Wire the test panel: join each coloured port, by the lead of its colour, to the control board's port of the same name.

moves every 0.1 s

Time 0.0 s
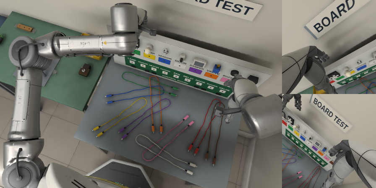C568 R564665309500600500524500597103t509490633i525612635m507613635r489613631e608658229 L495677383500600500476500403104t509510633i525388635m507387635r489387631e404658348

R498499499 L498499499
B496497497
B485490488
B471482477
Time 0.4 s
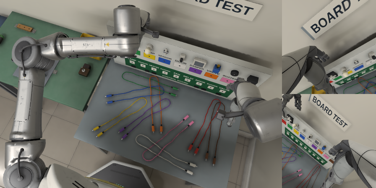C568 R567665304500600499527501596103t509490633i525612635m507613635r489613631e609658224 L499679380500600499474499404104t509510633i525388635m507387635r489387631e407658346

B462477470
B460475468
B464478472
B474484480
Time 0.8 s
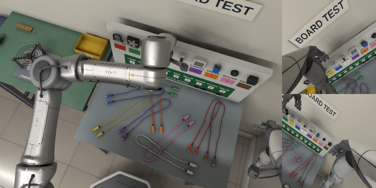C568 R581665271500600501535499594103t509490633i525612635m507613635r489613631e614658192 L520676352499600501465500406104t509510633i525388635m507387635r489387631e424658331

B489493491
hold
hold
hold
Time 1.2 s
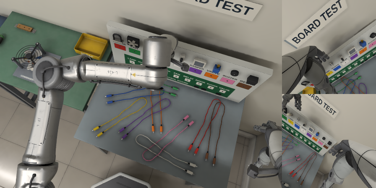C568 R580665273500600499536501593103t509490633i525612635m507613635r489613631e615659188 L520679355500600499465499406104t509510633i525388635m507387635r489387631e427659329

hold
hold
hold
hold
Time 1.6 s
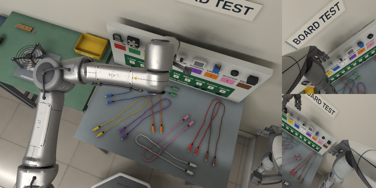C568 R581665270500600500536500593103t509490633i525612635m507613635r489613631e614658186 L521677352500600500464500407104t509510633i525388635m507387635r489387631e427658329

hold
hold
hold
R499493497e500496501 L499493497e502495500
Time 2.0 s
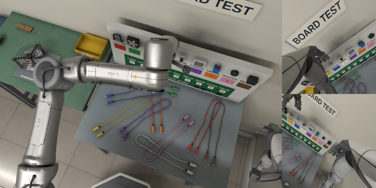C568 R581665271500600500536500593103t509490633i525612635m507613635r489613631e615658187 L521677353500600500464500407104t509510633i525388635m507387635r489387631e427658329

R499485499e501488502 L499485499e502487500
R498478500e501481503 L498478500e502481500
R497477500e501479504 L497476499e502479500
R498478499e501480502 L498479499e502480500
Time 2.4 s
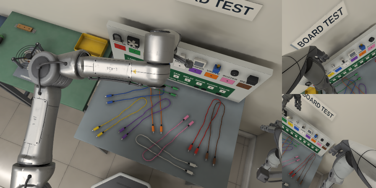C568 R581656271500600500536500593103t509490633i525612635m507613635r489613631e615651187 L521668353500600500464500407104t509510633i525388635m507387635r489387631e427651329

R499484499e500484500 L499484499e502485501
Re500492500
hold
L498500500
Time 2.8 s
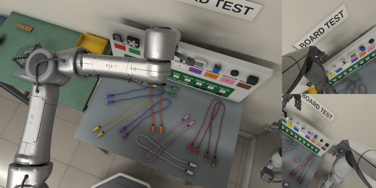C568 R581653271500600500536500593103t509490633i525612635m507613635r489613631e615647186 L521666353500600500464500407104t509510633i525388635m507387635r489387631e427647329

hold
hold
hold
Li498500500m499509500r500503500
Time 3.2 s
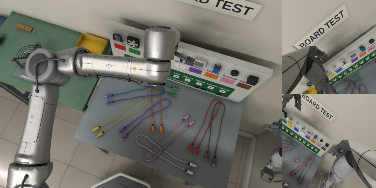C568 R581653271500600500536500593103t509490633i525612635m507613635r489613631e615647187 L521666353500600500464500407104t509510633i525388635m506388635r489387631e427647329

R498499499 Li496500500m499532493r499526500
Li493500500m499556471r499558481
Li494500500m501550453r500561454
Lm503528456r501536447
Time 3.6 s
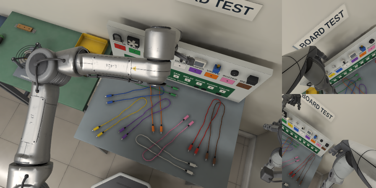C568 R581653271500600500536500593103t509490633i525612635m507613635r489613631e615647186 L521666353500600500464500407075t509510633i517388635m506449596r488453598e427647329

Lr501511466
Lr501502488
Lm500501497r501501493
hold
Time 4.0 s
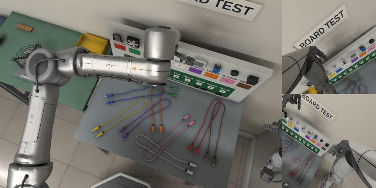C568 R581653271500600500536500593103t509490633i525612635m507613635r489613631e615647186 L521666353500600500464500407074t509510633i517388634m507453581r489457573e427647329

Rm500499500
Ri497500500m499484499r500491501
Ri494500500m498457486r499460495
Ri493500500m500442462r500434467
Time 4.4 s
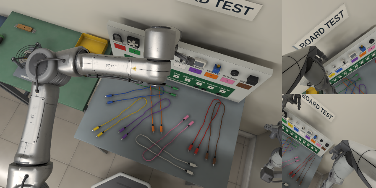C568 R581653271500600500536500593095t509490633i522612635m505591632r488597632e615647187 L521666353500600500464500407074t509510633i517388634m507453580r489457571e427647329

Ri495500499m501456450r500446446
Rm502480463r502475453
Rr501497474
Rm500499495
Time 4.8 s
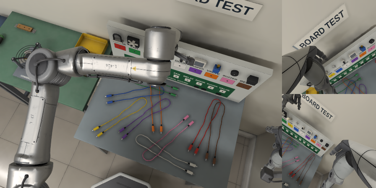C568 R581653271500600500536500593071t509490633i517608636m506547582r489543574e615647186 L521666353500600500464500407074t509510633i517388634m507453580r489457571e427647329

Rm500500498r500500495
Rr500500498
L499500500500500499500
L499504503500502497500
L500510506499504494500
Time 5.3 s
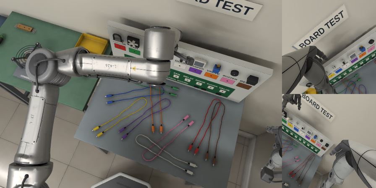C568 R581653271500600500536500593071t509490633i517608636m506547580r489543571e615647187 L521666353501600500463500407074t509510633i517388634m507453580r489457571e426648329

L500515510499505491500e485518506
L500518513499506488500e480523507
L499521515500508486500e473528507
L496522518501509483500e465531506
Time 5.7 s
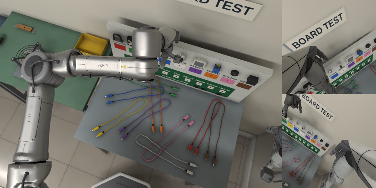C568 R581653271500600500536500593071t509490633i517608636m506547580r489543571e615647187 L522674359517599498455506411074t509510633i517388634m507453580r489457571e417657332

L491522518503510481500e460535504
L486521518505511480500e456539501
L481520515508512480500e450539497
L474518512511513480500e447536492
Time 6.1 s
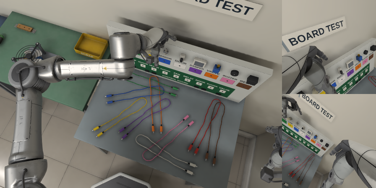C568 R581653271500600500536500593071t509490633i517608636m506547580r489543571e614647186 L519683367543590500446526420074t509510633i517388634m507453580r489457571e398672332

L465514510516514483500e443530486
L453509512524514487500e439520480
L440503515535513494500e436507474
L430502513543513503500e436496468
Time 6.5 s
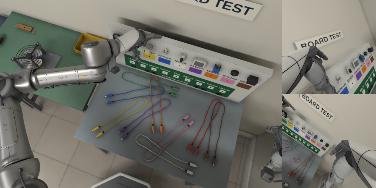C568 R581653271500600500536500593071t509490633i517608636m506547580r489543571e614647186 L501687374559578520439560448074t509510633i517388634m507453580r489457571e372680324

L428507504546515511500e439487465
L430514493544518518500
L434524483539519522500
L437531476533520524500e461475461
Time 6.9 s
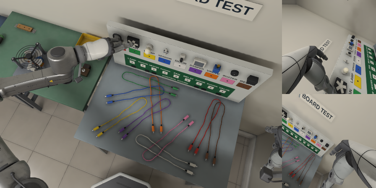C568 R580653271500600500536500593071t509490633i517608636m506547580r489543571e614647186 L471692373552566554419558507074t509510633i517388634m507453580r489457571e348673307

L440536471526520525500e468475463
L443538470520520525500
L448536471515518523500
L455531474510515520500
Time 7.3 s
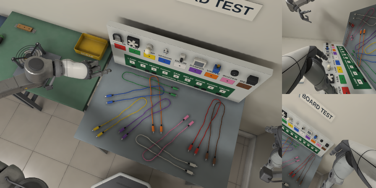C568 R580653271500600500536500593071t509490633i517608636m506547580r489543571e615647186 L449705363546563562412523542074t509510633i517388634m507453580r489457571e335663291

L463524479507512516500
L473516485504509512500
L485509491501505507500
L494503497
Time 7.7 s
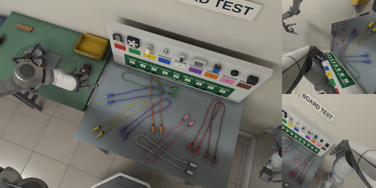C568 R580653271500600500536500593071t509490633i517608636m506547580r489543571e615647186 L435715355543566562417501556074t509510633i517388634m507453580r489457571e332658285

hold
hold
hold
hold
hold
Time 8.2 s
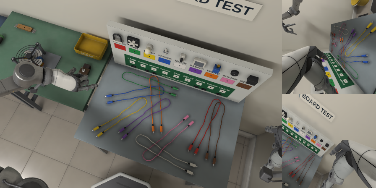C568 R580653271500600500536500593071t509490633i517608636m506547580r489543571e615647186 L435716354542567561418500557074t509510633i517388634m507453580r489457571e332658285

L499498498
L500498497
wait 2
L499499499
hold
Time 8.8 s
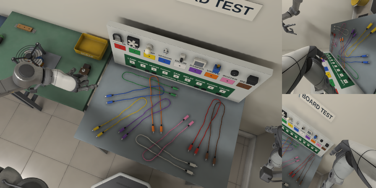C568 R580653271500600500536500593071t509490633i517608636m506547580r489543571e615647186 L435715354542567561418500557074t509510633i517388634m507453580r489457571e332657285

R499500499500501501500
R498503500500503504500
R496506502500505509500
R494509504500508513500
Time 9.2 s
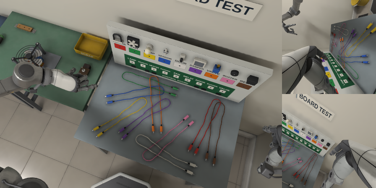C568 R579655272491600500541504591071t509490633i517608636m506547580r489543571e615647186 L435715354542567561418500557074t509510633i517388634m507453580r489457571e332657284

R491512505499511518500
R490515506498515522500
R489516507497519526500e501506497
R489517509495523529500e501505495
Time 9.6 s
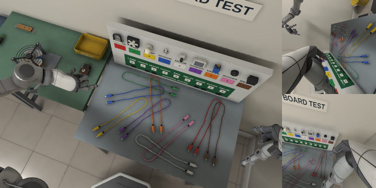C568 R574661275462593502555521581071t509490633i517608636m506547580r489543571e615650186 L435715354542567561418500557074t509510633i517388634m507453580r489457571e332657284

R490517510494527533500
R492517512492531536500
R495517513489534537500
R499517514485537539500
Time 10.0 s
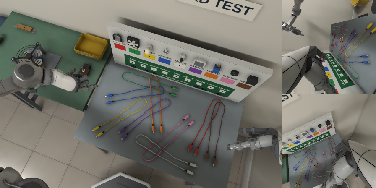C568 R568668282422559522562567541071t509490633i517608636m506547580r489543571e616653183 L435715354542567561418500557074t509510633i517388634m507453580r489457571e332658284

R504518515483541540500
R510520516480543540500
R515522515477545541500
R520525513475546540500
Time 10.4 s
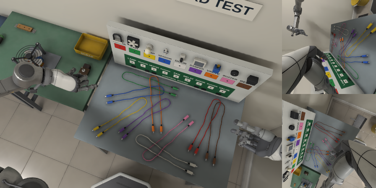C568 R573675291425523562517597485071t509490633i517608636m506547580r489543571e616656180 L435715354542567561418500557074t509510633i517388634m507453580r489457571e332658284

R525529511473545539500
R528532508473544539500
R530534504472544537500
R530535500472542535500
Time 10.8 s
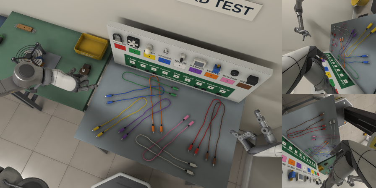C568 R588690296466524591445573460071t509490633i517608636m506547580r489543571e616658176 L435715354542567561418500557074t509510633i517388634m507453580r489457571e332658284

R528534497474539533500
R526533495476536531500
R525532493478533528500
R522529491480529524500
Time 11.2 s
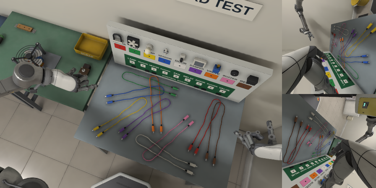C568 R601706294498549587405526483071t509490633i517608636m506547580r489543571e615659173 L435715354542567561418500557074t509510633i517388634m507453580r489457571e332658284

R518525490483524521500
R514520491487520517500
R511515493490516512500
R507510495493510508500
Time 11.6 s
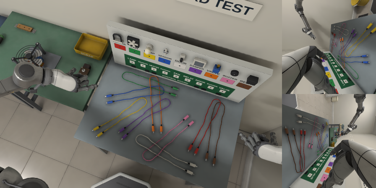C568 R607714291507565575400502508071t509490633i517608636m506547580r489543571e615659171 L435715354542567561418500557074t509510633i517388634m507453580r489457571e332658284

R503505496496505505500
R500501498
hold
hold
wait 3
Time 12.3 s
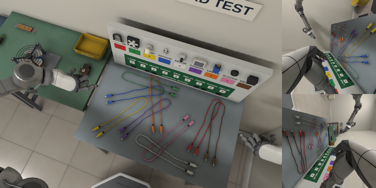C568 R608716290507567574401500510071t509490633i517608636m506547580r489543571e615660171 L435715354542567561418500557074t509510633i517388634m507453580r489457571e332658284

R499498498
hold
hold
hold
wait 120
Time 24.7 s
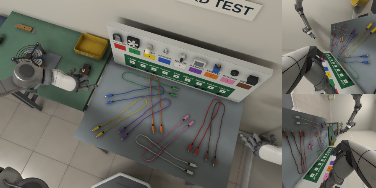C568 R607715290507567574401500510071t509490633i517608636m506547580r489543571e615659171 L435715354542567561418500557074t509510633i517388634m507453580r489457571e332658284

L506503500499498501500t500496500i499506501
L513508501496496503500t501493501i499510501
L525514503493494504500t502491501i500512501
L534520505490491505500t501490500i500510500
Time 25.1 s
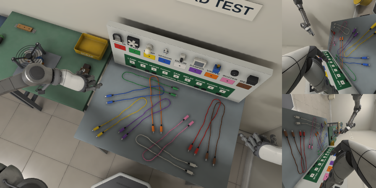C568 R607715290507567574401500510071t509490633i517608636m506547580r489543571e615659171 L442720355535573558414501551059t510501634i516400635m507453580r489457571e336660291

L541524506488490506500t502490500i500510497
L545525506487489506500t502490497i500510494
L547526506486489506500t502490494i500510491
L546527505486489506500t502490491i500509491
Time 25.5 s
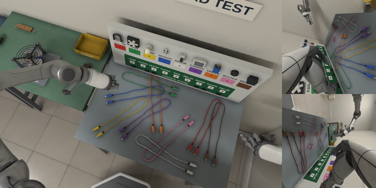C568 R608715290507567574401500510071t509490633i517608636m506547580r489543571e615659171 L461733358519586547407501536037t513487630i516414627m507453580r489457571e353661310

L545528505487489505500t502491491i500509494
L546527506487489504500t502491494i501509498
L546528506486489504500t501492497i501510500
L545528506486488503500t501494499i501511500
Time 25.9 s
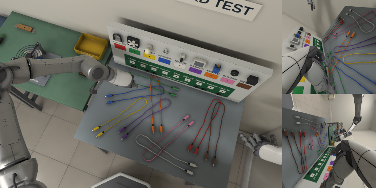C568 R608715290507567574401500510071t509490633i517608636m506547580r489543571e615659171 L481746360507595530402500521021t515477622i517427624m507453580r489457571e378660325

L545528506486488502500t501495500i501505500
L545528507486489501500t501496500i501505500
L544529507486489500500t501494500
L542529506487489500500
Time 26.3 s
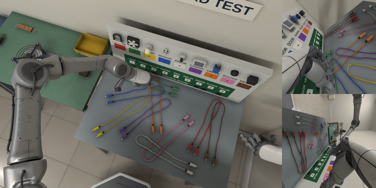C568 R608715290507567574401500510071t509490633i517608636m506547580r489543571e615659171 L501759363501600510400500504011t516470622i519433624m507453580r489457571e401669332

L534529504490491500500t501496500
L524527503493493500500t500499500
L512521501496496499500t500496499i500505498m500500499r500499499
L504514500t500499500i499500500m499500500r500499500
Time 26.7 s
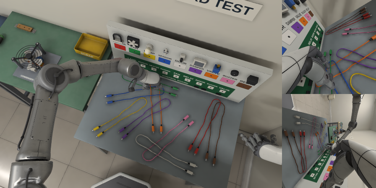C568 R608715290507567574401500510071t509490633i517608636m506547580r489543571e615659171 L510769364499600500400499496006t517467622i519435623m507453579r489456571e414680333

L499507499i500501500
Lt500499501i500498501m500500501r500500501
hold
L499499500
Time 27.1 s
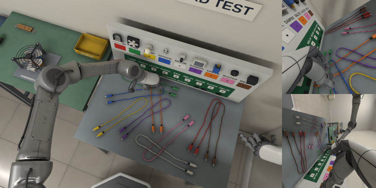C568 R608715290507567574401500510071t509490633i517608636m506547580r489543571e615659171 L510770364500600501400500496006t517466622i519434624m507453580r489456572e415682333

L499500500
L498503498499501499500
L497508496499502499500
L497513496500503498500
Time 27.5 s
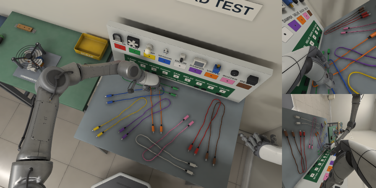C568 R608715290507567574401500510071t509490633i517608636m506547580r489543571e615659171 L510773363501600500400501498006t517465622i519433624m507453580r489456572e414684333

L498517495500504498500
L498517496
L499514498500501499500
L499510499
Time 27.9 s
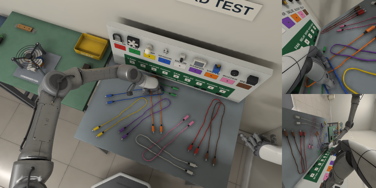C568 R608715290507567574401500510071t509490633i517608636m506547580r489543571e615659171 L510780362503600499400503501006t517465622i519434624m507453580r489456572e414692332

L499506499
hold
L498504500
hold
Li499499501
Lt500499501i499500501
Lt501496501i500504501
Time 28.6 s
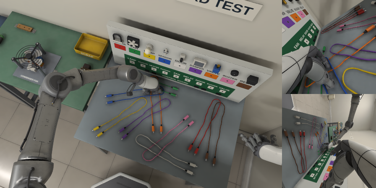C568 R608715290507567574401500510071t509490633i517608636m506547580r489543571e615659171 L510780362503600499400503501005t517465622i518434623m507453580r489456572e414693332

hold
Lt501496500i501504500
Lt501495500i501504500
hold
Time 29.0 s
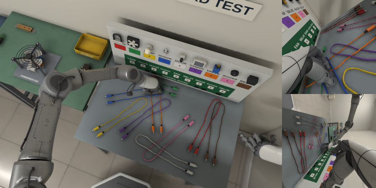C568 R608715290507567574401500510071t509490633i517608636m506547580r489543571e615659171 L510780363503600499400503501000t518460622i520438623m507453580r489456572e414693332

Lt501496501i500503501
L498503498t501497501i500503501
Lt501496501
Lt501495500i500504500
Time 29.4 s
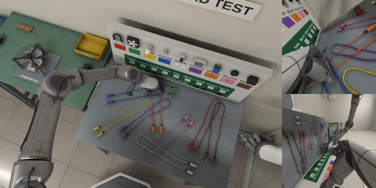C568 R608715290507567574401500510071t509490633i517608636m506547580r489543571e615659171 L510780362503600499400503501000t518457623i520441623m507453580r489456572e414693332

Lt501495500i500504500
Lt500499500i500501500
Lt501494498i501505498m500500499r500500499
Lt501489495i501509495m500500497r500500497
Lt501487494i502512494m500500496
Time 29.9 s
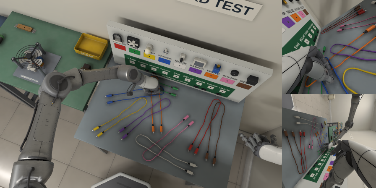C568 R608715290507567574401500510071t509490633i517608636m506547580r489543571e615659171 L510780362503600499400503501000t519455622i519441623m507453579r489456570e414693332

Lt501487495r500500497
Lt501488495m500500497r500500497
Lt501488495m500500497r500500497
Lt501488495m500500497r500500497
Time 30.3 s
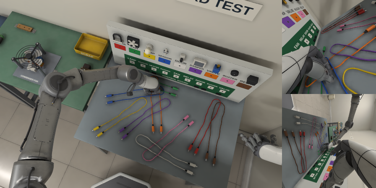C568 R608715290507567574401500510071t509490633i517608636m506547580r489543571e615659171 L510780362503600499400503501000t519454622i520441623m507453575r489456567e414693332

L498503499t501488495m500500497r500500497
L498500499t501488495m500500497r500499497
L498495499500500501500t501488495m500500497r500499497
L498487499501500502500t501488495m500500497
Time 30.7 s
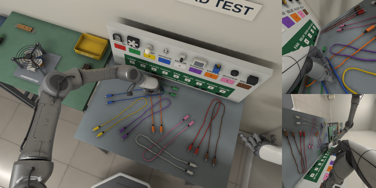C568 R608715290507567574401500510071t509490633i517608636m506547580r489543571e615659171 L510780362502600499400502501000t519455622i519441623m507453571r489455562e414692332

L499477499502500502500t501488494m500499498r500499498
L500469499504500502500t501488494m500499498
L501464499505500501500t501488494m500499499r499499499
L501462499506500500500t501488495m500499499
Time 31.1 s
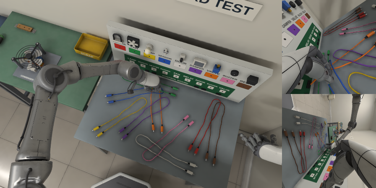C568 R608715290507567574401500510071t509490633i517608636m506547580r489543571e615659171 L510770362500600504400500501000t519455622i519442623m507452568r489454561e414679333

L501461499507500500500t501488495
L502460499507500500500t501488495r500499500
L501460499507500500500t501488494
L501460499507500500500t501488494
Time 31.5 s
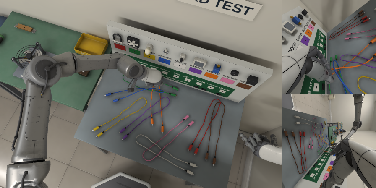C568 R608715290507567574401500510071t509490633i517608636m506547580r489543571e615659171 L511751363500599516400500501000t519455623i519441624m507451568r489453560e413662333

L501460499507500500500t501488494
L502460499507500500500t501488495
L501460499507500500500t501488495
L501459499507500500500t501488495
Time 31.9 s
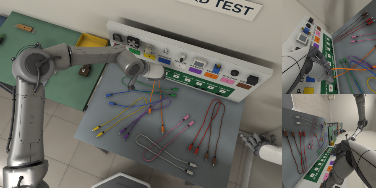C568 R608715290507567574401500510071t509490633i517608636m506547580r489543571e615659171 L512736363501597525400500501000t519454623i519441624m507451568r489453560e414645329

L501457499507500500500t501488494
L500456499508500500500t501488494i502512494
L500455499508500500500t501488495
L500454498508500501500t501488495
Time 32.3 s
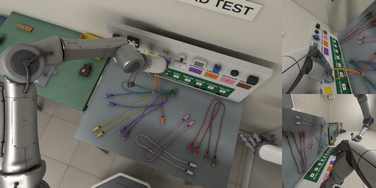C568 R608715290507567574401500510071t509490633i517608636m506547580r489543571e615659171 L513715364501593537400501501000t519455623i519442624m507451568r489453560e414629323

L500453499508500501500t501488494
L500453499508500500500t501487494e500474484
L500454498508500500500t501487494e499477485
L500455499509500500500t501487494e500477483
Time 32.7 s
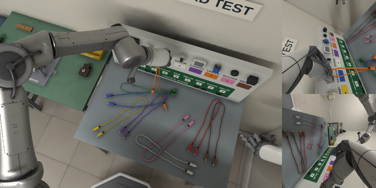C568 R608715290507567574401500510071t509490633i517608636m506547580r489543571e615659171 L514695364501588548400500501000t519455623i519442624m507451568r489453560e414616315

L500454499509500500500t501487494e501477482
L500454498508500500500t501487494e501479483
L500454498508500500500t501487495
L500454499508500500500t501487494
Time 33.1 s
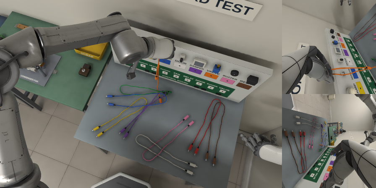C568 R608715290507567574401500510071t509490633i517608636m506547580r489543571e615659171 L514676364501581559400500501000t519455623i519442624m507451568r489453560e413606306

L500454499508500500500t501487494
L500456499508500500500t501487494
L500460499508500500500t501487494
L500470499506500500500t501487494
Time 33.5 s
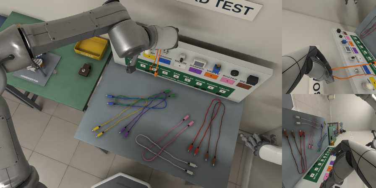C568 R608715290507567574401500510071t509490633i517608636m506547580r489543571e615659171 L515657364501573568400500502000t519455623i519442624m507451568r489453560e412599299

L499480499504500500500t501487494
L498490500t501487494
L498496500t501487494
Lt501487494
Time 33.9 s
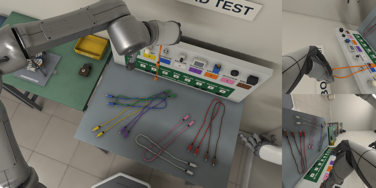C568 R608715290507567574401500510071t509490633i517608636m506547580r489543571e615659171 L515651365501571570400500502000t519455623i519442624m507451568r489453560e412598298

Lt501487494
Lt501487494
Lt501487494
L498500499t501487494
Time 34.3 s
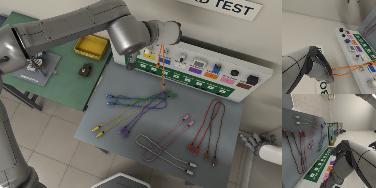C568 R608715290507567574401500510071t509490633i517608636m506547580r489543571e615659171 L515651364501571570400500502000t519455623i519442624m507451568r489453560e412598298

L497500499t501487494
Lt501487494
Lt501487494
Lt501487494
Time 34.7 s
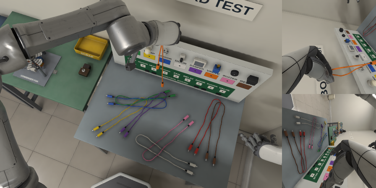C568 R608715290507567574401500510071t509490633i517608636m506547580r489543571e615659171 L515652364501571570400500502000t519455623i519442624m507451568r489453560e411598298

Lt501487494
Lt501487494
Lt501487494
Lt501487494
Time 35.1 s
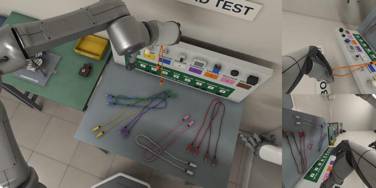C568 R608715290507567574401500510071t509490633i517608636m506547580r489543571e615659171 L515652364501571570400500502000t519455623i519442624m507451568r489453560e411598298

Lt501487494
Lt501487494
Lt501487494
Lt501487494
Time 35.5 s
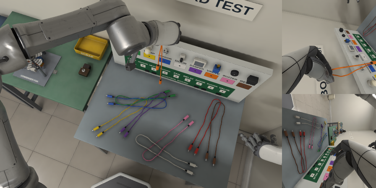C568 R608715290507567574401500510071t509490633i517608636m506547580r489543571e615659171 L515652364501571570400500502000t519455623i519442624m507451568r489453560e411598298

Lt501487494
Lt501487494
Lt501487494
Lt501487494
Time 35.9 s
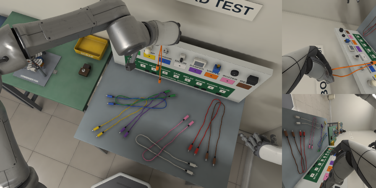C568 R608715290507567574401500510071t509490633i517608636m506547580r489543571e615659171 L515652364501571570400500502000t519455623i519442624m507451568r489453560e411598298

Lt501487494
Lt501487494
Lt501487494
Lt501487494
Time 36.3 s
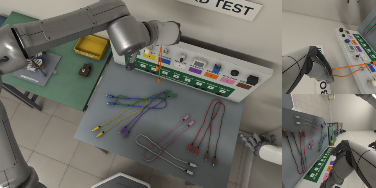C568 R608715290507567574401500510071t509490633i517608636m506547580r489543571e615659171 L515652364501571570400500502000t519455623i519442624m507451568r489453560e411598298

Lt501487494
Lt501487494
Lt501487494
Lt501487494
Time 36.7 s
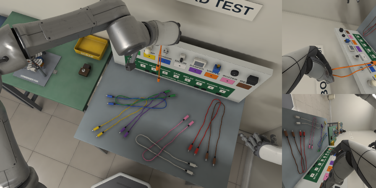C568 R608715290507567574401500510071t509490633i517608636m506547580r489543571e615659171 L515652364501571570400500502000t519455623i519442624m507451568r489453560e411598298

Lt501487494
Lt501487494
Lt501487494
Lt501487494
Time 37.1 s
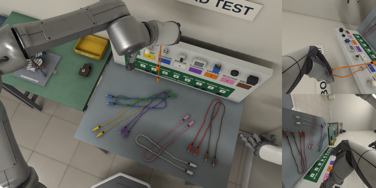C568 R608715290507567574401500510071t509490633i517608636m506547580r489543571e615659171 L515652364501571570400500502000t519455623i519442624m507451568r489453560e411598298

Lt501487494
Lt501487494
Lt501487494
Lt501487494
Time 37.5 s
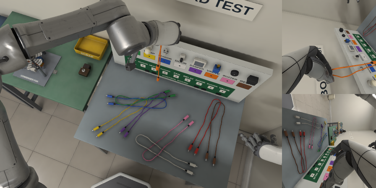C568 R608715290507567574401500510071t509490633i517608636m506547580r489543571e615659171 L515652364501571570400500502000t519455623i519442624m507451568r489453560e411598298

Lt501487494
Lt501487494
Lt501487494
L500499498t501487494
L504499497500502500500t501487494
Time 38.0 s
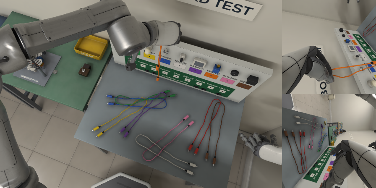C568 R608715290507567574401500510071t509490633i517608636m506547580r489543571e615659171 L515652364501571570400500502000t519455623i519442624m507451568r489453560e412598298

L510499496500505500500t501487494
L517499495500509499500t501487494
L525499492500512499500t501487494
L532500490500515500500t501487494
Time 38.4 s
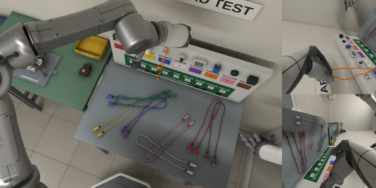C568 R608715290507567574401500510071t509490633i517608636m506547580r489543571e615659171 L523651362510571570401500514000t519455623i519442624m507451568r489453560e414603303

L538500489500518500500t501487494
L541499488500519500500t501487494
L541500488500519499500t501487494
L541501488500519499500t501487494
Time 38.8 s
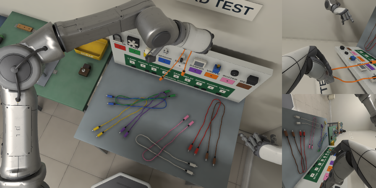C568 R608715290507567574401500510071t509490633i517608636m506547580r489543571e615659171 L544652357529572563410499543000t519455623i519442624m507451568r489453560e423615314

L539503491500520499500t501487494
L537508495500520499500t501487494
L534514501500519499500t501487494
L531519505501519499500t501487494
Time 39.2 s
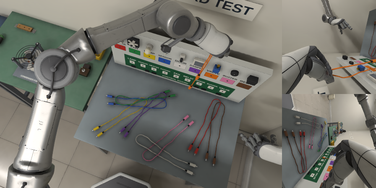C568 R608715290507567574401500510071t509490633i517608636m506547580r489543571e615659171 L561656355546572552426500567000t519455623i519442624m507451568r489453560e439632320

L525524506501519499500t501487494
L516528505501519499500t501487494
L506528502500519499500t501487494
L495528497500519499500t501487494
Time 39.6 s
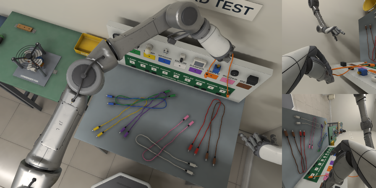C568 R608715290507567574401500510071t509490633i517608636m506547580r489543571e615659171 L569669356560572536448500586000t519455623i519442624m507451568r489453560e454649321

L486528491501519499500t501487494
L477527486501519500500t501487494
L470525483500519500500t501487494
L466523480499519500500t501487494
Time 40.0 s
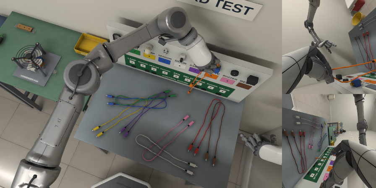C568 R608715290507567574401500510071t509490633i517608636m506547580r489543571e615659171 L559680350569570518474500597000t519454623i519442624m507451568r489453560e449658326

L465521479500519501500t501487494
L464520478500519501500t501487494
L464519478499519501500t501487494
L463519478499519501500t501487494
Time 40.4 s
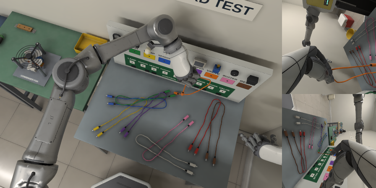C568 R608715290507567574401500510071t509490633i517608636m506547580r489543571e615659171 L545689340571570499502500600000t519454623i519442624m507451568r489453560e438663330

L464520478500518501500t501487494
L464522478500516501500t501487494
L465524479500512501500t501487494
L466527479500509501500t501487494
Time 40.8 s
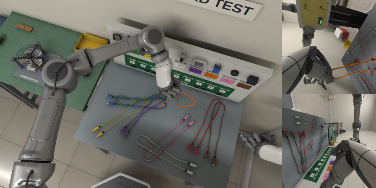C568 R608715290507567574401500510071t509490633i517608636m506547580r489543571e615659171 L530699331569570484523499597000t519454623i519442624m507451568r489453560e427669333

L467530479499507501500t501487494e472514504
L467533480t501487494
L468535480t501487494
L468536480t501487494
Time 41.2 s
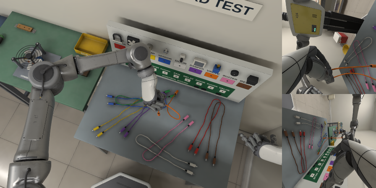C568 R608715290507567574401500510071t509490633i517608636m506547580r489543571e615658171 L519712323568571481527500596000t519454623i519442624m507451568r489453560e413676334

L468535480t501487494
L468535480t501487494
L469535481t501487494
L469535481t501487494
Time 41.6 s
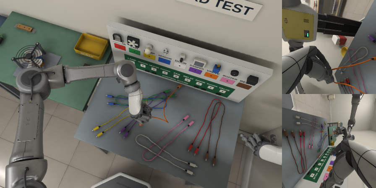C568 R608715290507567574401500510071t509490633i517608636m506547580r489543571e615658171 L504729314568571481527500596000t519454623i519442624m507451568r489453560e398684332

L469535481t501487494
L469535480t501487494
L469536480t501487494
L469536481t501487494
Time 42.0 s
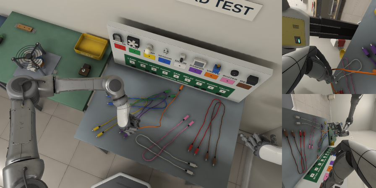C568 R608715290507567574401500510071t509490633i517608636m506547580r489543571e615659171 L491745306568571481527500596000t519454623i519442624m507451568r489453560e386692328

L470534482t501487494e476512490
L471533482t501487494
L474533483t501487494
L476532485t501487494
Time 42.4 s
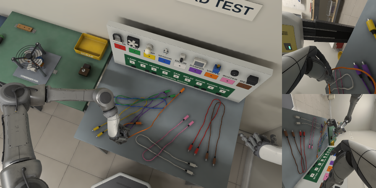C568 R608715290507567574401500510071t509490633i517608636m506547580r489543571e615659171 L480760298568571481527500596000t519454623i519442624m507451568r489453560e376697323

L479530488t501487494
L483527490t501487494
L486524491t501487494
L489519493t501487494
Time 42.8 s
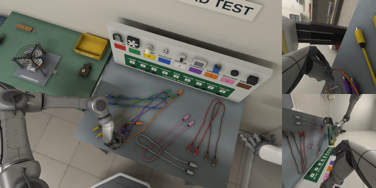C568 R608715290507567574401500510071t509490633i517608636m506547580r489543571e615659171 L473772294568571481527501596000t519454623i519442624m507451568r489453560e370703319

L492514495t501487494
L494510496t501487494
L496506498t501487494
L498502499t501487494
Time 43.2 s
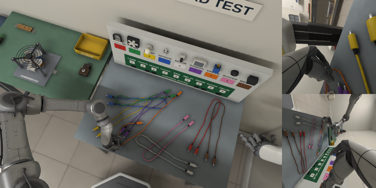C568 R608715290507567574401500510071t509490633i517608636m506547580r489543571e615659171 L471775293568571481527501596000t519454623i519442624m507451568r489453560e369706317

Lt501487494
Lt501487494
Lt501487494
Lt501487494
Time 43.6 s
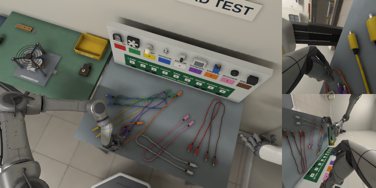C568 R608715290507567574401500510071t509490633i517608636m506547580r489543571e615659171 L471775293568571481527501596000t519454623i519442624m507451568r489453560e369706317

Lt501487494
Lt501487494
Lt501487494
L499500500t501487494
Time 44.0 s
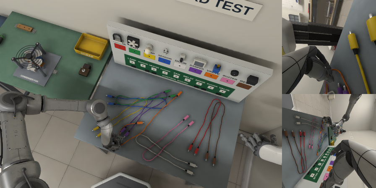C568 R608715290507567574401500510071t509490633i517608636m506547580r489543571e615659171 L471775293568571481527501596000t519454623i519442624m507451568r489453560e369706317

Lt501487494
Lt501487494
Lt501487494
Lt501487494
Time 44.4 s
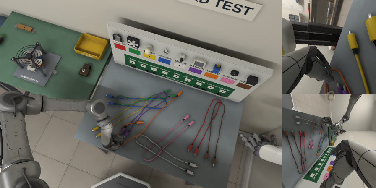C568 R608715290507567574401500510071t509490633i517608636m506547580r489543571e615659171 L471776293568571481527501596000t519454623i519442624m507451568r489453560e369706317

Lt501487494
Lt501487494
Lt501487494
Lt501487494
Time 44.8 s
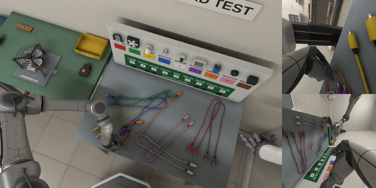C568 R608715290507567574401500510071t509490633i517608636m506547580r489543571e615659171 L471776293568571481527501596000t519454623i519442624m507451568r489453560e369706317

Lt501487494
Lt501487494
Lt501487494
Lt501487494
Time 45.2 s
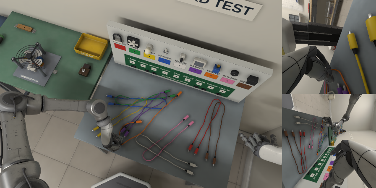C568 R608715290507567574401500510071t509490633i517608636m506547580r489543571e615659171 L471776293568571481527501596000t519454623i519442624m507451568r489453560e369706317

Lt501487494
Lt501487494
Lt501487494
Lt501487494
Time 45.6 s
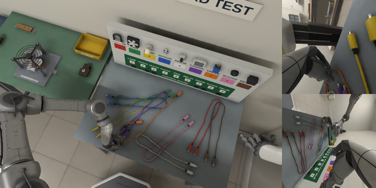C568 R608715290507567574401500510071t509490633i517608636m506547580r489543571e615659171 L471776293568571481527501596000t519454623i519442624m507451568r489453560e369706317

Lt501487494
Lt501487494
Lt501487494
Lt501487494
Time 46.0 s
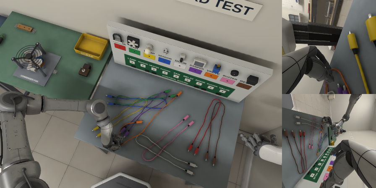C568 R608715290507567574401500510071t509490633i517608636m506547580r489543571e615659171 L471776293568571481527501596000t519454623i519442624m507451568r489453560e369706317

Lt501487494
Lt501487494
Lt501487494
Lt501487494
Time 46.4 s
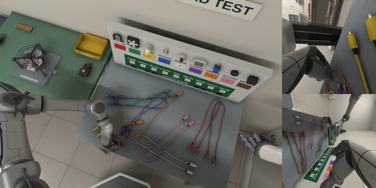C568 R608715290507567574401500510071t509490633i517608636m506547580r489543571e615659171 L471776293568571481527501596000t519454623i519442624m507451568r489453560e369706317

Lt501487494
Lt501487494
Lt501487494
Lt501487494
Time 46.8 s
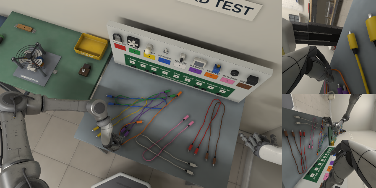C568 R608715290507567574401500510071t509490633i517608636m506547580r489543571e615659171 L471776293568571481527501596000t519454623i519442624m507451568r489453560e369706317

Lt501487494
Lt501487494
Lt501487494
Lt501487494
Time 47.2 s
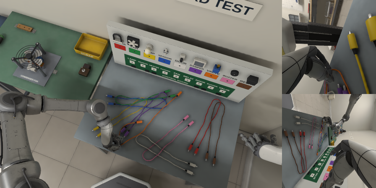C568 R608715290507567574401500510071t509490633i517608636m506547580r489543571e615659171 L471776293568571481527501596000t519454623i519442624m507451568r489453560e369706317

Lt501487494
Lt501487494
Lt501487494
Lt501487494
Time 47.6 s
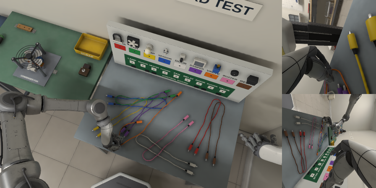C568 R608715290507567574401500510071t509490633i517608636m506547580r489543571e615659171 L471776293568571481527501596000t519454623i519442624m507451568r489453560e369706317

Lt501487494
Lt501487494
Lt501487494
Lt501487494
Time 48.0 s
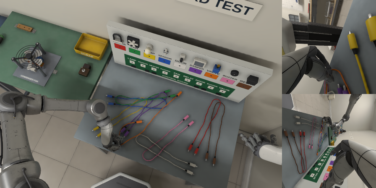C568 R608715290507567574401500510071t509490633i517608636m506547580r489543571e615659171 L471776293568571481527501596000t519454623i519442624m507451568r489453560e369706317

Lt501487494
Lt501487494
Lt501487494
Lt501487494
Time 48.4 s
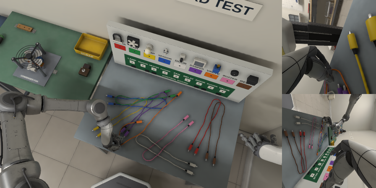C568 R608715290507567574401500510071t509490633i517608636m506547580r489543571e615659171 L471776293568571481527501596000t519454623i519442624m507451568r489453560e369706317

Lt501487494
Lt501487494
Lt501487494
Lt501487494
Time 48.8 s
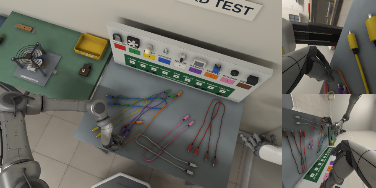C568 R608715290507567574401500510071t509490633i517608636m506547580r489543571e615659171 L471776293568571481527501596000t519454623i519442624m507451568r489453560e369706317

Lt501487494
Lt501487494
Lt501487494
Lt501487494
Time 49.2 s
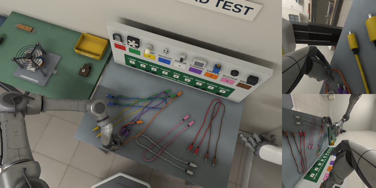C568 R608715290507567574401500510071t509490633i517608636m506547580r489543571e615659171 L471776293568571481527501596000t519454623i519442624m507451568r489453560e369706317

Lt501487494
Lt501487494
Lt501487494
Lt501487494
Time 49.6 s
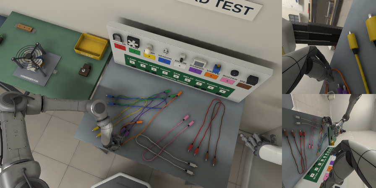C568 R608715290507567574401500510071t509490633i517608636m506547580r489543571e615659171 L471776293568571481527501596000t519454623i519442624m507451568r489453560e369706317

Lt501487494
Lt501487494
Lt501487494
Lt501487494
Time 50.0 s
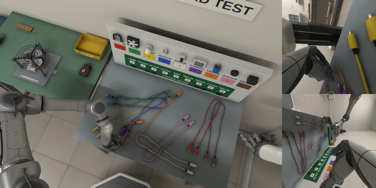C568 R608715290507567574401500510071t509490633i517608636m506547580r489543571e615659171 L471776293568571481527501596000t519454623i519442624m507451568r489453560e369706317

Lt501487494
Lt501487494
Lt501487494
Lt501487494
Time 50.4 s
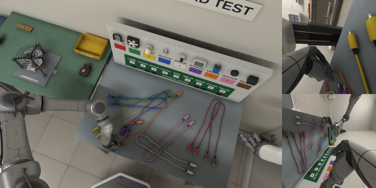C568 R608715290507567574401500510071t509490633i517608636m506547580r489543571e615659171 L471776293568571481527501596000t519454623i519442624m507451568r489453560e369706317

Lt501487494
Lt501487494
Lt501487494
Lt501487494
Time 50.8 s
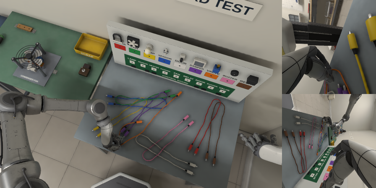C568 R608715290507567574401500510071t509490633i517608636m506547580r489543571e615659171 L471776293568571481527501596000t519454623i519442624m507451568r489453560e369706317

Lt501487494
Lt501487494
L499499500t501489495i502510494m500500501r500501500
Lt500499497i501502497m500501505r501502504
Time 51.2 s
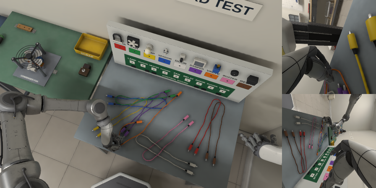C568 R608715290507567574401500510071t509490633i517608636m506547580r489543571e615659171 L471776293568571481527501596000t519454623i519442624m507452568r489454561e369706317

L498499500t498510499i499492499m500502510r501503508
Lt497515500i498488500m500501506r500500508
Lt498514500i498488501m500500503r500501506
Lt499507500i499494501m500500502r500501504
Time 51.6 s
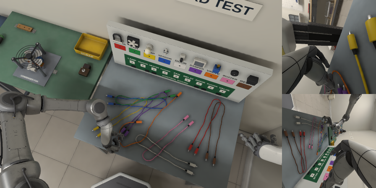C568 R608715290507567574401500510071t509490633i517608636m506547580r489543571e615659171 L471775293568571481527501596012t516469622i518429623m507453576r489456570e369706317

L500498501m500500505
L501496503
L502493507i500501500
L503488512
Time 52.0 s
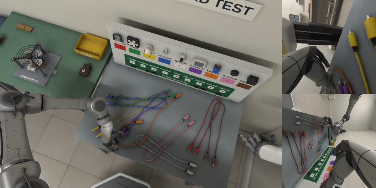C568 R608715290507567574401500510071t509490633i517608636m506547580r489543571e615659171 L472773296568571481527501596013t516470622i518429624m507453580r489457572e370705318

L507485517500499500500
L511484521500498500500
L517485525500496499500
L524485530500493498500
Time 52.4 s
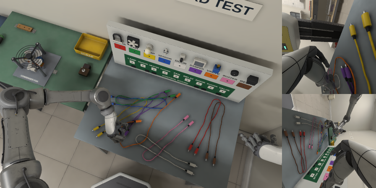C568 R608715290507567574401500510071t509490633i517608636m506547580r489543571e615659171 L478767306569570483523501597013t516470622i518429624m507453580r489457572e373702321

L529486534500492498500
L531487535500491497500
L532488536500490497500e523500509
L533488536500490497500
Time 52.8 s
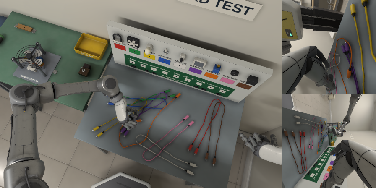C568 R608715290507567574401500510071t509490633i517608636m506547580r489543571e615659171 L492761322573568492510501600013t516470622i518429624m507453580r489457572e382703324

L533489536501490497500
L533492537501489496500
L533496537501489496500
L533501537501490497500
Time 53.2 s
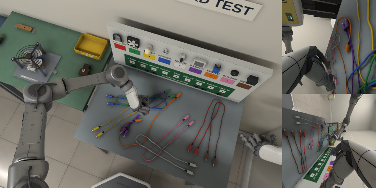C568 R608715290507567574401500510071t509490633i517608636m506547580r489543571e615659171 L507759339576565503495501600013t516470622i518429624m507453580r489457572e394705327

L533505537501490497500
L533507537502489497500
L533508536502489497500
L532508536502489497500
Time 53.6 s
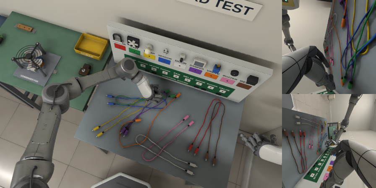C568 R608715290507567574401500510071t509490633i517608636m506547580r489543571e615659171 L520761353578562513483501599013t516470622i518429624m507453580r489457572e410709328

L529510532501490497500
L522514525501492498500
L514515516502495499500
L506513507
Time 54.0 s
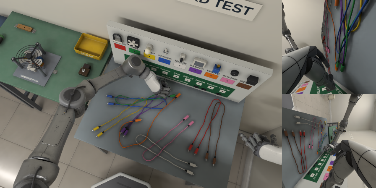C568 R608715290507567574401500510071t509490633i517608636m506547580r489543571e615659171 L531767366578559522473500596013t516470622i518429624m507453580r489457572e425714325

L500509501
L498504499500499500500
hold
hold
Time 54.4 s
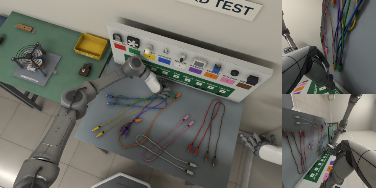C568 R608715290507567574401500510071t509490633i517608636m506547580r489543571e615659171 L531769366577559523472500596013t516470622i518429624m507453580r489457572e426715324

hold
hold
hold
hold
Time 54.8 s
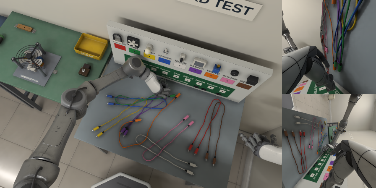C568 R608715290507567574401500510071t509490633i517608636m506547580r489543571e615659171 L531769366577559523472500596013t516470622i518429624m507453580r489457572e426715324

hold
hold
hold
hold
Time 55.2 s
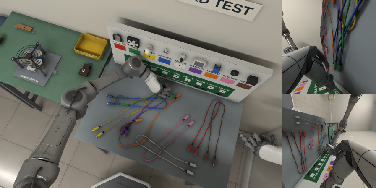C568 R608715290507567574401500510071t509490633i517608636m506547580r489543571e615659171 L531769366577559523472500596013t516470622i518429624m507453580r489457572e426715324

hold
hold
hold
hold
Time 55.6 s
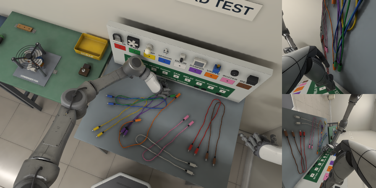C568 R608715290507567574401500510071t509490633i517608636m506547580r489543571e615659171 L531769366577559523472500596013t516470622i518429624m507453580r489457572e426715324

hold
hold
hold
hold
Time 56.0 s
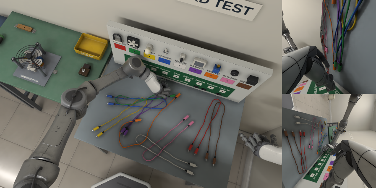C568 R608715290507567574401500510071t509490633i517608636m506547580r489543571e615659171 L531769366577559523472500596013t516470622i518429624m507453580r489457572e426715324

hold
hold
hold
hold
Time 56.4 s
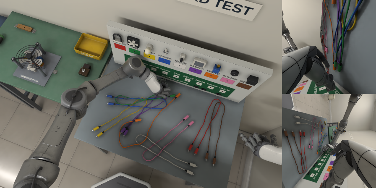C568 R608715290507567574401500510071t509490633i517608636m506547580r489543571e615659171 L531769366577559523472500596013t516470622i518429624m507453580r489457572e426715324

hold
hold
hold
hold
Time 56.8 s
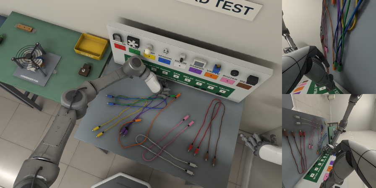C568 R608715290507567574401500510071t509490633i517608636m506547580r489543571e615659171 L531769366577559523472500596013t516470622i518429624m507453580r489457572e426715324

hold
hold
hold
hold
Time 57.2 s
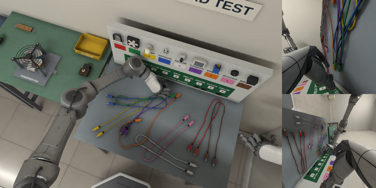C568 R608715290507567574401500510071t509490633i517608636m506547580r489543571e615659171 L531769366577559523472500596013t516470622i518429624m507453580r489457572e426715324

hold
hold
hold
hold
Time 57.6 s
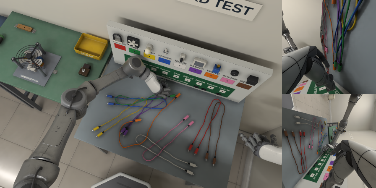C568 R608715290507567574401500510071t509490633i517608636m506547580r489543571e615659171 L531769366577559523472500596013t516470622i518429624m507453580r489457572e426715324

hold
L499504499500499499500
L499510498499499499500
L499515497499499499500
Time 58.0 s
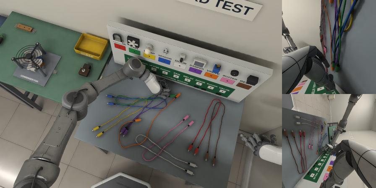C568 R608715290507567574401500510071t509490633i517608636m506547580r489543571e615659171 L531772365578559523471501596013t516470622i518429624m507453580r489457572e427717323

L499517497499498499500
L497516499
L498512501
L498508502
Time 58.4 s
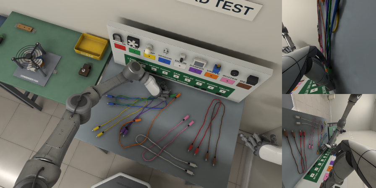C568 R608715290507567574401500510071t509490633i517608636m506547580r489543571e615659171 L531779366578558523469502595013t516470622i518429624m507453580r489457572e430721321

L498505502500500500500
hold
Lt500500501
hold
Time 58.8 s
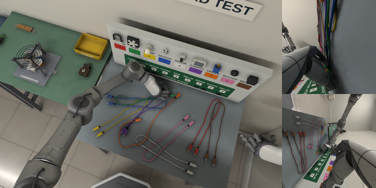C568 R608715290507567574401500510071t509490633i517608636m506547580r489543571e615659171 L531779366578558523470503595013t516469622i518428624m507453581r489457572e432722320

hold
hold
hold
Lt500498501i500503500
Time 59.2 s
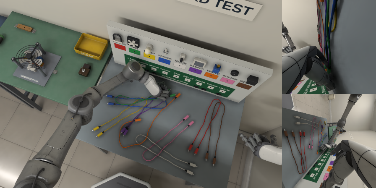C568 R608715290507567574401500510071t509490633i517608636m506547580r489543571e615659171 L531779366578558523470503595012t517469622i518428624m507453581r489457572e432722320

Lt501496501i501506500
L498503500
Lt501495500i501506499
Lt501495500i501507499
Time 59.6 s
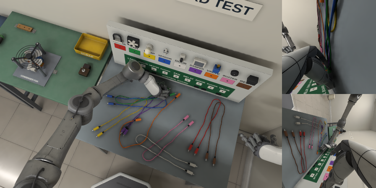C568 R608715290507567574401500510071t509490633i517608636m506547580r489543571e615659171 L531779367578558523469503595008t517467622i518432624m507453581r489457572e432722320

Lt501495500
Lt501495500i501506500
Lt501494500i501506500
Li501506499
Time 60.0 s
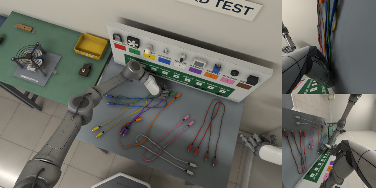C568 R608715290507567574401500510071t509490633i517608636m506547580r489543571e615659171 L531779366578558523470503595003t517463623i518435625m507453580r489457572e432722320

Lt500497500i501507499
Lt501496499i501505498
Lt502485494i503516492m500500497r500500498
Lt503474488i505525484r500500497
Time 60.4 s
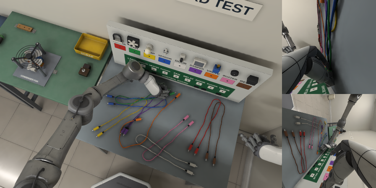C568 R608715290507567574401500510071t509490633i517608636m506547580r489543571e615659171 L531779366578558523470503595000t518461622i519437624m507453579r489457570e432722320

Lt504469484i507529479m500500496r500500497
Lt504471485i507529480m500500497r500500497
Lt504471485m500500497r500500497
Lt504471485m500500497r500500497
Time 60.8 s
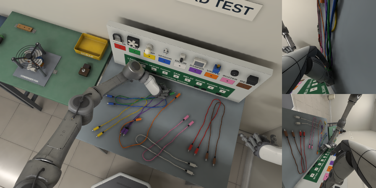C568 R608715290507567574401500510071t509490633i517608636m506547580r489543571e615659171 L531779366578558523470503595000t518460622i519437624m507453575r489457566e432722320

Lt504471485m500500497r500500497
Lt504471485m500500497r500499497
Lt504471485m500500497r500499497
Lt504471485m500500497r500499497
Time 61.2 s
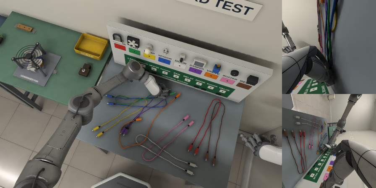C568 R608715290507567574401500510071t509490633i517608636m506547580r489543571e615659171 L531779366578558523470503595000t518460622i519437624m507453571r489456562e432722320

L498503499t503476488i506525484m500500497r500499498
L498502499t502480491i504521487m500499498
L497501499500499500500t502483493i504519490r500498499
L493499498500497500500t501485494i503517491m500499499
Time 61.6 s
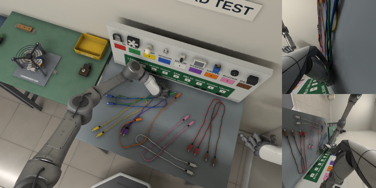C568 R608715290507567574401500510071t509490633i517608636m506547580r489543571e615659171 L531779366578558523469503595000t518460622i519437624m507452568r489454561e431722320

L488499497501495500500t501487495i503515492
L483499496501493500500t501488495i503514493
L479499496500492500500t501488496
L478499496500492499500t501489496i502513494
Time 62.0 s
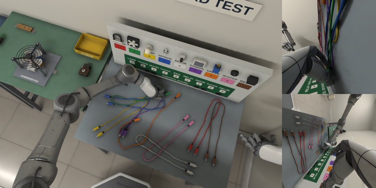C568 R608715290507567574401500510071t509490633i517608636m506547580r489543571e615659171 L524779366574559532459503591000t518460622i519437624m507452568r489453560e417722322

L480500496500492499500t501489496
L483501496500493500500t501490496i502512494
L487502497500495500500t501490496
L492503498t501490496
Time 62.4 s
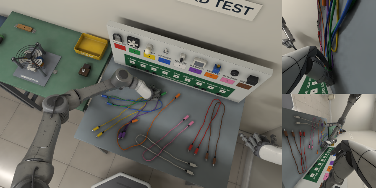C568 R608715290507567574401500510071t509490633i517608636m506547580r489543571e615659171 L518779365571558539450503587000t518460622i519437624m507452568r489453560e406723321

L496504498t501490496
Lt501490496
Lt501490497
hold
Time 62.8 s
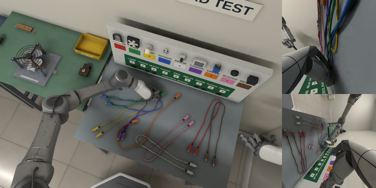C568 R608715290507567574401500510071t509490633i517608636m506547580r489543571e615659171 L518779365571558539450503587000t518460622i519437624m507452568r489453560e405724321

hold
Lt502483493i504519490m500500501r500501501
Lt503474487i506527482
Lt504471485i507529480
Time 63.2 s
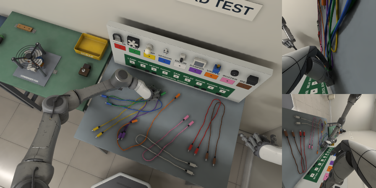C568 R608715290507567574401500510071t509490633i517608636m506547580r489543571e615659171 L518779365571558539450503587000t518460622i519437624m507452568r489454561e405724321

L497503499t504471485r500499500
L497499499t504471485m500500499
L497493499t504471485r500499499
L497483499501499500500t504471485
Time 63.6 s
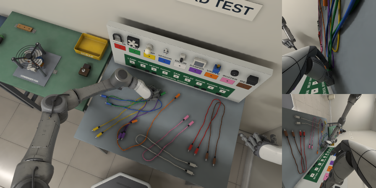C568 R608715290507567574401500510071t509490633i517608636m506547580r489543571e615659171 L518777365571559539450503587000t518460622i519437624m507452568r489453561e404723321

L496473499501498500500t503473486i506528481
L490466497502496501500t502478490i505523486m500499499r499500499
L482463496503492502500t502483493i504518490m500499498r499499498
L474463496504488503500t501485494i503517491m500499499r500500499
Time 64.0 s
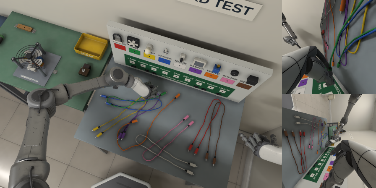C568 R608715290507567574401500510071t509490633i517608636m506547580r489543571e615659171 L512763364565559548442498581000t518460622i519437624m507451566r489453559e394714324

L470463496504486504500t501486494i503515492
L468463496504485504500t501485494i503517491m500501501r500500501
L468463498505484504500t501485494r500500501
L471466505505484505500t502482492i504520489
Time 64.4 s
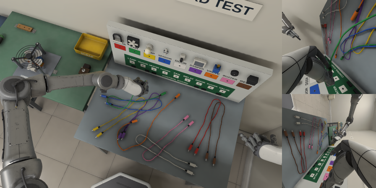C568 R608715290507567574401500510071t509490633i517608636m506547580r489543571e615659171 L498748364548558566425488565000t518460622i519437624m507452567r489453560e379690326

L473468514504484506500t502479490i505522487
L475471523503484506500t502476488i505525484
R499499499 L476473529503484506500t503473487i506527482
L480477532502485506500t504471485i507529480
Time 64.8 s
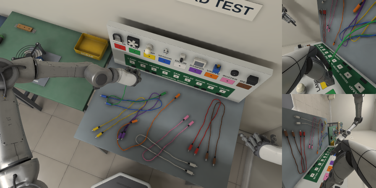C568 R608715290507567574401500510071t509490633i517608636m506547580r489543571e615659171 L487736375526557578413479545000t518460622i519437624m507452567r489453560e382657326

L484482532502487505500t504471485
L491492529502491504500t504471485
L498500525501495503500t504471484
L502505519t504471484
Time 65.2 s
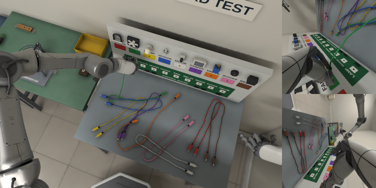C568 R608715290507567574401500510071t509490633i517608636m506547580r489543571e615659171 L484733387514557581410474534000t518460622i519437624m507452567r489453560e390647326

L502505512t503473486i506528481
Lt502478490i505523486m500499500r500500499
L500500500t502483493i504518490m500499499
Lt501486495i503515492
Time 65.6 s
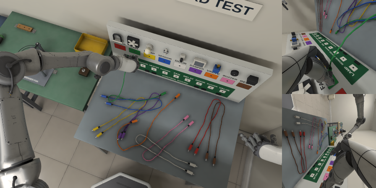C568 R608715290507567574401500510071t509490633i517608636m506547580r489543571e615659171 L485734390514557581410474534000t518460622i519437624m507451566r489453559e391649327

Lt501486495
L498499500501499500500t501486494m500500501r500500501
L499499503501498500500t501486494i502516492
L501499505501498499500t501486494
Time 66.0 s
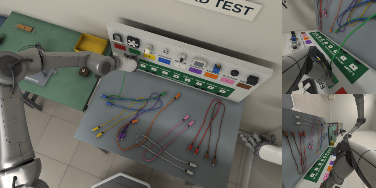C568 R608715290507567574401500510071t509490633i517608636m506547580r489543571e615659171 L485734391513556582409474532000t518460622i519437624m507451567r489453560e392648327

L503500508501497499500t501486495
L503500509501497499500t501486494m500501500
L502499508501498500500t501486494
L501499506t501486494
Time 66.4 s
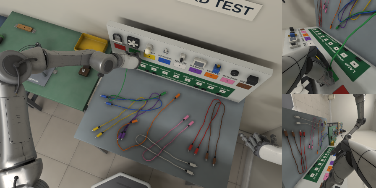C568 R608715290507567574401500510071t509490633i517608636m506547580r489543571e615659171 L486734395510555583408474529000t518460622i519437624m507451567r489453560e395649328

L501499505t501486495
L501499506t501484494i503517491
L501499506t502481492i504520489
L501500505t503479491i505522487
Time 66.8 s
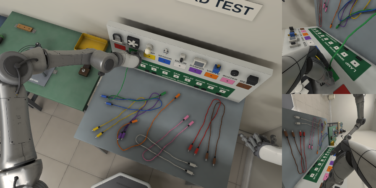C568 R608715289507567574401500510071t509490633i517608636m506547580r489543571e615659171 L487734396510555583408474529000t518460622i519438624m507452567r489453560e396650329

L500500505t503476489i506524485
Lt503473487i506527483
Lt504470485i507529480
L500499504t504470485
Lt503477489i505523486
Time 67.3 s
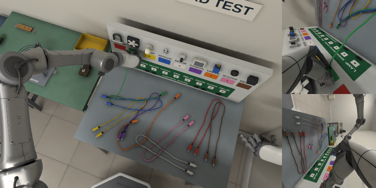C568 R608715290507567574401500510071t509490633i517608636m506547580r489543571e615659171 L487734396510555583408474529000t518460622i519438624m507452567r489453560e396651329

L499499501t501492497i502509496
L498500499t500501500i500500501
Li500499500
L498499498t500501500
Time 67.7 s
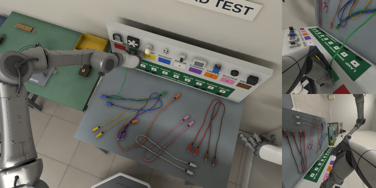C568 R608715290507567574401500510071t509490633i517608636m506547580r489543571e615659171 L487734396510555583408474529002t518462622i519437625m507452567r489453560e396650329

L497498494i500499499
L496499489t499502500i499497500
L497499491t499507500i499493499m500501504r500502503
Lt499506500i499494500m500502507r500501505
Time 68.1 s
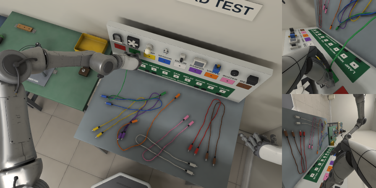C568 R608715290507567574401500510071t509490633i517608636m506547580r489543571e615659171 L486734393510555583408474529007t517465622i518433624m507452568r489453561e396647328

L499499499i500497500m500502508r500501506
Lt500501500m499500507r500501506
L498499498t500499500i500502500m499499506r500502507
L497500494t501496500i501505500
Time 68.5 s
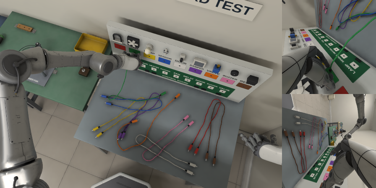C568 R608715290507567574401500510071t509490633i517608636m506547580r489543571e615659171 L486734393510555583408474529011t517469622i518430624m507453578r489456569e396647328

L495500491
L496500493t501496501i501505500m500500501
Lt501496501i500505500
Lt501495500i500505500
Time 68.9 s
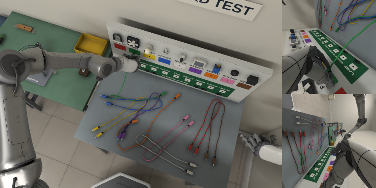C568 R608715290507567574401500510071t509490633i517608636m506547580r489543571e615659171 L485734390510555583408474529004t517464622i519435624m507453580r489456572e395646327

Lt501494500i500506500
Lt501494500i500506500
Lt501495500i501506500
L499498501t501496498i501505497
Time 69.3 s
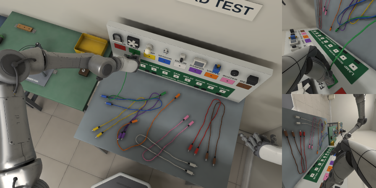C568 R608715290507567574401500510071t509490633i517608636m506547580r489543571e615659171 L485735390510555583408474529000t518458623i519440625m507453580r489456572e396646327

L500499504t501487495i502513493m500500498r500500497
L501499506t503480491i504519488m500500496
L502499507t502479491i504521488r500500497
L502499509t502479491m500500497r500500497
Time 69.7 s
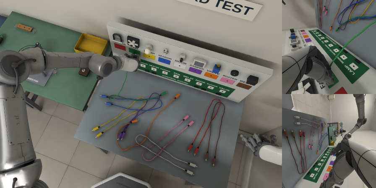C568 R608715289507567574401500510071t509490633i517608636m506547580r489543571e615659171 L486734391511555583408474529000t518458622i519441624m507453577r489456569e396647328

L501500508t502479491m500500497r500500497
L501500507t503479491m500500497r500500497
Lt503479491m500500497r500499497
Lt503478491m500500497r500499497
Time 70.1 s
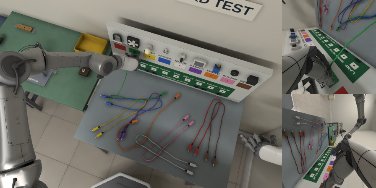C568 R607715289507567574401500510071t509490633i517608636m506547580r489543571e615659171 L486734392511555583408474529000t518458622i520442624m507453573r489456565e396648328

Lt503478491m500500497r500499497
Lt503478491m500500497r500499497
Lt503478491m500499497
Lt503478491r500499498
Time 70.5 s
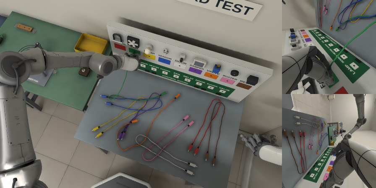C568 R608715289507567574401500510071t509490633i517608636m506547580r489543571e615659171 L486734392511555583408474529000t518458622i520442624m507452568r489454561e396648328

Lt503478491m500499499r500499499
Lt502478491
R498500501500501500500t500504501i499501500 L500500506t502479491i503520488
R492503504500502500500t501507501i499498500 L499500503t501486494i502513492m500500503r500501503
R484507508500504499500t502510501i500494500 L499499499t500500498i500499497m500502507r500501505
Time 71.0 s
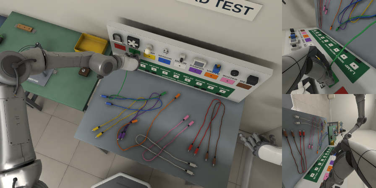C568 R606716290508567574401499512067t509494634i516607636m506547580r489543571e615660171 L486734392511555583408474529000t518458622i520442624m507452569r489454561e396648328

R472512512501507499500t502510500i500491500 Lt498510500i498489499m500501508r500503509
R462517515501510500500t501509500i500491500 L499499499t498512500i498487500m500500507r500503508
R455520516501511500500t502509497i500491496 Lt498511501i497489501m500500506r500501506
R452519516502510499500t502510494i500490493 L498498497t500504501i499496501
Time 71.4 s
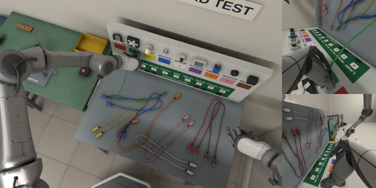C568 R593723297519567572403500525048t511507634i516594635m506547580r489543571e617664174 L486734392510555583408474529012t516469622i518429623m507453578r489457571e396647328

R460515513502508499500t502510491i500491491 L498498497i499500500m500500502
R469511510501506500500t502509491i500491492 L498497497t500499500i500501500
R473510508500505500500t502509494i501491495 L498496496
R474510508500505500500t502509497i501490497 L499495495
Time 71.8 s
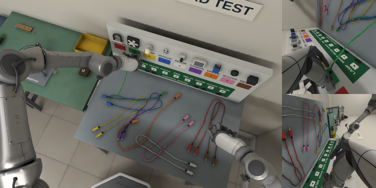C568 R580729302526565571406500534030t514518624i516583625m506547580r489543571e618665184 L486733391510555583408474529013t516470622i518429624m507453580r489456572e396645327

R474509508501504500500i501491499 L498494492
R476508508501504500500t501504500 L496493489499501499500
R477508507500505500500t500503500i500496500 L495492487
R477509506500505499500t500504500 L494492486499501499500
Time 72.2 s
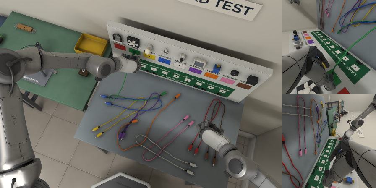C568 R569734306531564570409499542017t516526622i518573623m506547580r489543571e617656200 L484731387512555583408475530013t516470622i518429624m507453580r489456572e394642325

R471513508500506499500t501504500i500498500e495497546 L491490479498502498500
R460517513500508500500t500502499i500497499e490503564 L483486469496504497500
R453520516501510499500t500507498i501491497m500500497r500500498e483512577 L473485465495506496500
R449522518501511498500t500501500i500499500m500501500r501500500e479528577 L462486468495507495500
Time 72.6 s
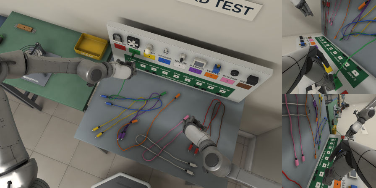C568 R554740312540563566414499552010t516531621i518569623m507547579r489543571e613656225 L478726375518558579409480536013t516470622i518429624m507453580r489456572e380640321

R448523517501511499500t500505499i500496499m500500499r500500499e473536574 L454487473494507495500
R448522516501511499500t499498501i499504501m500500502r500500501e464535573 L449487477494507495500
R450521517501511499500e458534568 L447486479495507496500
R453521519501511499500e454536560 L447487479495507496500
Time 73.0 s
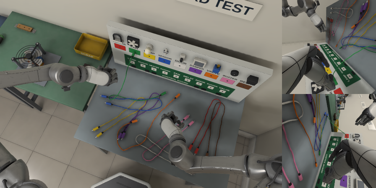C568 R536749318550562560423501564009t517532622i518569623m507547579r489543571e598670255 L461721365529563573411488545013t516470622i518429624m507453580r489456572e350654306

R461519524501511500500i500501501e454531549 L450487479494507496500
R474517533502511500500 L453488480494507496500
R488515541502511500500 L461490483495506497500
R499513549501511500500e471513521 L473492487497504498500
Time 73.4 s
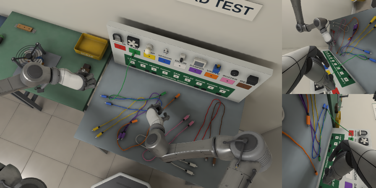C568 R522758333562560551436501577012t516531622i518571624m507547580r489543571e582681272 L438716356540566563417498555013t516470622i518429624m507453580r489456572e335657288

R505511553501511500500e475509517 L485495493498503499500
R507510553501510500500e474511516 L494498497499501499500
R506513547501509500500e477515512
R505515537501507500500e478518510 L500499499
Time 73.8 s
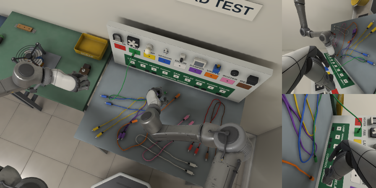C568 R525763355570559541449501586012t516531622i518571624m507547580r489543571e570685279 L434715354542567561418500557013t516470622i518429624m507453580r489456572e333655284

R503515523501504501500e483517507
R502513510501502501500
R501509502
R501504500
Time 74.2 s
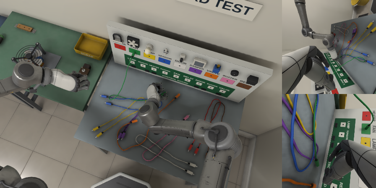C568 R526769361572558538453501588012t516531622i518571624m507547580r489543571e565690281 L434715354542567561418500557013t516470622i518429624m507453580r489456572e333655284

hold
L500499499
hold
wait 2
R502499499 L502499498
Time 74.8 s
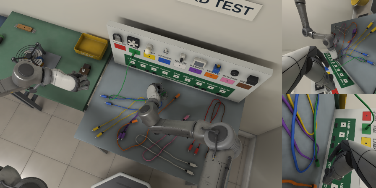C568 R526769361572558538453501588012t516531622i518571624m507547580r489543571e566690281 L434715354542567561418500557013t516470622i518429624m507453580r489456572e333655284

hold
hold
hold
R500506498501500501500
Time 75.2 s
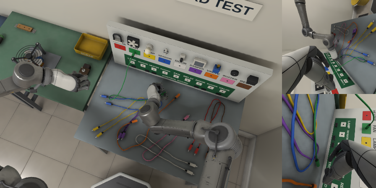C568 R526769361572559538453501588012t516531622i518571624m507547580r489543571e566690281 L435715354542567561418500557013t516470622i518429624m507453580r489456572e333655284

R500514497
R500520497502499502500
R500521497
R501517497
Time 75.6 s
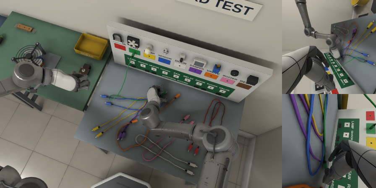C568 R526776361570559540452498588012t516531622i518571624m507547580r489543571e565697279 L435715354542567561418500557013t516470622i518429624m507453580r489456572e333655284

R500510499501500500500e494507501
hold
hold
R501503498t500501500
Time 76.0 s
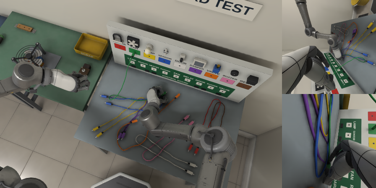C568 R526779361570559540452497588012t516530622i518570624m507547580r489543571e564699279 L435715354542567561418500557013t516470622i518429624m507453580r489456572e333655285

L501499499
Rt500502500i500498500
Rt501505500i501495500
hold
Ri501495500
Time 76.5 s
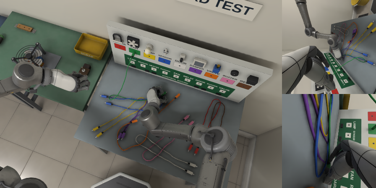C568 R526779361570559540452497588010t517532622i518569624m507547580r489543571e564699279 L435715354542567561418500557013t516470622i518429624m507453580r489456572e333655284

Rt501505500i501494499
Ri501494499
Rt501505500i501494499
Rt501505500i501494499
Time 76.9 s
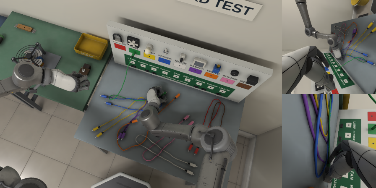C568 R526779361570559541452497588005t517534622i518566624m507547580r489543571e564699279 L435715354542567561418500557013t516470622i518429624m507453580r489456572e333655284

Rt501505500i501494500
Rt501505500i501494500
Rt501505500i501494500
Rt500506498i501493497
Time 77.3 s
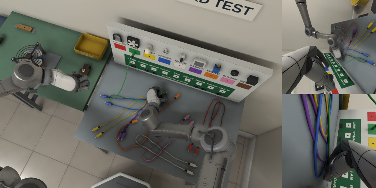C568 R526779361570559541452496588001t517537623i519563625m507546580r489543571e564699279 L434715354542567561418500557013t516470622i518429624m507453580r489456572e333655284

Rt502517493i504483490m500500497r500500497
Rt503527486i506474481
Rt503528485i503472480m500500496r500500497
R500508496t503528486i499475483m500500497r500500497
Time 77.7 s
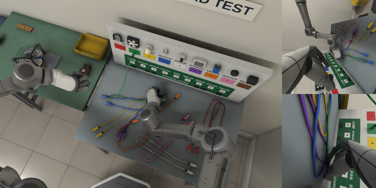C568 R526778361570559541452496588000t518539622i523561623m507547577r489543569e565699279 L435715354542567561418500557013t516470622i518429624m507453580r489456572e333655285

Rt503529485i504474482m500500497r500500497
Rt503529486i505473482m500500497r500500497
Rt503529486m500500497r500501497
R502503498t503529486m500500497r500501497
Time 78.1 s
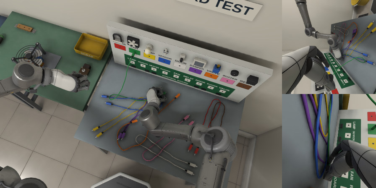C568 R526779361570559541452497588000t518539622i520561623m507547573r489544565e564699279 L435715354542567561418500557013t516470622i518429624m507453580r489456572e333655284

R502499498t502529485m500500497r500501497
R502492498t502529485m500500497
R501480497500499500500t502529485m500501498r500501498
R499468494500498500500t501524488i504477485m500501498
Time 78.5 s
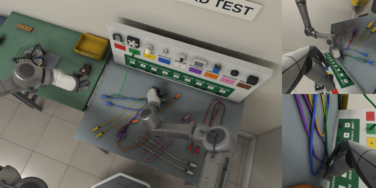C568 R526775361570559541452497587000t518539622i520561623m507547569r489545561e566696279 L435715354542567561418500557013t516470622i518429624m507453580r489456572e333655284

R497461487500495500500t499519492i503481489m500501498r500501498e513470499
R495458481500492500500t498515494i502485492m500501498r500501498e517466496
R493457475500489500500t499518492i503483490m500501499r499501499e521464492
R492456470499487500500t499521491i504480488e523464489
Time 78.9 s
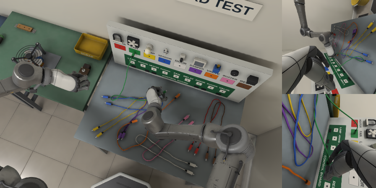C568 R524760355566559547444497583000t518538622i519561623m507548567r489546559e574682277 L435715354542567561418500557013t516470622i518429624m507453580r489456572e333656284

R493456468499487499500t499524489i505477486r500500501e522463486 Le500502502
R496458470499487499500t500526487i506475483e522465483
R505468476500485499500t500529485i506473481m500500501e526472477
R515481484500485500500t500529485e530480472
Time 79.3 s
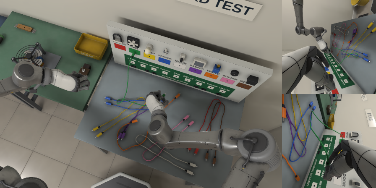C568 R521741342554558561426498567000t518539622i519561623m507549567r489546560e585667269 L435715354542567561418500557013t516470622i518429624m507453580r489456572e333656284

R523499500499485500500t499529485i506473480
R525514517499485500500t499529485
R524524530499485500500t499529485
R522528538500486500500t499529485
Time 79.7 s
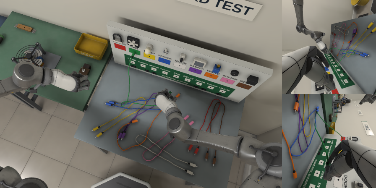C568 R530745348540559570413499550000t518539622i520561623m507549568r489546560e595670260 L435715354542567561418500557013t516470622i518429624m507453580r489456572e333656284

R519529538500487500500t498529485
R517529535500489500500t498529485
R515527529500493500500t498529485
R512524523500497500500t498529485
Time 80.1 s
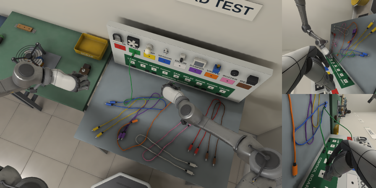C568 R536756363530559575407500537000t518539622i520561623m507549568r489546560e595687258 L435715354542567561418500557013t516470622i518429624m507453580r489456572e332656284

R508518516t497529485
R505511509t497529485
R503505503t496527486i505474482
Rt495522489i504479486m500500499r500501499
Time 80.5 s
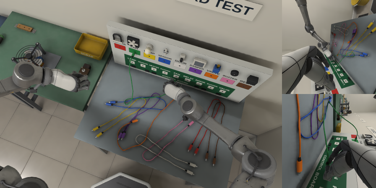C568 R539763369528559576406500535000t518538622i520561623m507549568r489546560e593695259 L435715354542567561418500557013t516470622i518429624m507453580r489456572e332656284

Rt494516493i503484491m500501498
R500499499t495513495i502487493
Rt495514495m501500500
Rt495514494m500499501r500500501
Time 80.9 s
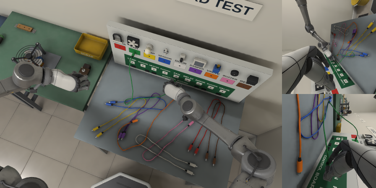C568 R539763369528559576406500535001t518538622i519560623m507549566r489547559e593696259 L435715354542567561418500557013t516470622i518429624m507453580r489456572e332656284

Rt495514494
Rt495514494
Rt495514494
Rt495514494r500499500
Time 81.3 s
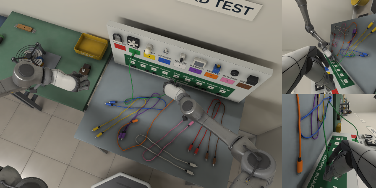C568 R539763369528559576406500535000t518538622i519560623m507549567r489547560e593696259 L435715354542567561418500557013t516470622i518429624m507453580r489456572e332656284

Rt495514495
Rt495514495
Rt495514495
Rt495514494
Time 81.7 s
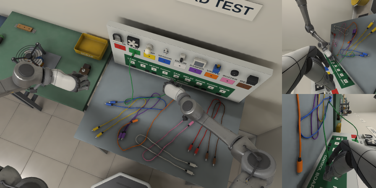C568 R539763369528559576406500535000t518538622i519560623m507549567r489546560e593696259 L435715354542567561418500557013t516470622i518429624m507453580r489456572e332656284

Rt495514494
Rt495514494m500500501
R501499500t495514495
R501499503501501500500t495514495
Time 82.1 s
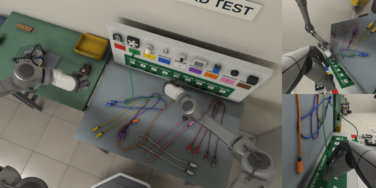C568 R539763369528559576406500535000t518538622i519560623m507549567r489546560e593696259 L435715354542567561418500557013t516470622i518429624m507453580r489456572e332656284

R502498507t495514495
R503498509502501499500t495514494
R503499508t495514494
R502499506t495514494
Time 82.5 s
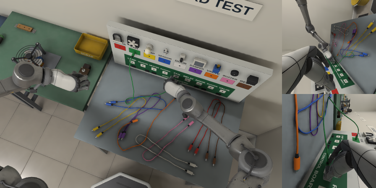C568 R540763373530557576407500537000t518538622i519560623m507549568r489546560e591698260 L435715354542567561418500557013t516470622i518429624m507453580r489456572e332656284

R502498505t495514495
R503498504t495516494i503485492
R503499505t495519492i503483489
R503499505t496522491i504480488
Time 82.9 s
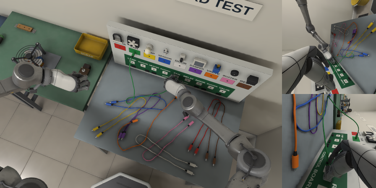C568 R540763375530557576407500537000t518538622i520560623m507549568r489546560e590699260 L435715354542567561418500557013t516470622i518429624m507453580r489456572e333656284

Rt496525489i503479487
Rt497528487i503478486
Rt497530485i504475482
Rt497530485
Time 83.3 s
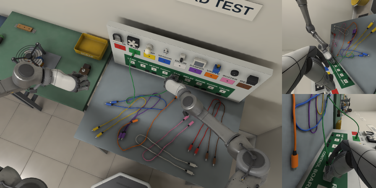C568 R540763375530557576407500537001t518537622i520560622m507549568r489546560e590699261 L435715354542567561418500557013t516470622i518429624m507453580r489456572e333656284

Rt497530485i505474482
Rt496530485
Rt497520492i503482490
R501499500t499505498i501495498
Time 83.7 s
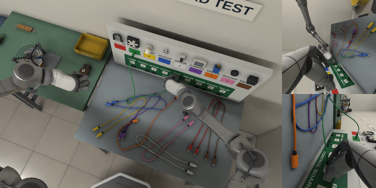C568 R540763375530557576407500537001t517537622i520560622m507549568r489546560e590699261 L435715354542567561418500557013t516470622i518429624m507453580r489456572e333656284

R500499499t500499500i500501500
hold
R501499497t500499500i500501500
R500499492i500501500
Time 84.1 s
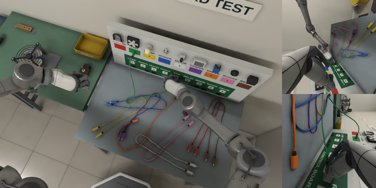C568 R540763375530557576407500537003t517535622i520561622m507549568r489546560e591699261 L435715354542567561418500557013t516470622i518429624m507453580r489456572e333656284

R499499489t500497500i500504500
Rt499496500i499508500m500499504r500498504
Rm500499506r500499506
Rt500499500i499504501m500500506r500499507
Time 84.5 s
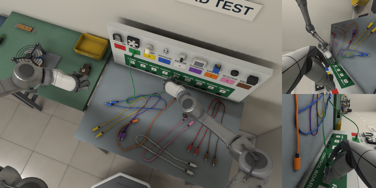C568 R540763373530557576407500537010t517532622i519569623m507548572r489545564e592698259 L435715354542567561418500557013t516470622i518429624m507453580r489456572e332656284

Ri499501501m500500507r500499506
R500499497t500502500i499499501m500499507r500498506
R499499494t501504500i500496500e500497501
R498500492t501504500i501495500m500500502r500500502
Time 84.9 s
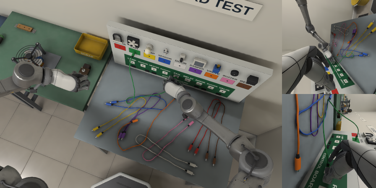C568 R540763372530557576407500537008t517533622i518568624m507547580r489543571e592697259 L435715354542567561418500557013t516470622i518429624m507453580r489456572e332656284

Rt501504500i501495500
Rt501504500i500495500
Rt501504500i500495500
Rt500504500i500495500
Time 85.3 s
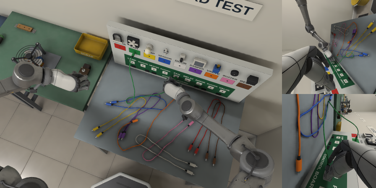C568 R539763371530557576407500537000t518539622i519562624m507547580r489544572e592697259 L435715354542567561418500557013t516470622i518429624m507453580r489456572e332656284

Rt501504500i501495500
Rt501504501i501495500
R501498500t500501500i500498499
R502497503t501506498i501493497m500500499r500500498
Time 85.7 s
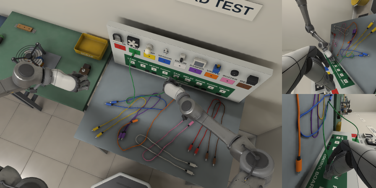C568 R539763371530557576407500536000t518541623i519559625m507547580r489544572e592696259 L435715354542567561418500557013t516470622i518429624m507453580r489456572e332656284

R503497505t501507497i501492496m500500497r500500497
R505498506t501508497i501492496m500500497r500500497
R506499507t501509497i501491496m500500497r500500497
R506499508t501510497i502491496m500500497r500501497
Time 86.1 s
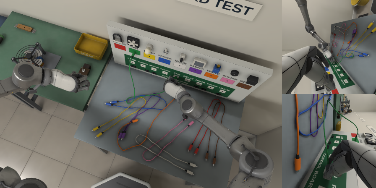C568 R540763372530557576407500536000t518541622i519558623m507547577r489544568e592697260 L435715354542567561418500557013t516470622i518429624m507453580r489456572e333656284

hold
Rt501511496i502489495m500500497r500501498
Rt501512496
Rt501513496i502488494
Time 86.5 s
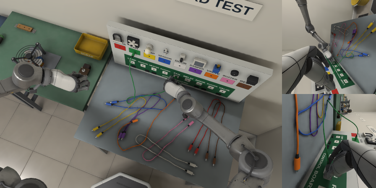C568 R540763372530557576407500536000t518541622i520558623m507547573r489545565e592697260 L435715354542567561418500557013t516470622i518429624m507453580r489456572e333656284

R503499504t501512496r500500499 L502500499
R502499501500500500500t500505498i500495497m500500502r500499501 L503502499500497500500
R500499498t499495500i499505499m500500505r500499505 L505505498500493500500
Rt498490500i498512500m500500506r500499506 L507508495501488500500
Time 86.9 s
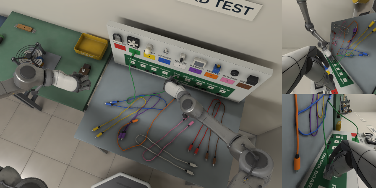C568 R540763372530557576407500536000t518541621i520559623m507547575r489544567e592697260 L436716354539567563415500553013t516470622i518429624m507453580r489456572e333656285

R500498498t498489501i498513501m500500502 L509509493501485500500
Ri498508501m500500503r500500502 L509510493501484500500
Rt500498500i499502500 L509510494501485500500
R500498498 L509509495501487500500
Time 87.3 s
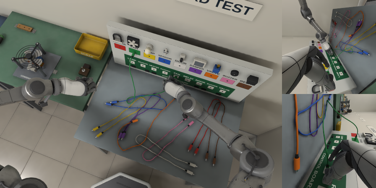C568 R540762372530557576407500536012t516530622i518571624m507547580r489544571e592696260 L438721352524566571405500532013t516470622i518429624m507453580r489456572e334655286

R500497497 L509506495501489499500
R500496496 L507506496501489500500e514486514
R498494493 L506507495500489500500
R494490485500499500500 L507511494500486501500
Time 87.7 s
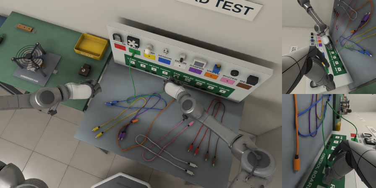C568 R539761370530557576407500536012t516531622i518571624m507547580r489544571e593694260 L441724352512565575401501515013t516470622i518429624m507453580r489456572e339649292

R492485476499498500500 L510513494501482501500e521502529
R493483466499498500500 L510514494501481501500e524510532
R496482460499497501500 L509516494501481501500e527516534
R507480460498497501500 L509516494502481501500
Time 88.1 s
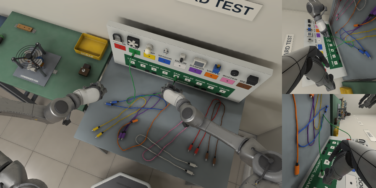C568 R536754357527558577406500533012t516531622i518571624m507547580r489544571e599684255 L444730350491564576401500488013t516470622i518429624m507453580r489456572e349652304

R520480462498497501500 L509517495502481501500
R530479464498496501500 L508518496501481501500
R536480465498496500500 L508518496501481500500
R539480466499497500500 L508518496501481501500e546520531
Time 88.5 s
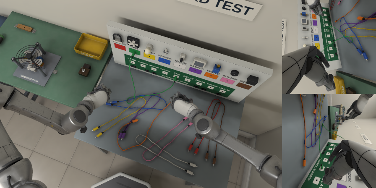C568 R547746342523561576404500528012t516531622i518571624m507547580r489544571e610676238 L446738349470563571408500461013t516470622i518429624m507453580r489456572e364660318

R539479466499497501500 L508518496501480501500
R540479467498496501500 L507518496501480501500
R539479467498496500500 L507518496501481501500
R539479466498497500500 L507519497501481501500
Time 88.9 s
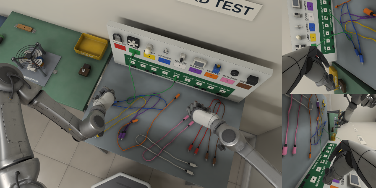C568 R564738328518562576403500524012t516531622i518571624m507547580r489544571e618674214 L448745347450562561423500437013t516470622i518429624m507453580r489456572e382669328

R538480466498497500500 L507519497501481501500e542523513
R539480467499497500500 L507519497500481501500e542518511
R539479467499496500500 L507518497500480501500e537521507
R538479466498496500500 L507518497500480501500e536519505
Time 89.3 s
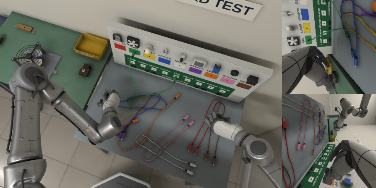C568 R578730315515564576402500520012t516531622i518571624m507547580r489544571e619671193 L450752346436560547441500420013t516470622i518429624m507453580r489456572e399678332

R538479466498497500500 L506519497500481501500e536511504
R539479467499497500500 L505519498500482500500e536508502
R538479467499497501500 L505519498500483500500e532506501
R536480468498497501500 L504520498500486500500e530507499
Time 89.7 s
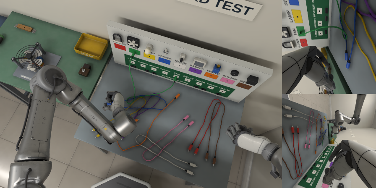C568 R596720299510566575401500514012t516531622i518571624m507547580r489544571e617663178 L453761345424559525468499405013t516470622i518429624m507453580r489456572e413682333

R532482471498497500500e493484482 L502520498500490501500e524506498
R524485479 L501516499500495500500e518502499
R515492486 L500512500500498499500e513502499
R507495493 L499504500
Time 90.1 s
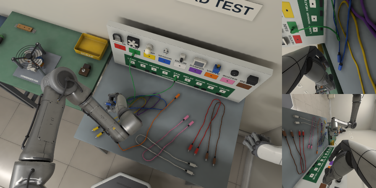C568 R607715290508567574401500511012t516531622i518571624m507547580r489544571e614657171 L454768344421559517478500402013t516470622i518429624m507453580r489456572e421683333

hold
hold
R499498500500499500500
hold
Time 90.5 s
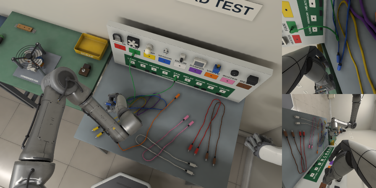C568 R608715289508567574401500511012t516531622i518571624m507547580r489544571e614656171 L454769344421559517478500402013t516470622i518429624m507453580r489456572e422683333

R499499499 L499500500
L498500500
hold
L498499500
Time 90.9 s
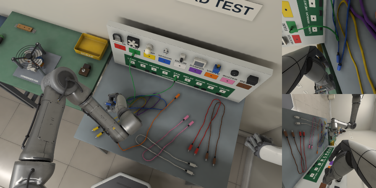C568 R608715289507567574401500510012t516531622i518571624m507547580r489544571e614657171 L454769344421559517478500402013t516470622i518429624m507453580r489456572e421683333

hold
hold
L498505498501501500500e507502499
L498511497502502500500e511501499
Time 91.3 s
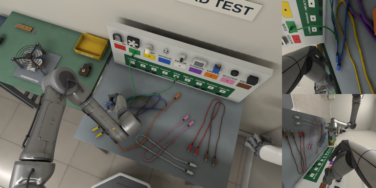C568 R608715289507567574401500510012t516531622i518571624m507547580r489544571e614656171 L453770344421559518478500403013t516470622i518429624m507453580r489456572e422683333

L497515497503502500500e515504498
L497516497502502500500e512507498
L497512494
L497508490
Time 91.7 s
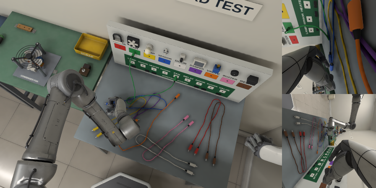C568 R608715289507567574401500510012t516531622i518571624m507547580r489544571e614657171 L453776342422558522475503403013t516470622i518428624m507453580r489456572e426685332

L496506488500500499500
L495508487
L495511490i501504500
L496511494
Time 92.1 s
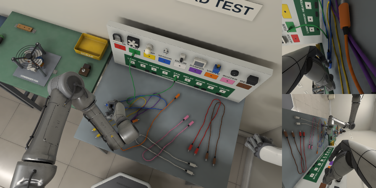C568 R608715289507567574401500510012t516531622i518571624m507547580r489544571e614657171 L452777338422558523475505403012t516470622i518429623m507453580r489456572e426688332

hold
L497510498
Li500502501
Li500499502
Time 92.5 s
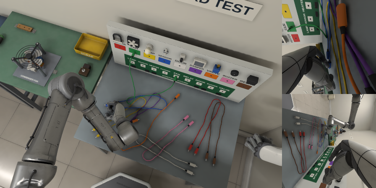C568 R608715289507567574401500510012t516531622i518571624m507547580r489544571e614657171 L452777338422559524475506403011t516470622i518432622m507453580r489456572e426689332

hold
Li500498503
Lt500498500i500500502
Lt501495500i500503501
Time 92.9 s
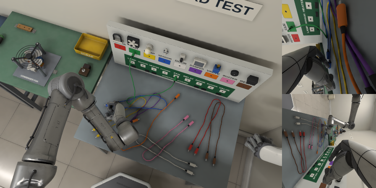C568 R608715289507567574401500510012t516531622i518571624m507547580r489544571e614657171 L452777338423559524475506403010t517469622i518432623m507453580r489456572e426689332

hold
Lt501495500i500503501
Lt501495500i500503501
Lt501495500
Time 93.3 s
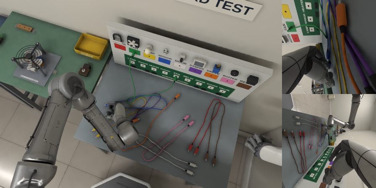C568 R608715289507567574401500510012t516531622i518571624m507547580r489544571e614657171 L452778338423559524475506403000t518462622i519438622m507453580r489456572e426689332

Lt501495500i500502502
Lt501495500i500502502
Lt501495500i500502501
Lt501496500i500503501
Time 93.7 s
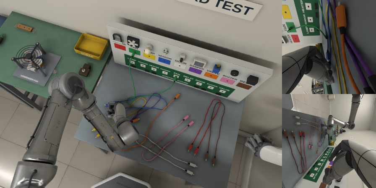C568 R608715289507567574401500510012t516531622i518571624m507547580r489544571e614657171 L452778338423559524475506403000t518457622i519440623m507453580r489456572e426689332

Li500503501
Li500503501
Li500500499
Lt500496499i500502499m500500498r500500498
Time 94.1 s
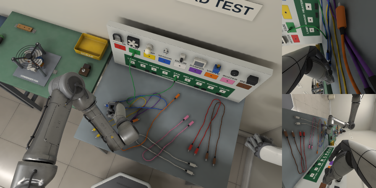C568 R608715289507567574401500510012t516531622i518571624m507547580r489544571e614657171 L453778338423559524475505403000t519455623i519442623m507453580r489456571e426689332

Lm500500497r500500497
Li500502500r500500497
L496505500498500501500t500499499i500501500r500500499e506500499
L498501499500500500500t499507500i499494501m500500501r500500501e510495499
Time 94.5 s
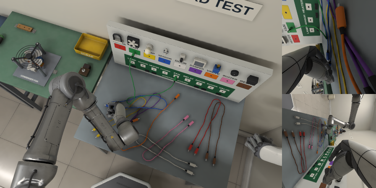C568 R608715289507567574401500510012t516531622i518571624m507547580r489544571e614657171 L453778338423559524474506404000t519455622i519442623m507453577r489456569e427688332

L498500499t498513500i499489501m500500502r500500503e511493499
Lt498513500i499488501m500500502e510493499
L499499499i499490501
Li499493500
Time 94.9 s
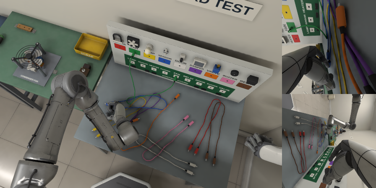C568 R608715289507567574401500510012t516531622i518571624m507547580r489544571e614657171 L452777337423559524474506404012t517468622i518428624m507453580r489456571e430685332

L499497500
L499493500i500501500
L499487500
L499482499i500503500
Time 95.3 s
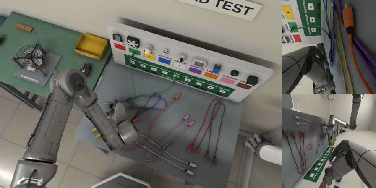C568 R608715289507567574401500510012t516531622i518571624m507547580r489544571e614656171 L453774338423559524475505403012t516469622i518428624m507453580r489456571e429683332

L499482499e501483501
L499487500e506484500
L499492500e507490499
hold
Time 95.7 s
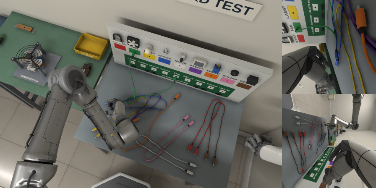C568 R608714289507567574401500510012t516531622i518571624m507547580r489544571e614657171 L453768338423559524474505403012t516469622i518429624m507453580r489456571e430677332

hold
hold
L499499504
L499499509499501500500
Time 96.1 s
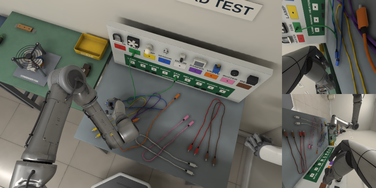C568 R608715289507567574401500510012t516531622i518571624m507547580r489544571e614656171 L453769339423559524474505403012t516469622i518429624m507453580r489456571e430676332

L498499515497501501500
L498499519497502501500
L498500517498502501500
L498500512498501500500
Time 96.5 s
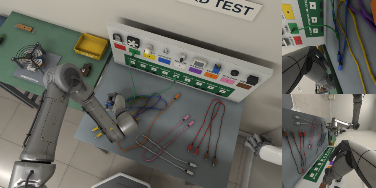C568 R608715289507567574401500510012t516531622i518571624m507547580r489544571e614656171 L452769346422558523472501404012t516469622i518429624m507453580r489456571e428674333

hold
L499499501
hold
hold
L499507499501500500500
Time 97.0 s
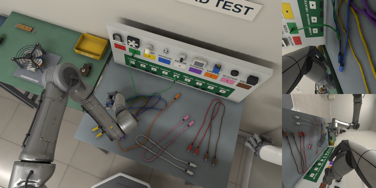C568 R608715289507567574401500510012t516531622i518571624m507547580r489544571e614656171 L452769347423559523472500404012t516469622i518429624m507453580r489456571e427673333

L499515499502499500500
L498520499502499500500e510519498
L499521499502499499500e509518498
L499517499e507516498
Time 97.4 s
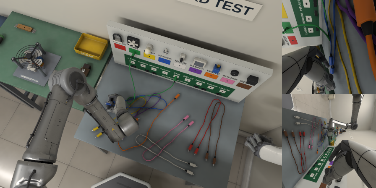C568 R608715289507567574401500510012t516531622i518571624m507547580r489544571e614656171 L452778347422558523474503404012t516469622i518429624m507453580r489456571e430680332

L499511499
hold
hold
hold
hold
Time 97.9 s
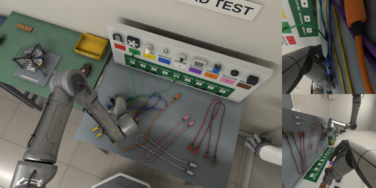C568 R608715289507567574401500510012t516531622i518571624m507547580r489544571e614656171 L452779347422559523474503404012t516469622i518429624m507453580r489456571e430682332

Lt500497500i500504500
Lt501495500i501505500
Li501505500
Lt501495500i501505500
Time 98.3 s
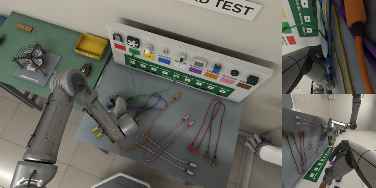C568 R608715289507567574401500510012t516531622i518571624m507547580r489544571e614657171 L452779347422559523474503404008t517467622i518433624m507453580r489456571e430682332

Lt501495500i501506500
Lt501495500
L498503499t501495500i501507499
Lt500499500i501507499
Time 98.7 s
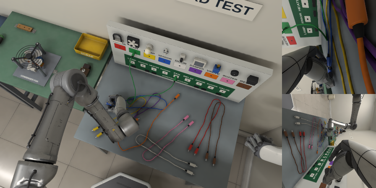C568 R608715289507567574401500510012t516531622i518571624m507547580r489544571e614657171 L453779347422559523474504404003t517463623i518436625m507453580r489456571e430682332

Li501507499
Lt500494498i501507496
Lt502482493i504518490m500500498r500500497
Lt503472487i506526482m500500496
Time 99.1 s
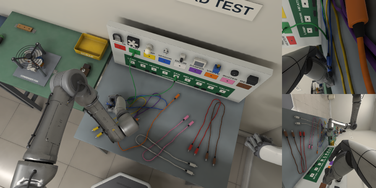C568 R608715289507567574401500510012t516531622i518571624m507547580r489544571e614657171 L452779347422559524474504404000t518461622i519438624m507453578r489456570e430682332

Lt503471486i506528481r500500497
Lt503472486m500500497r500500497
Lt503472486m500500497r500500497
Lt503472486m500500497r500500497
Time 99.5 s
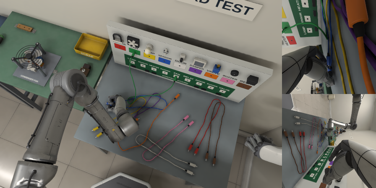C568 R608715289507567574401500510012t516531622i518571624m507547580r489544571e614657171 L452779347422559523474504404000t518461622i519438624m507453574r489456566e430682332

Lt503472486m500500497r500499497
L498502498t503472486m500500497r500499497
L498498498t503472486m500500497r500499497
L498491499t503472486m500500497r500499497
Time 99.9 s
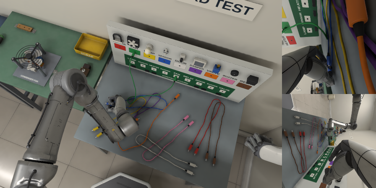C568 R608715290507567574401500510012t516531622i518571624m507547580r489544571e614657171 L452778347422559523474503404000t518461622i519438624m507453570r489455562e430682332

L499479500500501500500t503474487i506526483m500499498
L501470500500503500500t502479490i504521487m500499498r500499498
L505466500499506501500t501485493i503516491m500499498r500499498e497470501
L509465502498510501500t501487495i503513493m500499498r500498499e499467499
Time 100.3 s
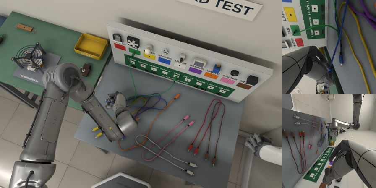C568 R608715289507567574401500510012t516531622i518571624m507547580r489544571e614656171 L454766348424559528467502406000t518461622i519438624m507452567r489454559e428673333

L512464503498515501500t501487495m500499499r500499500e497463498
L513464504497517502500t501487495
L513464504497518502500t501486494i501515492m500500501
L514465504497518502500t502483493i502518490
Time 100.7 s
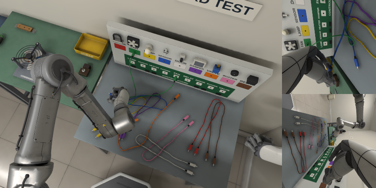C568 R608715289507567574401500510012t516531622i518571624m507547580r489544571e614656171 L461751350432558544444497417000t518461622i519438624m507451567r489453559e425657331

L515467504498519502500t502480491i504520488e479476497
L517469503498519502500t503477489i505523486e472488499
L521475500498518502500t503474487i506525484e477495500
L525481497498518502500t503472485i506527481
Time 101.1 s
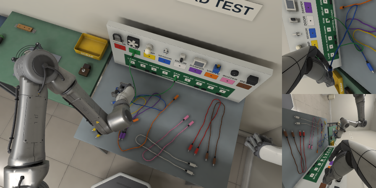C568 R607715289507567574401500510012t516531622i518571624m507547580r489544571e614657171 L470739351444558560424492436000t518461622i519438624m507451567r489453559e416649330

L531488494498519502500t503472485
L535492492498519502500t503472485
L536495491498518502500t503472486e513494498
L535495491498518502500t504472486e514493497
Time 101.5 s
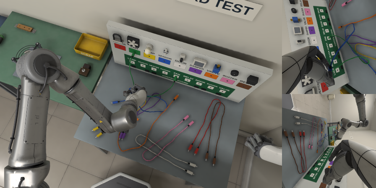C568 R608715289507567574401500510012t516531622i518571624m507547580r489544571e614657171 L486735349460558571409487460000t518461622i519438624m507451567r489453559e419646329

L535495492499519503500t504472485e512494498
L535495493499519503500t504472485e511495498
L533495498499519502500t504472485e507495498
L529496506499519502500t504472486i506527482e500496499
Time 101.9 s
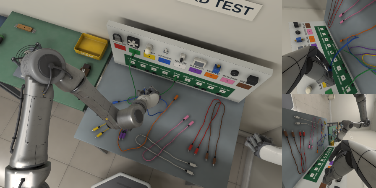C568 R608715289507567574401500510012t516531622i518571624m507547580r489544571e614657171 L502733347479557579402482487000t518461622i519438624m507451567r489453559e424643328

L523496517499519502500t504472486e492498500
L518495527499519502500t504472486
L516495532500519502500t503472485
L516496533500518503500t503472485
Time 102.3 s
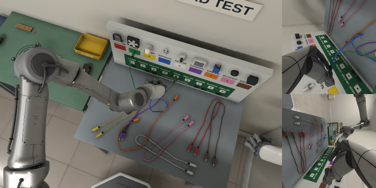C568 R608715289507567574401500510012t516531622i518571624m507547580r489544571e614657171 L511732357497557582403478511000t518461622i519438624m507451567r489453559e419642328

L515497534500517503500t503472485
L515499533500516502500t503472485
L513503531500512501500t503472485
L510507528499507500500t503472485
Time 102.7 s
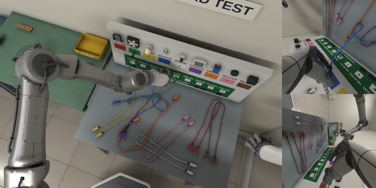C568 R608715289507567574401500510012t516531622i518571624m507547580r489544571e614657171 L519732373513557581409474533000t518461622i519438624m507451567r489453559e418646329

L506508521t503471485
L503505513t504471485
L501502506t503473487i505525484
Lt502479490i504521488m500500499
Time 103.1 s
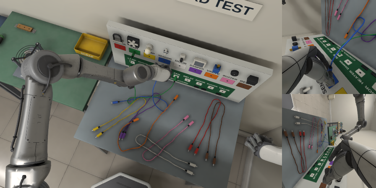C568 R608715289507567574401500510012t516531622i518571624m507547580r489544571e614656171 L521734378515557581410475534000t518461622i519438624m507451567r489453559e419651330

Lt502484493i503516492m500499498r500500499
Lt502487495i502513494m500500499
L498499499501500500500t501487495r500500501
L499499500501500502500t502487494m500501501r500500501
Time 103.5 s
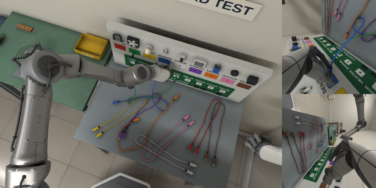C568 R608715289507567574401500510012t516531622i518571624m507547580r489544571e614657171 L521734378515557581410474534000t518461622i520438624m507451566r489453559e419651330

L500499502502499505500
L502499503503498508500e532477490
L502498504503497510500t502486494i502515492m500500501
L502498504503497509500t502483493i502518490
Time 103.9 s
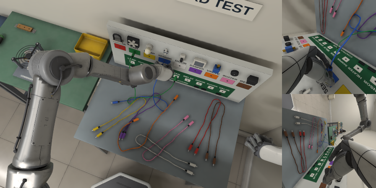C568 R608715289507567574401500510012t516531622i518571624m507547580r489544571e614656171 L522734380505555584413462530000t518461622i521438624m507452567r489453560e430642327

L501498504503498508500t503480491i503520488e528487489
L500498506502498505500t502481491e518496494
L500498506501499502500t503480491e510502498
L501499505t502484494i503515492m500500499e506504500
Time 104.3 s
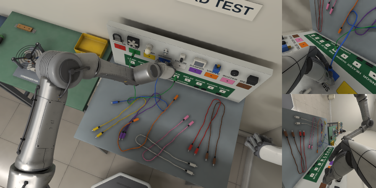C568 R608715289507567574401500510012t516531622i518571624m507547580r489544571e614657171 L523734382501553585415456528000t518461622i519438624m507451568r489453560e437639324

L501499504t502487495i502513494e506504500
L500499505t502484493i503516491e504503500
L499499506t503481492i504518490m500500501e504504501
Lt503478490i504521487e503504501
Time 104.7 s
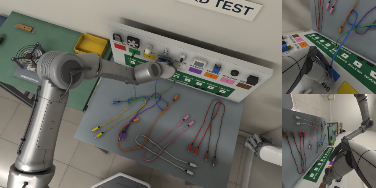C568 R608715289507567574401500510012t516531622i518571624m507547580r489544571e614656171 L523734383501553585415456528000t518461621i519438624m507451567r489453560e438640324

Lt503476488i505523485
Lt504473486i506526483
Lt504472486i505527482
Lt504472486
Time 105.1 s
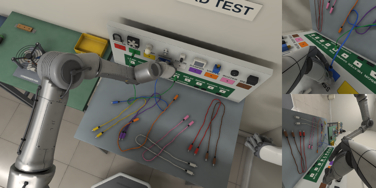C568 R608715289507567574401500510012t516531622i518571624m507547580r489544571e614657171 L523734383501553585415456528000t518461621i519439624m507451568r489453560e438640324

L498499502t502484493i503516491
L498499500t500498499i500502499
L498499499t500501500i500499500
hold
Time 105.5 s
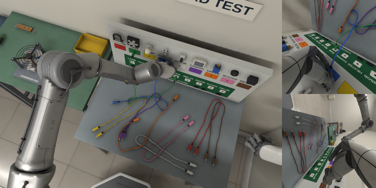C568 R608715290507567574401500510012t516531622i518571624m507547580r489544571e614657171 L523734383501553585415456528001t518462621i519437624m507451568r489453560e438640324

L498499498t500501500i500499500
L497499494t500501500
L496499491t499504500i499496500
L495499490t499506500i499494499m500501505r500502505
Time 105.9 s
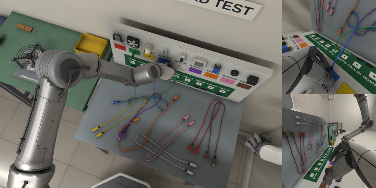C568 R608715289507567574401500510012t516531622i518571624m507547580r489544571e614656171 L523734381501553585415456528004t517464622i519435624m507451568r489453560e437639324

L495500492i499495500m500501506
Lt500502501m500500506r500501506
Lm499500506r500501506
L499499499m499500506r500501505
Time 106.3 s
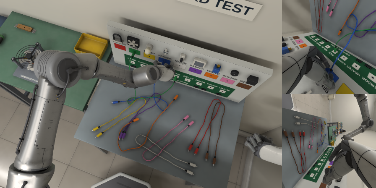C568 R608715289507567574401500510012t516531622i518571624m507547580r489544571e614656171 L522734379501553585415456528011t517468622i518431624m507452575r489455567e436639324

Lm500500502r500501504
Lm500500502r500501502
Lt500498500i500502500m500500502
L496501496t501495500i501505500
L494502492t501495500i501506500m500500501
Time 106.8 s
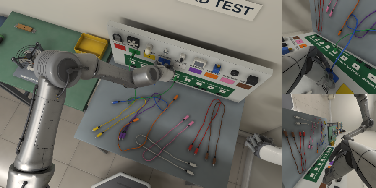C568 R608715289507567574401500510012t516531622i518571624m507547580r489544571e614656171 L521734379501553585415456528008t517466623i518432624m507453580r489457571e436639324

L494501494t501494500i501506500
Lt501494500i500506500e497506503
Lt501495500i500506500
L499500499t501495500i500506500
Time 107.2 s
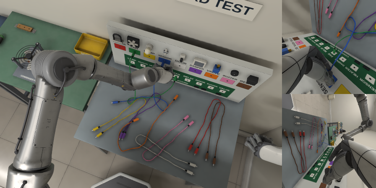C568 R608715289507567574401500510012t516531622i518571624m507547580r489544571e614656171 L520735377501553585415456528000t518459623i519439624m507453580r489457571e434640325

Lt500497499i500503498e500505502
Lt501492497i502507496m500500498r500500498
L500498501t501491497i502508496m500500496r500500497
L502496502t501491497i502509496r500500497
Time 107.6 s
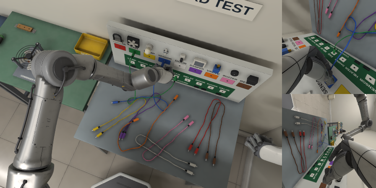C568 R608715289507567574401500510012t516531622i518571624m507547580r489544571e614656171 L520735377501553585415456528000t518458623i520441624m507453578r489457569e433640325

L502496504t501490497i501510496m500500497r500500497
L502498507t501490496i501510495m500500497r500500497
L502499509t501489496i501511495m500500497r500500497
L501499511t501488495i502512494m500500497r500499497
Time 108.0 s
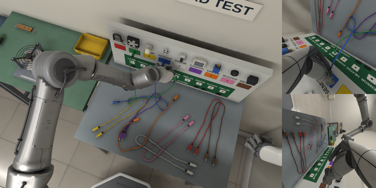C568 R607714289507567574401500510012t516531622i518571624m507547580r489544571e614657171 L521734378501553585415456528000t518458622i519441624m507453574r489456565e435640325

L500499511501500500500t501487495m500500497
L500500510t501486495i502513494r500499499
Lt502485494i502513493r500499499
Lt502484494i503514493
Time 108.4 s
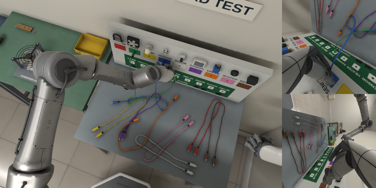C568 R608715289507567574401500510012t516531622i518571624m507547580r489544571e614657171 L522734379501553585415456528000t518459622i519441623m507453571r489455563e435640325

L499499506t502484494m500499500
L499499503500500500500t501489496i502509495m500500502r500500502
L498499500t499501499i500498499r500501505
L498499499t498510500i498489500m500501508r500501506
Lt498512500i498488500r500501506
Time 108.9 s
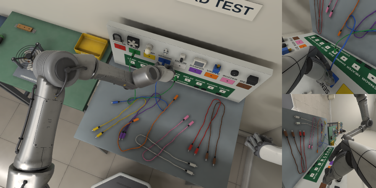C568 R608715290507567574401500510012t516531622i518571624m507547580r489544571e614657171 L522734379501553585415456528000t518461621i519438623m507453574r489456567e435640325

Lt498511501i498490501r500501504
Lt499504500i499497500m500499502
L499497496
L499495493t500499500
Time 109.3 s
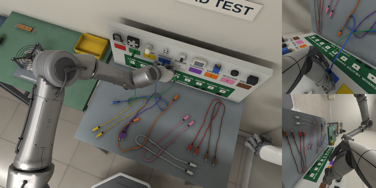C568 R608715289507567574401500510012t516531622i518571624m507547580r489544571e614656171 L522734378501553585415456528013t516470622i518429624m507453580r489457571e435640325

L497490484
L494486475
L490485467500499500500e488489498
L487486462500497499500e487490498
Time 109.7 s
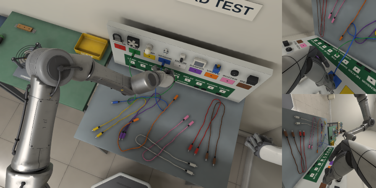C568 R608715289507567574401500510012t516531622i518571624m507547580r489544571e614656171 L520730370501553585415456528013t516470622i518429624m507453580r489457571e431634324

L485491464500493498500e495490496
L485496469500488498500
L486500473500485497500
L486502476500483496500
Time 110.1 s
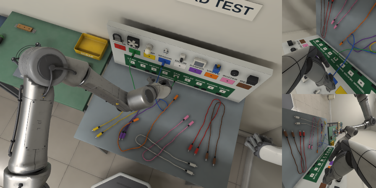C568 R608715289507567574401500510012t516531622i518571624m507547580r489544571e614657171 L514727355490553584410459515013t516470622i518429624m507453580r489457571e430631322

L485504478499481496500
L485504480499481496500e517500496
L483504485500481496500
L480504490501481496500
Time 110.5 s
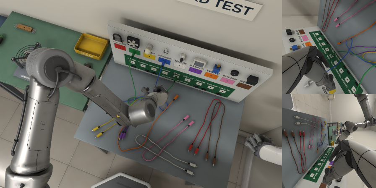C568 R608715289507567574401500510012t516531622i518571624m507547580r489544571e614657171 L506729346471555578407465489013t516470622i518429624m507453580r489457571e435631321

L477505497501481496500
L474506502502482497500
L473505505502482497500e502505502
L473505505502482496500e501505502
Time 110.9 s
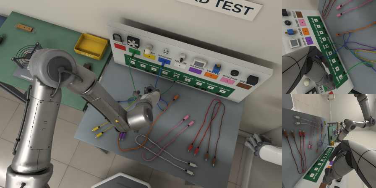C568 R608715290507567574401500510012t516531622i518571624m507547580r489544571e614657171 L495731346453556569412471463013t516470622i518429624m507453580r489457571e435633322

L473505505502481496500
L472505505502481497500
L472505505503481497500
L473506505503482497500
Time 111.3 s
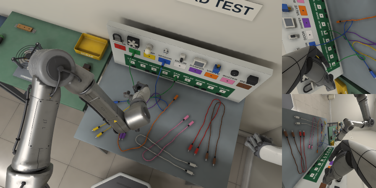C568 R608715289507567574401500510012t516531622i518571624m507547580r489544571e614657171 L483734348439557555424478439013t516470622i518429624m507453580r489457571e433636324

L473506505503482498500e500507503
L473505505503481498500e500506503
L474506505504481497500e499509504
L476509505504482497500e500511504
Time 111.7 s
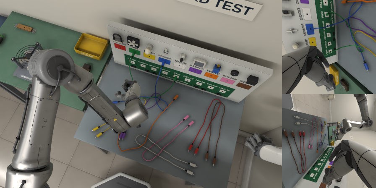C568 R608715289507567574401500510012t516531622i518571624m507547580r489544571e614656171 L473736350429557541440483422013t516470622i518429624m507453580r489457571e431639326

L481514503503482498500
L487518502503482499500
L491522500504482499500
L493524500505482499500
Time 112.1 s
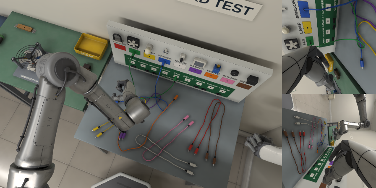C568 R608715289507567574401500510012t516531622i518571624m507547580r489544571e614657171 L465745350421558521467489406013t516470622i518429624m507453580r489457571e434648328

L495526499504482499500e519526502
L495526499504482499500e523523499
L495526500505482499500
L495526500504483500500
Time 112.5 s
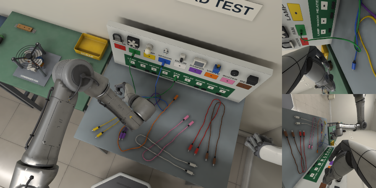C568 R608715289507567574401500510012t516531622i518571624m507547580r489544571e614656171 L463756350419558503494496400013t516470622i518429624m507453580r489457571e442658328

L495526500503486500500
L496525499503490499500
L497520499502494499500
L498514499
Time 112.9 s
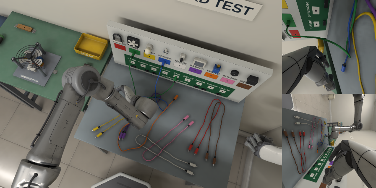C568 R608715289507567574401500510012t516531622i518571624m507547580r489544571e614656171 L462767349419558491510500401013t516470622i518429624m507453580r489457571e445670328

L499506499
hold
hold
hold
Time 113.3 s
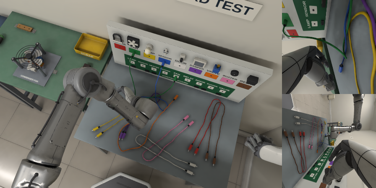C568 R608715289507567574401500510012t516531622i518571624m507547580r489544571e614656171 L462769349419558491510500401013t516470622i518429624m507453580r489457571e445671328

L499507500501500500500
L499514500502499500500
L500520500502499500500e508519497
L499522500502499500500e509519496
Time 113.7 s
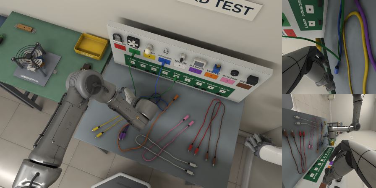C568 R608715289507567574401500510012t516531622i518571624m507547580r489544571e614657171 L462774349419558492512502401013t516470622i518429624m507453580r489457571e447676328

L499517500
L499509500501500499500
L499505499
L499502499
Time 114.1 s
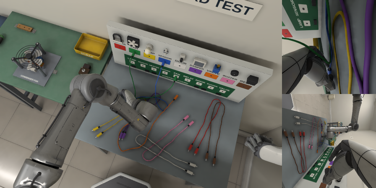C568 R608715289507567574401500510012t516531622i518571624m507547580r489544571e614656171 L462779350419559492512503401013t516470622i518429624m507453580r489457571e449680327

hold
hold
Lt500497500i500503500
Lt501496500i501505500
hold
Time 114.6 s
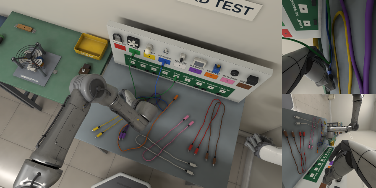C568 R608715289507567574401500510012t516531622i518571624m507547580r489544571e614657171 L462779350419559492512503401012t516470622i518430624m507453580r489457571e448680327

Lt501495500i501505500
Li501505500
Lt501495500i501506499
Lt501495500i501507499
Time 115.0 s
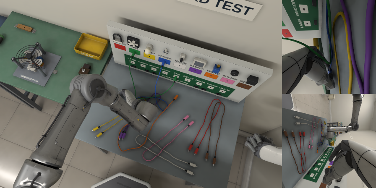C568 R608715289507567574401500510012t516531622i518571624m507547580r489544571e614657171 L462779350419559492512503401008t517466622i518433625m507453580r489457571e449680327

Lt501495500
Lt501495500i501506499
Lt501495500i501506499
Lt501495500i501506500
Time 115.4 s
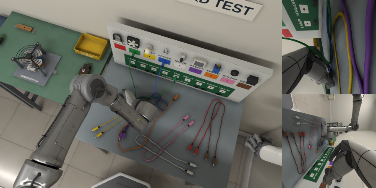C568 R608715289507567574401500510012t516531622i518571624m507547580r489544571e614657171 L462779350419559492512504401003t517464623i519437624m507453580r489457571e449680327

Lt500499499i500502499
Lt501489496i502512494m500500499r500500498
Lt503478490i505522486m500500496r500500497
Lt504471486i507529480r500500497
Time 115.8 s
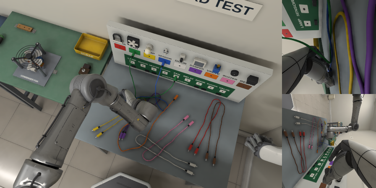C568 R608715289507567574401500510012t516531622i518571624m507547580r489544571e614657171 L462779350419559492512504401000t518462622i519438623m507453578r489457570e449680327

Lt503472486i506527481m500500497r500500497
Lt503472486m500500497r500500497
Lt503472486m500500497r500500497
Lt503472486m500500497r500499497
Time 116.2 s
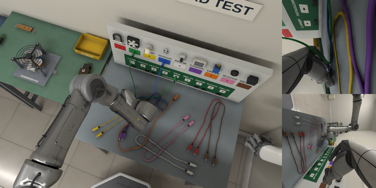C568 R608715289507567574401500510012t516531622i518571624m507547580r489544571e614657171 L462779350420559492512504401000t518461622i519439623m507453574r489457566e449680327

Lt503472486m500500497r500499497
Lt503472486m500500497r500499497
L499500498t503472486m500500497r500499497
L499495498t503472486m500500497
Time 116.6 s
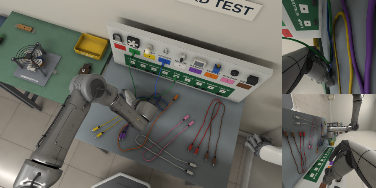C568 R608715289507567574401500510012t516531622i518571624m507547580r489544571e614657171 L462779350420559492512503401000t518461622i519438623m507452570r489455562e449680327

L499486499t503472486m500499498r500499499
L499475499500501500500t503474487i505525483m500499498r500498499
L499470499500505500500t502479491i504521488
L501470501500509500500t501484494i503516492m500499498r500499498
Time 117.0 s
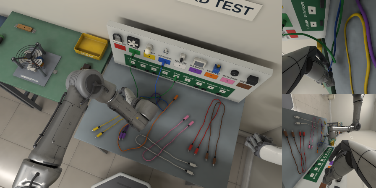C568 R608715289507567574401500510012t516531622i518571624m507547580r489544571e614656171 L463770350419559495509503400000t518461622i519439623m507451567r489453560e446672328

L502472502500512500500t501487495i502513493e498472499
L503475503499516501500t501487495m499500500r500500499
L503476503499518501500t501487495m500500501r500500501
L503476502500518500500t501485494i503514492
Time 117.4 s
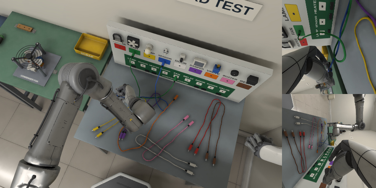C568 R608715289507567574401500510012t516531622i518571624m507547580r489544571e614657171 L464759352420558513486502401000t518462622i519439623m507451567r489453559e444660328

L503476502500518499500t501486494i503514493
L502476503500519500500t501487495i502513494
L502477503500519500500t501485494i502514492
L503477503499518500500t502482492i503517490e478482501
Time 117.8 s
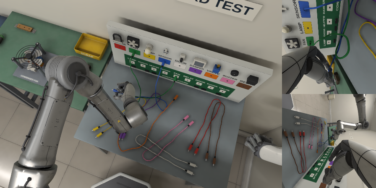C568 R608715289507567574401500510012t516531622i518571624m507547580r489544571e614657171 L466749354427559535459503409000t518461622i519439624m507451567r489453560e438649327

L503477503499518500500t502479491i504520488e469492504
L503477503500519500500t503477489i505522486e461498506
L505482501500519500500t503474487i505524484e460506507
L509487499500518500500t503471485i506527481e464513507
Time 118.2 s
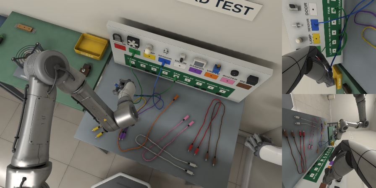C568 R608715289507567574401500510012t516531622i518571624m507547580r489544571e614657171 L469740356439559553435502424000t518461622i519439623m507451567r489453560e423647329

L513492497500518500500t503471485e473513505
L516497495500519500500t503471485e479514504
L517500496500519500500t503472485e483514503
L516503499500519500500t503472485e482512503
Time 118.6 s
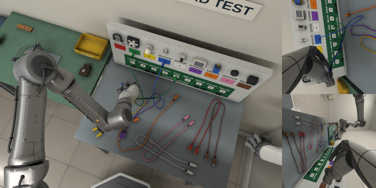C568 R608715289507567574401500510012t516531622i518571624m507547580r489544571e614657171 L477738355456559568417501445000t518461622i519439623m507451567r489453560e413652331

L513506505500519500500t503471485e476516503
L509510511500519499500t503471485e474517501
L507512515499519499500t503471485
L506513518499519500500t503471485i506527482
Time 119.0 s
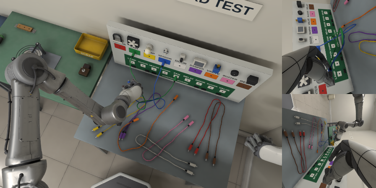C568 R608715289507567574401500510012t516531622i518571624m507547580r489544571e614657171 L483741359476559577405501470000t518461622i519439623m507451567r489453560e403657331

L505513519500519500500t503471485
L505514519500519499500t503471485
L505514519499519499500t503471485i506528481e481514498
L505514520499519500500t503470485e482514499
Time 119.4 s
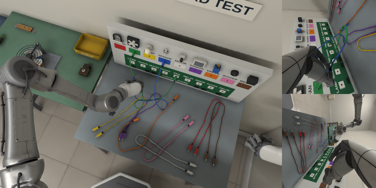C568 R608715289507567574401500510012t516531622i518571624m507547580r489544571e614657171 L487746366495558581400500494000t518461622i519439624m507451567r489453560e394662330

L505513520499519500500t503470485e481523498
L505513519499519499500t504470485i506528480e480531498
Re501503502 L505516519499518499500t504470484
L506515521500516500500t504470484
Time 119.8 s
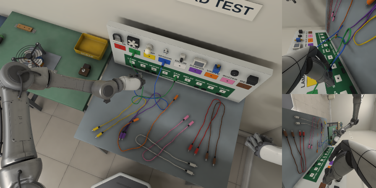C568 R608714289508567574401500510012t516531622i518571624m507547580r489544571e614656171 L492752375521558579403500525000t518461622i519439624m507451567r489453560e387673330

L504521522499511500500t504470484
L504519523499505500500t504470484
L503519518t504470484
L504513512t504470484
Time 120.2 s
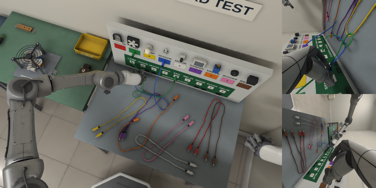C568 R608715289507567574401500510012t516531622i518571624m507547580r489544571e614657171 L494761384528559575406500535000t518461622i519439624m507451567r489453560e384696327

L502507506t504470484
Lt503474488i505524484
Lt502480491i504520488m500500499r500500499
Lt502485494i503515492
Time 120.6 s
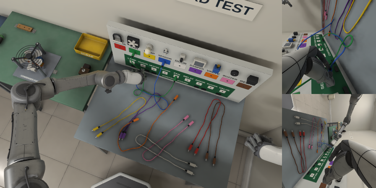C568 R608715289507567574401500510012t516531622i518571624m507547580r489544571e614657171 L495763386528559575406500535000t518461622i519439624m507451567r489453560e384700326

L500499500t502485494i503514492
Lt501485494m500500501
Lt501486495r500500501
Lt501486495
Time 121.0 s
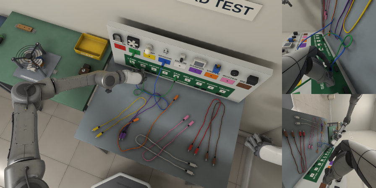C568 R608715289507567574401500510012t516531622i518571624m507547580r489544571e614657171 L495763386528559575406500535000t518461622i522439624m507451567r489453559e385701326

Lt502486494
Lt502485494
Lt502485494
Lt502486494
Lt502486494
Lt502486494
Lt502485495
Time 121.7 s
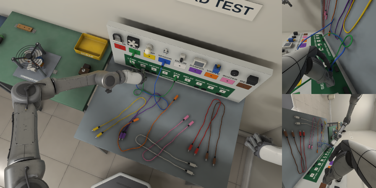C568 R608715289507567574401500510012t516531622i518571624m507547580r489544571e614657171 L495763386528559575406500535000t518461622i522439624m507451567r489453560e385701326

L501498502501498500500t502485495
L503497506502496499500t502485494
L504497508501496499500t502484493i500516491
L503498508501497500500t502485494i500514492
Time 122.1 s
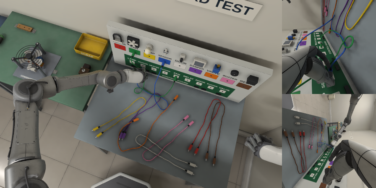C568 R608715289507567574401500510012t516531622i518571624m507547580r489544571e614657171 L496763388526558577405500532000t518461622i522439624m507451567r489453560e387698327

L501499507t501485494
L501499506t501485494
L501499505t502484494i500516491
L501499505t502481492i501518489
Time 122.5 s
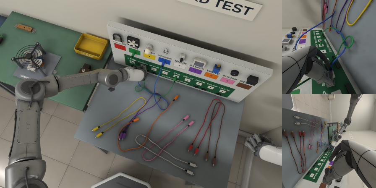C568 R607714289507567574401500510012t516531622i518571624m507547580r489544571e614657171 L497762391524558578405500530000t518462622i522440624m507451567r489453560e389698328

L501499504t503478491i502521488
Lt503475489i505523486
Lt503472487i505525483
L500499504t504469485i507528481
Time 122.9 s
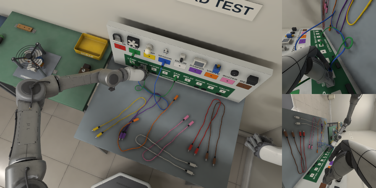C568 R608715289507567574401500510012t516531622i518571624m507547580r489544571e614657171 L497762391524558578405500530000t518462622i519440623m507451567r489453560e389699328

L500499503t503470485i506527481m500501500
L499499501t502478490i504520487m500501503r500502503
L499499498500501500500t500494497i501504496m499501506r500501505
Lt499505500i499492500m499503509r500503508
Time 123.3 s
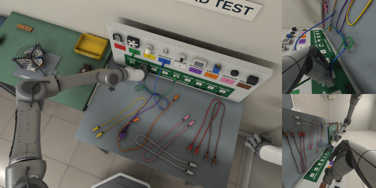C568 R608715289507567574401500510012t516531622i518571624m507547580r489544571e614657171 L497762391525558578405500531000t518462622i519440623m507452570r489454563e389699328

L499498498t499507500i499490501m500501505r500501506
L497499495t498508501i498490501r500501505
L495500493t499504501i498493501m500500502r500501504
L496500494t500501500m500500505
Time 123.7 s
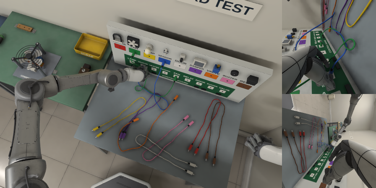C568 R608715289507567574401500510012t516531622i518571624m507547580r489544571e614657171 L497763389525558578405500531012t516469622i518429623m507453576r489456570e388698327

Lt500499500
hold
Li499500500
L499500499t500498500i500501500
L497501496t501495500i501505500
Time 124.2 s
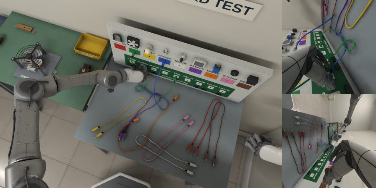C568 R608715289507567574401500510012t516531622i518571624m507547580r489544571e614657171 L496763389525558578405500531012t517468622i518428624m507453580r489457572e388698327

L495503493t501495500
L496502494t501495500i501505500
Lt501495500i500505500
Lt501495500i500505500
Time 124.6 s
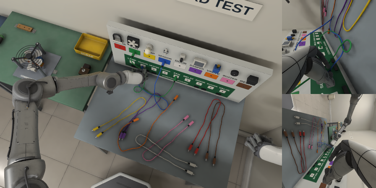C568 R608715289507567574401500510012t516531622i518571624m507547580r489544571e614657171 L495764387525558578405500531003t517463622i519433624m507453580r489457572e387697327

Lt501495500i500505500
Lt501495500i501505500
Lt501495500i501505500
L500497501t501496498i501504498
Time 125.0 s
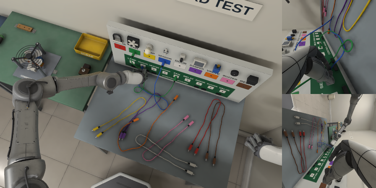C568 R608715289507567574401500510012t516531622i518571624m507547580r489544571e614657171 L495764387525558578405500531000t518457623i519439624m507453580r489457572e387697327

L501496503t501493497i501506497m500500498r500499498
L502496505t501492497i501507497m500500497r500500497
L502497507t501492498i501508497m500500497r500500497
L502498509t501491498m500500497r500500497
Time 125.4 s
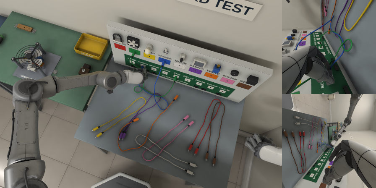C568 R607714289507567574401500510012t516531622i518571624m507547580r489544571e614657171 L496763387525558577405500531000t518457622i520440623m507453578r489457569e387698327

L502498510t501490497i501509496m500500497
L502498510
Lt501489496i502510495m500499498r500499498
Lt501488496i502511495m500499498
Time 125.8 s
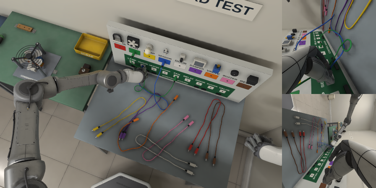C568 R607715289507567574401500510012t516531622i518571624m507547580r489544571e614657171 L496763388525558577405500531000t518457622i519440623m507453574r489456566e388699327

Lt501487496i502512495r500499498
Lt501486495m500500498
Lt501485495i502513494r500500498
R499500501t500501500i500498500 Lt502485495r500500499
R498503505497502500500 L500499503t501491497i502508496m500500501r500500501
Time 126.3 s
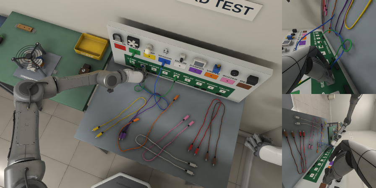C568 R607715289507567574401500510011t516531622i518571624m507547580r489544571e614657171 L496763388525558577405500531000t518457622i519440623m507452572r489455564e388699327

R495508511494503500500t500505499i501495498m500500499r500500499 L499499500t499503499i500497499m499501505r500501505
R491516519491505501500t500501500i500499500m499500500r500499500 L499499499t498511500i499490500m499500505r500501507
R488522526487508503500i500499500 L499499499t498513501i498489501m500499504
R486527532485509504500t500507499i501493498m500500498r500500499 Lt498511501m500500502
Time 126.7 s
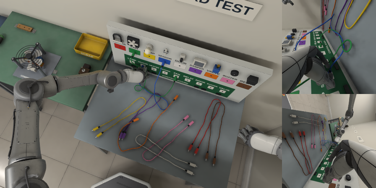C568 R605722297511577563402499518008t517533622i518568623m506547580r489543571e617663180 L496763389525558578405500531008t517466622i518432623m507452577r489456570e387698327

R484529536485509504500t500500501i500499500m500501500r500501500 Lt499504500i499496501m500500502
R483531538484510504500t500503499i500497499 L498496497m500500502
R484532539484510504500t500498501i500502502m500500501r500500501 L497494493t500499500m500500502
R484532538484509504500i500501501m500500501 L495490486500501500500i500499500
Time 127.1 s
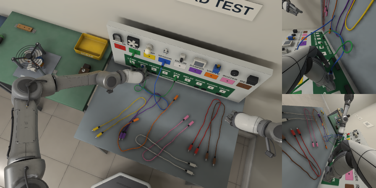C568 R598739315513591539406499534005t517536622i519566623m507547580r489544571e619672203 L495762387525558578405500531014t516470622i518428624m507453580r489456571e387695328

R484532538484510505500 L491486479i500501500e494471503
R484532538485510506500 L486482471499502500500e489467501
R485532537486510507500 L481481466498503501500e481472496
R485533537486510507500 L473480469498504501500e472480491
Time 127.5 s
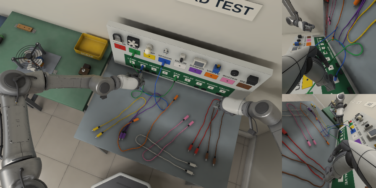C568 R592753331507599515412499547006t517535622i519567624m507547580r489543571e614679229 L489754374527559576406499534013t516470622i518428624m507453580r489456571e381681327

R485533536487509507500 L466479476498505500500e463489484
R487532529490507506500 L460478484498505500500e454503477
R491528521493506504500 L455477490498504501500e448515470
R495523510496504502500 L453477491498504501500e448522465
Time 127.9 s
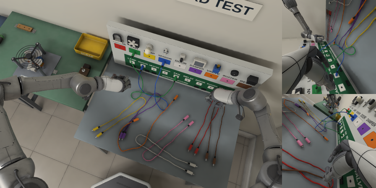C568 R587767342500600500417500555006t517535622i519567624m507547580r489543571e602691248 L472746368532561573408500540013t516470622i518429624m507453580r489456571e362679318

R498514502 L454475491499505501500e452518463
R500506499 L454475492499505501500
L454476492499504501500
L454476493499504500500
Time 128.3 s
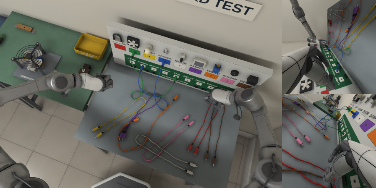C568 R587770342500600500417500556006t517535622i519567624m507547580r489543571e600694251 L452735364536563569411499546013t516470622i518429624m507453580r489456571e343682302

L453477493499504500500
L453477492498504501500
L453476492498504501500
L454476493499504501500
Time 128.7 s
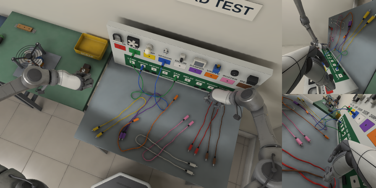C568 R587770342500600500417500556006t517535622i519567624m507547580r489543571e600694251 L432725361539565565414500551013t516470622i518429624m507453580r489456571e332675288

L454476493499504501500
L456477493499504501500
L460479493499504501500
L470484495
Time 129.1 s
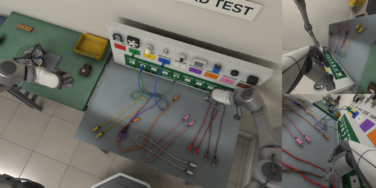C568 R587770342500600500417500556006t517535622i519567624m507547580r489543571e600694251 L415717358542567562417500556013t516470622i518429624m507453580r489456571e327660276

L481489496500501500500
L490494497500501500500
hold
hold
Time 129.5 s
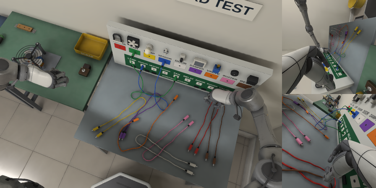C568 R587770342500600500417500556006t517535622i519567624m507547580r489543571e600694251 L412715358543567561418500557013t516470622i518429624m507453580r489456571e328654274

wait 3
L500499497
hold
L499499497
hold
hold
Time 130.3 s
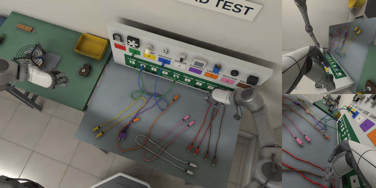C568 R587770342500600500417500556006t517535622i519567624m507547580r489543571e600694251 L411715358543567561418500557013t516470622i518429624m507453580r489456571e328654273

hold
R499503497500499500500
R498508495501497501500
R498514494501496502500
R498518494501496502500
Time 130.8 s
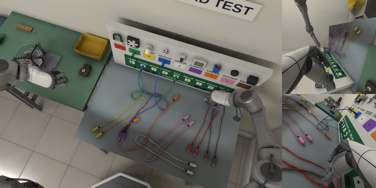C568 R586773341499600500415499553006t517535622i519567624m507547580r489543571e600697250 L411715358543567561418500557013t516470622i518429624m507453580r489456571e328654273

R498518495
R499514497501499500500
R499509498
R499505498
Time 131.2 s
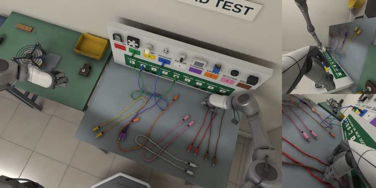C568 R585780340498600501414497551005t517535622i519567623m507547580r489543571e598701251 L411715358543567561418500557013t516470622i518429624m507453580r489456571e328654273

R500503498
hold
hold
Rt501503500i500497500
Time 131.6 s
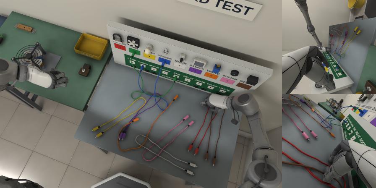C568 R585780340498600501414497551006t517535622i519566623m507547580r489543571e598701251 L411715358543567561418500557013t516470622i518429624m507453580r489456571e328654274

Rt501504500i500496500
Ri500496501
Rt500504501i500496501
Rt500504501i500496501
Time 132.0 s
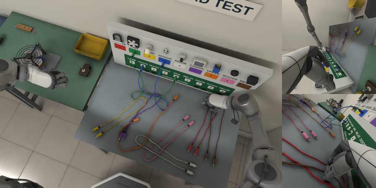C568 R585780340498600502414497551000t518538622i519563623m507547580r489543571e598701251 L411715358543567561418500557013t516470622i518429624m507453580r489456571e328654274

R501503498t501505500i501496500
Rt501505500i501496500
Rt501505500i500496500
Ri500497501
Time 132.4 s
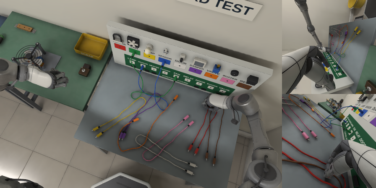C568 R585780340498600501414497551000t519544622i520558623m507547580r489543571e598701251 L411715358543567561418500557013t516470622i518429624m507453580r489456571e328654274

Rt501504500i500497500
Rt501505500i500496500
Rt500501500
Rt501505498i501496498m500500499r500500499
Rt501510496i502492496m500500497r500500497
Rt502515494i503488493m500500496
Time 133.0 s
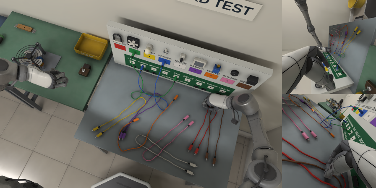C568 R585780340498600501414497551000t518544623i520557624m507547580r489543571e598701251 L411715358543567561418500557013t516470622i518429624m507453580r489456571e328654274

Rt502514494r500500497
Rt501514494m500500497r500500497
Rt501514494m500500497r500500497
Rt501514494i502488494m500500497r500500497
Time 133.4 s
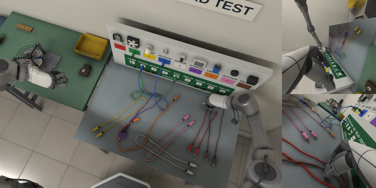C568 R585780340498600501414497551000t519544623i520557623m507547575r489544566e598701251 L411715358543567561418500557013t516470622i518429624m507453580r489456571e328654274

Rt501514494m500500497r500501497
Rt501514494m500500497r500501497
R500502497t501514494m500500497r500501497
R500499497t501514494m500500497r500501498
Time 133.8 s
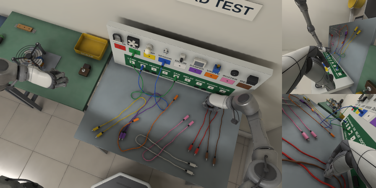C568 R585780340498600501414497551000t519544623i520557624m507547571r489545562e598701251 L411715358543567561418500557013t516470622i518429624m507453580r489456571e328654274

R500492498500500499500t501514494m500501497
R500482498500500498500t501514494r500502499
R499472497501500497500t501514494
R499467495503500496500t502514494
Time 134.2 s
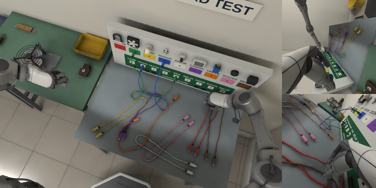C568 R585773340501600502414500551000t519544623i520556624m507548568r489547560e601695249 L412715358543567561418500557013t516470622i518429624m507453580r489456571e328654273

R498463495505500496500t502514494
R498462495506500497500t502514494
R498461495507500497500t502514494
R498461495507500496500t502514494
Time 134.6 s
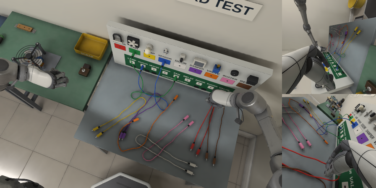C568 R585759339506599509414501551000t519544623i520557624m507548568r489547560e608683241 L411715358543567561418500557013t516470622i518429624m507453580r489456571e328654273

R498460495507500496500t502514493
R498460495506500497500t502514493
R498461494506500497500t502514493
R497461494507499497500t502515493
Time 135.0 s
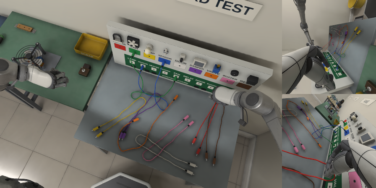C568 R584740337513597520414501551000t519544623i520557624m507548568r489547560e611672234 L411715358543567561418500557013t516470622i518429624m507453580r489456571e328654273

R498459495507499496500t502515493
R498457496507500496500t502514493
R498456496507500496500t502514493
R499455496507500496500t502514493
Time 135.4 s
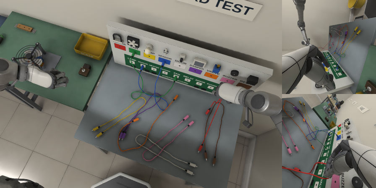C568 R583722336519593531414500551000t519544623i520557624m507548568r489547560e613662227 L412715358543567561418500557013t516470622i518429624m507453580r489456571e328654274

R499454496507500496500t502515493
R498454496508500496500t502514493
R498454496508500495500t502514493
R499454496508500495500t502514493
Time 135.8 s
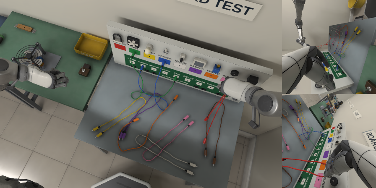C568 R583702335525587542414500551000t519545623i520557624m507548568r489547560e613653221 L412715358543567561418500557013t516470622i518429624m507453580r489456571e328654274

R499455496507500496500t502514493e497480490
R499455496507500496500t502514493
R498455496507500496500t502514493
R498455496508500495500t502514493
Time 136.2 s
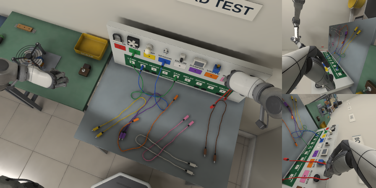C568 R582683335530581551414500551000t519544623i520557624m507548568r489547560e612645216 L411715358543567561418500557013t516470622i518429624m507453580r489456571e328654273

R499456496508500495500t502514493
R499457496507500496500t502514493
R498464496506500497500t502514493
R499475497504500497500t502514493 L500499498
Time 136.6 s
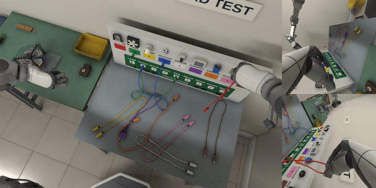C568 R582665334535573559414500551000t519544623i520556624m507548568r489547560e611639213 L411715358543567561418500557013t516470622i518429624m507453580r489456571e328654273

R500486498502500498500t502514493
R501493499t502514494i503487493
R501498499501500500500t502514494
Rt502515493
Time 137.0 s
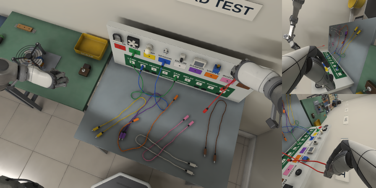C568 R582661334536571561414501551000t518544624i519556624m507548568r489547560e611638212 L412715358543567561418500557013t516470622i518429624m507453580r489456571e328654274

Rt502515493
Rt502515493
Rt502515493
Rt502515493
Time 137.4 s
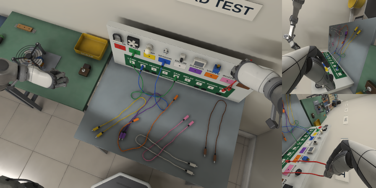C568 R582661334536571561414500551000t518544624i519556624m507548568r489547560e611638212 L412715358543567561418500557013t516470622i518429624m507453580r489456571e328654274

Rt502515493
Rt502515493
Rt502515493
Rt502515493
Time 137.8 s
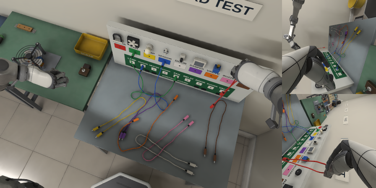C568 R582661334536571561414500551000t518544624i519556624m507548568r489547560e611638212 L412715358543567561418500557013t516470622i518429624m507453580r489456571e328654274

Rt502515493
Rt502515493
Rt502515493
Rt502515493
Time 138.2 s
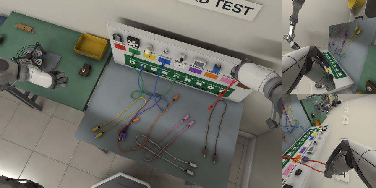C568 R582661334536571561414500551000t518544624i519556624m507548568r489547560e611638212 L412715358543567561418500557013t516470622i518429624m507453580r489456571e328654274

Rt502515493
Rt502515493
Rt502515493
Rt502515493
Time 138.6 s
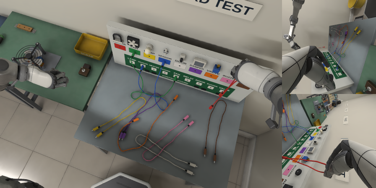C568 R582661334536571561414500551000t518544624i520556624m507548568r489547560e611638212 L412715358543567561418500557013t516470622i518429624m507453580r489456571e328654274

Rt502515493
Rt502515493
Rt502515493
Rt502515493
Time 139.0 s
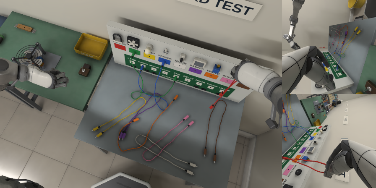C568 R582661334536571561414500551000t518544624i520556624m507548568r489547560e611638212 L412715358543567561418500557013t516470622i518429624m507453580r489456571e328654274

Rt502515493
Rt502515493
Rt502515493
Rt502515493
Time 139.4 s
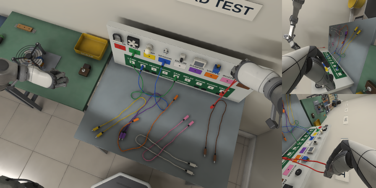C568 R582661334536571561414500551000t518544624i520556624m507548568r489547560e611638212 L412715358543567561418500557013t516470622i518429624m507453580r489456571e328654274

Rt502515493
Rt502515493
Rt502515493
Rt502515493
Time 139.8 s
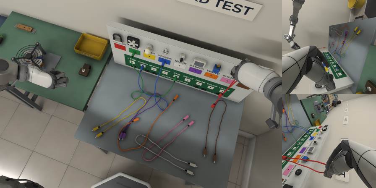C568 R582661334536571561414500551000t518544624i520556624m507548568r489547560e611638212 L412715358543567561418500557013t516470622i518429624m507453580r489456571e328654274

Rt502515493
Rt502515493
Rt502515493
Rt502515493
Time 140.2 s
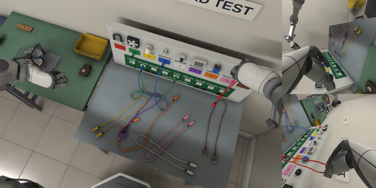C568 R582661334536571561414500551000t518544624i520556624m507548568r489547560e611638212 L412715358543567561418500557013t516470622i518429624m507453580r489456571e328654274

Rt502515493
Rt502515493
Rt502515493
Rt502515493
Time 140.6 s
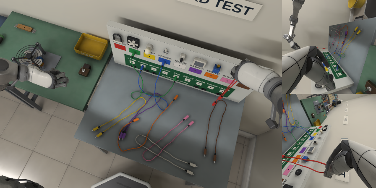C568 R582661334536571561414500551000t518544624i520556624m507548568r489547560e611638212 L412715358543567561418500557013t516470622i518429624m507453580r489456571e328654274

Rt502515493
Rt502515493
Rt502515493
Rt502515493
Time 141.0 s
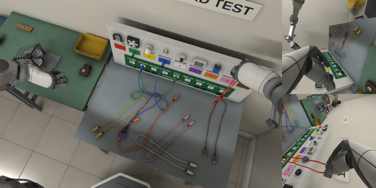C568 R582661334536571561414500551000t518544624i520556624m507548568r489547560e611638212 L412715358543567561418500557013t516470622i518429624m507453580r489456571e328654274

Rt502515493
Rt502515493
Rt502515493
Rt502515493
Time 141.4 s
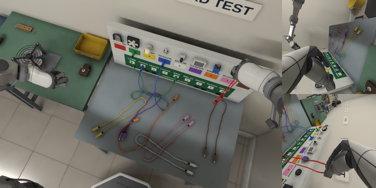C568 R582661334536571561414500551000t518544624i520556624m507548568r489547560e611638212 L412715358543567561418500557013t516470622i518429624m507453580r489456571e328654274

Rt502515493
Rt502515493
Rt502515493
Rt502515493
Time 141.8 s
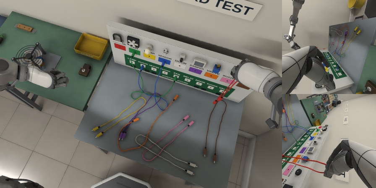C568 R582661334536571561414500551000t518544624i520556624m507548568r489547560e611638212 L412715358543567561418500557013t516470622i518429624m507453580r489456571e328654274

Rt502515493
Rt502515493
Rt502515493
Rt502515493
R496499498t502515493
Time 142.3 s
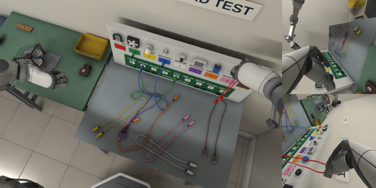C568 R582661334536571561414500551000t518544624i520556624m507548568r489547560e611638212 L412715358543567561418500557013t516470622i518429624m507453580r489456571e328654274

R491499499500499500500t502515493
R483499499500498500500t502515493
R474499499500498500500t502515493
R465499500500497500500t502515493
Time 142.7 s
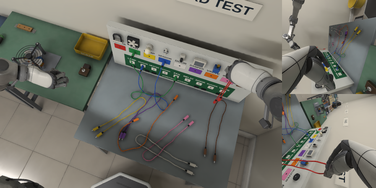C568 R575661334535571561413500549000t518544624i520556624m507548568r489547560e610637214 L412715358543567561418500557013t516470622i518429624m507453580r489456571e328654274

R458499500500496500500t502515493e492489515
R453499500500496501500t502515493
R450499500500495500500t502515493
R451499500500495500500t502515493
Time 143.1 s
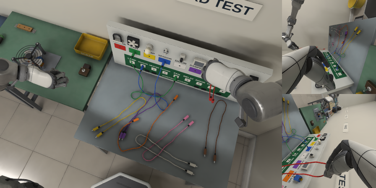C568 R555661335532571563410501544000t518544624i520556624m507548568r489547560e606632221 L411715358543567561418500557013t516470622i518429624m507453580r489456571e328654274

R451499500500495501500t502515493
R451499500500495501500t502515493
R451499500500496500500t502515493
R451499500500496500500t502515493e479484524
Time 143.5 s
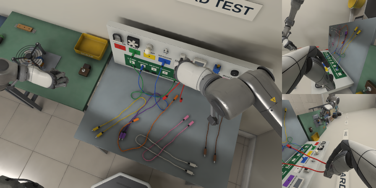C568 R533661336527571565408501538000t518544624i520556624m507548568r489547560e599626231 L412715358543567561418500557013t516470622i518429624m507453580r489456571e328654274

R450499500501495500500t502515493
R451499500501495500500t502515493
R451499500500495500500t502515493
R452499500500495501500t502515493
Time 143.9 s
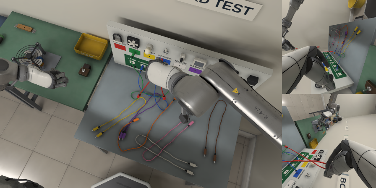C568 R514661336524571567405501532000t518544624i520556624m507548568r489547560e589620241 L411715358543567561418500557013t516470622i518429624m507453580r489456571e328654273

R451499500500496501500t502515493
R451499500500496500500t502515493
R451498499501495500500t502515493e467489523
R451499499501495501500t502515493e467490521
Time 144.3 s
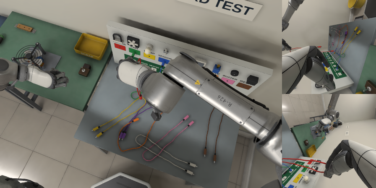C568 R489661337519571568403501526000t518544624i520556624m507548568r489547560e575615251 L411715358543567561418500557013t516470622i518429624m507453580r489456571e328654274

R452499500501495501500t502515493
R453499501500495500500t502515493
R454499502500495500500t502515493
R460501507501496500500t502515493
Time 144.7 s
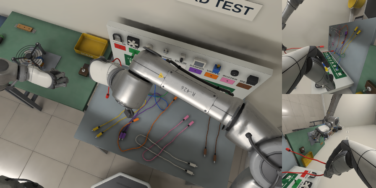C568 R468661339514571569402501519000t518544624i520556624m507548568r489547560e560612260 L411715358543567561418500557013t516470622i518429624m507453580r489456571e328654274

R468501513501496501500t502515493
R478502522501495501500t502515493
R488505530501495501500t502515493
R498507538501495500500t502515493
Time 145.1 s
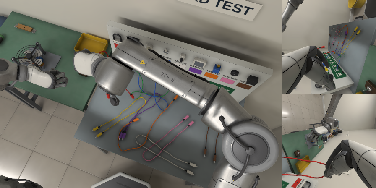C568 R457663348509571570401501512000t518544624i520556625m507548568r489547560e552619270 L411715358543567561418500557013t516470622i518429624m507453580r489456571e328654274

R505507543501495500500t502515493
R508508546501495501500t502515493
R509508547501495501500t502515493
R509508547501496500500t502515493
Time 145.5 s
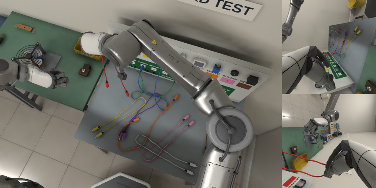C568 R459666369504571570400500505000t518544624i520556624m507548568r489547560e548636281 L412715358543567561418500557013t516470622i518429624m507453580r489456571e328654273

R509507546501496500500t502515493
R508507545501496500500t502515493
R508508544502496500500t502515493
R506511535502496500500t502515493
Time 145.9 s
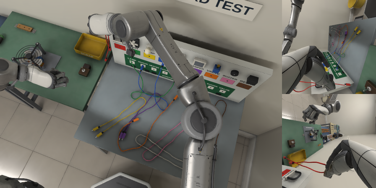C568 R462670389499572570400500498000t518544624i520556624m507548568r489547560e535651289 L411715358543567561418500557013t516470622i518429624m507453580r489456571e328654273

R505515523502496500500t502515493
R503518507501496500500t502515493
R501521494501496500500t502515493
R499522480501496500500t502515493
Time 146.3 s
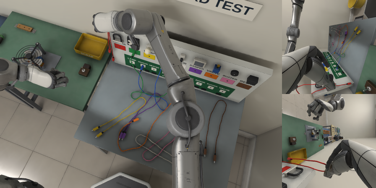C568 R463679395494571570400500492000t518544624i520556624m507548568r489547560e529659291 L411715358543567561418500557013t516470622i518429624m507453580r489456571e328654273

R498524469501496500500t502515493
R496523462501495500500t502515493
R495521459500495500500t502515493
R494519458499496500500t502515493
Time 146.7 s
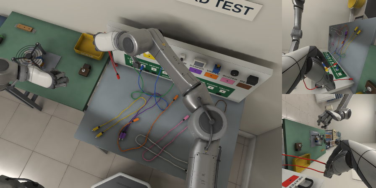C568 R461688383491570571401501486000t518544624i520556624m507548568r489547560e547662288 L412715358543567561418500557013t516470622i518429624m507453580r489456571e328654273

R494519457499496500500t502515493
R494518457499495501500t502515493
R495519457499495501500t502515493
R495521458499496500500t502515493
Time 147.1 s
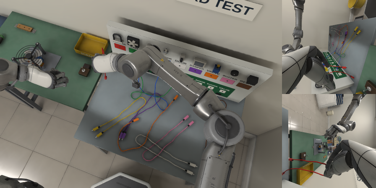C568 R458697365486570570402500480000t518544624i520556624m507548568r489547560e558663285 L411715358543567561418500557013t516470622i518429624m507453580r489456571e328654273

R495523459499497500500t502515493
R494526460500497500500t502515493
R494529461t502515493
R495532462t502515493
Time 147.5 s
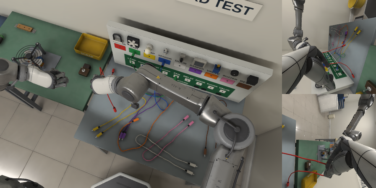C568 R455710347483570570403500476000t518544624i520556624m507548568r489547560e564661282 L411715358543567561418500557013t516470622i518429624m507453580r489456571e328654273

R495533463t502515493
R495535463t502515493
R495535463t502515493e490492503
R495536462498499499500t502515493e501524504
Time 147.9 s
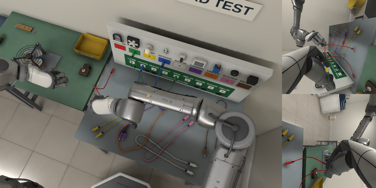C568 R454723333483570570403500476000t519544624i520556624m507548568r489547560e562655282 L411715358543567561418500557013t516470622i518429624m507453580r489456571e328654273

R495536462t502515493e511561503
R496535463t502515493e514579498
R496534464500501500500t502515493e510584492
R495535464t502515493e504587485
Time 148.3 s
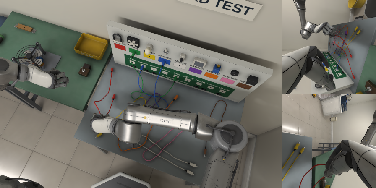C568 R451741316483571568403500475000t518544624i520556624m507548568r489547560e567686281 L412715358543567561418500557013t516470622i518429624m507453580r489456571e328654273

R494535464t502515493e501585478
R495534465t502515493e497582471
R496533467t502515493e495572468
R496532471t502515493e495554472
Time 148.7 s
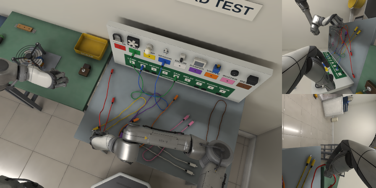C568 R449756302483571568403500475000t518544624i520556624m507548568r489547560e566721269 L411715358543567561418500557013t516470622i518429624m507453580r489456571e328654273

R496531474t502515493e495546471
R497529477t502515493e496538473
R498527481t502515493e498527479
R499522485t502515493e499517485
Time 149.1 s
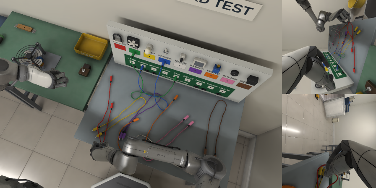C568 R448767293483571568403500475000t518544624i520556624m507548568r489547560e565737258 L411715358543567561418500557013t516470622i518429624m507453580r489456571e328654274

R499518488t502515493e499512489
R499513491t502515493e499510490
R499508494t502515493e498510491
R500503497t502515493e499507494
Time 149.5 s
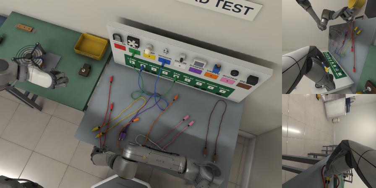C568 R447775289483571568403500475000t518544624i520556624m507548568r489547560e564743252 L411715358543567561418500557013t516470622i518429624m507453580r489456571e328654274

Rt502515493e500503498
R501499499t502515493
Rt502515493
Rt502515493
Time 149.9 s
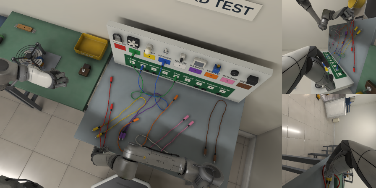C568 R447775289483571568403500475000t518544624i520556624m507548568r489547560e564744252 L411715358543567561418500557013t516470622i518429624m507453580r489456571e328654274

R500499498t501510494i502492494m500500502r500499501 L505503496500498500500
Rt500498497i500503497m500500504r500497506 L511509494501496500500
R500499498t498488498i498512499m500500507r500498507 L520519491502493499500
Rt498486499i498514500m500498509r500500507 L528529488502490499500
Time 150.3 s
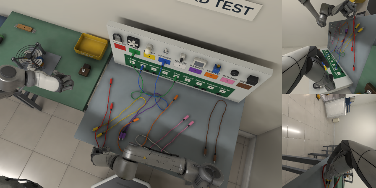C568 R447775288483571568403500475002t518538621i519564623m507548574r489544567e564744251 L417721356538566565414500551013t516470622i518429624m507453580r489456571e327657274

Rt498489501m500499507r500499506 L533536486502489499500
Rm500499504 L536537486502488499500
R501497502i500501500m500500502 L539537485502488499500
R503495505 L540537485503489499500
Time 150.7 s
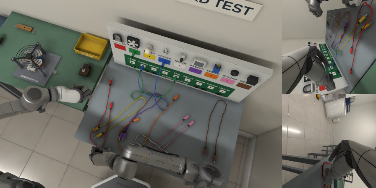C568 R447775289483571568403501476012t516531622i518571623m507547579r489543571e564744252 L430736351528564572407500536013t516470622i518429624m507453580r489456571e328672280

R505491509 L540537485503489499500
R506486513e505484514 L539538485502489499500e522538533
R507484516e505480516 L538538485502489500500e525549531
R507483518e506480515 L536539485502489500500e529556527
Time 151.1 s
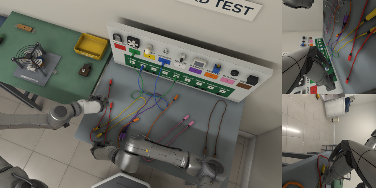C568 R449769295483571568403501475012t516530622i518571623m507547580r489543571e566738256 L448754346514560579402500518013t516470622i518429624m507453580r489456571e336688294

R510482517e508480512 L531536487502490499500
R513482515499501501500e512480509 L524534490501492499500
R522482510498501502500 L515526492
R533483505497502504500 L506516495
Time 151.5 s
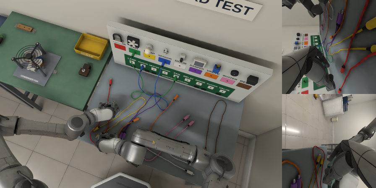C568 R457761301482572567403498477012t516530622i518571623m507547580r489543571e571729260 L456768342508559580400500509013t516470622i518429624m507453580r489456571e346708299

R543484500495502505500e542477483 L502507498
R549484496494502506500e547471478 L501502499
R551483496494503506500e547469473
R552483496494503507500e545467468 L500499499500499501500
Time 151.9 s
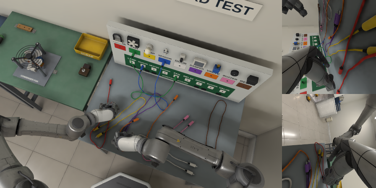C568 R478754300478576561403488481012t516530622i518571623m507547580r489543571e590719250 L456769342508559580400500509013t516470622i518429624m507453580r489456571e346709298

R552484495494503507500e542467464
R552485495493503507500e537473459 L501499499501500500500
R552485495493502507500e530486453
R552485496494502507500e524499448 L500499499500500500500
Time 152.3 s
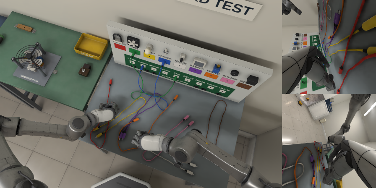C568 R497748298473579555404477486012t516530622i518571623m507547580r489543571e607707233 L456769342507559581400500509013t516470622i518429624m507453580r489456571e347710298

R552485495495502507500
R552485495495502507500
R552485495495502506500
R552485495496503505500
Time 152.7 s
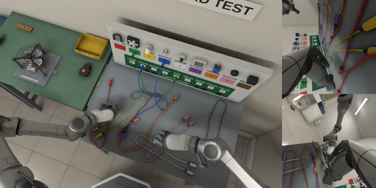C568 R522741296466581549406466491012t516530622i518571623m507547580r489543571e613708212 L457769342507559581400500509013t516470622i518429624m507453580r489456571e346709299

R551485495499503503500
R550486494501504499500
R550485494503505495500
R549485493505505493500
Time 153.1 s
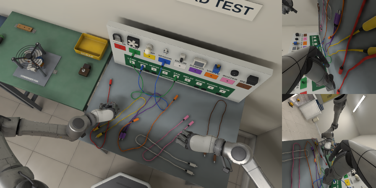C568 R544734295472580553405469497012t516530622i518571623m507547580r489543571e617701196 L457769342507559581400500509013t516470622i518429624m507453580r489456571e346710299

R549485493506505493500
R549485494506505492500
R549485495506505492500
R549485495506505492500
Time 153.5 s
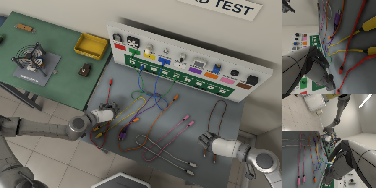C568 R566728293484577562402479501012t516530622i518571623m507547580r489543571e618690183 L457769342507559581400500509013t516470622i518429624m507453580r489456571e346710299

R548485494506504492500
R549484494506504492500
R549484494505505492500
R548485494505505492500
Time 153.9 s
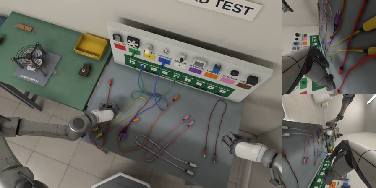C568 R585721291495573568401489505012t516530622i518571623m507547580r489543571e618681174 L457769342507559581400500509013t516470622i518429624m507453580r489456571e346710299

R546486495505504492500
R543486495505503492500
R534489496504503494500
R522493497503503496500
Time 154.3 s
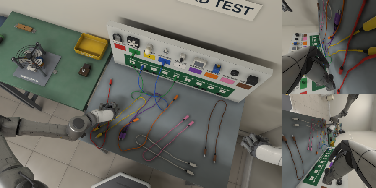C568 R604716290506568573400498510012t516530622i518571623m507547580r489543571e616676169 L457769342507559581400500509013t516470622i518429624m507453580r489456571e347710299

R511496498
hold
R499499499500500499500
hold
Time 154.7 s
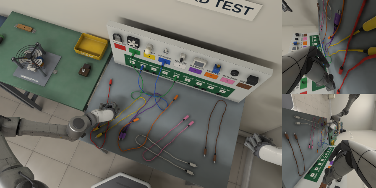C568 R608715289508567574401500511012t516530622i518571623m507547580r489543571e616675168 L457769342507559581400500509013t516470622i518429624m507453580r489456571e347710299

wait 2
R498499499 L499499500
R497499499 L499500501
hold
L499499500
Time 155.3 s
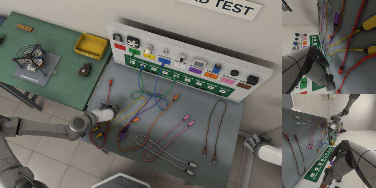C568 R607715289508567574401500511012t516530622i518571623m507547580r489543571e616675168 L457769343507559581400500509013t516470622i518429624m507453580r489456571e347710299

hold
hold
L498506501500501499500
L496513502500502498500
L495518502500503497500
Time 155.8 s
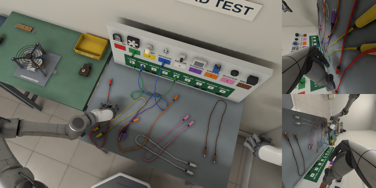C568 R607715289508567574401500511012t516530622i518571623m507547580r489543571e616675168 L456772343509559580401501510013t516470622i518429624m507453580r489456571e346711297

L495519502
L494517501500501499500
L493512500
L492507500
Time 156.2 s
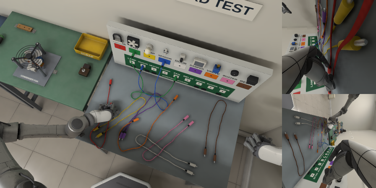C568 R607715289508567574401500511012t516530622i518571623m507547580r489543571e616675168 L454779344512558580401503512012t517469622i518429624m507453580r489456571e345716293

L492504500
hold
hold
Lt499504501
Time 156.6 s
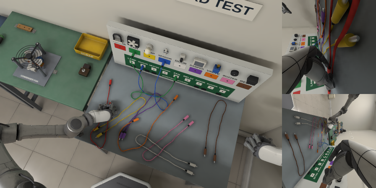C568 R607715289508567574401500511012t516530622i518571623m507547580r489543571e616675168 L453779344512558580401503512010t517467621i518429624m507453580r489456571e344717292

hold
Lt500501501i501503499
R498498499 Lt501497501i501506499
hold
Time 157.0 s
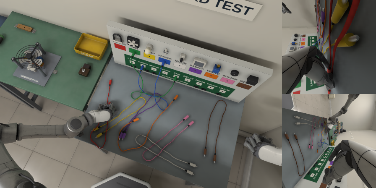C568 R607715289508567574401500511012t516530622i518571623m507547580r489543571e616675168 L452779344512558580401503512007t517465622i519432623m507453580r489456571e344716292

Lt500497501i500505500
Lt500496501i500504501
Li500504500
Lt501496500i501505500
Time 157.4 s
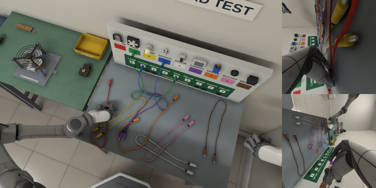C568 R607715289508567574401500511012t516530622i518571623m507547580r489543571e616675168 L452779344512558580401503512003t517464622i519437624m507453580r489456571e343716291

Lt501495500i501506500
Lt500499499i500502499
Lt501487495i502512493m500500498r500500499
Lt503475489i505522485m500500496r500500497
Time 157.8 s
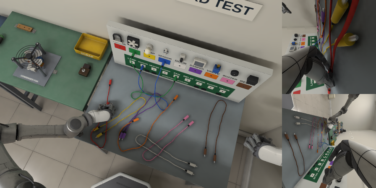C568 R607715289508567574401500511012t516530622i518571623m507547580r489543571e616675168 L452779344512558580401503512001t517464622i519440623m507453579r489456570e343716291

Lt504468485i506527481
Lt504468486m500500497r500500497
Lt504469485m500500497r500500497
Lt504469485m500500497r500500497
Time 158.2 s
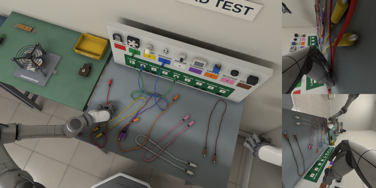C568 R607715289508567574401500511012t516530622i518571623m507547580r489543571e616675168 L452779344511558580401503512000t518463622i519440623m507453574r489456566e343716291

Lt504469485m500500497r500499497
Lt504469485m500500497r500499497
L500502499t504469485m500500497r500499497
L500498499t504469485m500500497r500499497
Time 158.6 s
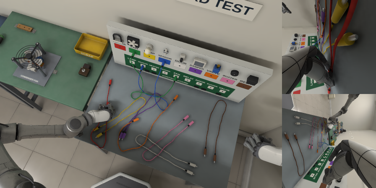C568 R607715289508567574401500511012t516530622i518571623m507547580r489543571e616675168 L452779344511559580401503512000t518463622i519440623m507453570r489455562e343716291

L500491499t504469485m500499497
L502480500500500499500t504469485r500499498
L504470500500501499500t503474488i505523485m500499498r500499499e499478511
L510464500500502499500t502480491i503519489m500499498r500499498e503475516
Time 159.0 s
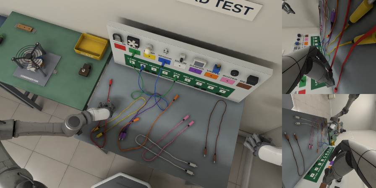C568 R607715289508567574401500511012t516530622i518571623m507547580r489543571e616675168 L454770344513559580401504513000t518462622i519440623m507451567r489454560e343710294

L518463500500502498500t501485494i502513493r500499499e508478519
Re501507500 L527467498500503497500t501485494
L535474494499504497500t501485494m500500501
L542484488499505497500t502485494r500500501
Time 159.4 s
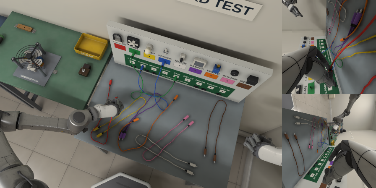C568 R607715289508567574401500511012t516530622i518571623m507547580r489543571e616676168 L467757343519559579402508518000t518462622i519439623m507451567r489453559e348704303

L545492485500504497500t502485494
L545497487500504497500t502485494
L543498492499504497500t502485494
L538498506499504497500t501484494i503515492e531509517
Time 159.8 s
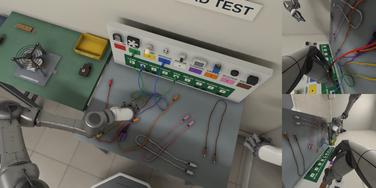C568 R607715289508567574401500511012t516530622i518571623m507547580r489543571e616676168 L487756339526559577404512524000t518462622i519439623m507451567r489453560e363712311

L532498521499505496500t502481492i504518490e526502515
L525498535499505496500t502478490i504520488
L521498544499504497500t503475488i505523485
L520498549499504497500t503473486i506525483
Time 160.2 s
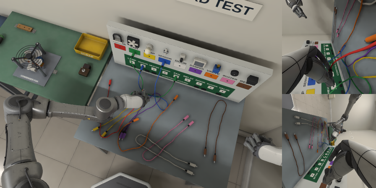C568 R607715289508567574401500511012t516530622i518571623m507547580r489543571e616676168 L499756355533558574406516530000t518462622i519440623m507451567r489453560e373712317

L520498548499504497500t504470484i506527480
L518501544500504497500t504470484
L515506540500503497500t503470485
L511512533t504470484
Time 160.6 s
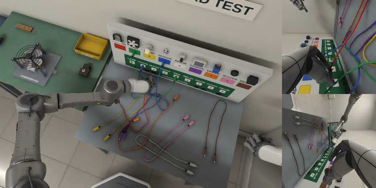C568 R607715289508567574401500511012t516530622i518571623m507547580r489543571e616676168 L507757373539558572408520534000t518462622i519440623m507451567r489453560e383715320

L507515526t504470484
L504513517t504470484
L502509510t504470484
L500505504t504472486i506526483
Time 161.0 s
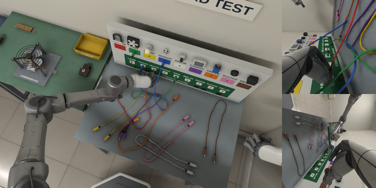C568 R607715289508567574401500511012t516530622i518571623m507547580r489543571e616676168 L510763380539557572408520534000t518462622i519440623m507451567r489453560e389720319

Lt503477490i505521487m500500499r500500499
Lt502482493i503516491
Lt502485494i503514493
L499499500t501485494
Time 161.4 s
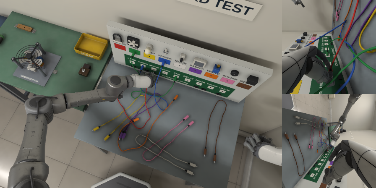C568 R607715289508567574401500511012t516530622i518571623m507547580r489543571e616676168 L510763380539557572408520534000t518461622i522439624m507451566r489453559e390721319

L500498503500498500500t501485494m500500501r500500501
L502498506500496500500t502486494
L502498508500496500500t502486494
L502498508t502486494
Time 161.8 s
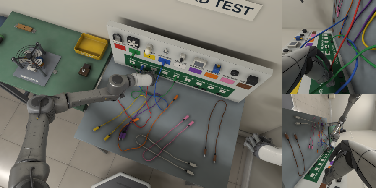C568 R607715289508567574401500511012t516530622i518571623m507547580r489543571e616676168 L511763383536558574407520530000t518461622i522439624m507451567r489453560e391721320

L502498507t502486494
L501499506t502486494
L501499505t502484494i500515491
L501499505t502481492i501518489
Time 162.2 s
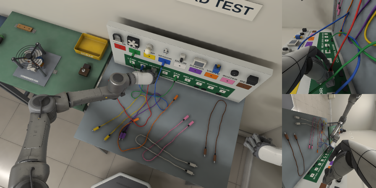C568 R607715289508567574401500511012t516530622i518571623m507547580r489543571e616676168 L511763385536558574407520530000t518462622i522440624m507451567r489453560e393721320

Lt502478491i501520488
Lt503475489i503523486
Lt503472487i505525483
Lt504469485i506527481
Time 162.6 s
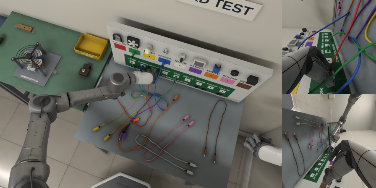C568 R607715289508567574401500511012t516530622i518571623m507547580r489543571e616676168 L512762385536558573407520530000t518462622i520440623m507451567r489453560e394721320

Lt504470485
L499499501t503478490i504519487m500501503r500502503
L498499500t500493497i501504496m500501506r500501505
L498499499t499505500i499492500m500502510r500503508
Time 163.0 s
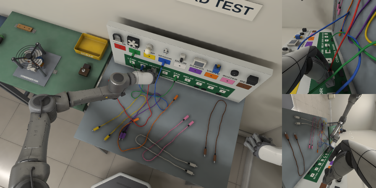C568 R607715289508567574401500511012t516530622i518571623m507547580r489543571e616676168 L512763385536558574407520530000t518462621i519439622m507452572r489454564e393720320

Lt499507500i499490501m500501505r500501506
L497499496t499508501i499490502m500500502r500501505
L496500494t499504501i499496501m500500502r500501504
Lt500501500m500500504
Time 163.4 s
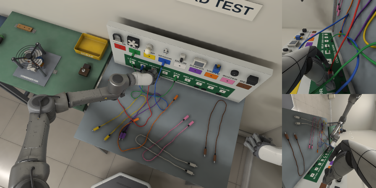C568 R607715289508567574401500511012t516530622i518571623m507547580r489543571e616676168 L511763384536558574407520530012t516469622i518429624m507453576r489456570e392721320

Lt500499500i500501500
hold
L499499499
L498499498t500498500i500502500
L497500494t501495500i501505500
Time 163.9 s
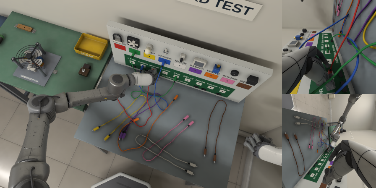C568 R607715289508567574401500511012t516530622i518571623m507547580r489543571e616676168 L511763383536558574407520530011t517468622i518430624m507453580r489457572e392721320

L496500491i501506500
L497499493t501495500i501506500
Lt501495500i500506500
L499500499t501495500i500506500
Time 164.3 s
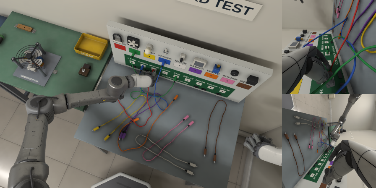C568 R607715289508567574401500511012t516530622i518571623m507547580r489543571e616676168 L510763381536557574407520530000t518462622i519437624m507453580r489457572e390721319

Lt501495500i501506500
Lt501495500i501506499
Lt500499500i500502499
L499499501t501494498i501507497m500500499r500500498
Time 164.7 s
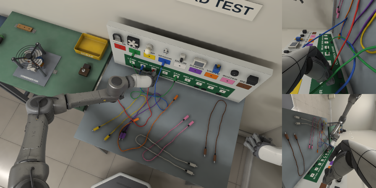C568 R607715289508567574401500511012t516530622i518571623m507547580r489543571e616676168 L510763381536557574407520530000t518458623i519441625m507453580r489457572e390721319

L500499504m500500498r500500497
L501498506i501507497m500500497
L501499508t501493498r500499498
L501499509500500500500t501492497i501507496m500500498r500499498
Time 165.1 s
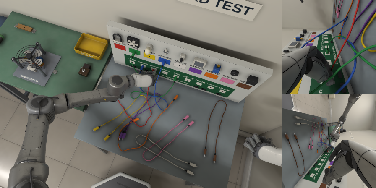C568 R607715289508567574401500511012t516530622i518571623m507547580r489543571e616676168 L510763382536558573407520530000t518459622i519443624m507453577r489457569e391721320

L501499510t501491497i502508496m500500498r500499498
Lt501490497i502509496m500500498r500500498
Lt501489497i502510496m500500498r500500498
Lt501488496i501510495
hold
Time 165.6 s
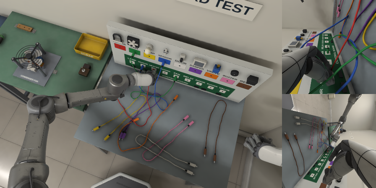C568 R607715289508567574401500511012t516530622i518571623m507547580r489543571e616676168 L511763383536558573407520530000t518459622i520443624m507453574r489456565e392721320

Lt501488495i501511494m500500499r500499499
L499500502500500500500t501493497i501505497m499500500r500500501
L498499499t499503499i499494499m499500502r500501504
L498499498t498509500i498487500r500501506
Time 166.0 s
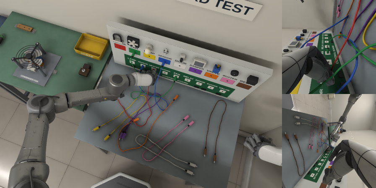C568 R607715289508567574401500511012t516530622i518571623m507547580r489543571e616676168 L511763383536558573407520530000t518459622i520442623m507453574r489456567e392721320

Lt498511501i498486501m500500502
Lm500500502
L499497498i500498500m500500502
L498496497t500501500m500500502
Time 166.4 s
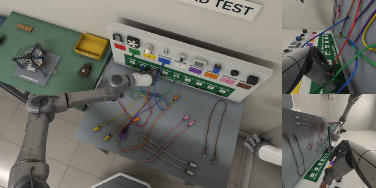C568 R607715289508567574401500511012t516530622i518571623m507547580r489543571e616676168 L510763382536558573407520530012t516469622i518429624m507453577r489456571e391720320

L496494494m500500502
L492490487m500500502
L488485478m500500502
L484482468
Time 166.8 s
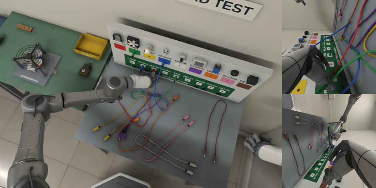C568 R607715289508567574401500511012t516530622i518571623m507547580r489543571e616676168 L508759379536558573407520530012t516470622i518429623m507453579r489456571e386717320

L482480462500499500500
L480476460500496501500e476476501
L479472461500493502500
L478469465500491503500
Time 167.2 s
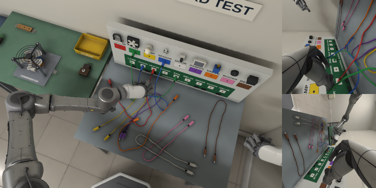C568 R607715289508567574401500511012t516530622i518571623m507547580r489543571e616676168 L500748361531558575405519525012t516470622i518429623m507453580r489456571e375708320

L475470471500490503500
L469476483501489503500
L463484495501489504500
L456492506500489504500
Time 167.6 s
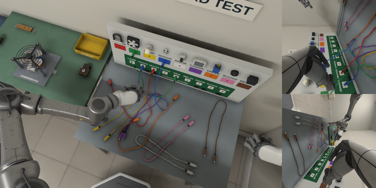C568 R607715289508567574401500511012t516530622i518571623m507547580r489543571e616676168 L489739353519558579402515512012t516470622i518429623m507453580r489456571e367698318

L452497515500489503500e472481487
L451499518500489503500
L452500519500489504500
L456504519500489504500
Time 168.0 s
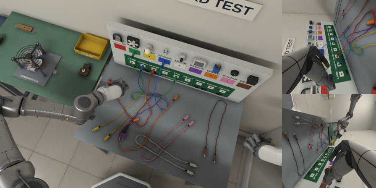C568 R607715289508567574401500511012t516530622i518571623m507547580r489543571e616676168 L465738360501559581401509495012t516470622i518429623m507453580r489456571e355691312

L462510520500489503500
L475522522500489503500
L487533523500489503500e511518506
L496541523500490504500
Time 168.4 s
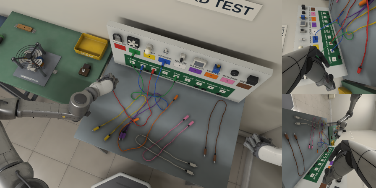C568 R607715289508567574401500511012t516530622i518571623m507547580r489543571e616676168 L454745368488559580402505481012t516470622i518429623m507453580r489456571e353693310

L501543522499490504500
L502541517499492502500
L501536512500494501500
L500526506
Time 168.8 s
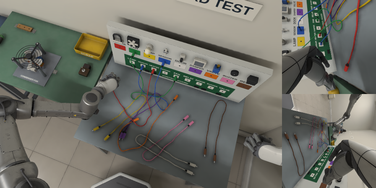C568 R607715289508567574401500511012t516530622i518571623m507547580r489543571e616676168 L453765377474559576406501467012t516470622i518429623m507453580r489456571e361706313

L500515502
L500506499500500500500
hold
hold
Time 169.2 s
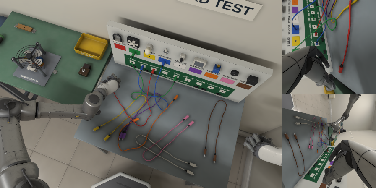C568 R607715289508567574401500511012t516530622i518571623m507547580r489543571e616676168 L453769378473559576406500466012t516470622i518429623m507453580r489456571e363709312

hold
L499507500e503503501
L499515500501500499500e504508499
L499520500501500498500
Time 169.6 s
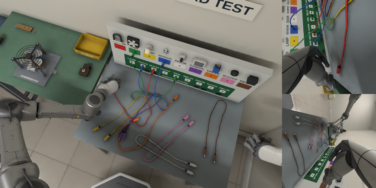C568 R607715289508567574401500511012t516530622i518571623m507547580r489543571e616676168 L453772378473559576406501466012t516470622i518429623m507453580r489456571e364711312

L498521500501500498500
L498517500
L499511499
hold
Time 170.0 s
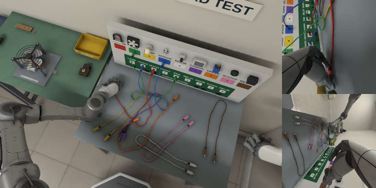C568 R607715289508567574401500511012t516530622i518571623m507547580r489543571e616676168 L453779378474559577406503466012t516470622i518429623m507453580r489456571e365716310

L499502499
hold
Lt500499500
Lt500498500i500501500
Lt501495500i500504500
hold
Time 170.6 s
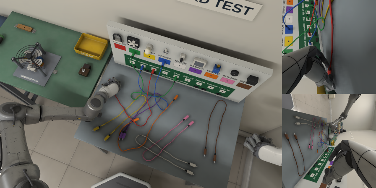C568 R607715289508567574401500511012t516530622i518571623m507547580r489543571e616676168 L453779378474558577406503466012t516470622i518429623m507453580r489456571e365716310

Li501504500
Lt501495500i501505500
Lt501495500
Lt501495500i500505500
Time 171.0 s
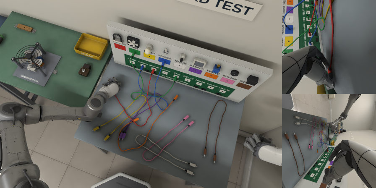C568 R607715289508567574401500511012t516530622i518571623m507547580r489543571e616676168 L453779378474558577406503466006t517466622i519434624m507453580r489456571e365716310

Lt501495500i500505500
Lt501495500i501505500
Lt501494500i501506500
Lt500498499i500502499
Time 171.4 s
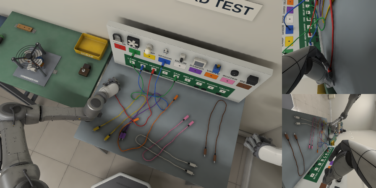C568 R607715289508567574401500511012t516530622i518571623m507547580r489543571e616676168 L453779378474558577406503466001t517463623i519437625m507453580r489456571e365716310

Lt501488495i502513493m500500499r500500499
Lt503477489i505522485m500500497r500500497
Lt504470485i507528480m500500496
Lt503471485i506526482r500500497
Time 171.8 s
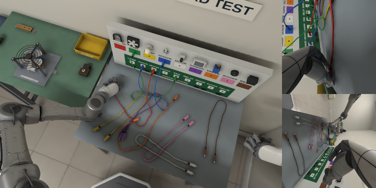C568 R607715289508567574401500511012t516530622i518571623m507547580r489543571e616676168 L453779379474558577406503466000t518462622i519439623m507453577r489456569e365716310

Lt503471485m500500497r500500497
Lt503471485m500500497r500500497
Lt503471485m500500497r500499497
Lt503471485m500500497r500499497
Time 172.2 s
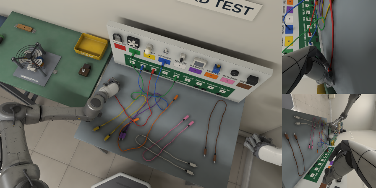C568 R607715289508567574401500511012t516530622i518571623m507547580r489543571e616676168 L453779379474558577406503466000t518462622i519439623m507453573r489456565e365716310

L499502499t503471485m500500497r500499497
L499498499t503471485m500500497r500499497
L499492499t503471485m500499497
L499481499500501500500t503473487i505525484r500499498
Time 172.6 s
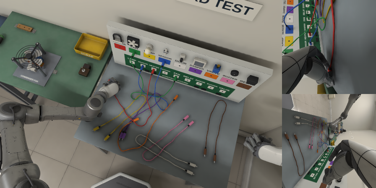C568 R607715289508567574401500511012t516530622i518571623m507547580r489543571e616676168 L453779378474559577406503466000t518462622i519439623m507453570r489455561e364715311

L498471498500502500500t502478490i504520488m500499498r500499498
L498464496500505502500t502484493i503515492m500499498e490471506
L497461495500508504500t501487495i502512494r500499499e488464506
L497459493499512505500t501485495i500514493e485459503
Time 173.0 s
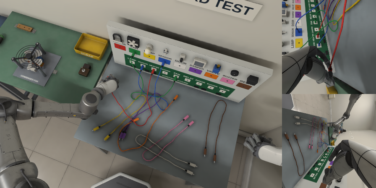C568 R607715289508567574401500511012t516530622i518571623m507547580r489543571e616676168 L453764377478558578404500473000t518461622i523439623m507451567r489453559e360704312

L496457491499515506500t501486495i499513493e483453500
L496456490499516506500t502484493i503515492m500500501r500500501
L496457492499516507500t502481491i504518490
L500461499499516507500t503478490i502521487
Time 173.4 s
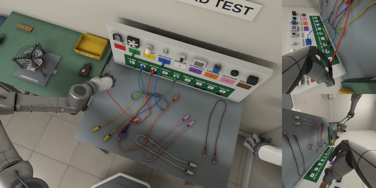C568 R607715289508567574401500511012t516530622i518571623m507547580r489543571e616676168 L452746374491557581401490496000t518461622i523439624m507451567r489453560e353684311

L506466508499517507500t503476489i501523485
L512474518500517507500t504473486i505525483
L516481526500516506500t504471485i506526482
L519486531500515506500t504471485
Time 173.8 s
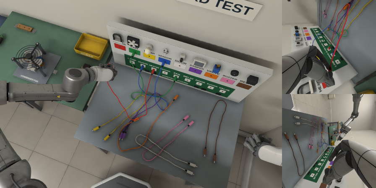C568 R607715289508567574401500511012t516530622i518571623m507547580r489543571e616676168 L458734381506557582404480521000t518461622i519439623m507451567r489453560e356669314

L518490531501512505500t504471485
L515496528501508503500t504471485
L511502524501505502500t504471485
L507505518t504471485
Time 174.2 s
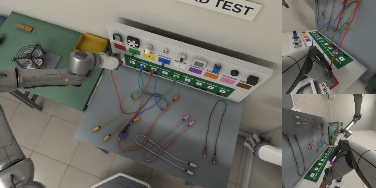C568 R607715289508567574401500511012t516530622i518571623m507547580r489543571e616676168 L465733393514557581409474533000t518461622i519439623m507451567r489453560e368661320

L504505511t504473486i506525484
L501502504t503476488i505522486
L499500500t503481492i504517491m500500499r500500499
Lt502487495i503512494
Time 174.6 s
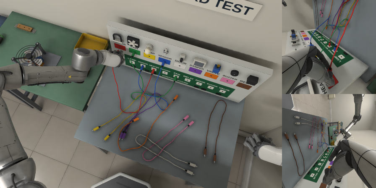C568 R607715289508567574401500511012t516530622i518571623m507547580r489543571e616676168 L467734397514557581409474533000t518461622i519439623m507451567r489453560e370662322

Lt502487495
L499499500t502487495
L501499504501499499500
L502499507502498499500
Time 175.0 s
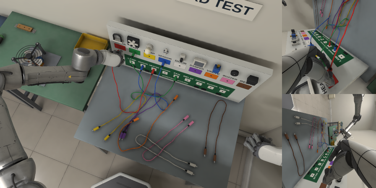C568 R607715289508567574401500511012t516530622i518571623m507547580r489543571e616676168 L467734397514556582409474533000t518461622i522438624m507451567r489453559e371663322

L503500508502498499500
L503500509
L502499508
L501499506501500500500
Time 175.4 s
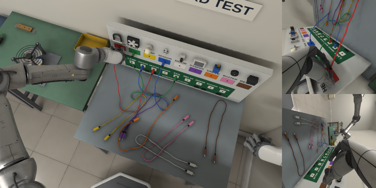C568 R607715289508567574401500511012t516530622i518571623m507547580r489543571e616676168 L468734401512555583408474531000t518461622i522439624m507451567r489453559e373665324

L501499504t503485494i500514493m500500501r500500501
L501499505t503482493i501517491
Lt504479491i502519489
Lt504477489i505521487
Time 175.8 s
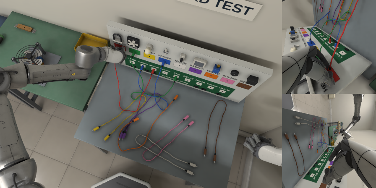C568 R607715289508567574401500511012t516530622i518571623m507547580r489543571e616676168 L469734402513554583408474531000t518461622i519439623m507451567r489453560e374665324

Lt504474487i505524485
Lt505471485i506526483
Lt503478490i504520488
L499500501t501492498i501508497
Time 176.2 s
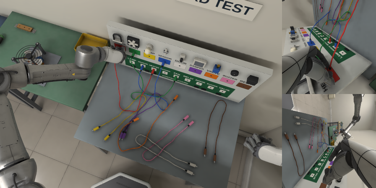C568 R607715289508567574401500511012t516530622i518571623m507547580r489543571e616676168 L469734402513554583408474531000t518461622i519439623m507451567r489453560e374665324

L499499499t500501500i499500500
Li500499500
L498499499t500501500i500499500
L496499495i500499500
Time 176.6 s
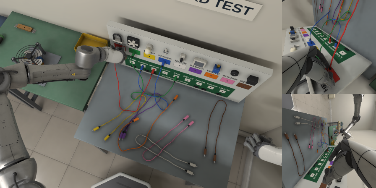C568 R607715289508567574401500511012t516530622i518571623m507547580r489543571e616676168 L469734402512554583408474531003t517463622i519437623m507451567r489453560e373665324

L495499491t500502500i500497500
L496499492t499506500i499493500m500501504r500502503
Lt499505500i499494500m500502507r500501505
Lm500502508r500501506
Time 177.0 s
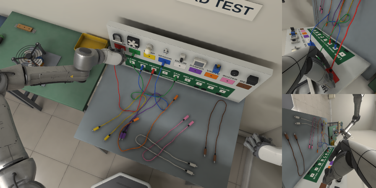C568 R607715289508567574401500511012t516530622i518571623m507547580r489543571e616676168 L468734400512554583408474530010t517468622i518431624m507453571r489454563e371665323

Lm500500507r500501506
Lm500500505r500501505
Lr500502504
Lm500500502
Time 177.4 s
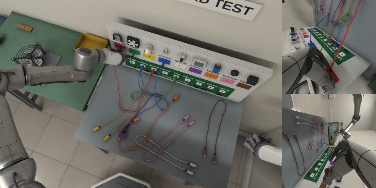C568 R607715289508567574401500511012t516530622i518571623m507547580r489543571e616676168 L468734400512554583408474530011t517469622i518430624m507453579r489457570e371665323

hold
L499500499r500500501
hold
hold
hold
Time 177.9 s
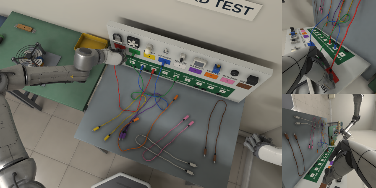C568 R607715289508567574401500511012t516530622i518571623m507547580r489543571e616676168 L468734400512554583408474530011t517469622i518430624m507453580r489457571e371665323

L497500495t500497500i500503500
L495501492t501495500i501505500
L495500493
Lt501495500i501505500
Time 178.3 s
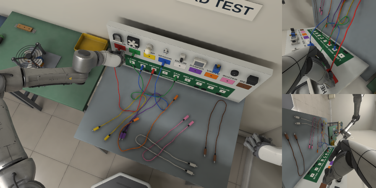C568 R607715289508567574401500511012t516530622i518571623m507547580r489543571e616676168 L467734397512554583408474530004t517464622i519434624m507453580r489457571e369666322

Lt501495500i500505500
Lt501495500i500505500
Lt501495500i500505500
Lt501495500i501505500
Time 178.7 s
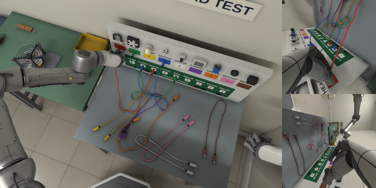C568 R607715289508567574401500511012t516530622i518571623m507547580r489543571e616676168 L467734397512554583408474530000t518458622i519440624m507453580r489457571e369666322

L500499501t500498500i500501500
L501498503t501493497i502508496m500500499r500500499
L502498505t502485494i503515492m500500497r500500497
L502499506t502480490i504520488m500500496
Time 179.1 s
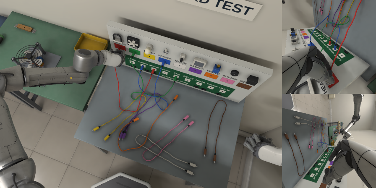C568 R607715289508567574401500511012t516530622i518571623m507547580r489543571e616676168 L467734398513554583408474531000t518457622i520441624m507453578r489456569e370666322

L501499508t502480491r500500497
L501499509t502480491i504519489m500500497r500500497
L501500506t502480491m500500497r500500497
L501500505500500500500t502479491m500500497r500500497
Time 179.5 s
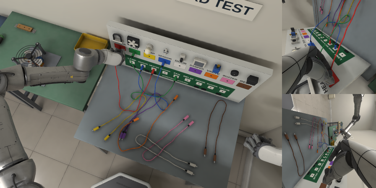C568 R607715289508567574401500511012t516530622i518571623m507547580r489543571e616676168 L468734399513554583408474531000t518458622i519442623m507453574r489456566e371665323

Lt502479491m500500497r500499497
Lt502479491m500500497r500499497
L500500505t502480491i504518489
L499500502t501487494i502511493m500500501r500501501
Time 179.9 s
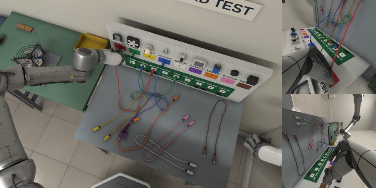C568 R607715289508567574401500511012t516530622i518571623m507547580r489543571e616676168 L468734399513554583408474531000t518458622i519442623m507453571r489456562e372665323

L498499499500500499500t499501498i500498498m500500502r500501506
L499499498t498510500i498489500m499500507r500500507
L499499498t498512501i498487501r500500506
L498498498500500500500t498511501m500500505
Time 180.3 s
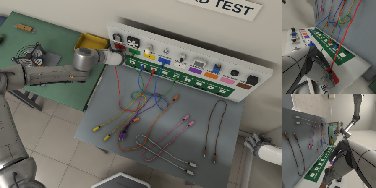C568 R607715290508567574401500511012t516530622i518571623m507547580r489543571e616676168 L468734399513555583408475531010t517468622i518430623m507453577r489456570e371665323

L498498498t499504500r500500502
L498496496i500499500m500500502r500500501
L498494493t500499500i500501500
L496490485
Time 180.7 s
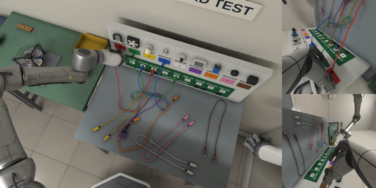C568 R607715289508567574401500511012t516530622i518571623m507547580r489543571e616676168 L467733397513555583408475531013t516470622i518428624m507453579r489456571e370664322

L493486475
L489484467500502500500
L487486463500504500500
L487491467499507499500
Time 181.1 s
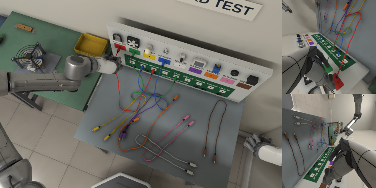C568 R607715289508567574401500511012t516530622i518571623m507547580r489543571e616676168 L464727385515554583409475533012t516470622i518429624m507453579r489456571e361660316

L489496473499512499500
L491500479499516499500
L493502483499518499500
L493503485498519499500
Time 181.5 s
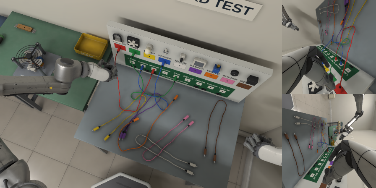C568 R607715289508567574401500511012t516530622i518571623m507547580r489543571e616676168 L461726374536555576420477555012t516469622i518429624m507453579r489456571e356654311

L493503484498519499500
L493502484499519499500e509484501
L493503485499519500500e509490503
L493503485498520500500e507497504
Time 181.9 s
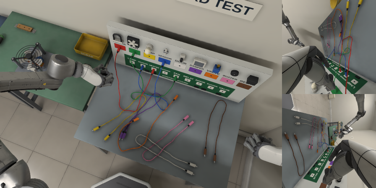C568 R607715289508567574401500511012t516530622i518571623m507547580r489543571e616676168 L459727366556555562438478575012t516469622i518429624m507453579r489456571e358647310

L494503485498520500500e504505505
L494504484498519500500e503510506
L495503484498519500500e504511507
L496504483498519500500
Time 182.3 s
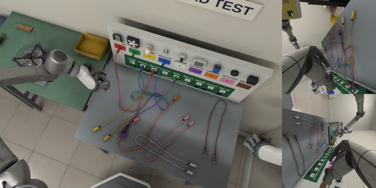C568 R607715289508567574401500511012t516530622i518571623m507547580r489543571e616676168 L458729359571556543461480590012t516469622i518429624m507453579r489456571e358649311

L498504483498520500500e510508510
L498503483498520500500e509511510
L498503483498519500500e510510510
L498503484498519500500e514506511
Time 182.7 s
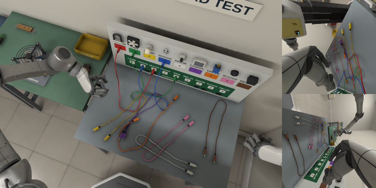C568 R607715289508567574401500511012t516530622i518571623m507547580r489543571e616676168 L458730351580557520488483598012t516469622i518429624m507453579r489456571e361653314

L498503484499519500500e517503512
L499503483499519500500e518503512
L499503482498519500500e519503512
L499503483498519501500
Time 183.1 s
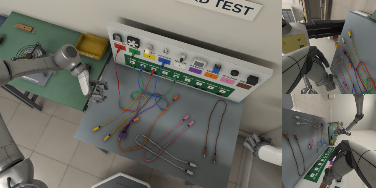C568 R607715289508567574401500511012t516530622i518571623m507547580r489543571e616676168 L457732342582557495516485598012t516469622i518429624m507453579r489456571e367654318

L499503483499519501500
L499503483499519501500
L499503483498519501500
L499503483498519501500
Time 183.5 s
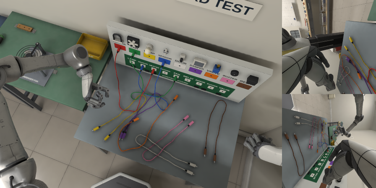C568 R607715289508567574401500511012t516530622i518571623m507547580r489543571e616676168 L457733334577557472543487589012t516469622i518429624m507453579r489456571e374655322

L499503482499519501500
L499502482499519501500e522500509
L500502482499519501500e524499509
L500503483499519501500e525501509
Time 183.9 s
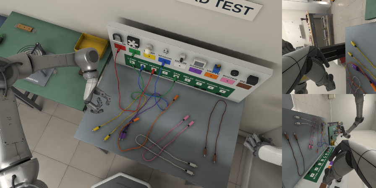C568 R607715289508567574401500511012t516530622i518571623m507547580r489543571e616676168 L456734327567558453564489576012t516469622i518429624m507453579r489456571e383655326

L499503483499519501500e524502508
L499503483499519501500e524501507
L499503482499519501500
L500503482500519502500
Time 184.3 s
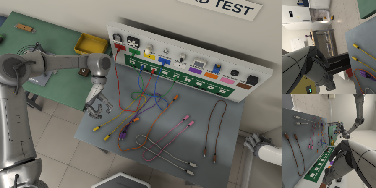C568 R607715289508567574401500511012t516530622i518571623m507547580r489543571e616676168 L456736319550558435583491555012t516469622i518429624m507453579r489456571e392655329

L500502482500519502500
L499502482500519501500
L499503482499519501500
L500506485500518502500
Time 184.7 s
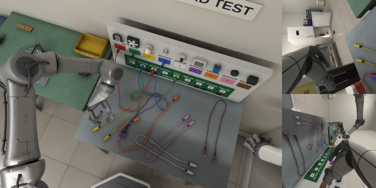C568 R607715289508567574401500511012t516530622i518571623m507547580r489543571e616676168 L455738310526558423596493527012t516469622i518429624m507453579r489456571e401655331

L500509488500518502500e529501503
L500512491500519501500
L500514493500519501500
L500516494500519501500
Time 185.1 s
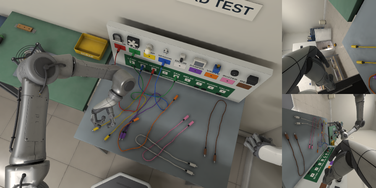C568 R607715289508567574401500511012t516530622i518571623m507547580r489543571e616676168 L455743307502558419600495499012t516469622i518429624m507453579r489456571e413657332

L499516495501519501500
L500516495501519502500
L500516495501519502500
L500517495501519501500e532507497
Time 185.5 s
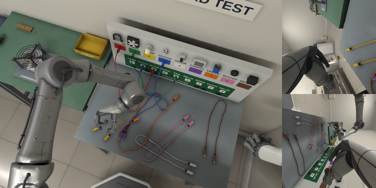C568 R607715289508567574401500511012t516530622i518571623m507547580r489543571e616676168 L454751305478558422596497471012t516469622i518429624m507453579r489456571e426661332

L500517495501518501500
L500516494501518501500
L499516494501519501500
L499516495502519500500
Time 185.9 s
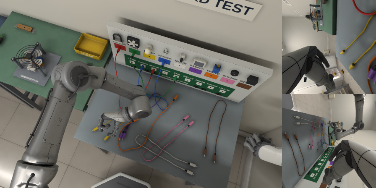C568 R607715289508567574401500511012t516530622i518571623m507547580r489543571e616676168 L453758303456558432584499446012t516469622i518429624m507453579r489456571e438664330

L500517495502517500500
L500519495501514501500
L499520496501510501500
L498517498501506500500
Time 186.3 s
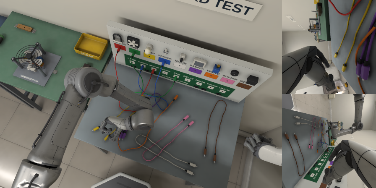C568 R607715289508567574401500511012t516530622i518571623m507547580r489543571e616676168 L453766302444558441573501432012t516469622i518429624m507453579r489456571e447670328

L498512499
hold
L499501499
hold
hold
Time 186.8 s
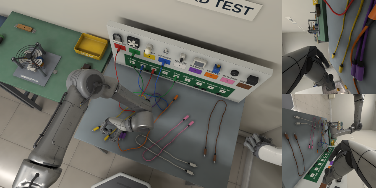C568 R607715289508567574401500511012t516530622i518571623m507547580r489543571e616676168 L453769302443559443572501430012t516469622i518429624m507453579r489456571e448672327

L499507500
L499515500
L499520500501500501500
L499521500e509519496
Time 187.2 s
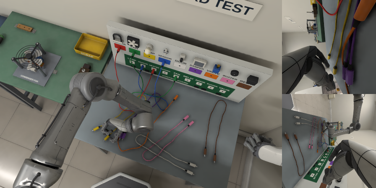C568 R607715289508567574401500511012t516530622i518571623m507547580r489543571e616676168 L453776302442558443572502430012t516469622i518429624m507453579r489456571e449677327

L499517499e508513496
L499510499
L499504499
L499502500
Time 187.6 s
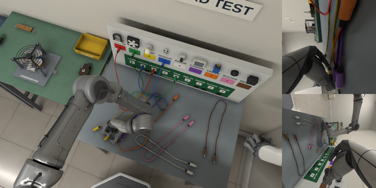C568 R607715289508567574401500511012t516530622i518571623m507547580r489543571e616676168 L453779302442559443572502430012t516469622i518429624m507453580r489456571e451681326

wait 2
Lt500499501i500502500
Lt501496500i501505500
hold
Lt501495500i501506500
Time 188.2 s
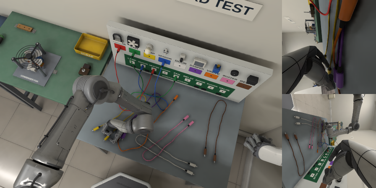C568 R607715289508567574401500511012t516530622i518571623m507547580r489543571e616676168 L453779302442559443572502430011t517468622i518430624m507453579r489456571e451681326

Lt501495500i501506499
Lt501495500i501507499
Lt501495500i501507499
Lt501495500i501507499
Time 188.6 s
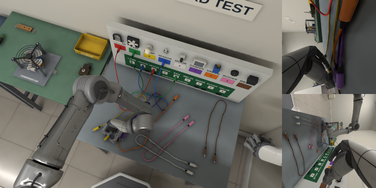C568 R607715289508567574401500511012t516530622i518571623m507547580r489543571e616676168 L453779302442559443572503430006t517465622i518433625m507453579r489456571e451680326

Lt501495500i501507499
Lt501494500i501507499
Li501507499
Lt501494500i501507499
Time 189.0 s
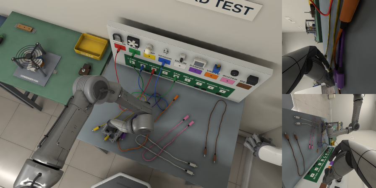C568 R607715289508567574401500511012t516530622i518571623m507547580r489543571e616676168 L453779303442559443572503430002t517462623i518435625m507453579r489456571e451680326

Lt501494498i502507497
Lt502483493i504518490m500500498r500500497
Lt503473486i506527481m500500496
Lt503471485i505530479r500500497
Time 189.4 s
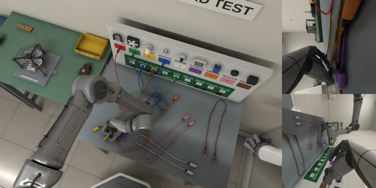C568 R607715289508567574401500511012t516530622i518571623m507547580r489543571e616676168 L453778302442559443572503430000t518459622i522437624m507453577r489456569e451680326

Lt503472485m500500497r500500497
Lt503471485i505528481m500500497r500500497
Lt503471485i506528481m500500497r500500497
Lt503471485m500500497r500499497
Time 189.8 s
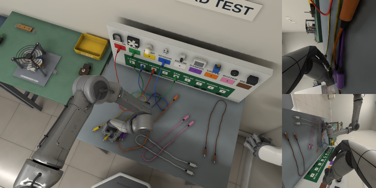C568 R607715289508567574401500511012t516530622i518571623m507547580r489543571e616676168 L453779303442559443572503430000t518460622i519437623m507453574r489456566e451680326

Lt503471485m500500497r500499497
L499502499t503471485m500500497r500499497
L499498499t503471485m500499497
L500491499t503471485r500499498
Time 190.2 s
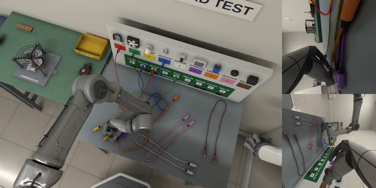C568 R607715289508567574401500511012t516530622i518571623m507547580r489543571e616676168 L453779303443559443572502430000t518460622i519438623m507453569r489455562e451680326

L500481499500499500500t503473486i506526483m500499498
L499473500500497500500t502478490i504522488m500499498r500499498
L500472503500493500500t501484493i503517491m500499498r500499498
L501475505499489499500t502482492i504518490r500499499
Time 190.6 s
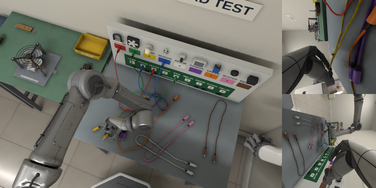C568 R607715289508567574401500511012t516530622i518571623m507547580r489543571e616676168 L454769303446559441575502434000t518460622i523438624m507451567r489454559e448672328

L502479507499485499500t502479490i500521487
L502483508499482499500t503477489i500523485m500500501
L503484509499481499500t504473486i506525483r500500501
L503483509499481499500t503478489i504521487
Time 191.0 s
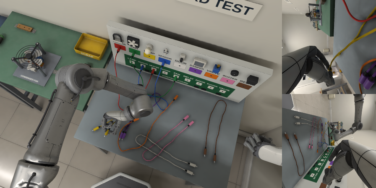C568 R607715289508567574401500511012t516530622i518571623m507547580r489543571e616676168 L456761306463559428589500454000t518460622i519438623m507451567r489453559e438668330

L502483508499481499500t502483493i503516491m500499499r500499499
L502484508499481498500t502483493m500500499r500499499
L502484508499481498500t502485493i503515492e480495503
L503484508499481498500t502486494i503514493m500500501r500501501e479493502
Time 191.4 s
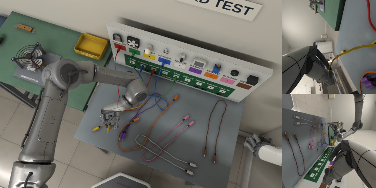C568 R607715289508567574401500511012t516530622i518571623m507547580r489543571e616676168 L458755309483559421597498478000t518460622i519438624m507451566r489453559e428666332

L503483507500481498500t502486494m500500501
L502483507500481499500t502484494i503515492
L502483507499481499500t502486495i501514493
L502484507499481498500t502483493i500517491
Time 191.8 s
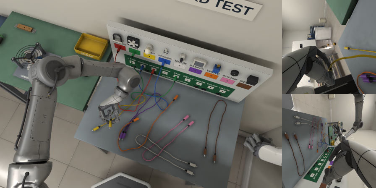C568 R607715289508567574401500511012t516530622i518571623m507547580r489543571e616676168 L461748313507559420600496506000t518460622i523438624m507451567r489453560e418663333

L502484508500481498500t502485494i500515492
L502484508501481498500t502485494
L503485508500481498500t502486494i496514492e480493498
L505487508500481498500
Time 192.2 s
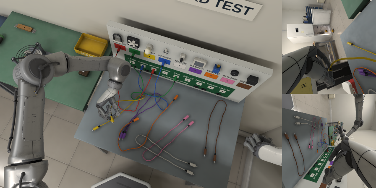C568 R607715289508567574401500511012t516530622i518571623m507547580r489543571e616676168 L464740317534559427593493537000t518460622i520438624m507451567r489453560e407660332

L506490510501481498500i501514493
L507494512501481499500i503513493
L508496513500481499500t503484493i503515492
L509497513501481498500t503485494i503513493
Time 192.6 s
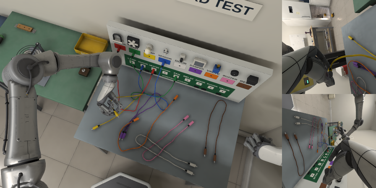C568 R607715289508567574401500511012t516530622i518571623m507547580r489543571e616676168 L468737322551559438580492559000t518461622i519438624m507451567r489453560e400659331

L510497513501481498500t503482493i503516491
L509497512501481498500t504480491i504519489
L509497512502481498500t504477489i503522486e486500497
L509497513502480499500t504474487i504524484e487499497
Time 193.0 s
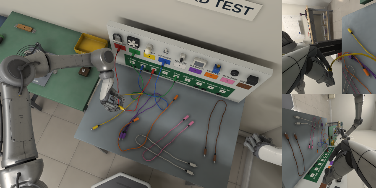C568 R607715289508567574401500511012t516530622i518571623m507547580r489543571e616676168 L474736329570559459558489581000t518460622i519438624m507451567r489453560e393660330

L510497513502480499500t505471485i506526482e488499497
L510497512501481499500t505470484i506527481
L510497512502481499500t505470484
L510497513502481499500t505470484
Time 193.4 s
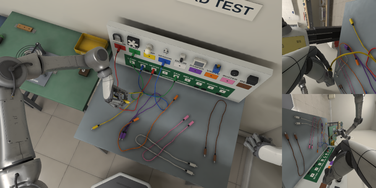C568 R607715289508567574401500511012t516530622i518571623m507547580r489543571e616676168 L479735336579559482532487594000t518460622i519438624m507451567r489454560e387659328

L510497513502481499500t505471484
L510497512502481499500t505471484
L510497511502481499500t505471484
L510497512502481499500t505470484
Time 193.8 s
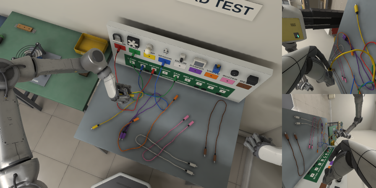C568 R607715289508567574401500511012t516530622i518571623m507547580r489543571e616676168 L485734343581559506504484599000t518460622i519438624m507451567r489454560e382659326

L511497512502481499500t505470484e493498497
L511497513502481500500t505471484
L510497513502481500500t505471484
L509497512502481500500t505470484
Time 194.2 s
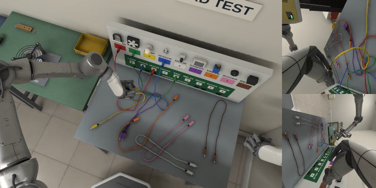C568 R607715289508567574401500511012t516530622i518571623m507547580r489543571e616676168 L490733350575558530476482595000t518460622i519438624m507451567r489454560e379658325

L508497513502481500500t505470484
L507497514502481500500t505471484
L507497514502481500500t505471484
L508497514502481500500t505470484
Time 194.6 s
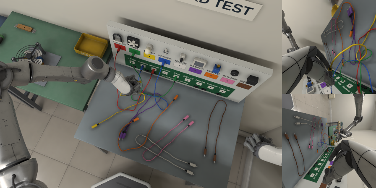C568 R607715289508567574401500511012t516530622i518571623m507547580r489543571e616676168 L493733357563558551451480585000t518460622i519438624m507451567r489454560e378658325

L508497514502481501500t505470484
L508497514502481501500t505470484
L508497514502482501500t505471484
L508496515502482501500t505471484
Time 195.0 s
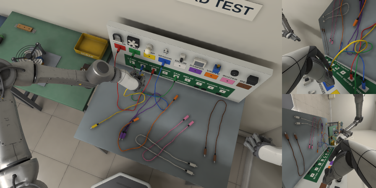C568 R607715289508567574401500511012t516530622i518571623m507547580r489543571e616676168 L496732365546558568429477567000t518460622i519438624m507451567r489454560e382657326

L508496515502481501500t505470484
L508497514501481501500t505470484
L508498515501482501500t505470484
L509500517502484501500t505471484
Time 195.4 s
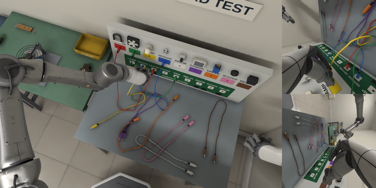C568 R607715289508567574401500511012t516530622i518571623m507547580r489543571e616676168 L498731372527558577416476548000t518460622i519438624m507451567r489454560e390654328

L509504519502489501500t505471484
L509506520501493501500t505470484
L506506517t505470484
L504505512t505470484
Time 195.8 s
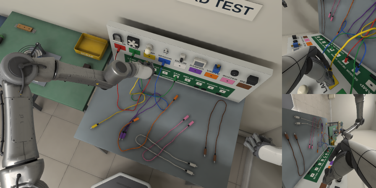C568 R607715289508567574401500511012t516530622i518571623m507547580r489543571e616676168 L502733381514557581410474534000t518460622i519438624m507451567r489454560e398655330

Lt505472486i506526483
Lt504478489i504521487m500500499r500499499
L499499499t503483493i503516491
Lt503486494i502513493
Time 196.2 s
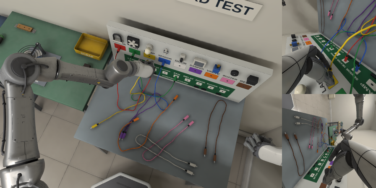C568 R607715289508567574401500511012t516530622i518571623m507547580r489543571e616676168 L503734383514557581410473534000t518460622i520438624m507451567r489453559e399656331

hold
Lm500500501r500501501
hold
L499499501500499500500
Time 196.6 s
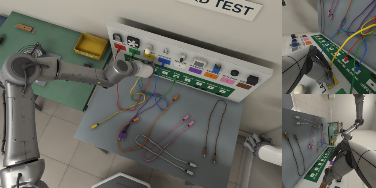C568 R607715289508567574401500511012t516530622i518571623m507547580r489543571e616676168 L503734383514557581410473534000t518461622i519438624m507451567r489453560e399657331

L500498505499498500500
L501498508499497500500
L502498508500497500500
L502498507
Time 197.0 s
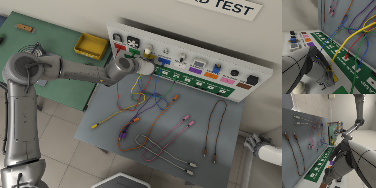C568 R607715289508567574401500511012t516530622i518571623m507547580r489543571e616676168 L504734386510557581409474531000t518461622i519438624m507451567r489454560e402656331

L501499506
L500499506
L500499505t503483493i503516491
L500499505t504480491i504519489
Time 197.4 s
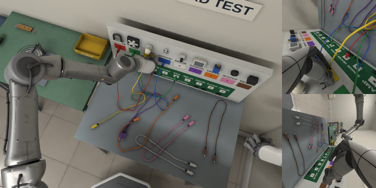C568 R607715289508567574401500511012t516530622i518571623m507547580r489543571e616676168 L504734388511558581409474531000t518460622i519438623m507451567r489454560e403656331

Lt504477490i505522487
Lt504475488i505524485
Lt505472486i506526483
Lt505471485i506527482
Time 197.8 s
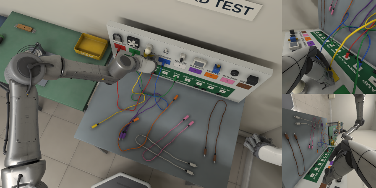C568 R607715289508567574401500511012t516530622i518571623m507547580r489543571e616676168 L505734388511558581409474531000t518460622i519438623m507451567r489454560e404656331

L499500502t502483493i503517491
L499500500t500498500i500502500
L499500499t500501500i499500500
L499499499i498499500
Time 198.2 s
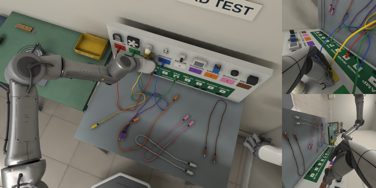C568 R607715289508567574401500511012t516530622i518571623m507547580r489543571e616676168 L505734388511557581409474531002t518462622i519437624m507451567r489454560e404656331

L498499498t500501499i499499499
L497500495t500501500
L496500493t499504500i499496499
L497499495t499506500i499494500m500501505r500502505
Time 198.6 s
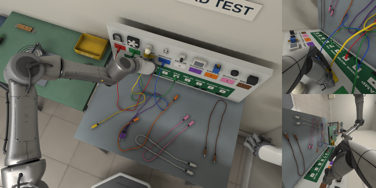C568 R607715289508567574401500511012t516530622i518571623m507547580r489543571e616676168 L504734386510557581409473530006t517465622i518434623m507451568r489454560e402656331

Lt499505500m500502508
Lm500501509r500501507
Lm500500506r500501506
Lm500500505r500501505
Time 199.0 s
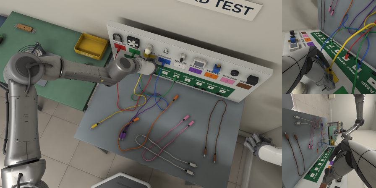C568 R607715289508567574401500511012t516530622i518571623m507547580r489543571e616676168 L504734386510557581409473530011t517469622i518430623m507453577r489456568e402656331

Lm500500502r500501503
L498499497t500498500i500502500m500500502r500500502
L496499493t501496500i501505500
L496500491
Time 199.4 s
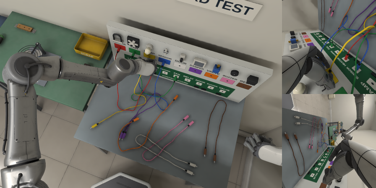C568 R607715289508567574401500511012t516530622i518571623m507547580r489543571e616676168 L503734385510557581409474530007t517466622i518433624m507453580r489456571e402656331

L497500494t501496500i501505500
Lt500496500i500505500
Lt501496500i500505500
Lt500496500i500505500
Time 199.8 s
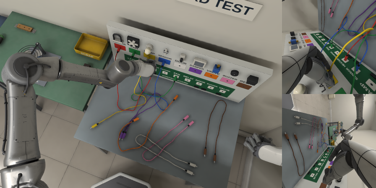C568 R607715289508567574401500511012t516530622i518571623m507547580r489543571e616676168 L503734384510557581409473530000t518461622i519438624m507453580r489456571e401656331

Lt501496500i501505500
Lt501496500i501505500
L499499502t500501500i500501499
L500499504t501494498i501507496m500500499r500500499
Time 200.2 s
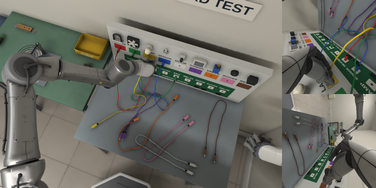C568 R607715289508567574401500511012t516530622i518571623m507547580r489543571e616676168 L503734384511557581409474531000t518460622i519441624m507453580r489456571e401656331

L501499506t501486495i502514493m500500497r500500497
L501499507t502480492i504519489m500500496
L500499509t502480492r500500497
L500500510t502480492m500500497r500500497
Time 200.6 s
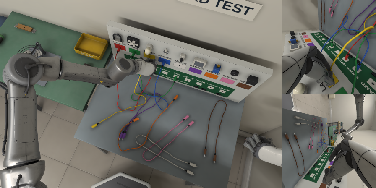C568 R607715289508567574401500511012t516530622i518571623m507547580r489543571e616676168 L504734385511558581409474531000t518459622i519442623m507453576r489456568e402656331

L500500507t502480492m500500497r500500497
Lt502480492m500500497r500500497
Lt502480492m500500497r500499497
Lt502480492m500500497r500499497
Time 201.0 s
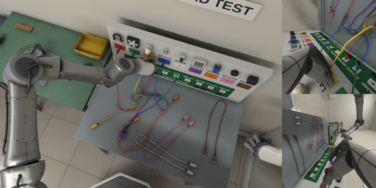C568 R607715289508567574401500511012t516530622i518571623m507547580r489543571e616676168 L504734385511558581409474531000t518459622i519442623m507453572r489456564e402656331

L499499505500500499500t502481492i504517490
L499499501t501491496i502507495m500500502r500501502
L498499499500500500500t499503499i499494499m500502505r500501506
Lt498510500i498487500m499500508r500500507
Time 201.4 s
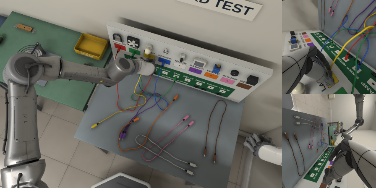C568 R607715290508567574401500511012t516530622i518571623m507547580r489543571e616676168 L504734386511558581409474531000t518460621i519439622m507454575r489456567e402657331

L499499498t498511501i498486501r500500506
Lt499509501i499492501
L498498497t500503500i500498500m500500502
L498496496i500501500
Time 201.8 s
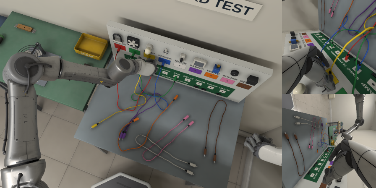C568 R607715289508567574401500511012t516530622i518571623m507547580r489543571e616676168 L504734385511558581409474531014t516470622i518428623m507453580r489456571e402656331

L498493493500499500500t500499500
L496490487500497499500
L495489481500494499500
L494489479500489499500
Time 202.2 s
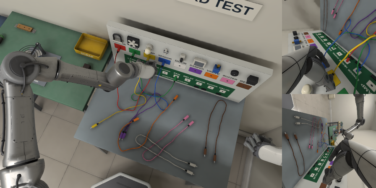C568 R607715289508567574401500511012t516530622i518571623m507547580r489543571e616676168 L502730379506558582406475525012t516470622i518429624m507453580r489456571e400653330

L493490478500485499500
L493491478500482498500
L491493478500481498500
L490495479500481498500
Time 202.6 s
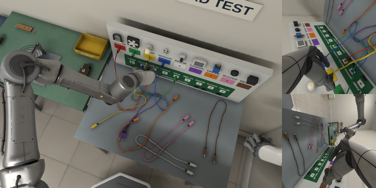C568 R607715289508567574401500511012t516530622i518571623m507547580r489543571e616676168 L499727370486558580403478500012t516470622i518429624m507453580r489456571e402651330

L487499481500481498500e515497501
L484504482500481498500
L482507483501481499500
L481509484501482499500
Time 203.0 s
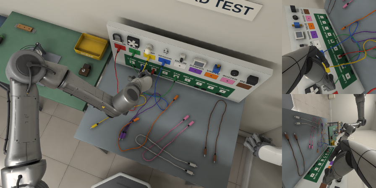C568 R607715289508567574401500511012t516530622i518571623m507547580r489543571e616676168 L492728363469558575405480476012t516470622i518429624m507453580r489456571e407651330

L481509485501481498500
L481509485501481498500e516507502
L480510484501481499500
L480510485501481499500
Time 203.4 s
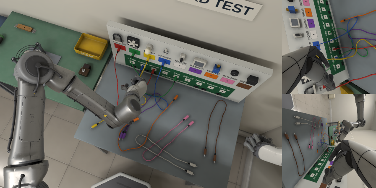C568 R607715289508567574401500511012t516530622i518571623m507547580r489543571e616676168 L482733355449559563416484448012t516470622i518429624m507453580r489456571e411654331

L480510484501481499500
L480510485501481499500
L481510485501481499500
L480510485502481499500e513511502
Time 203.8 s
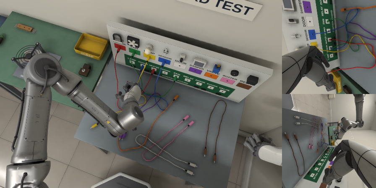C568 R607715289508567574401500511012t516530622i518571623m507547580r489543571e616676168 L474737348435559548434487426012t516470622i518429624m507453580r489456571e415660332

L480510485502481499500e517501500
L481511485501481500500e522493498
L481511485501481500500e525489496
L481512486502481500500e524488496
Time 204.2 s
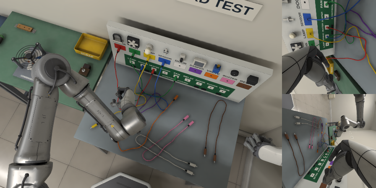C568 R607715289508567574401500511012t516530622i518571623m507547580r489543571e616676168 L465742341425559530456490411012t516470622i518429624m507453580r489456571e423658332

L481513486502481499500e527489494
L481513486502481499500e525489494
L482513486501481499500e525490493
L482514486501480500500e525493493
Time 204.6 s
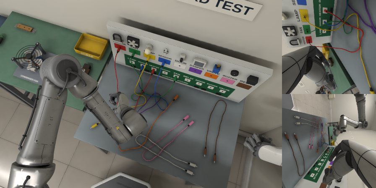C568 R607715289508567574401500511012t516530622i518571623m507547580r489543571e616676168 L458747336420559513479493403012t516470622i518429624m507453580r489456571e433653329

L481514487502480500500e515500497
L481513487502481500500e505510501
L481514486501481500500e502510502
L481514486502481500500e509504499
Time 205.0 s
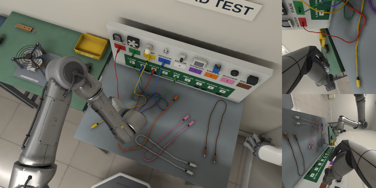C568 R607715289508567574401500511012t516530622i518571623m507547580r489543571e616676168 L450753329419558491507495400012t516470622i518429624m507453580r489456571e437655329

L481514486502481500500e508505499
L481513486502482500500
L481513487502482500500
L481513488502482501500
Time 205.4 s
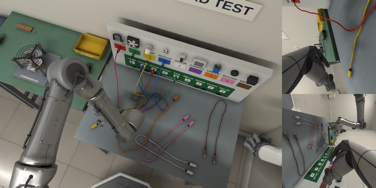C568 R607715289508567574401500511012t516530622i518571623m507547580r489543571e616676168 L442760322425559469537499407012t516470622i518429624m507453580r489456571e437658330

L482515488501483501500
L486517490501487500500
L490517493501491500500
L495514497
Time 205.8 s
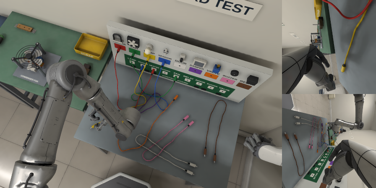C568 R607715289508567574401500511012t516530622i518571623m507547580r489543571e616676168 L437766318431559458552501415012t516470622i518429624m507453580r489456571e434665331

L498510498500499500500
L499504499
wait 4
L499500500
hold
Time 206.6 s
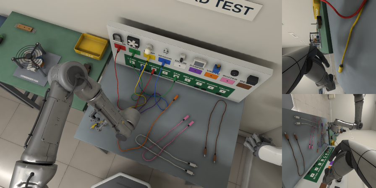C568 R607715289508567574401500511012t516530622i518571623m507547580r489543571e616676168 L437769318431559457553501415012t516470622i518429624m507453580r489456571e434667331

hold
L499507500
L499514500501500501500
L498520499
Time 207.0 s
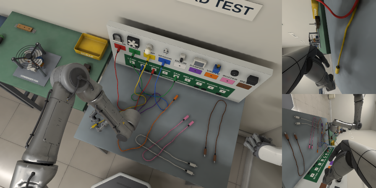C568 R607715289508567574401500511012t516530622i518571623m507547580r489543571e616676168 L437773318431558458553502415012t516470622i518429624m507453580r489456571e435670331

L498522499502500500500
L498517499
L499510500
L499504500
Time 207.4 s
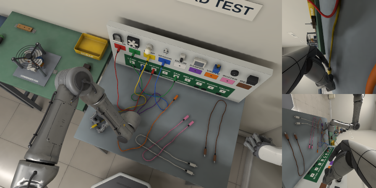C568 R607715289508567574401500511012t516530622i518571623m507547580r489543571e616676168 L436779318431559458553503415013t516470622i518429624m507453580r489456571e436676331

hold
L499502499500500500500
hold
Lt500499500i500502500
Lt501496500i501505500
hold
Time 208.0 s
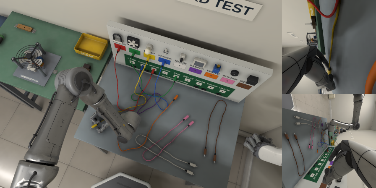C568 R607715289508567574401500511012t516530622i518571623m507547580r489543571e616676168 L436779318430559459553503415011t517469622i518430624m507453580r489456571e436676331

Li501505500
Lt501496500i501506499
Lt501496500
Lt501496500i501506499
Lt501496500i501506499
Lt501495500
Li501506499
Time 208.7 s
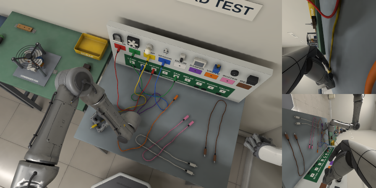C568 R607715289508567574401500511012t516530622i518571623m507547580r489543571e616676168 L437779318430559459553503415006t517466622i518434624m507453580r489456571e437676331

Lt501495500
Lt501495500i501506500
Lt501495500
Lt501495500i501506500
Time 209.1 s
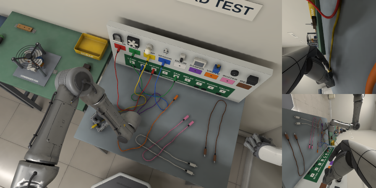C568 R607715289508567574401500511012t516530622i518571623m507547580r489543571e616676168 L437779318430559459553503415002t517463623i518436625m507453580r489456571e437676331

L498503499t500499500i500503499
Lt501488495i502513493m500500498r500500498
Lt503477489i505523485m500500497r500500497
Lt504470485i507529480m500500496r500500497
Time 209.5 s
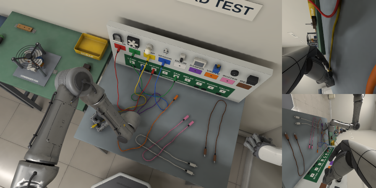C568 R607715289508567574401500511012t516530622i518571623m507547580r489543571e616676168 L436779318430559459553503415000t518461622i519439623m507453578r489456569e437676331

Lt503471486i506527482m500500497r500500497
Lt503471486m500500497r500500497
Lt503471486m500500497r500500497
Lt503471486m500500497r500500497
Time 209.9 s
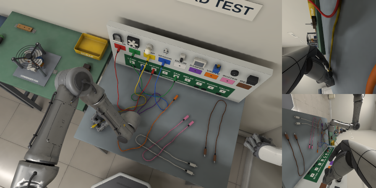C568 R607715289508567574401500511012t516530622i518571623m507547580r489543571e616676168 L437779318430559459553503415000t518461622i519438623m507453574r489456565e437676331

Lt503471486m500500497r500499497
L499502499t503471486m500500497r500499497
L499497499t503471486m500500497r500499497
L499491499t503472485m500499497r500499498
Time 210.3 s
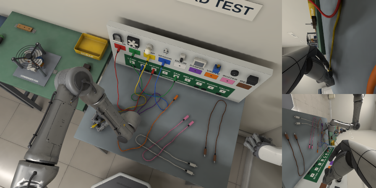C568 R607715289508567574401500511012t516530622i518571623m507547580r489543571e616676168 L437779318431559459553503415000t518461622i519438623m507453570r489455562e436676331

L499481500500501500500t503474486i506526483
L500474501500503500500t502479490i504521487m500499498r500499498
L502474503500507500500t501484493i503516491m500499498
L504478506500511500500t501487495i502513494r500499499
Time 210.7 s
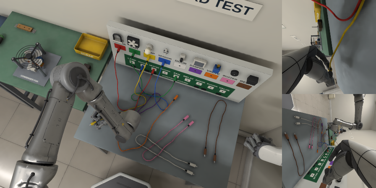C568 R607715289508567574401500511012t516530622i518571623m507547580r489543571e616676168 L438768319428559464546503412000t518460622i522438624m507452567r489454559e435668331

L506482510500514500500t501487495i501513493
L507485512500517500500t501487495e509485496
L508487512499519500500t501487494m500500501e511486495
L508487512500519500500t502486494i502515492r500500501e507487496
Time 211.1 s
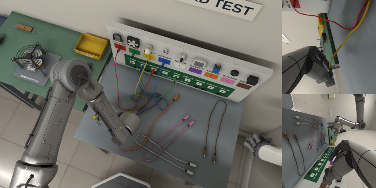C568 R607715289508567574401500511012t516530622i518571623m507547580r489543571e616676168 L441762325421559483522502403000t518461622i520438624m507451567r489453559e438661329

L508487512500519500500t502483492i502518490
L508488512500519500500t502480491i502520488
L508489512500519500500t502482493i501517491
L509491511500518500500t502480491i502520489
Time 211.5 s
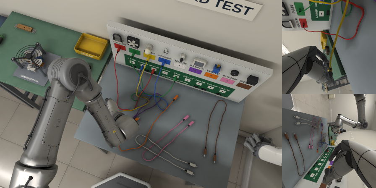C568 R607715289508567574401500511012t516530622i518571623m507547580r489543571e616676168 L444758331419559503497502400000t518461622i521438624m507451567r489453560e439655328

L511493511500518500500t503477489i502522486
L513497511500519499500t504474487i502525483
L514499511500519499500t504471485i504527481
L514499511500519500500t504471485i505527482e506495497
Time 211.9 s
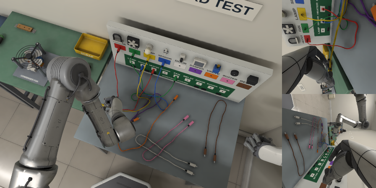C568 R607715289508567574401500511012t516530622i518571623m507547580r489543571e616676168 L451756337423559525470502405000t518461622i520439624m507451567r489453560e440652327

L514500510500519500500t504471485e500497500
L514500510499519499500t504471485e485507505
L513500511500519499500t505471485e472513510
L512500513500519499500t505471485e468515510
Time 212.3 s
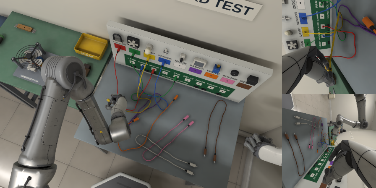C568 R607715289508567574401500511012t516530622i518571623m507547580r489543571e616676168 L458756343433559546444501417000t518461622i519439624m507451567r489453560e435653329

L510500515500519500500t505471485e466513509
L509499516500519500500t505471485e464512507
L507499517500519499500t505471485e460512505
L505500519500519499500t505471485e455512504
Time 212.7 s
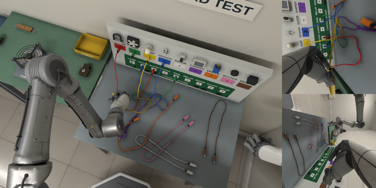C568 R607715289508567574401500511012t516530622i518571623m507547580r489543571e616676168 L464756351450559564421501438000t518461622i519439624m507451567r489453560e420658332

L504500520500519499500t505471485e453512502
L505499521500519499500t505471484e454512499
L505499521500519499500t505471484e454511497
L505499520499519499500t505471484e454511495
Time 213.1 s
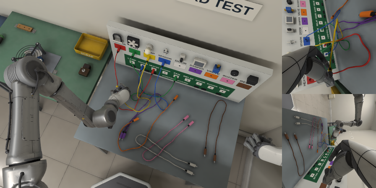C568 R607715289508567574401500511012t516530622i518571623m507547580r489543571e616676168 L468756360470559575407500463000t518461622i519439624m507451567r489453560e401663332

L505498521499519499500t505471484e456512493
L505499521500519499500t505471484e459514492
L505499521500520499500t505471484e462518490
L504499521500520499500t505471484e468515490
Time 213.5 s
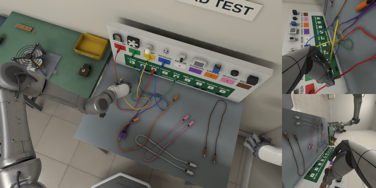C568 R607715289508567574401500511012t516530622i518571623m507547580r489543571e616676168 L472755369492559581400500490000t518461622i519439624m507451567r489453560e385668329

L504499522500519499500t505471484i506526482
L505498522500519499500t505471484
L506497521499519499500t503471485i506528481
L506499520499519500500t504471485
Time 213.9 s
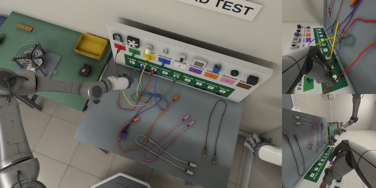C568 R607715289508567574401500511012t516530622i518571623m507547580r489543571e616676168 L477755378515559580402500519000t518461622i519439624m507451567r489453560e376674326

L505503521500516500500t504471484
L503507523500513500500t503470484i506528480
L501512524499508500500t503470484
L501516522t503470484
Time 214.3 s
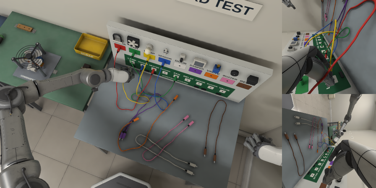C568 R607715289508567574401500511012t516530622i518571623m507547580r489543571e616677168 L479759387528559576406499535000t518461622i519439624m507451567r489453560e370699320

L504513515500501499500t504470484
L504509509t504470484
L502504504t504472486i506527482
Lt503477489i505523486m500500499r500499499
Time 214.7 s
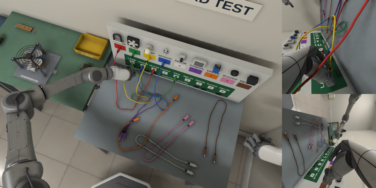C568 R607715289508567574401500511012t516530622i518571623m507547580r489543571e616676168 L480763391528559575406500535000t518461622i519439624m507451567r489453560e374709319

Lt502482492i504518490m500499498r500499498
Lt501486494i503514492m500499499
Lt501486494r500501500
Lt501485494m500501501
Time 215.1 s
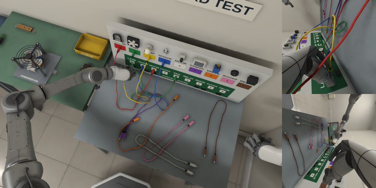C568 R607715289508567574401500511012t516530622i518571623m507547580r489543571e616676168 L480763391528559576406500535000t518461622i520439624m507450566r489453559e374709319

Lt501485495
L500499499t502485495r500500501
Lt502485494m500500501
Lt502485494
Lt502485494
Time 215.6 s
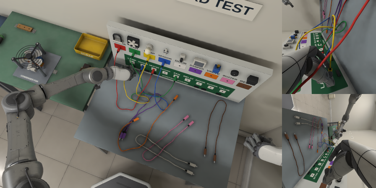C568 R607715289508567574401500511012t516530622i518571623m507547580r489543571e616676168 L481763391528559576406500535000t518461622i520439624m507451568r489453560e374709319

Lt502485494
L500499501501499499500t502485494
L501498505503497499500t502485494
L502498507504496499500t502485494
L503498508503496498500t502485494
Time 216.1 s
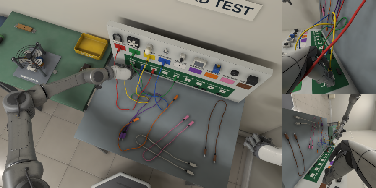C568 R607715289508567574401500511012t516530622i518571623m507547580r489543571e616676168 L481763393527557578405500533000t518461622i520439624m507451568r489453560e375709320

L502499508502498499500t502485494
L502499507t502485494
L501499506t502485494
L501499505t502483493i502517491
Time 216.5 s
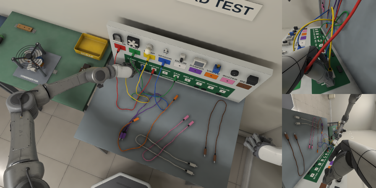C568 R607715289508567574401500511012t516530622i518571623m507547580r489543571e616676168 L483763396525555580405500530000t518461622i520439623m507451568r489453560e377711320

L501499505t502480492i503520489
L500499504t502477490i503522487
Lt503474488i504525484
Lt504471486i506527482
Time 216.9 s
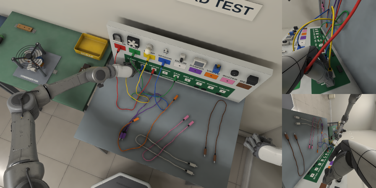C568 R607715289508567574401500511012t516530622i518571623m507547580r489543571e616677168 L483763397525555580405500530000t518461622i519439623m507451568r489453560e378712320

Lt504470485i506528481
Lt504470485
L499498501t502477490i504521487m500501502r500501502
L499498499t500493497i501506496m500502507r500501505
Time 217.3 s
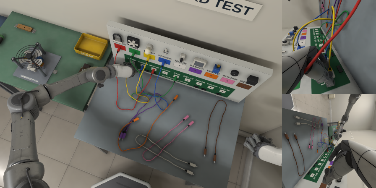C568 R607715289508567574401500511012t516530622i518571623m507547580r489543571e616677168 L483763397525555580405500530000t518461622i519439623m507452568r489454560e378711320

L499499499t499505500i499493500m500500509r500504508
L498499499t499507500i498491500m500499508r500503508
L497499495t499508501i499491501m500500502r500501506
L495499491t499504501i499496501m500500502
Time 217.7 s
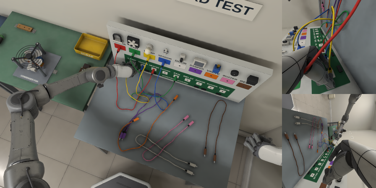C568 R607715289508567574401500511012t516530622i518571623m507547580r489543571e616676168 L482763396525555580405500530010t517468622i518430623m507452577r489457570e377711320

Lt500501500m500500502
L498499497i500501500m500500503
hold
hold
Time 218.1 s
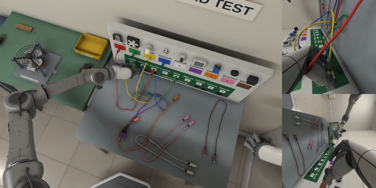C568 R607715289508567574401500511012t516530622i518571623m507547580r489543571e616676168 L482763394525555580405500530011t517469622i518429624m507453580r489456571e376710320

L498498495t500499500i500502500
L496498491t501496500i501505500
L496498493i501505500
Lt501495500i501505500
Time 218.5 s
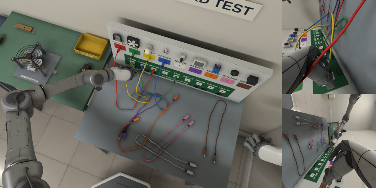C568 R607715289508567574401500511012t516530622i518571623m507547580r489543571e616676168 L481763392525555580405500530007t517466622i518433624m507453580r489456571e374708320

Lt500496500i500505500
Lt501496500i500505500
Lt501496500i501505500
Lt501496500i501505500
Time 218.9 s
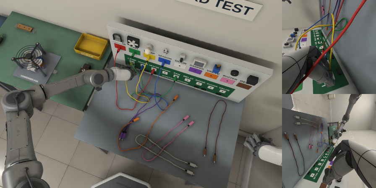C568 R607715289508567574401500511012t516530622i518571623m507547580r489543571e616676168 L481762392525555580405500530000t518461622i519439624m507453580r489456571e374708320

L500499501t501496500i501506499
L501500503t501496500i500501499
L501500505t500497499i500504498
L502500506t501489496i502511494m500500497r500500498
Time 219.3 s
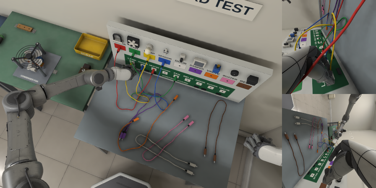C568 R607715289508567574401500511012t516530622i518571623m507547580r489543571e616677168 L481763393525555580405500530000t518458622i520442623m507453580r489456571e375709319

L502499508t502483492i503518490r500500497
L502499509t502481492i503519489m500500496r500500497
Lt502481492m500500497r500500497
Lt502481492m500500497r500500497
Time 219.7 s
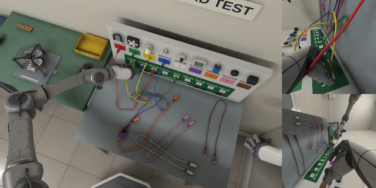C568 R607715289508567574401500511012t516530622i518571623m507547580r489543571e616677168 L482763394525555580405500530000t518459622i521443623m507453576r489456567e376710320

Lt502481492m500500497r500500497
Lt502481492m500500497r500499497
R499500501 L500500505t502481492i503518489m500500497
R495501503501502502500 L499499502t501488495i501511493m500500501r500500501
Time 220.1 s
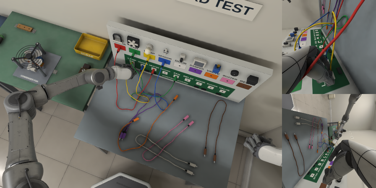C568 R607715289508567574401500511012t516530622i518571623m507547580r489543571e616677168 L482763394525555580405500530000t518459622i520443623m507452572r489456564e376710320

R491503506501503504500 L499499500t499500499i499497498m500501505r500501505
R484507510502505508500 L499499499t498509500i498488500m499500508r500501506
R478511514504508511500 Lt498511501i498486501r500500506
R474513516505510513500 Lt498510501r500500503
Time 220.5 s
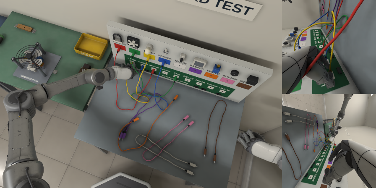C568 R601718294507566575402489519012t516530622i518571623m507547580r489543571e616683169 L482763394525555580405500530007t517466622i518432623m507453579r489457570e375709320

R472514517505510513500 L499497498t499504501i499496501m500500501
R471514517505510513500 L498496496t500501500
R471514518506510513500 L497494493i500501500
R471516518507510513500 L494489485499501500500
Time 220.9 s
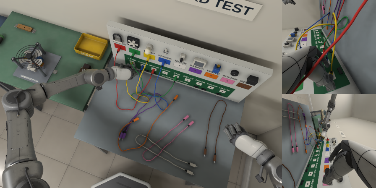C568 R589725302506561579410468531012t516530622i518571623m507547580r489543571e615698171 L481761392525555580405500530013t516470622i518428624m507453580r489457571e374706320

R471517518506511511500 L490484476498502500500
R472519518504511506500 L485480468498504500500
R471522518501511500500 L480479463498506501500
R470524518498511495500 L474476466497506501500
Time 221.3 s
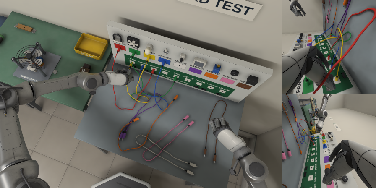C568 R578733311513558580420458543012t516530622i518571623m507547580r489543571e614709178 L475754380529557577406500535013t516470622i518429624m507453580r489457571e364694318

R471526517497511491500 L470472472497506501500
R473527517495512489500e510471554 L467468477497506501500
R474529517494512488500e504483560 L464465479497507501500
R474531516492512488500 L462463480497507502500
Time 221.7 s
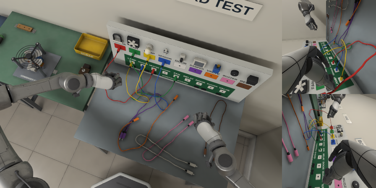C568 R567745319535559573424472559012t516530622i518571623m507547580r489543571e617700199 L462741369534560572410500543013t516470622i518429624m507453580r489457571e349687308

R474531516491512488500 L462464480496507502500
R474531516491512488500 L463464480496506501500
R475531516492511489500 L463464481497506501500
R479529513493509491500 L465465481498506501500
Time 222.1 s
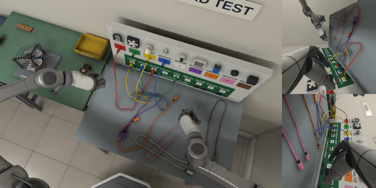C568 R557759325556560558433492573012t516530622i518571623m507547580r489543571e611708223 L446726361539564566414500551013t516470622i518429624m507453580r489457571e336677295

R484527509495507494500 L467467482498506501500
R491521504497504497500e486514519 L475474486498505501500
R497513501 L484482490
R501506500 L492491495499502500500
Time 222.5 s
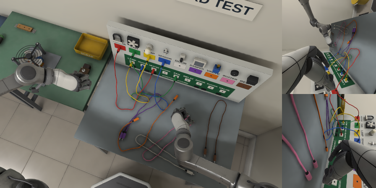C568 R553768328563559551437500578012t516530622i518571623m507547580r489543571e605714232 L435715355542567561417500556013t516470622i518429624m507453580r489457571e331667285

R501502499
hold
L500499499
hold
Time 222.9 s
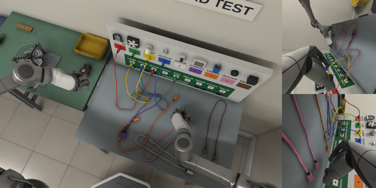C568 R553769328563559551437500578012t516530622i518571623m507547580r489543571e604715232 L434715355543567560418501557013t516470622i518429624m507453580r489457571e330667284

hold
R501500499
R502500499 L501499497
R502499499
hold
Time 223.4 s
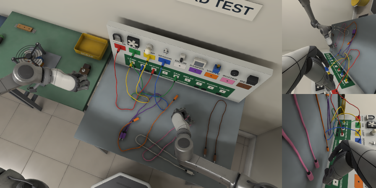C568 R554769328563559551437500578012t516530622i518571623m507547580r489543571e605714232 L435715354543567560418501557013t516470622i518429624m507453580r489457571e330666284

hold
R500499498500500499500
R500502498
R500508498501499501500
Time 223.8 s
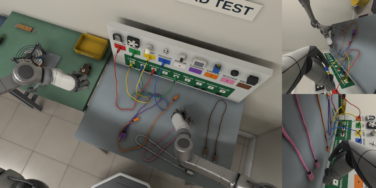C568 R553770328563558551437500578012t516530622i518571623m507547580r489543571e604715232 L434715354543567561418501557013t516470622i518429624m507453580r489457571e330666284

R500513498
R500516498502499501500
R499515500
R496511503
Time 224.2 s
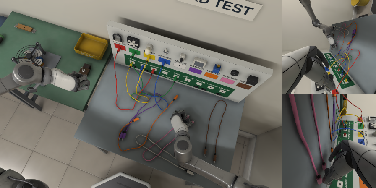C568 R553776328562558553436498577012t516530622i518571623m507547580r489543571e603720230 L435715354543567561418501557013t516470622i518429624m507453580r489457571e330666284

R494508506
R493507507e493504510
R494506507
R495504506
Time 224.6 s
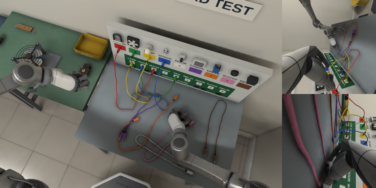C568 R550779332562558553436498577014t516529622i518571623m507547580r489543571e600722233 L434715354543567561418501557013t516470622i518429624m507453580r489457571e330666284

R497502503500500501500t500501500
R499502501t501504499i500498500
Rt501509498i501494498m500500498r500501497
Rt501513497i501490497m500500496r500500497
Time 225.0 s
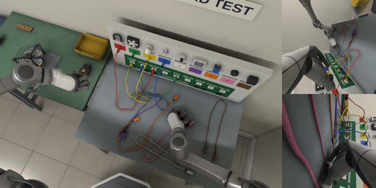C568 R549779332562558553436498577010t516531621i519567622m507547579r489544570e599722234 L434715354543567561418501557013t516470622i518429624m507453580r489457571e330666284

Rt501512497i501491496r500500497
Rt500508499i500496499m500500497r500500497
Rt499498502i499503503m500500504r500500503
Rt500509498i501492498m500500502r500500502
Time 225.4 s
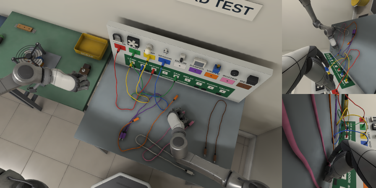C568 R549779332562558553436497577003t517536621i519563622m507546578r489543569e599722235 L434715354543567561418501557013t516470622i518429624m507453580r489457571e330666284

Rt502520493i504481490m500501499r500501499
Rt503526488i505477485m500500496r500500497
Rt502525489i505479486r500500497
Rt503527488i505477485m500500497r500500497
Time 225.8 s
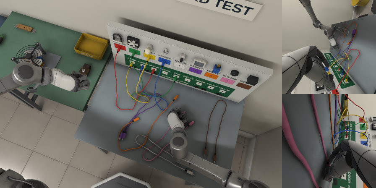C568 R549779332561558553436497577000t518538621i519561621m507546574r489544566e599722234 L434715354543567561418501557013t516470622i518429624m507453580r489457571e330666284

Rt503527488m500500497
Rt503526488m500500497r500501497
Rt503526488i505476485m500500497r500501497
Rt503526488m500500497r500501497
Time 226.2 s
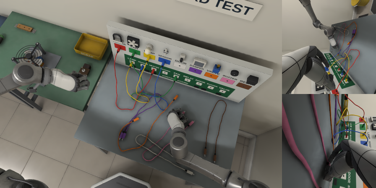C568 R549779332561558553436497577000t518538621i519561622m507547571r489545563e599722234 L434715354543567561418501557013t516470622i518429624m507453580r489457571e330666284

R501499499t503526488m500501498
R501493499t503526488m500501498r500501498
R502482499500499500500t502526487i505476484m500501499
R502471499t502522490i504479487m500501498r500501499
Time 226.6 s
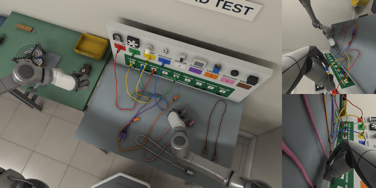C568 R550774333561559553436497576000t518538621i519561622m507548568r489546560e600720234 L435715354543567560418501557013t516470622i518429624m507453580r489457571e330666284

R503462499500496500500t501517493i503484491r500501499e513472502
R504457500500492499500t501512496i502489494m500501498r500501498e517463499
R509456502500488499500t501513495i502487493m500501499r500501499e519458493
R515459504500486500500t501514495
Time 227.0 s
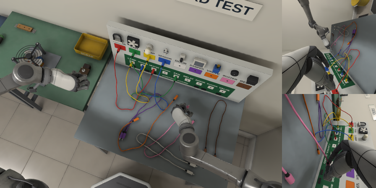C568 R551759333556558560428498569001t518538621i520561622m507549566r489547559e607706233 L434715354543567561418501557013t516470622i518429624m507453580r489457571e330666284

R525471507499485500500t501513495m500500501r500500501
R534485512499484500500t501516493i503484491
R542498516500484500500t502519492i504482489
R547507518500485500500t502522490i503479487 L500499499
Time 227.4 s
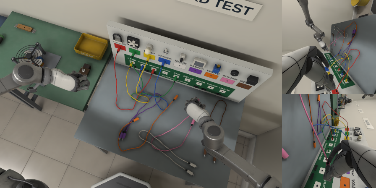C568 R566752340539558571413499549001t518538621i520561622m507549567r489547560e614694225 L434715354543567561418501557013t516470622i518429624m507453580r489457571e330666284

R546513518500486499500t503525489i503477485
R540516518500489499500t503526488i505476484
R528518518500493500500t503528487i505474483
R517518519t503527487i506475483
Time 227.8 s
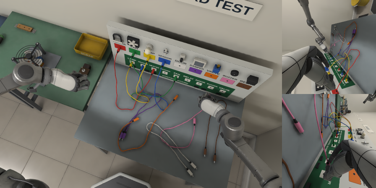C568 R580759349529558576407500536000t518539622i519561623m507549567r489547560e613699224 L435715354543567561418501557013t516470622i518429624m507453580r489457571e330666284

R509515515500499500500t503524489i505477486
R504510509t503523489
R502505504t502520491i504480488
Rt501514494i503485492m500500499r500500499
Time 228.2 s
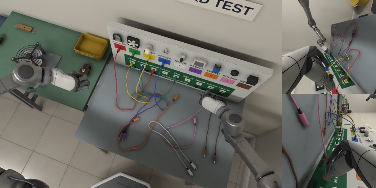C568 R582763353528558576406500535000t518539622i519561623m507549567r489547560e610704227 L435715354543567561418501557013t516470622i518429624m507453580r489457571e330666284

Rt501512496i502488494
Rt501512496m499500500r500499500
Rt501512495m500500501
Rt501512495r500500501
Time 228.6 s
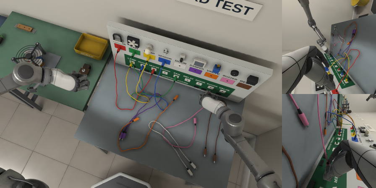C568 R582763353529558576406500535000t518539622i519561623m507549567r489546559e610704227 L434715354543567561418501557013t516470622i518429624m507453580r489457571e330666284

Rt501512495
R499499499t501512495
Rt501512495
Rt501512495
Rt501512495
Rt501512496
R501499501t501512496
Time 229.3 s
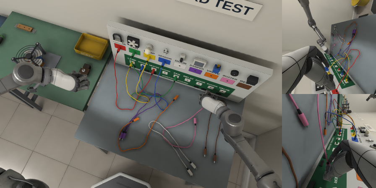C568 R582763353529558576406500535001t518538622i519561623m507549567r489547560e610704227 L434715354543567561418501557013t516470622i518429624m507453580r489457571e330666284

R502499505t501512495
R503499509500501500500t501512495
R503499510t501512495
R503499509t501512496
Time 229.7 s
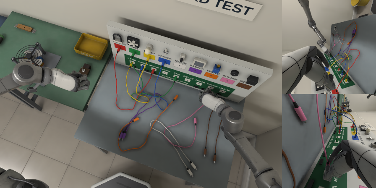C568 R583763357529559576407500536001t518538622i519561623m507549567r489547560e609704231 L434715354543567561418501557013t516470622i518429624m507453580r489457571e330666284

R503499507t501512496
R502499505500500500500t501514495i503487493
R502499505t501517493i503484491
R502499505t502520492i504481489
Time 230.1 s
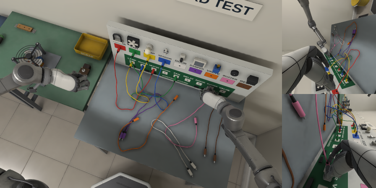C568 R584763359530559575407500536001t518538622i522561623m507549567r489547560e608704233 L435714354543567561418501557013t516470622i518429624m507453580r489457571e330666284

Rt502523490i502479487
Rt503526488i503477485
Rt503529485i505475483
Rt504529485
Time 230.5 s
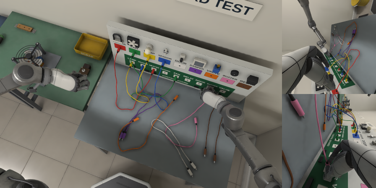C568 R584763359529559575407500536001t518538622i519560622m507549567r489547560e608704233 L434715354543567561418501557013t516470622i518429624m507453580r489457571e330666284

R501499502t503529485
R501500503t503529485
R502500504t504529485
R502500504t504529486i505476484
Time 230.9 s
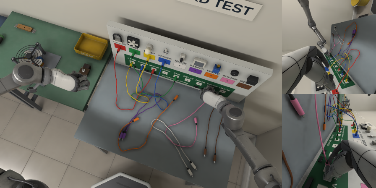C568 R584763360529559575407500536001t518538622i520560622m507549567r489547560e608704234 L434714354543567561418501557013t516470622i518429624m507453580r489457571e330666284

R502500504t504529486
R502500504t504529486
Rt504529486
Rt504529485
Rt504529485
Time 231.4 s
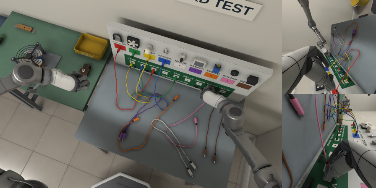C568 R584763360529559575407500536001t518538622i519560622m507549567r489547560e608704234 L434715354543567561418501557013t516470622i518429624m507453580r489457571e330666284

R502500503t502518493i503484492
R501499500t500503499i500497499
R500499499t500499500i499500500
Ri499501500
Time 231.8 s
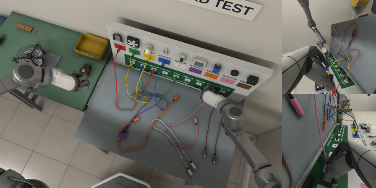C568 R584763360529559575407500536002t517536622i519560622m507549567r489547560e608704234 L434715354543567561418501557013t516470622i518429624m507453580r489457571e330666284

Rt500499500i500501500
Ri500502500
R500498497t499496500i499504500
R499496495t499494500i499508500m500499505r500498504
R498493491500499500500i499507501m500498508r500499505
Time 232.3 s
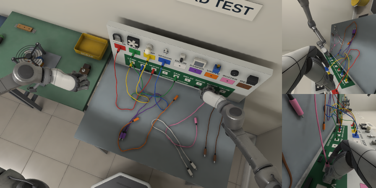C568 R584762359529559575407500536009t517532622i519566622m507549569r489546561e608703233 L434715354543567561418501557013t516470622i518429624m507453580r489457571e330666284

R494489484500497500500t500499500m500498508r500499506
R491486475500495500500m499500506r500499506
R488485465500491500500i500501501m499500505r500499505
R485489459500487501500m500500502r500498504
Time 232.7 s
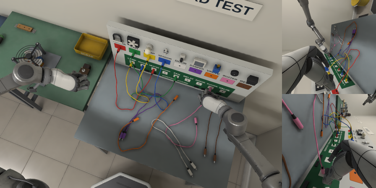C568 R580757349524559578404501529011t516531622i518570623m507547578r489545569e613698225 L434715354543567560418501557013t516470622i518429624m507453580r489457571e330666284

R483496456500485501500m500500502
R481505456500484500500
R480514458500483500500
R482520464500485501500
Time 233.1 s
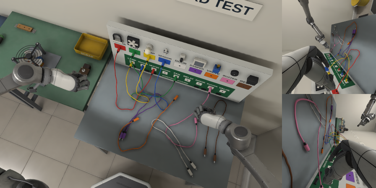C568 R571759331506559581400501507012t516531622i518571624m507547580r489543571e616697213 L434715354543567561418501557013t516470622i518429624m507453580r489457571e330666284

R486523472500488501500
R491522481500492500500
R495516491500496500500
R498510497
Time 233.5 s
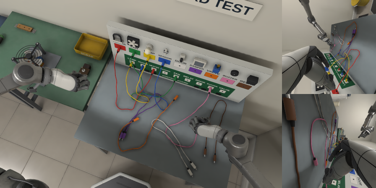C568 R567767323495558581400500494012t516531622i518571624m507547580r489543571e615703209 L435715354543567561418501557013t516470622i518429624m507453580r489457571e330666284

hold
R500501498
hold
R500499499
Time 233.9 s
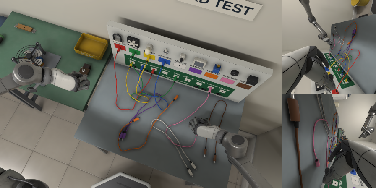C568 R567769323495559581400500494012t516531622i518571624m507547580r489543571e615704209 L435715354543567561418501557013t516470622i518429624m507453580r489457571e330666284

R500502500
R500509499499500501500
R500515499499500502500
R500520499500501502500
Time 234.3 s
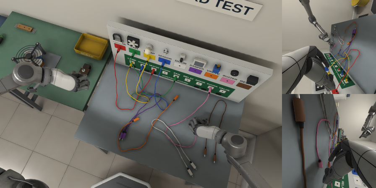C568 R567772323495559580400499494012t516531622i518571624m507547580r489543571e614707210 L434715354543567561418501557013t516470622i518429624m507453580r489457571e330666284

R500521499
R500515499
R499508499500500501500
hold
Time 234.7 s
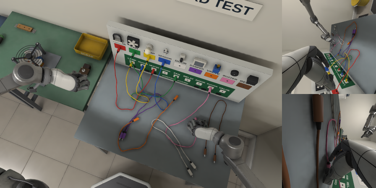C568 R566779323494559581400497495011t516531622i518571624m507547580r489543571e612713209 L435715354543567561418501557013t516470622i518429624m507453580r489457571e330666284

Rt500500501
hold
hold
Rt500502501i500497500
Rt501504501i501495500
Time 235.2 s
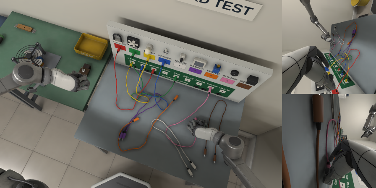C568 R567779323494559581400497495011t517531622i518570624m507547580r489543571e612713209 L434715354543567561418501557013t516470622i518429624m507453580r489457571e330666284

Ri501495500
Rt501505500i501494500
Rt501506500i500494500
Rt501506500i500494500
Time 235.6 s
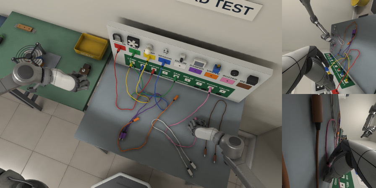C568 R566779323494559581400497495004t517535623i518565625m507547580r489543571e612713209 L434715354543567561418501557013t516470622i518429624m507453580r489457571e330666284

Rt501506500i501494500
Rt501506500i501493499
Rt501502499i501495499
Rt501510496i502489494m500500499r500500499
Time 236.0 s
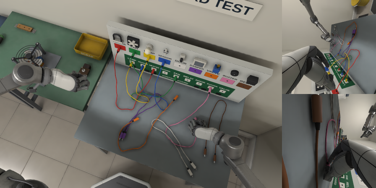C568 R566779323494559581400497495001t517537623i519563625m507547580r489543571e612712209 L434715354543567561418501557013t516470622i518429624m507453580r489457571e330666284

Rt502521491i504479487m500500497r500500497
Rt504530485i507471479m500500496
Rt503529485r500500497
Rt503529485m500500497r500500497
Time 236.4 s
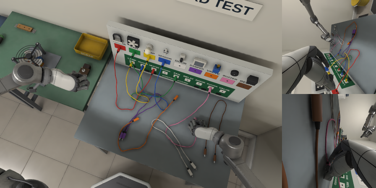C568 R566779323494559581400496495000t518539622i519562624m507547576r489543568e612713210 L434715354543567561418501557013t516470622i518429624m507453580r489457571e330666284

Rt503529485m500500497r500500497
Rt503529485m500500497r500501497
Rt503529485m500500497r500501497
R501501498t503529485m500500497r500501497
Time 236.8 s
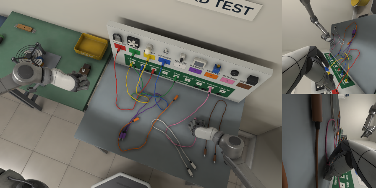C568 R566779323494559581400497495000t518539622i519562624m507547572r489544563e612713210 L434715354543567561418501557013t516470622i518429624m507453580r489457571e330666284

R501497498t503529485m500500497
R502490498t503529485m500501497r500501498
R502479499500500499500t503528486i506473482
R502470501500502498500t503523489i505478486m500501498r500501498
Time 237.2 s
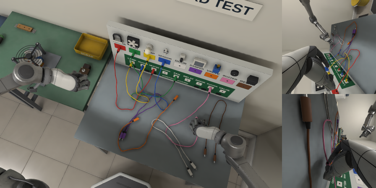C568 R567773323495559580400498495000t518539622i519561624m507548568r489545561e614709209 L435715354543567561418501557013t516470622i518429624m507453580r489457571e330666284

R506465505500504497500t502518492i504482490m500501498r500501498
R510461509500506496500t501514495i503486493r500501499
R514459512500509494500t501514495r500501500
R518458515499511492500t501514494m500500501
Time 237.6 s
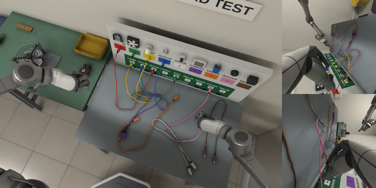C568 R573757327509559580400505507000t518539622i521562624m507549566r489546560e617695210 L435715354543567561418501557013t516470622i518429624m507453580r489457571e330666284

R520458517499511492500t501514494
R520459518499512492500t501516493i501483491
R521461519498512492500t502514495i501486493
R523464520498511492500t502516493i500483490
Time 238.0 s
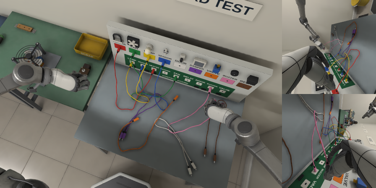C568 R581742335527559576404516522000t518539622i523561624m507549567r489547560e617672217 L435715354543567561418501557013t516470622i518429624m507453580r489457571e330666284

R523470522498510492500t502519492i499480488
R520479523498508494500t503522490i501477486
R517490522499506496500t504525488i503475484
R512499519t504528486i504473481
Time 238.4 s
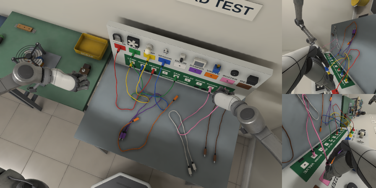C568 R591733344541558571409525533000t518539622i520561624m507549567r489547560e612658227 L434715354543567561418501557013t516470622i518429624m507453580r489457571e330666284

R507503514500501499500t504528485
R503503508t504526487i505476484
R501501502t503521491i504480489m500500499
Rt502515494i502486492r500501499
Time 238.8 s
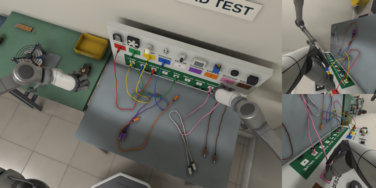C568 R593734349542557570409526533000t518539622i519561624m507549567r489547560e611659231 L435715354543567561418501557013t516470622i518429624m507453580r489457571e330666284

Rt503514494i503487493
Rr499500500
R501500501500501500500
R502499505499502500500
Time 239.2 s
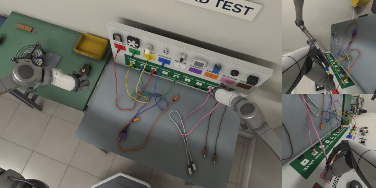C568 R593734350543557570410526534000t518539622i521562624m507549567r488547559e611659231 L435715354543567561418501557013t516470622i518429624m507453580r489457571e330666284

R503498508498502501500
R503498509
R502499507499500500500
R503499506
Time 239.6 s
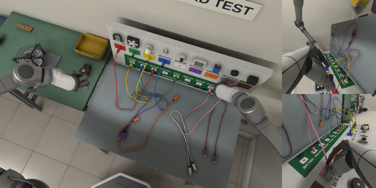C568 R594734353543559568410526535000t518539622i521562624m507549567r488547559e609659235 L435715354543567561418501557013t516470622i518429624m507453580r489457571e330666284

R503499505
R502499504t503515494i500485492m500500501r501500501
R501499504t504519492i502482490
Rt504522491i504480489
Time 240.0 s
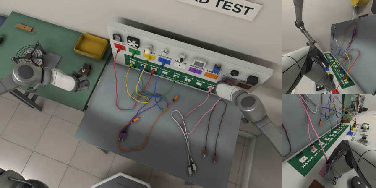C568 R595734354543559568410526535000t518539622i519561624m507549567r489547560e609659237 L434715354543567561418501557013t516470622i518429624m507453580r489457571e330666284

Rt505525489i505478487
Rt505527486i506476484
R501500502t505530485i506473482
R501500501t503519492i503483490
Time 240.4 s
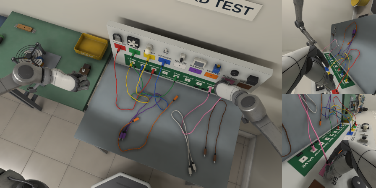C568 R595734355543559568410526535000t518539622i519561624m507549567r489547560e609659237 L434715354543567561418501557013t516470622i518429624m507453580r489457571e330666284

R501499500t501503499i501497499
R500499498t500499500i499500500
Ri498501500
R499499497t500499500i499501500
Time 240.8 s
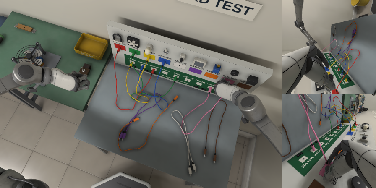C568 R595734355543559568410526535002t517537622i519562624m507549567r489547560e609659236 L434715354543567561418501557013t516470622i518429624m507453580r489457571e330666284

R498500493t500499500i499501500
R497500491t499496500i499504499
R498499494500501500500t499494500i499508499m500499505r500498504
Ri499506500m500499506r500499505
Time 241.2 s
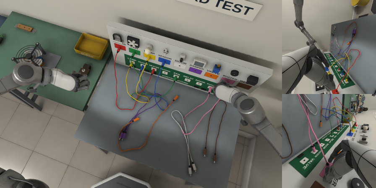C568 R594734352544559568410526535010t517532622i518569623m507548570r489546563e609658235 L435715354543567561418501557013t516470622i518429624m507453580r489457571e330666284

Rt500498500m500500506r500499506
Rm500500506r500499506
R500500497t500503500i500497500m500499507r500498506
R499501494t501505500i501495500
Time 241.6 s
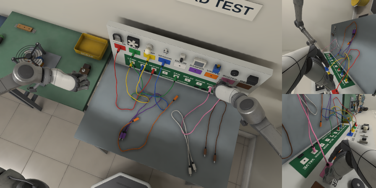C568 R594734352544559568410526535010t517532622i518570624m507547578r489544570e609658235 L435715354543567561418501557013t516470622i518429624m507453580r489457571e330666284

R498502493i501495500
R499501495t501505500i501495500
Rt501505500i501495500
Ri500495500
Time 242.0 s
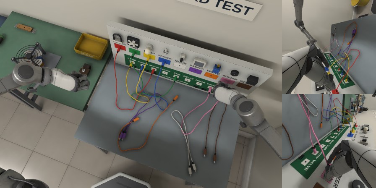C568 R593735350544559568410526535001t518538622i519563624m507547580r489544571e610658234 L434715354543567561418501557013t516470622i518429624m507453580r489457571e330666284

Rt501505500i500495500
Rt500499500i500495500
Rt500502499i500497498
R501498501t500507498i501493496m500500498r500500498
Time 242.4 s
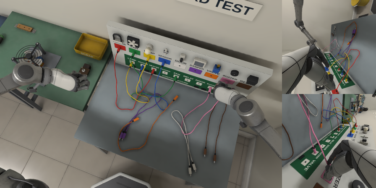C568 R593735351544559568410526535000t518540622i519559624m507547580r489544571e610658234 L434715354543567561418501557013t516470622i518429624m507453580r489457571e330666284

R502497503t501507498m500500497r500500497
R502497504t500507498i501494497m500500497r500500497
R502497506t500507498i501493497m500500497r500500497
R503498508t501508498m500500497r500501498
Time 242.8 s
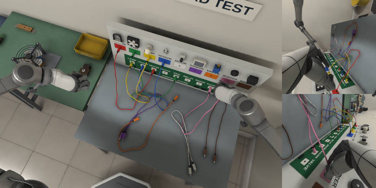C568 R594734351544559568410526535000t518541622i519559623m507547576r489544567e609658235 L434714354543567561418501557013t516470622i518429624m507453580r489457571e330666284

R504499508t501509497i502492496m500500497r500501498
Rt501510497i502491496r500501498
hold
Rt501511497i501489495m500500499
Rt501512496m500501498r500500499
R502499503t501511497m500501499
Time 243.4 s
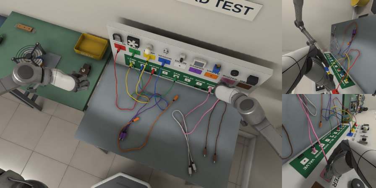C568 R594734352544559568410526535000t518541622i519559623m507547573r489545565e609658235 L434714354543567561418501557013t516470622i518429624m507453580r489457571e330666284

R501499501t500504498i501497497m500500502r500499502
R500499499t499495500i499507500m500498504r500499505
Rt498490501i498512501m500500503r500499506
R500499498t498489501i498512501m500500502
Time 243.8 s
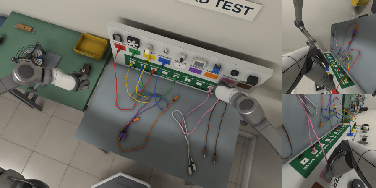C568 R594735352544559568410526535000t518539621i519562623m507546575r489544568e609658235 L435715354543567560418501557013t516470622i518429624m507453580r489457571e330666284

Rt498490502i499506501m499500502r500500502
R500498498t500496500m499500504r500500501
R498496496t500501500
R496493491
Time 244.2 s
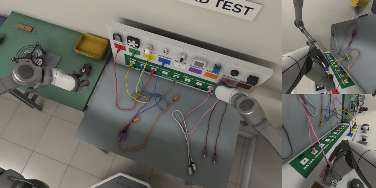C568 R594734352544559568410526535013t516529622i518571624m506547579r489544571e609657234 L435715354543567561418501557013t516470622i518429624m507453580r489457571e330666284

R492488483t500501500
R488485475
R484485466
R481488459500501501500
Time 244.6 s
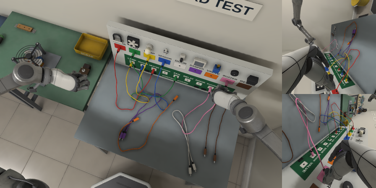C568 R590729344544559568410526536012t516530622i518572624m506547580r489544571e610649227 L435715354543567560418501557013t516470622i518429624m507453580r489457571e330666284

R478494456500503502500
R475500458501504503500
R470505465502505504500
R466508476502506504500
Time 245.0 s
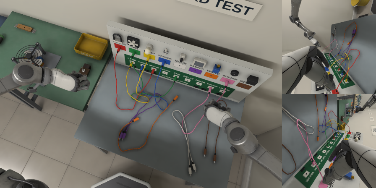C568 R578728324545559567411522541012t516530622i518572624m506547580r489544571e611643218 L434715354543567561418501557013t516470622i518429624m507453580r489457571e330666284

R460510492502506503500e497509521
R455511505502505503500e497520532
R453512513502505503500
R453511516503506503500
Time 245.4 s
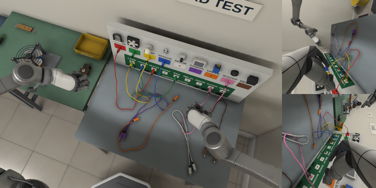C568 R562732324548560564414517548012t516530622i518572624m506547580r489544571e608648231 L434715354543567561418501557013t516470622i518429624m507453580r489457571e330666284

R452511517503506504500
R456514519503505504500
R467519522504505503500e478525544
R481525525504505503500e480530536
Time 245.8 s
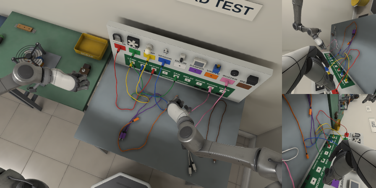C568 R543738332550560562418511556012t516530622i518572624m506547580r489544571e599657251 L434715354543567561418501557013t516470622i518429624m507453580r489457571e330666284

R494532529504506503500e486537527
R502537531504506503500e489542521
R506539531503505503500e489542517
R507538529503504503500e489541513
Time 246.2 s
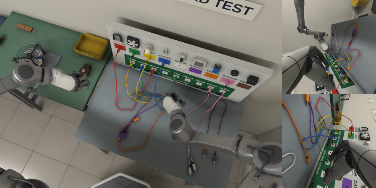C568 R540753345554559560423504564012t516530622i518572624m506547580r489544571e593673262 L434715354543567561418501557013t516470622i518429624m507453580r489457571e330666284

R506535522503503502500e490537510
R505529514502502501500
R503519507502501501500
R502511501
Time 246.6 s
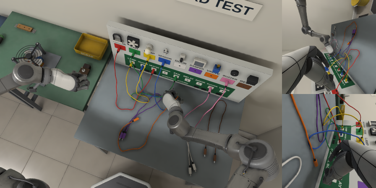C568 R542767354555559559426501568012t516530622i518572624m506547580r489544571e590685264 L434715354543567561418501557013t516470622i518429624m507453580r489457571e330667284

hold
R501500499
hold
hold
R501507499
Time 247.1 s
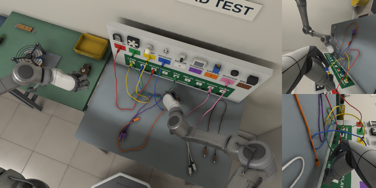C568 R542769354555559560426500568012t516530622i518572624m506547580r489544571e590687264 L434715354543567561418501557013t516470622i518429624m507453580r489457571e330667284

R501514499501500501500
R500520499501499502500
R500521499e496519499
R501517499501499501500e495516500
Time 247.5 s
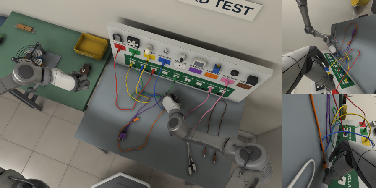C568 R542777354553559561426498567012t516530622i518572624m506547580r489544571e589694263 L434715354543567561418501557013t516470622i518429624m507453580r489457571e330666284

R501510499e497510500
R500505498i500499499
R500503498500500500500
Rt500501500
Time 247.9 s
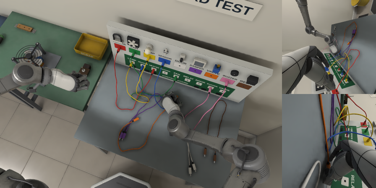C568 R542779355553559561425497567013t516530622i518571624m506547580r489544571e589696263 L434715354543567561418501557013t516470622i518429624m507453580r489457571e330666284

hold
Ri500498500
Rt501504500i501495500
hold
Ri501495500
Rt501505500i501494499
hold
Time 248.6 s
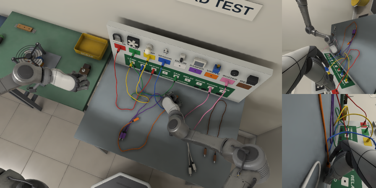C568 R542779355553559562425497567010t517532622i518569624m506547580r489544571e589696263 L434715354543567561418501557013t516470622i518429624m507453580r489457571e330666284

Rt501505500i501494499
Ri501494500
Rt501505500
Rt501505500i501494500
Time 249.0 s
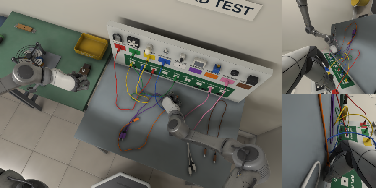C568 R542779355553559562425497567003t517536622i518565625m506547580r489544571e589696263 L434715354543567561418501557013t516470622i518429624m507453580r489457571e330666284

Rt501505500i501494499
Rt500502500i501493499
Rt500506498i501492496
Rt502517493i504482489m500500497r500500497
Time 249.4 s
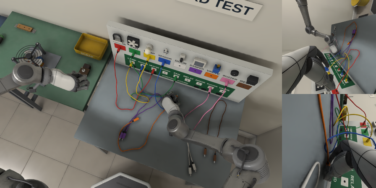C568 R542779355553559562425497567001t518538622i518564625m506547580r489544571e589696263 L434715354543567561418501557013t516470622i518429624m507453580r489457571e330666284

Rt503527487i506473482
Rt503529486i506473482m500500496r500500497
Rt503529486m500500497r500500497
Rt503528486m500500497r500500497
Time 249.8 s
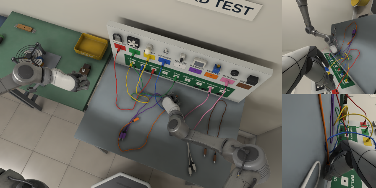C568 R542779355553559562426497567000t518539622i519562623m507547576r489544568e589696263 L434715354543567561418501557013t516470622i518429624m507453580r489457571e330666284

Rt503528486m500500497r500500497
Rt503528486m500500497r500501497
Rt503528485m500500497r500501497
R501503498t503528485m500500497r500501497
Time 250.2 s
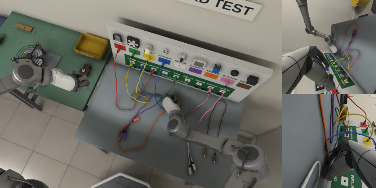C568 R542779355553559562426497567000t518539622i519562623m507547572r489544564e589696263 L434715354543567561418501557013t516470622i518429624m507453580r489457571e330666284

R501498498t503528485m500501497
R501492498t503528485r500501498
R500480497t503528485m500501498
R499469495500499499500t503524489i505477486m500501499r500501499e505476500
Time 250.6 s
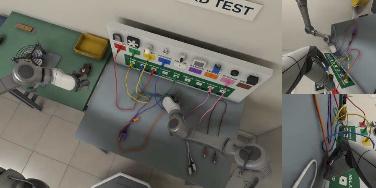C568 R542775354553559561425497567000t518539622i519562623m507548568r489546561e590693263 L435715354543567560418501557013t516470622i518429624m507453580r489457571e330666284

R498462489499498498500t502519492i504481489m500501498r500501498e507465499
R496460482498497498500t501514494i503485492e508463497
R495458475498496497500t501515494r500501499e510459493
R494456471497494496500t502518492i504482490m500500501r500500501e510456489
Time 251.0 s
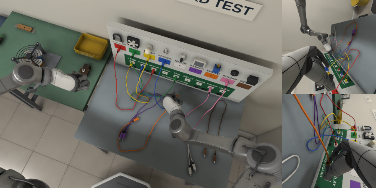C568 R540759347552558563422501563000t518539622i520562623m507549566r489547559e594677261 L434715354543567560418501557013t516470622i518429624m507453580r489457571e330667284

R494455470497494496500t502521491i504479488e509456487
R497459469497494496500t503523489i505477486e507457485
R506463472497494496500t503526487i506475483
R518470474497494496500t503529485i506472481
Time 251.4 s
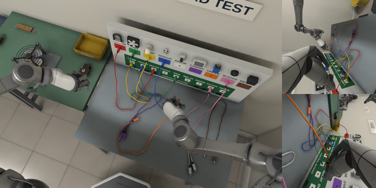C568 R539741335549558565417508555000t518539622i519562623m507549567r489547560e599659253 L434715354543567560418501557013t516470622i518429624m507453580r489457571e330666284

R533479477497494496500t503529485
R543486480497494496500t503529485
R545489490497494496500t503529485e516485461
R542491502497494496500t503529485e509486473
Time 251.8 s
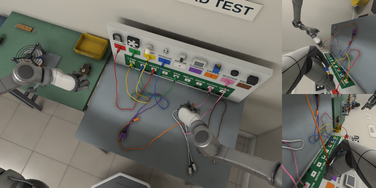C568 R553735328547558567413515548000t518539622i519562624m507549567r489547560e607651235 L435715354543567561418501557013t516470622i518429624m507453580r489457571e330666284

R535492519497494495500t503529485
R529493533497494495500t503524488i505476484
R524495541498494496500t502520491i504480488
R521497542499495497500t502520491
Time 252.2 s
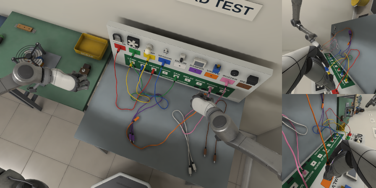C568 R568732341544557569410523537000t518539622i519562624m507549567r489547560e607648235 L434715354543567561418501557013t516470622i518429624m507453580r489457571e330666284

R518501536499497498500t502523489i505477486
R514505529500498498500t503526487i506475483
R509506520t503529485i506472481
R505505512t503529485
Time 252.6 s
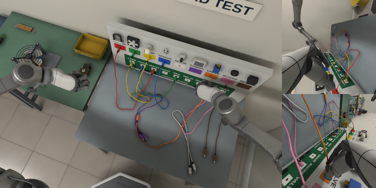C568 R574734354543557570410526534000t518539622i519562624m507549567r489547560e604653242 L434715354543567561418501557013t516470622i518429624m507453580r489457571e330666284

R502502505t503527486i506474482
R501500500500500500500t502521490i504478487m500500499r500501499
Rt501516493i503483491m500501498
Rt501513495i503486493m500500499
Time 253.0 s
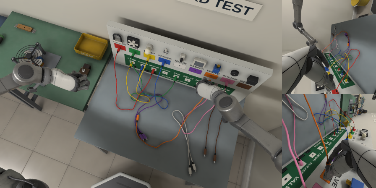C568 R575734356543557570410526534000t518539622i520562624m507549566r489547559e604654243 L434715354543567561418501557013t516470622i518429624m507453580r489457571e330666284

Rt501513495i502486493
Rt501513495m500499501r500499501
Rt501513495
Rt501513495m500500501
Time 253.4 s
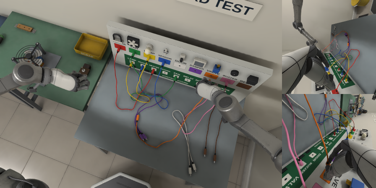C568 R575734356543557570410526534000t518539622i520562624m507549567r489547560e604654243 L434715354543567561418501557013t516470622i518429624m507453580r489457571e330666284

Rt501513495
R501499500t501513495
R503499504500501500500t501513495
R504499508500502500500t501513495
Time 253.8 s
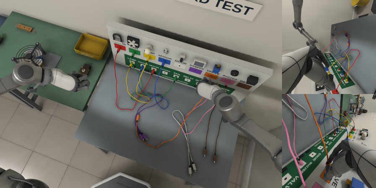C568 R575734356543557570410526534000t518539622i519562624m507549567r489546560e604654244 L434715354543567561418501557013t516470622i518429624m507453580r489457571e330666284

R503499509t501513495
R503499508t501513495
R503499506t501513495
R503499504t501513495
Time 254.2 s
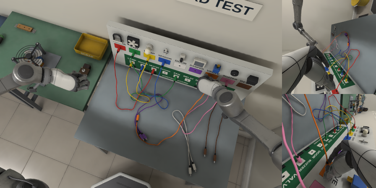C568 R577734360544557569410526536000t518539622i519562624m507549567r489546560e602655247 L434715354543567561418501557013t516470622i518429624m507453580r489457571e330666284

R502499504t502517493i503484491
R502499504t502520491i503481489
Rt502523490i504479487
Rt503525488i505477485
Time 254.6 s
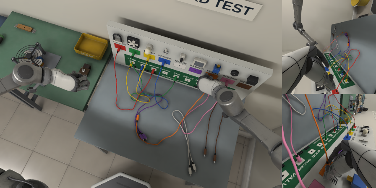C568 R577734361544557569410526536000t518539622i520561623m507549567r489546560e602655247 L434715354543567561418501557013t516470622i518429624m507453580r489457571e330666284

Rt503528486i505474482
Rt503529485i505473481
Rt502517493i503484491
R501499499t500502500i501498500
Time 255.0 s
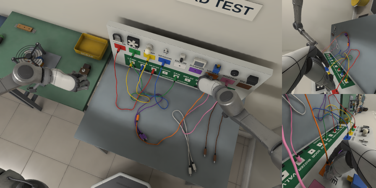C568 R577734361544557569410526535000t518539622i519561623m507549567r489546560e602656247 L434715354543567561418501557013t516470622i518429624m507453580r489457571e330666284

R501499498t500499500i501501500
R501499498
R500499496t500499500i500501500
R498499492t500499500i500501500
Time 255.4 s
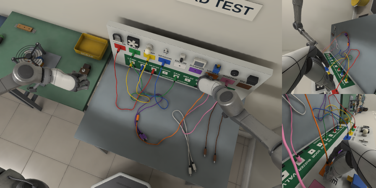C568 R577734361544557569410526536002t517537622i520563624m507549567r489546560e602655247 L434715354543567561418501557013t516470622i518429624m507453580r489457571e330666284

R497499491t500496500i500504500
Rt499493500i499507500m500499505r500498505
Rt499496500i498505500m500498508
R500499499m500499509r500499506
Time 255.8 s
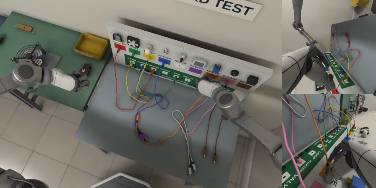C568 R576734359544557570410526536010t517532622i519569624m507548570r489545563e603655246 L434715354543567561418501557013t516470622i518429624m507453580r489457571e330666284

Rm500500507r500499506
R499499496t500503500i500497500m500500505r500499506
R499500492t501505500i501495500
R499500492t501505500i501495500
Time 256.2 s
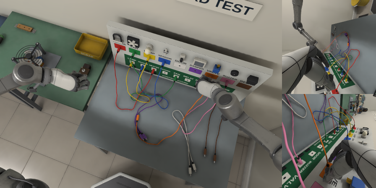C568 R575734358544557569410526536007t517534622i518568624m507547579r489543571e603654245 L434715354543567560418501557013t516470622i518429624m507453580r489457571e330666284

R500500495t501505500i501495500
Rt501505500i500495500
Rt501505500i500495500
Rt501505500i500494500
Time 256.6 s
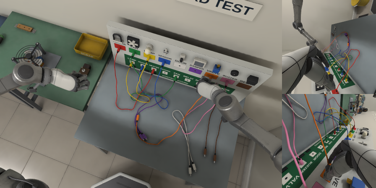C568 R575734357544557569410526536000t518540622i519562624m507547580r489544571e603654244 L434715354543567561418501557013t516470622i518429624m507453580r489457571e330666284

Rt501505500i501494500
R500499499t500503499i500497498
R501498501t501511496i502489494m500500498r500500498
R501498504t502518492i504482489m500500496r500500497
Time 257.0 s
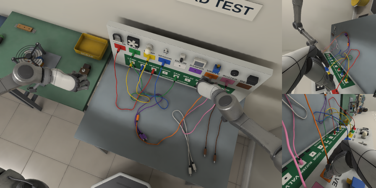C568 R575734357544557569410526535000t518542622i519559624m507547579r489544570e603654244 L434715354543567561418501557013t516470622i518429624m507453580r489457571e330666284

R502498505t502521491i504479488r500500497
R503499506t502521491m500500497r500500497
R504500508t502521491i504480488m500500497r500500497
R504500507t503521490m500500497r500500497
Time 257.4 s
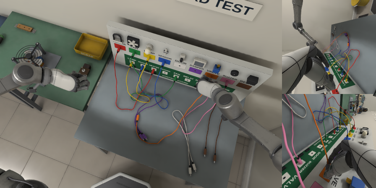C568 R575734358544557569410526535000t518542622i520558624m507547574r489544566e603655246 L434715354543567561418501557013t516470622i518429624m507453580r489457571e330666284

Rt502521490m500500497r500501497
Rt502522490m500500497r500501497
Rt502522491m500500497r500501497
Rt502522491m500500497r500501497
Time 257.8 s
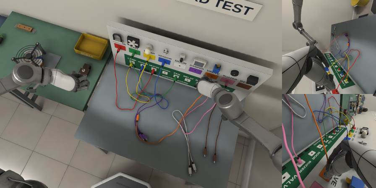C568 R576734358544557569410526535000t518542622i520558624m507547570r489545562e602654246 L434714354543567561418501557013t516470622i518429624m507453580r489457571e331666284

R503500503t502519492i503483490m500500499r500500499
R501500500t501509496i501493495m500500503r500499503
R500499498t499495499i499507499m500500509r500498508
Rt498489500i498513500m500500509r500499509
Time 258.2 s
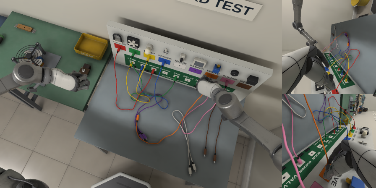C568 R575734359544557569410526536000t518540621i519561623m507547576r489543567e603654245 L435715355543567560418501557013t516470622i518429624m507453580r489457571e330666284

Rt498488501i498514501
Ri499507501
R499497496t500498500m500500502
R498496495i500499500
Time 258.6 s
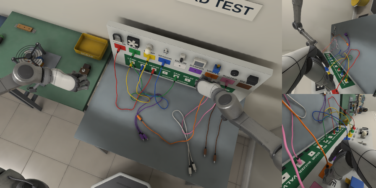C568 R575733358544557570410526536013t516530622i518572624m507547580r489544571e603654245 L434715354543567561418501557013t516470622i518429624m507453580r489457571e330666284

R496492491500500501500
R492488482
R487485473501499502500
R481486466501498503500
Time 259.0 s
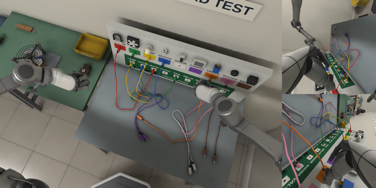C568 R572729351543557570410524535012t516530622i518571624m507547580r489544571e604649240 L434715354543567560418501557013t516470622i518429624m507453580r489457571e330666284

R475492466501497503500
R467502472501497504500
R459510480501497504500e499509507
R455516486501497504500e495513517
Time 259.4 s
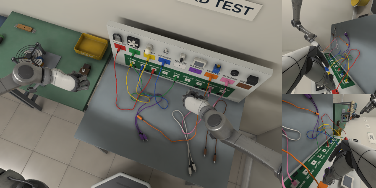C568 R557729339537558573407519532012t516530622i518571624m507547580r489544571e606649236 L434715354543567561418501557013t516470622i518429624m507453580r489457571e330666284

R452518489501497504500
R451518489501497504500
R451519489502497504500
R453521489502497504500
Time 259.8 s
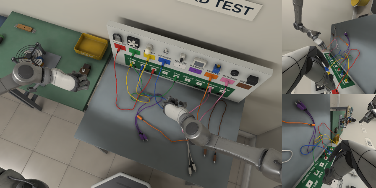C568 R533739335530559575405512528012t516530622i518571624m507547580r489544571e603657246 L434715354543567561418501557013t516470622i518429624m507453580r489457571e330666284

R454523490501497504500
R454525490501497504500e485530528
R454526489501497504500e481533528
R456526489502497504500e481537525 Le501502502
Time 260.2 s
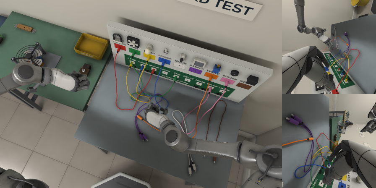C568 R513750331524559577403507524012t516530622i518571624m507547580r489544571e596670258 L434715354543567561418501557013t516470622i518429624m507453580r489457571e330666284

R457527490502497504500e479540523
R457527490501497504500e477539521 Le502503503
R461527491501497504500e478538517
R470527492501498503500
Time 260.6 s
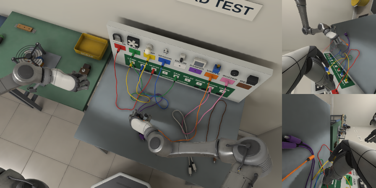C568 R495762328517559579402501521012t516530622i518571624m507547580r489544571e586686268 L434715354543567561418501557013t516470622i518429624m507453580r489457571e330666284

R480522495
R491517496500499501500
R497510497
hold
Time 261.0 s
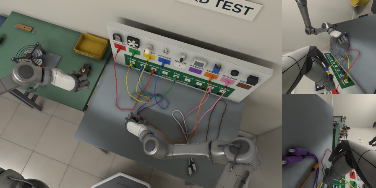C568 R491769327516559579402500520012t516530622i518571624m507547581r489544571e583696269 L434715354543567561418501557013t516470622i518429624m507453580r489457571e330666284

R501500499
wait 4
R501499499
hold
R501499499
hold
hold
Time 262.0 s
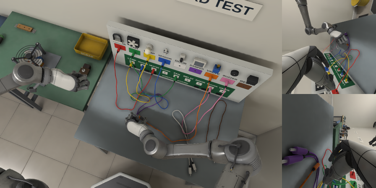C568 R491769327516559579402500520012t516530622i518571624m507547581r489544571e583696269 L434715354543567561418501557013t516470622i518429624m507453580r489457571e330666284

R501496499500497500500
R501492499500494500500
R502486499501489500500
R502481499501485501500
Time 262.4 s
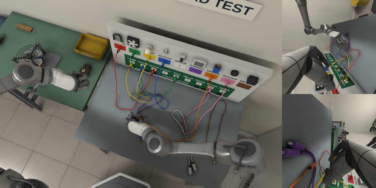C568 R491765327507559581400500508012t516530622i518571624m507547581r489544571e586693267 L434715354543567560418501557013t516470622i518429624m507453580r489457571e330666284

R502478499500482501500
R502478499500481500500
R503477500500481500500
R503478500500481500500
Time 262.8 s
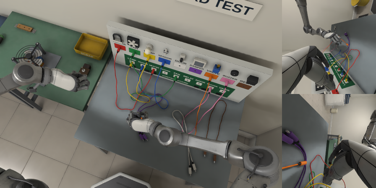C568 R491755327484559580402500481012t516530622i518571624m507547581r489544571e593689260 L434715354543567560418501557013t516470622i518429624m507453580r489457571e330666284

R504481500500481500500
R504485500500480500500
R505494501500480500500
R506504502500481501500
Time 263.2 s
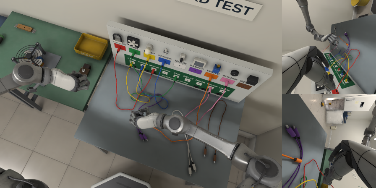C568 R492751327465559573410501456012t516530622i518571624m507547581r489544571e597697254 L434715354543567561418501557013t516470622i518429624m507453580r489457571e330666284

R507513502500481501500
R507518503500481501500
R507520503500482500500
R507520502500483500500
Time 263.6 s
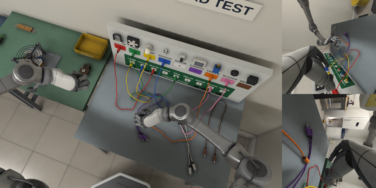C568 R494759328444558558428500431012t516530622i518571624m507547581r489544571e593708254 L434715354543567561418501557013t516470622i518429624m507453580r489457571e330666284

R505521501500486500500
R503521501500490500500
R502518500500494499500
R501512499
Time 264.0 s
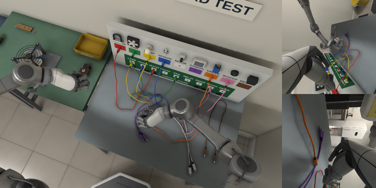C568 R495767329436558550438500422012t516530622i518571624m507547581r489544571e588713257 L434715354543567561418501557013t516470622i518429624m507453580r489457571e330666284

R500506498
R501501499
hold
hold
R501504499
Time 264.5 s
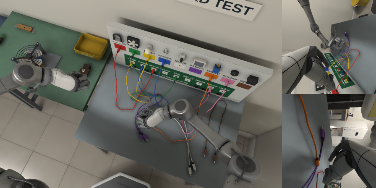C568 R495769328436559550438500422012t516530622i518571624m507547581r489544571e587714257 L434715354543567561418501557013t516470622i518429624m507453580r489457571e330666284

R501510498499501501500
R500516498498501502500
R500518498
R501516499499500500500
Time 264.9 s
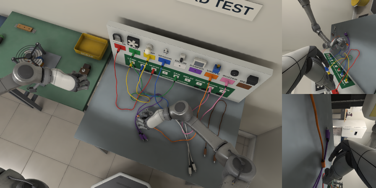C568 R495775328436558550437497422012t516530622i518571624m507547581r489544571e585718257 L434715354543567561418501557013t516470622i518429624m507453580r489457571e330666284

R502512500
R502508501
R503505501
R502502500
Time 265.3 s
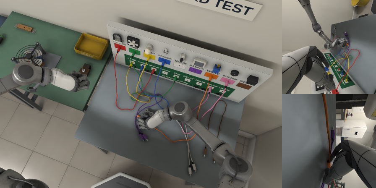C568 R496779329436559549438497422011t517531622i518571624m507547581r489544571e584720257 L434715354543567561418501557013t516470622i518429624m507453580r489457571e330666284

hold
hold
Rt500501501i500498500
Rt501504501i501495500
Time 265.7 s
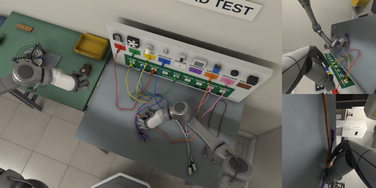C568 R496779329436559549437497422010t517532622i518570624m507547581r489544571e583720257 L434715354543567561418501557013t516470622i518429624m507453580r489457571e330666284

Ri501495500
Rt501505500i501495500
Rt501506500i501494500
hold
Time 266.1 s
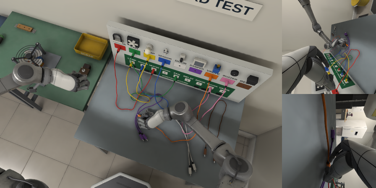C568 R496779329436559549437497422004t517536623i518566625m507547581r489544571e584720257 L434715354543567561418501557013t516470622i518429624m507453580r489457571e330666284

Rt501506500i501494500
Rt501506500i501493499
Rt501503500i501493499
Rt501504498i501495497m500500499
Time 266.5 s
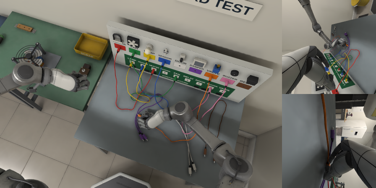C568 R496779329436559549437497422001t518538623i519564625m507547580r489544571e584720257 L434715354543567561418501557013t516470622i518429624m507453580r489457571e330666284

Rt501507497i502492495m500500497r500500497
Rt501511496i502489494m500500496
Rt501511496r500500497
Rt501510497m500500497r500500497
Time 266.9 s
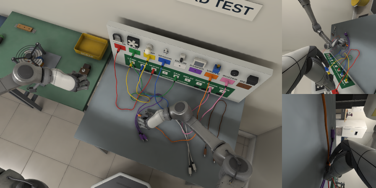C568 R496779329436559549437497422000t518539622i519562624m507547576r489544568e583720257 L434715354543567561418501557013t516470622i518429624m507453580r489457571e330666284

Rt501510497m500500497r500500497
hold
Rt501510497m500500497r500501497
hold
R501501499t501510497m500500497r500501497
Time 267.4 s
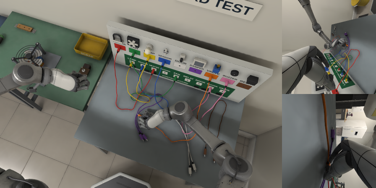C568 R496779329436559549437497422000t518539622i519562624m507547573r489544564e583720257 L434715354543567561418501557013t516470622i518429624m507453580r489457571e330666284

R503500498500501500500t501510497m500500497r500501497
R508499497500504500500
R512499495500505500500t501510497m500501498r500501499
R510501495500504500500t501510497r500501499
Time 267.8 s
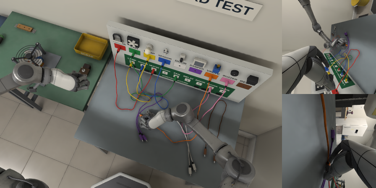C568 R499779329438559552434497425000t518539622i519562624m507547569r489546561e586720254 L434715354543567560418501557013t516470622i518429624m507453580r489457571e330666284

R505502497t500507498i501493497m500501498
R502503498500501500500t500506498i501494498m500501499
Rt500507498i501493497
Rt500508497i501492496
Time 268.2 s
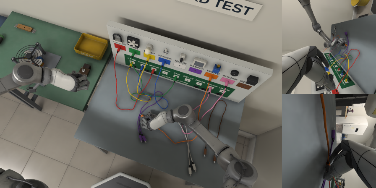C568 R500779328439559553433497426000t518539622i519563624m507548568r489546560e587720253 L434715354543567561418501557013t516470622i518429624m507453580r489457571e330666284

Rt501509497i502491496
Rt501513495i503487494m500500501r500500501
Rt502521491i504479488r500500502
Rt503529485i506472481r500500501
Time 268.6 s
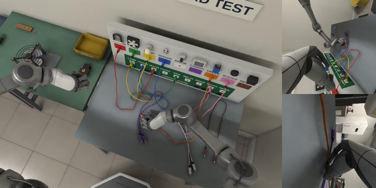C568 R500779328439559553432497426000t518540622i520563624m507549568r489546561e587720253 L434715354543567561418501557013t516470622i518429624m507453580r489457571e330666284

Rt503528485
R502502499t503529485i506472481r500500499
R502498499t503529485m500500499
R502492499t503529485
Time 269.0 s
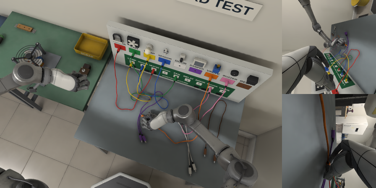C568 R500778328439559553432497426000t518540622i519562624m507549568r489546561e587720253 L434715354543567560418501557013t516470622i518429624m507453580r489457571e330666284

R502480499500501500500t503527486i506474483
R503470498500502500500t502522489i505478487m500501499r500501499
R508464499501504500500t501516493i503483491m500501498r500501498
R515461500501507501500t501514494i503486493m500500499
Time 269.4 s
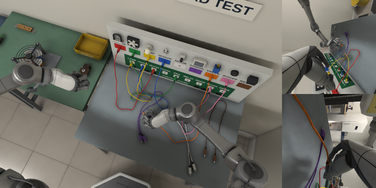C568 R503766329442559557429498430000t518540622i525562624m507550566r489547559e592713252 L434715354543567560418501557013t516470622i518429624m507453580r489457571e330666284

R522458501500510501500t501515494i500485492r499500500
R527457502500513500500t501515494m500499501r500500501
R528457502500514500500t502514494
R529459501500513500500t502514494i503486493
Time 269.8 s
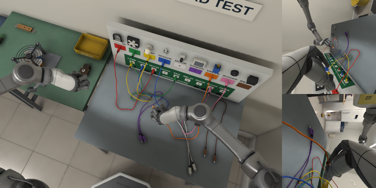C568 R513750330453559565418498443000t518540622i519562624m507548567r489547560e603702244 L434715354543567560418501557013t516470622i518429624m507453580r489457571e330666284

R532465498501513500500t502514494
R536474495501514500500t502514494
R542484492500514500500
R546493489500513500500
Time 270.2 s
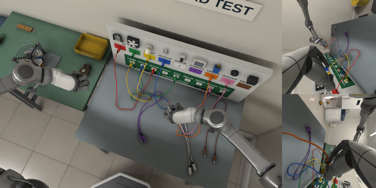C568 R531738329469559574407498463000t518540622i520562624m507548567r489547560e611692232 L434715354543567560418501557013t516470622i518429624m507453580r489457571e330666284

R548498487501513500500
R549500487501513500500
R549500487500513500500t502516493i502485492
R548500487500514500500t502514494i501486493
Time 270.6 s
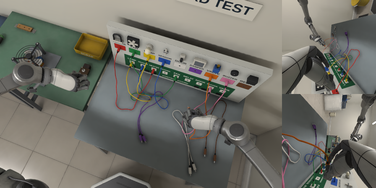C568 R553738324485559579402498482000t518540622i521562624m507548567r489547560e617690215 L435715354543567561418501557013t516470622i518429624m507453580r489457571e330666284

R548499487501514499500t502514494
R548500488500513499500t502515494i501485492
R546503493500514500500t502514494i503487493
R542508501500514500500t502514494
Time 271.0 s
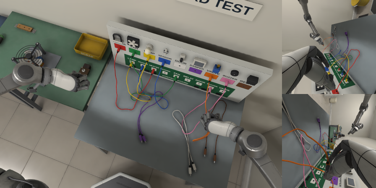C568 R574739320501559581400499503000t518540622i519562624m507548567r489547560e619688201 L435715354543567561418501557013t516470622i518429624m507453580r489457571e330666284

R535514513500514499500t502516494i503485493
R529520524500514499500t502516494
R525525531500514499500t503519492i502482490
R523526534500514499500t503521490i502479487
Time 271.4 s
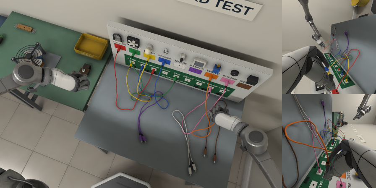C568 R587747329516559579402499520000t518540622i520562624m507548567r489547560e618693205 L435715354543567561418501557013t516470622i518429624m507453580r489457571e330666284

R520526533501513499500t504524488i504477485
R517525530501510499500t503527486i504474482
R513523526500506499500t504530485i506471480
R508520522500503500500t503530484i506472480
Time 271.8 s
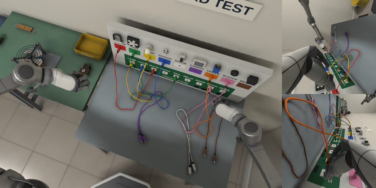C568 R596759344528559576406500535000t518540622i519562624m507548567r489547560e614702215 L435715354543567561418501557013t516470622i518429624m507453580r489457571e330666284

R504515515t504530484
R502510509t504530484
R501504504t504528486i506473482
Rt502523489i504478486m500501499
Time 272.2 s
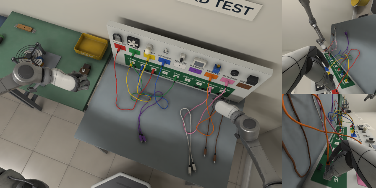C568 R597763348528559576406500535000t518540622i519562624m507548567r489547560e612707220 L435715354543567561418501557013t516470622i518429624m507453580r489457571e330666284

Rt502517493i503482491r500500499
Rt502514494i503485492
R499499499t501514494
Rt501514494m500500501r500500501
R499499499t501514494
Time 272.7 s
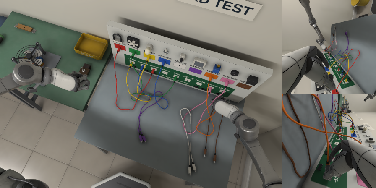C568 R597763347528559576406500535000t518540622i521562624m507549566r489547559e612707220 L435715354543567561418501557013t516470622i518429624m507453580r489457571e330666284

R499499499t501514494
R499499499t501515494
Rt501515494m500499500
Rt501515494
Rt501515494
R500499501500501499500t501515494
R501499504501502499500t501515494r500499500
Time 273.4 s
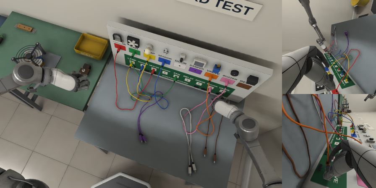C568 R597763348529559575407500536000t518540622i521562624m507548567r489547560e612707220 L435715354543567561418501557013t516470622i518429624m507453580r489457571e330666284

R502499506t501515494
R503499508501502500500t501515494
R504499509501503500500t501515494
R503499507t501515494
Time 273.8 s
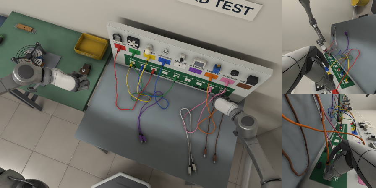C568 R598763351532558575408500539000t518540622i521562624m507548567r489546560e610708223 L435715354543567561418501557013t516470622i518429624m507453580r489457571e330666284

R502498505t501515494
R502498505t502516494i501484491
R503499506t502519492i501481489
R503500506t502522491i498480488
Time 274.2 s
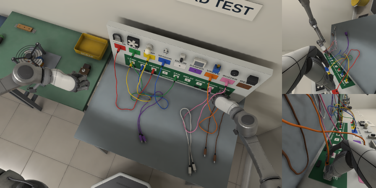C568 R598763353532558575408500539000t518540622i527561623m507548567r489546560e610709225 L434714354543567561418501557013t516470622i518429624m507453580r489457571e330666284

R503499505t503524489i496478486
Rt503527487i502474483
Rt503530485i504472481
Rt504530485
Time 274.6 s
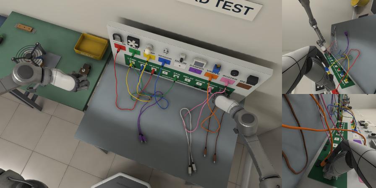C568 R599762354532558575408500539000t518543621i520558622m507548567r489546560e609709226 L434715354543567561418501557013t516470622i518429624m507453580r489457571e330666284

Rt503524487i505479485
Rt503524487
Rt499498502i499502503m499499513r500497511
Rt500500502i500500503
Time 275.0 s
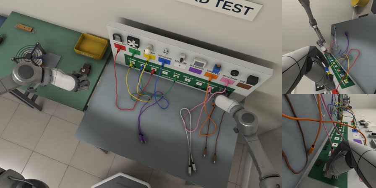C568 R599763355532557575408500539000t519545621i520556621m507547570r489545563e609709226 L434715354543567561418501557013t516470622i518429624m507453580r489457571e330666284

R500500499t500501502
R500499499t500504500i500496500r500500503
Rt501506500i500495499m500500501
hold
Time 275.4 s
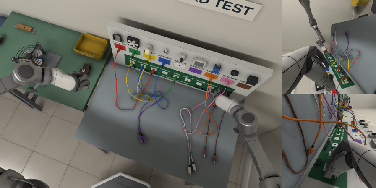C568 R599763355532558575408500539000t518544624i519557625m506547580r489543571e609709226 L435715354543567561418501557013t516470622i518429624m507453580r489457571e330666284

Rt502513494i503488493m500500499r500500499
Rt500501498i500498499m500500497r500500497
Ri497499499m500500499r500500498
Rt501504498i496497498m500500499r500500498
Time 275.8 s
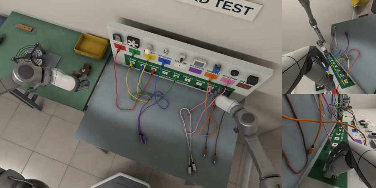C568 R599763354532558575408500539000t518544623i521557625m507547578r489543569e609709226 L435715354543567561418501557013t516470622i518429624m507453580r489457571e330666284

Rt501504498i500497498m500500497r500501498
hold
Ri500497498
Rr500500499
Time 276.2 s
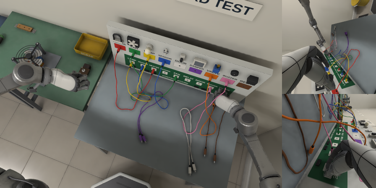C568 R599763354532558575408500539000t519544623i520557624m507547575r489544567e609709226 L435715354543567561418501557013t516470622i518429624m507453580r489457571e330666284

R499500499499500500500t500502499i500499499
R498500497497500501500t499495499i499506499m500500502r500499502
R497501495494500503500t498487500i498513500m500499504r500499504
R494502493491499504500t498486500i498514500r500499504
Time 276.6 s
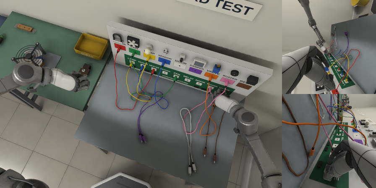C568 R598764353530563571408500539004t517536622i519566624m507546578r489543570e610705227 L435715354543567561418501557013t516470622i518429624m507453580r489457571e330666284

R493503491488499505500m500500502
R492504490486500506500i499504500m500501502r500500501
R492504490485500506500t500499500
R493504491486499506500
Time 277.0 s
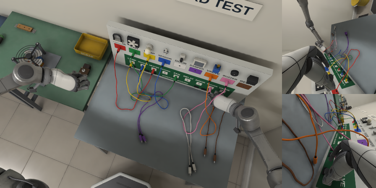C568 R594766349524578557408500538014t516530622i518572624m507547580r489543571e611695232 L435715354543567561418501557013t516470622i518429624m507453580r489457571e330666284

R494503492489499505500
R496502494492500503500
R498500496495500502500i500499500
Rt500501500
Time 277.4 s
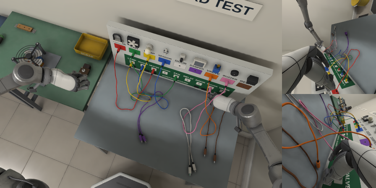C568 R593768347520585549408500538013t516530622i518572624m507547580r489543571e610690236 L435715354543567561418501557013t516470622i518429624m507453580r489457571e330666284

hold
Ri500499500
hold
Ri500499500
R500500499
R499506498
R499512498501501501500
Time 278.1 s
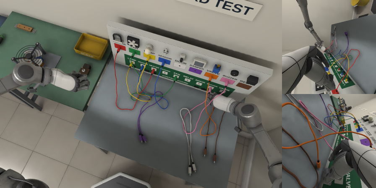C568 R593768347520585549407500538012t516531622i518572624m507547580r489543571e610691236 L434715354543567561418501557013t516470622i518429624m507453580r489457571e330666284

R499518497501501502500
R498520496
R498516496
R499508497
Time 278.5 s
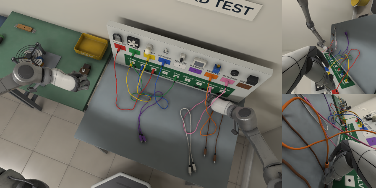C568 R592777346519585549408498539012t516531622i518572624m507547580r489543571e609698235 L435715354543567561418501557013t516470622i518429624m507453580r489457571e330666284

hold
hold
R500499499
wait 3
Rt501503500i501496500
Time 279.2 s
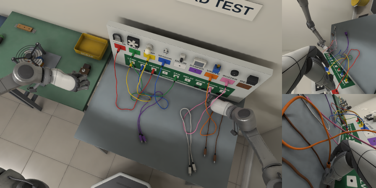C568 R592778345519585550408498539012t516531622i518572624m507547580r489543571e608698235 L435715354543567561418501557013t516470622i518429624m507453580r489457571e330666284

Rt501505500i501495500
Rt501505500i501494500
Rt501505500i500494500
Rt501505500i500494500
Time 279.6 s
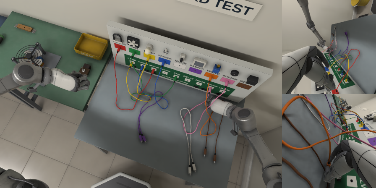C568 R592777345519585550408498539004t517536622i519565624m507547580r489543571e608698235 L435715354543567561418501557013t516470622i518429624m507453580r489457571e330666284

Rt501505500i501494500
Rt500501499i500497498
Rt500505498i501494496m500500498r500501498
Rt501509497i502491495m500500496r500500497
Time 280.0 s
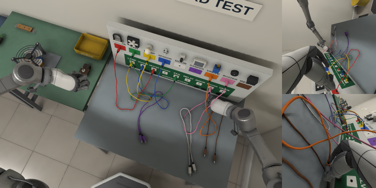C568 R592777345519585550408498539001t517537622i519563624m507547580r489543571e609698235 L435715354543567561418501557013t516470622i518429624m507453580r489457571e330666284

Rt501510497i502491496r500500497
Rt501510497m500500497r500500497
Rt501509497i501491496m500500497r500500497
Rt501509497m500500497r500500497
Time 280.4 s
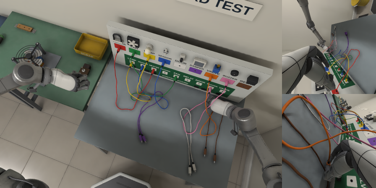C568 R592777345519585550408498539000t518539622i519562624m507547575r489544567e608698235 L435715354543567561418501557013t516470622i518429624m507453580r489457571e330666284

Rt501509497m500500497r500501497
Rt501509497m500500497r500501497
R500496499
R500491499t501509497m500500497r500501497
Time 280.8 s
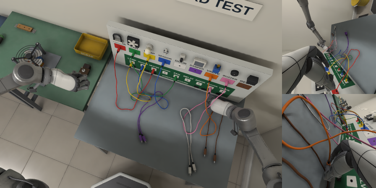C568 R592777345519585550408498539000t518539622i519562624m507547572r489544563e609698235 L435715354543567561418501557013t516470622i518429624m507453580r489457571e330666284

R500486497501500498500
R501482494502500497500t501509497m500501497r500501498
R503484487506500496500
R505489479512500495500
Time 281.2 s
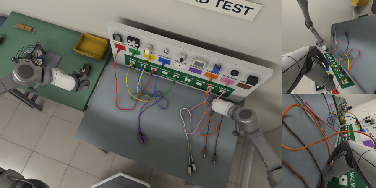C568 R593771343522582553408500539000t518539622i519562624m507548568r489546560e612693231 L434715354543567560418501557013t516470622i518429624m507453580r489457571e330666284

R507496475515500493500
R508502477517500493500
R508507484516500494500
R508513491513500495500
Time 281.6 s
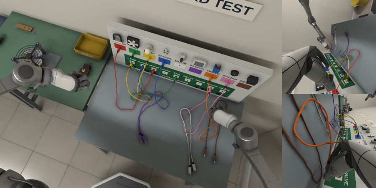C568 R595770336529568568408500539000t518539622i519562624m507548568r489546560e614705212 L435715354543567561418501557013t516470622i518429624m507453580r489457571e330666284

R506517498509500496500
R504519502
R503516504
R502511503
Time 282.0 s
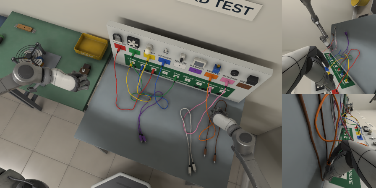C568 R598777336531559575408500539000t518539622i519562624m507548568r489546560e610718209 L435715354543567561418501557013t516470622i518429624m507453580r489457571e330666284

R501507501
hold
hold
hold
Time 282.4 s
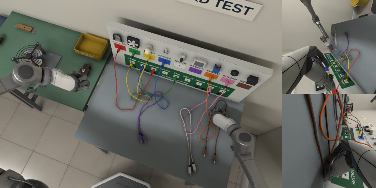C568 R599779337531559575408500539000t518539622i519562623m507548568r489546560e609720210 L434715354543567561418501557013t516470622i518429624m507453580r489457571e330666284

R500502499t501509497i502490496r500501500
R500502498501500501500t500506498i501493497m500500503r500500502
R499503498501500502500t500501499i500499499m500498507r500498506
R499504497500500502500t499497500i499504500m500499508r500499508
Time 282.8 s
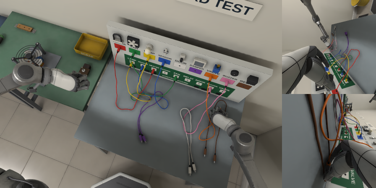C568 R598779337530558575408498539001t518537622i519563623m507547573r489545564e609721209 L434715354543567561418501557013t516470622i518429624m507453580r489457571e330666284

R499503497500500501500t499497500r500499506
R500503498i499504501m500500503r500499505
Rt500498501m500500502
Rt500498501m500500502
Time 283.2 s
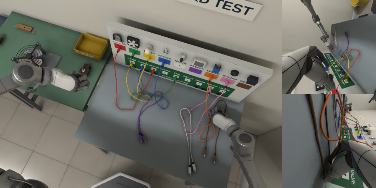C568 R598779336530558575408497539004t517536622i518566624m507547577r489543571e608722209 L434715354543567561418501557013t516470622i518429624m507453580r489457571e330666284

Rm500500502r500500501
Rt500497501m500500502
Rm500501502
hold
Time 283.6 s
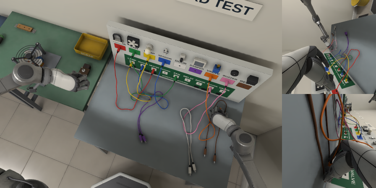C568 R598779336530558575408497539004t517536622i518567624m507547580r489543571e608722209 L434715354543567561418501557013t516470622i518429624m507453580r489457571e330666284

Rt499497502
hold
hold
hold
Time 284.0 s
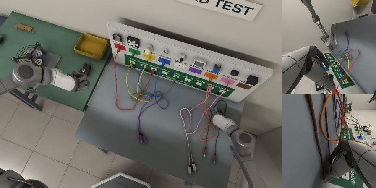C568 R598779336530558575408497539005t517536622i518567624m507547580r489543571e608722209 L434715354543567561418501557013t516470622i518429624m507453580r489457571e330666284

R501502499t499494501i500503500
R500500499t498491501i499505500
Rt498490501i499505499
Ri500502500
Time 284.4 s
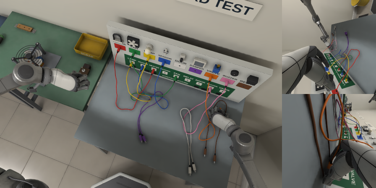C568 R598779336530558575408498539015t516528623i518572624m507547580r489544571e609721209 L435715354543567561418501557013t516470622i518429624m507453580r489457571e330666284

Ri500499500
R500499498t500503499i500497499
R500496499t501509498i501494498m500500497r500500497
R500492500t501511497i501492497
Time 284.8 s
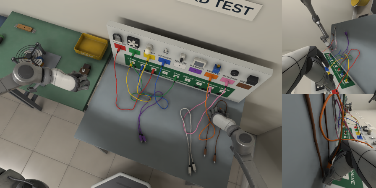C568 R598778336530559575408498539009t517532621i518568622m507547578r489544570e609721208 L435715354543567561418501557013t516470622i518429624m507453580r489457571e330666284

R500486500t501508498i501495498m500500496r500500497
R500482500498500500500t499497501i499504502m500500502r500500502
R500483501494501502500t499494502r500500503
R500486503490501504500
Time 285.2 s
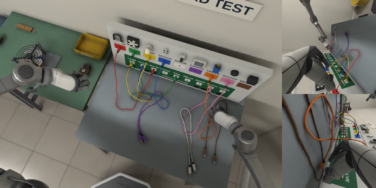C568 R598772337530563571408498540010t517532622i518570624m507547579r489543571e612713211 L435715354543567561418501557013t516470622i518429624m507453580r489457571e330666284

R501490504487502505500
R502493505485502506500
R502494504485502506500
R503494503486502505500
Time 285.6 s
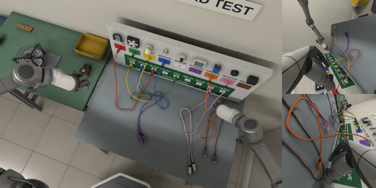C568 R598770338526577558410499543012t516531622i518570624m507547580r489544571e614696222 L435715354543567561418501557013t516470622i518429624m507453580r489457571e330666284

R502495502489501504500
R500497501492501503500
R500498500
hold
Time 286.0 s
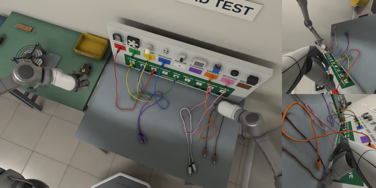C568 R599769339524585548410500544012t516531622i518570624m507547580r489544571e613689228 L435715354543567561418501557013t516470622i518429624m507453580r489457571e330666284

hold
hold
R500500500500502500500
R500500500500506500500
R501499500500511500500
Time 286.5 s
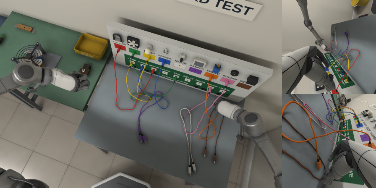C568 R599770339527585546413501550012t516531622i518570624m507547580r489544571e613689228 L435715354543567561418501557013t516470622i518429624m507453580r489457571e330666284

R502498500500515500500
R502498501500517500500
R503499502500518500500
R503499502500519500500
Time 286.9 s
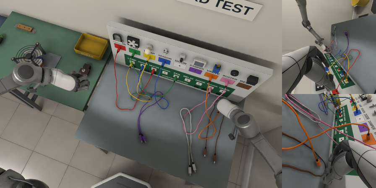C568 R601770340537585537429500570012t516531622i518570624m507547580r489544571e613682231 L435715354543567561418501557013t516470622i518429624m507453580r489457571e330666284

R502499502500519500500
R502499502500518500500
R502499501500516500500
R502499500500512500500
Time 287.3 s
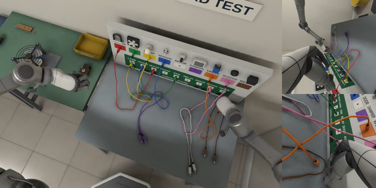C568 R602770340545585527449500586012t516531622i518570624m507547580r489544571e609672239 L434715354543567561418501557013t516470622i518429624m507453580r489457571e330666284

R502499500500508499500
R501499500500504499500
hold
hold
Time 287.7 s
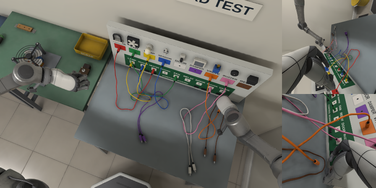C568 R603770340547585524454500589012t516531622i518570624m507547580r489544571e607669242 L435715354543567561418501557013t516470622i518429624m507453580r489457571e330666284

R498502498501496500500
R497507497501492501500
R496512496501487501500
R495515495502484501500
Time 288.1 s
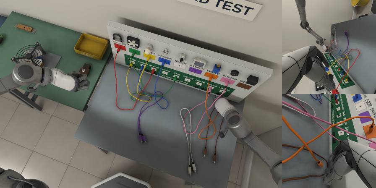C568 R601773340542585532441499581012t516531622i518570624m507547580r489544571e610676238 L434715354543567561418501557013t516470622i518429624m507453580r489457571e330666284

R497516494502487501500m500500501
R499515495501491501500
R499511498501495501500
R500508499
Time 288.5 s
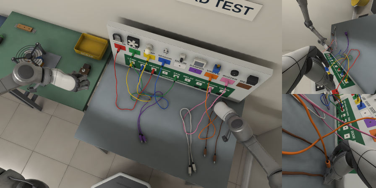C568 R600779339537585537433497574012t516531622i518570624m507547580r489544571e612690231 L435715354543567561418501557013t516470622i518429624m507453580r489457571e330666284

R499504499
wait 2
Rt500501500i500498500
Rt501504500i501495500
hold
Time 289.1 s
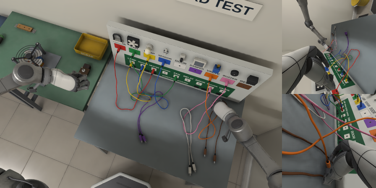C568 R600779339537585538432497574011t516531622i518569624m507547580r489544571e612692230 L434715354543567561418501557013t516470622i518429624m507453580r489457571e330666284

Rt501504500i501495500
Rt501504500i501495500
Ri501495500
Rt501504500i501495500
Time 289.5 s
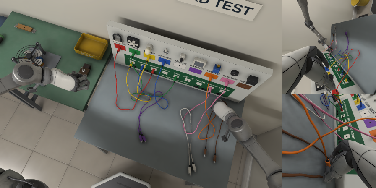C568 R600779340537585538432496574004t517536622i518566624m507547580r489544571e612692230 L434715354543567561418501557013t516470622i518429624m507453580r489457571e330666284

Rt501504501i501495500
Rt501504501i501495500
Rt500501500i500498499
Rt500504498i501494497m500500498r500500499
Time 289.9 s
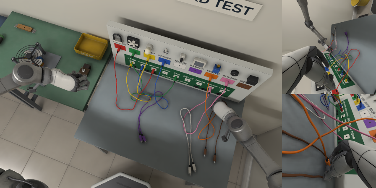C568 R600779339537585538432496574001t518539623i519565624m507547580r489544571e612692230 L434715354543567561418501557013t516470622i518429624m507453580r489457571e330666284

Rt501507497i502491496m500500496r500500497
Rt501508497i502490496
Rt500508497m500500497r500500497
Rt500508497m500500497r500500497
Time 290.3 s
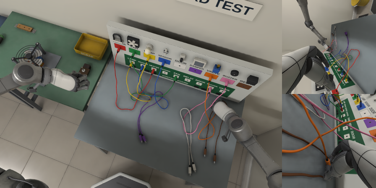C568 R600779340537585538432496574000t518539621i519564623m507547577r489544568e612692230 L434715354543567561418501557013t516470622i518429624m507453580r489457571e330666284

Rt500508497m500500497r500500497
Rt500508498m500500497r500500497
Rt500507498m500500497r500501497
R501499497
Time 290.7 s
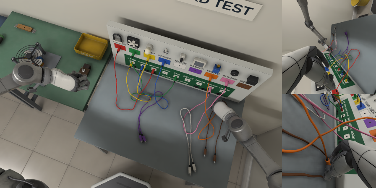C568 R600779340537585538432496574000t518540621i519564623m507548572r489544564e612692230 L434715354543567561418501557013t516470622i518429624m507453580r489457571e330666284

R501493497499500499500t500507497m500500497r500501497
R500484499499500498500t500508497m500500497
R499477498499500498500t500505499i501494498r500501498
R499479488498499499500t500502500i500497499m500501499r500502499
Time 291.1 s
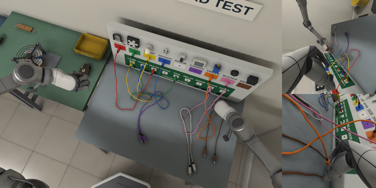C568 R600774339539584537432499574000t518539621i519563624m507548569r489545561e612684231 L435715354543567561418501557013t516470622i518429624m507453580r489457571e330666284

R499484476499498500500i500496498r500501500
R498491463499497500500t500503499m500500501r500500501
R498495454500496500500t500504499i501495498
R498499450500495500500t500505498i501494497
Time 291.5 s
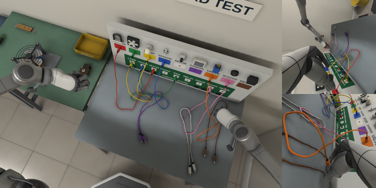C568 R599769325538585538429500571001t518539622i519563624m507548569r489546561e616677220 L435715354543567560418501557013t516470622i518429624m507453580r489457571e330666284

R498503451500495500500t500506498i501493497m500501499r500500499
R499510457502496498500t500507497
R501517466504496497500t501508497i502492496r500501499
R504519480504497497500t501509497i502491496m500500499
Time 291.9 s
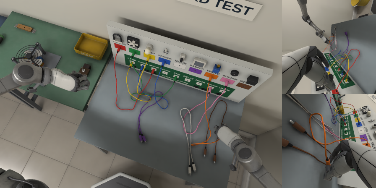C568 R598772308537583542425500567001t518539621i519563623m507549568r489546561e619683201 L434715354543567561418501557013t516470622i518429624m507453580r489457571e330666284

R506518493503499497500t501508498
R504514501502500498500t500505499i500494498
R502509502502500498500t500503499i500496498
R501504500t500503499m500500501r500499501
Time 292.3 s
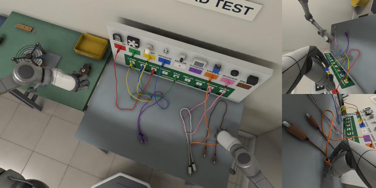C568 R601779306540579546424500565001t518539622i519563623m507549568r489547560e619692197 L435715354543567561418501557013t516470622i518429624m507453580r489457571e330666284

Rt500504499m500499502
R501501499t500505498i501495498m500500501
Rt500506498i501494498
Rt500505498i501495498
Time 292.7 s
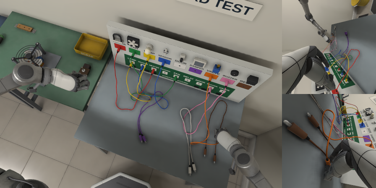C568 R601779306540579547424500565001t518539621i519563623m507548569r489546561e619693197 L434715354543567561418501557013t516470622i518429624m507453580r489457571e330666284

R500501499503500498500t500501500i500498500
R499502498507500495500t500499500i500501500
R498503497511500492500m500499500
R498504497514500491500t500499500i500502500
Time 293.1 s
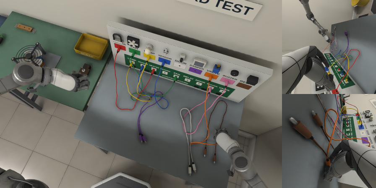C568 R601779306545571554424499565002t518537622i519564623m507548569r489546561e618699192 L435715354543567560418501557013t516470622i518429624m507453580r489457571e330666284

R498504497512500492500t500499500e489538478
R499504497509501494500e491527486
R499503499505501496500i500501500
hold
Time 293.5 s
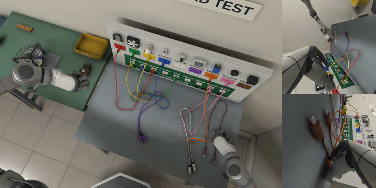C568 R600779306552559562424497565003t518537621i519566623m507548569r489546561e614710185 L434715354543567561418501557013t516470622i518429624m507453580r489457571e330666284

Rt500499501
R500502499
Rt499496501i499503501
R500501499t499492502i499506501m500500504r500499503
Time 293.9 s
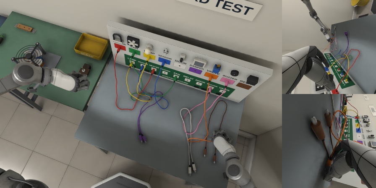C568 R601779306552559562424497565003t518537621i518567623m507548569r489546561e614710185 L434715354543567561418501557013t516470622i518429624m507453580r489457571e330666284

R500499498t498491502i499507501m500500506r500499506
Rt498491502m500500507r500498507
R499499499i500501500m499500506r500499506
Ri500498500m499500505r500499504
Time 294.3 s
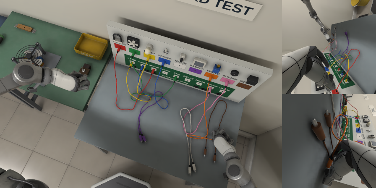C568 R601779306552559562424497565015t516529623i517573624m507547576r489544568e615709185 L435715354543567561418501557013t516470622i518429624m507453580r489457571e330666284

hold
R500496500t500502499m500500502
R500491500t501504499
R500483499500499500500
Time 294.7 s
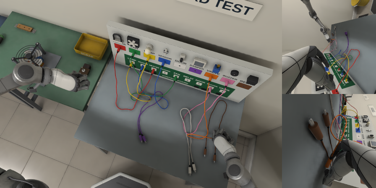C568 R601778306552559562424497565015t516528623i518572624m507547580r489543571e615708185 L435715354543567561418501557013t516470622i518429624m507453580r489457571e330666284

R500475499499497500500
R500467499497494501500
R500462500496490503500
R501457500494487503500
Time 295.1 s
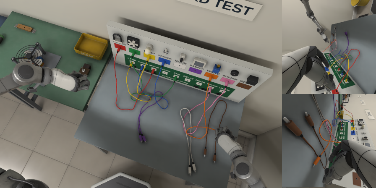C568 R600764306545562564419498559012t516530622i518572624m507547580r489543571e617697184 L435715354543567561418501557013t516470622i518429624m507453580r489457571e330666284

R502455499493485503500
R501453500493484504500
R501456500492483504500
R501469501492483503500
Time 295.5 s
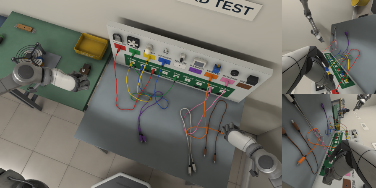C568 R600746306527571565408499538012t516530622i518571624m507547580r489543571e619687183 L435715354543567561418501557013t516470622i518429624m507453580r489457571e330666284

R501486501492484503500
R501509500492484502500
R500527500492484501500
R500538500492484501500
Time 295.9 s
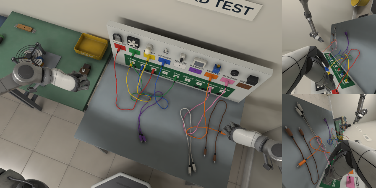C568 R599749306509579561401500515012t516530622i518571624m507547580r489543571e619691191 L435715354543567561418501557013t516470622i518429624m507453580r489457571e330666284

R500541500492485501500
R500538500493488500500
R500533500495492499500
R500523499
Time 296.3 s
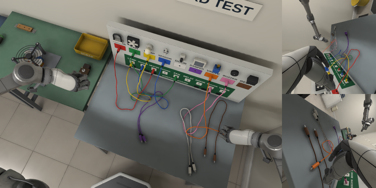C568 R599765306498584554400500496012t516530622i518571624m507547580r489543571e617701202 L435715354543567561418501557013t516470622i518429624m507453580r489457571e330666284

R499514498499499500500
R500506499
hold
hold
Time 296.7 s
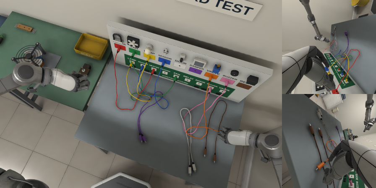C568 R599769306497585553400499495012t516530622i518571624m507547580r489543571e616703203 L435715354543567561418501557013t516470622i518429624m507453580r489457571e330666284

hold
hold
R500498499500503501500
R500497499501506502500
R499495499501510504500
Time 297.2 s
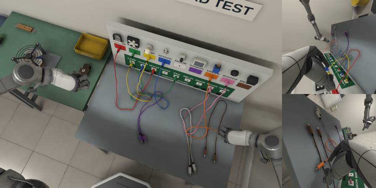C568 R599769306498585553400498500012t516530622i518571624m507547580r489543571e616703202 L435715354543567561418501557013t516470622i518429624m507453580r489457571e330666284

R500494499501514505500
R500494499502517506500
R500493499502518507500
R500493499503518507500
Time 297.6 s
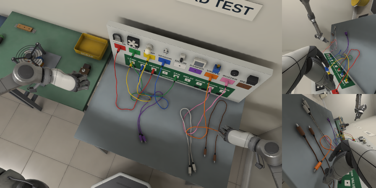C568 R600767306503584554402490520012t516530622i518571624m507547580r489543571e617703195 L435715354543567561418501557013t516470622i518429624m507453580r489457571e330666284

R499493499503518507500
R499494499504518507500
R500493499504518506500
R499494499504518505500
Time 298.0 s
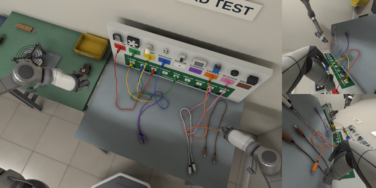C568 R600764306509582556413479545012t516530622i518571624m507547580r489543571e616703186 L435715354543567561418501557013t516470622i518429624m507453580r489457571e330666284

R499494499505518505500
R499494499506517505500
R499494499506517505500
R499494499506518505500
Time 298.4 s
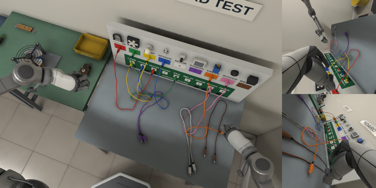C568 R600762306519579558432468566012t516530622i518571624m507547580r489543571e615706179 L435715354543567561418501557013t516470622i518429624m507453580r489457571e330666284

R499493499506518504500
R499493499506518503500
R499494500506518503500
R498495500505518503500
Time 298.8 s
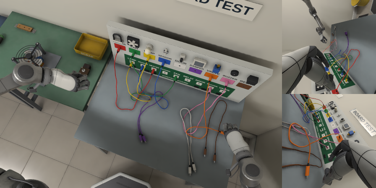C568 R600759306530576558454458579012t516530622i518571624m507547580r489543571e613710176 L435715354543567561418501557013t516470622i518429624m507453580r489457571e330666284

R498495501504517502500e501501507
R498497501499516499500e505492516
R499499501494516498500
R499502501491516497500
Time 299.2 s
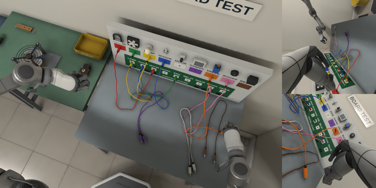C568 R600758307541576550473457586012t516530622i518571624m507547580r489543571e615708181 L435715354543567561418501557013t516470622i518429624m507453580r489457571e330666284

R499503501489516497500
R499503501487515497500
R499502501487515498500e501499535
R499502501487515499500
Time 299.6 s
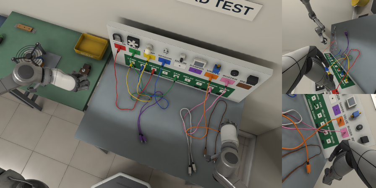C568 R601760306554581523496475597012t516530622i518571624m507547580r489543571e616706194 L435715354543567561418501557013t516470622i518429624m507453580r489457571e330666284

R499502502487515500500
R500503502487515500500
R499504502488514500500
R499508502490512501500
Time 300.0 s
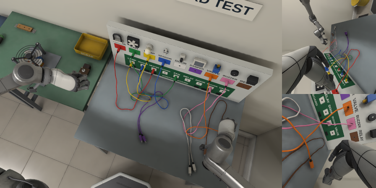C568 R601762306556583496517493598012t516530622i518571624m507547580r489543571e614709207 L435715354543567561418501557013t516470622i518429624m507453580r489457571e330666284

R500512501493509501500
R500512500496505500500
R500510499
R501506499
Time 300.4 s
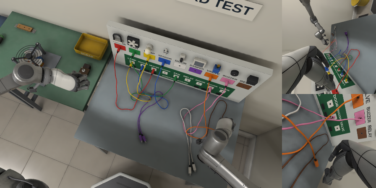C568 R601766306554583485526500597012t516530622i518571624m507547580r489543571e612713213 L434715354543567561418501557013t516470622i518429624m507453580r489457571e330666284

R500502499500500500500
hold
hold
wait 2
R501499500
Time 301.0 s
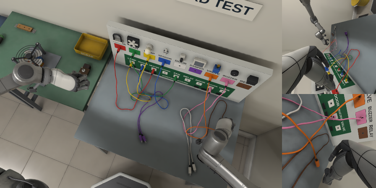C568 R601768306554583485526500597012t516530622i518571624m507547580r489543571e611713213 L434715354543567561418501557013t516470622i518429624m507453580r489457571e330666284

hold
hold
hold
R498506499501501499500
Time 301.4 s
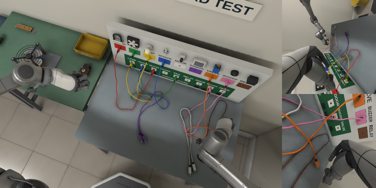C568 R601768307554583485526500597012t516530622i518571624m507547580r489543571e611713213 L434715354543567561418501557013t516470622i518429624m507453580r489457571e330666284

R496514500e495509505
R494520501502501498500e493513506
R494521501502501497500
R495517500
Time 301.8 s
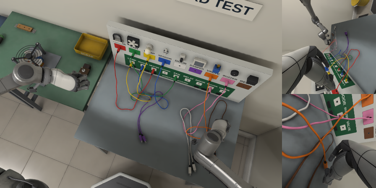C568 R599775307556581486527498596012t516530622i518571624m507547580r489543571e609718215 L434715354543567561418501557013t516470622i518429624m507453580r489457571e330666284

R497509500
R499504499
R500501499
hold
hold
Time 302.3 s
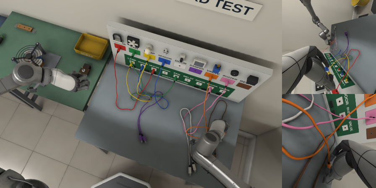C568 R598778307557581486527497596012t516530622i518571624m507547580r489543571e608720215 L434715354543567561418501557013t516470622i518429624m507453580r489457571e330666284

Rt501504500i501496500
Rt501505500i501494500
Rt501505500i501494500
Rt501505500i500494500
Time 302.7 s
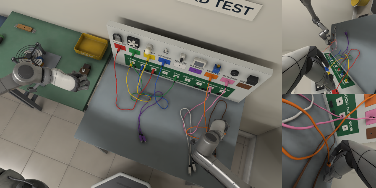C568 R598778307557581486527497596005t517535622i519566624m507547580r489543571e608720215 L434715354543567561418501557013t516470622i518429624m507453580r489457571e330666284

Rt501505500i501494500
Rt501505500i501494499
Rt500505498i501494497
Rt502517493i503483490m500500497r500500498
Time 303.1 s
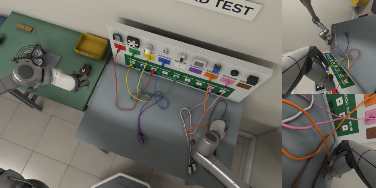C568 R598778307557581486527497596000t518538622i519563624m507547580r489543571e608720215 L434715354543567561418501557013t516470622i518429624m507453580r489457571e330666284

Rt503527486i505475482r500500497
Rt503529485i505473481m500500496r500500497
Rt503529485i504473481m500500497r500500497
Rt503529485m500500497r500500497
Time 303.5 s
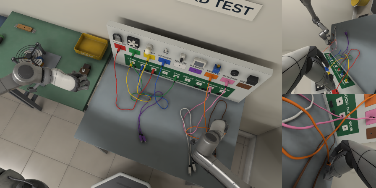C568 R598778307557581486527497596000t518539622i519562623m507547575r489543567e608720215 L434715354543567561418501557013t516470622i518429624m507453580r489457571e330666284

Rt504530485m500500497r500500497
Rt504530485m500500497r500501497
Rt504530485m500500497r500501497
R500497499t504529485m500500497r500501497
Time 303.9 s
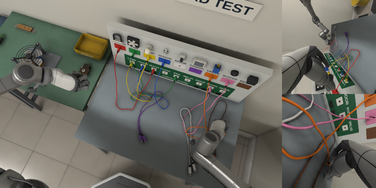C568 R598778307557581486527497596000t518539622i519562623m507547571r489544563e608720215 L434715354543567561418501557013t516470622i518429624m507453580r489457571e330666284

R500491499t504529485m500500497r500501498
R500484499t504529485i506473482m500501497r500501498
R500477500500499500500t504529485r500501499
R499474502500495499500t504530485m500501499r500501499
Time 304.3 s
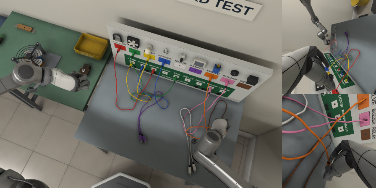C568 R598771308557581487526497597000t518539622i519562623m507548568r489546561e609718215 L434715354543567561418501557013t516470622i518429624m507453580r489457571e330666284

R499477505500491498500t504530485
R499484507500487497500t504530485e507484499
R499489509500484497500t504530484
R499491511500482496500t504530484
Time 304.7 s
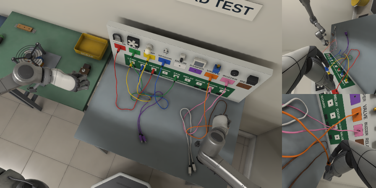C568 R597764312562578499505497600000t518539622i519562624m507549568r489546560e612711214 L434715354543567561418501557013t516470622i518429624m507453580r489457571e330666284

R499492511499481496500t504530484
R499493511500481496500t504530484
R499492511501482497500t504530484
R498492510501481497500t504530484
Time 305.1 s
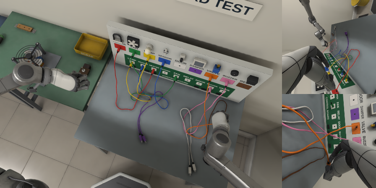C568 R597761318565574517478498597000t518539622i519562624m507549568r489546560e614706211 L434715354543567561418501557013t516470622i518429624m507453580r489457571e330666284

R499492510501481497500t504530484
R499492510501481497500t504530484
R500493511502481496500t504530484e504486496
R499495511502481496500t504530484e503488498
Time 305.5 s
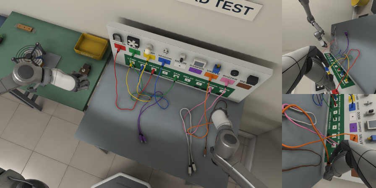C568 R596758324562570536451499587000t518539622i519562624m507549568r489546560e616700209 L435715354543567561418501557013t516470622i518429624m507453580r489457571e330666284

R500496512502482497500t504530484
R499497512502482498500t504530484
R500497512503481497500t504530484
R500497512503481497500t504530484i506473482
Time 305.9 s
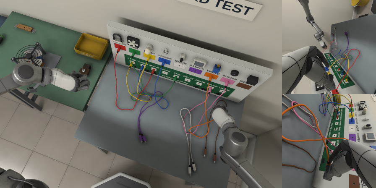C568 R595757330553566554429499570000t518539622i519562624m507549568r489546560e617697208 L435715354543567561418501557013t516470622i518429624m507453580r489457571e330666284

R500497512503481498500t504530484
R499497512503481498500t504530484
R499497512503482498500t504530484i506472480
R500499514503483498500t504530484
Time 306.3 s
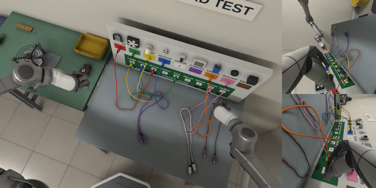C568 R594755337538561569412500548000t518539622i519562624m507549568r489546560e617695210 L435715354543567561418501557013t516470622i518429624m507453580r489457571e330666284

R502503515503485498500t504530484
R503508516502489499500t504530484
R505515517501494500500t504530484
R506515516t504530484
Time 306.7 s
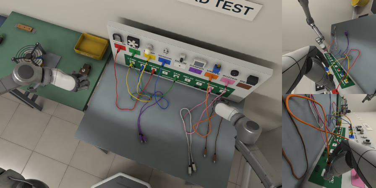C568 R596759344529559575407500536000t518539622i519562624m507549568r489546560e615697218 L435715354543567561418501557013t516470622i518429624m507453580r489457571e330666284

R504512512t504530484
R502506506t504530484
R500502501t504530484
Rt504530484
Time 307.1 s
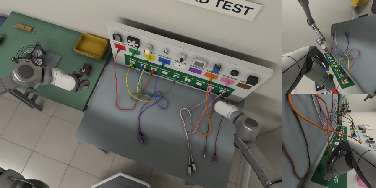C568 R597763347529559575407500536000t518539622i519562624m507549568r489546560e613700221 L435715354543567561418501557013t516470622i518429624m507453580r489457571e330666284

Rt504530484
Rt504530484
R501499501t504530484
R502500504499500500500t504530484
R503500507t504530484
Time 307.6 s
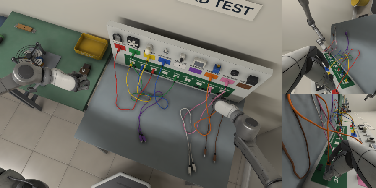C568 R597763348529559575407500536000t518539622i519562624m507549568r489546560e613700222 L435715354543567561418501557013t516470622i518429624m507453580r489457571e330666284

R503500509498501501500t504530484
R503500508t504530484
R502499507t504530484
R503499505t504530484
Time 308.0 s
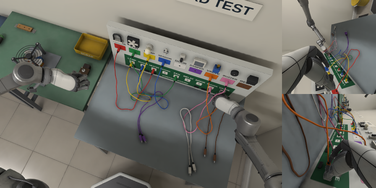C568 R598764352529561574407500537000t518539622i519562623m507549568r489546560e612699227 L435715354543567561418501557013t516470622i518429624m507453580r489457571e330666284

R502499505t504530485i506472481
R502499505t504530485
R502499505t504530485
Rt504530485
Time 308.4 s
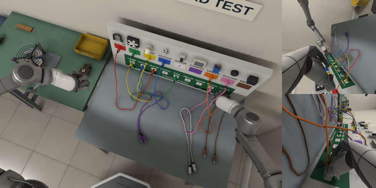C568 R599764353529561574407500536000t518539622i519562623m507549568r489546560e611699228 L434714354543567561418501557013t516470622i518429624m507453580r489457571e330666284

R501499504t504530485
Rt504530485
Rt504530485
Rt504530485
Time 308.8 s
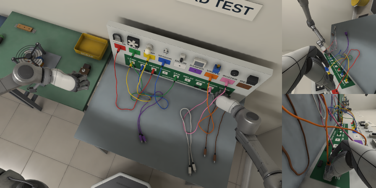C568 R599764353529561574407500537000t518539622i519562623m507549568r489546560e611699229 L435715354543567561418501557013t516470622i518429624m507453580r489457571e330666284

R501499501t502516494i503485492
R501499499t500501500i500499500
Rt500499500i499501500
Rt500499500
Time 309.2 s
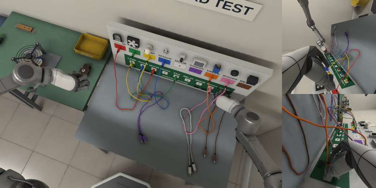C568 R599764353529561574407500537002t518538622i520563624m507549568r489546560e611699228 L434715354543567561418501557013t516470622i518429624m507453580r489457571e330666284

R498498496t500499500i499500500
R496496491t500499500i500501500
R496496490t499496499i499505499m500500501r500500501
Rt499494499i499507499m500499506r500498505
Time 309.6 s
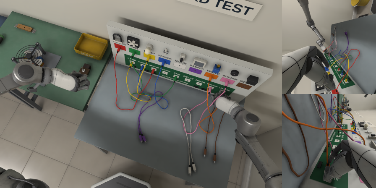C568 R598763351529561574407500537005t517535622i519565624m507549568r489546560e612698226 L435715354543567561418501557013t516470622i518429624m507453580r489457571e330666284

Rt499496500i499505500m500498508r500499506
R500499499m500499508r500499506
Rm500500506r500499506
R499499496t500502500i500497500m500500505r500499505
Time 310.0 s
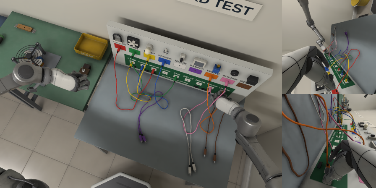C568 R598763351529561574407500537011t517531622i518570624m507547577r489545567e612698226 L435715354543567561418501557013t516470622i518429624m507453580r489457571e330666284

R498500492t501504500i501495500m500500503
R498500491t501504500
Rt501504500i501495500
Rt501504500i500495500
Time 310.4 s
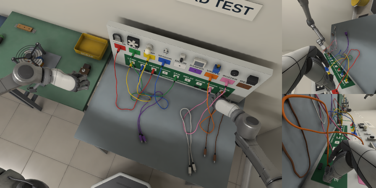C568 R598763348529561574407500537004t517536622i519565624m507547580r489544571e613698223 L435715354543567561418501557013t516470622i518429624m507453580r489457571e330666284

Rt501504500i500495500
Rt500504500i500495500
Rt501504500i501495500
R500499500t500504501i500497500
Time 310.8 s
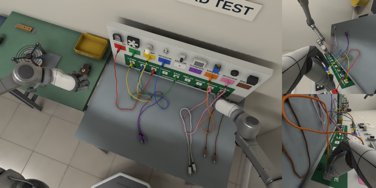C568 R597763349529561574407500537000t518541622i519560624m507547580r489544571e613698223 L435715354543567561418501557013t516470622i518429624m507453580r489457571e330666284

R500499502t501504500i500500499
R501499503t501505500
R502499505t500504498i501494497m500500499
R502500506t500504498i501492497m500500498r500500498
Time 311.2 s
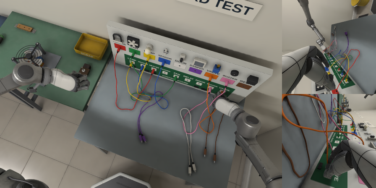C568 R598763350529561574407500537000t518543622i519560624m507547580r489544571e613698225 L435715354543567561418501557013t516470622i518429624m507453580r489457571e330666284

R501500506t500505497i501492497m500500497r500500497
R502499506i501492497m500500497r500500497
Rt501508498i502492497m500500497r500500497
Rt501509498i502491497m500500497
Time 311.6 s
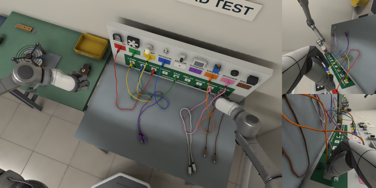C568 R598763350529561574407500536000t518541622i519558623m507547577r489544568e612698226 L434714354543567561418501557013t516470622i518429624m507453580r489457571e330666284

Rt501510497i502490496m500500497r500501498
hold
R501500503t501508497i501492496
R500500500t500501499i500500498m500500502r500499502
R500499498500499500500t499492500i499509500m500500506r500499505
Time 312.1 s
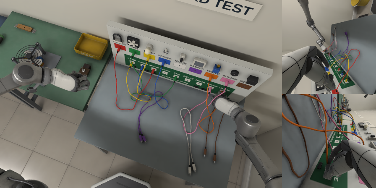C568 R598763350529561574407500537000t518542622i520558623m507547574r489545566e612698225 L434715354543567561418501557013t516470622i518429624m507453580r489457571e330666284

Rt498489501i498512501m500500506r500499505
Rt498489501i497511501
Rt499495500i498505500
R499497497
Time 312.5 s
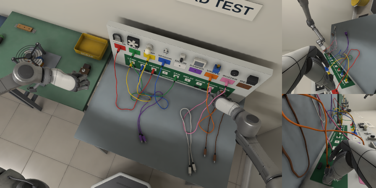C568 R598763350528561574407500536012t516530622i518571624m507547580r489543571e613698225 L435715354543567561418501557013t516470622i518429624m507453580r489457571e330666284

R498495495
R496492489
R493487479
R490484470500499500500
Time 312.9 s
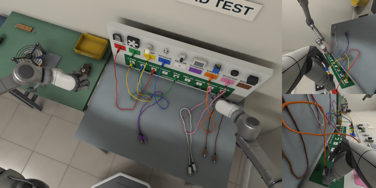C568 R596760345528561574407500536012t516530622i518571623m507547580r489543571e615695220 L435715354543567560418501557013t516470622i518429624m507453580r489457571e330666284

R487482464500498500500
R488484466499494500500
R491486473498489501500
R494487481497485501500
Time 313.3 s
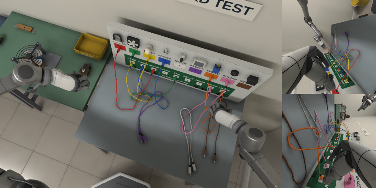C568 R591754333524562575405500530012t516530622i518571623m507547580r489543571e618687210 L434714354543567561418501557013t516470622i518429624m507453580r489457571e330666284

R496488486496482501500
R497488488495481501500
R498489488495481500500
R498489488495480500500
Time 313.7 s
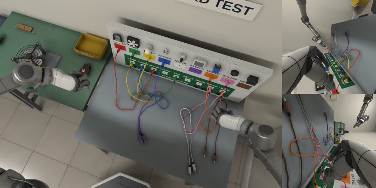C568 R588748326502567575400500502012t516530622i518571623m507547580r489543571e618677212 L435715354543567561418501557013t516470622i518429624m507453580r489457571e330666284

R498488488495480500500
R497488489496481500500
R497488489496481499500
R497488489495480499500
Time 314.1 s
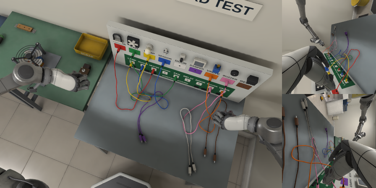C568 R586744321482571568404500474012t516530622i518571623m507547580r489543571e617673217 L435715354543567561418501557013t516470622i518429624m507453580r489457571e330666284

R497488489495480499500
R496489489496481498500
R496490489496481498500
R496491488496480498500
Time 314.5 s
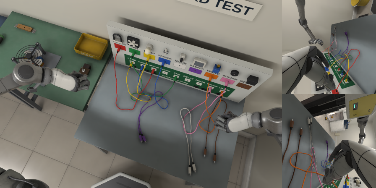C568 R584740316467574558413500451012t516530622i518571623m507547580r489543571e615670224 L435715354543567561418501557013t516470622i518429624m507453580r489457571e330666284

R496494486496480497500e492493522
R496496485497481497500
R495497485497481497500
R495499485497481497500
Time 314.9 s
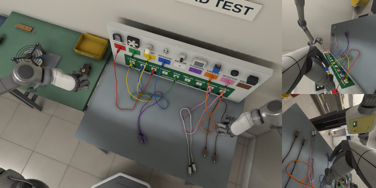C568 R582738309454579542433501426012t516530622i518571623m507547580r489543571e613668230 L435715354543567561418501557013t516470622i518429624m507453580r489457571e330666284

R495499485497480496500
R495499485497480496500
R495499485497481496500
R495499484498481496500
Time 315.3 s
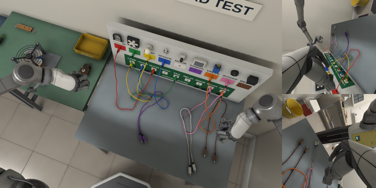C568 R580738302449582525457501410012t516530622i518571623m507547580r489543571e610666235 L435715354543567561418501557013t516470622i518429624m507453580r489457571e330666284

R495499484498481496500
R495499484498481496500
R494499484498480496500
R494499484499480496500e493490510
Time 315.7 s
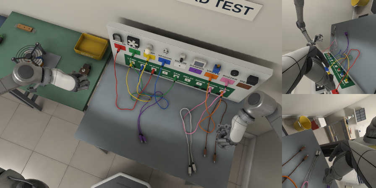C568 R577739295449586508484500401012t516530622i518571623m507547580r489543571e608663238 L435715354543567561418501557013t516470622i518429624m507453580r489457571e330666284

R494499484500481496500
R495499484500482496500
R495499484500481496500
R495499484500481496500
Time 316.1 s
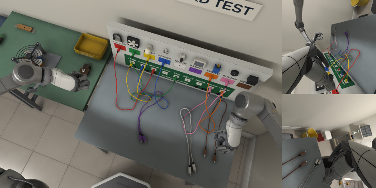C568 R575739288454589495513501401012t516530622i518571623m507547580r489543571e607659240 L434715354543567561418501557013t516470622i518429624m507453580r489457571e330666284

R495500484500481496500
R496503487501481496500
R496506490501481496500
R497510493501482496500
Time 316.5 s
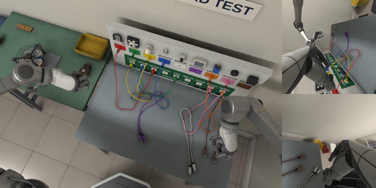C568 R574740282462591484540501408012t516530622i518571623m507547580r489543571e605656242 L434715354543567561418501557013t516470622i518429624m507453580r489457571e330666284

R498513495502482496500e492498513
R498515496502481496500
R498515496502481496500
R499515496503482497500
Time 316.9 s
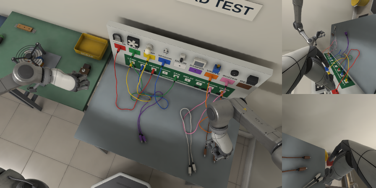C568 R573747280473594477564500423012t516530622i518571623m507547580r489543571e602656247 L434715354543567561418501557013t516470622i518429624m507453580r489457571e330666284

R499515496503481497500
R499516496503481497500
R499515496503481498500
R499515496504482498500
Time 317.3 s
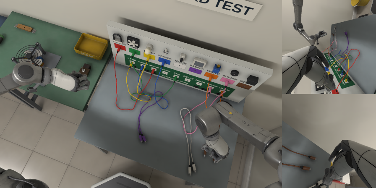C568 R573753279482595475581500441012t516530622i518571623m507547580r489543571e601657250 L434715354543567561418501557013t516470622i518429624m507453580r489457571e330666284

R499515495504482498500
R499516495504481498500e494500508
R499516495504482498500e494501508
R499516496504484499500
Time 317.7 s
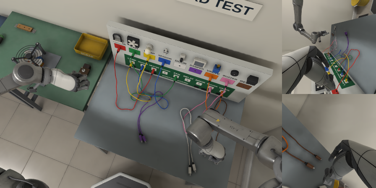C568 R573761277493597477595500469012t516530622i518571623m507547580r489543571e599657252 L434715354543567561418501557013t516470622i518429624m507453580r489457571e330666284

R499519497503487499500
R500518498502492499500
R500514498
R500509498500499500500
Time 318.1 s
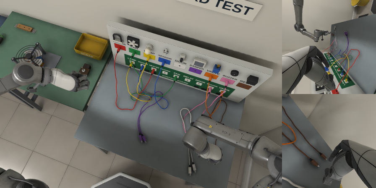C568 R573769277497598479598500482012t516530622i518571623m507547580r489543571e598661255 L434715354543567561418501557013t516470622i518429624m507453580r489457571e330666284

R501504498
hold
hold
hold
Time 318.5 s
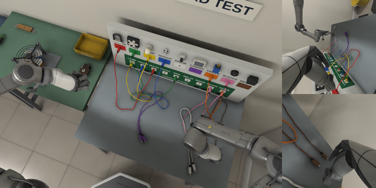C568 R573770277497598479598500483012t516530622i518571623m507547580r489543571e598662255 L434715354543567561418501557013t516470622i518429624m507453580r489457571e330666284

R501503503501501500500
R502508508501502499500
R503513513500503499500
R504516516500504498500
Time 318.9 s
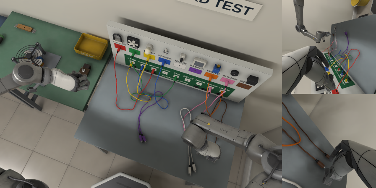C568 R574774281497598479598498479012t516530622i518571623m507547580r489543571e596665257 L434715354543567561418501557013t516470622i518429624m507453580r489457571e330666284

R503517512500503498500
R502515507501502499500
R501511503
R501507500
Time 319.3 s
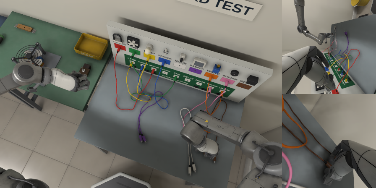C568 R574780284498598479597497476012t516530622i518571623m507547580r489543571e594670261 L434715354543567560418501557013t516470622i518429624m507453580r489457571e330666284

hold
Rt500502500i500498500
Rt500506499i501494498m500500497r500500498
Rt501510498i502490497r500500497
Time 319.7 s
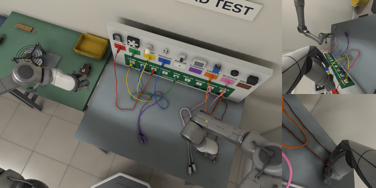C568 R575780284498598480597497476009t517532621i518569622m507547579r489543571e594671261 L434715354543567561418501557013t516470622i518429624m507453580r489457571e330666284

Rt500509498i501491497m500500496r500500497
Rt500507499i501494499m500500497r500500497
Rt500505500m500500497r500500497
Rt500505500i501496500m500500497r500500497
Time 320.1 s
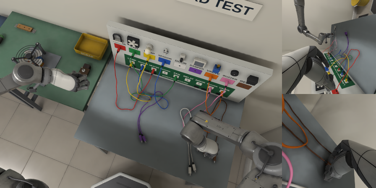C568 R575780285498598480597497476000t518539620i519563621m507547574r489544566e594671261 L434715354543567561418501557013t516470622i518429624m507453580r489457571e330666284

Rt500505499i501495499m500500497r500501497
Rt500506499i501494498m500500497r500501497
Rt500506499m500500497r500501497
hold
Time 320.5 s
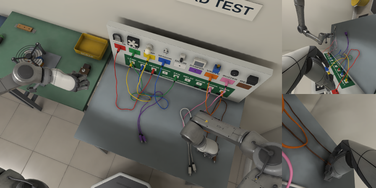C568 R575780285498598480597497476000t518539621i520563621m507547570r489545562e594671261 L434715354543567561418501557013t516470622i518429624m507453580r489457571e330666284

R500496499t500506499m500501498r500501498
R500489498500500501500
R500481499500501502500t500505499i500494499m500501498r500501499
R500477499500502502500t500503499i500497500r500501499
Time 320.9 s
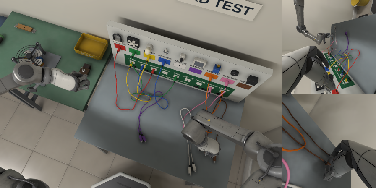C568 R574775285496598480597499475001t518539622i519563623m507548568r489546560e595668259 L434715354543567560418501557013t516470622i518429624m507453580r489457571e330666284

R497481500500506502500t500502500i500498500m500501500r500501500
R495488502500511501500t500502499m500500502r500500501
R493495503500516501500t500503499i501496498r500499502
R491498503500518500500t500504499
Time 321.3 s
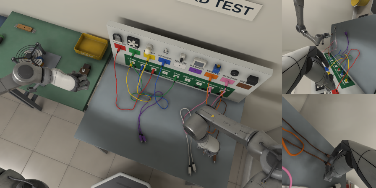C568 R572770286492598481592500461001t518538622i519563623m507548569r489546561e596666258 L434715354543567561418501557013t516470622i518429624m507453580r489457571e330666284

R491499503500519500500t500504499
R491499503500519500500t500505498i500495498
R491499503500519500500t501506498i501494498m500500499r500501499
R491500504500519500500t500507498i501493497
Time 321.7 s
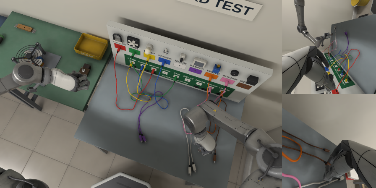C568 R568770288487598484577499437001t518538622i519562623m507548569r489546562e595669260 L434715354543567561418501557013t516470622i518429624m507453580r489457571e330666284

R491500504501519500500t500508498i501492497e497507504
R490499503501518501500t500509497i501492496m500500499r500500499
R490499503500518501500t501509497
R491499503500519500500t500508498i501492497
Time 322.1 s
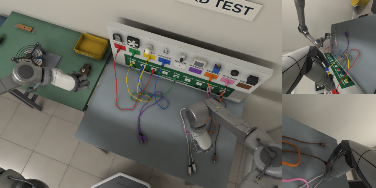C568 R562770290483598489554500416000t518539622i519562623m507548568r489546560e594672260 L434715354543567561418501557013t516470622i518429624m507453580r489457571e330666284

R491499503500519500500t501509497i502492496
R491499503500519501500t500508497
R491499503500519501500t500505498i501495498
R492499504501519500500t500504498i500496498
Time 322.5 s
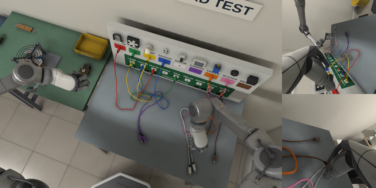C568 R559770292481598493531500405000t518539622i520562623m507548568r489546560e595675260 L434715354543567561418501557013t516470622i518429624m507453580r489457571e330666284

R491499503501519500500t500504499m500500501r500500501
R491499503500519500500t500504499m500500502r500500502
R491499503500519501500t500505498
R490499504500519501500t500505498
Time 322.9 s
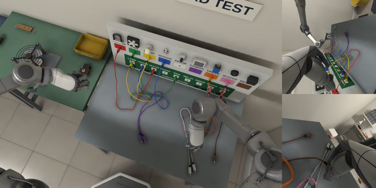C568 R554770295480598500499500400001t518538622i519562623m507548570r489546562e597678258 L434715354543567561418501557013t516470622i518429624m507453580r489457571e330666284

R490499503500519501500t500505498
R491499503501519500500t500504499r500499500e503502497
R491499503501519500500t500505499i501495498
R491499503500518500500t500506498i501494497m500500499r500500499
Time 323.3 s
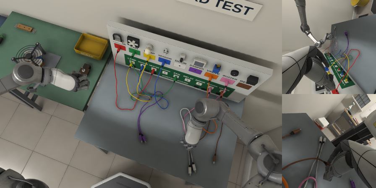C568 R550769297481598506471500404001t518538622i519562623m507548570r489545562e598679256 L434715354543567561418501557013t516470622i518429624m507453580r489457571e330666284

R491499503500518501500t500507497i501493497
R491500504501519501500t500504499i501496499
R490502504501519501500t500505499
R490504504501519502500t500506498i501495497
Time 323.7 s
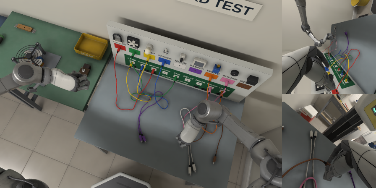C568 R545770299483598511446500416001t518539622i519562624m507548569r489546561e601681253 L434715354543567561418501557013t516470622i518429624m507453580r489457571e330666284

R490505505502519502500t500507498i501493497
R490505505502519501500t500508497i501492496m500500499r500501499
R490505505502519501500t500509497
R490505505502519502500t501510497i502491496
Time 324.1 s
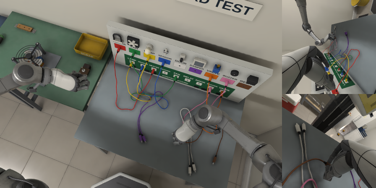C568 R541773303486597518424501435000t518539622i519562623m507548568r489547560e603684249 L434715354543567560418501557013t516470622i518429624m507453580r489457571e330666284

R490505505502518502500t501509497
R490507505502516502500t500510496
R492510506503511502500t500510496
R494513506504506502500t500510496
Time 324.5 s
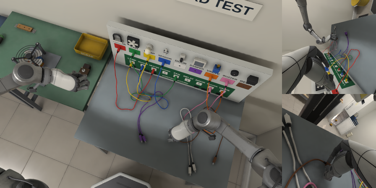C568 R537777306487596523412500452000t518539622i520562623m507548568r489547560e604687246 L434715354543567561418501557013t516470622i518429624m507453580r489457571e330666284

R496512505504502502500t500508497i500492496
R498508503t500505499i500495498
R499504501t500504498i500496498m500500501r500499501
R500502499501500500500t500505498i501495498
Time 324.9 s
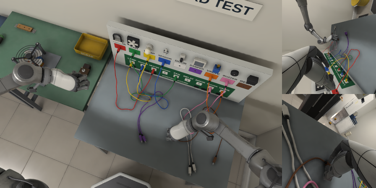C568 R536779307486596526412500453000t518539622i519562623m507548568r489547561e604691246 L434715354543567561418501557013t516470622i518429624m507453580r489457571e330666284

Rt500506498i501494498
R501501499t500508498i501494498
Rt500509498i501493497m500500499r500500499
R501501499502500501500t500505498i501496498
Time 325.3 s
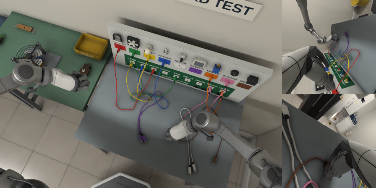C568 R536779307486595527412500453000t518539622i519562623m507548568r489546561e604691246 L434715354543567561418501557013t516470622i518429624m507453580r489457571e330666284

R501501498504500503500t500500499i500499500m500500501r500500501
R501502497507500505500t500499500i500501500m500500501r500500501
R501502497512500507500t500499500
R502502497515500508500t500499500i500502500
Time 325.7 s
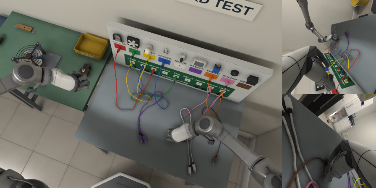C568 R536779308479590539412499453002t517537622i519562622m507548569r489546562e607695240 L434715354543567560418501557013t516470622i518429624m507453580r489457571e330666284

R502502496515500509500
R502503496515500509500t500499500i500502500
R502503496515500509500i500502501
R502503497515500509500i499502501
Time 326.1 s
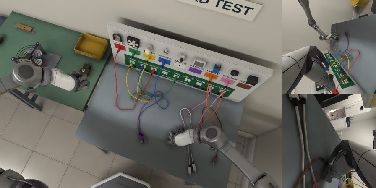C568 R536779307468576557412498453003t517536621i519564622m507548569r489546562e610704227 L434715354543567561418501557013t516470622i518429624m507453580r489457571e330666284

R501503497515501509500t500499501
R501504497514501508500
R501503497511500506500i500501501
R501503498507500504500
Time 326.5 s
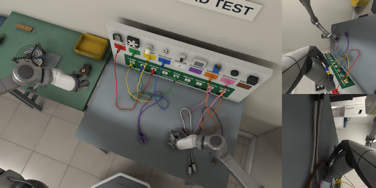C568 R536779307461561569412497453004t517536621i519565623m507548569r489546562e610715215 L434715354543567561418501557013t516470622i518429624m507453580r489457571e330666284

hold
Rt500499501
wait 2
Rt500501501i500498501m499499511r500497510
Rt500503501i500496501
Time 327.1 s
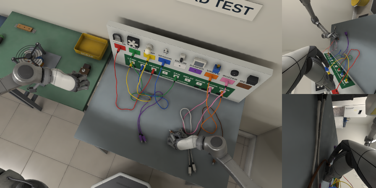C568 R536779307461559570412497453004t517536621i519565623m507548570r489546562e610716214 L434715354543567561418501557013t516470622i518429624m507453580r489457571e330666284

hold
Rt500503499i501496498
Rt501514494i503485491m500500498r500501498
Rt502525488i505476484m500500496r500500497
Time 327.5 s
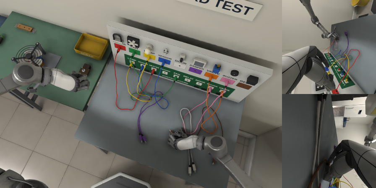C568 R536779307461559570412497453001t518538621i519563623m506547579r489543571e610716214 L434715354543567561418501557013t516470622i518429624m507453580r489457571e330666284

Rt503528487i506474483r500500497
Rt503526488m500500497r500500497
Rt503526488m500500497r500500497
Rt503526488m500500497r500500497
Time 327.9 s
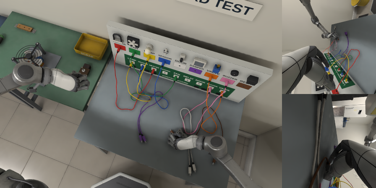C568 R536779307461559570412497453000t518539621i519563623m507547574r489543567e610716214 L434715354543567561418501557013t516470622i518429624m507453580r489457571e330666284

Rt503526488m500500497r500500497
R500500499t503526488m500500497r500501497
R500495499t503526487m500500497r500501497
R500486499501500500500t503526487i506473482m500501497
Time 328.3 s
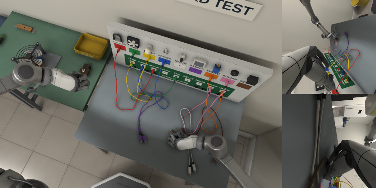C568 R536778307461560570412497453000t518540621i519563623m507547570r489544563e610716214 L434715354543567561418501557013t516470622i518429624m507453580r489457571e330666284

R500474500501501500500t502522490i505477485r500501498
R501464502500504500500t501516493i504482489m500501498r500501498
R502457507500508500500t500511496i502487493m500501498r500501498e509473501
R502454511500511500500t500510497i502488494r500501499e510469500
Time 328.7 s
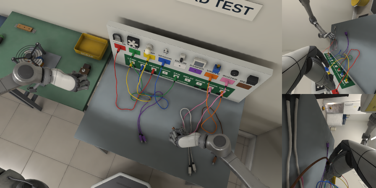C568 R537767309464559572410497457000t518540621i519562623m507548568r489545560e614707213 L435715354543567561418501557013t516470622i518429624m507453580r489457571e330666284

R503451514501514500500t500510496r500502499
R504451517501516500500t500510496
R504455521500517499500t501514495i503485492m500500501
R504465528500517499500t501517493i504482490r500500501
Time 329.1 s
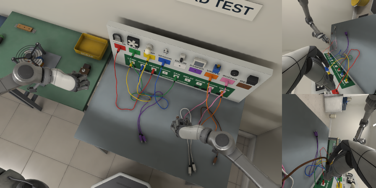C568 R539744317484560579402498481000t518539621i519562623m507549567r489547559e617691215 L435715354543567561418501557013t516470622i518429624m507453580r489457571e330666284

R504480536501517500500t501514495i503485492
R506496542501517500500t501512496i503486493
R509510545500517499500t501515494i504483491
R512519544500518499500t501518492i504481488
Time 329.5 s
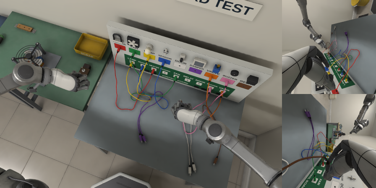C568 R543741335504560580400499506000t518539621i519562623m507549568r489547560e613683229 L434715354543567561418501557013t516470622i518429624m507453580r489457571e330666284

R513525543500518499500t502521490i505478486
R514529540500516499500t502524489i505476484
R514529538501514499500t502526487i506474482
R512529533501510499500t503526487
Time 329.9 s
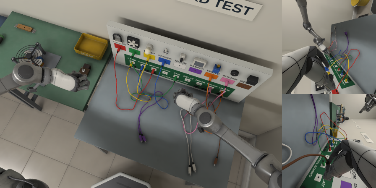C568 R548751351522560577404500527000t518540621i519562623m507549568r489547560e606687243 L434715354543567561418501557013t516470622i518429624m507453580r489457571e330666284

R510527527500506499500t503526487
R509522520500503499500t503526487
R506516513t502526487
R503510506t502526487
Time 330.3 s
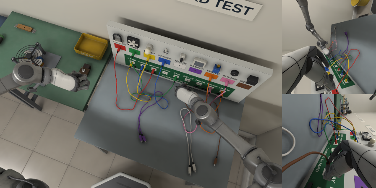C568 R553762364529559575406500535000t518540621i519562623m507549568r489547560e601697248 L434715354543567561418501557013t516470622i518429624m507453580r489457571e330666284

Rt502525488i505475483
Rt501519491i504479487m500500499r500500499
Rt501514494i503484491m500501498r499500498
R501500499t500510496i502488493m500501499r499500499
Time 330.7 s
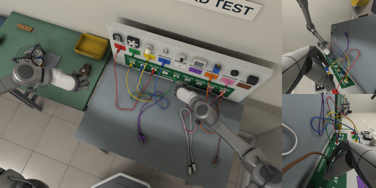C568 R553763364529559576406500535000t518540621i520562623m507549567r489547560e601699248 L434715354543567561418501557013t516470622i518429624m507453580r489457571e330666284

Rt500510496
Rt500510496m500499501r500500501
R500499499t500511497
R501499502500502500500t501511497i501488494
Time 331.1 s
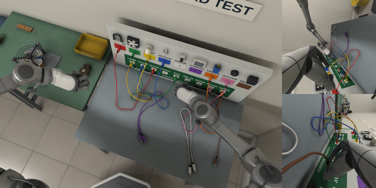C568 R553763364529559575406500535000t518539621i521562623m507549567r488547559e601699248 L434715354543567561418501557013t516470622i518429624m507453580r489457571e330666284

R502499507500504500500t501511497
R503499509501504500500t501511496
R503498509501503500500t501511496
R503499507t500511496
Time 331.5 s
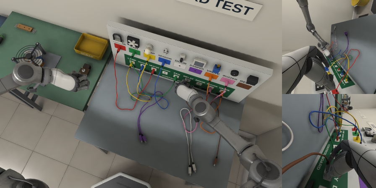C568 R554763368532559574408500540000t518539621i520562623m507548567r488547560e599698251 L434715354543567561418501557013t516470622i518429624m507453580r489457571e330666284

R504499506t501511496
R505499506t501514495i502485492m500500501
R504500506t502517493i502483490
Rt502520491i502481489
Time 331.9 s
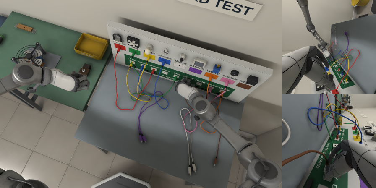C568 R555763370533559574408500540000t518539621i522561622m507548568r488547560e598699252 L434715354543567561418501557013t516470622i518429624m507453580r489457571e330666284

Rt503523490i502479488
Rt503526488i502477486
Rt504528487i504476485
Rt504528486
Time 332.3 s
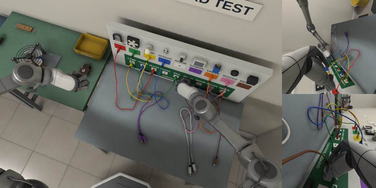C568 R555763370533559574408500540000t518538622i520561622m507548568r488547560e598699252 L434715354543567561418501557013t516470622i518429624m507453580r489457571e330666284

R502499501t502516494i502486493
R501499500t500502499i501499499
R500499499500500501500t500499500i501500500
Ri501501500
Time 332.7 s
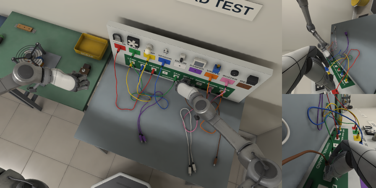C568 R555763370532559574408500540001t518537622i520561622m507548568r488547560e598699252 L434715354543567561418501557013t516470622i518429624m507453580r489457571e330666284

R500499497t500499500i500501500
R500499494t500499500i500502500
R499499492t499496500i499505500
R498498492
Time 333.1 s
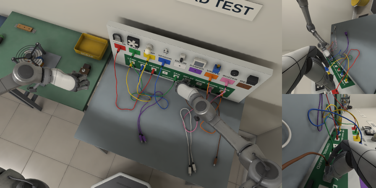C568 R555763368532559574408500540005t517535622i520564622m507548568r488547560e599699251 L434715354543567560418501557013t516470622i518429624m507453580r489457571e330666284

R499498494i499504501m500499503r500499503
R500498496i499503501m500499507r501497506
Rt500499500m500498508r501497507
R500499499m500500507r500498507
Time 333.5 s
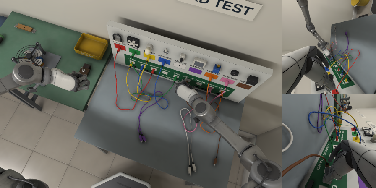C568 R555763367532559574408500540009t517532622i518569623m507547574r489544565e599698251 L434715354543567561418501557013t516470622i518429624m507453580r489457571e330666284

Rm500500505r500499505
R499500497t500502501i500498501m500501504r500500504
R498502493t501504501i500496501
R498503492t501505500i501495500m500500501
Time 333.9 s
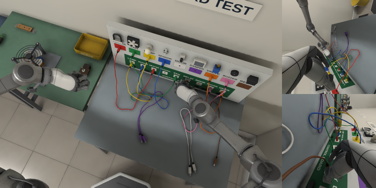C568 R554763366532559574408500540007t517534623i518568624m507547580r489544571e600698250 L434715354543567561418501557013t516470622i518429624m507453580r489457571e330666284

Rt501506500i501494500
Rt501506500i500495500
R500499499t501505500i500495500
Rt501505500i500494500
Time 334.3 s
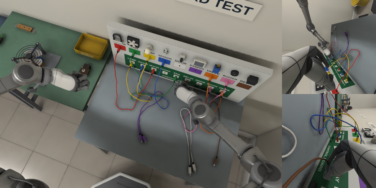C568 R554764365532559574408500540000t518541623i519561624m507547580r489544571e600699250 L434715354543567561418501557013t516470622i518429624m507453580r489457571e330666284

Rt500501500i500499500
R501498499t501508497i502492496m500500499r500500499
R501497501t501510496i502491495m500500497r500500497
R502496503t501510496
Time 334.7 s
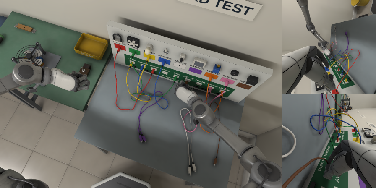C568 R554764365532559574408500540000t518542623i520560624m507547579r489544571e600698250 L434715354543567561418501557013t516470622i518429624m507453580r489457571e330666284

R503497505t501510496i501490495m500500496r500500497
R504498507t501511496r500500497
R505498508t501512496i502489495m500500497r500500497
R506498508t501513496m500500497r500501497
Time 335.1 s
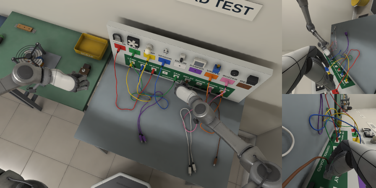C568 R553763366532559574408500540000t518541622i519559623m507547575r489544566e599698250 L434714354543567561418501557013t516470622i518429624m507453580r489457571e330666284

Rt501514495i502488494
R505499507t502514496i502487494m500501498
Rt502515495i502486493r500501499
Rt502516494
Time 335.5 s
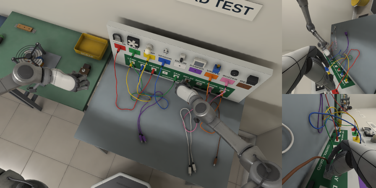C568 R554763367532559574408500540000t518542622i522559624m507548572r489545564e599698251 L434715354543567561418501557013t516470622i518429624m507453580r489457571e331666284

Rt502516494i501485492m500500499
Rt502517494r500500499
R502499503t502516494i503486492
R501499500t500506497i501495496m500500502r500499503
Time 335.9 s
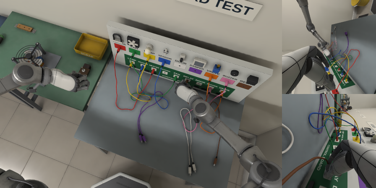C568 R554763367532559574408500540000t518541622i519559623m507548571r489545563e599698251 L434715354543567561418501557013t516470622i518429624m507453580r489457571e330666284

R500499499t499495499i499507499m500501505r500498507
Rt498489500i498512500m500500505r500498507
R499499498t498488501i498513501m500500504r500499505
Ri499506501
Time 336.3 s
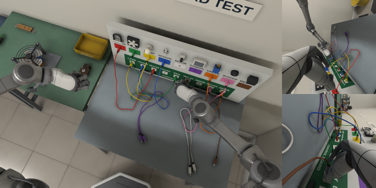C568 R554763367532559574408500540010t517532622i518570623m507548576r489543570e599698251 L434715354543567560418501557013t516470622i518429624m507453580r489457571e330666284

R500497497t500498500m500500502
R500495495m500499503
R497492489t500501500
R493488480
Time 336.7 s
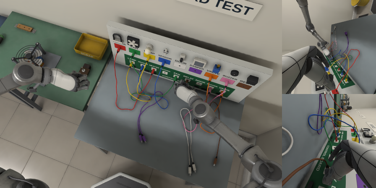C568 R553762365532559574408500540013t516530622i518571624m507547579r489543571e601696250 L434715354543567560418501557013t516470622i518429624m507453580r489457571e330666284

R491484472500501500500
R488483466500502500500e508469495
R487482465500505500500
R490483469500510500500
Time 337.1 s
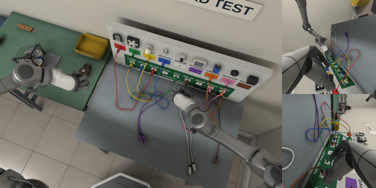C568 R548755351535559573410499543012t516530622i518571624m507547580r489543571e604683247 L434715354543567561418501557013t516470622i518429624m507453580r489457571e330666284

R494484475500514500500
R496485480499517500500
R497485482499519500500
R497485482500519499500e490486515
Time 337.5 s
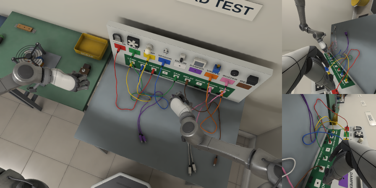C568 R547748342551559563423499563012t516530622i518571624m507547580r489543571e603674250 L434715354543567561418501557013t516470622i518429624m507453580r489457571e330666284

R497485483500519499500e487490517
R497485483500520500500e486492518
R498485483500520499500
R499485483500520499500
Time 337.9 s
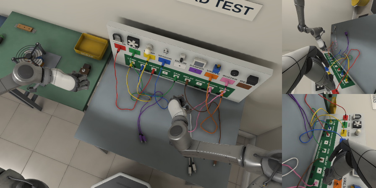C568 R547742334566559546443499582012t516530622i518571624m507547580r489543571e598670256 L434715354543567561418501557013t516470622i518429624m507453580r489457571e330666284

R500487483500520499500
R504491483500520500500
R508494482500519500500e490501511
R511497482500519499500
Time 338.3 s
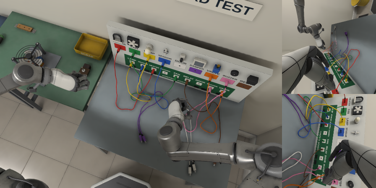C568 R549738326576560525469499595012t516530622i518571624m507547580r489543571e594670261 L434715354543567561418501557013t516470622i518429624m507453580r489457571e330666284

R513499482500520499500
R515500482500520500500
R515500482500520500500
R514500482499520499500e493498508
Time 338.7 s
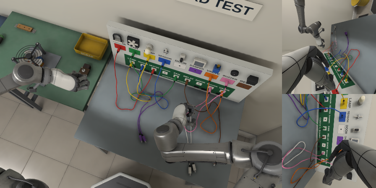C568 R555738318580559506493500600012t516530622i518571624m507547580r489543571e593674262 L434715354543567561418501557013t516470622i518429624m507453580r489457571e330666284

R514500483499520499500e488486511
R514499483500520500500e489482509
R514499482500520500500e489480508
R515500482500519500500e489479507
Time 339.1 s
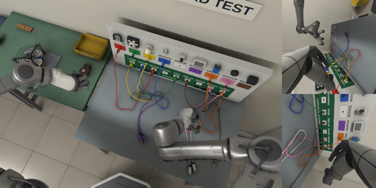C568 R561738309578559479526500597012t516530622i518571624m507547580r489543571e589666265 L434715354543567561418501557013t516470622i518429624m507453580r489457571e330666284

R515499483500519500500e490478506
R515499482500520500500e490478505
R515499482500520500500e490478504
R515500483500520500500e490476503
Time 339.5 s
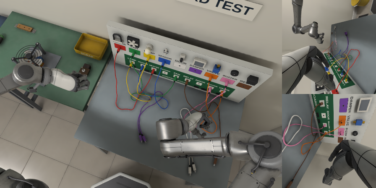C568 R568738300570558458551500586012t516530622i518571624m507547580r489543571e585657267 L434715354543567561418501557013t516470622i518429624m507453580r489457571e330666284

R515499483500520501500e488476503
R515499482500520501500e488476502
R515499482500519500500e488478502
R515500482500519500500e493485500
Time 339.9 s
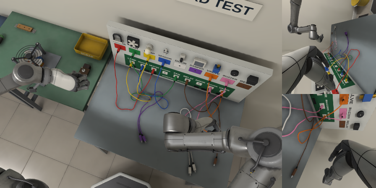C568 R574738292555558440574500568012t516530622i518571624m507547580r489543571e581646267 L434715354543567561418501557013t516470622i518429624m507453580r489457571e330666284

R516500483501520500500e494486499
R516500482501520500500e498489497
R515500482500519500500e504496495
R515501483500519501500
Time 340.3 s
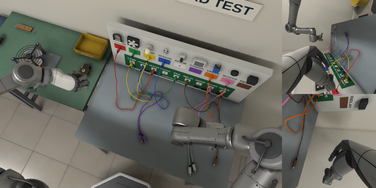C568 R579738284538559429588500547012t516530622i518571624m507547580r489543571e581642265 L434715354543567561418501557013t516470622i518429624m507453580r489457571e330666284

R514505485500519500500
R511511488500519500500
R508516491500519500500
R506519493500519500500
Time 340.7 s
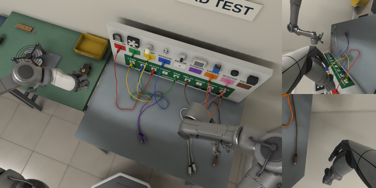C568 R584742278513559420599500516012t516530622i518571624m507547580r489543571e585646263 L434715354543567561418501557013t516470622i518429624m507453580r489457571e330666284

R504521494500519500500
R504521494500519500500
R505521494500518500500
R505521493500518500500
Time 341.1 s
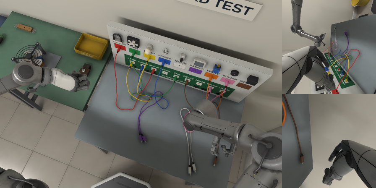C568 R584752276490558419599500488012t516530622i518571624m507547580r489543571e587655264 L434715354543567561418501557013t516470622i518429624m507453580r489457571e330666284

R504521493501519500500
R504522493501519500500
R504522494500516500500
R504523495500512500500
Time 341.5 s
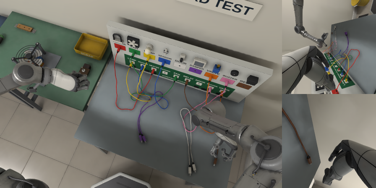C568 R585761274469558425592500461012t516530622i518571624m507547580r489543571e590664264 L434715354543567561418501557013t516470622i518429624m507453580r489457571e330666284

R502521496500508500500
R501516497501504500500
R500510499501501500500e497509504
Re496503504
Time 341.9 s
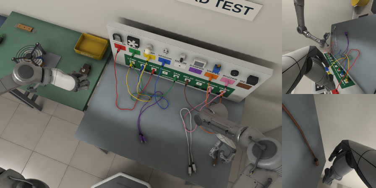C568 R585768273463558428589500454012t516530622i518571624m507547580r489543571e590670264 L434715354543567561418501557013t516470622i518429624m507453580r489457571e330666284

L500499498
hold
hold
hold
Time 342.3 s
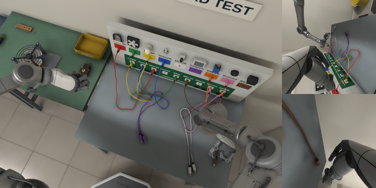C568 R585769273463558428589500454012t516530622i518571624m507547580r489543571e590670265 L434715354543567561418501557013t516470622i518429624m507453580r489457571e330666284

R501505498500499499500
R500511499499498498500
R500516499499497498500
R499518499500497498500
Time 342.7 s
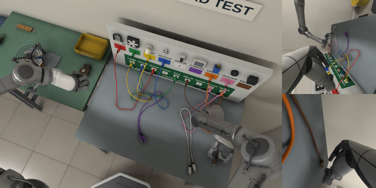C568 R585774273467558426590497457012t516530622i518571624m507547580r489543571e588674267 L434715354543567561418501557013t516470622i518429624m507453580r489457571e330666284

R499516499500498499500
R498513499
R498509500
R498505500
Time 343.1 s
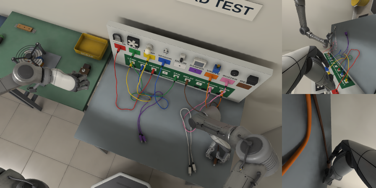C568 R585779274468558425591497458012t516530622i518571624m507547580r489543571e586679268 L434715354543567561418501557013t516470622i518429624m507453580r489457571e330666284

R498503500
hold
hold
hold
Rt500502501i500497500
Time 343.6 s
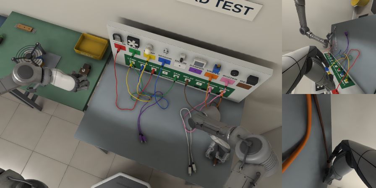C568 R584779274468559426591497459011t517532622i518571624m507547580r489543571e586679268 L434715354543567561418501557013t516470622i518429624m507453580r489457571e330666284

Rt501504501i501495500
hold
Rt501505500i501495500
Rt501505500i501495500
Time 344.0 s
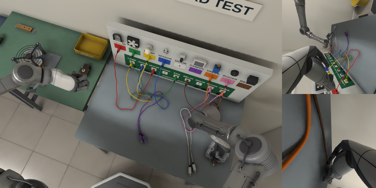C568 R584779274468559426591497459007t517533623i518567624m507547580r489543571e586679268 L434715354543567561418501557013t516470622i518429624m507453580r489457571e330666284

Ri501494500
Rt501506500
Rt501506500i501493499
Rt501506500i501493499
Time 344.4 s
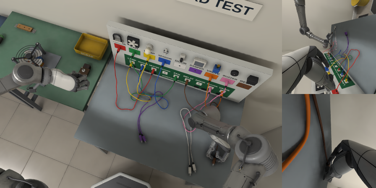C568 R584779274468559426591497459002t517536623i518564625m507547580r489543571e586679268 L434715354543567561418501557013t516470622i518429624m507453580r489457571e330666284

Rt501506500i501493499
Rt500502499i500497499
Rt502513495i503487493m500500499r500500498
Rt503524489i505477485m500500497r500500497
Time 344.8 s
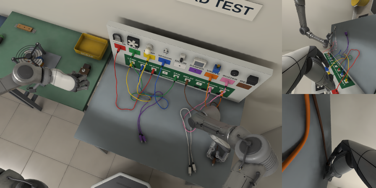C568 R584779274468559425591497458000t518539622i519562624m507547579r489543570e586679268 L434715354543567561418501557013t516470622i518429624m507453580r489457571e330666284

Rt504530484i507471479m500500496r500500497
Rt503529485i506472480r500500497
Rt503529486i506472481m500500497r500500497
Rt503529486m500500497r500500497
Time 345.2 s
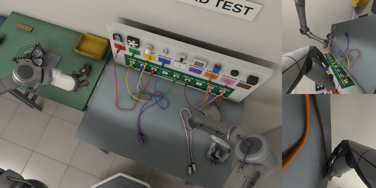C568 R584779274468559425591497458000t518539622i519562624m507547575r489543567e586679268 L434715354543567561418501557013t516470622i518429624m507453580r489457571e330666284

Rt503528486m500500497r500500497
Rt503528486m500500497r500501497
R500501498t503528486m500500497r500501497
R500496498t503528486m500500497
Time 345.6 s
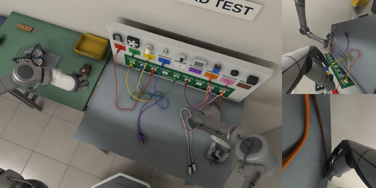C568 R584779274468559426591497458000t518539622i519562624m507547571r489544562e586679268 L434715354543567561418501557013t516470622i518429624m507453580r489457571e330666284

R500487499500499500500t503528485m500501497r500501498
R500476499500498500500t503527487i506474483
R500471499500496500500t502521490i504478487m500501498r500501498
R500473500500492501500t501516493i503483491m500501498r500501498e499477499
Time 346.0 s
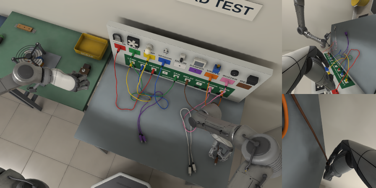C568 R584769274472559424593497463000t518539622i519562624m507548567r489545560e588671267 L434715354543567561418501557013t516470622i518429624m507453580r489457571e330666284

R501477502500487502500t501513495i503486493r500501499e496480502
R501481503500484502500t501513495r500501500e496482501
R500482502500482502500t501513495m500500501e496483501
R500483502501481501500
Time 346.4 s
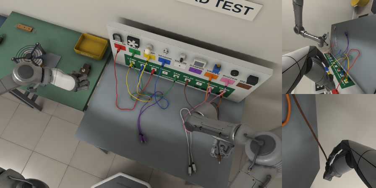C568 R585761275489559420599500487000t518539622i521562624m507549567r489546560e587662267 L434715354543567560418501557013t516470622i518429624m507453580r489457571e330666284

R500483502500481501500
R500483501500482502500t502513495
R501482502500482502500t502513495
R501483502500482502500t502513495
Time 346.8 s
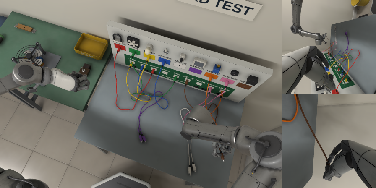C568 R586753277511559420599502515000t518539622i521562624m507549567r489547560e586654265 L434715354543567560418501557013t516470622i518429624m507453580r489457571e330666284

R501483502500482502500t502513495
R500483501499481502500
R500483501499481501500
R501483501500482501500
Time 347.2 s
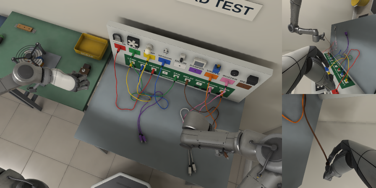C568 R587746278532558425591504542000t518539622i521562624m507549567r489547560e586647263 L434715354543567560418501557013t516470622i518429624m507453580r489457571e330666284

R501483501499482502500
R501483501499482502500e500483491
R501484503499482501500
R502487505499482501500
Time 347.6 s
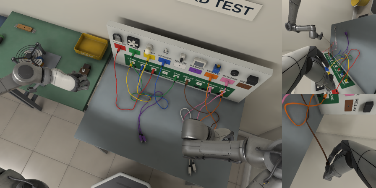C568 R588739280550558436576507565000t518539622i521562624m507549567r489547560e587640258 L434715354543567560418501557013t516470622i518429624m507453580r489457571e330666284

R504491508499482501500
R506494511499481501500t503515494i501485492
R506496513499481502500t503518493i502482490e516506485
R506498514499482502500t504521491i504480488e524516481
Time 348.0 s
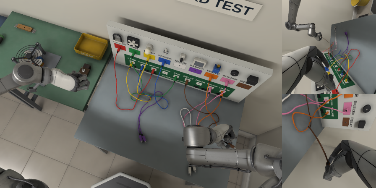C568 R590737286563558449557510581000t518539622i519562624m507549567r489547560e591638253 L434715354543567560418501557013t516470622i518429624m507453580r489457571e330666284

R508498514499482501500t504524489i505477486e523516480
R508498514499481501500t505526487i506475484e521514479
R506498514499481501500t505529484i507473481e522517477
R507497513499481500500t505529484i506473481e522519475
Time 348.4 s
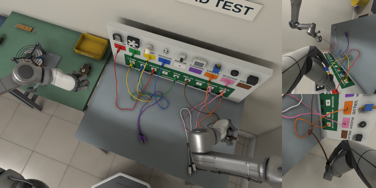C568 R593736294575558469529513595000t518539622i519562624m507549567r489547560e601645244 L434715354543567560418501557013t516470622i518429624m507453580r489457571e330666284

R508498513499481500500t505529485e522520473
R508498514499482501500t505529485e521520472
R508497514499482501500t505529485e517515473
R508497514499481500500t505529485e512506476
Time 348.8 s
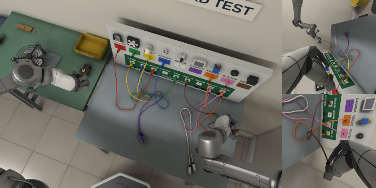C568 R596734302581558489503515599000t518540622i519562624m507549567r489547560e609652233 L435715354543567560418501557013t516470622i518429624m507453580r489457571e330666284

R507497514499481500500t505529485e508500480
R507498514499481501500t505529485e506498481
R508498514499481501500t505529485e506499480
R508498514499481500500t505529485e508506478
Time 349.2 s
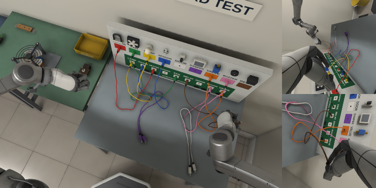C568 R599734308581558508478518596000t518540622i519562624m507549567r489547560e612651224 L434715354543567560418501557013t516470622i518429624m507453580r489457571e330666284

R509498514499481500500t505529484e508509478
R509498514499481500500t505529484
R508497514499481500500t505529485
R508496515499481500500t505529485
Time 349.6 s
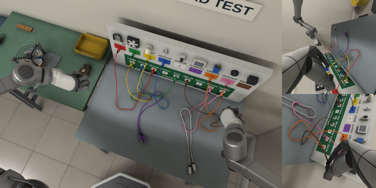C568 R602733317576557531450520584000t518540622i519562624m507549567r489547560e614653216 L435715354543567561418501557013t516470622i518429624m507453580r489457571e330666284

R508497515499481500500t505529485
R508497515499481500500t505529484
R509497514499481500500t505529484
R509497514499481500500t505529484
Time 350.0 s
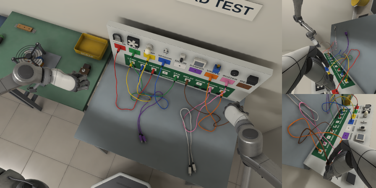C568 R605732324565557550429523566000t518540622i519562624m507549567r489547560e615653211 L435715354543567561418501557013t516470622i518429624m507453580r489457571e330666284

R508497514499482500500t505529484
R508497515499482499500t505529484
R508497516499482499500t505529484
R508499517500483499500t505529484
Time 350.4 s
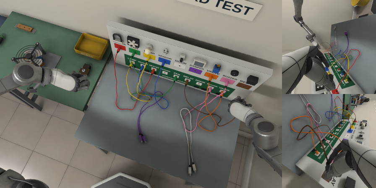C568 R607731332550557565414525544000t518540622i519562624m507549567r489547560e615654212 L435715354543567561418501557013t516470622i518429624m507453580r489457571e330666284

R508502518500487499500t505529484
R509506520500492500500t505529484
R508506519500496500500t505527486i506474483
R505506514500498500500t504522490i504479488m500500499
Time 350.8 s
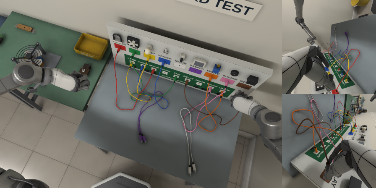C568 R611733341543557570410526534000t518539622i519562624m507549567r489547560e615659219 L435715354543567561418501557013t516470622i518429624m507453580r489457571e330666284

R502503507t503516493i503484492m500501498r499501499
R501501502t503513494i503487493m500501499
hold
Rm500499501r500500501
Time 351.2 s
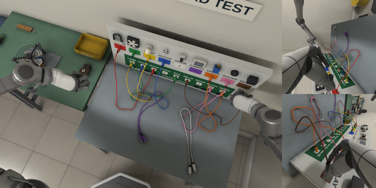C568 R611734342543557570410526534000t518539622i521562624m507550566r488547559e615661221 L435715354543567561418501557013t516470622i518429624m507453580r489457571e330666284

hold
hold
R500499503499501500500
R502499508499503501500
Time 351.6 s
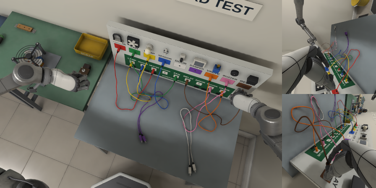C568 R611734343543557570410526534000t518539622i521562624m507549567r488547560e614660222 L435715354543567561418501557013t516470622i518429624m507453580r489457571e330666284

R502498510499503501500
R503498509499502500500
R502499507
R502499506
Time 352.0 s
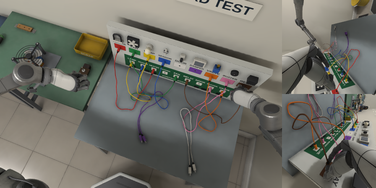C568 R612735347545559567411526537000t518539621i521562623m507549567r488547560e613659227 L435715354543567561418501557013t516470622i518429624m507453580r489457571e330666284

R502498506500500500500t504515495i501485493m500500501r500499500
R503499506t504518493i501483491
R503500506t505521491i502481489
Rt505524489i502478487
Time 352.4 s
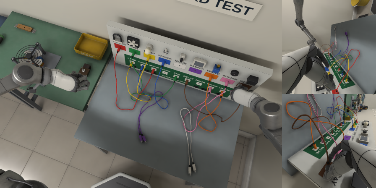C568 R612734347544559567410526536000t518539621i521561623m507549568r488546560e612659228 L434714354543567561418501557013t516470622i518429624m507453580r489457571e330666284

Rt506527488i503476486
R504501504t506530486i505474484
hold
Rt504530486i506473483
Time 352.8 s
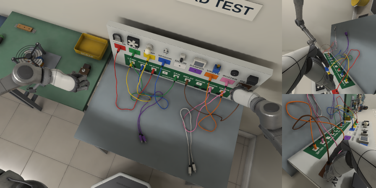C568 R612734347544559567410526536000t518539622i519561623m507549568r488546560e612659228 L434714354543567561418501557013t516470622i518429624m507453580r489457571e330666284

Rt503529486
R502500501t504529486
R499499496t504530486
R497499490t504530485i506474482
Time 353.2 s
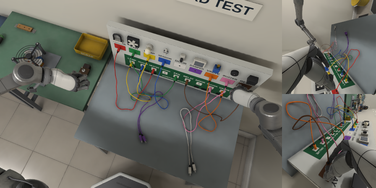C568 R612734347545559567411526537000t518539622i519560623m507549568r488546560e612659228 L435715354543567560418501557013t516470622i518429624m507453580r489457571e330666284

R494499483t504530485
R493500477501500501500t503525488i505477486m500500499
R493503473501500502500t502520491i504482490m500501498r500501499
R494509471501500504500t501514494i502487493
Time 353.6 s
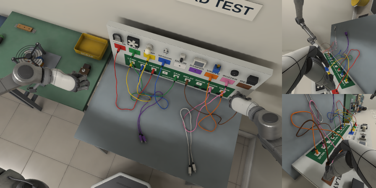C568 R609735337544559568410524537000t518539622i519561623m507549566r488547559e615659219 L434715354543567561418501557013t516470622i518429624m507453580r489457571e330666284

R494514469502499505500t501514494
R494519470502499506500t502516493i503486492m500500501
R495525472502499506500t502516493r500499501
R496533477503499506500t502519492i504483491m500499501
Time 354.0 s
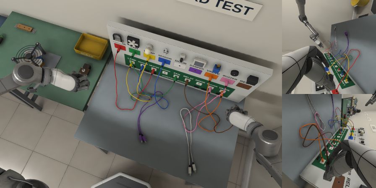C568 R606745325538561570408515537000t518538622i519561623m507549567r488547560e619670206 L435715354543567561418501557013t516470622i518429624m507453580r489457571e330666284

R498541482503499507500t501516494i502486493
R499546486503499507500t502516494
R499548488503499507500t501515494i502487493
R498545489503500506500t502518492i503485491
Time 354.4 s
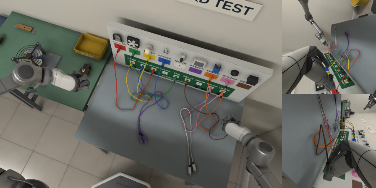C568 R605765320530562573407504535000t518538622i519561623m507549567r488546560e619692198 L435715354543567560418501557013t516470622i518429624m507453580r489457571e330666284

R498538491502500504500t502517493i503485492
R499530494501500502500t501515494i502487493
R499521497501500501500t501514494
R499514499t502514494
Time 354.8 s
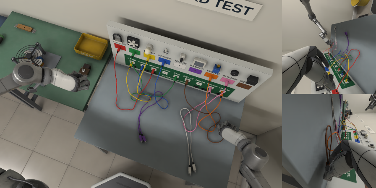C568 R605777318528561574407500536000t518538622i519561623m507549567r488546560e616705196 L435715354543567561418501557013t516470622i518429624m507453580r489457571e330666284

R499508499
R499504499
R500501499
hold
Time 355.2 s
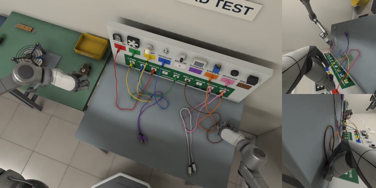C568 R605779318528561574407500536000t518538622i519561623m507549567r488546560e615708196 L435715354543567561418501557013t516470622i518429624m507453580r489457571e330666284

Rt502515495
Rt502515495
Rt501508497i501493497
R500501499502500501500t500500499i500499500
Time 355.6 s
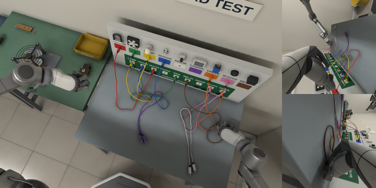C568 R605779318528561574407500536000t518538622i519561623m507549567r488546560e615708196 L435715354543567561418501557013t516470622i518429624m507453580r489457571e330666284

R500502499503500501500t500499500i500501500
R500503498503500501500
R500503498502500501500t500499500i500501500
Ri500501500
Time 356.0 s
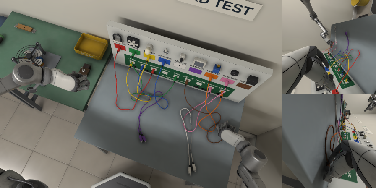C568 R605779318527558576406497535003t517536622i519562623m507549567r488546560e614711194 L434715354543567561418501557013t516470622i518429624m507453580r489457571e330666284

Rt500498500i500502500
hold
Rt500498500i500502500
Rt500500501i500501501m499498512r501497511
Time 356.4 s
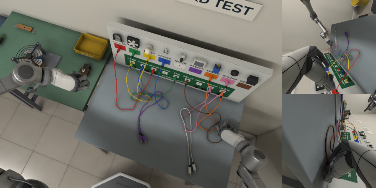C568 R605779318527558576406497535004t517535622i519564623m507548568r489546560e614711194 L434715354543567561418501557013t516470622i518429624m507453580r489457571e330666284

Rt500504501i500497501m499498513
hold
Rt501505500i501496500
Rt501505498i501495498m500501501
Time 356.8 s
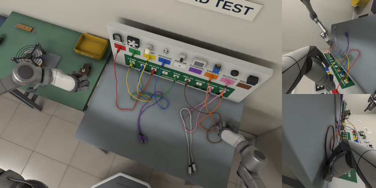C568 R605779318527558576406497535001t517537623i519563624m507546580r489543571e614711194 L434715354543567561418501557013t516470622i518429624m507453580r489457571e330666284

Rt502516493i503484491m500501498r500500498
Rt503526488i505475484m500500496r500500497
Rt503529486i506473481r500500497
Rt503529486i506474482m500500497r500500497
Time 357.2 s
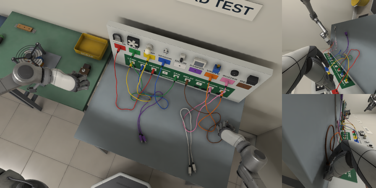C568 R605779318527558576407497535000t518539622i519561623m507546576r489543568e614711194 L434715354543567561418501557013t516470622i518429624m507453580r489457571e330666284

Rt503529486m500500497r500500497
Rt503528486m500500497r500500497
Rt503528486m500500497r500501497
Rt503528486m500500497r500501497
R499502499t503528486m500500497r500501497
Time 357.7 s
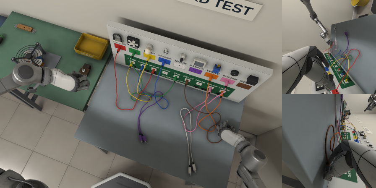C568 R605779318527559576407497535000t518539622i519561623m507547572r489544564e614711194 L434715354543567561418501557013t516470622i518429624m507453580r489457571e330666284

R499498499t503528486m500501497
R499492499t503529486r500501498
R500481500t503527487i506475483m500501498
R500471501500500499500t502522490i504479487m500501498r500501499
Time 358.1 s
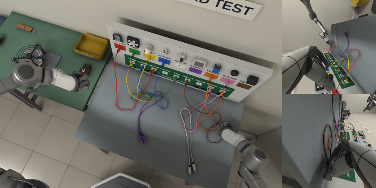C568 R605775318527559576407497535000t518539622i519561623m507548568r489545561e615709193 L435715354543567560418501557013t516470622i518429624m507453580r489457571e330666284

R500463504499500497500t501516493i503484491m500501498r499501498
R501457509498500495500t501513495i502487494m500501499r499501499
R501454513497500493500t501513495
R501452516497500492500t501513495
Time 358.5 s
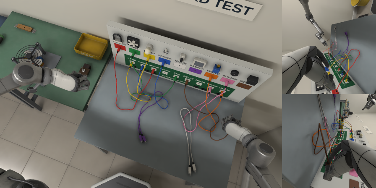C568 R605758322532559575407505536000t518539622i519561623m507549566r488547559e619692197 L435715354543567561418501557013t516470622i518429624m507453580r489457571e330666284

R502451519497499491500t502515494i503486492m500500501
R503452520496499491500t501514494
R504457522496500491500t501516493i503484491
R505463524497500492500t502519492i503482490r500500501
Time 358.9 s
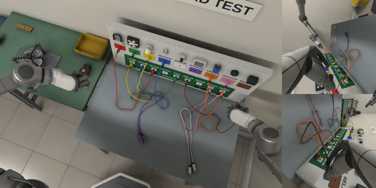C568 R607739331539557572408519535000t518539622i522561623m507549567r488547559e618668209 L435715354543567561418501557013t516470622i518429624m507453580r489457571e330666284

R506477525498500494500t502521490i502479487
R507491524498500497500t502521491
R506500518t502516494i502484492m500500499r500501499
R504503511t501513495i502488494
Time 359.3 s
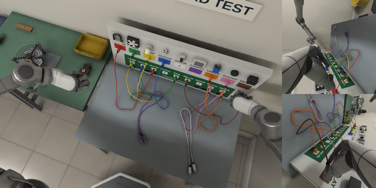C568 R610733341542557570409525534000t518539622i520561623m507549567r488547560e615661219 L435715354543567561418501557013t516470622i518429624m507453580r489457571e330666284

R502502504t501513495
Rt502513495m500500501r500499501
R500499499t502513495
hold
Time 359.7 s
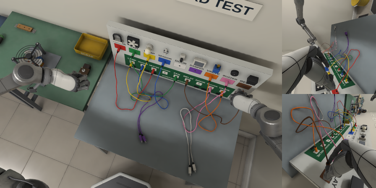C568 R611734342542557570409525534000t518539622i519561623m507549567r488547560e615662221 L435715354543567561418501557013t516470622i518429624m507453580r489457571e330666284

hold
R500500503501501499500
R501500506501502499500
R502500508501502499500
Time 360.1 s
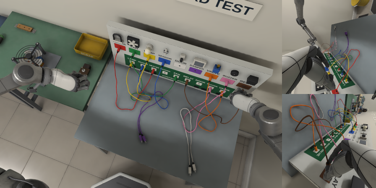C568 R611734344544556570410526536000t518539622i519561623m507549567r488546560e615662222 L435715354543567561418501557013t516470622i518429624m507453580r489457571e330666284

R503499509502502499500
R503499508
R503499506
R502499505
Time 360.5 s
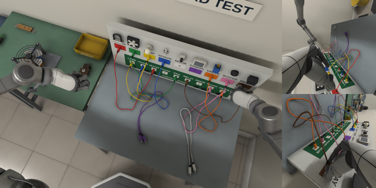C568 R612734347545555570411526538000t518539622i519561623m507549567r488546560e614664225 L435715354543567561418501557013t516470622i518429624m507453580r489457571e330666284

R502499505t502516494i503485492
R503500506t502519492i503482490
R503500506t502522490i504480488
Rt503525488i504478486
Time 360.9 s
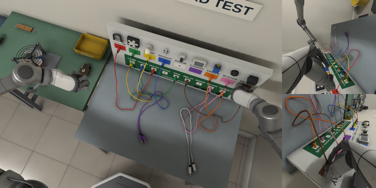C568 R613734348546555570411526538000t518538622i521561623m507549568r488546560e614664226 L434714354543567561418501557013t516470622i518429624m507453580r489457571e330666284

Rt504528487i503476484
Rt504529486i505475483
Rt504529486
Rt504529486
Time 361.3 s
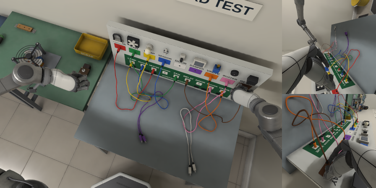C568 R613734348546555570411526538000t518538622i519560622m507549568r488546560e614664226 L434715354543567561418501557013t516470622i518429624m507453580r489457571e330666284

Rt504525488i505478487
R501499502t501511496i502490495
R500499500t500499500i500500501
R500499499500500499500i500501500
Rt500499500
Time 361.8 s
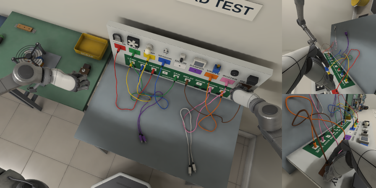C568 R613734349546554570411526538002t517536622i519561623m507549568r488546560e614664226 L435715354543567561418501557013t516470622i518429624m507453580r489457571e330666284

R499499497i500501500
R498499494t500498500i500502500
R498499492t499495500i499507500m500499502r500499502
R498499491t499495500m500498507r500499505
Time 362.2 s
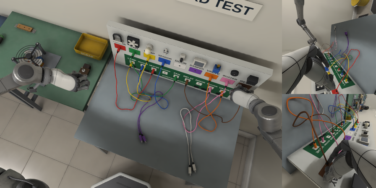C568 R612734347546554570411527538004t517535622i519563623m507549568r488546560e614663224 L435715354543567561418501557013t516470622i518429624m507453580r489457571e330666284

Rt500497500i499505501m500498508r501499506
R499499497m500499508r501499506
Rm500500505r500499505
Rr500499504
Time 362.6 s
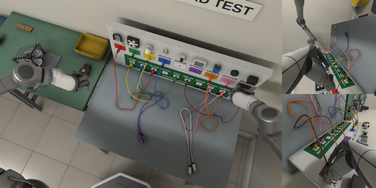C568 R612734346546554570411527538010t517531622i518570624m507546578r489544568e614663223 L435715354543567561418501557013t516470622i518429624m507453580r489457571e330666284

Ri500499500m500501502r500499503
R499500496t500504500i500496500
R498501492i501495500
R498501492t501504500i501495500m500500501
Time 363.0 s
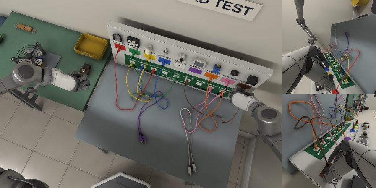C568 R611735344546554570411527537007t517534622i518567624m507547579r489543571e615663222 L435715354543567561418501557013t516470622i518429624m507453580r489457571e330666284

Rt501504500i501495500
Rt500504500i500495500
Rt500504500i500495500
Rt500504500i500495500
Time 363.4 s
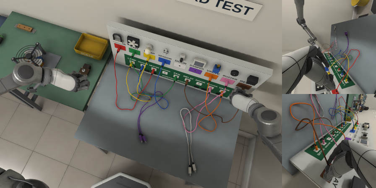C568 R611735343546554570411527538000t518539622i519561624m507547580r489543571e615663221 L435715354543567561418501557013t516470622i518429624m507453580r489457571e330666284

Rt501504501i501495500
R500498500t501504501i500499500
R501497502t500506498i501493497m500500499r500500499
R502497504t502514494i503485492m500500497r500500497
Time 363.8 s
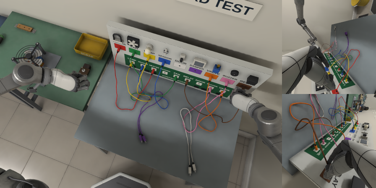C568 R611734344546554570411527537000t518541623i519559624m507547580r489543571e615663222 L435715354543567561418501557013t516470622i518429624m507453580r489457571e330666284

R502498506t502520490i504479487m500500496
R503499507t502520491r500500497
R504499509t502520491m500500497r500500497
Rt502520491m500500497r500500497
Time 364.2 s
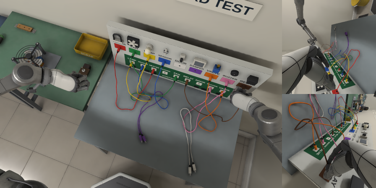C568 R611734344546555570411526537000t518541622i520558624m507547576r489543567e614663223 L434714353543567561418501557013t516470622i518429624m507453580r489457571e330666284

Rt502520491m500500497r500500497
Rt502520491m500500497r500501497
Rt502520491m500500497r500501497
Rt502520491m500500497r500501497
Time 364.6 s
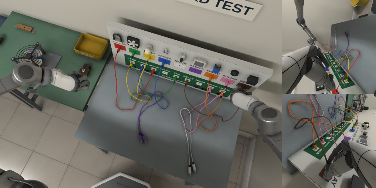C568 R612734345546554570411527537000t518541622i520558624m507547572r489544564e614663223 L434715354543567561418501557013t516470622i518429624m507453580r489457571e330666284

Rt502520491i503480488m500500497
R501499502t501515494i502485491m499500500r500500501
R500499499t500503498i500499497m500500506r500499505
Rt498492500i498511500r500499509
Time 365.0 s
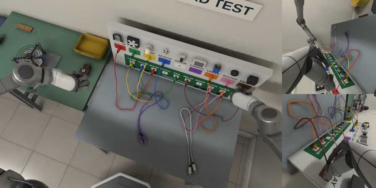C568 R612734345546554570411527538000t518541622i521558624m507547570r489545562e615663223 L434715354543567561418501557013t516470622i518429624m507453580r489457571e330666284

Rt498489500i497513500m500500507r500499507
R499498498t498488501i497513501m500500506r500500505
Rt499494501i499505501m500499503r500500502
R499497496t500499500i500501500m500500502
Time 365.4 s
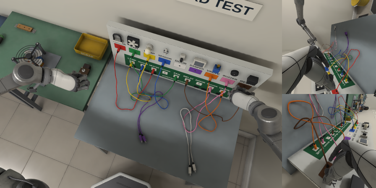C568 R611734345546554570411527538014t516529622i518572624m507547580r489543571e615663223 L434715354543567561418501557013t516470622i518429624m507453580r489457571e330666284

R497495495t500501500i500499500
R494492491500502501500
R492489486501505501500i500499500
R491488483501509501500
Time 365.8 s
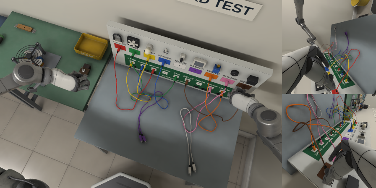C568 R609731342548554569412526541013t516530622i518571624m507547580r489543571e615659220 L435715354543567561418501557013t516470622i518429624m507453580r489457571e330666284

R490489481501513501500
R490491481500516501500
R491492481500518502500
R491494481501519502500
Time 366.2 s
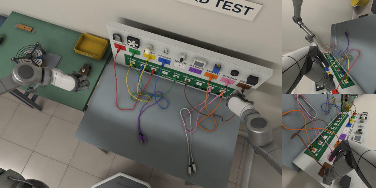C568 R606727333561555557423523560012t516530622i518571624m507547580r489543572e613650217 L434715354543567561418501557013t516470622i518429624m507453580r489457571e330666284

R490496480501519501500
R489499481501518501500e499499504
R488503482501518501500e500506507
R487507482501519501500
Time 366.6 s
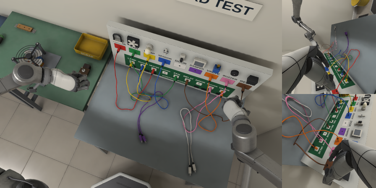C568 R603727326572555542440521577012t516530622i518571624m507547580r489543572e613649217 L434715354543567561418501557013t516470622i518429624m507453580r489457571e330666284

R486508482502519501500
R486508482502519501500
R486509482501519500500
R486509482501519500500
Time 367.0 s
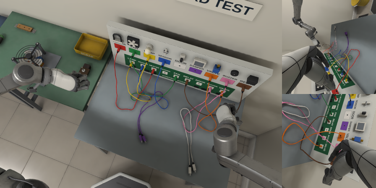C568 R596731316581556519466518592012t516530622i518571624m507547580r489543572e612651224 L434715354543567561418501557013t516470622i518429624m507453580r489457571e330666284

R487509483502518500500
R487508483502519500500e491506528
R487509483502519500500e489506530
R486509483502519500500
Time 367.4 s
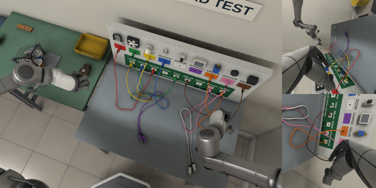C568 R591735308582557498493515599012t516530622i518571624m507547580r489543572e608654235 L434715354543567561418501557013t516470622i518429624m507453580r489457571e330666284

R486509483502519500500
R487509482501519500500e487509528
R487509483501519500500e484506529
R487510483502519500500e486509526
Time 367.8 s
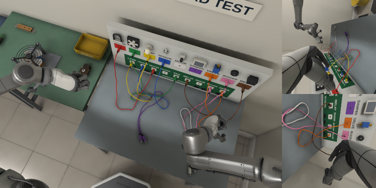C568 R586738301579557479517513598012t516530622i518571624m507547580r489543572e603658246 L434715354543567561418501557013t516470622i518429624m507453580r489457571e330666284

R488511483502519499500e488513523
R488512484501519499500e484508525
R488513484501519500500e479499527
R488513484502519500500e476494527
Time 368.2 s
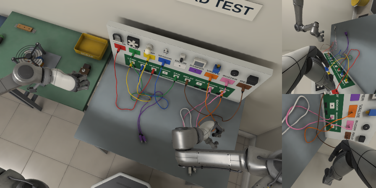C568 R580743293571557459543510590012t516530622i518571624m507547580r489543572e597661256 L434715354543567561418501557013t516470622i518429624m507453580r489457571e330666284

R488513484502519499500e476493526
R489513484502519499500e474492525
R489513484502519499500e473491524
R489513484501519499500e472492523
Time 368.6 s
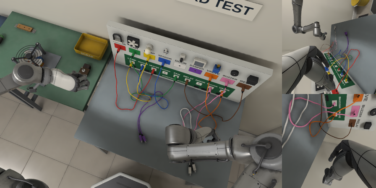C568 R574750284557557441569506572012t516530622i518571624m507547580r489543572e586657266 L434715354543567561418501557013t516470622i518429624m507453580r489457571e330666284

R489513485501519499500e477497519
R488513484502519500500e483504514
R489513483502519500500e482502513
R489513483501519499500e486504511
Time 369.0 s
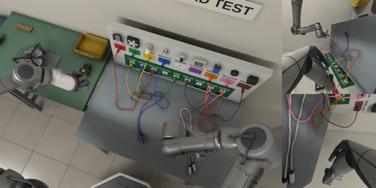C568 R569755278542558430584504554012t516530622i518571624m507547580r489543572e578657273 L434715354543567561418501557013t516470622i518429624m507453580r489457571e330666284

R489513484501519499500e493511507
R489514484501519499500e497515505
R490514484501518499500
R492515486501515499500
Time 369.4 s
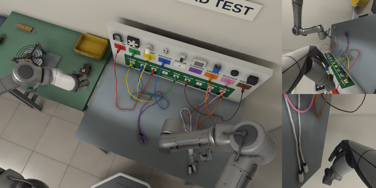C568 R564760270523558422596501528012t516530622i518571624m507547580r489543572e576662275 L434715354543567561418501557013t516470622i518429624m507453580r489457571e330666284

R494517489501511499500
R497516493500506499500
R499513497500503500500
R500507499
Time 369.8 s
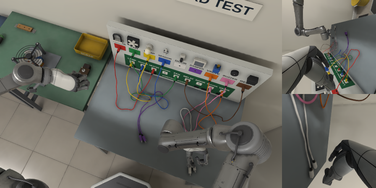C568 R561768267512558419599499514012t516530622i518571624m507547580r489543572e576668276 L434715354543567561418501557013t516470622i518429624m507453580r489457571e330666284

hold
hold
R501506499501499499500
R501513499
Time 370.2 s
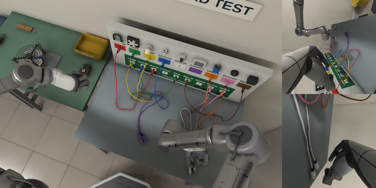C568 R561769267512558420599499514012t516530622i518571624m507547580r489543572e576669276 L434715354543567561418501557013t516470622i518429624m507453580r489457571e330666284

R501517499501499499500
R503518499
R507514500501500499500
R510508500
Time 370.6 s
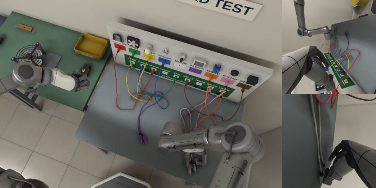C568 R562776267514559420599498515012t516530622i518571624m507547580r489543572e575675277 L434715354543567560418501557013t516470622i518429624m507453580r489457571e330666284

R512504501
R513504500
R511505500
R507504500
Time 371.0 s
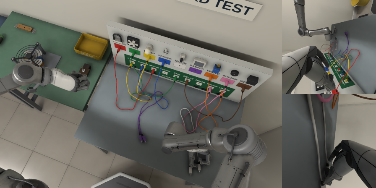C568 R567779268514559420599497515012t516530622i518571624m507547580r489543572e577676276 L434715354543567561418501557013t516470622i518429624m507453580r489457571e330666284

R504503499t500501500
Rt500501500i500499500
Rt501505499i501496499m500500499r500500499
Rt501509498i501493497m500500497r500500497
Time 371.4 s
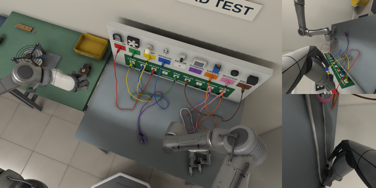C568 R568779268514559421599497515014t516528622i518570623m507547580r489543571e577676275 L434715354543567561418501557013t516470622i518429624m507453580r489457571e330666284

Rt501512497i502490496m500500496
Rt500509498i501493497m500500496r500500497
Rt501515497i502489496m500500497r500500497
Rt502523492i504482491m500500497r500500497
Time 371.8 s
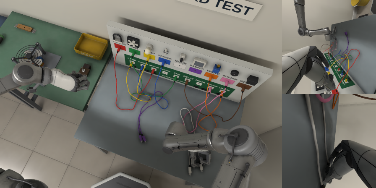C568 R568779268514559421599497515002t517535620i520561620m507547575r489543567e577676275 L434715354543567561418501557013t516470622i518429624m507453580r489457571e330666284

Rt502526490i504480489m500500497r500500497
Rt503527489i505480488m500500497r500501497
Rt503528488m500500497r500501497
Rt503528488i505479487m500500497r500501497
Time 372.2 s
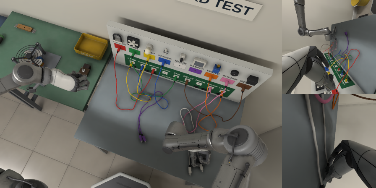C568 R568779268514559421599497515001t517536621i520560620m507547571r489544563e577676275 L434715354543567561418501557013t516470622i518429624m507453580r489457571e330666284

Rt503528488m500501498
R501500498t503528488m500501498r500501498
R501495498t503528487m500501499
R501486498t503528487i505478486m500501499r500502499
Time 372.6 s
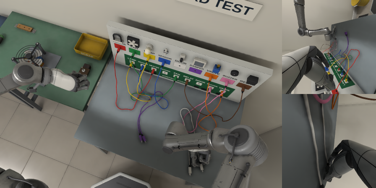C568 R568778268514559421599497515001t517537622i519560621m507548568r489545561e578675275 L434715354543567560418501557013t516470622i518429624m507453580r489457571e330666284

R500476499500498500500t502523489i504481489m500501499
R499471502500495499500t502518492i503486492m500501498r500501498
R499471505500491499500t501512495i502491495
R499473508500487499500t501511495r500500499
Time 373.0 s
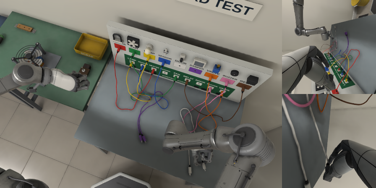C568 R568767269520559422597496522001t518537622i519560622m507549566r489547559e578666274 L434715354543567561418501557013t516470622i518429624m507453580r489457571e330666284

R499475510500484499500t501511495m500500501r500500501
R498477511500482499500t500511496i501491496
R498477511500481499500t500512496
R499477511500481499500t501512496
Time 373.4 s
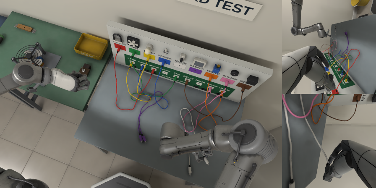C568 R568757275540559430588495547001t518537622i519560622m507549567r489547560e575657275 L434715354543567560418501557013t516470622i518429624m507453580r489457571e330666284

R499477510501482499500t501513495i502489495
R499477510501482499500t501513495e492479499
R499478510501481499500t501513495
R499478511501481499500t501513495
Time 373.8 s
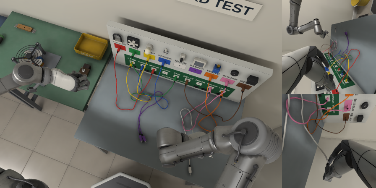C568 R568747281559559445572493569001t518537622i519560622m507549567r489547560e572648274 L434715354543567561418501557013t516470622i518429624m507453580r489457571e330666284

R499478511501481499500t501515494i502488494
R499480512501481499500t501514495
R498485514501482499500t501516493i503486493
R496491517501482499500t501519492i503484491
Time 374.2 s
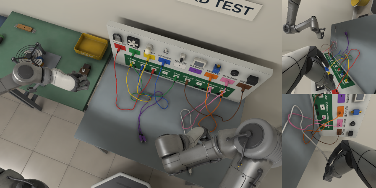C568 R568739287573559464549491587001t518537622i520560622m507549567r489547560e572640271 L434715354543567561418501557013t516470622i518429624m507453580r489457571e330666284

R495496520502481500500t502522490i503481489
R494499522502481500500t502525489i501479487e497496500
R494500522501481500500t503528487i503477485e497496500
R494500522501481500500t504529485i505476483e506501497
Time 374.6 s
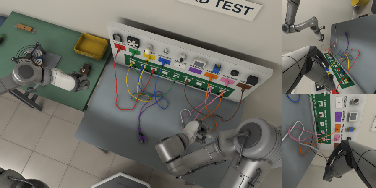C568 R565738298580558487523490597001t518538622i520560622m507549567r489547560e570638271 L434715354543567560418501557013t516470622i518429624m507453580r489457571e330666284

R494500522502481500500t503529485e518511493
R495500522502481501500t503529484e528517487
R496500523502481501500t503529485e531518484
R495500523502481501500t503529485e531519483
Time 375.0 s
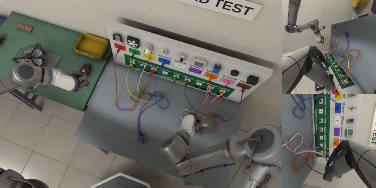C568 R562738310580559511496488599001t518538622i519560622m507549567r489547560e580644267 L434715354543567560418501557013t516470622i518429624m507453580r489457571e330666284

R495500523502481501500t503529485e531519481
R496500523502480501500t503529485e530520478
R497501522502480501500t503529485e530521476
R499504522502481501500t503529485e529522476
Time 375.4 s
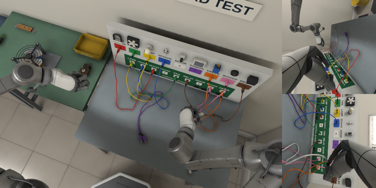C568 R560738320575558531471487595001t518538622i519560622m507549567r489547560e592651258 L434715354543567560418501557013t516470622i518429624m507453580r489457571e330666284

R502507521502481501500t503529485e530524473
R505510520502481501500t503529485e527523473
R508512520502480502500t503529485e519517477
R509513519501480502500t503529485
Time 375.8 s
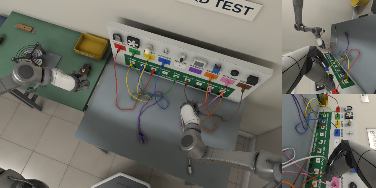C568 R560742331561558554443484581001t518538622i519560622m507549567r489547560e602660249 L434715354543567560418501557013t516470622i518429624m507453580r489457571e330666284

R509514519501480502500t503529485
R508514519501481502500t503529485
R509514519501481502500t503529485
R509513518501481502500t503529485e510524487
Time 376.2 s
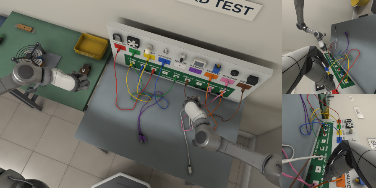C568 R561748341542557570423482561001t518538622i519560622m507549567r489547560e607666242 L434715354543567561418501557013t516470622i518429624m507453580r489457571e330666284

R508512516500483502500t503529485e508527489
R508512515500485502500t503529485e503523497
R510514517500487501500t503529485e494508512
R511517520499489501500t503529485
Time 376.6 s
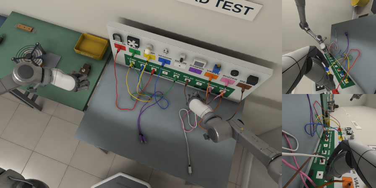C568 R564752347526557578412480543001t518538622i519560622m507549567r489547560e608674242 L435714354543567561418501557013t516470622i518429624m507453580r489457571e330666284

R509519521499492501500t503529485
R507518520499495500500t504530484i506475483
R505515514t504530484
R504510508t504530484
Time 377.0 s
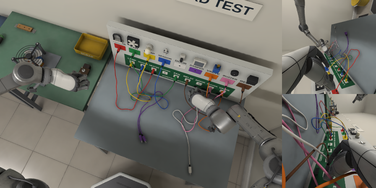C568 R567761357517558580408480534001t518538622i519560622m507549567r489547560e600674253 L434715354543567561418501557013t516470622i518429624m507453580r489457571e330666284

R503505503t503529486i505476485
Rt502524490i504481489m500500499
Rt502518492i503485492m500500498r500501499
Rt501514494i502488494m500500499
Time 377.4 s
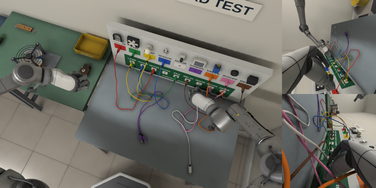C568 R568763358517558580408480534001t518538623i519560623m507549566r489547560e599675254 L434715354543567561418501557013t516470622i518429624m507453580r489457571e330666284

R500499499t501514494
R501499502500502501500t501514494m500500501r500499501
R502498505499503501500t501514494
R502498507t501515494m500500501
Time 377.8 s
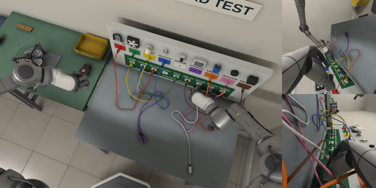C568 R568763360519559579409480536001t517538623i519560622m507549567r489547560e599675255 L434715354543567561418501557013t516470622i518429624m507453580r489457571e330666284

R502498507500501500500t501515494
R502499506t501515494
R503499505500501500500t501514494
R503499505t502517492i503485492
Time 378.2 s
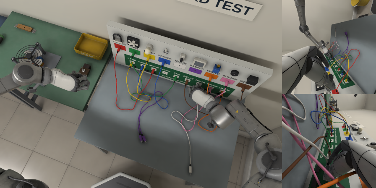C568 R569763362519559578409480537001t517538623i519560622m507549567r489547560e597675257 L434715354543567561418501557013t516470622i518429624m507453580r489457571e330666284

R503499505t502520491i503483490
Rt502523490i504481489
Rt503526488i504478486
R502500503t504529486i504476484
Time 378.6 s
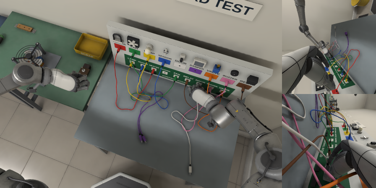C568 R569763363520559578409480538001t518537622i520560622m507549567r489547560e597675258 L434715354543567561418501557013t516470622i518429624m507453580r489457571e330666284

Rt504530485i505475483
Rt504530485
R502499502t502519492i503484491
R501499500t500503499i500497499
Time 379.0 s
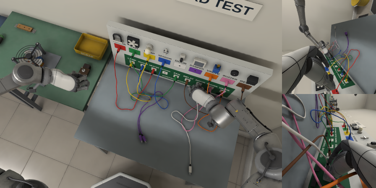C568 R569763363520559578409480538001t518537622i520560622m507549567r489547560e597675258 L434715354543567561418501557013t516470622i518429624m507453580r489457571e330666284

R500499498t500499500i499500500
Ri500501500
R501499498t500499500i500501500
R501499496i500501500
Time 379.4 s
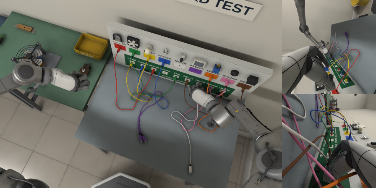C568 R569763363520559578410480538003t517535622i519561622m507549567r489547560e597675257 L434715354543567560418501557013t516470622i518429624m507453580r489457571e330666284

R501499495t499496500i499504500
R500499496t499495500i499508501m500499505r500498504
Rt500497500i499507501m500498508r500497507
Rm500498508r500498508
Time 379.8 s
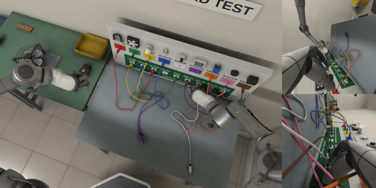C568 R569763362520559578410480538011t516531622i518569623m507548572r489544564e598675256 L434715354543567561418501557013t516470622i518429624m507453580r489457571e330666284

Rt500501500m500500506r500499506
Rm500500505r500500504
R500499498r500500503
R500499495t500504500i500496500
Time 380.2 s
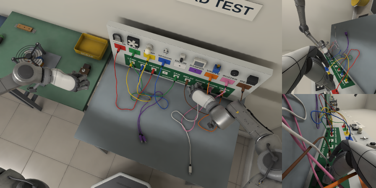C568 R569763362520559578410480538010t517531622i518570623m507547579r489544571e598675256 L434715354543567561418501557013t516470622i518429624m507453580r489457571e330666284

R499499492t501505500
R499499493t501505500i501496500
R500499496t501505500i501496500
Rt501505500i501496500
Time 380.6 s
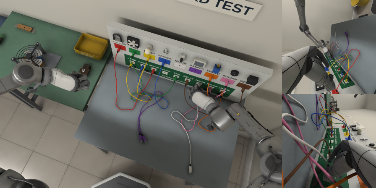C568 R569763360520559578410480538002t517537622i519565623m507547579r489544572e599675254 L434715354543567561418501557013t516470622i518429624m507453580r489457571e330666284

Rt501505500i500496500
Rt501505500i500496500
Rt501505500i500496500
R500499500t500499500i500495500
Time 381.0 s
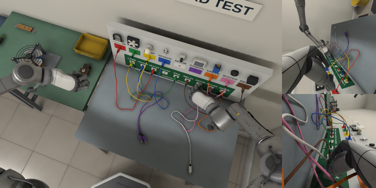C568 R569763360520559578410480538000t518542623i519561624m507547580r489544572e599675254 L434715354543567561418501557013t516470622i518429624m507453580r489457571e330666284

R500500502t501506498i501494498r500500499
R501500504t502514494i503488493m500500497r500500497
R502499505t503521490i504483489
R503499506t502521491i503482489m500500496r500500497
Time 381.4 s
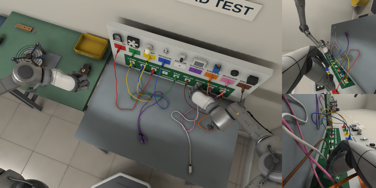C568 R568763360520559578410480538000t518543622i520559624m507547577r489544569e599675255 L434714354543567561418501557013t516470622i518429624m507453580r489457571e330666284

R503499507t502521491m500500497r500500497
R504499507t502521491m500500497r500500497
Rt502521491m500500497r500500497
Rt502521491m500500497r500501497
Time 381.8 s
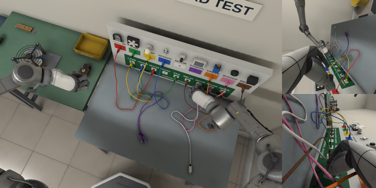C568 R569763361520559578409480538000t518543622i520559624m507547573r489544565e598675256 L434715354543567561418501557013t516470622i518429624m507453580r489457571e330666284

Rt502521491m500500497r500501497
Rt502520491
R501499502t501515493i502487492m499500500r500499500
R500499498t499502498i500499497m499500505r500499505
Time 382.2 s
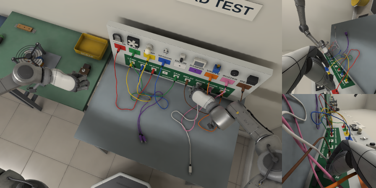C568 R569763361520559578410480538000t518542622i519559623m507547571r489544563e598675256 L434715354543567561418501557013t516470622i518429624m507453580r489457571e330666284

Rt498491500i499509500m500500507r500499506
Rt498488500i499512501m500500505r500499506
R500498497t498487501i499511502r500500504
R500498497t499493500i499504500m500500502
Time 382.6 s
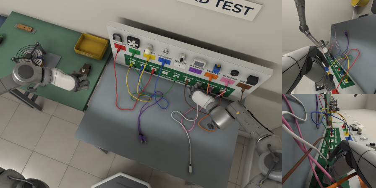C568 R569763361520559578410480538012t516530622i518571624m507547577r489543570e599675255 L434715354543567561418501557013t516470622i518429624m507453580r489457571e330666284

R500497496t500498500m500500503
R499495494t500501500i500499500
R498491489500502500500
R496489484500505500500
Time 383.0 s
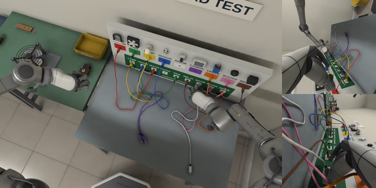C568 R568760358522559578410480540012t516530622i518571624m507547580r489543571e601674253 L434715354543567560418501557013t516470622i518429624m507453580r489457571e330666284

R494490483500508500500e517517475
R493490484500510500500e515521476
R493492484500512500500e509511484
R493493484501515500500e500496500 Le501502503
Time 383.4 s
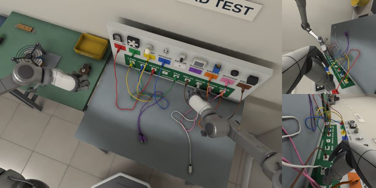C568 R566756351534560572418481554012t516530622i518571624m507547580r489543571e607680242 L435714354543567561418501557013t516470622i518429624m507453580r489457571e330666284

R493494484500518498500e495485511
R493495482500520498500e491485515
R494495481500521498500
R495496480499520498500
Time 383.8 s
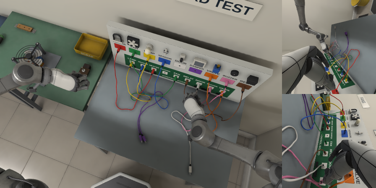C568 R564755343554560559437483575012t516530622i518571624m507547580r489544571e604674247 L434715354543567561418501557013t516470622i518429624m507453580r489457571e330666284

R496498479499520498500
R496499479499520498500e487503518
R496501478499520498500e487506519
R496501478499520498500e487509519
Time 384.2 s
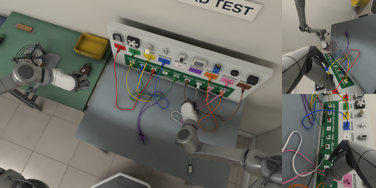C568 R563755333569560540460486591012t516530622i518571624m507547580r489544571e600675253 L434714354543567561418501557013t516470622i518429624m507453580r489457571e330667284

R497499479500520498500e486511518
R497501478500520498500e485514518
R496500479499520499500
R496500479499520499500
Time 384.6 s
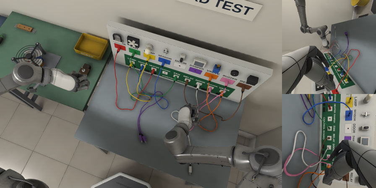C568 R562756323578560517488488599012t516530622i518571624m507547580r489544571e595679259 L434715354543567561418501557013t516470622i518429624m507453580r489457571e330666284

R497500479500520499500e483511517
R497500480500520499500e484509516
R497500480499520499500e487513512
R497501480499520499500e487514511
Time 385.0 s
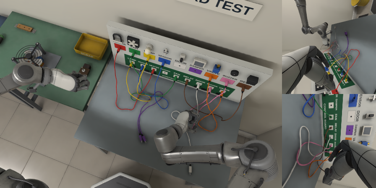C568 R561757313580560493516491598012t516530622i518571624m507547580r489544571e590685264 L434715354543567560418501557013t516470622i518429624m507453580r489457571e330666284

R497500480500520500500e479490520
R497500480500520500500e470471528
R497499480499520499500e470469526
R498499480499520499500e475478519
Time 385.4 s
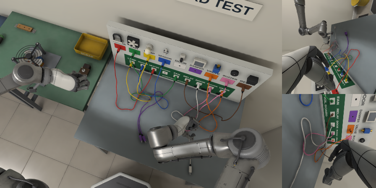C568 R560758303574559469543492590012t516530622i518571624m507547580r489543571e580677273 L434715354543567561418501557013t516470622i518429624m507453580r489457571e330667284

R498500480500520500500e480484514
R499501480500520501500e483486511
R498502480499520501500e481487511
R498502481500520500500e483484510
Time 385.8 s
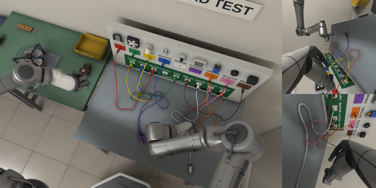C568 R558759294562559448567494574012t516530622i518571624m507547580r489543571e573671278 L434715354543567561418501557013t516470622i518429624m507453580r489457571e330666284

R498502481500520500500e483483509
R499502481500520500500e483483508
R499502481500520501500e483483507
R500501481500520501500e483482506
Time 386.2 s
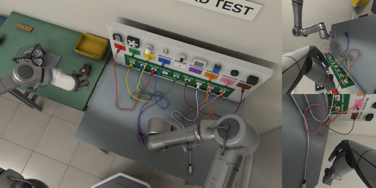C568 R557760284543559432586496551012t516530622i518571624m507547580r489543571e566664281 L434715354543567561418501557013t516470622i518429624m507453580r489457571e330666284

R500502480500520500500e491489503
R499502480501520500500e502499499
R500502480501520501500
R501503480500520501500
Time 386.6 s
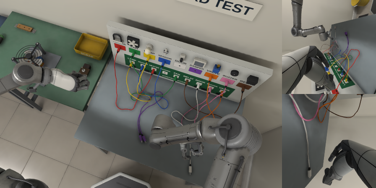C568 R556761275521559422597498524012t516530622i518571624m507547580r489543571e567662280 L434715354543567561418501557013t516470622i518429624m507453580r489457571e330666284

R500503480500519501500
R499503479500519501500
R500505480500518501500
R500509483500515501500
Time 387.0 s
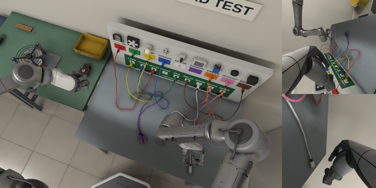C568 R554764266498559420600499497012t516530622i518571624m507547580r489543571e574663277 L434715354543567561418501557013t516470622i518429624m507453580r489457571e330666284

R501512488500510501500
R501513493500505500500
R500510497500502500500
R500505498
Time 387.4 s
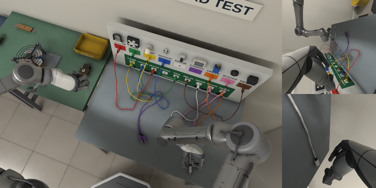C568 R554769264492559420599500490012t516530622i518571624m507547580r489543571e576668276 L434715354543567560418501557013t516470622i518429624m507453580r489457571e330666284

hold
R501500499500500500500
hold
hold
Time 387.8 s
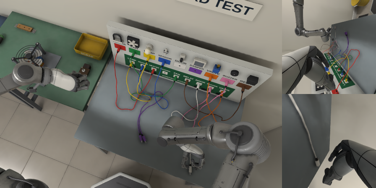C568 R554769264492559420599500490012t516530622i518571624m507547580r489543571e576668276 L434715354543567561418501557013t516470622i518429624m507453580r489457571e330666284

R501506499
R501514499500501499500
R501520499500502498500
R502522500
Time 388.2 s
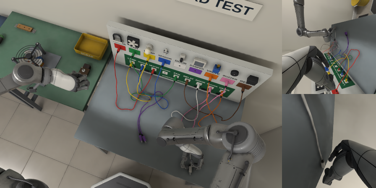C568 R554775264492559419599498488012t516530622i518571624m507547580r489543571e575673277 L434715354543567561418501557013t516470622i518429624m507453580r489457571e330666284

R501518499500501499500
R500511498
hold
R501502499
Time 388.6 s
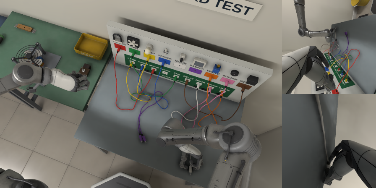C568 R554779264492558419599497487012t516531622i518571624m507547580r489543571e574677278 L434715354543567561418501557013t516470622i518429624m507453580r489457571e330666284

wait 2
Rt500503500i500497500
Rt501504500i501495500
hold
Rt501505500i501494500
Rt501505500i501494499
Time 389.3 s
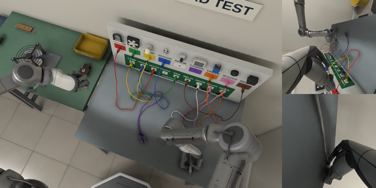C568 R555779264492559419599497487009t517532622i518569625m507547580r489543571e574677277 L434715354543567561418501557013t516470622i518429624m507453580r489457571e330666284

Ri501493499
R500503498t501505500i501493499
Ri501493499
Rt501505500i501493499
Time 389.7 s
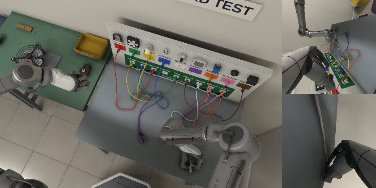C568 R555779264492559419599497487005t517535622i518567625m507547580r489543571e574677278 L434715354543567561418501557013t516470622i518429624m507453580r489457571e330666284

Rt501505500i501493499
Rt501505500i501492499
Rt501506500
Rt500503499i501492498
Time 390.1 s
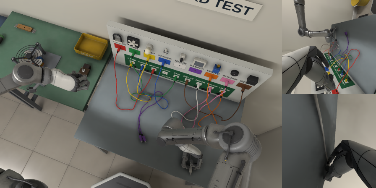C568 R555779265492559419599496488001t518538623i518565626m507547580r489543571e574677278 L434715354543567561418501557013t516470622i518429624m507453580r489457571e330666284

Rt501507497i502491495
Rt502518492i504480488m500500497r500500498
Rt503527487i506471481r500500497
Rt504529485i507470479m500500496r500500497
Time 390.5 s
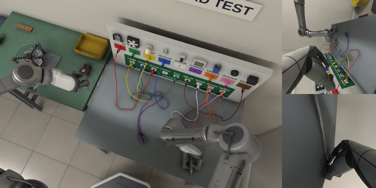C568 R555779264492558419599496487000t518541622i519564624m507547578r489544570e574677277 L434715354543567561418501557013t516470622i518429624m507453580r489457571e330666284

Rt503528485m500500497r500500497
Rt503528485m500500497r500500497
Rt503528485i507470480m500500497r500500497
Rt503528485m500500497r500501497
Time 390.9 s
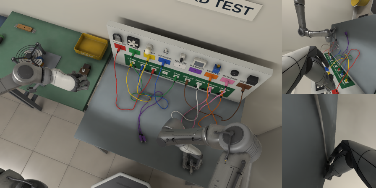C568 R555779264492559419599497487000t518541622i519563624m507547573r489544565e574677277 L434715354543567561418501557013t516470622i518429624m507453580r489457571e330666284

R499501499t503528485m500500497r500501497
R499496499t503528485m500500497r500501497
R499487499500499501500t503528485m500501497
R500477500t503527486i506473482r500501498
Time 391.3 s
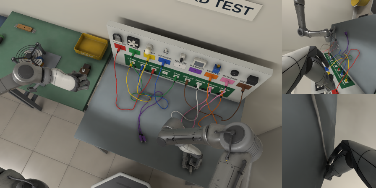C568 R554777264492559419599497488000t518540622i519563624m507547569r489545562e574675277 L434715354543567560418501557013t516470622i518429624m507453580r489457571e330666284

R499473503500496500500t502522490i505477487m500501498r500501498
R498475508500491501500t501516493i503482491m500501498
R497480513500487501500t501513495i503485493m500501498r500501499
R496484517500484501500t501514494m500501499
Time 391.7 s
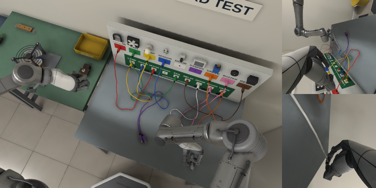C568 R554767267499559419600498497000t518540622i524562624m507548567r489546560e572666278 L434715354543567561418501557013t516470622i518429624m507453580r489457571e330666284

R495487519499482502500t501513495
R495487520500482502500t501514495m500500501
R495487519500482502500t502514494
R495487518500481502500t502514494
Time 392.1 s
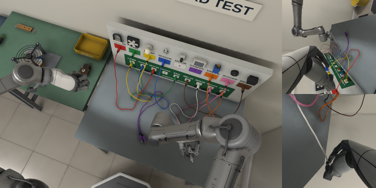C568 R552761277521559422596501526000t518540622i520562624m507549567r489547559e566662281 L434715354543567560418501557013t516470622i518429624m507453580r489457571e330666284

R495488518499481502500t502514494r500500501
R493488519499482502500t502514494
R491488518500482502500t502517493i503482490
R489487517500481501500t502514494i502485492
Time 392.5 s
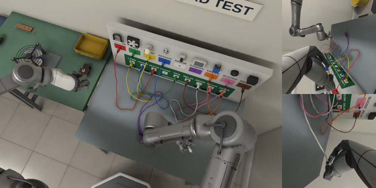C568 R550755286540559429585504552000t518540622i519562624m507549567r489547560e561657282 L434715354543567561418501557013t516470622i518429624m507453580r489457571e330666284

R488487516499481501500t502514494e478483505
R487488516499482502500t502514494e472476505
R486487515499482502500t502516493i503484491e477480503
R486487516499482501500t502519491i503481489e486485501
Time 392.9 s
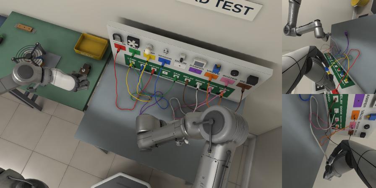C568 R545750294557558442568507573000t518540622i519562624m507549567r489547560e552649284 L434715354543567561418501557013t516470622i518429624m507453580r489457571e330666284

R487488516499481501500t503522490i505479487
R487488515499481501500t502517493i503483491r500500499
R486487515499482502500t501514494i501486492
R486488515499482502500t502514494
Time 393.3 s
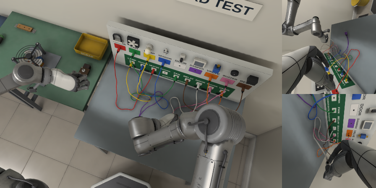C568 R539745302570558459544510589000t518540622i519562624m507549567r489547560e548644284 L434715354543567560418501557013t516470622i518429624m507453580r489457571e330666284

R487487516499482501500t502516493i503484491
R487488515498482501500t502519492i504482490r500500501
R487488515498481501500t502522490i504479488e503494497
R487487516499481500500t503524488i505476485e503495497
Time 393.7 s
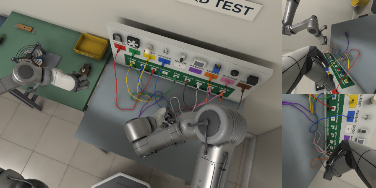C568 R533740310578558478518513598000t518540622i519562624m507549567r489547560e547640282 L434715354543567561418501557013t516470622i518429624m507453580r489457571e330666284

R487487515499482500500t503527486i506474483
R487488515499482501500t504529484i506472480
R489489516498481501500t504529484
R494491518498481500500t504530484
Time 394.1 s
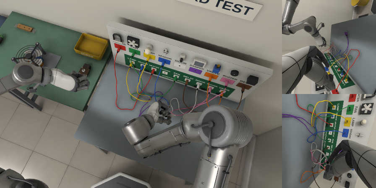C568 R527735319582558499491515598000t518540622i519562624m507549567r489547560e549636280 L434715354543567561418501557013t516470622i518429624m507453580r489457571e330666284

R500493519499482500500t503530484i506472481
R504495520499482500500t503530484e517495492
R507497522499481500500t503529484e520496491
R508498522498481500500t503529484
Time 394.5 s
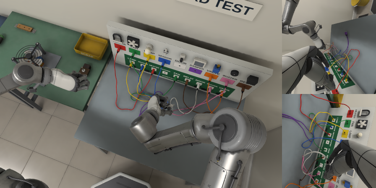C568 R528732329580557520464518592000t518540622i519562624m507549567r489547560e555633277 L434715354543567561418501557013t516470622i518429624m507453580r489457571e330666284

R508498522498482500500t504529484e530505489
R509497522499482500500t504529484e534511488
R510498522499481500500t504529484e538517487
R510498522499481500500t504529484e534516487
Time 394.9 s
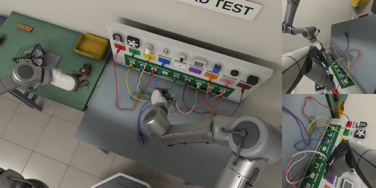C568 R530732339573557537444521580000t518540622i519562624m507549567r489547560e568637272 L434715354543567560418501557013t516470622i518429624m507453580r489457571e330666284

R509498523499481500500t504529484
R509498523499481499500t504529484
R509498522499481499500t504529484
R509498522499482500500t504529484
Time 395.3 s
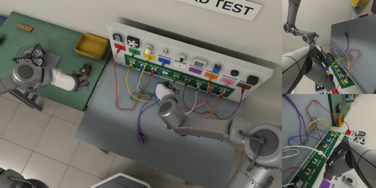C568 R533731351560556557422524558000t518540622i519562624m507549567r489547560e578640267 L434715354543567561418501557013t516470622i518429624m507453580r489457571e330666284

R510498523499483500500t504529484
R510500524499484500500t504529484
R510502524500487500500t504529484
R510506524500491500500t504529484
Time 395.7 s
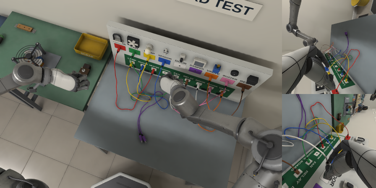C568 R536731361547557567412526540000t518540622i519562624m507549567r489547560e583645265 L434715354543567561418501557013t516470622i518429624m507453580r489457571e330666284

R509507520500495500500t504529484
R507507514t504529484
R504503508t503527485i505474482
R502500502t502522489i504478487m500500499r500501499
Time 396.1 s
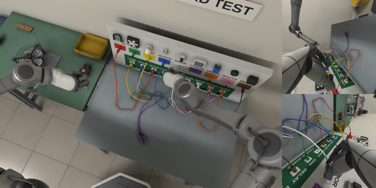C568 R539734369543557570410526534000t518540622i519562624m507549567r489547560e583650267 L434715354543567560418501557013t516470622i518429624m507453580r489457571e330666284

Rt502517492i503483491m500501498r499501498
Rt501514494i502486493m500500499
Rt501514494r500499500
R501500499t501514494m500499501
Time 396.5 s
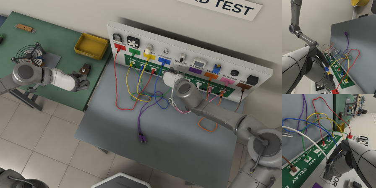C568 R539734369543557570410526534000t518540622i519562624m507549566r489547559e583650267 L434715354543567561418501557013t516470622i518429624m507453580r489457571e330666284

R502499503499501501500t501515494
R504499507498502501500t501515494m500500501r500500501
R505498509498502501500t501515494
R504498508499502500500t501515494
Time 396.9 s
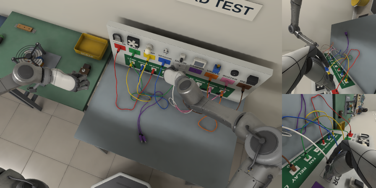C568 R540734372544559568410526535000t518540622i519562624m507549567r489547560e581650268 L434715354543567561418501557013t516470622i518429624m507453580r489457571e330666284

R504498507t501515494
R503499505500500500500t501515494
R503499504t501516493i503485492
R504500504t502519491i504482490
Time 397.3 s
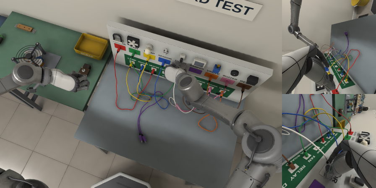C568 R541734374544559567410526536000t518540622i519562624m507549567r489547560e579649269 L434714354543567561418501557013t516470622i518429624m507453580r489457571e330666284

Rt502522490i504480489
R503500503t502525488i505477486
R503500503t503528486i506475484
Rt503530484i506473482
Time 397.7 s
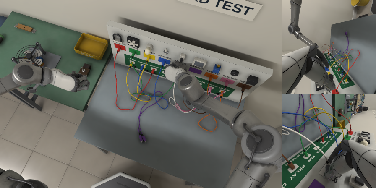C568 R541734375544559567410526536000t518540622i519562624m507549567r489547560e579650270 L434715354543567561418501557013t516470622i518429624m507453580r489457571e330666284

R503500502t502523489i504478487
R502500500t501508497i502492496
R500500498t500499500i499500500
Ri499501500
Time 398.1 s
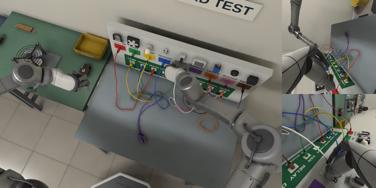C568 R541734375544559567410526536001t518539622i519562624m507549567r489547560e579650269 L434715354543567560418501557013t516470622i518429624m507453580r489457571e330666284

R500499498t500499500i499501500
R499499494i500501500
R497499491t500497500i500503500
R498499493t499493500i499507499m500499504r500499503
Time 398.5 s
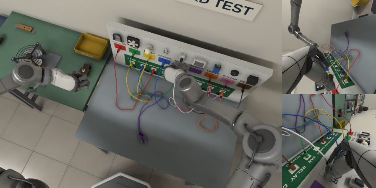C568 R540734373544559567410526536003t517537622i519565624m507549567r489547560e580649269 L434715354543567560418501557013t516470622i518429624m507453580r489457571e330666284

Rt499494500i499506499m500498507r500499505
R500500498t499497500i499503500m500498508r500499506
Rm500499507r500499506
Rt500501500i500499500m500500506r500498506
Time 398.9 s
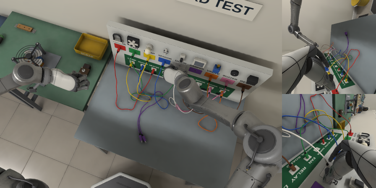C568 R540734373544559567410526536010t517532622i518570624m507546576r489545567e580649269 L434715354543567560418501557013t516470622i518429624m507453580r489457571e330666284

R499501494t501504501i501496500
R498502490i501495500
Rt501504500i501495500
Rt501505500i500495500
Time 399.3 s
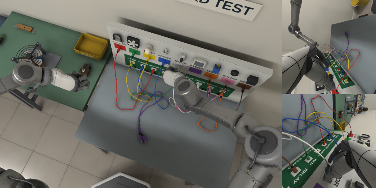C568 R539735370544559567410526536004t517535622i519565624m507547580r489543571e581649268 L434715354543567561418501557013t516470622i518429624m507453580r489457571e330666284

Rt501505500i500495500
Rt501505500i500495500
Rt501505500i501495500
Rt501505500i501495500
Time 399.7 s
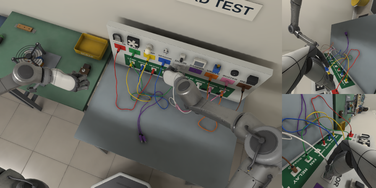C568 R539735370544559567410526536000t518541623i519560624m507547580r489543571e581649268 L434715354543567561418501557013t516470622i518429624m507453580r489457571e330666284

R501498500t501504499i501496498
R502497502t501512495i502488493m500500498r500500498
R503497504t502519491i503481489m500500496r500500497
R504498506t503521490i504480488r500500497
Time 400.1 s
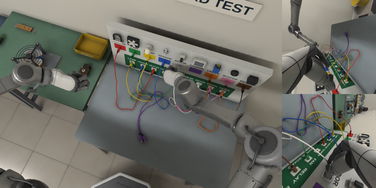C568 R539735371544559567410526536000t518542622i519559624m507547579r489543570e581649268 L434715354543567561418501557013t516470622i518429624m507453580r489457571e330666284

R505499507t503521491m500500497r500500497
R506500508t502521491m500500497r500500497
R506500508t503521491m500500497r500500497
Rt503521491m500500497r500501497
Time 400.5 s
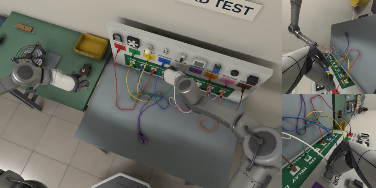C568 R540734372544559567410526536000t518542622i519559624m507547574r489544565e580650269 L434714354543567561418501557013t516470622i518429624m507453580r489457571e330667284

Rt503521491m500500497r500501497
Rt502521491m500500497r500501497
Rt502521491
R502500501500500500500t501514494i502488492m500500501r500500501
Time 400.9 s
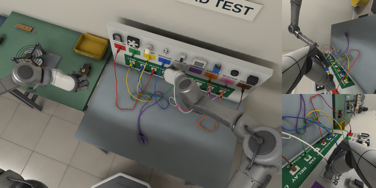C568 R540734372544559567410526536000t518541622i519559624m507547570r489545562e580650269 L434715354543567561418501557013t516470622i518429624m507453580r489457571e330667284

R500500498t499500499i500501498m500500502r500499506
Rt499490500i499511500m500500506r501498507
Rt498488500i498512500r500499506
Rt498488500i499510501r500500504
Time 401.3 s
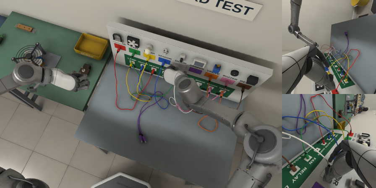C568 R540735372544559567410526536010t517532622i518570623m507547576r489543569e580649269 L434715354543567560418501557013t516470622i518429624m507453580r489457571e330666284

R500497497t499496500i499503500m499500505
R499496496e497496501
R497494493r500500501e497493500
R494491489500502501500t500501500e495488499
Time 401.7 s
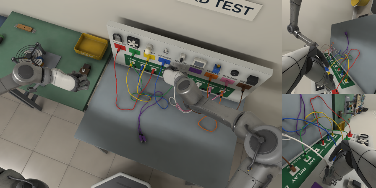C568 R539733370544559567410526536013t516530622i518571623m506546580r489543571e580647268 L434715354543567560418501557013t516470622i518429624m507453580r489457571e330666284

R492488485500506501500e492483499
R491488482499511502500
R491489480499515502500
R492491480499517502500
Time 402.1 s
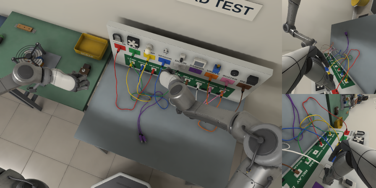C568 R535728362554561558417524551012t516530622i518571623m506546580r489543571e576639268 L434715354543567561418501557013t516470622i518429624m507453580r489457571e330666284

R492493481499518503500e483486505
R491494481499519503500e487493506
R491496480499519503500
R490501480499519503500
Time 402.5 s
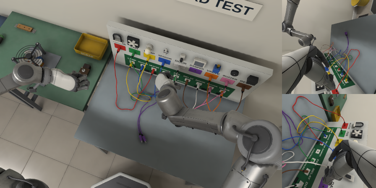C568 R532727354564565541433521572012t516530622i518571623m506546580r489543571e571634269 L434715354543567561418501557013t516470622i518429624m507453580r489457571e330666284

R488505481500520503500
R487507482500520503500
R487508482500519502500e475502514
R488509481500519502500e475502513
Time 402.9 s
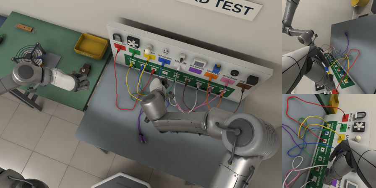C568 R527731345570568521456518588012t516530622i518571623m506546580r489543571e562634274 L434715354543567561418501557013t516470622i518429624m507453580r489457571e330666284

R488509481501519503500e476504513
R487509482501519503500
R487509482501519503500
R488509481501519503500
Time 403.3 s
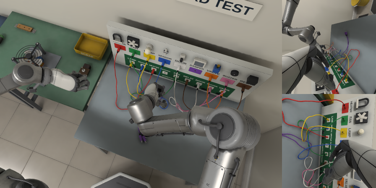C568 R521735337570571502482515597012t516530622i518571623m506546580r489543571e553636279 L434715354543567561418501557013t516470622i518429624m507453580r489457571e330666284

R488509481502519502500
R488508482502518502500
R488509481502519502500e479509509
R488509481502519502500e479509509
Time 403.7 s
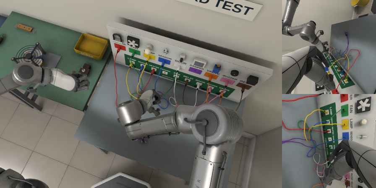C568 R517739330566574487506512599012t516530622i518571623m506546580r489543571e545639283 L434715354543567561418501557013t516470622i518429624m507453580r489457571e330666284

R489510482502519502500e482510508
R489511483502519502500
R490512482502519502500
R489512483503518502500
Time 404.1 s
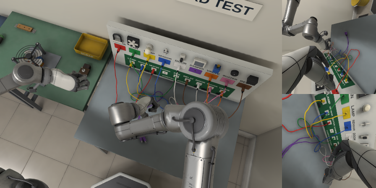C568 R511745321556577470537509593012t516530622i518571623m506546580r489543571e538644286 L434715354543567561418501557013t516470622i518429624m507453580r489457571e330666284

R490513482503518502500
R489513482503519501500
R490512483503519501500
R490513482503519501500
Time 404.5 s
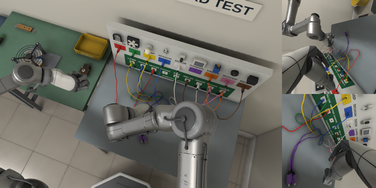C568 R505751313545580460561506579012t516530622i518571623m506546580r489543571e533651288 L434715354543567561418501557013t516470622i518429624m507453580r489457571e330666284

R489513482503519501500e486512504
R490513482503519500500e481507503
R490512483503519500500e483509503
R490512482503519500500
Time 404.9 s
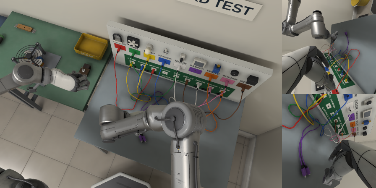C568 R500757306531582452581503559012t516530622i518571623m506546580r489543571e527654290 L434715354543567561418501557013t516470622i518429624m507453580r489457571e330666284

R490513482503518500500
R490513482503518500500
R490514483503518499500
R492516486502514499500
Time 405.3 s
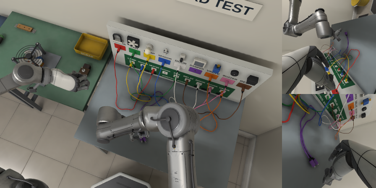C568 R496762299520584450593500538012t516530622i518571623m506546580r489543571e524660291 L434715354543567561418501557013t516470622i518429624m507453580r489457571e330666284

R494518490501510500500
R497515494501506501500
R499511496
R500506498
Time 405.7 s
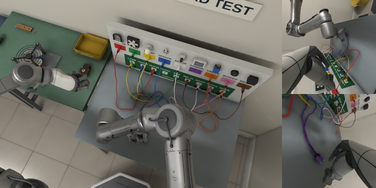C568 R494769297515585449596500528012t516530622i518571623m506546580r489543571e523666292 L434715354543567561418501557013t516470622i518429624m507453580r489457571e330666284

R501502499500500500500
hold
hold
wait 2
R501503501
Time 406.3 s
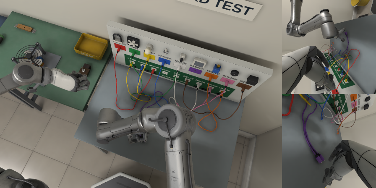C568 R494770297515585449596500528012t516530622i518571623m506546580r489543571e523667292 L434715354543567561418501557013t516470622i518429624m507453580r489457571e330666284

R503507504500500499500
R504513508501500498500
R505516510
R504517508501500499500
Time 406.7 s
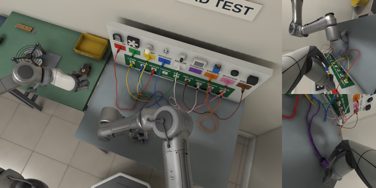C568 R495776301517585449596498528012t516530622i518571623m506546580r489543571e521672292 L434715354543567561418501557013t516470622i518429624m507453580r489457571e330666284

R503515504
R501510501i500499500
R500506499
hold
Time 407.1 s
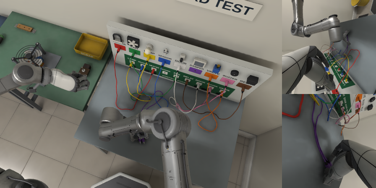C568 R496779302517585450596497528012t516530622i518572623m506546580r489543571e520676292 L434715354543567561418501557013t516470622i518429624m507453580r489457571e330666284

Rt500504500i501496499m500501499r500500499
R500503499500500500500t500508498i501491497m500500497r500500497
Rt501512497i502488496m500500496
Rt500510498i501491497m500500497r500500497
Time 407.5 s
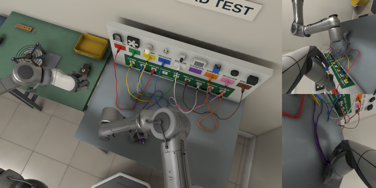C568 R496779302517585450596497528009t517532621i518568622m507547576r489543569e520676292 L434715354543567561418501557013t516470622i518429624m507453580r489457571e330666284

Rt500509499i501493498m500500497r500500497
Rt500508499m500500497r500500497
Rt500508498m500500497r500500497
Rt500509498m500500497r500501497
Rt500509498m500500497r500501497
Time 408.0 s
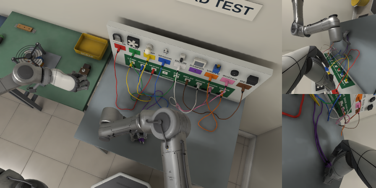C568 R496779302517585450596497528009t517532621i518568622m507547572r489544564e520676292 L434715354543567561418501557013t516470622i518429624m507453580r489457571e330667284

hold
Rt500509498m500501497r500501498
hold
hold
Rt500509498m500501499r500501499
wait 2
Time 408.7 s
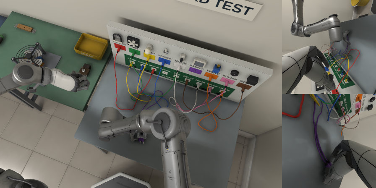C568 R496779302517585450596497528010t517532621i518568622m507548568r489546561e520676292 L434715354543567561418501557013t516470622i518429624m507453580r489457571e330666284

R501496499t500504499i500497499
R501489498t500499500i500499500
R500481498t500501500
R500477498t500499500i500501500m500499501r500499501
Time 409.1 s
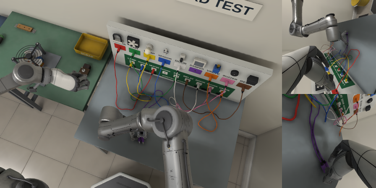C568 R496775302517585450596497528009t517532621i518567622m507549568r489546561e521672292 L434715354543567560418501557013t516470622i518429624m507453580r489457571e330666284

R500480499t500499501i500502501m500499506r500498505
R501486499i500503501r500499506
R501493499t500499501m500500507r500499506
Rm500500506r500499505
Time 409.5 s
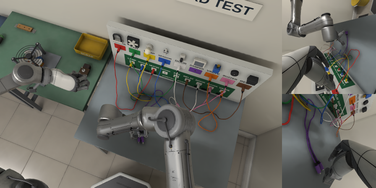C568 R496769302517585450596497528011t517531622i518570623m507547575r489544568e522668292 L434715354543567561418501557013t516470622i518429624m507453580r489457571e330666284

Rm500500505r500499504
Rm500500503
R500499498m500500502
R498499496500504501500r500500501
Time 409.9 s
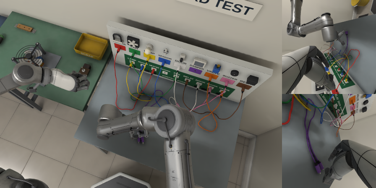C568 R496769302517585450596497528011t517531622i518571623m507547579r489543571e522668292 L434715354543567561418501557013t516470622i518429624m507453580r489457571e330666284

R496499494500508501500t500499500e498501500
R495500491500512501500
R493500490500515501500
R494505495500514501500
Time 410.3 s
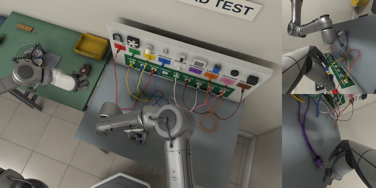C568 R492770298506585448600499509012t516531622i518571623m507547580r489543571e523668292 L434715354543567561418501557013t516470622i518429624m507453580r489457571e330666284

R495510502500510500500
R497514505500505499500
R498515505500501498500
R495512502
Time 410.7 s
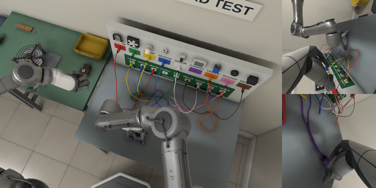C568 R490776301504585447600497502012t516530622i518571623m507547580r489543571e520675292 L434715354543567561418501557013t516470622i518429624m507453580r489457571e330666284

R491508499e495517499
R489507499i499500501e498522499
R489507498e498525499
R491506498e501520498
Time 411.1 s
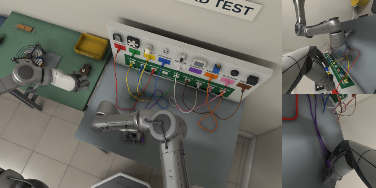C568 R486779300504585447600497503012t516530622i518571624m507547580r489543571e519683292 L434715354543567561418501557013t516470622i518429624m507453580r489457571e330666284

R494504499e500514498
R497503499e498511499
Re499506499
hold
Rt500501500i501496499
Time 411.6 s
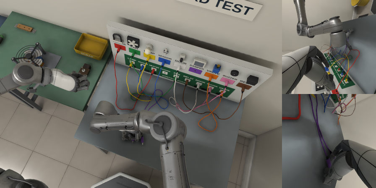C568 R485779301505585447600496503013t516531622i517573624m507547580r489543571e519686291 L434715354543567561418501557013t516470622i518429624m507453580r489457571e330666284

Rt500505499i501493497m500500498r500500498
R500503498t501508498i502490496m500500496r500500497
Rt500508498i501491497r500500497
Rt500507499i501494499m500500497r500500497
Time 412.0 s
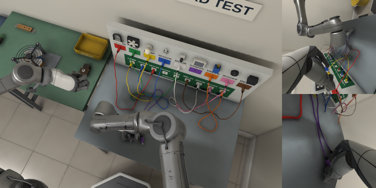C568 R484780300504585447600497503003t518536620i519565621m507547576r489543569e519686291 L434715354543567561418501557013t516470622i518429624m507453580r489457571e330666284

Rt500506500m500500497r500500497
Rt500506500i501496500m500500497r500500497
Rt500507499m500500497r500501497
Rt500507499i500495499m500500497r500501497
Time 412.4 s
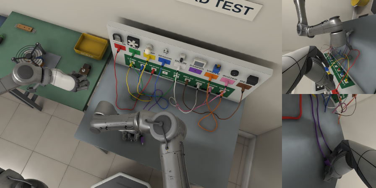C568 R484779301504585447600497503002t518537621i519563621m507547573r489543565e519686291 L434715354543567561418501557013t516470622i518429624m507453580r489457571e330666284

R501497498500500501500t500507499m500500497r500501497
R501491498t500507499m500500497r500501497
R502482499500500502500t500507498m500501498e499480502
R502477499500499502500t500504499i500497500m500501498r500501499e496472502
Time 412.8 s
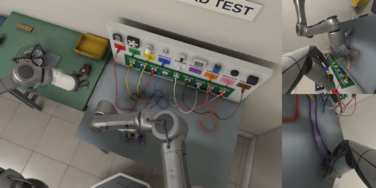C568 R485776300503585447600499503000t518539622i519563622m507547569r489545561e520682292 L434715354543567560418501557013t516470622i518429624m507453580r489457571e330666284

R503480500500495501500t500503499i500498500m500501500r500501500e498476501
R505487501499490501500t500502499
R507493502499485500500t500503499i501497499m500500502r500500501
R508497502500482500500
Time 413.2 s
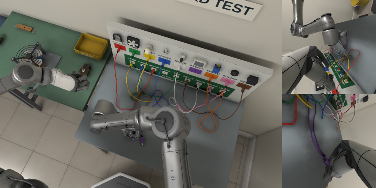C568 R487770301509585447599500517001t518538622i519563623m507548569r489546561e520674292 L434715354543567561418501557013t516470622i518429624m507453580r489457571e330666284

R508499502500482500500t500504499i501496499
R509499502500482500500t500505499i500495498
R509499502501482500500t500506498m500500499r500501499
R509498502501481500500t500505498m500500498
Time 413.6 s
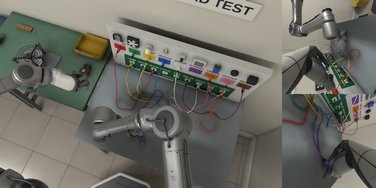C568 R491770303523585452590500543001t518538622i519563623m507548570r489546561e521671292 L434715354543567561418501557013t516470622i518429624m507453580r489457571e330666284

R509498502500481500500t500506498i501495498
R508499502500482501500t500507497i501494497
R508499502500482501500t500508497i501493497
R509499502500482500500t500509497i501492496e507498500
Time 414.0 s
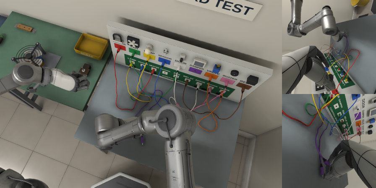C568 R495769305535585460575501566000t518539622i519562623m507548568r489547561e523668292 L434715354543567560418501557013t516470622i518429624m507453580r489457571e330666284

R509499501501482500500t500509497e509499500
R509499501501482500500t500509497e509494499
R509499502501482500500t500509497
R509499502500482500500t500509497r500500499
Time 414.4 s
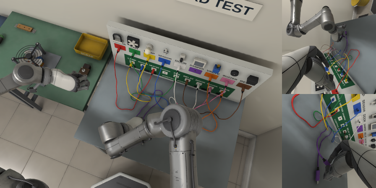C568 R499769307545585471554500584000t518539622i519562622m507548568r489547561e527665291 L434715354543567560418501557013t516470622i518429624m507453580r489457571e330667284

R509498502500481501500t500509497
R509498502500481501500t500509497
R510499502500482500500t500509497e517499499
R510499502500482500500t500509497e525507498
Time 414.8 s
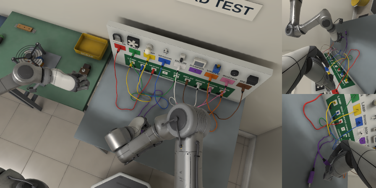C568 R502769308550585483532500595000t518539622i519562622m507548568r489547560e533662291 L434715354543567560418501557013t516470622i518429624m507453580r489457571e330666284

R509501501501482500500t500509496e528511497
R511503501501482500500t500509496
R511503503501482499500t500509496
R511505503500482499500t500509497
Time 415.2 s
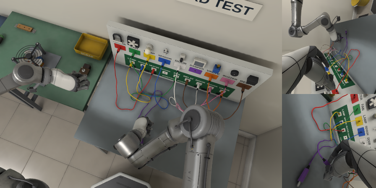C568 R507770311554584499502500600000t518539622i519562622m507548568r489547560e543664289 L434715354543567560418501557013t516470622i518429624m507453580r489457571e330667284

R511507502500482499500t500509497
R512507502500482498500t500509497e521503496
R512507502500483498500t500509496e527510494
R513508503501484498500t500509496e529516492
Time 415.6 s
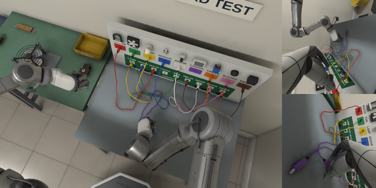C568 R511773313555582514475501597000t518539622i519562622m507548568r489547560e551666287 L434715354543567561418501557013t516470622i518429624m507453580r489457571e330666284

R512512502501489498500t500509496e526522492
R510513502501495497500t500509497e520525494
R507512502502498497500t500508497i501493497m500501499e512524496
R505508501t500505498i501496499e508518497
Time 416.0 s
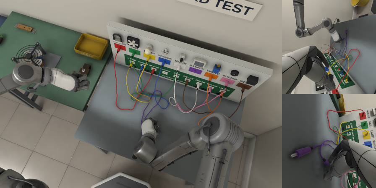C568 R516778315557580521465500594000t518539622i519562622m507548568r489547560e560675285 L434715354543567561418501557013t516470622i518429624m507453580r489457571e330666284

R503504500501500499500t499504498i500497499m500500501r500500501e504511498
R502502499t500505498
Rt500506498i501495498
Rt500507498i501494498
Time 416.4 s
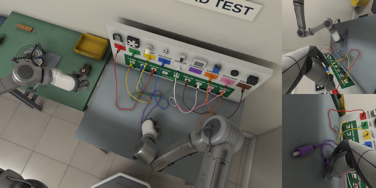C568 R516779315557579522464500593001t518539622i519562622m507548569r489547561e561678284 L434715354543567561418501557013t516470622i518429624m507453580r489457571e330666284

Rt500506498i501495498
R501502499501500497500t500502500i500499500e499510500
R500502498503500492500t500499500i500501500e495520501
R499503497506501488500
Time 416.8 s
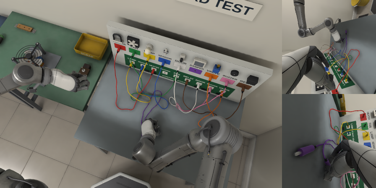C568 R516779315561575524464500593001t518538622i519563622m507548569r489547561e561681284 L434715354543567561418501557013t516470622i518429624m507453580r489457571e330666284

R498504498508501485500t500499500i500501500
R498504498507500486500
R499504498505500490500
R500503498
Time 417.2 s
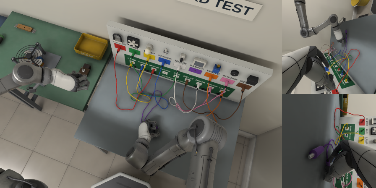C568 R516779315574560530464497593003t517537621i519564622m507548569r489547561e551688287 L434715354543567561418501557013t516470622i518429624m507453580r489457571e330666284

hold
R501502498500500499500
Ri500501501
hold
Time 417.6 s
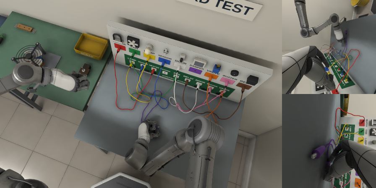C568 R516779315575558531464497593003t518537621i519564622m507548569r489547561e550688287 L434715354543567561418501557013t516470622i518429624m507453580r489457571e330666284

R500502498500501501500
R498502498500502501500t500499501
R496502498500503500500
R494502497500503500500
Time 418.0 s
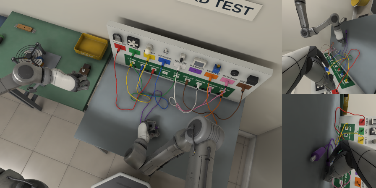C568 R515779315576559529466497594004t517536622i519565623m507548569r489547561e549689287 L434715354543567561418501557013t516470622i518429624m507453580r489457571e330666284

R494503497500503500500
hold
R499503498499501501500t500501500i500499499
hold
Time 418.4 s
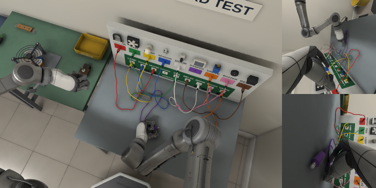C568 R514779314577559527469497595005t517535622i519565623m507548569r489547561e548690287 L434715354543567561418501557013t516470622i518429624m507453580r489457571e330666284

Rt500502500
R499503497
Rt500503501i500499502m500499512r500497511
Rt501504501i500497502
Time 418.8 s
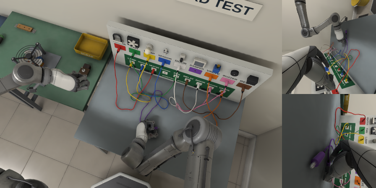C568 R514779314576559526469498595003t517536622i519564623m507547572r489545563e548690287 L434715354543567561418501557013t516470622i518429624m507453580r489457571e330666284

hold
Rt501505498i501495498m500500502r500500502
Rt502517493i503485491m500500497r500500498
Rt503527487i505476484r500500497
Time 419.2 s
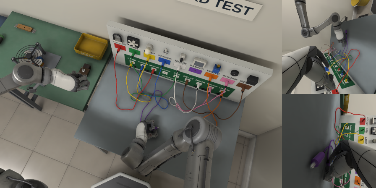C568 R514779314576559526469497595000t518537622i519561622m507547578r489544570e548690287 L434715354543567561418501557013t516470622i518429624m507453580r489457571e330666284

Rt504530485i506475483m500500496r500500497
Rt503530485m500500497r500500497
R500503499t503530485m500500497r500500497
Rt503530485m500500497r500500497
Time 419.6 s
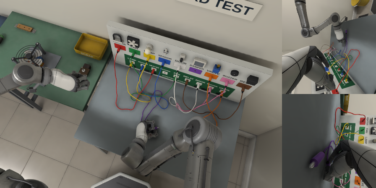C568 R514779314576559526469498595000t518537622i519560622m507547575r489544567e548690287 L434715354543567561418501557013t516470622i518429624m507453580r489457571e330666284

Rt503530486i505476485m500500497r500500497
R500500499t503530486m500500497r500501497
R500495499t503530485m500500497r500501497
R501487500501500500500t504530485i505476484m500500497r500501497e499488502
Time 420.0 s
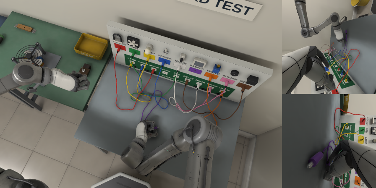C568 R514778314576559526469498595000t518538622i520561623m507547570r489545562e549690287 L434715354543567560418501557013t516470622i518429624m507453580r489457571e330666284

R501477501501499500500t503528486i504477485m500501497r500501498
R502473504500496500500t502523489i503482489r500501498
R506474510500492500500t502517492i502487493m500501498r500501498
R509477517500488500500t502514494i501490495m500501498r500501499
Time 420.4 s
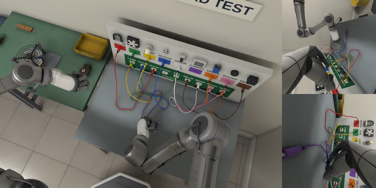C568 R515768317574559531463497593000t518538622i520561623m507548568r489546560e552679287 L434715354543567561418501557013t516470622i518429624m507453580r489457571e330666284

R511482522499484500500t501515494i501488494m500501499e526472491
R512484525499482500500t502518492i503485492e536482485
R513484525500481500500t503521490i504482490m500500501e545492479
R513485526500481500500t503524488i503480487e546496476
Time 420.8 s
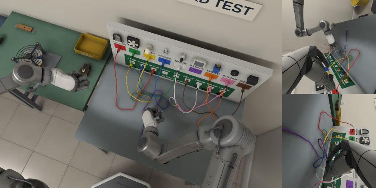C568 R519760330563559550438499579000t518539622i520561623m507549567r489547560e566671282 L434715354543567560418501557013t516470622i518429624m507453580r489457571e330666284

R513487526500481500500t503526487i501477485e544500474
R512489528500481500500t504529485i506475484e539499475
R512492529500481500500t504529485e529497479
R511495529500481501500t504529484e522495483
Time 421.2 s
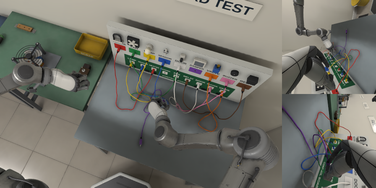C568 R523756343548559565419500559000t518539622i519561623m507549567r489547560e581669272 L434715354543567560418501557013t516470622i518429624m507453580r489457571e330666284

R511496529500481501500t504529484e518500485
R508497531500482500500t504529484e514506489
R503499534500485500500t504529484e506514496
R498501537500490501500t504529484e497518504
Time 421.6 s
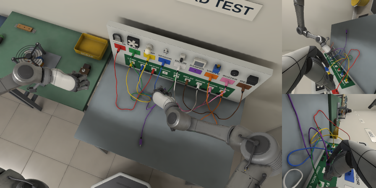C568 R525755358531559575408501538000t518539622i519561623m507549567r489547560e586670268 L434715354543567561418501557013t516470622i518429624m507453580r489457571e330666284

R494505537500495501500t504530484i506474482e490524510
R494509534t504530484
R499514528500499500500t504530484
R503514520t504530484
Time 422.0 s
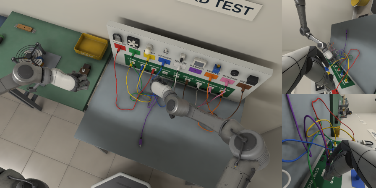C568 R523760372529559575406501535000t518539622i519561623m507549567r489547560e582680272 L434715354543567560418501557013t516470622i518429624m507453580r489457571e330666284

R505511512t504530484
R503507506t503528486i505475484
Rt502523489i504480488m500500499r500501500
Rt502517493i503485492r500501499
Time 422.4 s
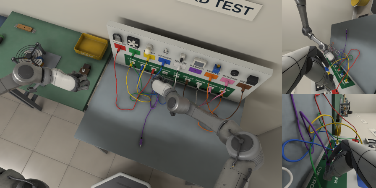C568 R524763375529559576406501535000t518539622i520561623m507549567r489547560e581686272 L434715354543567561418501557013t516470622i518429624m507453580r489457571e330666284

Rt501514495i502487494
Rt501514495
Rt501515494m500500501r500500501
Rt502515494
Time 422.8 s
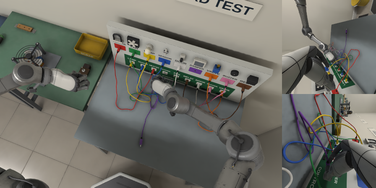C568 R524763375529559576406501535000t518538623i519561623m507549567r489547559e581686272 L434715354543567561418501557013t516470622i518429624m507453580r489457571e330666284

Rt501515494r500499501
R501499500t501515494
R502499504500501501500t501515494
R503499507t501515494
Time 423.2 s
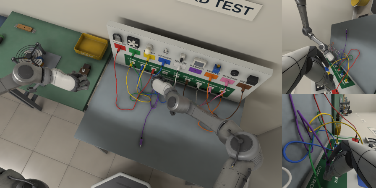C568 R525763376529559575407500536000t518538623i519561623m507549567r489546560e581687272 L434715354543567561418501557013t516470622i518429624m507453580r489457571e330666284

R504498509500501500500t501515494
R504498510t501515494
R503498508t501515494
R503499506t502517493i503485492
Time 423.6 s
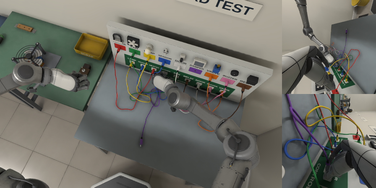C568 R526763380529559575407500536000t518538623i520561623m507549567r489546560e579689273 L434715354543567561418501557013t516470622i518429624m507453580r489457571e330666284

R503499504t501515494i502487493
R503499504t502518492i500484491
R502500504t502521491i498482489
R503499504500501500500t503524489i504479487
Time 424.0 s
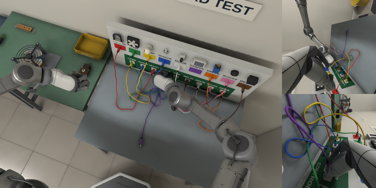C568 R526763381529559575407500536000t518538622i519561623m507549567r489546560e579691273 L434715354543567561418501557013t516470622i518429624m507453580r489457571e330666284

Rt503527487i505477485
Rt504530485i506474483
Rt504531484i506473482
Rt504531484
R502499502t503529486i505475484m500500501r500500501
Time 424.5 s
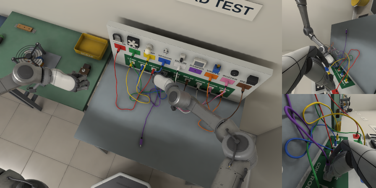C568 R526763381530560575407500537000t518538622i519561623m507549567r489546560e579691273 L434715354543567561418501557013t516470622i518429624m507453580r489457571e330666284

R501499500t502517493i503487492m500499505r500498504
R501499498t500501499i500502499m500499506r500499507
R500499498t499494500i497509501m500498509r500498509
R499498497t499492500i496510501m500499508r500498508
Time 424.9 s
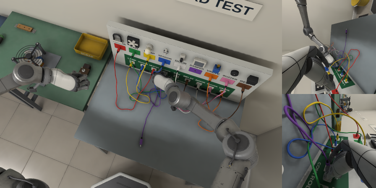C568 R527763381530559575407500537005t517535622i519566623m507547576r489544569e579690273 L434715354543567560418501557013t516470622i518429624m507453580r489457571e330666284

R498498494500500501500t499493500i497508501
R499498491t499497500i499502500r500500501
R499499491t500500501i500499500
R498498493t500501500
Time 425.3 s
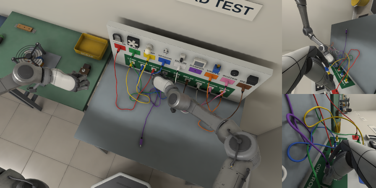C568 R526763379529560575407499537012t516531622i518571624m507547580r489543571e580689272 L434715354543567561418501557013t516470622i518429624m507453580r489457571e330666284

R499499495
hold
hold
hold
R498500495t500503500i500497500e497495502
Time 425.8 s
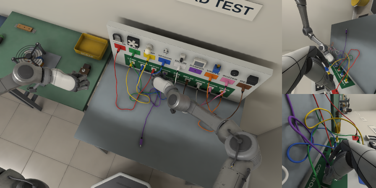C568 R526763378529560575407499537010t517531622i518570624m507547580r489544571e580688272 L434715354543567561418501557013t516470622i518429624m507453580r489457571e330666284

R497500492t501505500i501495500e497495503
R497499493i501495500e499499501
Rt501505500i501495500
Rt501504500i501495500
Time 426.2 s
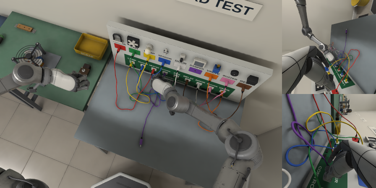C568 R524763376529560575407499537001t518537622i519564624m507547580r489544571e580686273 L434715354543567561418501557013t516470622i518429624m507453580r489457571e330666284

R501499499t501504500i500495500
Rt501505500i500495500
Ri500495500
R501498501t500499500i501495500
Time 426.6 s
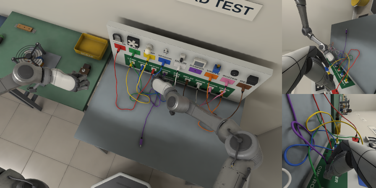C568 R525763376529560575407499537000t518541623i519559625m507547580r489544571e580686273 L434715354543567561418501557013t516470622i518429624m507453580r489457571e330666284

R501497503t500504498i501495497
R502498504t501513495i502489493m500500498r500500497
R504498506t502520492i503484489m500500496
R505498507t502521492i504482489r500500497
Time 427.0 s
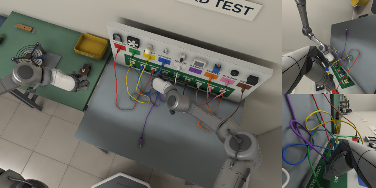C568 R525763377529560575407500537000t518541622i520557623m507547577r489544568e580687273 L434714354543567561418501557013t516470622i518429624m507453580r489457571e330666284

R506498508t502521492m500500497r500500497
Rt502521491m500500497r500500497
R504499505t502521491m500500497r500500497
Rt502521491m500500497r500501497
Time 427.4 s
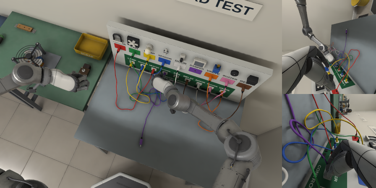C568 R525763377529560574407500537000t518541622i519558624m507547573r489544565e580688273 L434715354543567561418501557013t516470622i518429624m507453580r489457571e330666284

Rt502521492m500500497r500501497
Rt502520492i504482489
R502499502t501513495i502489493m499500501r500499501
R500499499500500500500t499500499i500502498m499501504r500499506
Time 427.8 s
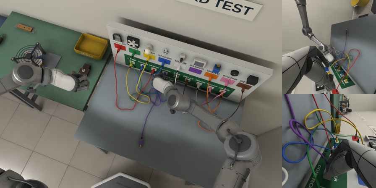C568 R525763377529560575407500537000t518541622i519558624m507547571r489544563e580687273 L434715354543567561418501557013t516470622i518429624m507453580r489457571e330667284

Rt498491500i498512500m500500505r500500507
R499498498t498489501i498514501m500500503r500500506
Rt498488501m500500502r500500504
Rt499495500i499504500m500500502
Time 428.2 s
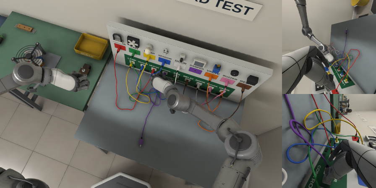C568 R525763377529560574407500537013t516530622i518571624m507547576r489544571e580686273 L434715354543567560418501557013t516470622i518429624m507453580r489457571e330666284

R500496496t500499500i500500499m500500505
R498494493t500501500i500499500m500500504
R495489485
R491484476
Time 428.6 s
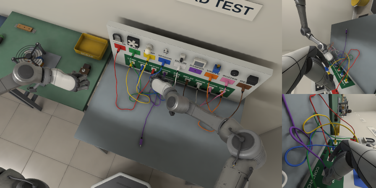C568 R523759373529560574407499537013t516530622i518571624m507547580r489544572e581682273 L434715354543567560418501557013t516470622i518429624m507453580r489457571e330666284

R488482468500501500500
R486483463500503500500e495463503
R488484467500508500500e487462507
R490484475500513499500e481467510
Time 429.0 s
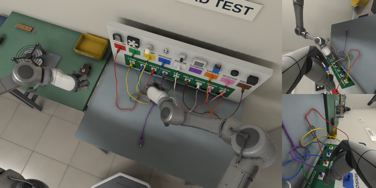C568 R518752359534560572410499544012t516530622i518571624m507547580r489544572e579667273 L434715354543567561418501557013t516470622i518429624m507453580r489457571e330666284

R492486480500517499500e477473512
R494486484500519499500e472478514
R494486485500519500500e472482513
R493486485500519500500
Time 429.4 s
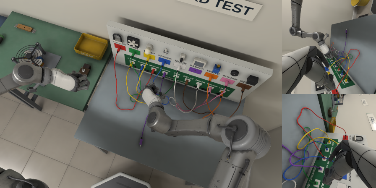C568 R516747352552560560425499566012t516530622i518571624m507547580r489544572e570657278 L434715354543567560418501557013t516470622i518429624m507453580r489457571e330666284

R493486485500520499500
R494486486500520499500
R493486486500520499500e471490511
R493486485500520499500e470491510
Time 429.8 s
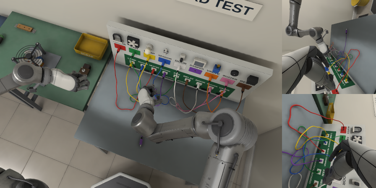C568 R514742346566560545444500583012t516530622i518571624m507547580r489544572e559652282 L434715354543567561418501557013t516470622i518429624m507453580r489457571e330666284

R493488484500520499500e473494509
R492491484500520500500e473499509
R492494483500520500500
R492497482500519500500
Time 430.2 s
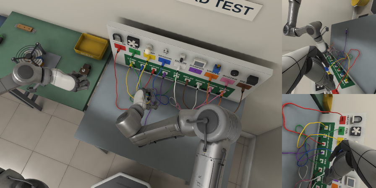C568 R512738338577560521473500596012t516530622i518571624m507547580r489544572e549650285 L434715354543567561418501557013t516470622i518429624m507453580r489457571e330666284

R491498482500519499500
R491499481500520499500
R492500480500520500500e473504506
R492500481500520500500e469495504
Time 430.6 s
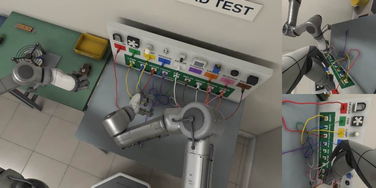C568 R509738329580560499501500600012t516530622i518571624m507547580r489544572e539653288 L434715354543567561418501557013t516470622i518429624m507453580r489457571e330666284

R491499481500520500500e467494503
R491499481500519500500e465490501
R492499481500519500500e463487499
R492499481500520500500e467492499
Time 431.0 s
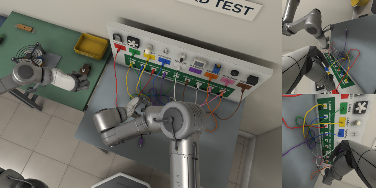C568 R506738321578559479526500597012t516530622i518571624m507547580r489544572e525648288 L434715354543567561418501557013t516470622i518429624m507453580r489457571e330666284

R492500480500520500500e469494498
R493500481500519500500e474496498
R493499481500519500500e479498498
R493499481500520501500e483502499
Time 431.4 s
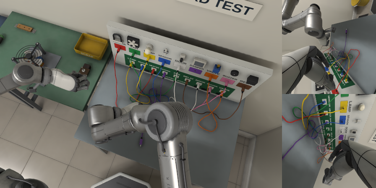C568 R502738311567559455555500583012t516530622i518571624m507547580r489544572e515645287 L434715354543567561418501557013t516470622i518429624m507453580r489457571e330666284

R493499481500520500500
R493500481500519500500
R494504484500519500500
R496508487500520500500
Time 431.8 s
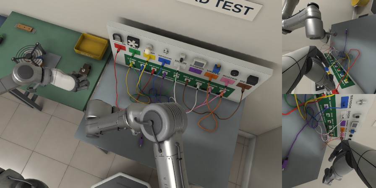C568 R499739303552559438577500564012t516530622i518571624m507547580r489544572e512647288 L434715354543567561418501557013t516470622i518429624m507453580r489457571e330666284

R498513491500519500500
R500516494500519500500
R500518495500519500500
R500519495499519501500
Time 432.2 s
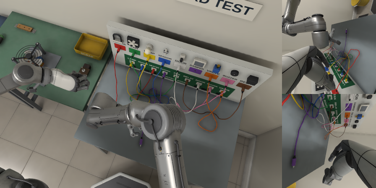C568 R497745301535559427590500543012t516530622i518571624m507547580r489544572e512656290 L434715354543567561418501557013t516470622i518429624m507453580r489457571e330666284

R501519496500519501500
R501519496500519500500
R501519495500519500500
R501519495500519500500
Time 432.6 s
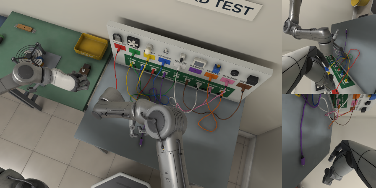C568 R496755299509558419599500512012t516530622i518571624m507547580r489544572e515665291 L434715354543567561418501557013t516470622i518429624m507453580r489457571e330666284

R501519495500518500500
R501519495500517500500
R501520496500514500500
R500521497501511500500
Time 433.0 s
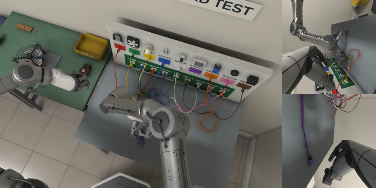C568 R496764298491558419599500488012t516530622i518571624m507547580r489544572e519674292 L434715354543567561418501557013t516470622i518429624m507453580r489457571e330666284

R500518497501506500500
R500512498
R501505498
R501501499
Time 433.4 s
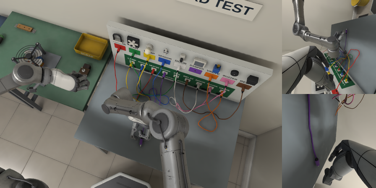C568 R495769297488558420599500485012t516530622i518571624m507547580r489544572e519679292 L434715354543567561418501557013t516470622i518429624m507453580r489457571e330666284

hold
hold
R501503499500500500500e503510499
R501508499500500499500e502518499
R502515498e503524498
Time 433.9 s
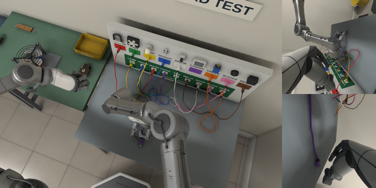C568 R496771298488559420599499485012t516530622i518571624m507547580r489544572e520682292 L434715354543567561418501557013t516470622i518429624m507453580r489457571e330666284

R501518498500500498500e501530497
R501517499e500528496
R501514498e499523497
R501510498e499518498
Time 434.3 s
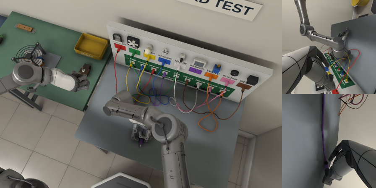C568 R496777298489558420599497485012t516530622i518571624m507547580r489544572e521692290 L434715354543567561418501557013t516470622i518429624m507453580r489457571e330666284

R501506498e500513498
Re500508499
R501502499
Rt500501500
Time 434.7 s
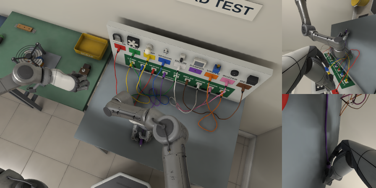C568 R496779297489559420599497485013t516530622i518571624m507547580r489544572e523695290 L434715354543567561418501557013t516470622i518429624m507453580r489457571e330666284

hold
Ri500498500
Rt501504500i501495500
hold
Rt501505500i501494500
Rt501505500i501494499
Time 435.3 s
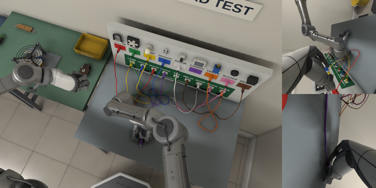C568 R496779298489559420599497485010t517532622i518570625m507547580r489544572e522695290 L434715354543567561418501557013t516470622i518429624m507453580r489457571e330666284

Ri501493499
Rt501505500i501493499
Ri501493499
Rt501505500i501493499
Rt501505500i501492499
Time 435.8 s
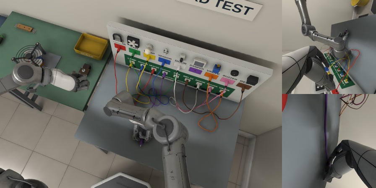C568 R496779298490559420599497485004t517536622i518567625m507547580r489544572e522695290 L434715354543567561418501557013t516470622i518429624m507453580r489457571e330666284

Rt501505500
Rt501506500i501492499
Rt501506500i501491498
Rt501506497i502491495r500500499
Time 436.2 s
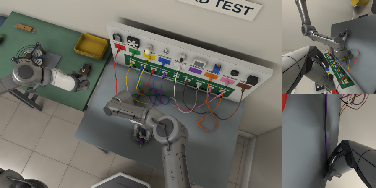C568 R496779298490559420599497485000t518539623i518565626m507547580r489544572e522695290 L434715354543567561418501557013t516470622i518429624m507453580r489457571e330666284

Rt502517492i504480488m500500497r500500497
Rt503527486i506472481
Rt504529484i506470479m500500496r500500497
Rt504529485i505471480m500500497r500500497
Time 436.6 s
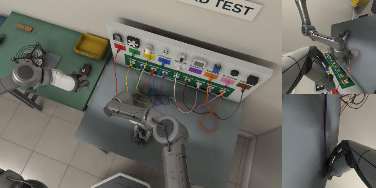C568 R496779297490559420599497485000t518541622i519563624m507547577r489544569e522695290 L434715354543567561418501557013t516470622i518429624m507453580r489457571e330666284

Rt504529485m500500497r500500497
Rt503529485m500500497r500500497
Rt504529485m500500497r500501497
R499502498t504529485m500500497r500501497
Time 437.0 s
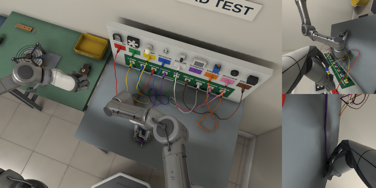C568 R496779298489559420599497485000t518541622i519563624m507547572r489544564e523695290 L434715354543567561418501557013t516470622i518429624m507453580r489457571e330666284

R499498498t504529485m500500497r500501497
R499492498500499500500t504529485m500500497r500501497
R500481499t503527486i506473483m500501497e495479503
R502472499500498500500t503522489i505477487m500501497r500501498e493469505
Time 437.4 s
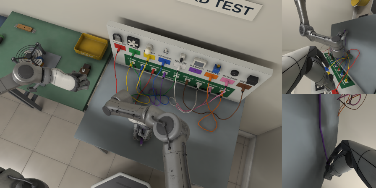C568 R496774298490559420599497486000t518541622i519563624m507548568r489546561e523690291 L434715354543567560418501557013t516470622i518429624m507453580r489457571e330666284

R503470501500494501500t502517493i504482491e491468504
R504473503500489501500t502518492i504481490m500501499r500501499e487470502
R506476506500485501500t502518492i504482490e489477501
R507479506500483502500t501514494i503485493e493480501
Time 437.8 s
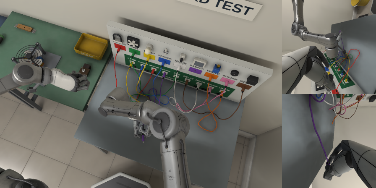C568 R498763300504559419600499504000t518540622i519563624m507549567r489547559e519676292 L434715354543567560418501557013t516470622i518429624m507453580r489457571e330666284

R508480506500482502500t501515493i503484492e486475500
R508480506500481502500t502519492i504481490e484473499
R507480506499481501500t502522490i504479488r500500501
R507480506499481501500t503524488i505476486
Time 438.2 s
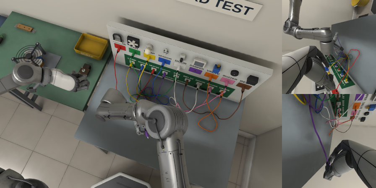C568 R502754303525558422595502531000t518540622i519563624m507549567r489547560e516665291 L434715354543567561418501557013t516470622i518429624m507453580r489457571e330666284

R507480506500481502500t503527486i506474483m500500501
R508480505500481502500t503524488i505476486
R508480505499482502500t503527486i505474483
R507480505499482501500t504530484i507472481
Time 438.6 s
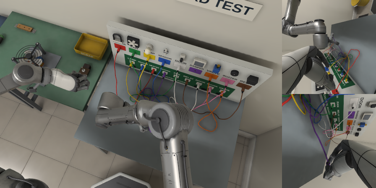C568 R506746307544558431582505556000t518540622i519562624m507549568r489547560e517655290 L434715354543567560418501557013t516470622i518429624m507453580r489457571e330666284

R507481506499482501500t504530484
R508481506499481502500t504528485i506474482
R510484506499481502500t503523489i505478487m500500499r500500499
R512487506499482501500t503526487i505475485
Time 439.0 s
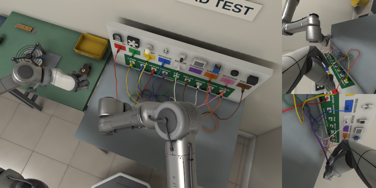C568 R511739310560558445563507577000t518540622i519562624m507549567r489547560e521646288 L434715354543567560418501557013t516470622i518429624m507453580r489457571e330666284

R516491507499482501500t503529485i506473482
R518495508498482501500t504530484i507472481e515486495
R519497508498482501500t504530484i506472481m500500501r500500501
R519496509499481501500t504530484
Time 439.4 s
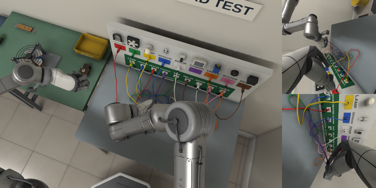C568 R517737315571558459543510590000t518540622i519562624m507549567r489547560e528640286 L434715354543567560418501557013t516470622i518429624m507453580r489457571e330666284

R519496508499481501500t504530484e526494495
R520497508499482501500t504530484e529497495
R520497508499482501500t503530484e528496494
R520497508498481500500t503530484
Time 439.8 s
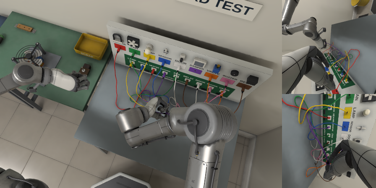C568 R527735320580558482513513598000t518540623i519562624m507549568r489547560e539636283 L434715354543567560418501557013t516470622i518429624m507453580r489457571e330666284

R519497508498481500500t503530484
R519496509499482501500t503530484
R520496509499482501500t503530484
R521497508498481500500t504530484
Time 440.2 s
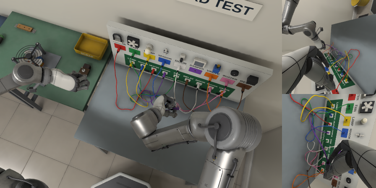C568 R534734325582558500489515598000t518540623i519562624m507549568r489547560e552633278 L434715354543567560418501557013t516470622i518429624m507453580r489457571e330666284

R520497508498481500500t504530484e540504485
R519496509499482500500t504530483e550515482
R518497511499482500500t504530483e553522480
R517497513499481500500t504530483e545519479
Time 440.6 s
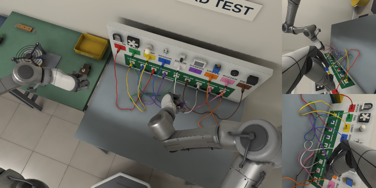C568 R541733330579558521462519591000t518540622i519562624m507549568r489547560e571638270 L434715354543567560418501557013t516470622i518429624m507453580r489457571e330666284

R515497515499481499500t504530484e540518479
R512497516499481499500t504530484e534515479
R512496517499482499500t504530484
R512496518499482499500t504530483
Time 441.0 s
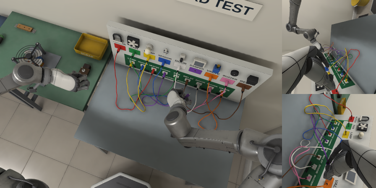C568 R547732338571557541439522576000t518540622i519562624m507549568r489547560e585642262 L434715354543567560418501557013t516470622i518429624m507453580r489457571e330666284

R511497518499481500500t504530483
R511497517499481500500t504530483
R512496517499481499500t504530483
R512497518499481499500t504530483
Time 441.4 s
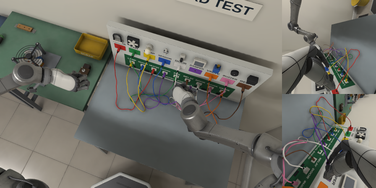C568 R551731348557556560419525553000t518540622i519562624m507549568r489547560e592644255 L434715354543567561418501557013t516470622i518429624m507453580r489457571e330666284

R512498520499483500500t504530483
R512500521499485500500t504530483
R511503521500489500500t504530483
R510506521500493500500t504530483
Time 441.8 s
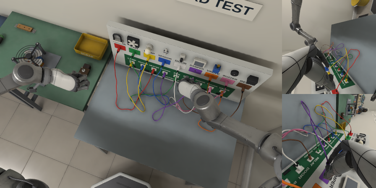C568 R555732358544557570410526536000t518540622i519562624m507549568r489547560e596649253 L434715354543567561418501557013t516470622i518429624m507453580r489457571e330666284

R508506517t504530483
R505504511t504528485i506474483
R502502504t503525487i505476485m500500499r500500499
R501500501t502520490i504481489m500500498r500501499
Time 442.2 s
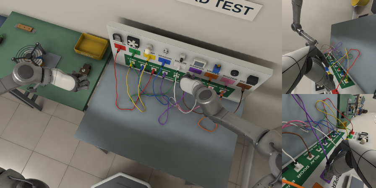C568 R557734362543557570410526534000t518540622i519562624m507549567r489547560e595652255 L434715354543567561418501557013t516470622i518429624m507453580r489457571e330666284

Rt502515493i503486493
Rt502515494
Rt501515494m500500501r500499500
R502498502t501515494
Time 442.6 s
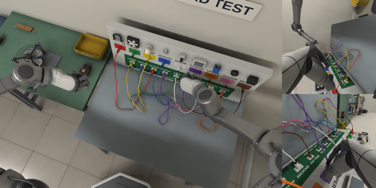C568 R557734363543557570410526534000t518540622i520563624m507549567r489547559e595653255 L434715354543567561418501557013t516470622i518429624m507453580r489457571e330666284

R504498506500501500500t501514494
R505498508t501514494
R504499508t502515494r500500501
R503499506
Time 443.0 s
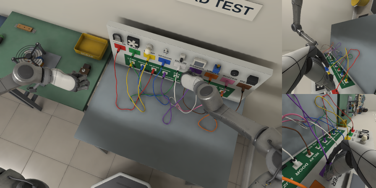C568 R559734366544557570410526535000t518540622i520563624m507549567r489547560e594653257 L434715354543567561418501557013t516470622i518429624m507453580r489457571e330666284

R503499505
R503499504t502516493i501485492
R503499504t503519491i502482490
Rt503522489i504479488
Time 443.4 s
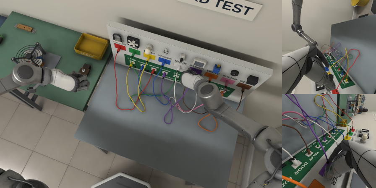C568 R559734368544557570410526535000t518540622i519562624m507549567r489547560e593653258 L434715354543567561418501557013t516470622i518429624m507453580r489457571e330666284

Rt504525488i505477487
R503500502t504528486i505475484
Rt504530484i506473482
Rt504530484
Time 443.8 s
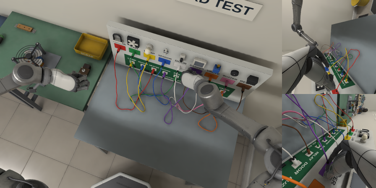C568 R559734368544557570410526535000t518540622i519562624m507549567r489547560e593654258 L434715354543567561418501557013t516470622i518429624m507453580r489457571e330666284

Rt504530484
R501499499t504530484
R499499495t504530484
R496499488t504530484
R494499481t504526487i505477486r500500499
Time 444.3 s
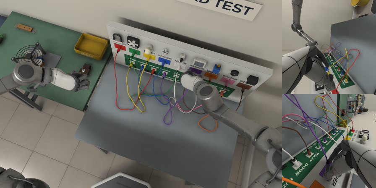C568 R558734365544557570410526535000t518540622i519562624m507549567r489547560e594653257 L434715355543567560418501557013t516470622i518429624m507453580r489457571e330666284

R491500475501500501500t504525488i505478487
R490502471501500502500t503520491i504482490e510503489
R488506468501499503500t502515494i502487494m500500499e512507487
R487509466501499504500t503516493i503485493e514512485
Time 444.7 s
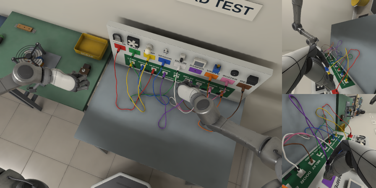C568 R553735354542557571409524535000t518540622i519562624m507549567r489547559e599654251 L434715354543567561418501557013t516470622i518429624m507453580r489457571e330666284

R486510464501500505500t503517493m500500501e515516484
R486509463502500505500t503519491i504482490m500500501e515518483
R487513464502500505500t503518492i503483491
R487519467502500505500t503519491i504482490
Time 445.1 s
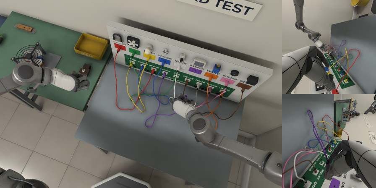C568 R546741338538558572408515536000t518540622i519562624m507549567r489547559e605661243 L434715354543567561418501557013t516470622i518429624m507453580r489457571e330666284

R489528472502499505500t503518492i504483491
R491538476502499506500t502515493i503486493
R493545479502500506500t502515493e507553488
R493548480502500506500t502518492i503483491e504554487
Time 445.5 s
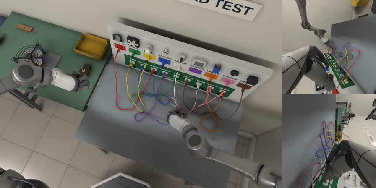C568 R542758328532559574407506536000t518540622i520563624m507549567r489547559e610680238 L434715354543567561418501557013t516470622i518429624m507453580r489457571e330666284

R494546482502499506500t503517493i503484492e501555484
R495540485502499505500t502514494i499486493e499548484
R497532489502500503500i496486492
R498524494t503514494
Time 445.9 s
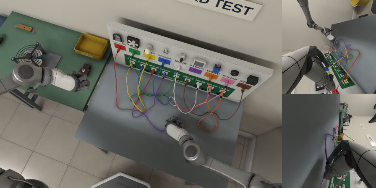C568 R540775323529559575407500536000t518540622i519562624m507549567r489547559e610700232 L434715354543567561418501557013t516470622i518429624m507453580r489457571e330666284

R499516498i502486493r500500501
R500509499
R500505499
hold
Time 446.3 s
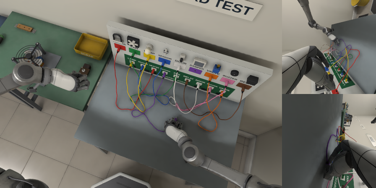C568 R540779323529559576407500536000t518540622i519562624m507549567r489547560e609705230 L434715354543567561418501557013t516470622i518429624m507453580r489457571e330666284

Rt503516493i503485492
Rt504519491i504482490
Rt504522489i504480488
R500497499t504526486i505476485
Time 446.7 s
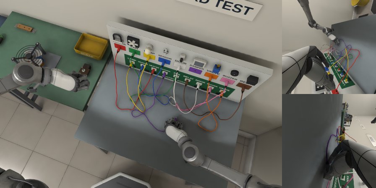C568 R540779323529559576407500535000t518540622i519562624m507549567r489547560e609705230 L434715354543567561418501557013t516470622i518429624m507453580r489457571e330666284

R500493499t505529485i506474483
R500484499t505528485
R500475499t504523489i504479488m500500499r500501499
R501466500500500499500t503518492i503484492m500500498r500501498e505468507
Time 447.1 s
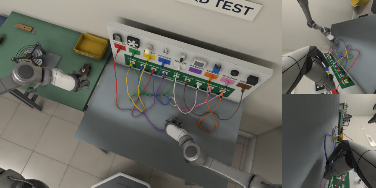C568 R540773323529559576406500535000t518540622i519562624m507549567r489547560e610700231 L434715354543567561418501557013t516470622i518429624m507453580r489457571e330666284

R501460501499500498500t503515494i502487494m500500499e503458512
R501455503498500496500t503516493i503485493r500499500
R502451504498500495500t503515493i503487493m500500501
R503451506498500494500
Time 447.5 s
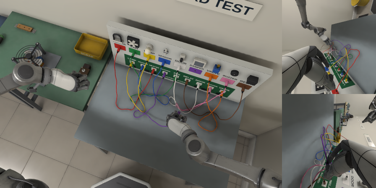C568 R541751324532559574407506535000t518540622i520563624m507549567r489547559e611680235 L434715354543567561418501557013t516470622i518429624m507453580r489457571e330666284

R504453510498500494500i502486493r500500501
R508460517498500494500t503517492i502483491m500500501e490453511
R512470526498500495500e487460514
R515478535498500495500t503514494i502486493
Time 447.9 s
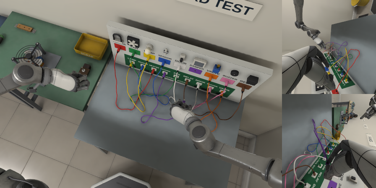C568 R545736334537558573407515535000t518540622i519563624m507549568r489547560e608660239 L434715354543567561418501557013t516470622i518429624m507453580r489457571e330666284

R518484542498500494500t504517492i503483491
R519488543498500494500t504520490i503481489
R519491541498500495500t504523488i504478487
R517496537499500496500t504526487i505476485
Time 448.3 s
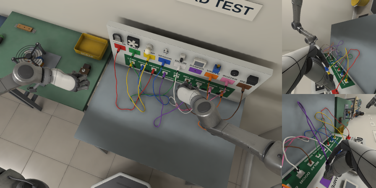C568 R552732350541557571409523534000t518541622i520563624m507549568r489547560e600651248 L434715354543567561418501557013t516470622i518429624m507453580r489457571e330666284

R513501531t505528485i505473482
R510505523500500499500t505529484i505472481
R507505515t505530484
R504504507t505528485i506474484
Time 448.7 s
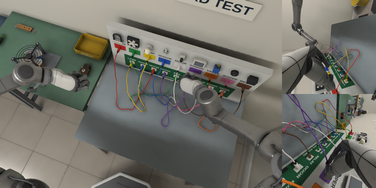C568 R557734362542557571409526534000t518541622i519562624m507549568r489547560e596653254 L434715354543567561418501557013t516470622i518429624m507453580r489457571e330666284

Rt504523489i504479488m500500499r500501499
Rt504517492i503484492m500500498
Rt503514494i502487494m500500499
hold
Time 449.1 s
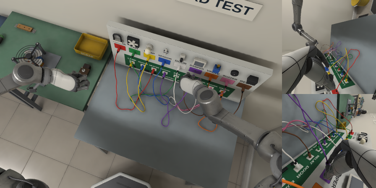C568 R557734362542557571409525534000t518540622i519563624m507549566r489548559e597654254 L434715354543567561418501557013t516470622i518429624m507453580r489457571e330666284

R501499500500501500500m500500501r500499500
R502498503500502500500
R503498507499503500500
R504498508499503501500
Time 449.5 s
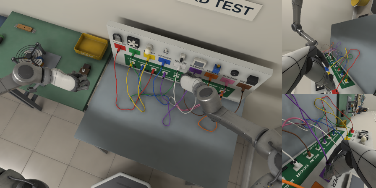C568 R558734365544558569410526536000t518540622i519563624m507549567r489547559e595653256 L434715354543567561418501557013t516470622i518429624m507453580r489457571e330666284

R504498508
R504499507500501500500
R504499505
R503499505t504516493i503485492r500500501
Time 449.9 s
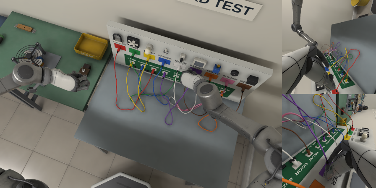C568 R559734367545558568411525537000t518540622i519562624m507549567r489547559e593653258 L434715354543567561418501557013t516470622i518429624m507453580r489457571e330666284

R503499505t504519491i504482490
Rt504522490i504480489
Rt505525487i505478487
R503500502t505528485i505476485
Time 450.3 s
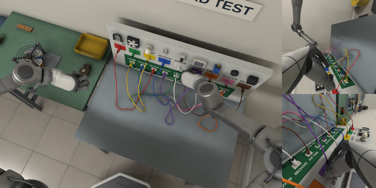C568 R559734368545558568411525537000t518540622i519562623m507549567r489547560e593653258 L434715354543567561418501557013t516470622i518429624m507453580r489457571e330666284

Rt505530483i506473482
Rt504523489i504479488
R501499500t501508497i501492497
R500499498t500499500i499500500
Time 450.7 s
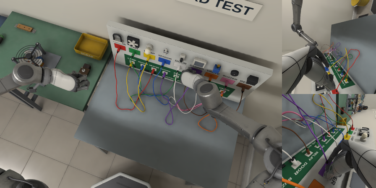C568 R559734368545558568411526537000t518540622i519562623m507549567r489547560e593653258 L434715354543567561418501557013t516470622i518429624m507453580r489457571e330666284

Ri499501500
Rt500499500i500501500
R499499494i500501500
R498500491t500497500i500503500
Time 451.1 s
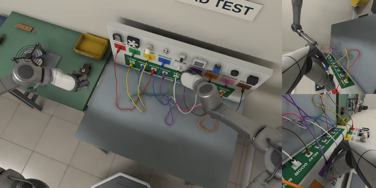C568 R558734367545558568411526537002t518538622i519564624m507549567r489547560e593653258 L434715354543567560418501557013t516470622i518429624m507453580r489457571e330666284

R498500493t499494500i499506500m500499504r500499503
Rm500499506r500499506
R500500498m500499506r500499506
Rt500498500m500500507r500499506
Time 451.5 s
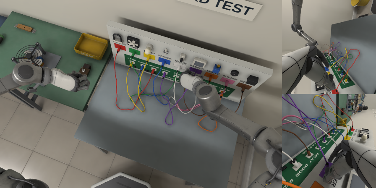C568 R558734366545558568411526537010t517532622i518569624m507548573r489545566e594653257 L434715354543567561418501557013t516470622i518429624m507453580r489457571e330666284

Rm500500506r500498505
Rm500499505
R501499498m500500502r500499502
Rm500500502
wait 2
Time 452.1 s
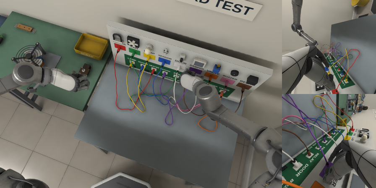C568 R558734366545558568411526537010t517531622i518570624m507547580r489543571e594653257 L434715354543567561418501557013t516470622i518429624m507453580r489457571e330666284

R499501495t501503500i501496500
R497502492t501505500i501495500
R498501493i501495500
Rt501505500i500495500
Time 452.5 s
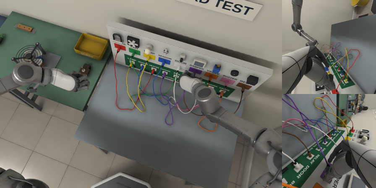C568 R557735364545558568411526537004t517536622i519565624m507547580r489543571e595653256 L434715354543567561418501557013t516470622i518429624m507453580r489457571e330666284

Rt501505500i500495500
R501500499t501505500i500495500
Rt501505500i501495500
Rt501505500i501495500
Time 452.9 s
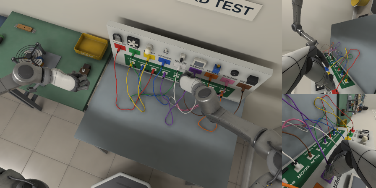C568 R557735364545558568411526537000t518541622i519560624m507547580r489543571e595654256 L434715354543567561418501557013t516470622i518429624m507453580r489457571e330666284

R501498500t501504499i501495498
R502497502t501512495i502487493m500500497r500501498
R503497504t502519491i503481488r500500497
R504497505t502521490i504480487m500500496r500500497
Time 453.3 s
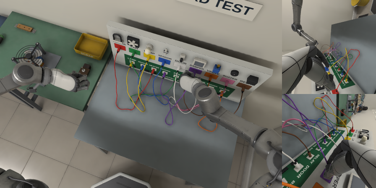C568 R557734364545558568411525537000t518542622i519559624m507547578r489544569e594653256 L434715354543567561418501557013t516470622i518429624m507453580r489457571e330666284

R505498507t502521491i504480488m500500497r500500497
R505499508t502521491m500500497r500500497
Rt502521491m500500497r500500497
Rt503521491m500500497r500501497
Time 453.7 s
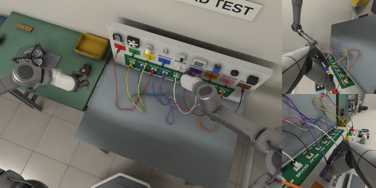C568 R558734365545558568411525537000t518541622i520558624m507547574r489544565e594653257 L434715354543567561418501557013t516470622i518429624m507453580r489457571e330666284

Rt503521491m500500497r500501497
Rt503521491m500500497r500501497
Rt502521491
R502499501t501514494i502488492m500500501r500500501
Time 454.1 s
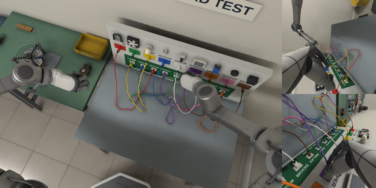C568 R558734365545558568411526537000t518541622i520558624m507548570r489545562e594653257 L434715354543567561418501557013t516470622i518429624m507453580r489457571e330666284

R501499498t500500498i500501497m499499506r500499506
R500499498t498491500i498511500m499501506r500497507
Rt498488500i498513500m500500506r500499506
Rt498489501m500500505r500500504
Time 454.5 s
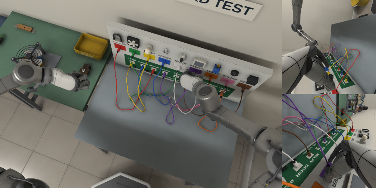C568 R557734365545558568411526537010t517532622i518569623m507547578r489543569e594653257 L434715354543567560418501557013t516470622i518429624m507453580r489457571e330666284

R500497497t499496500
R499496496i500500501
R498494493t500501500
R494490486500499501500i500499500
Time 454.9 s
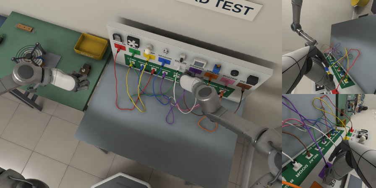C568 R556732363545558568411525537012t516530622i518571624m507547580r489543571e594652256 L434715354543567560418501557013t516470622i518429624m507453580r489457571e330666284

R490486477e504485489
R490484467500498502500e509485482
R494484460500497504500e515488473
R506487457500496505500
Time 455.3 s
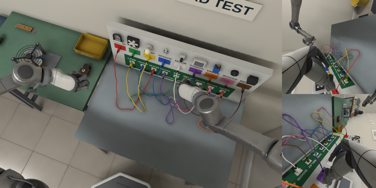C568 R553726349540559570408522534012t516530622i518571624m507547580r489543571e599646247 L434715354543567560418501557013t516470622i518429624m507453580r489457571e330666284

R519489458500495505500
R530491459500495505500
R537492460499496504500
R540493460499496504500
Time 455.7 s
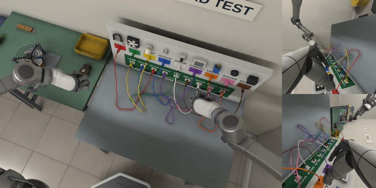C568 R563723334532561572406516529012t516530622i518571624m507547580r489543571e610646225 L435715354543567560418501557013t516470622i518429624m507453580r489457571e330666284

R539493461499496504500
R540493461499496504500
R540492461500496505500
R540493460499496505500
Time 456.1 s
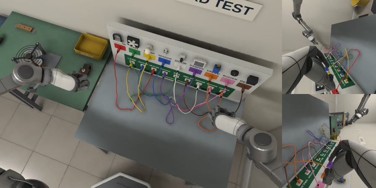C568 R581719315523564574403509522012t516530622i518571624m507547580r489543571e615649201 L434715354543567560418501557013t516470622i518429624m507453580r489457571e330666284

R541493460499496504500
R540493461499495504500
R539493462499495504500
R537493463499496504500
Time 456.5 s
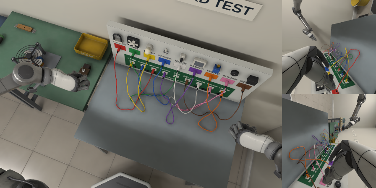C568 R597716299514565574401504515012t516530622i518571624m507547580r489543571e615650182 L435715354543567561418501557013t516470622i518429624m507453580r489457571e330666284

R535494465499497504500
R527495474499497503500
R518497483
R508499491499499501500
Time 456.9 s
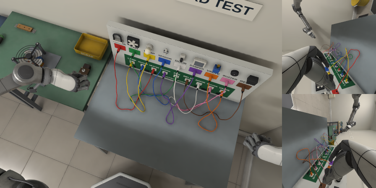C568 R607715289509566574401500511012t516530622i518571624m507547580r489543571e613650173 L435715354543567561418501557013t516470622i518429624m507453580r489457571e330666284

R503499497
R500499499
hold
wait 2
R499499500
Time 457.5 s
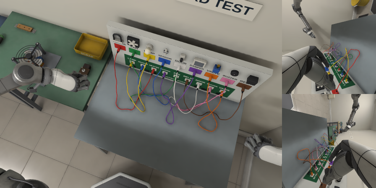C568 R607715289508567574401500511012t516530622i518571624m507547580r489543571e613650172 L435715354543567561418501557013t516470622i518429624m507453580r489457571e330666284

hold
hold
R499499499
hold
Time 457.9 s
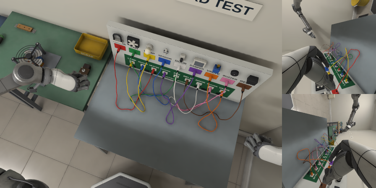C568 R607715289508567574401500511012t516530622i518571624m507547580r489543571e613650173 L435715354543567561418501557013t516470622i518429624m507453580r489457571e330666284

hold
hold
hold
hold
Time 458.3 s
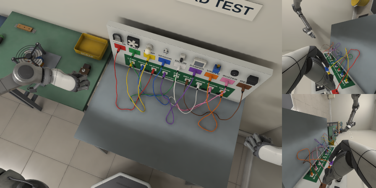C568 R607715289508567574401500511012t516530622i518571624m507547580r489543571e613650173 L435715354543567561418501557013t516470622i518429624m507453580r489457571e330666284

done
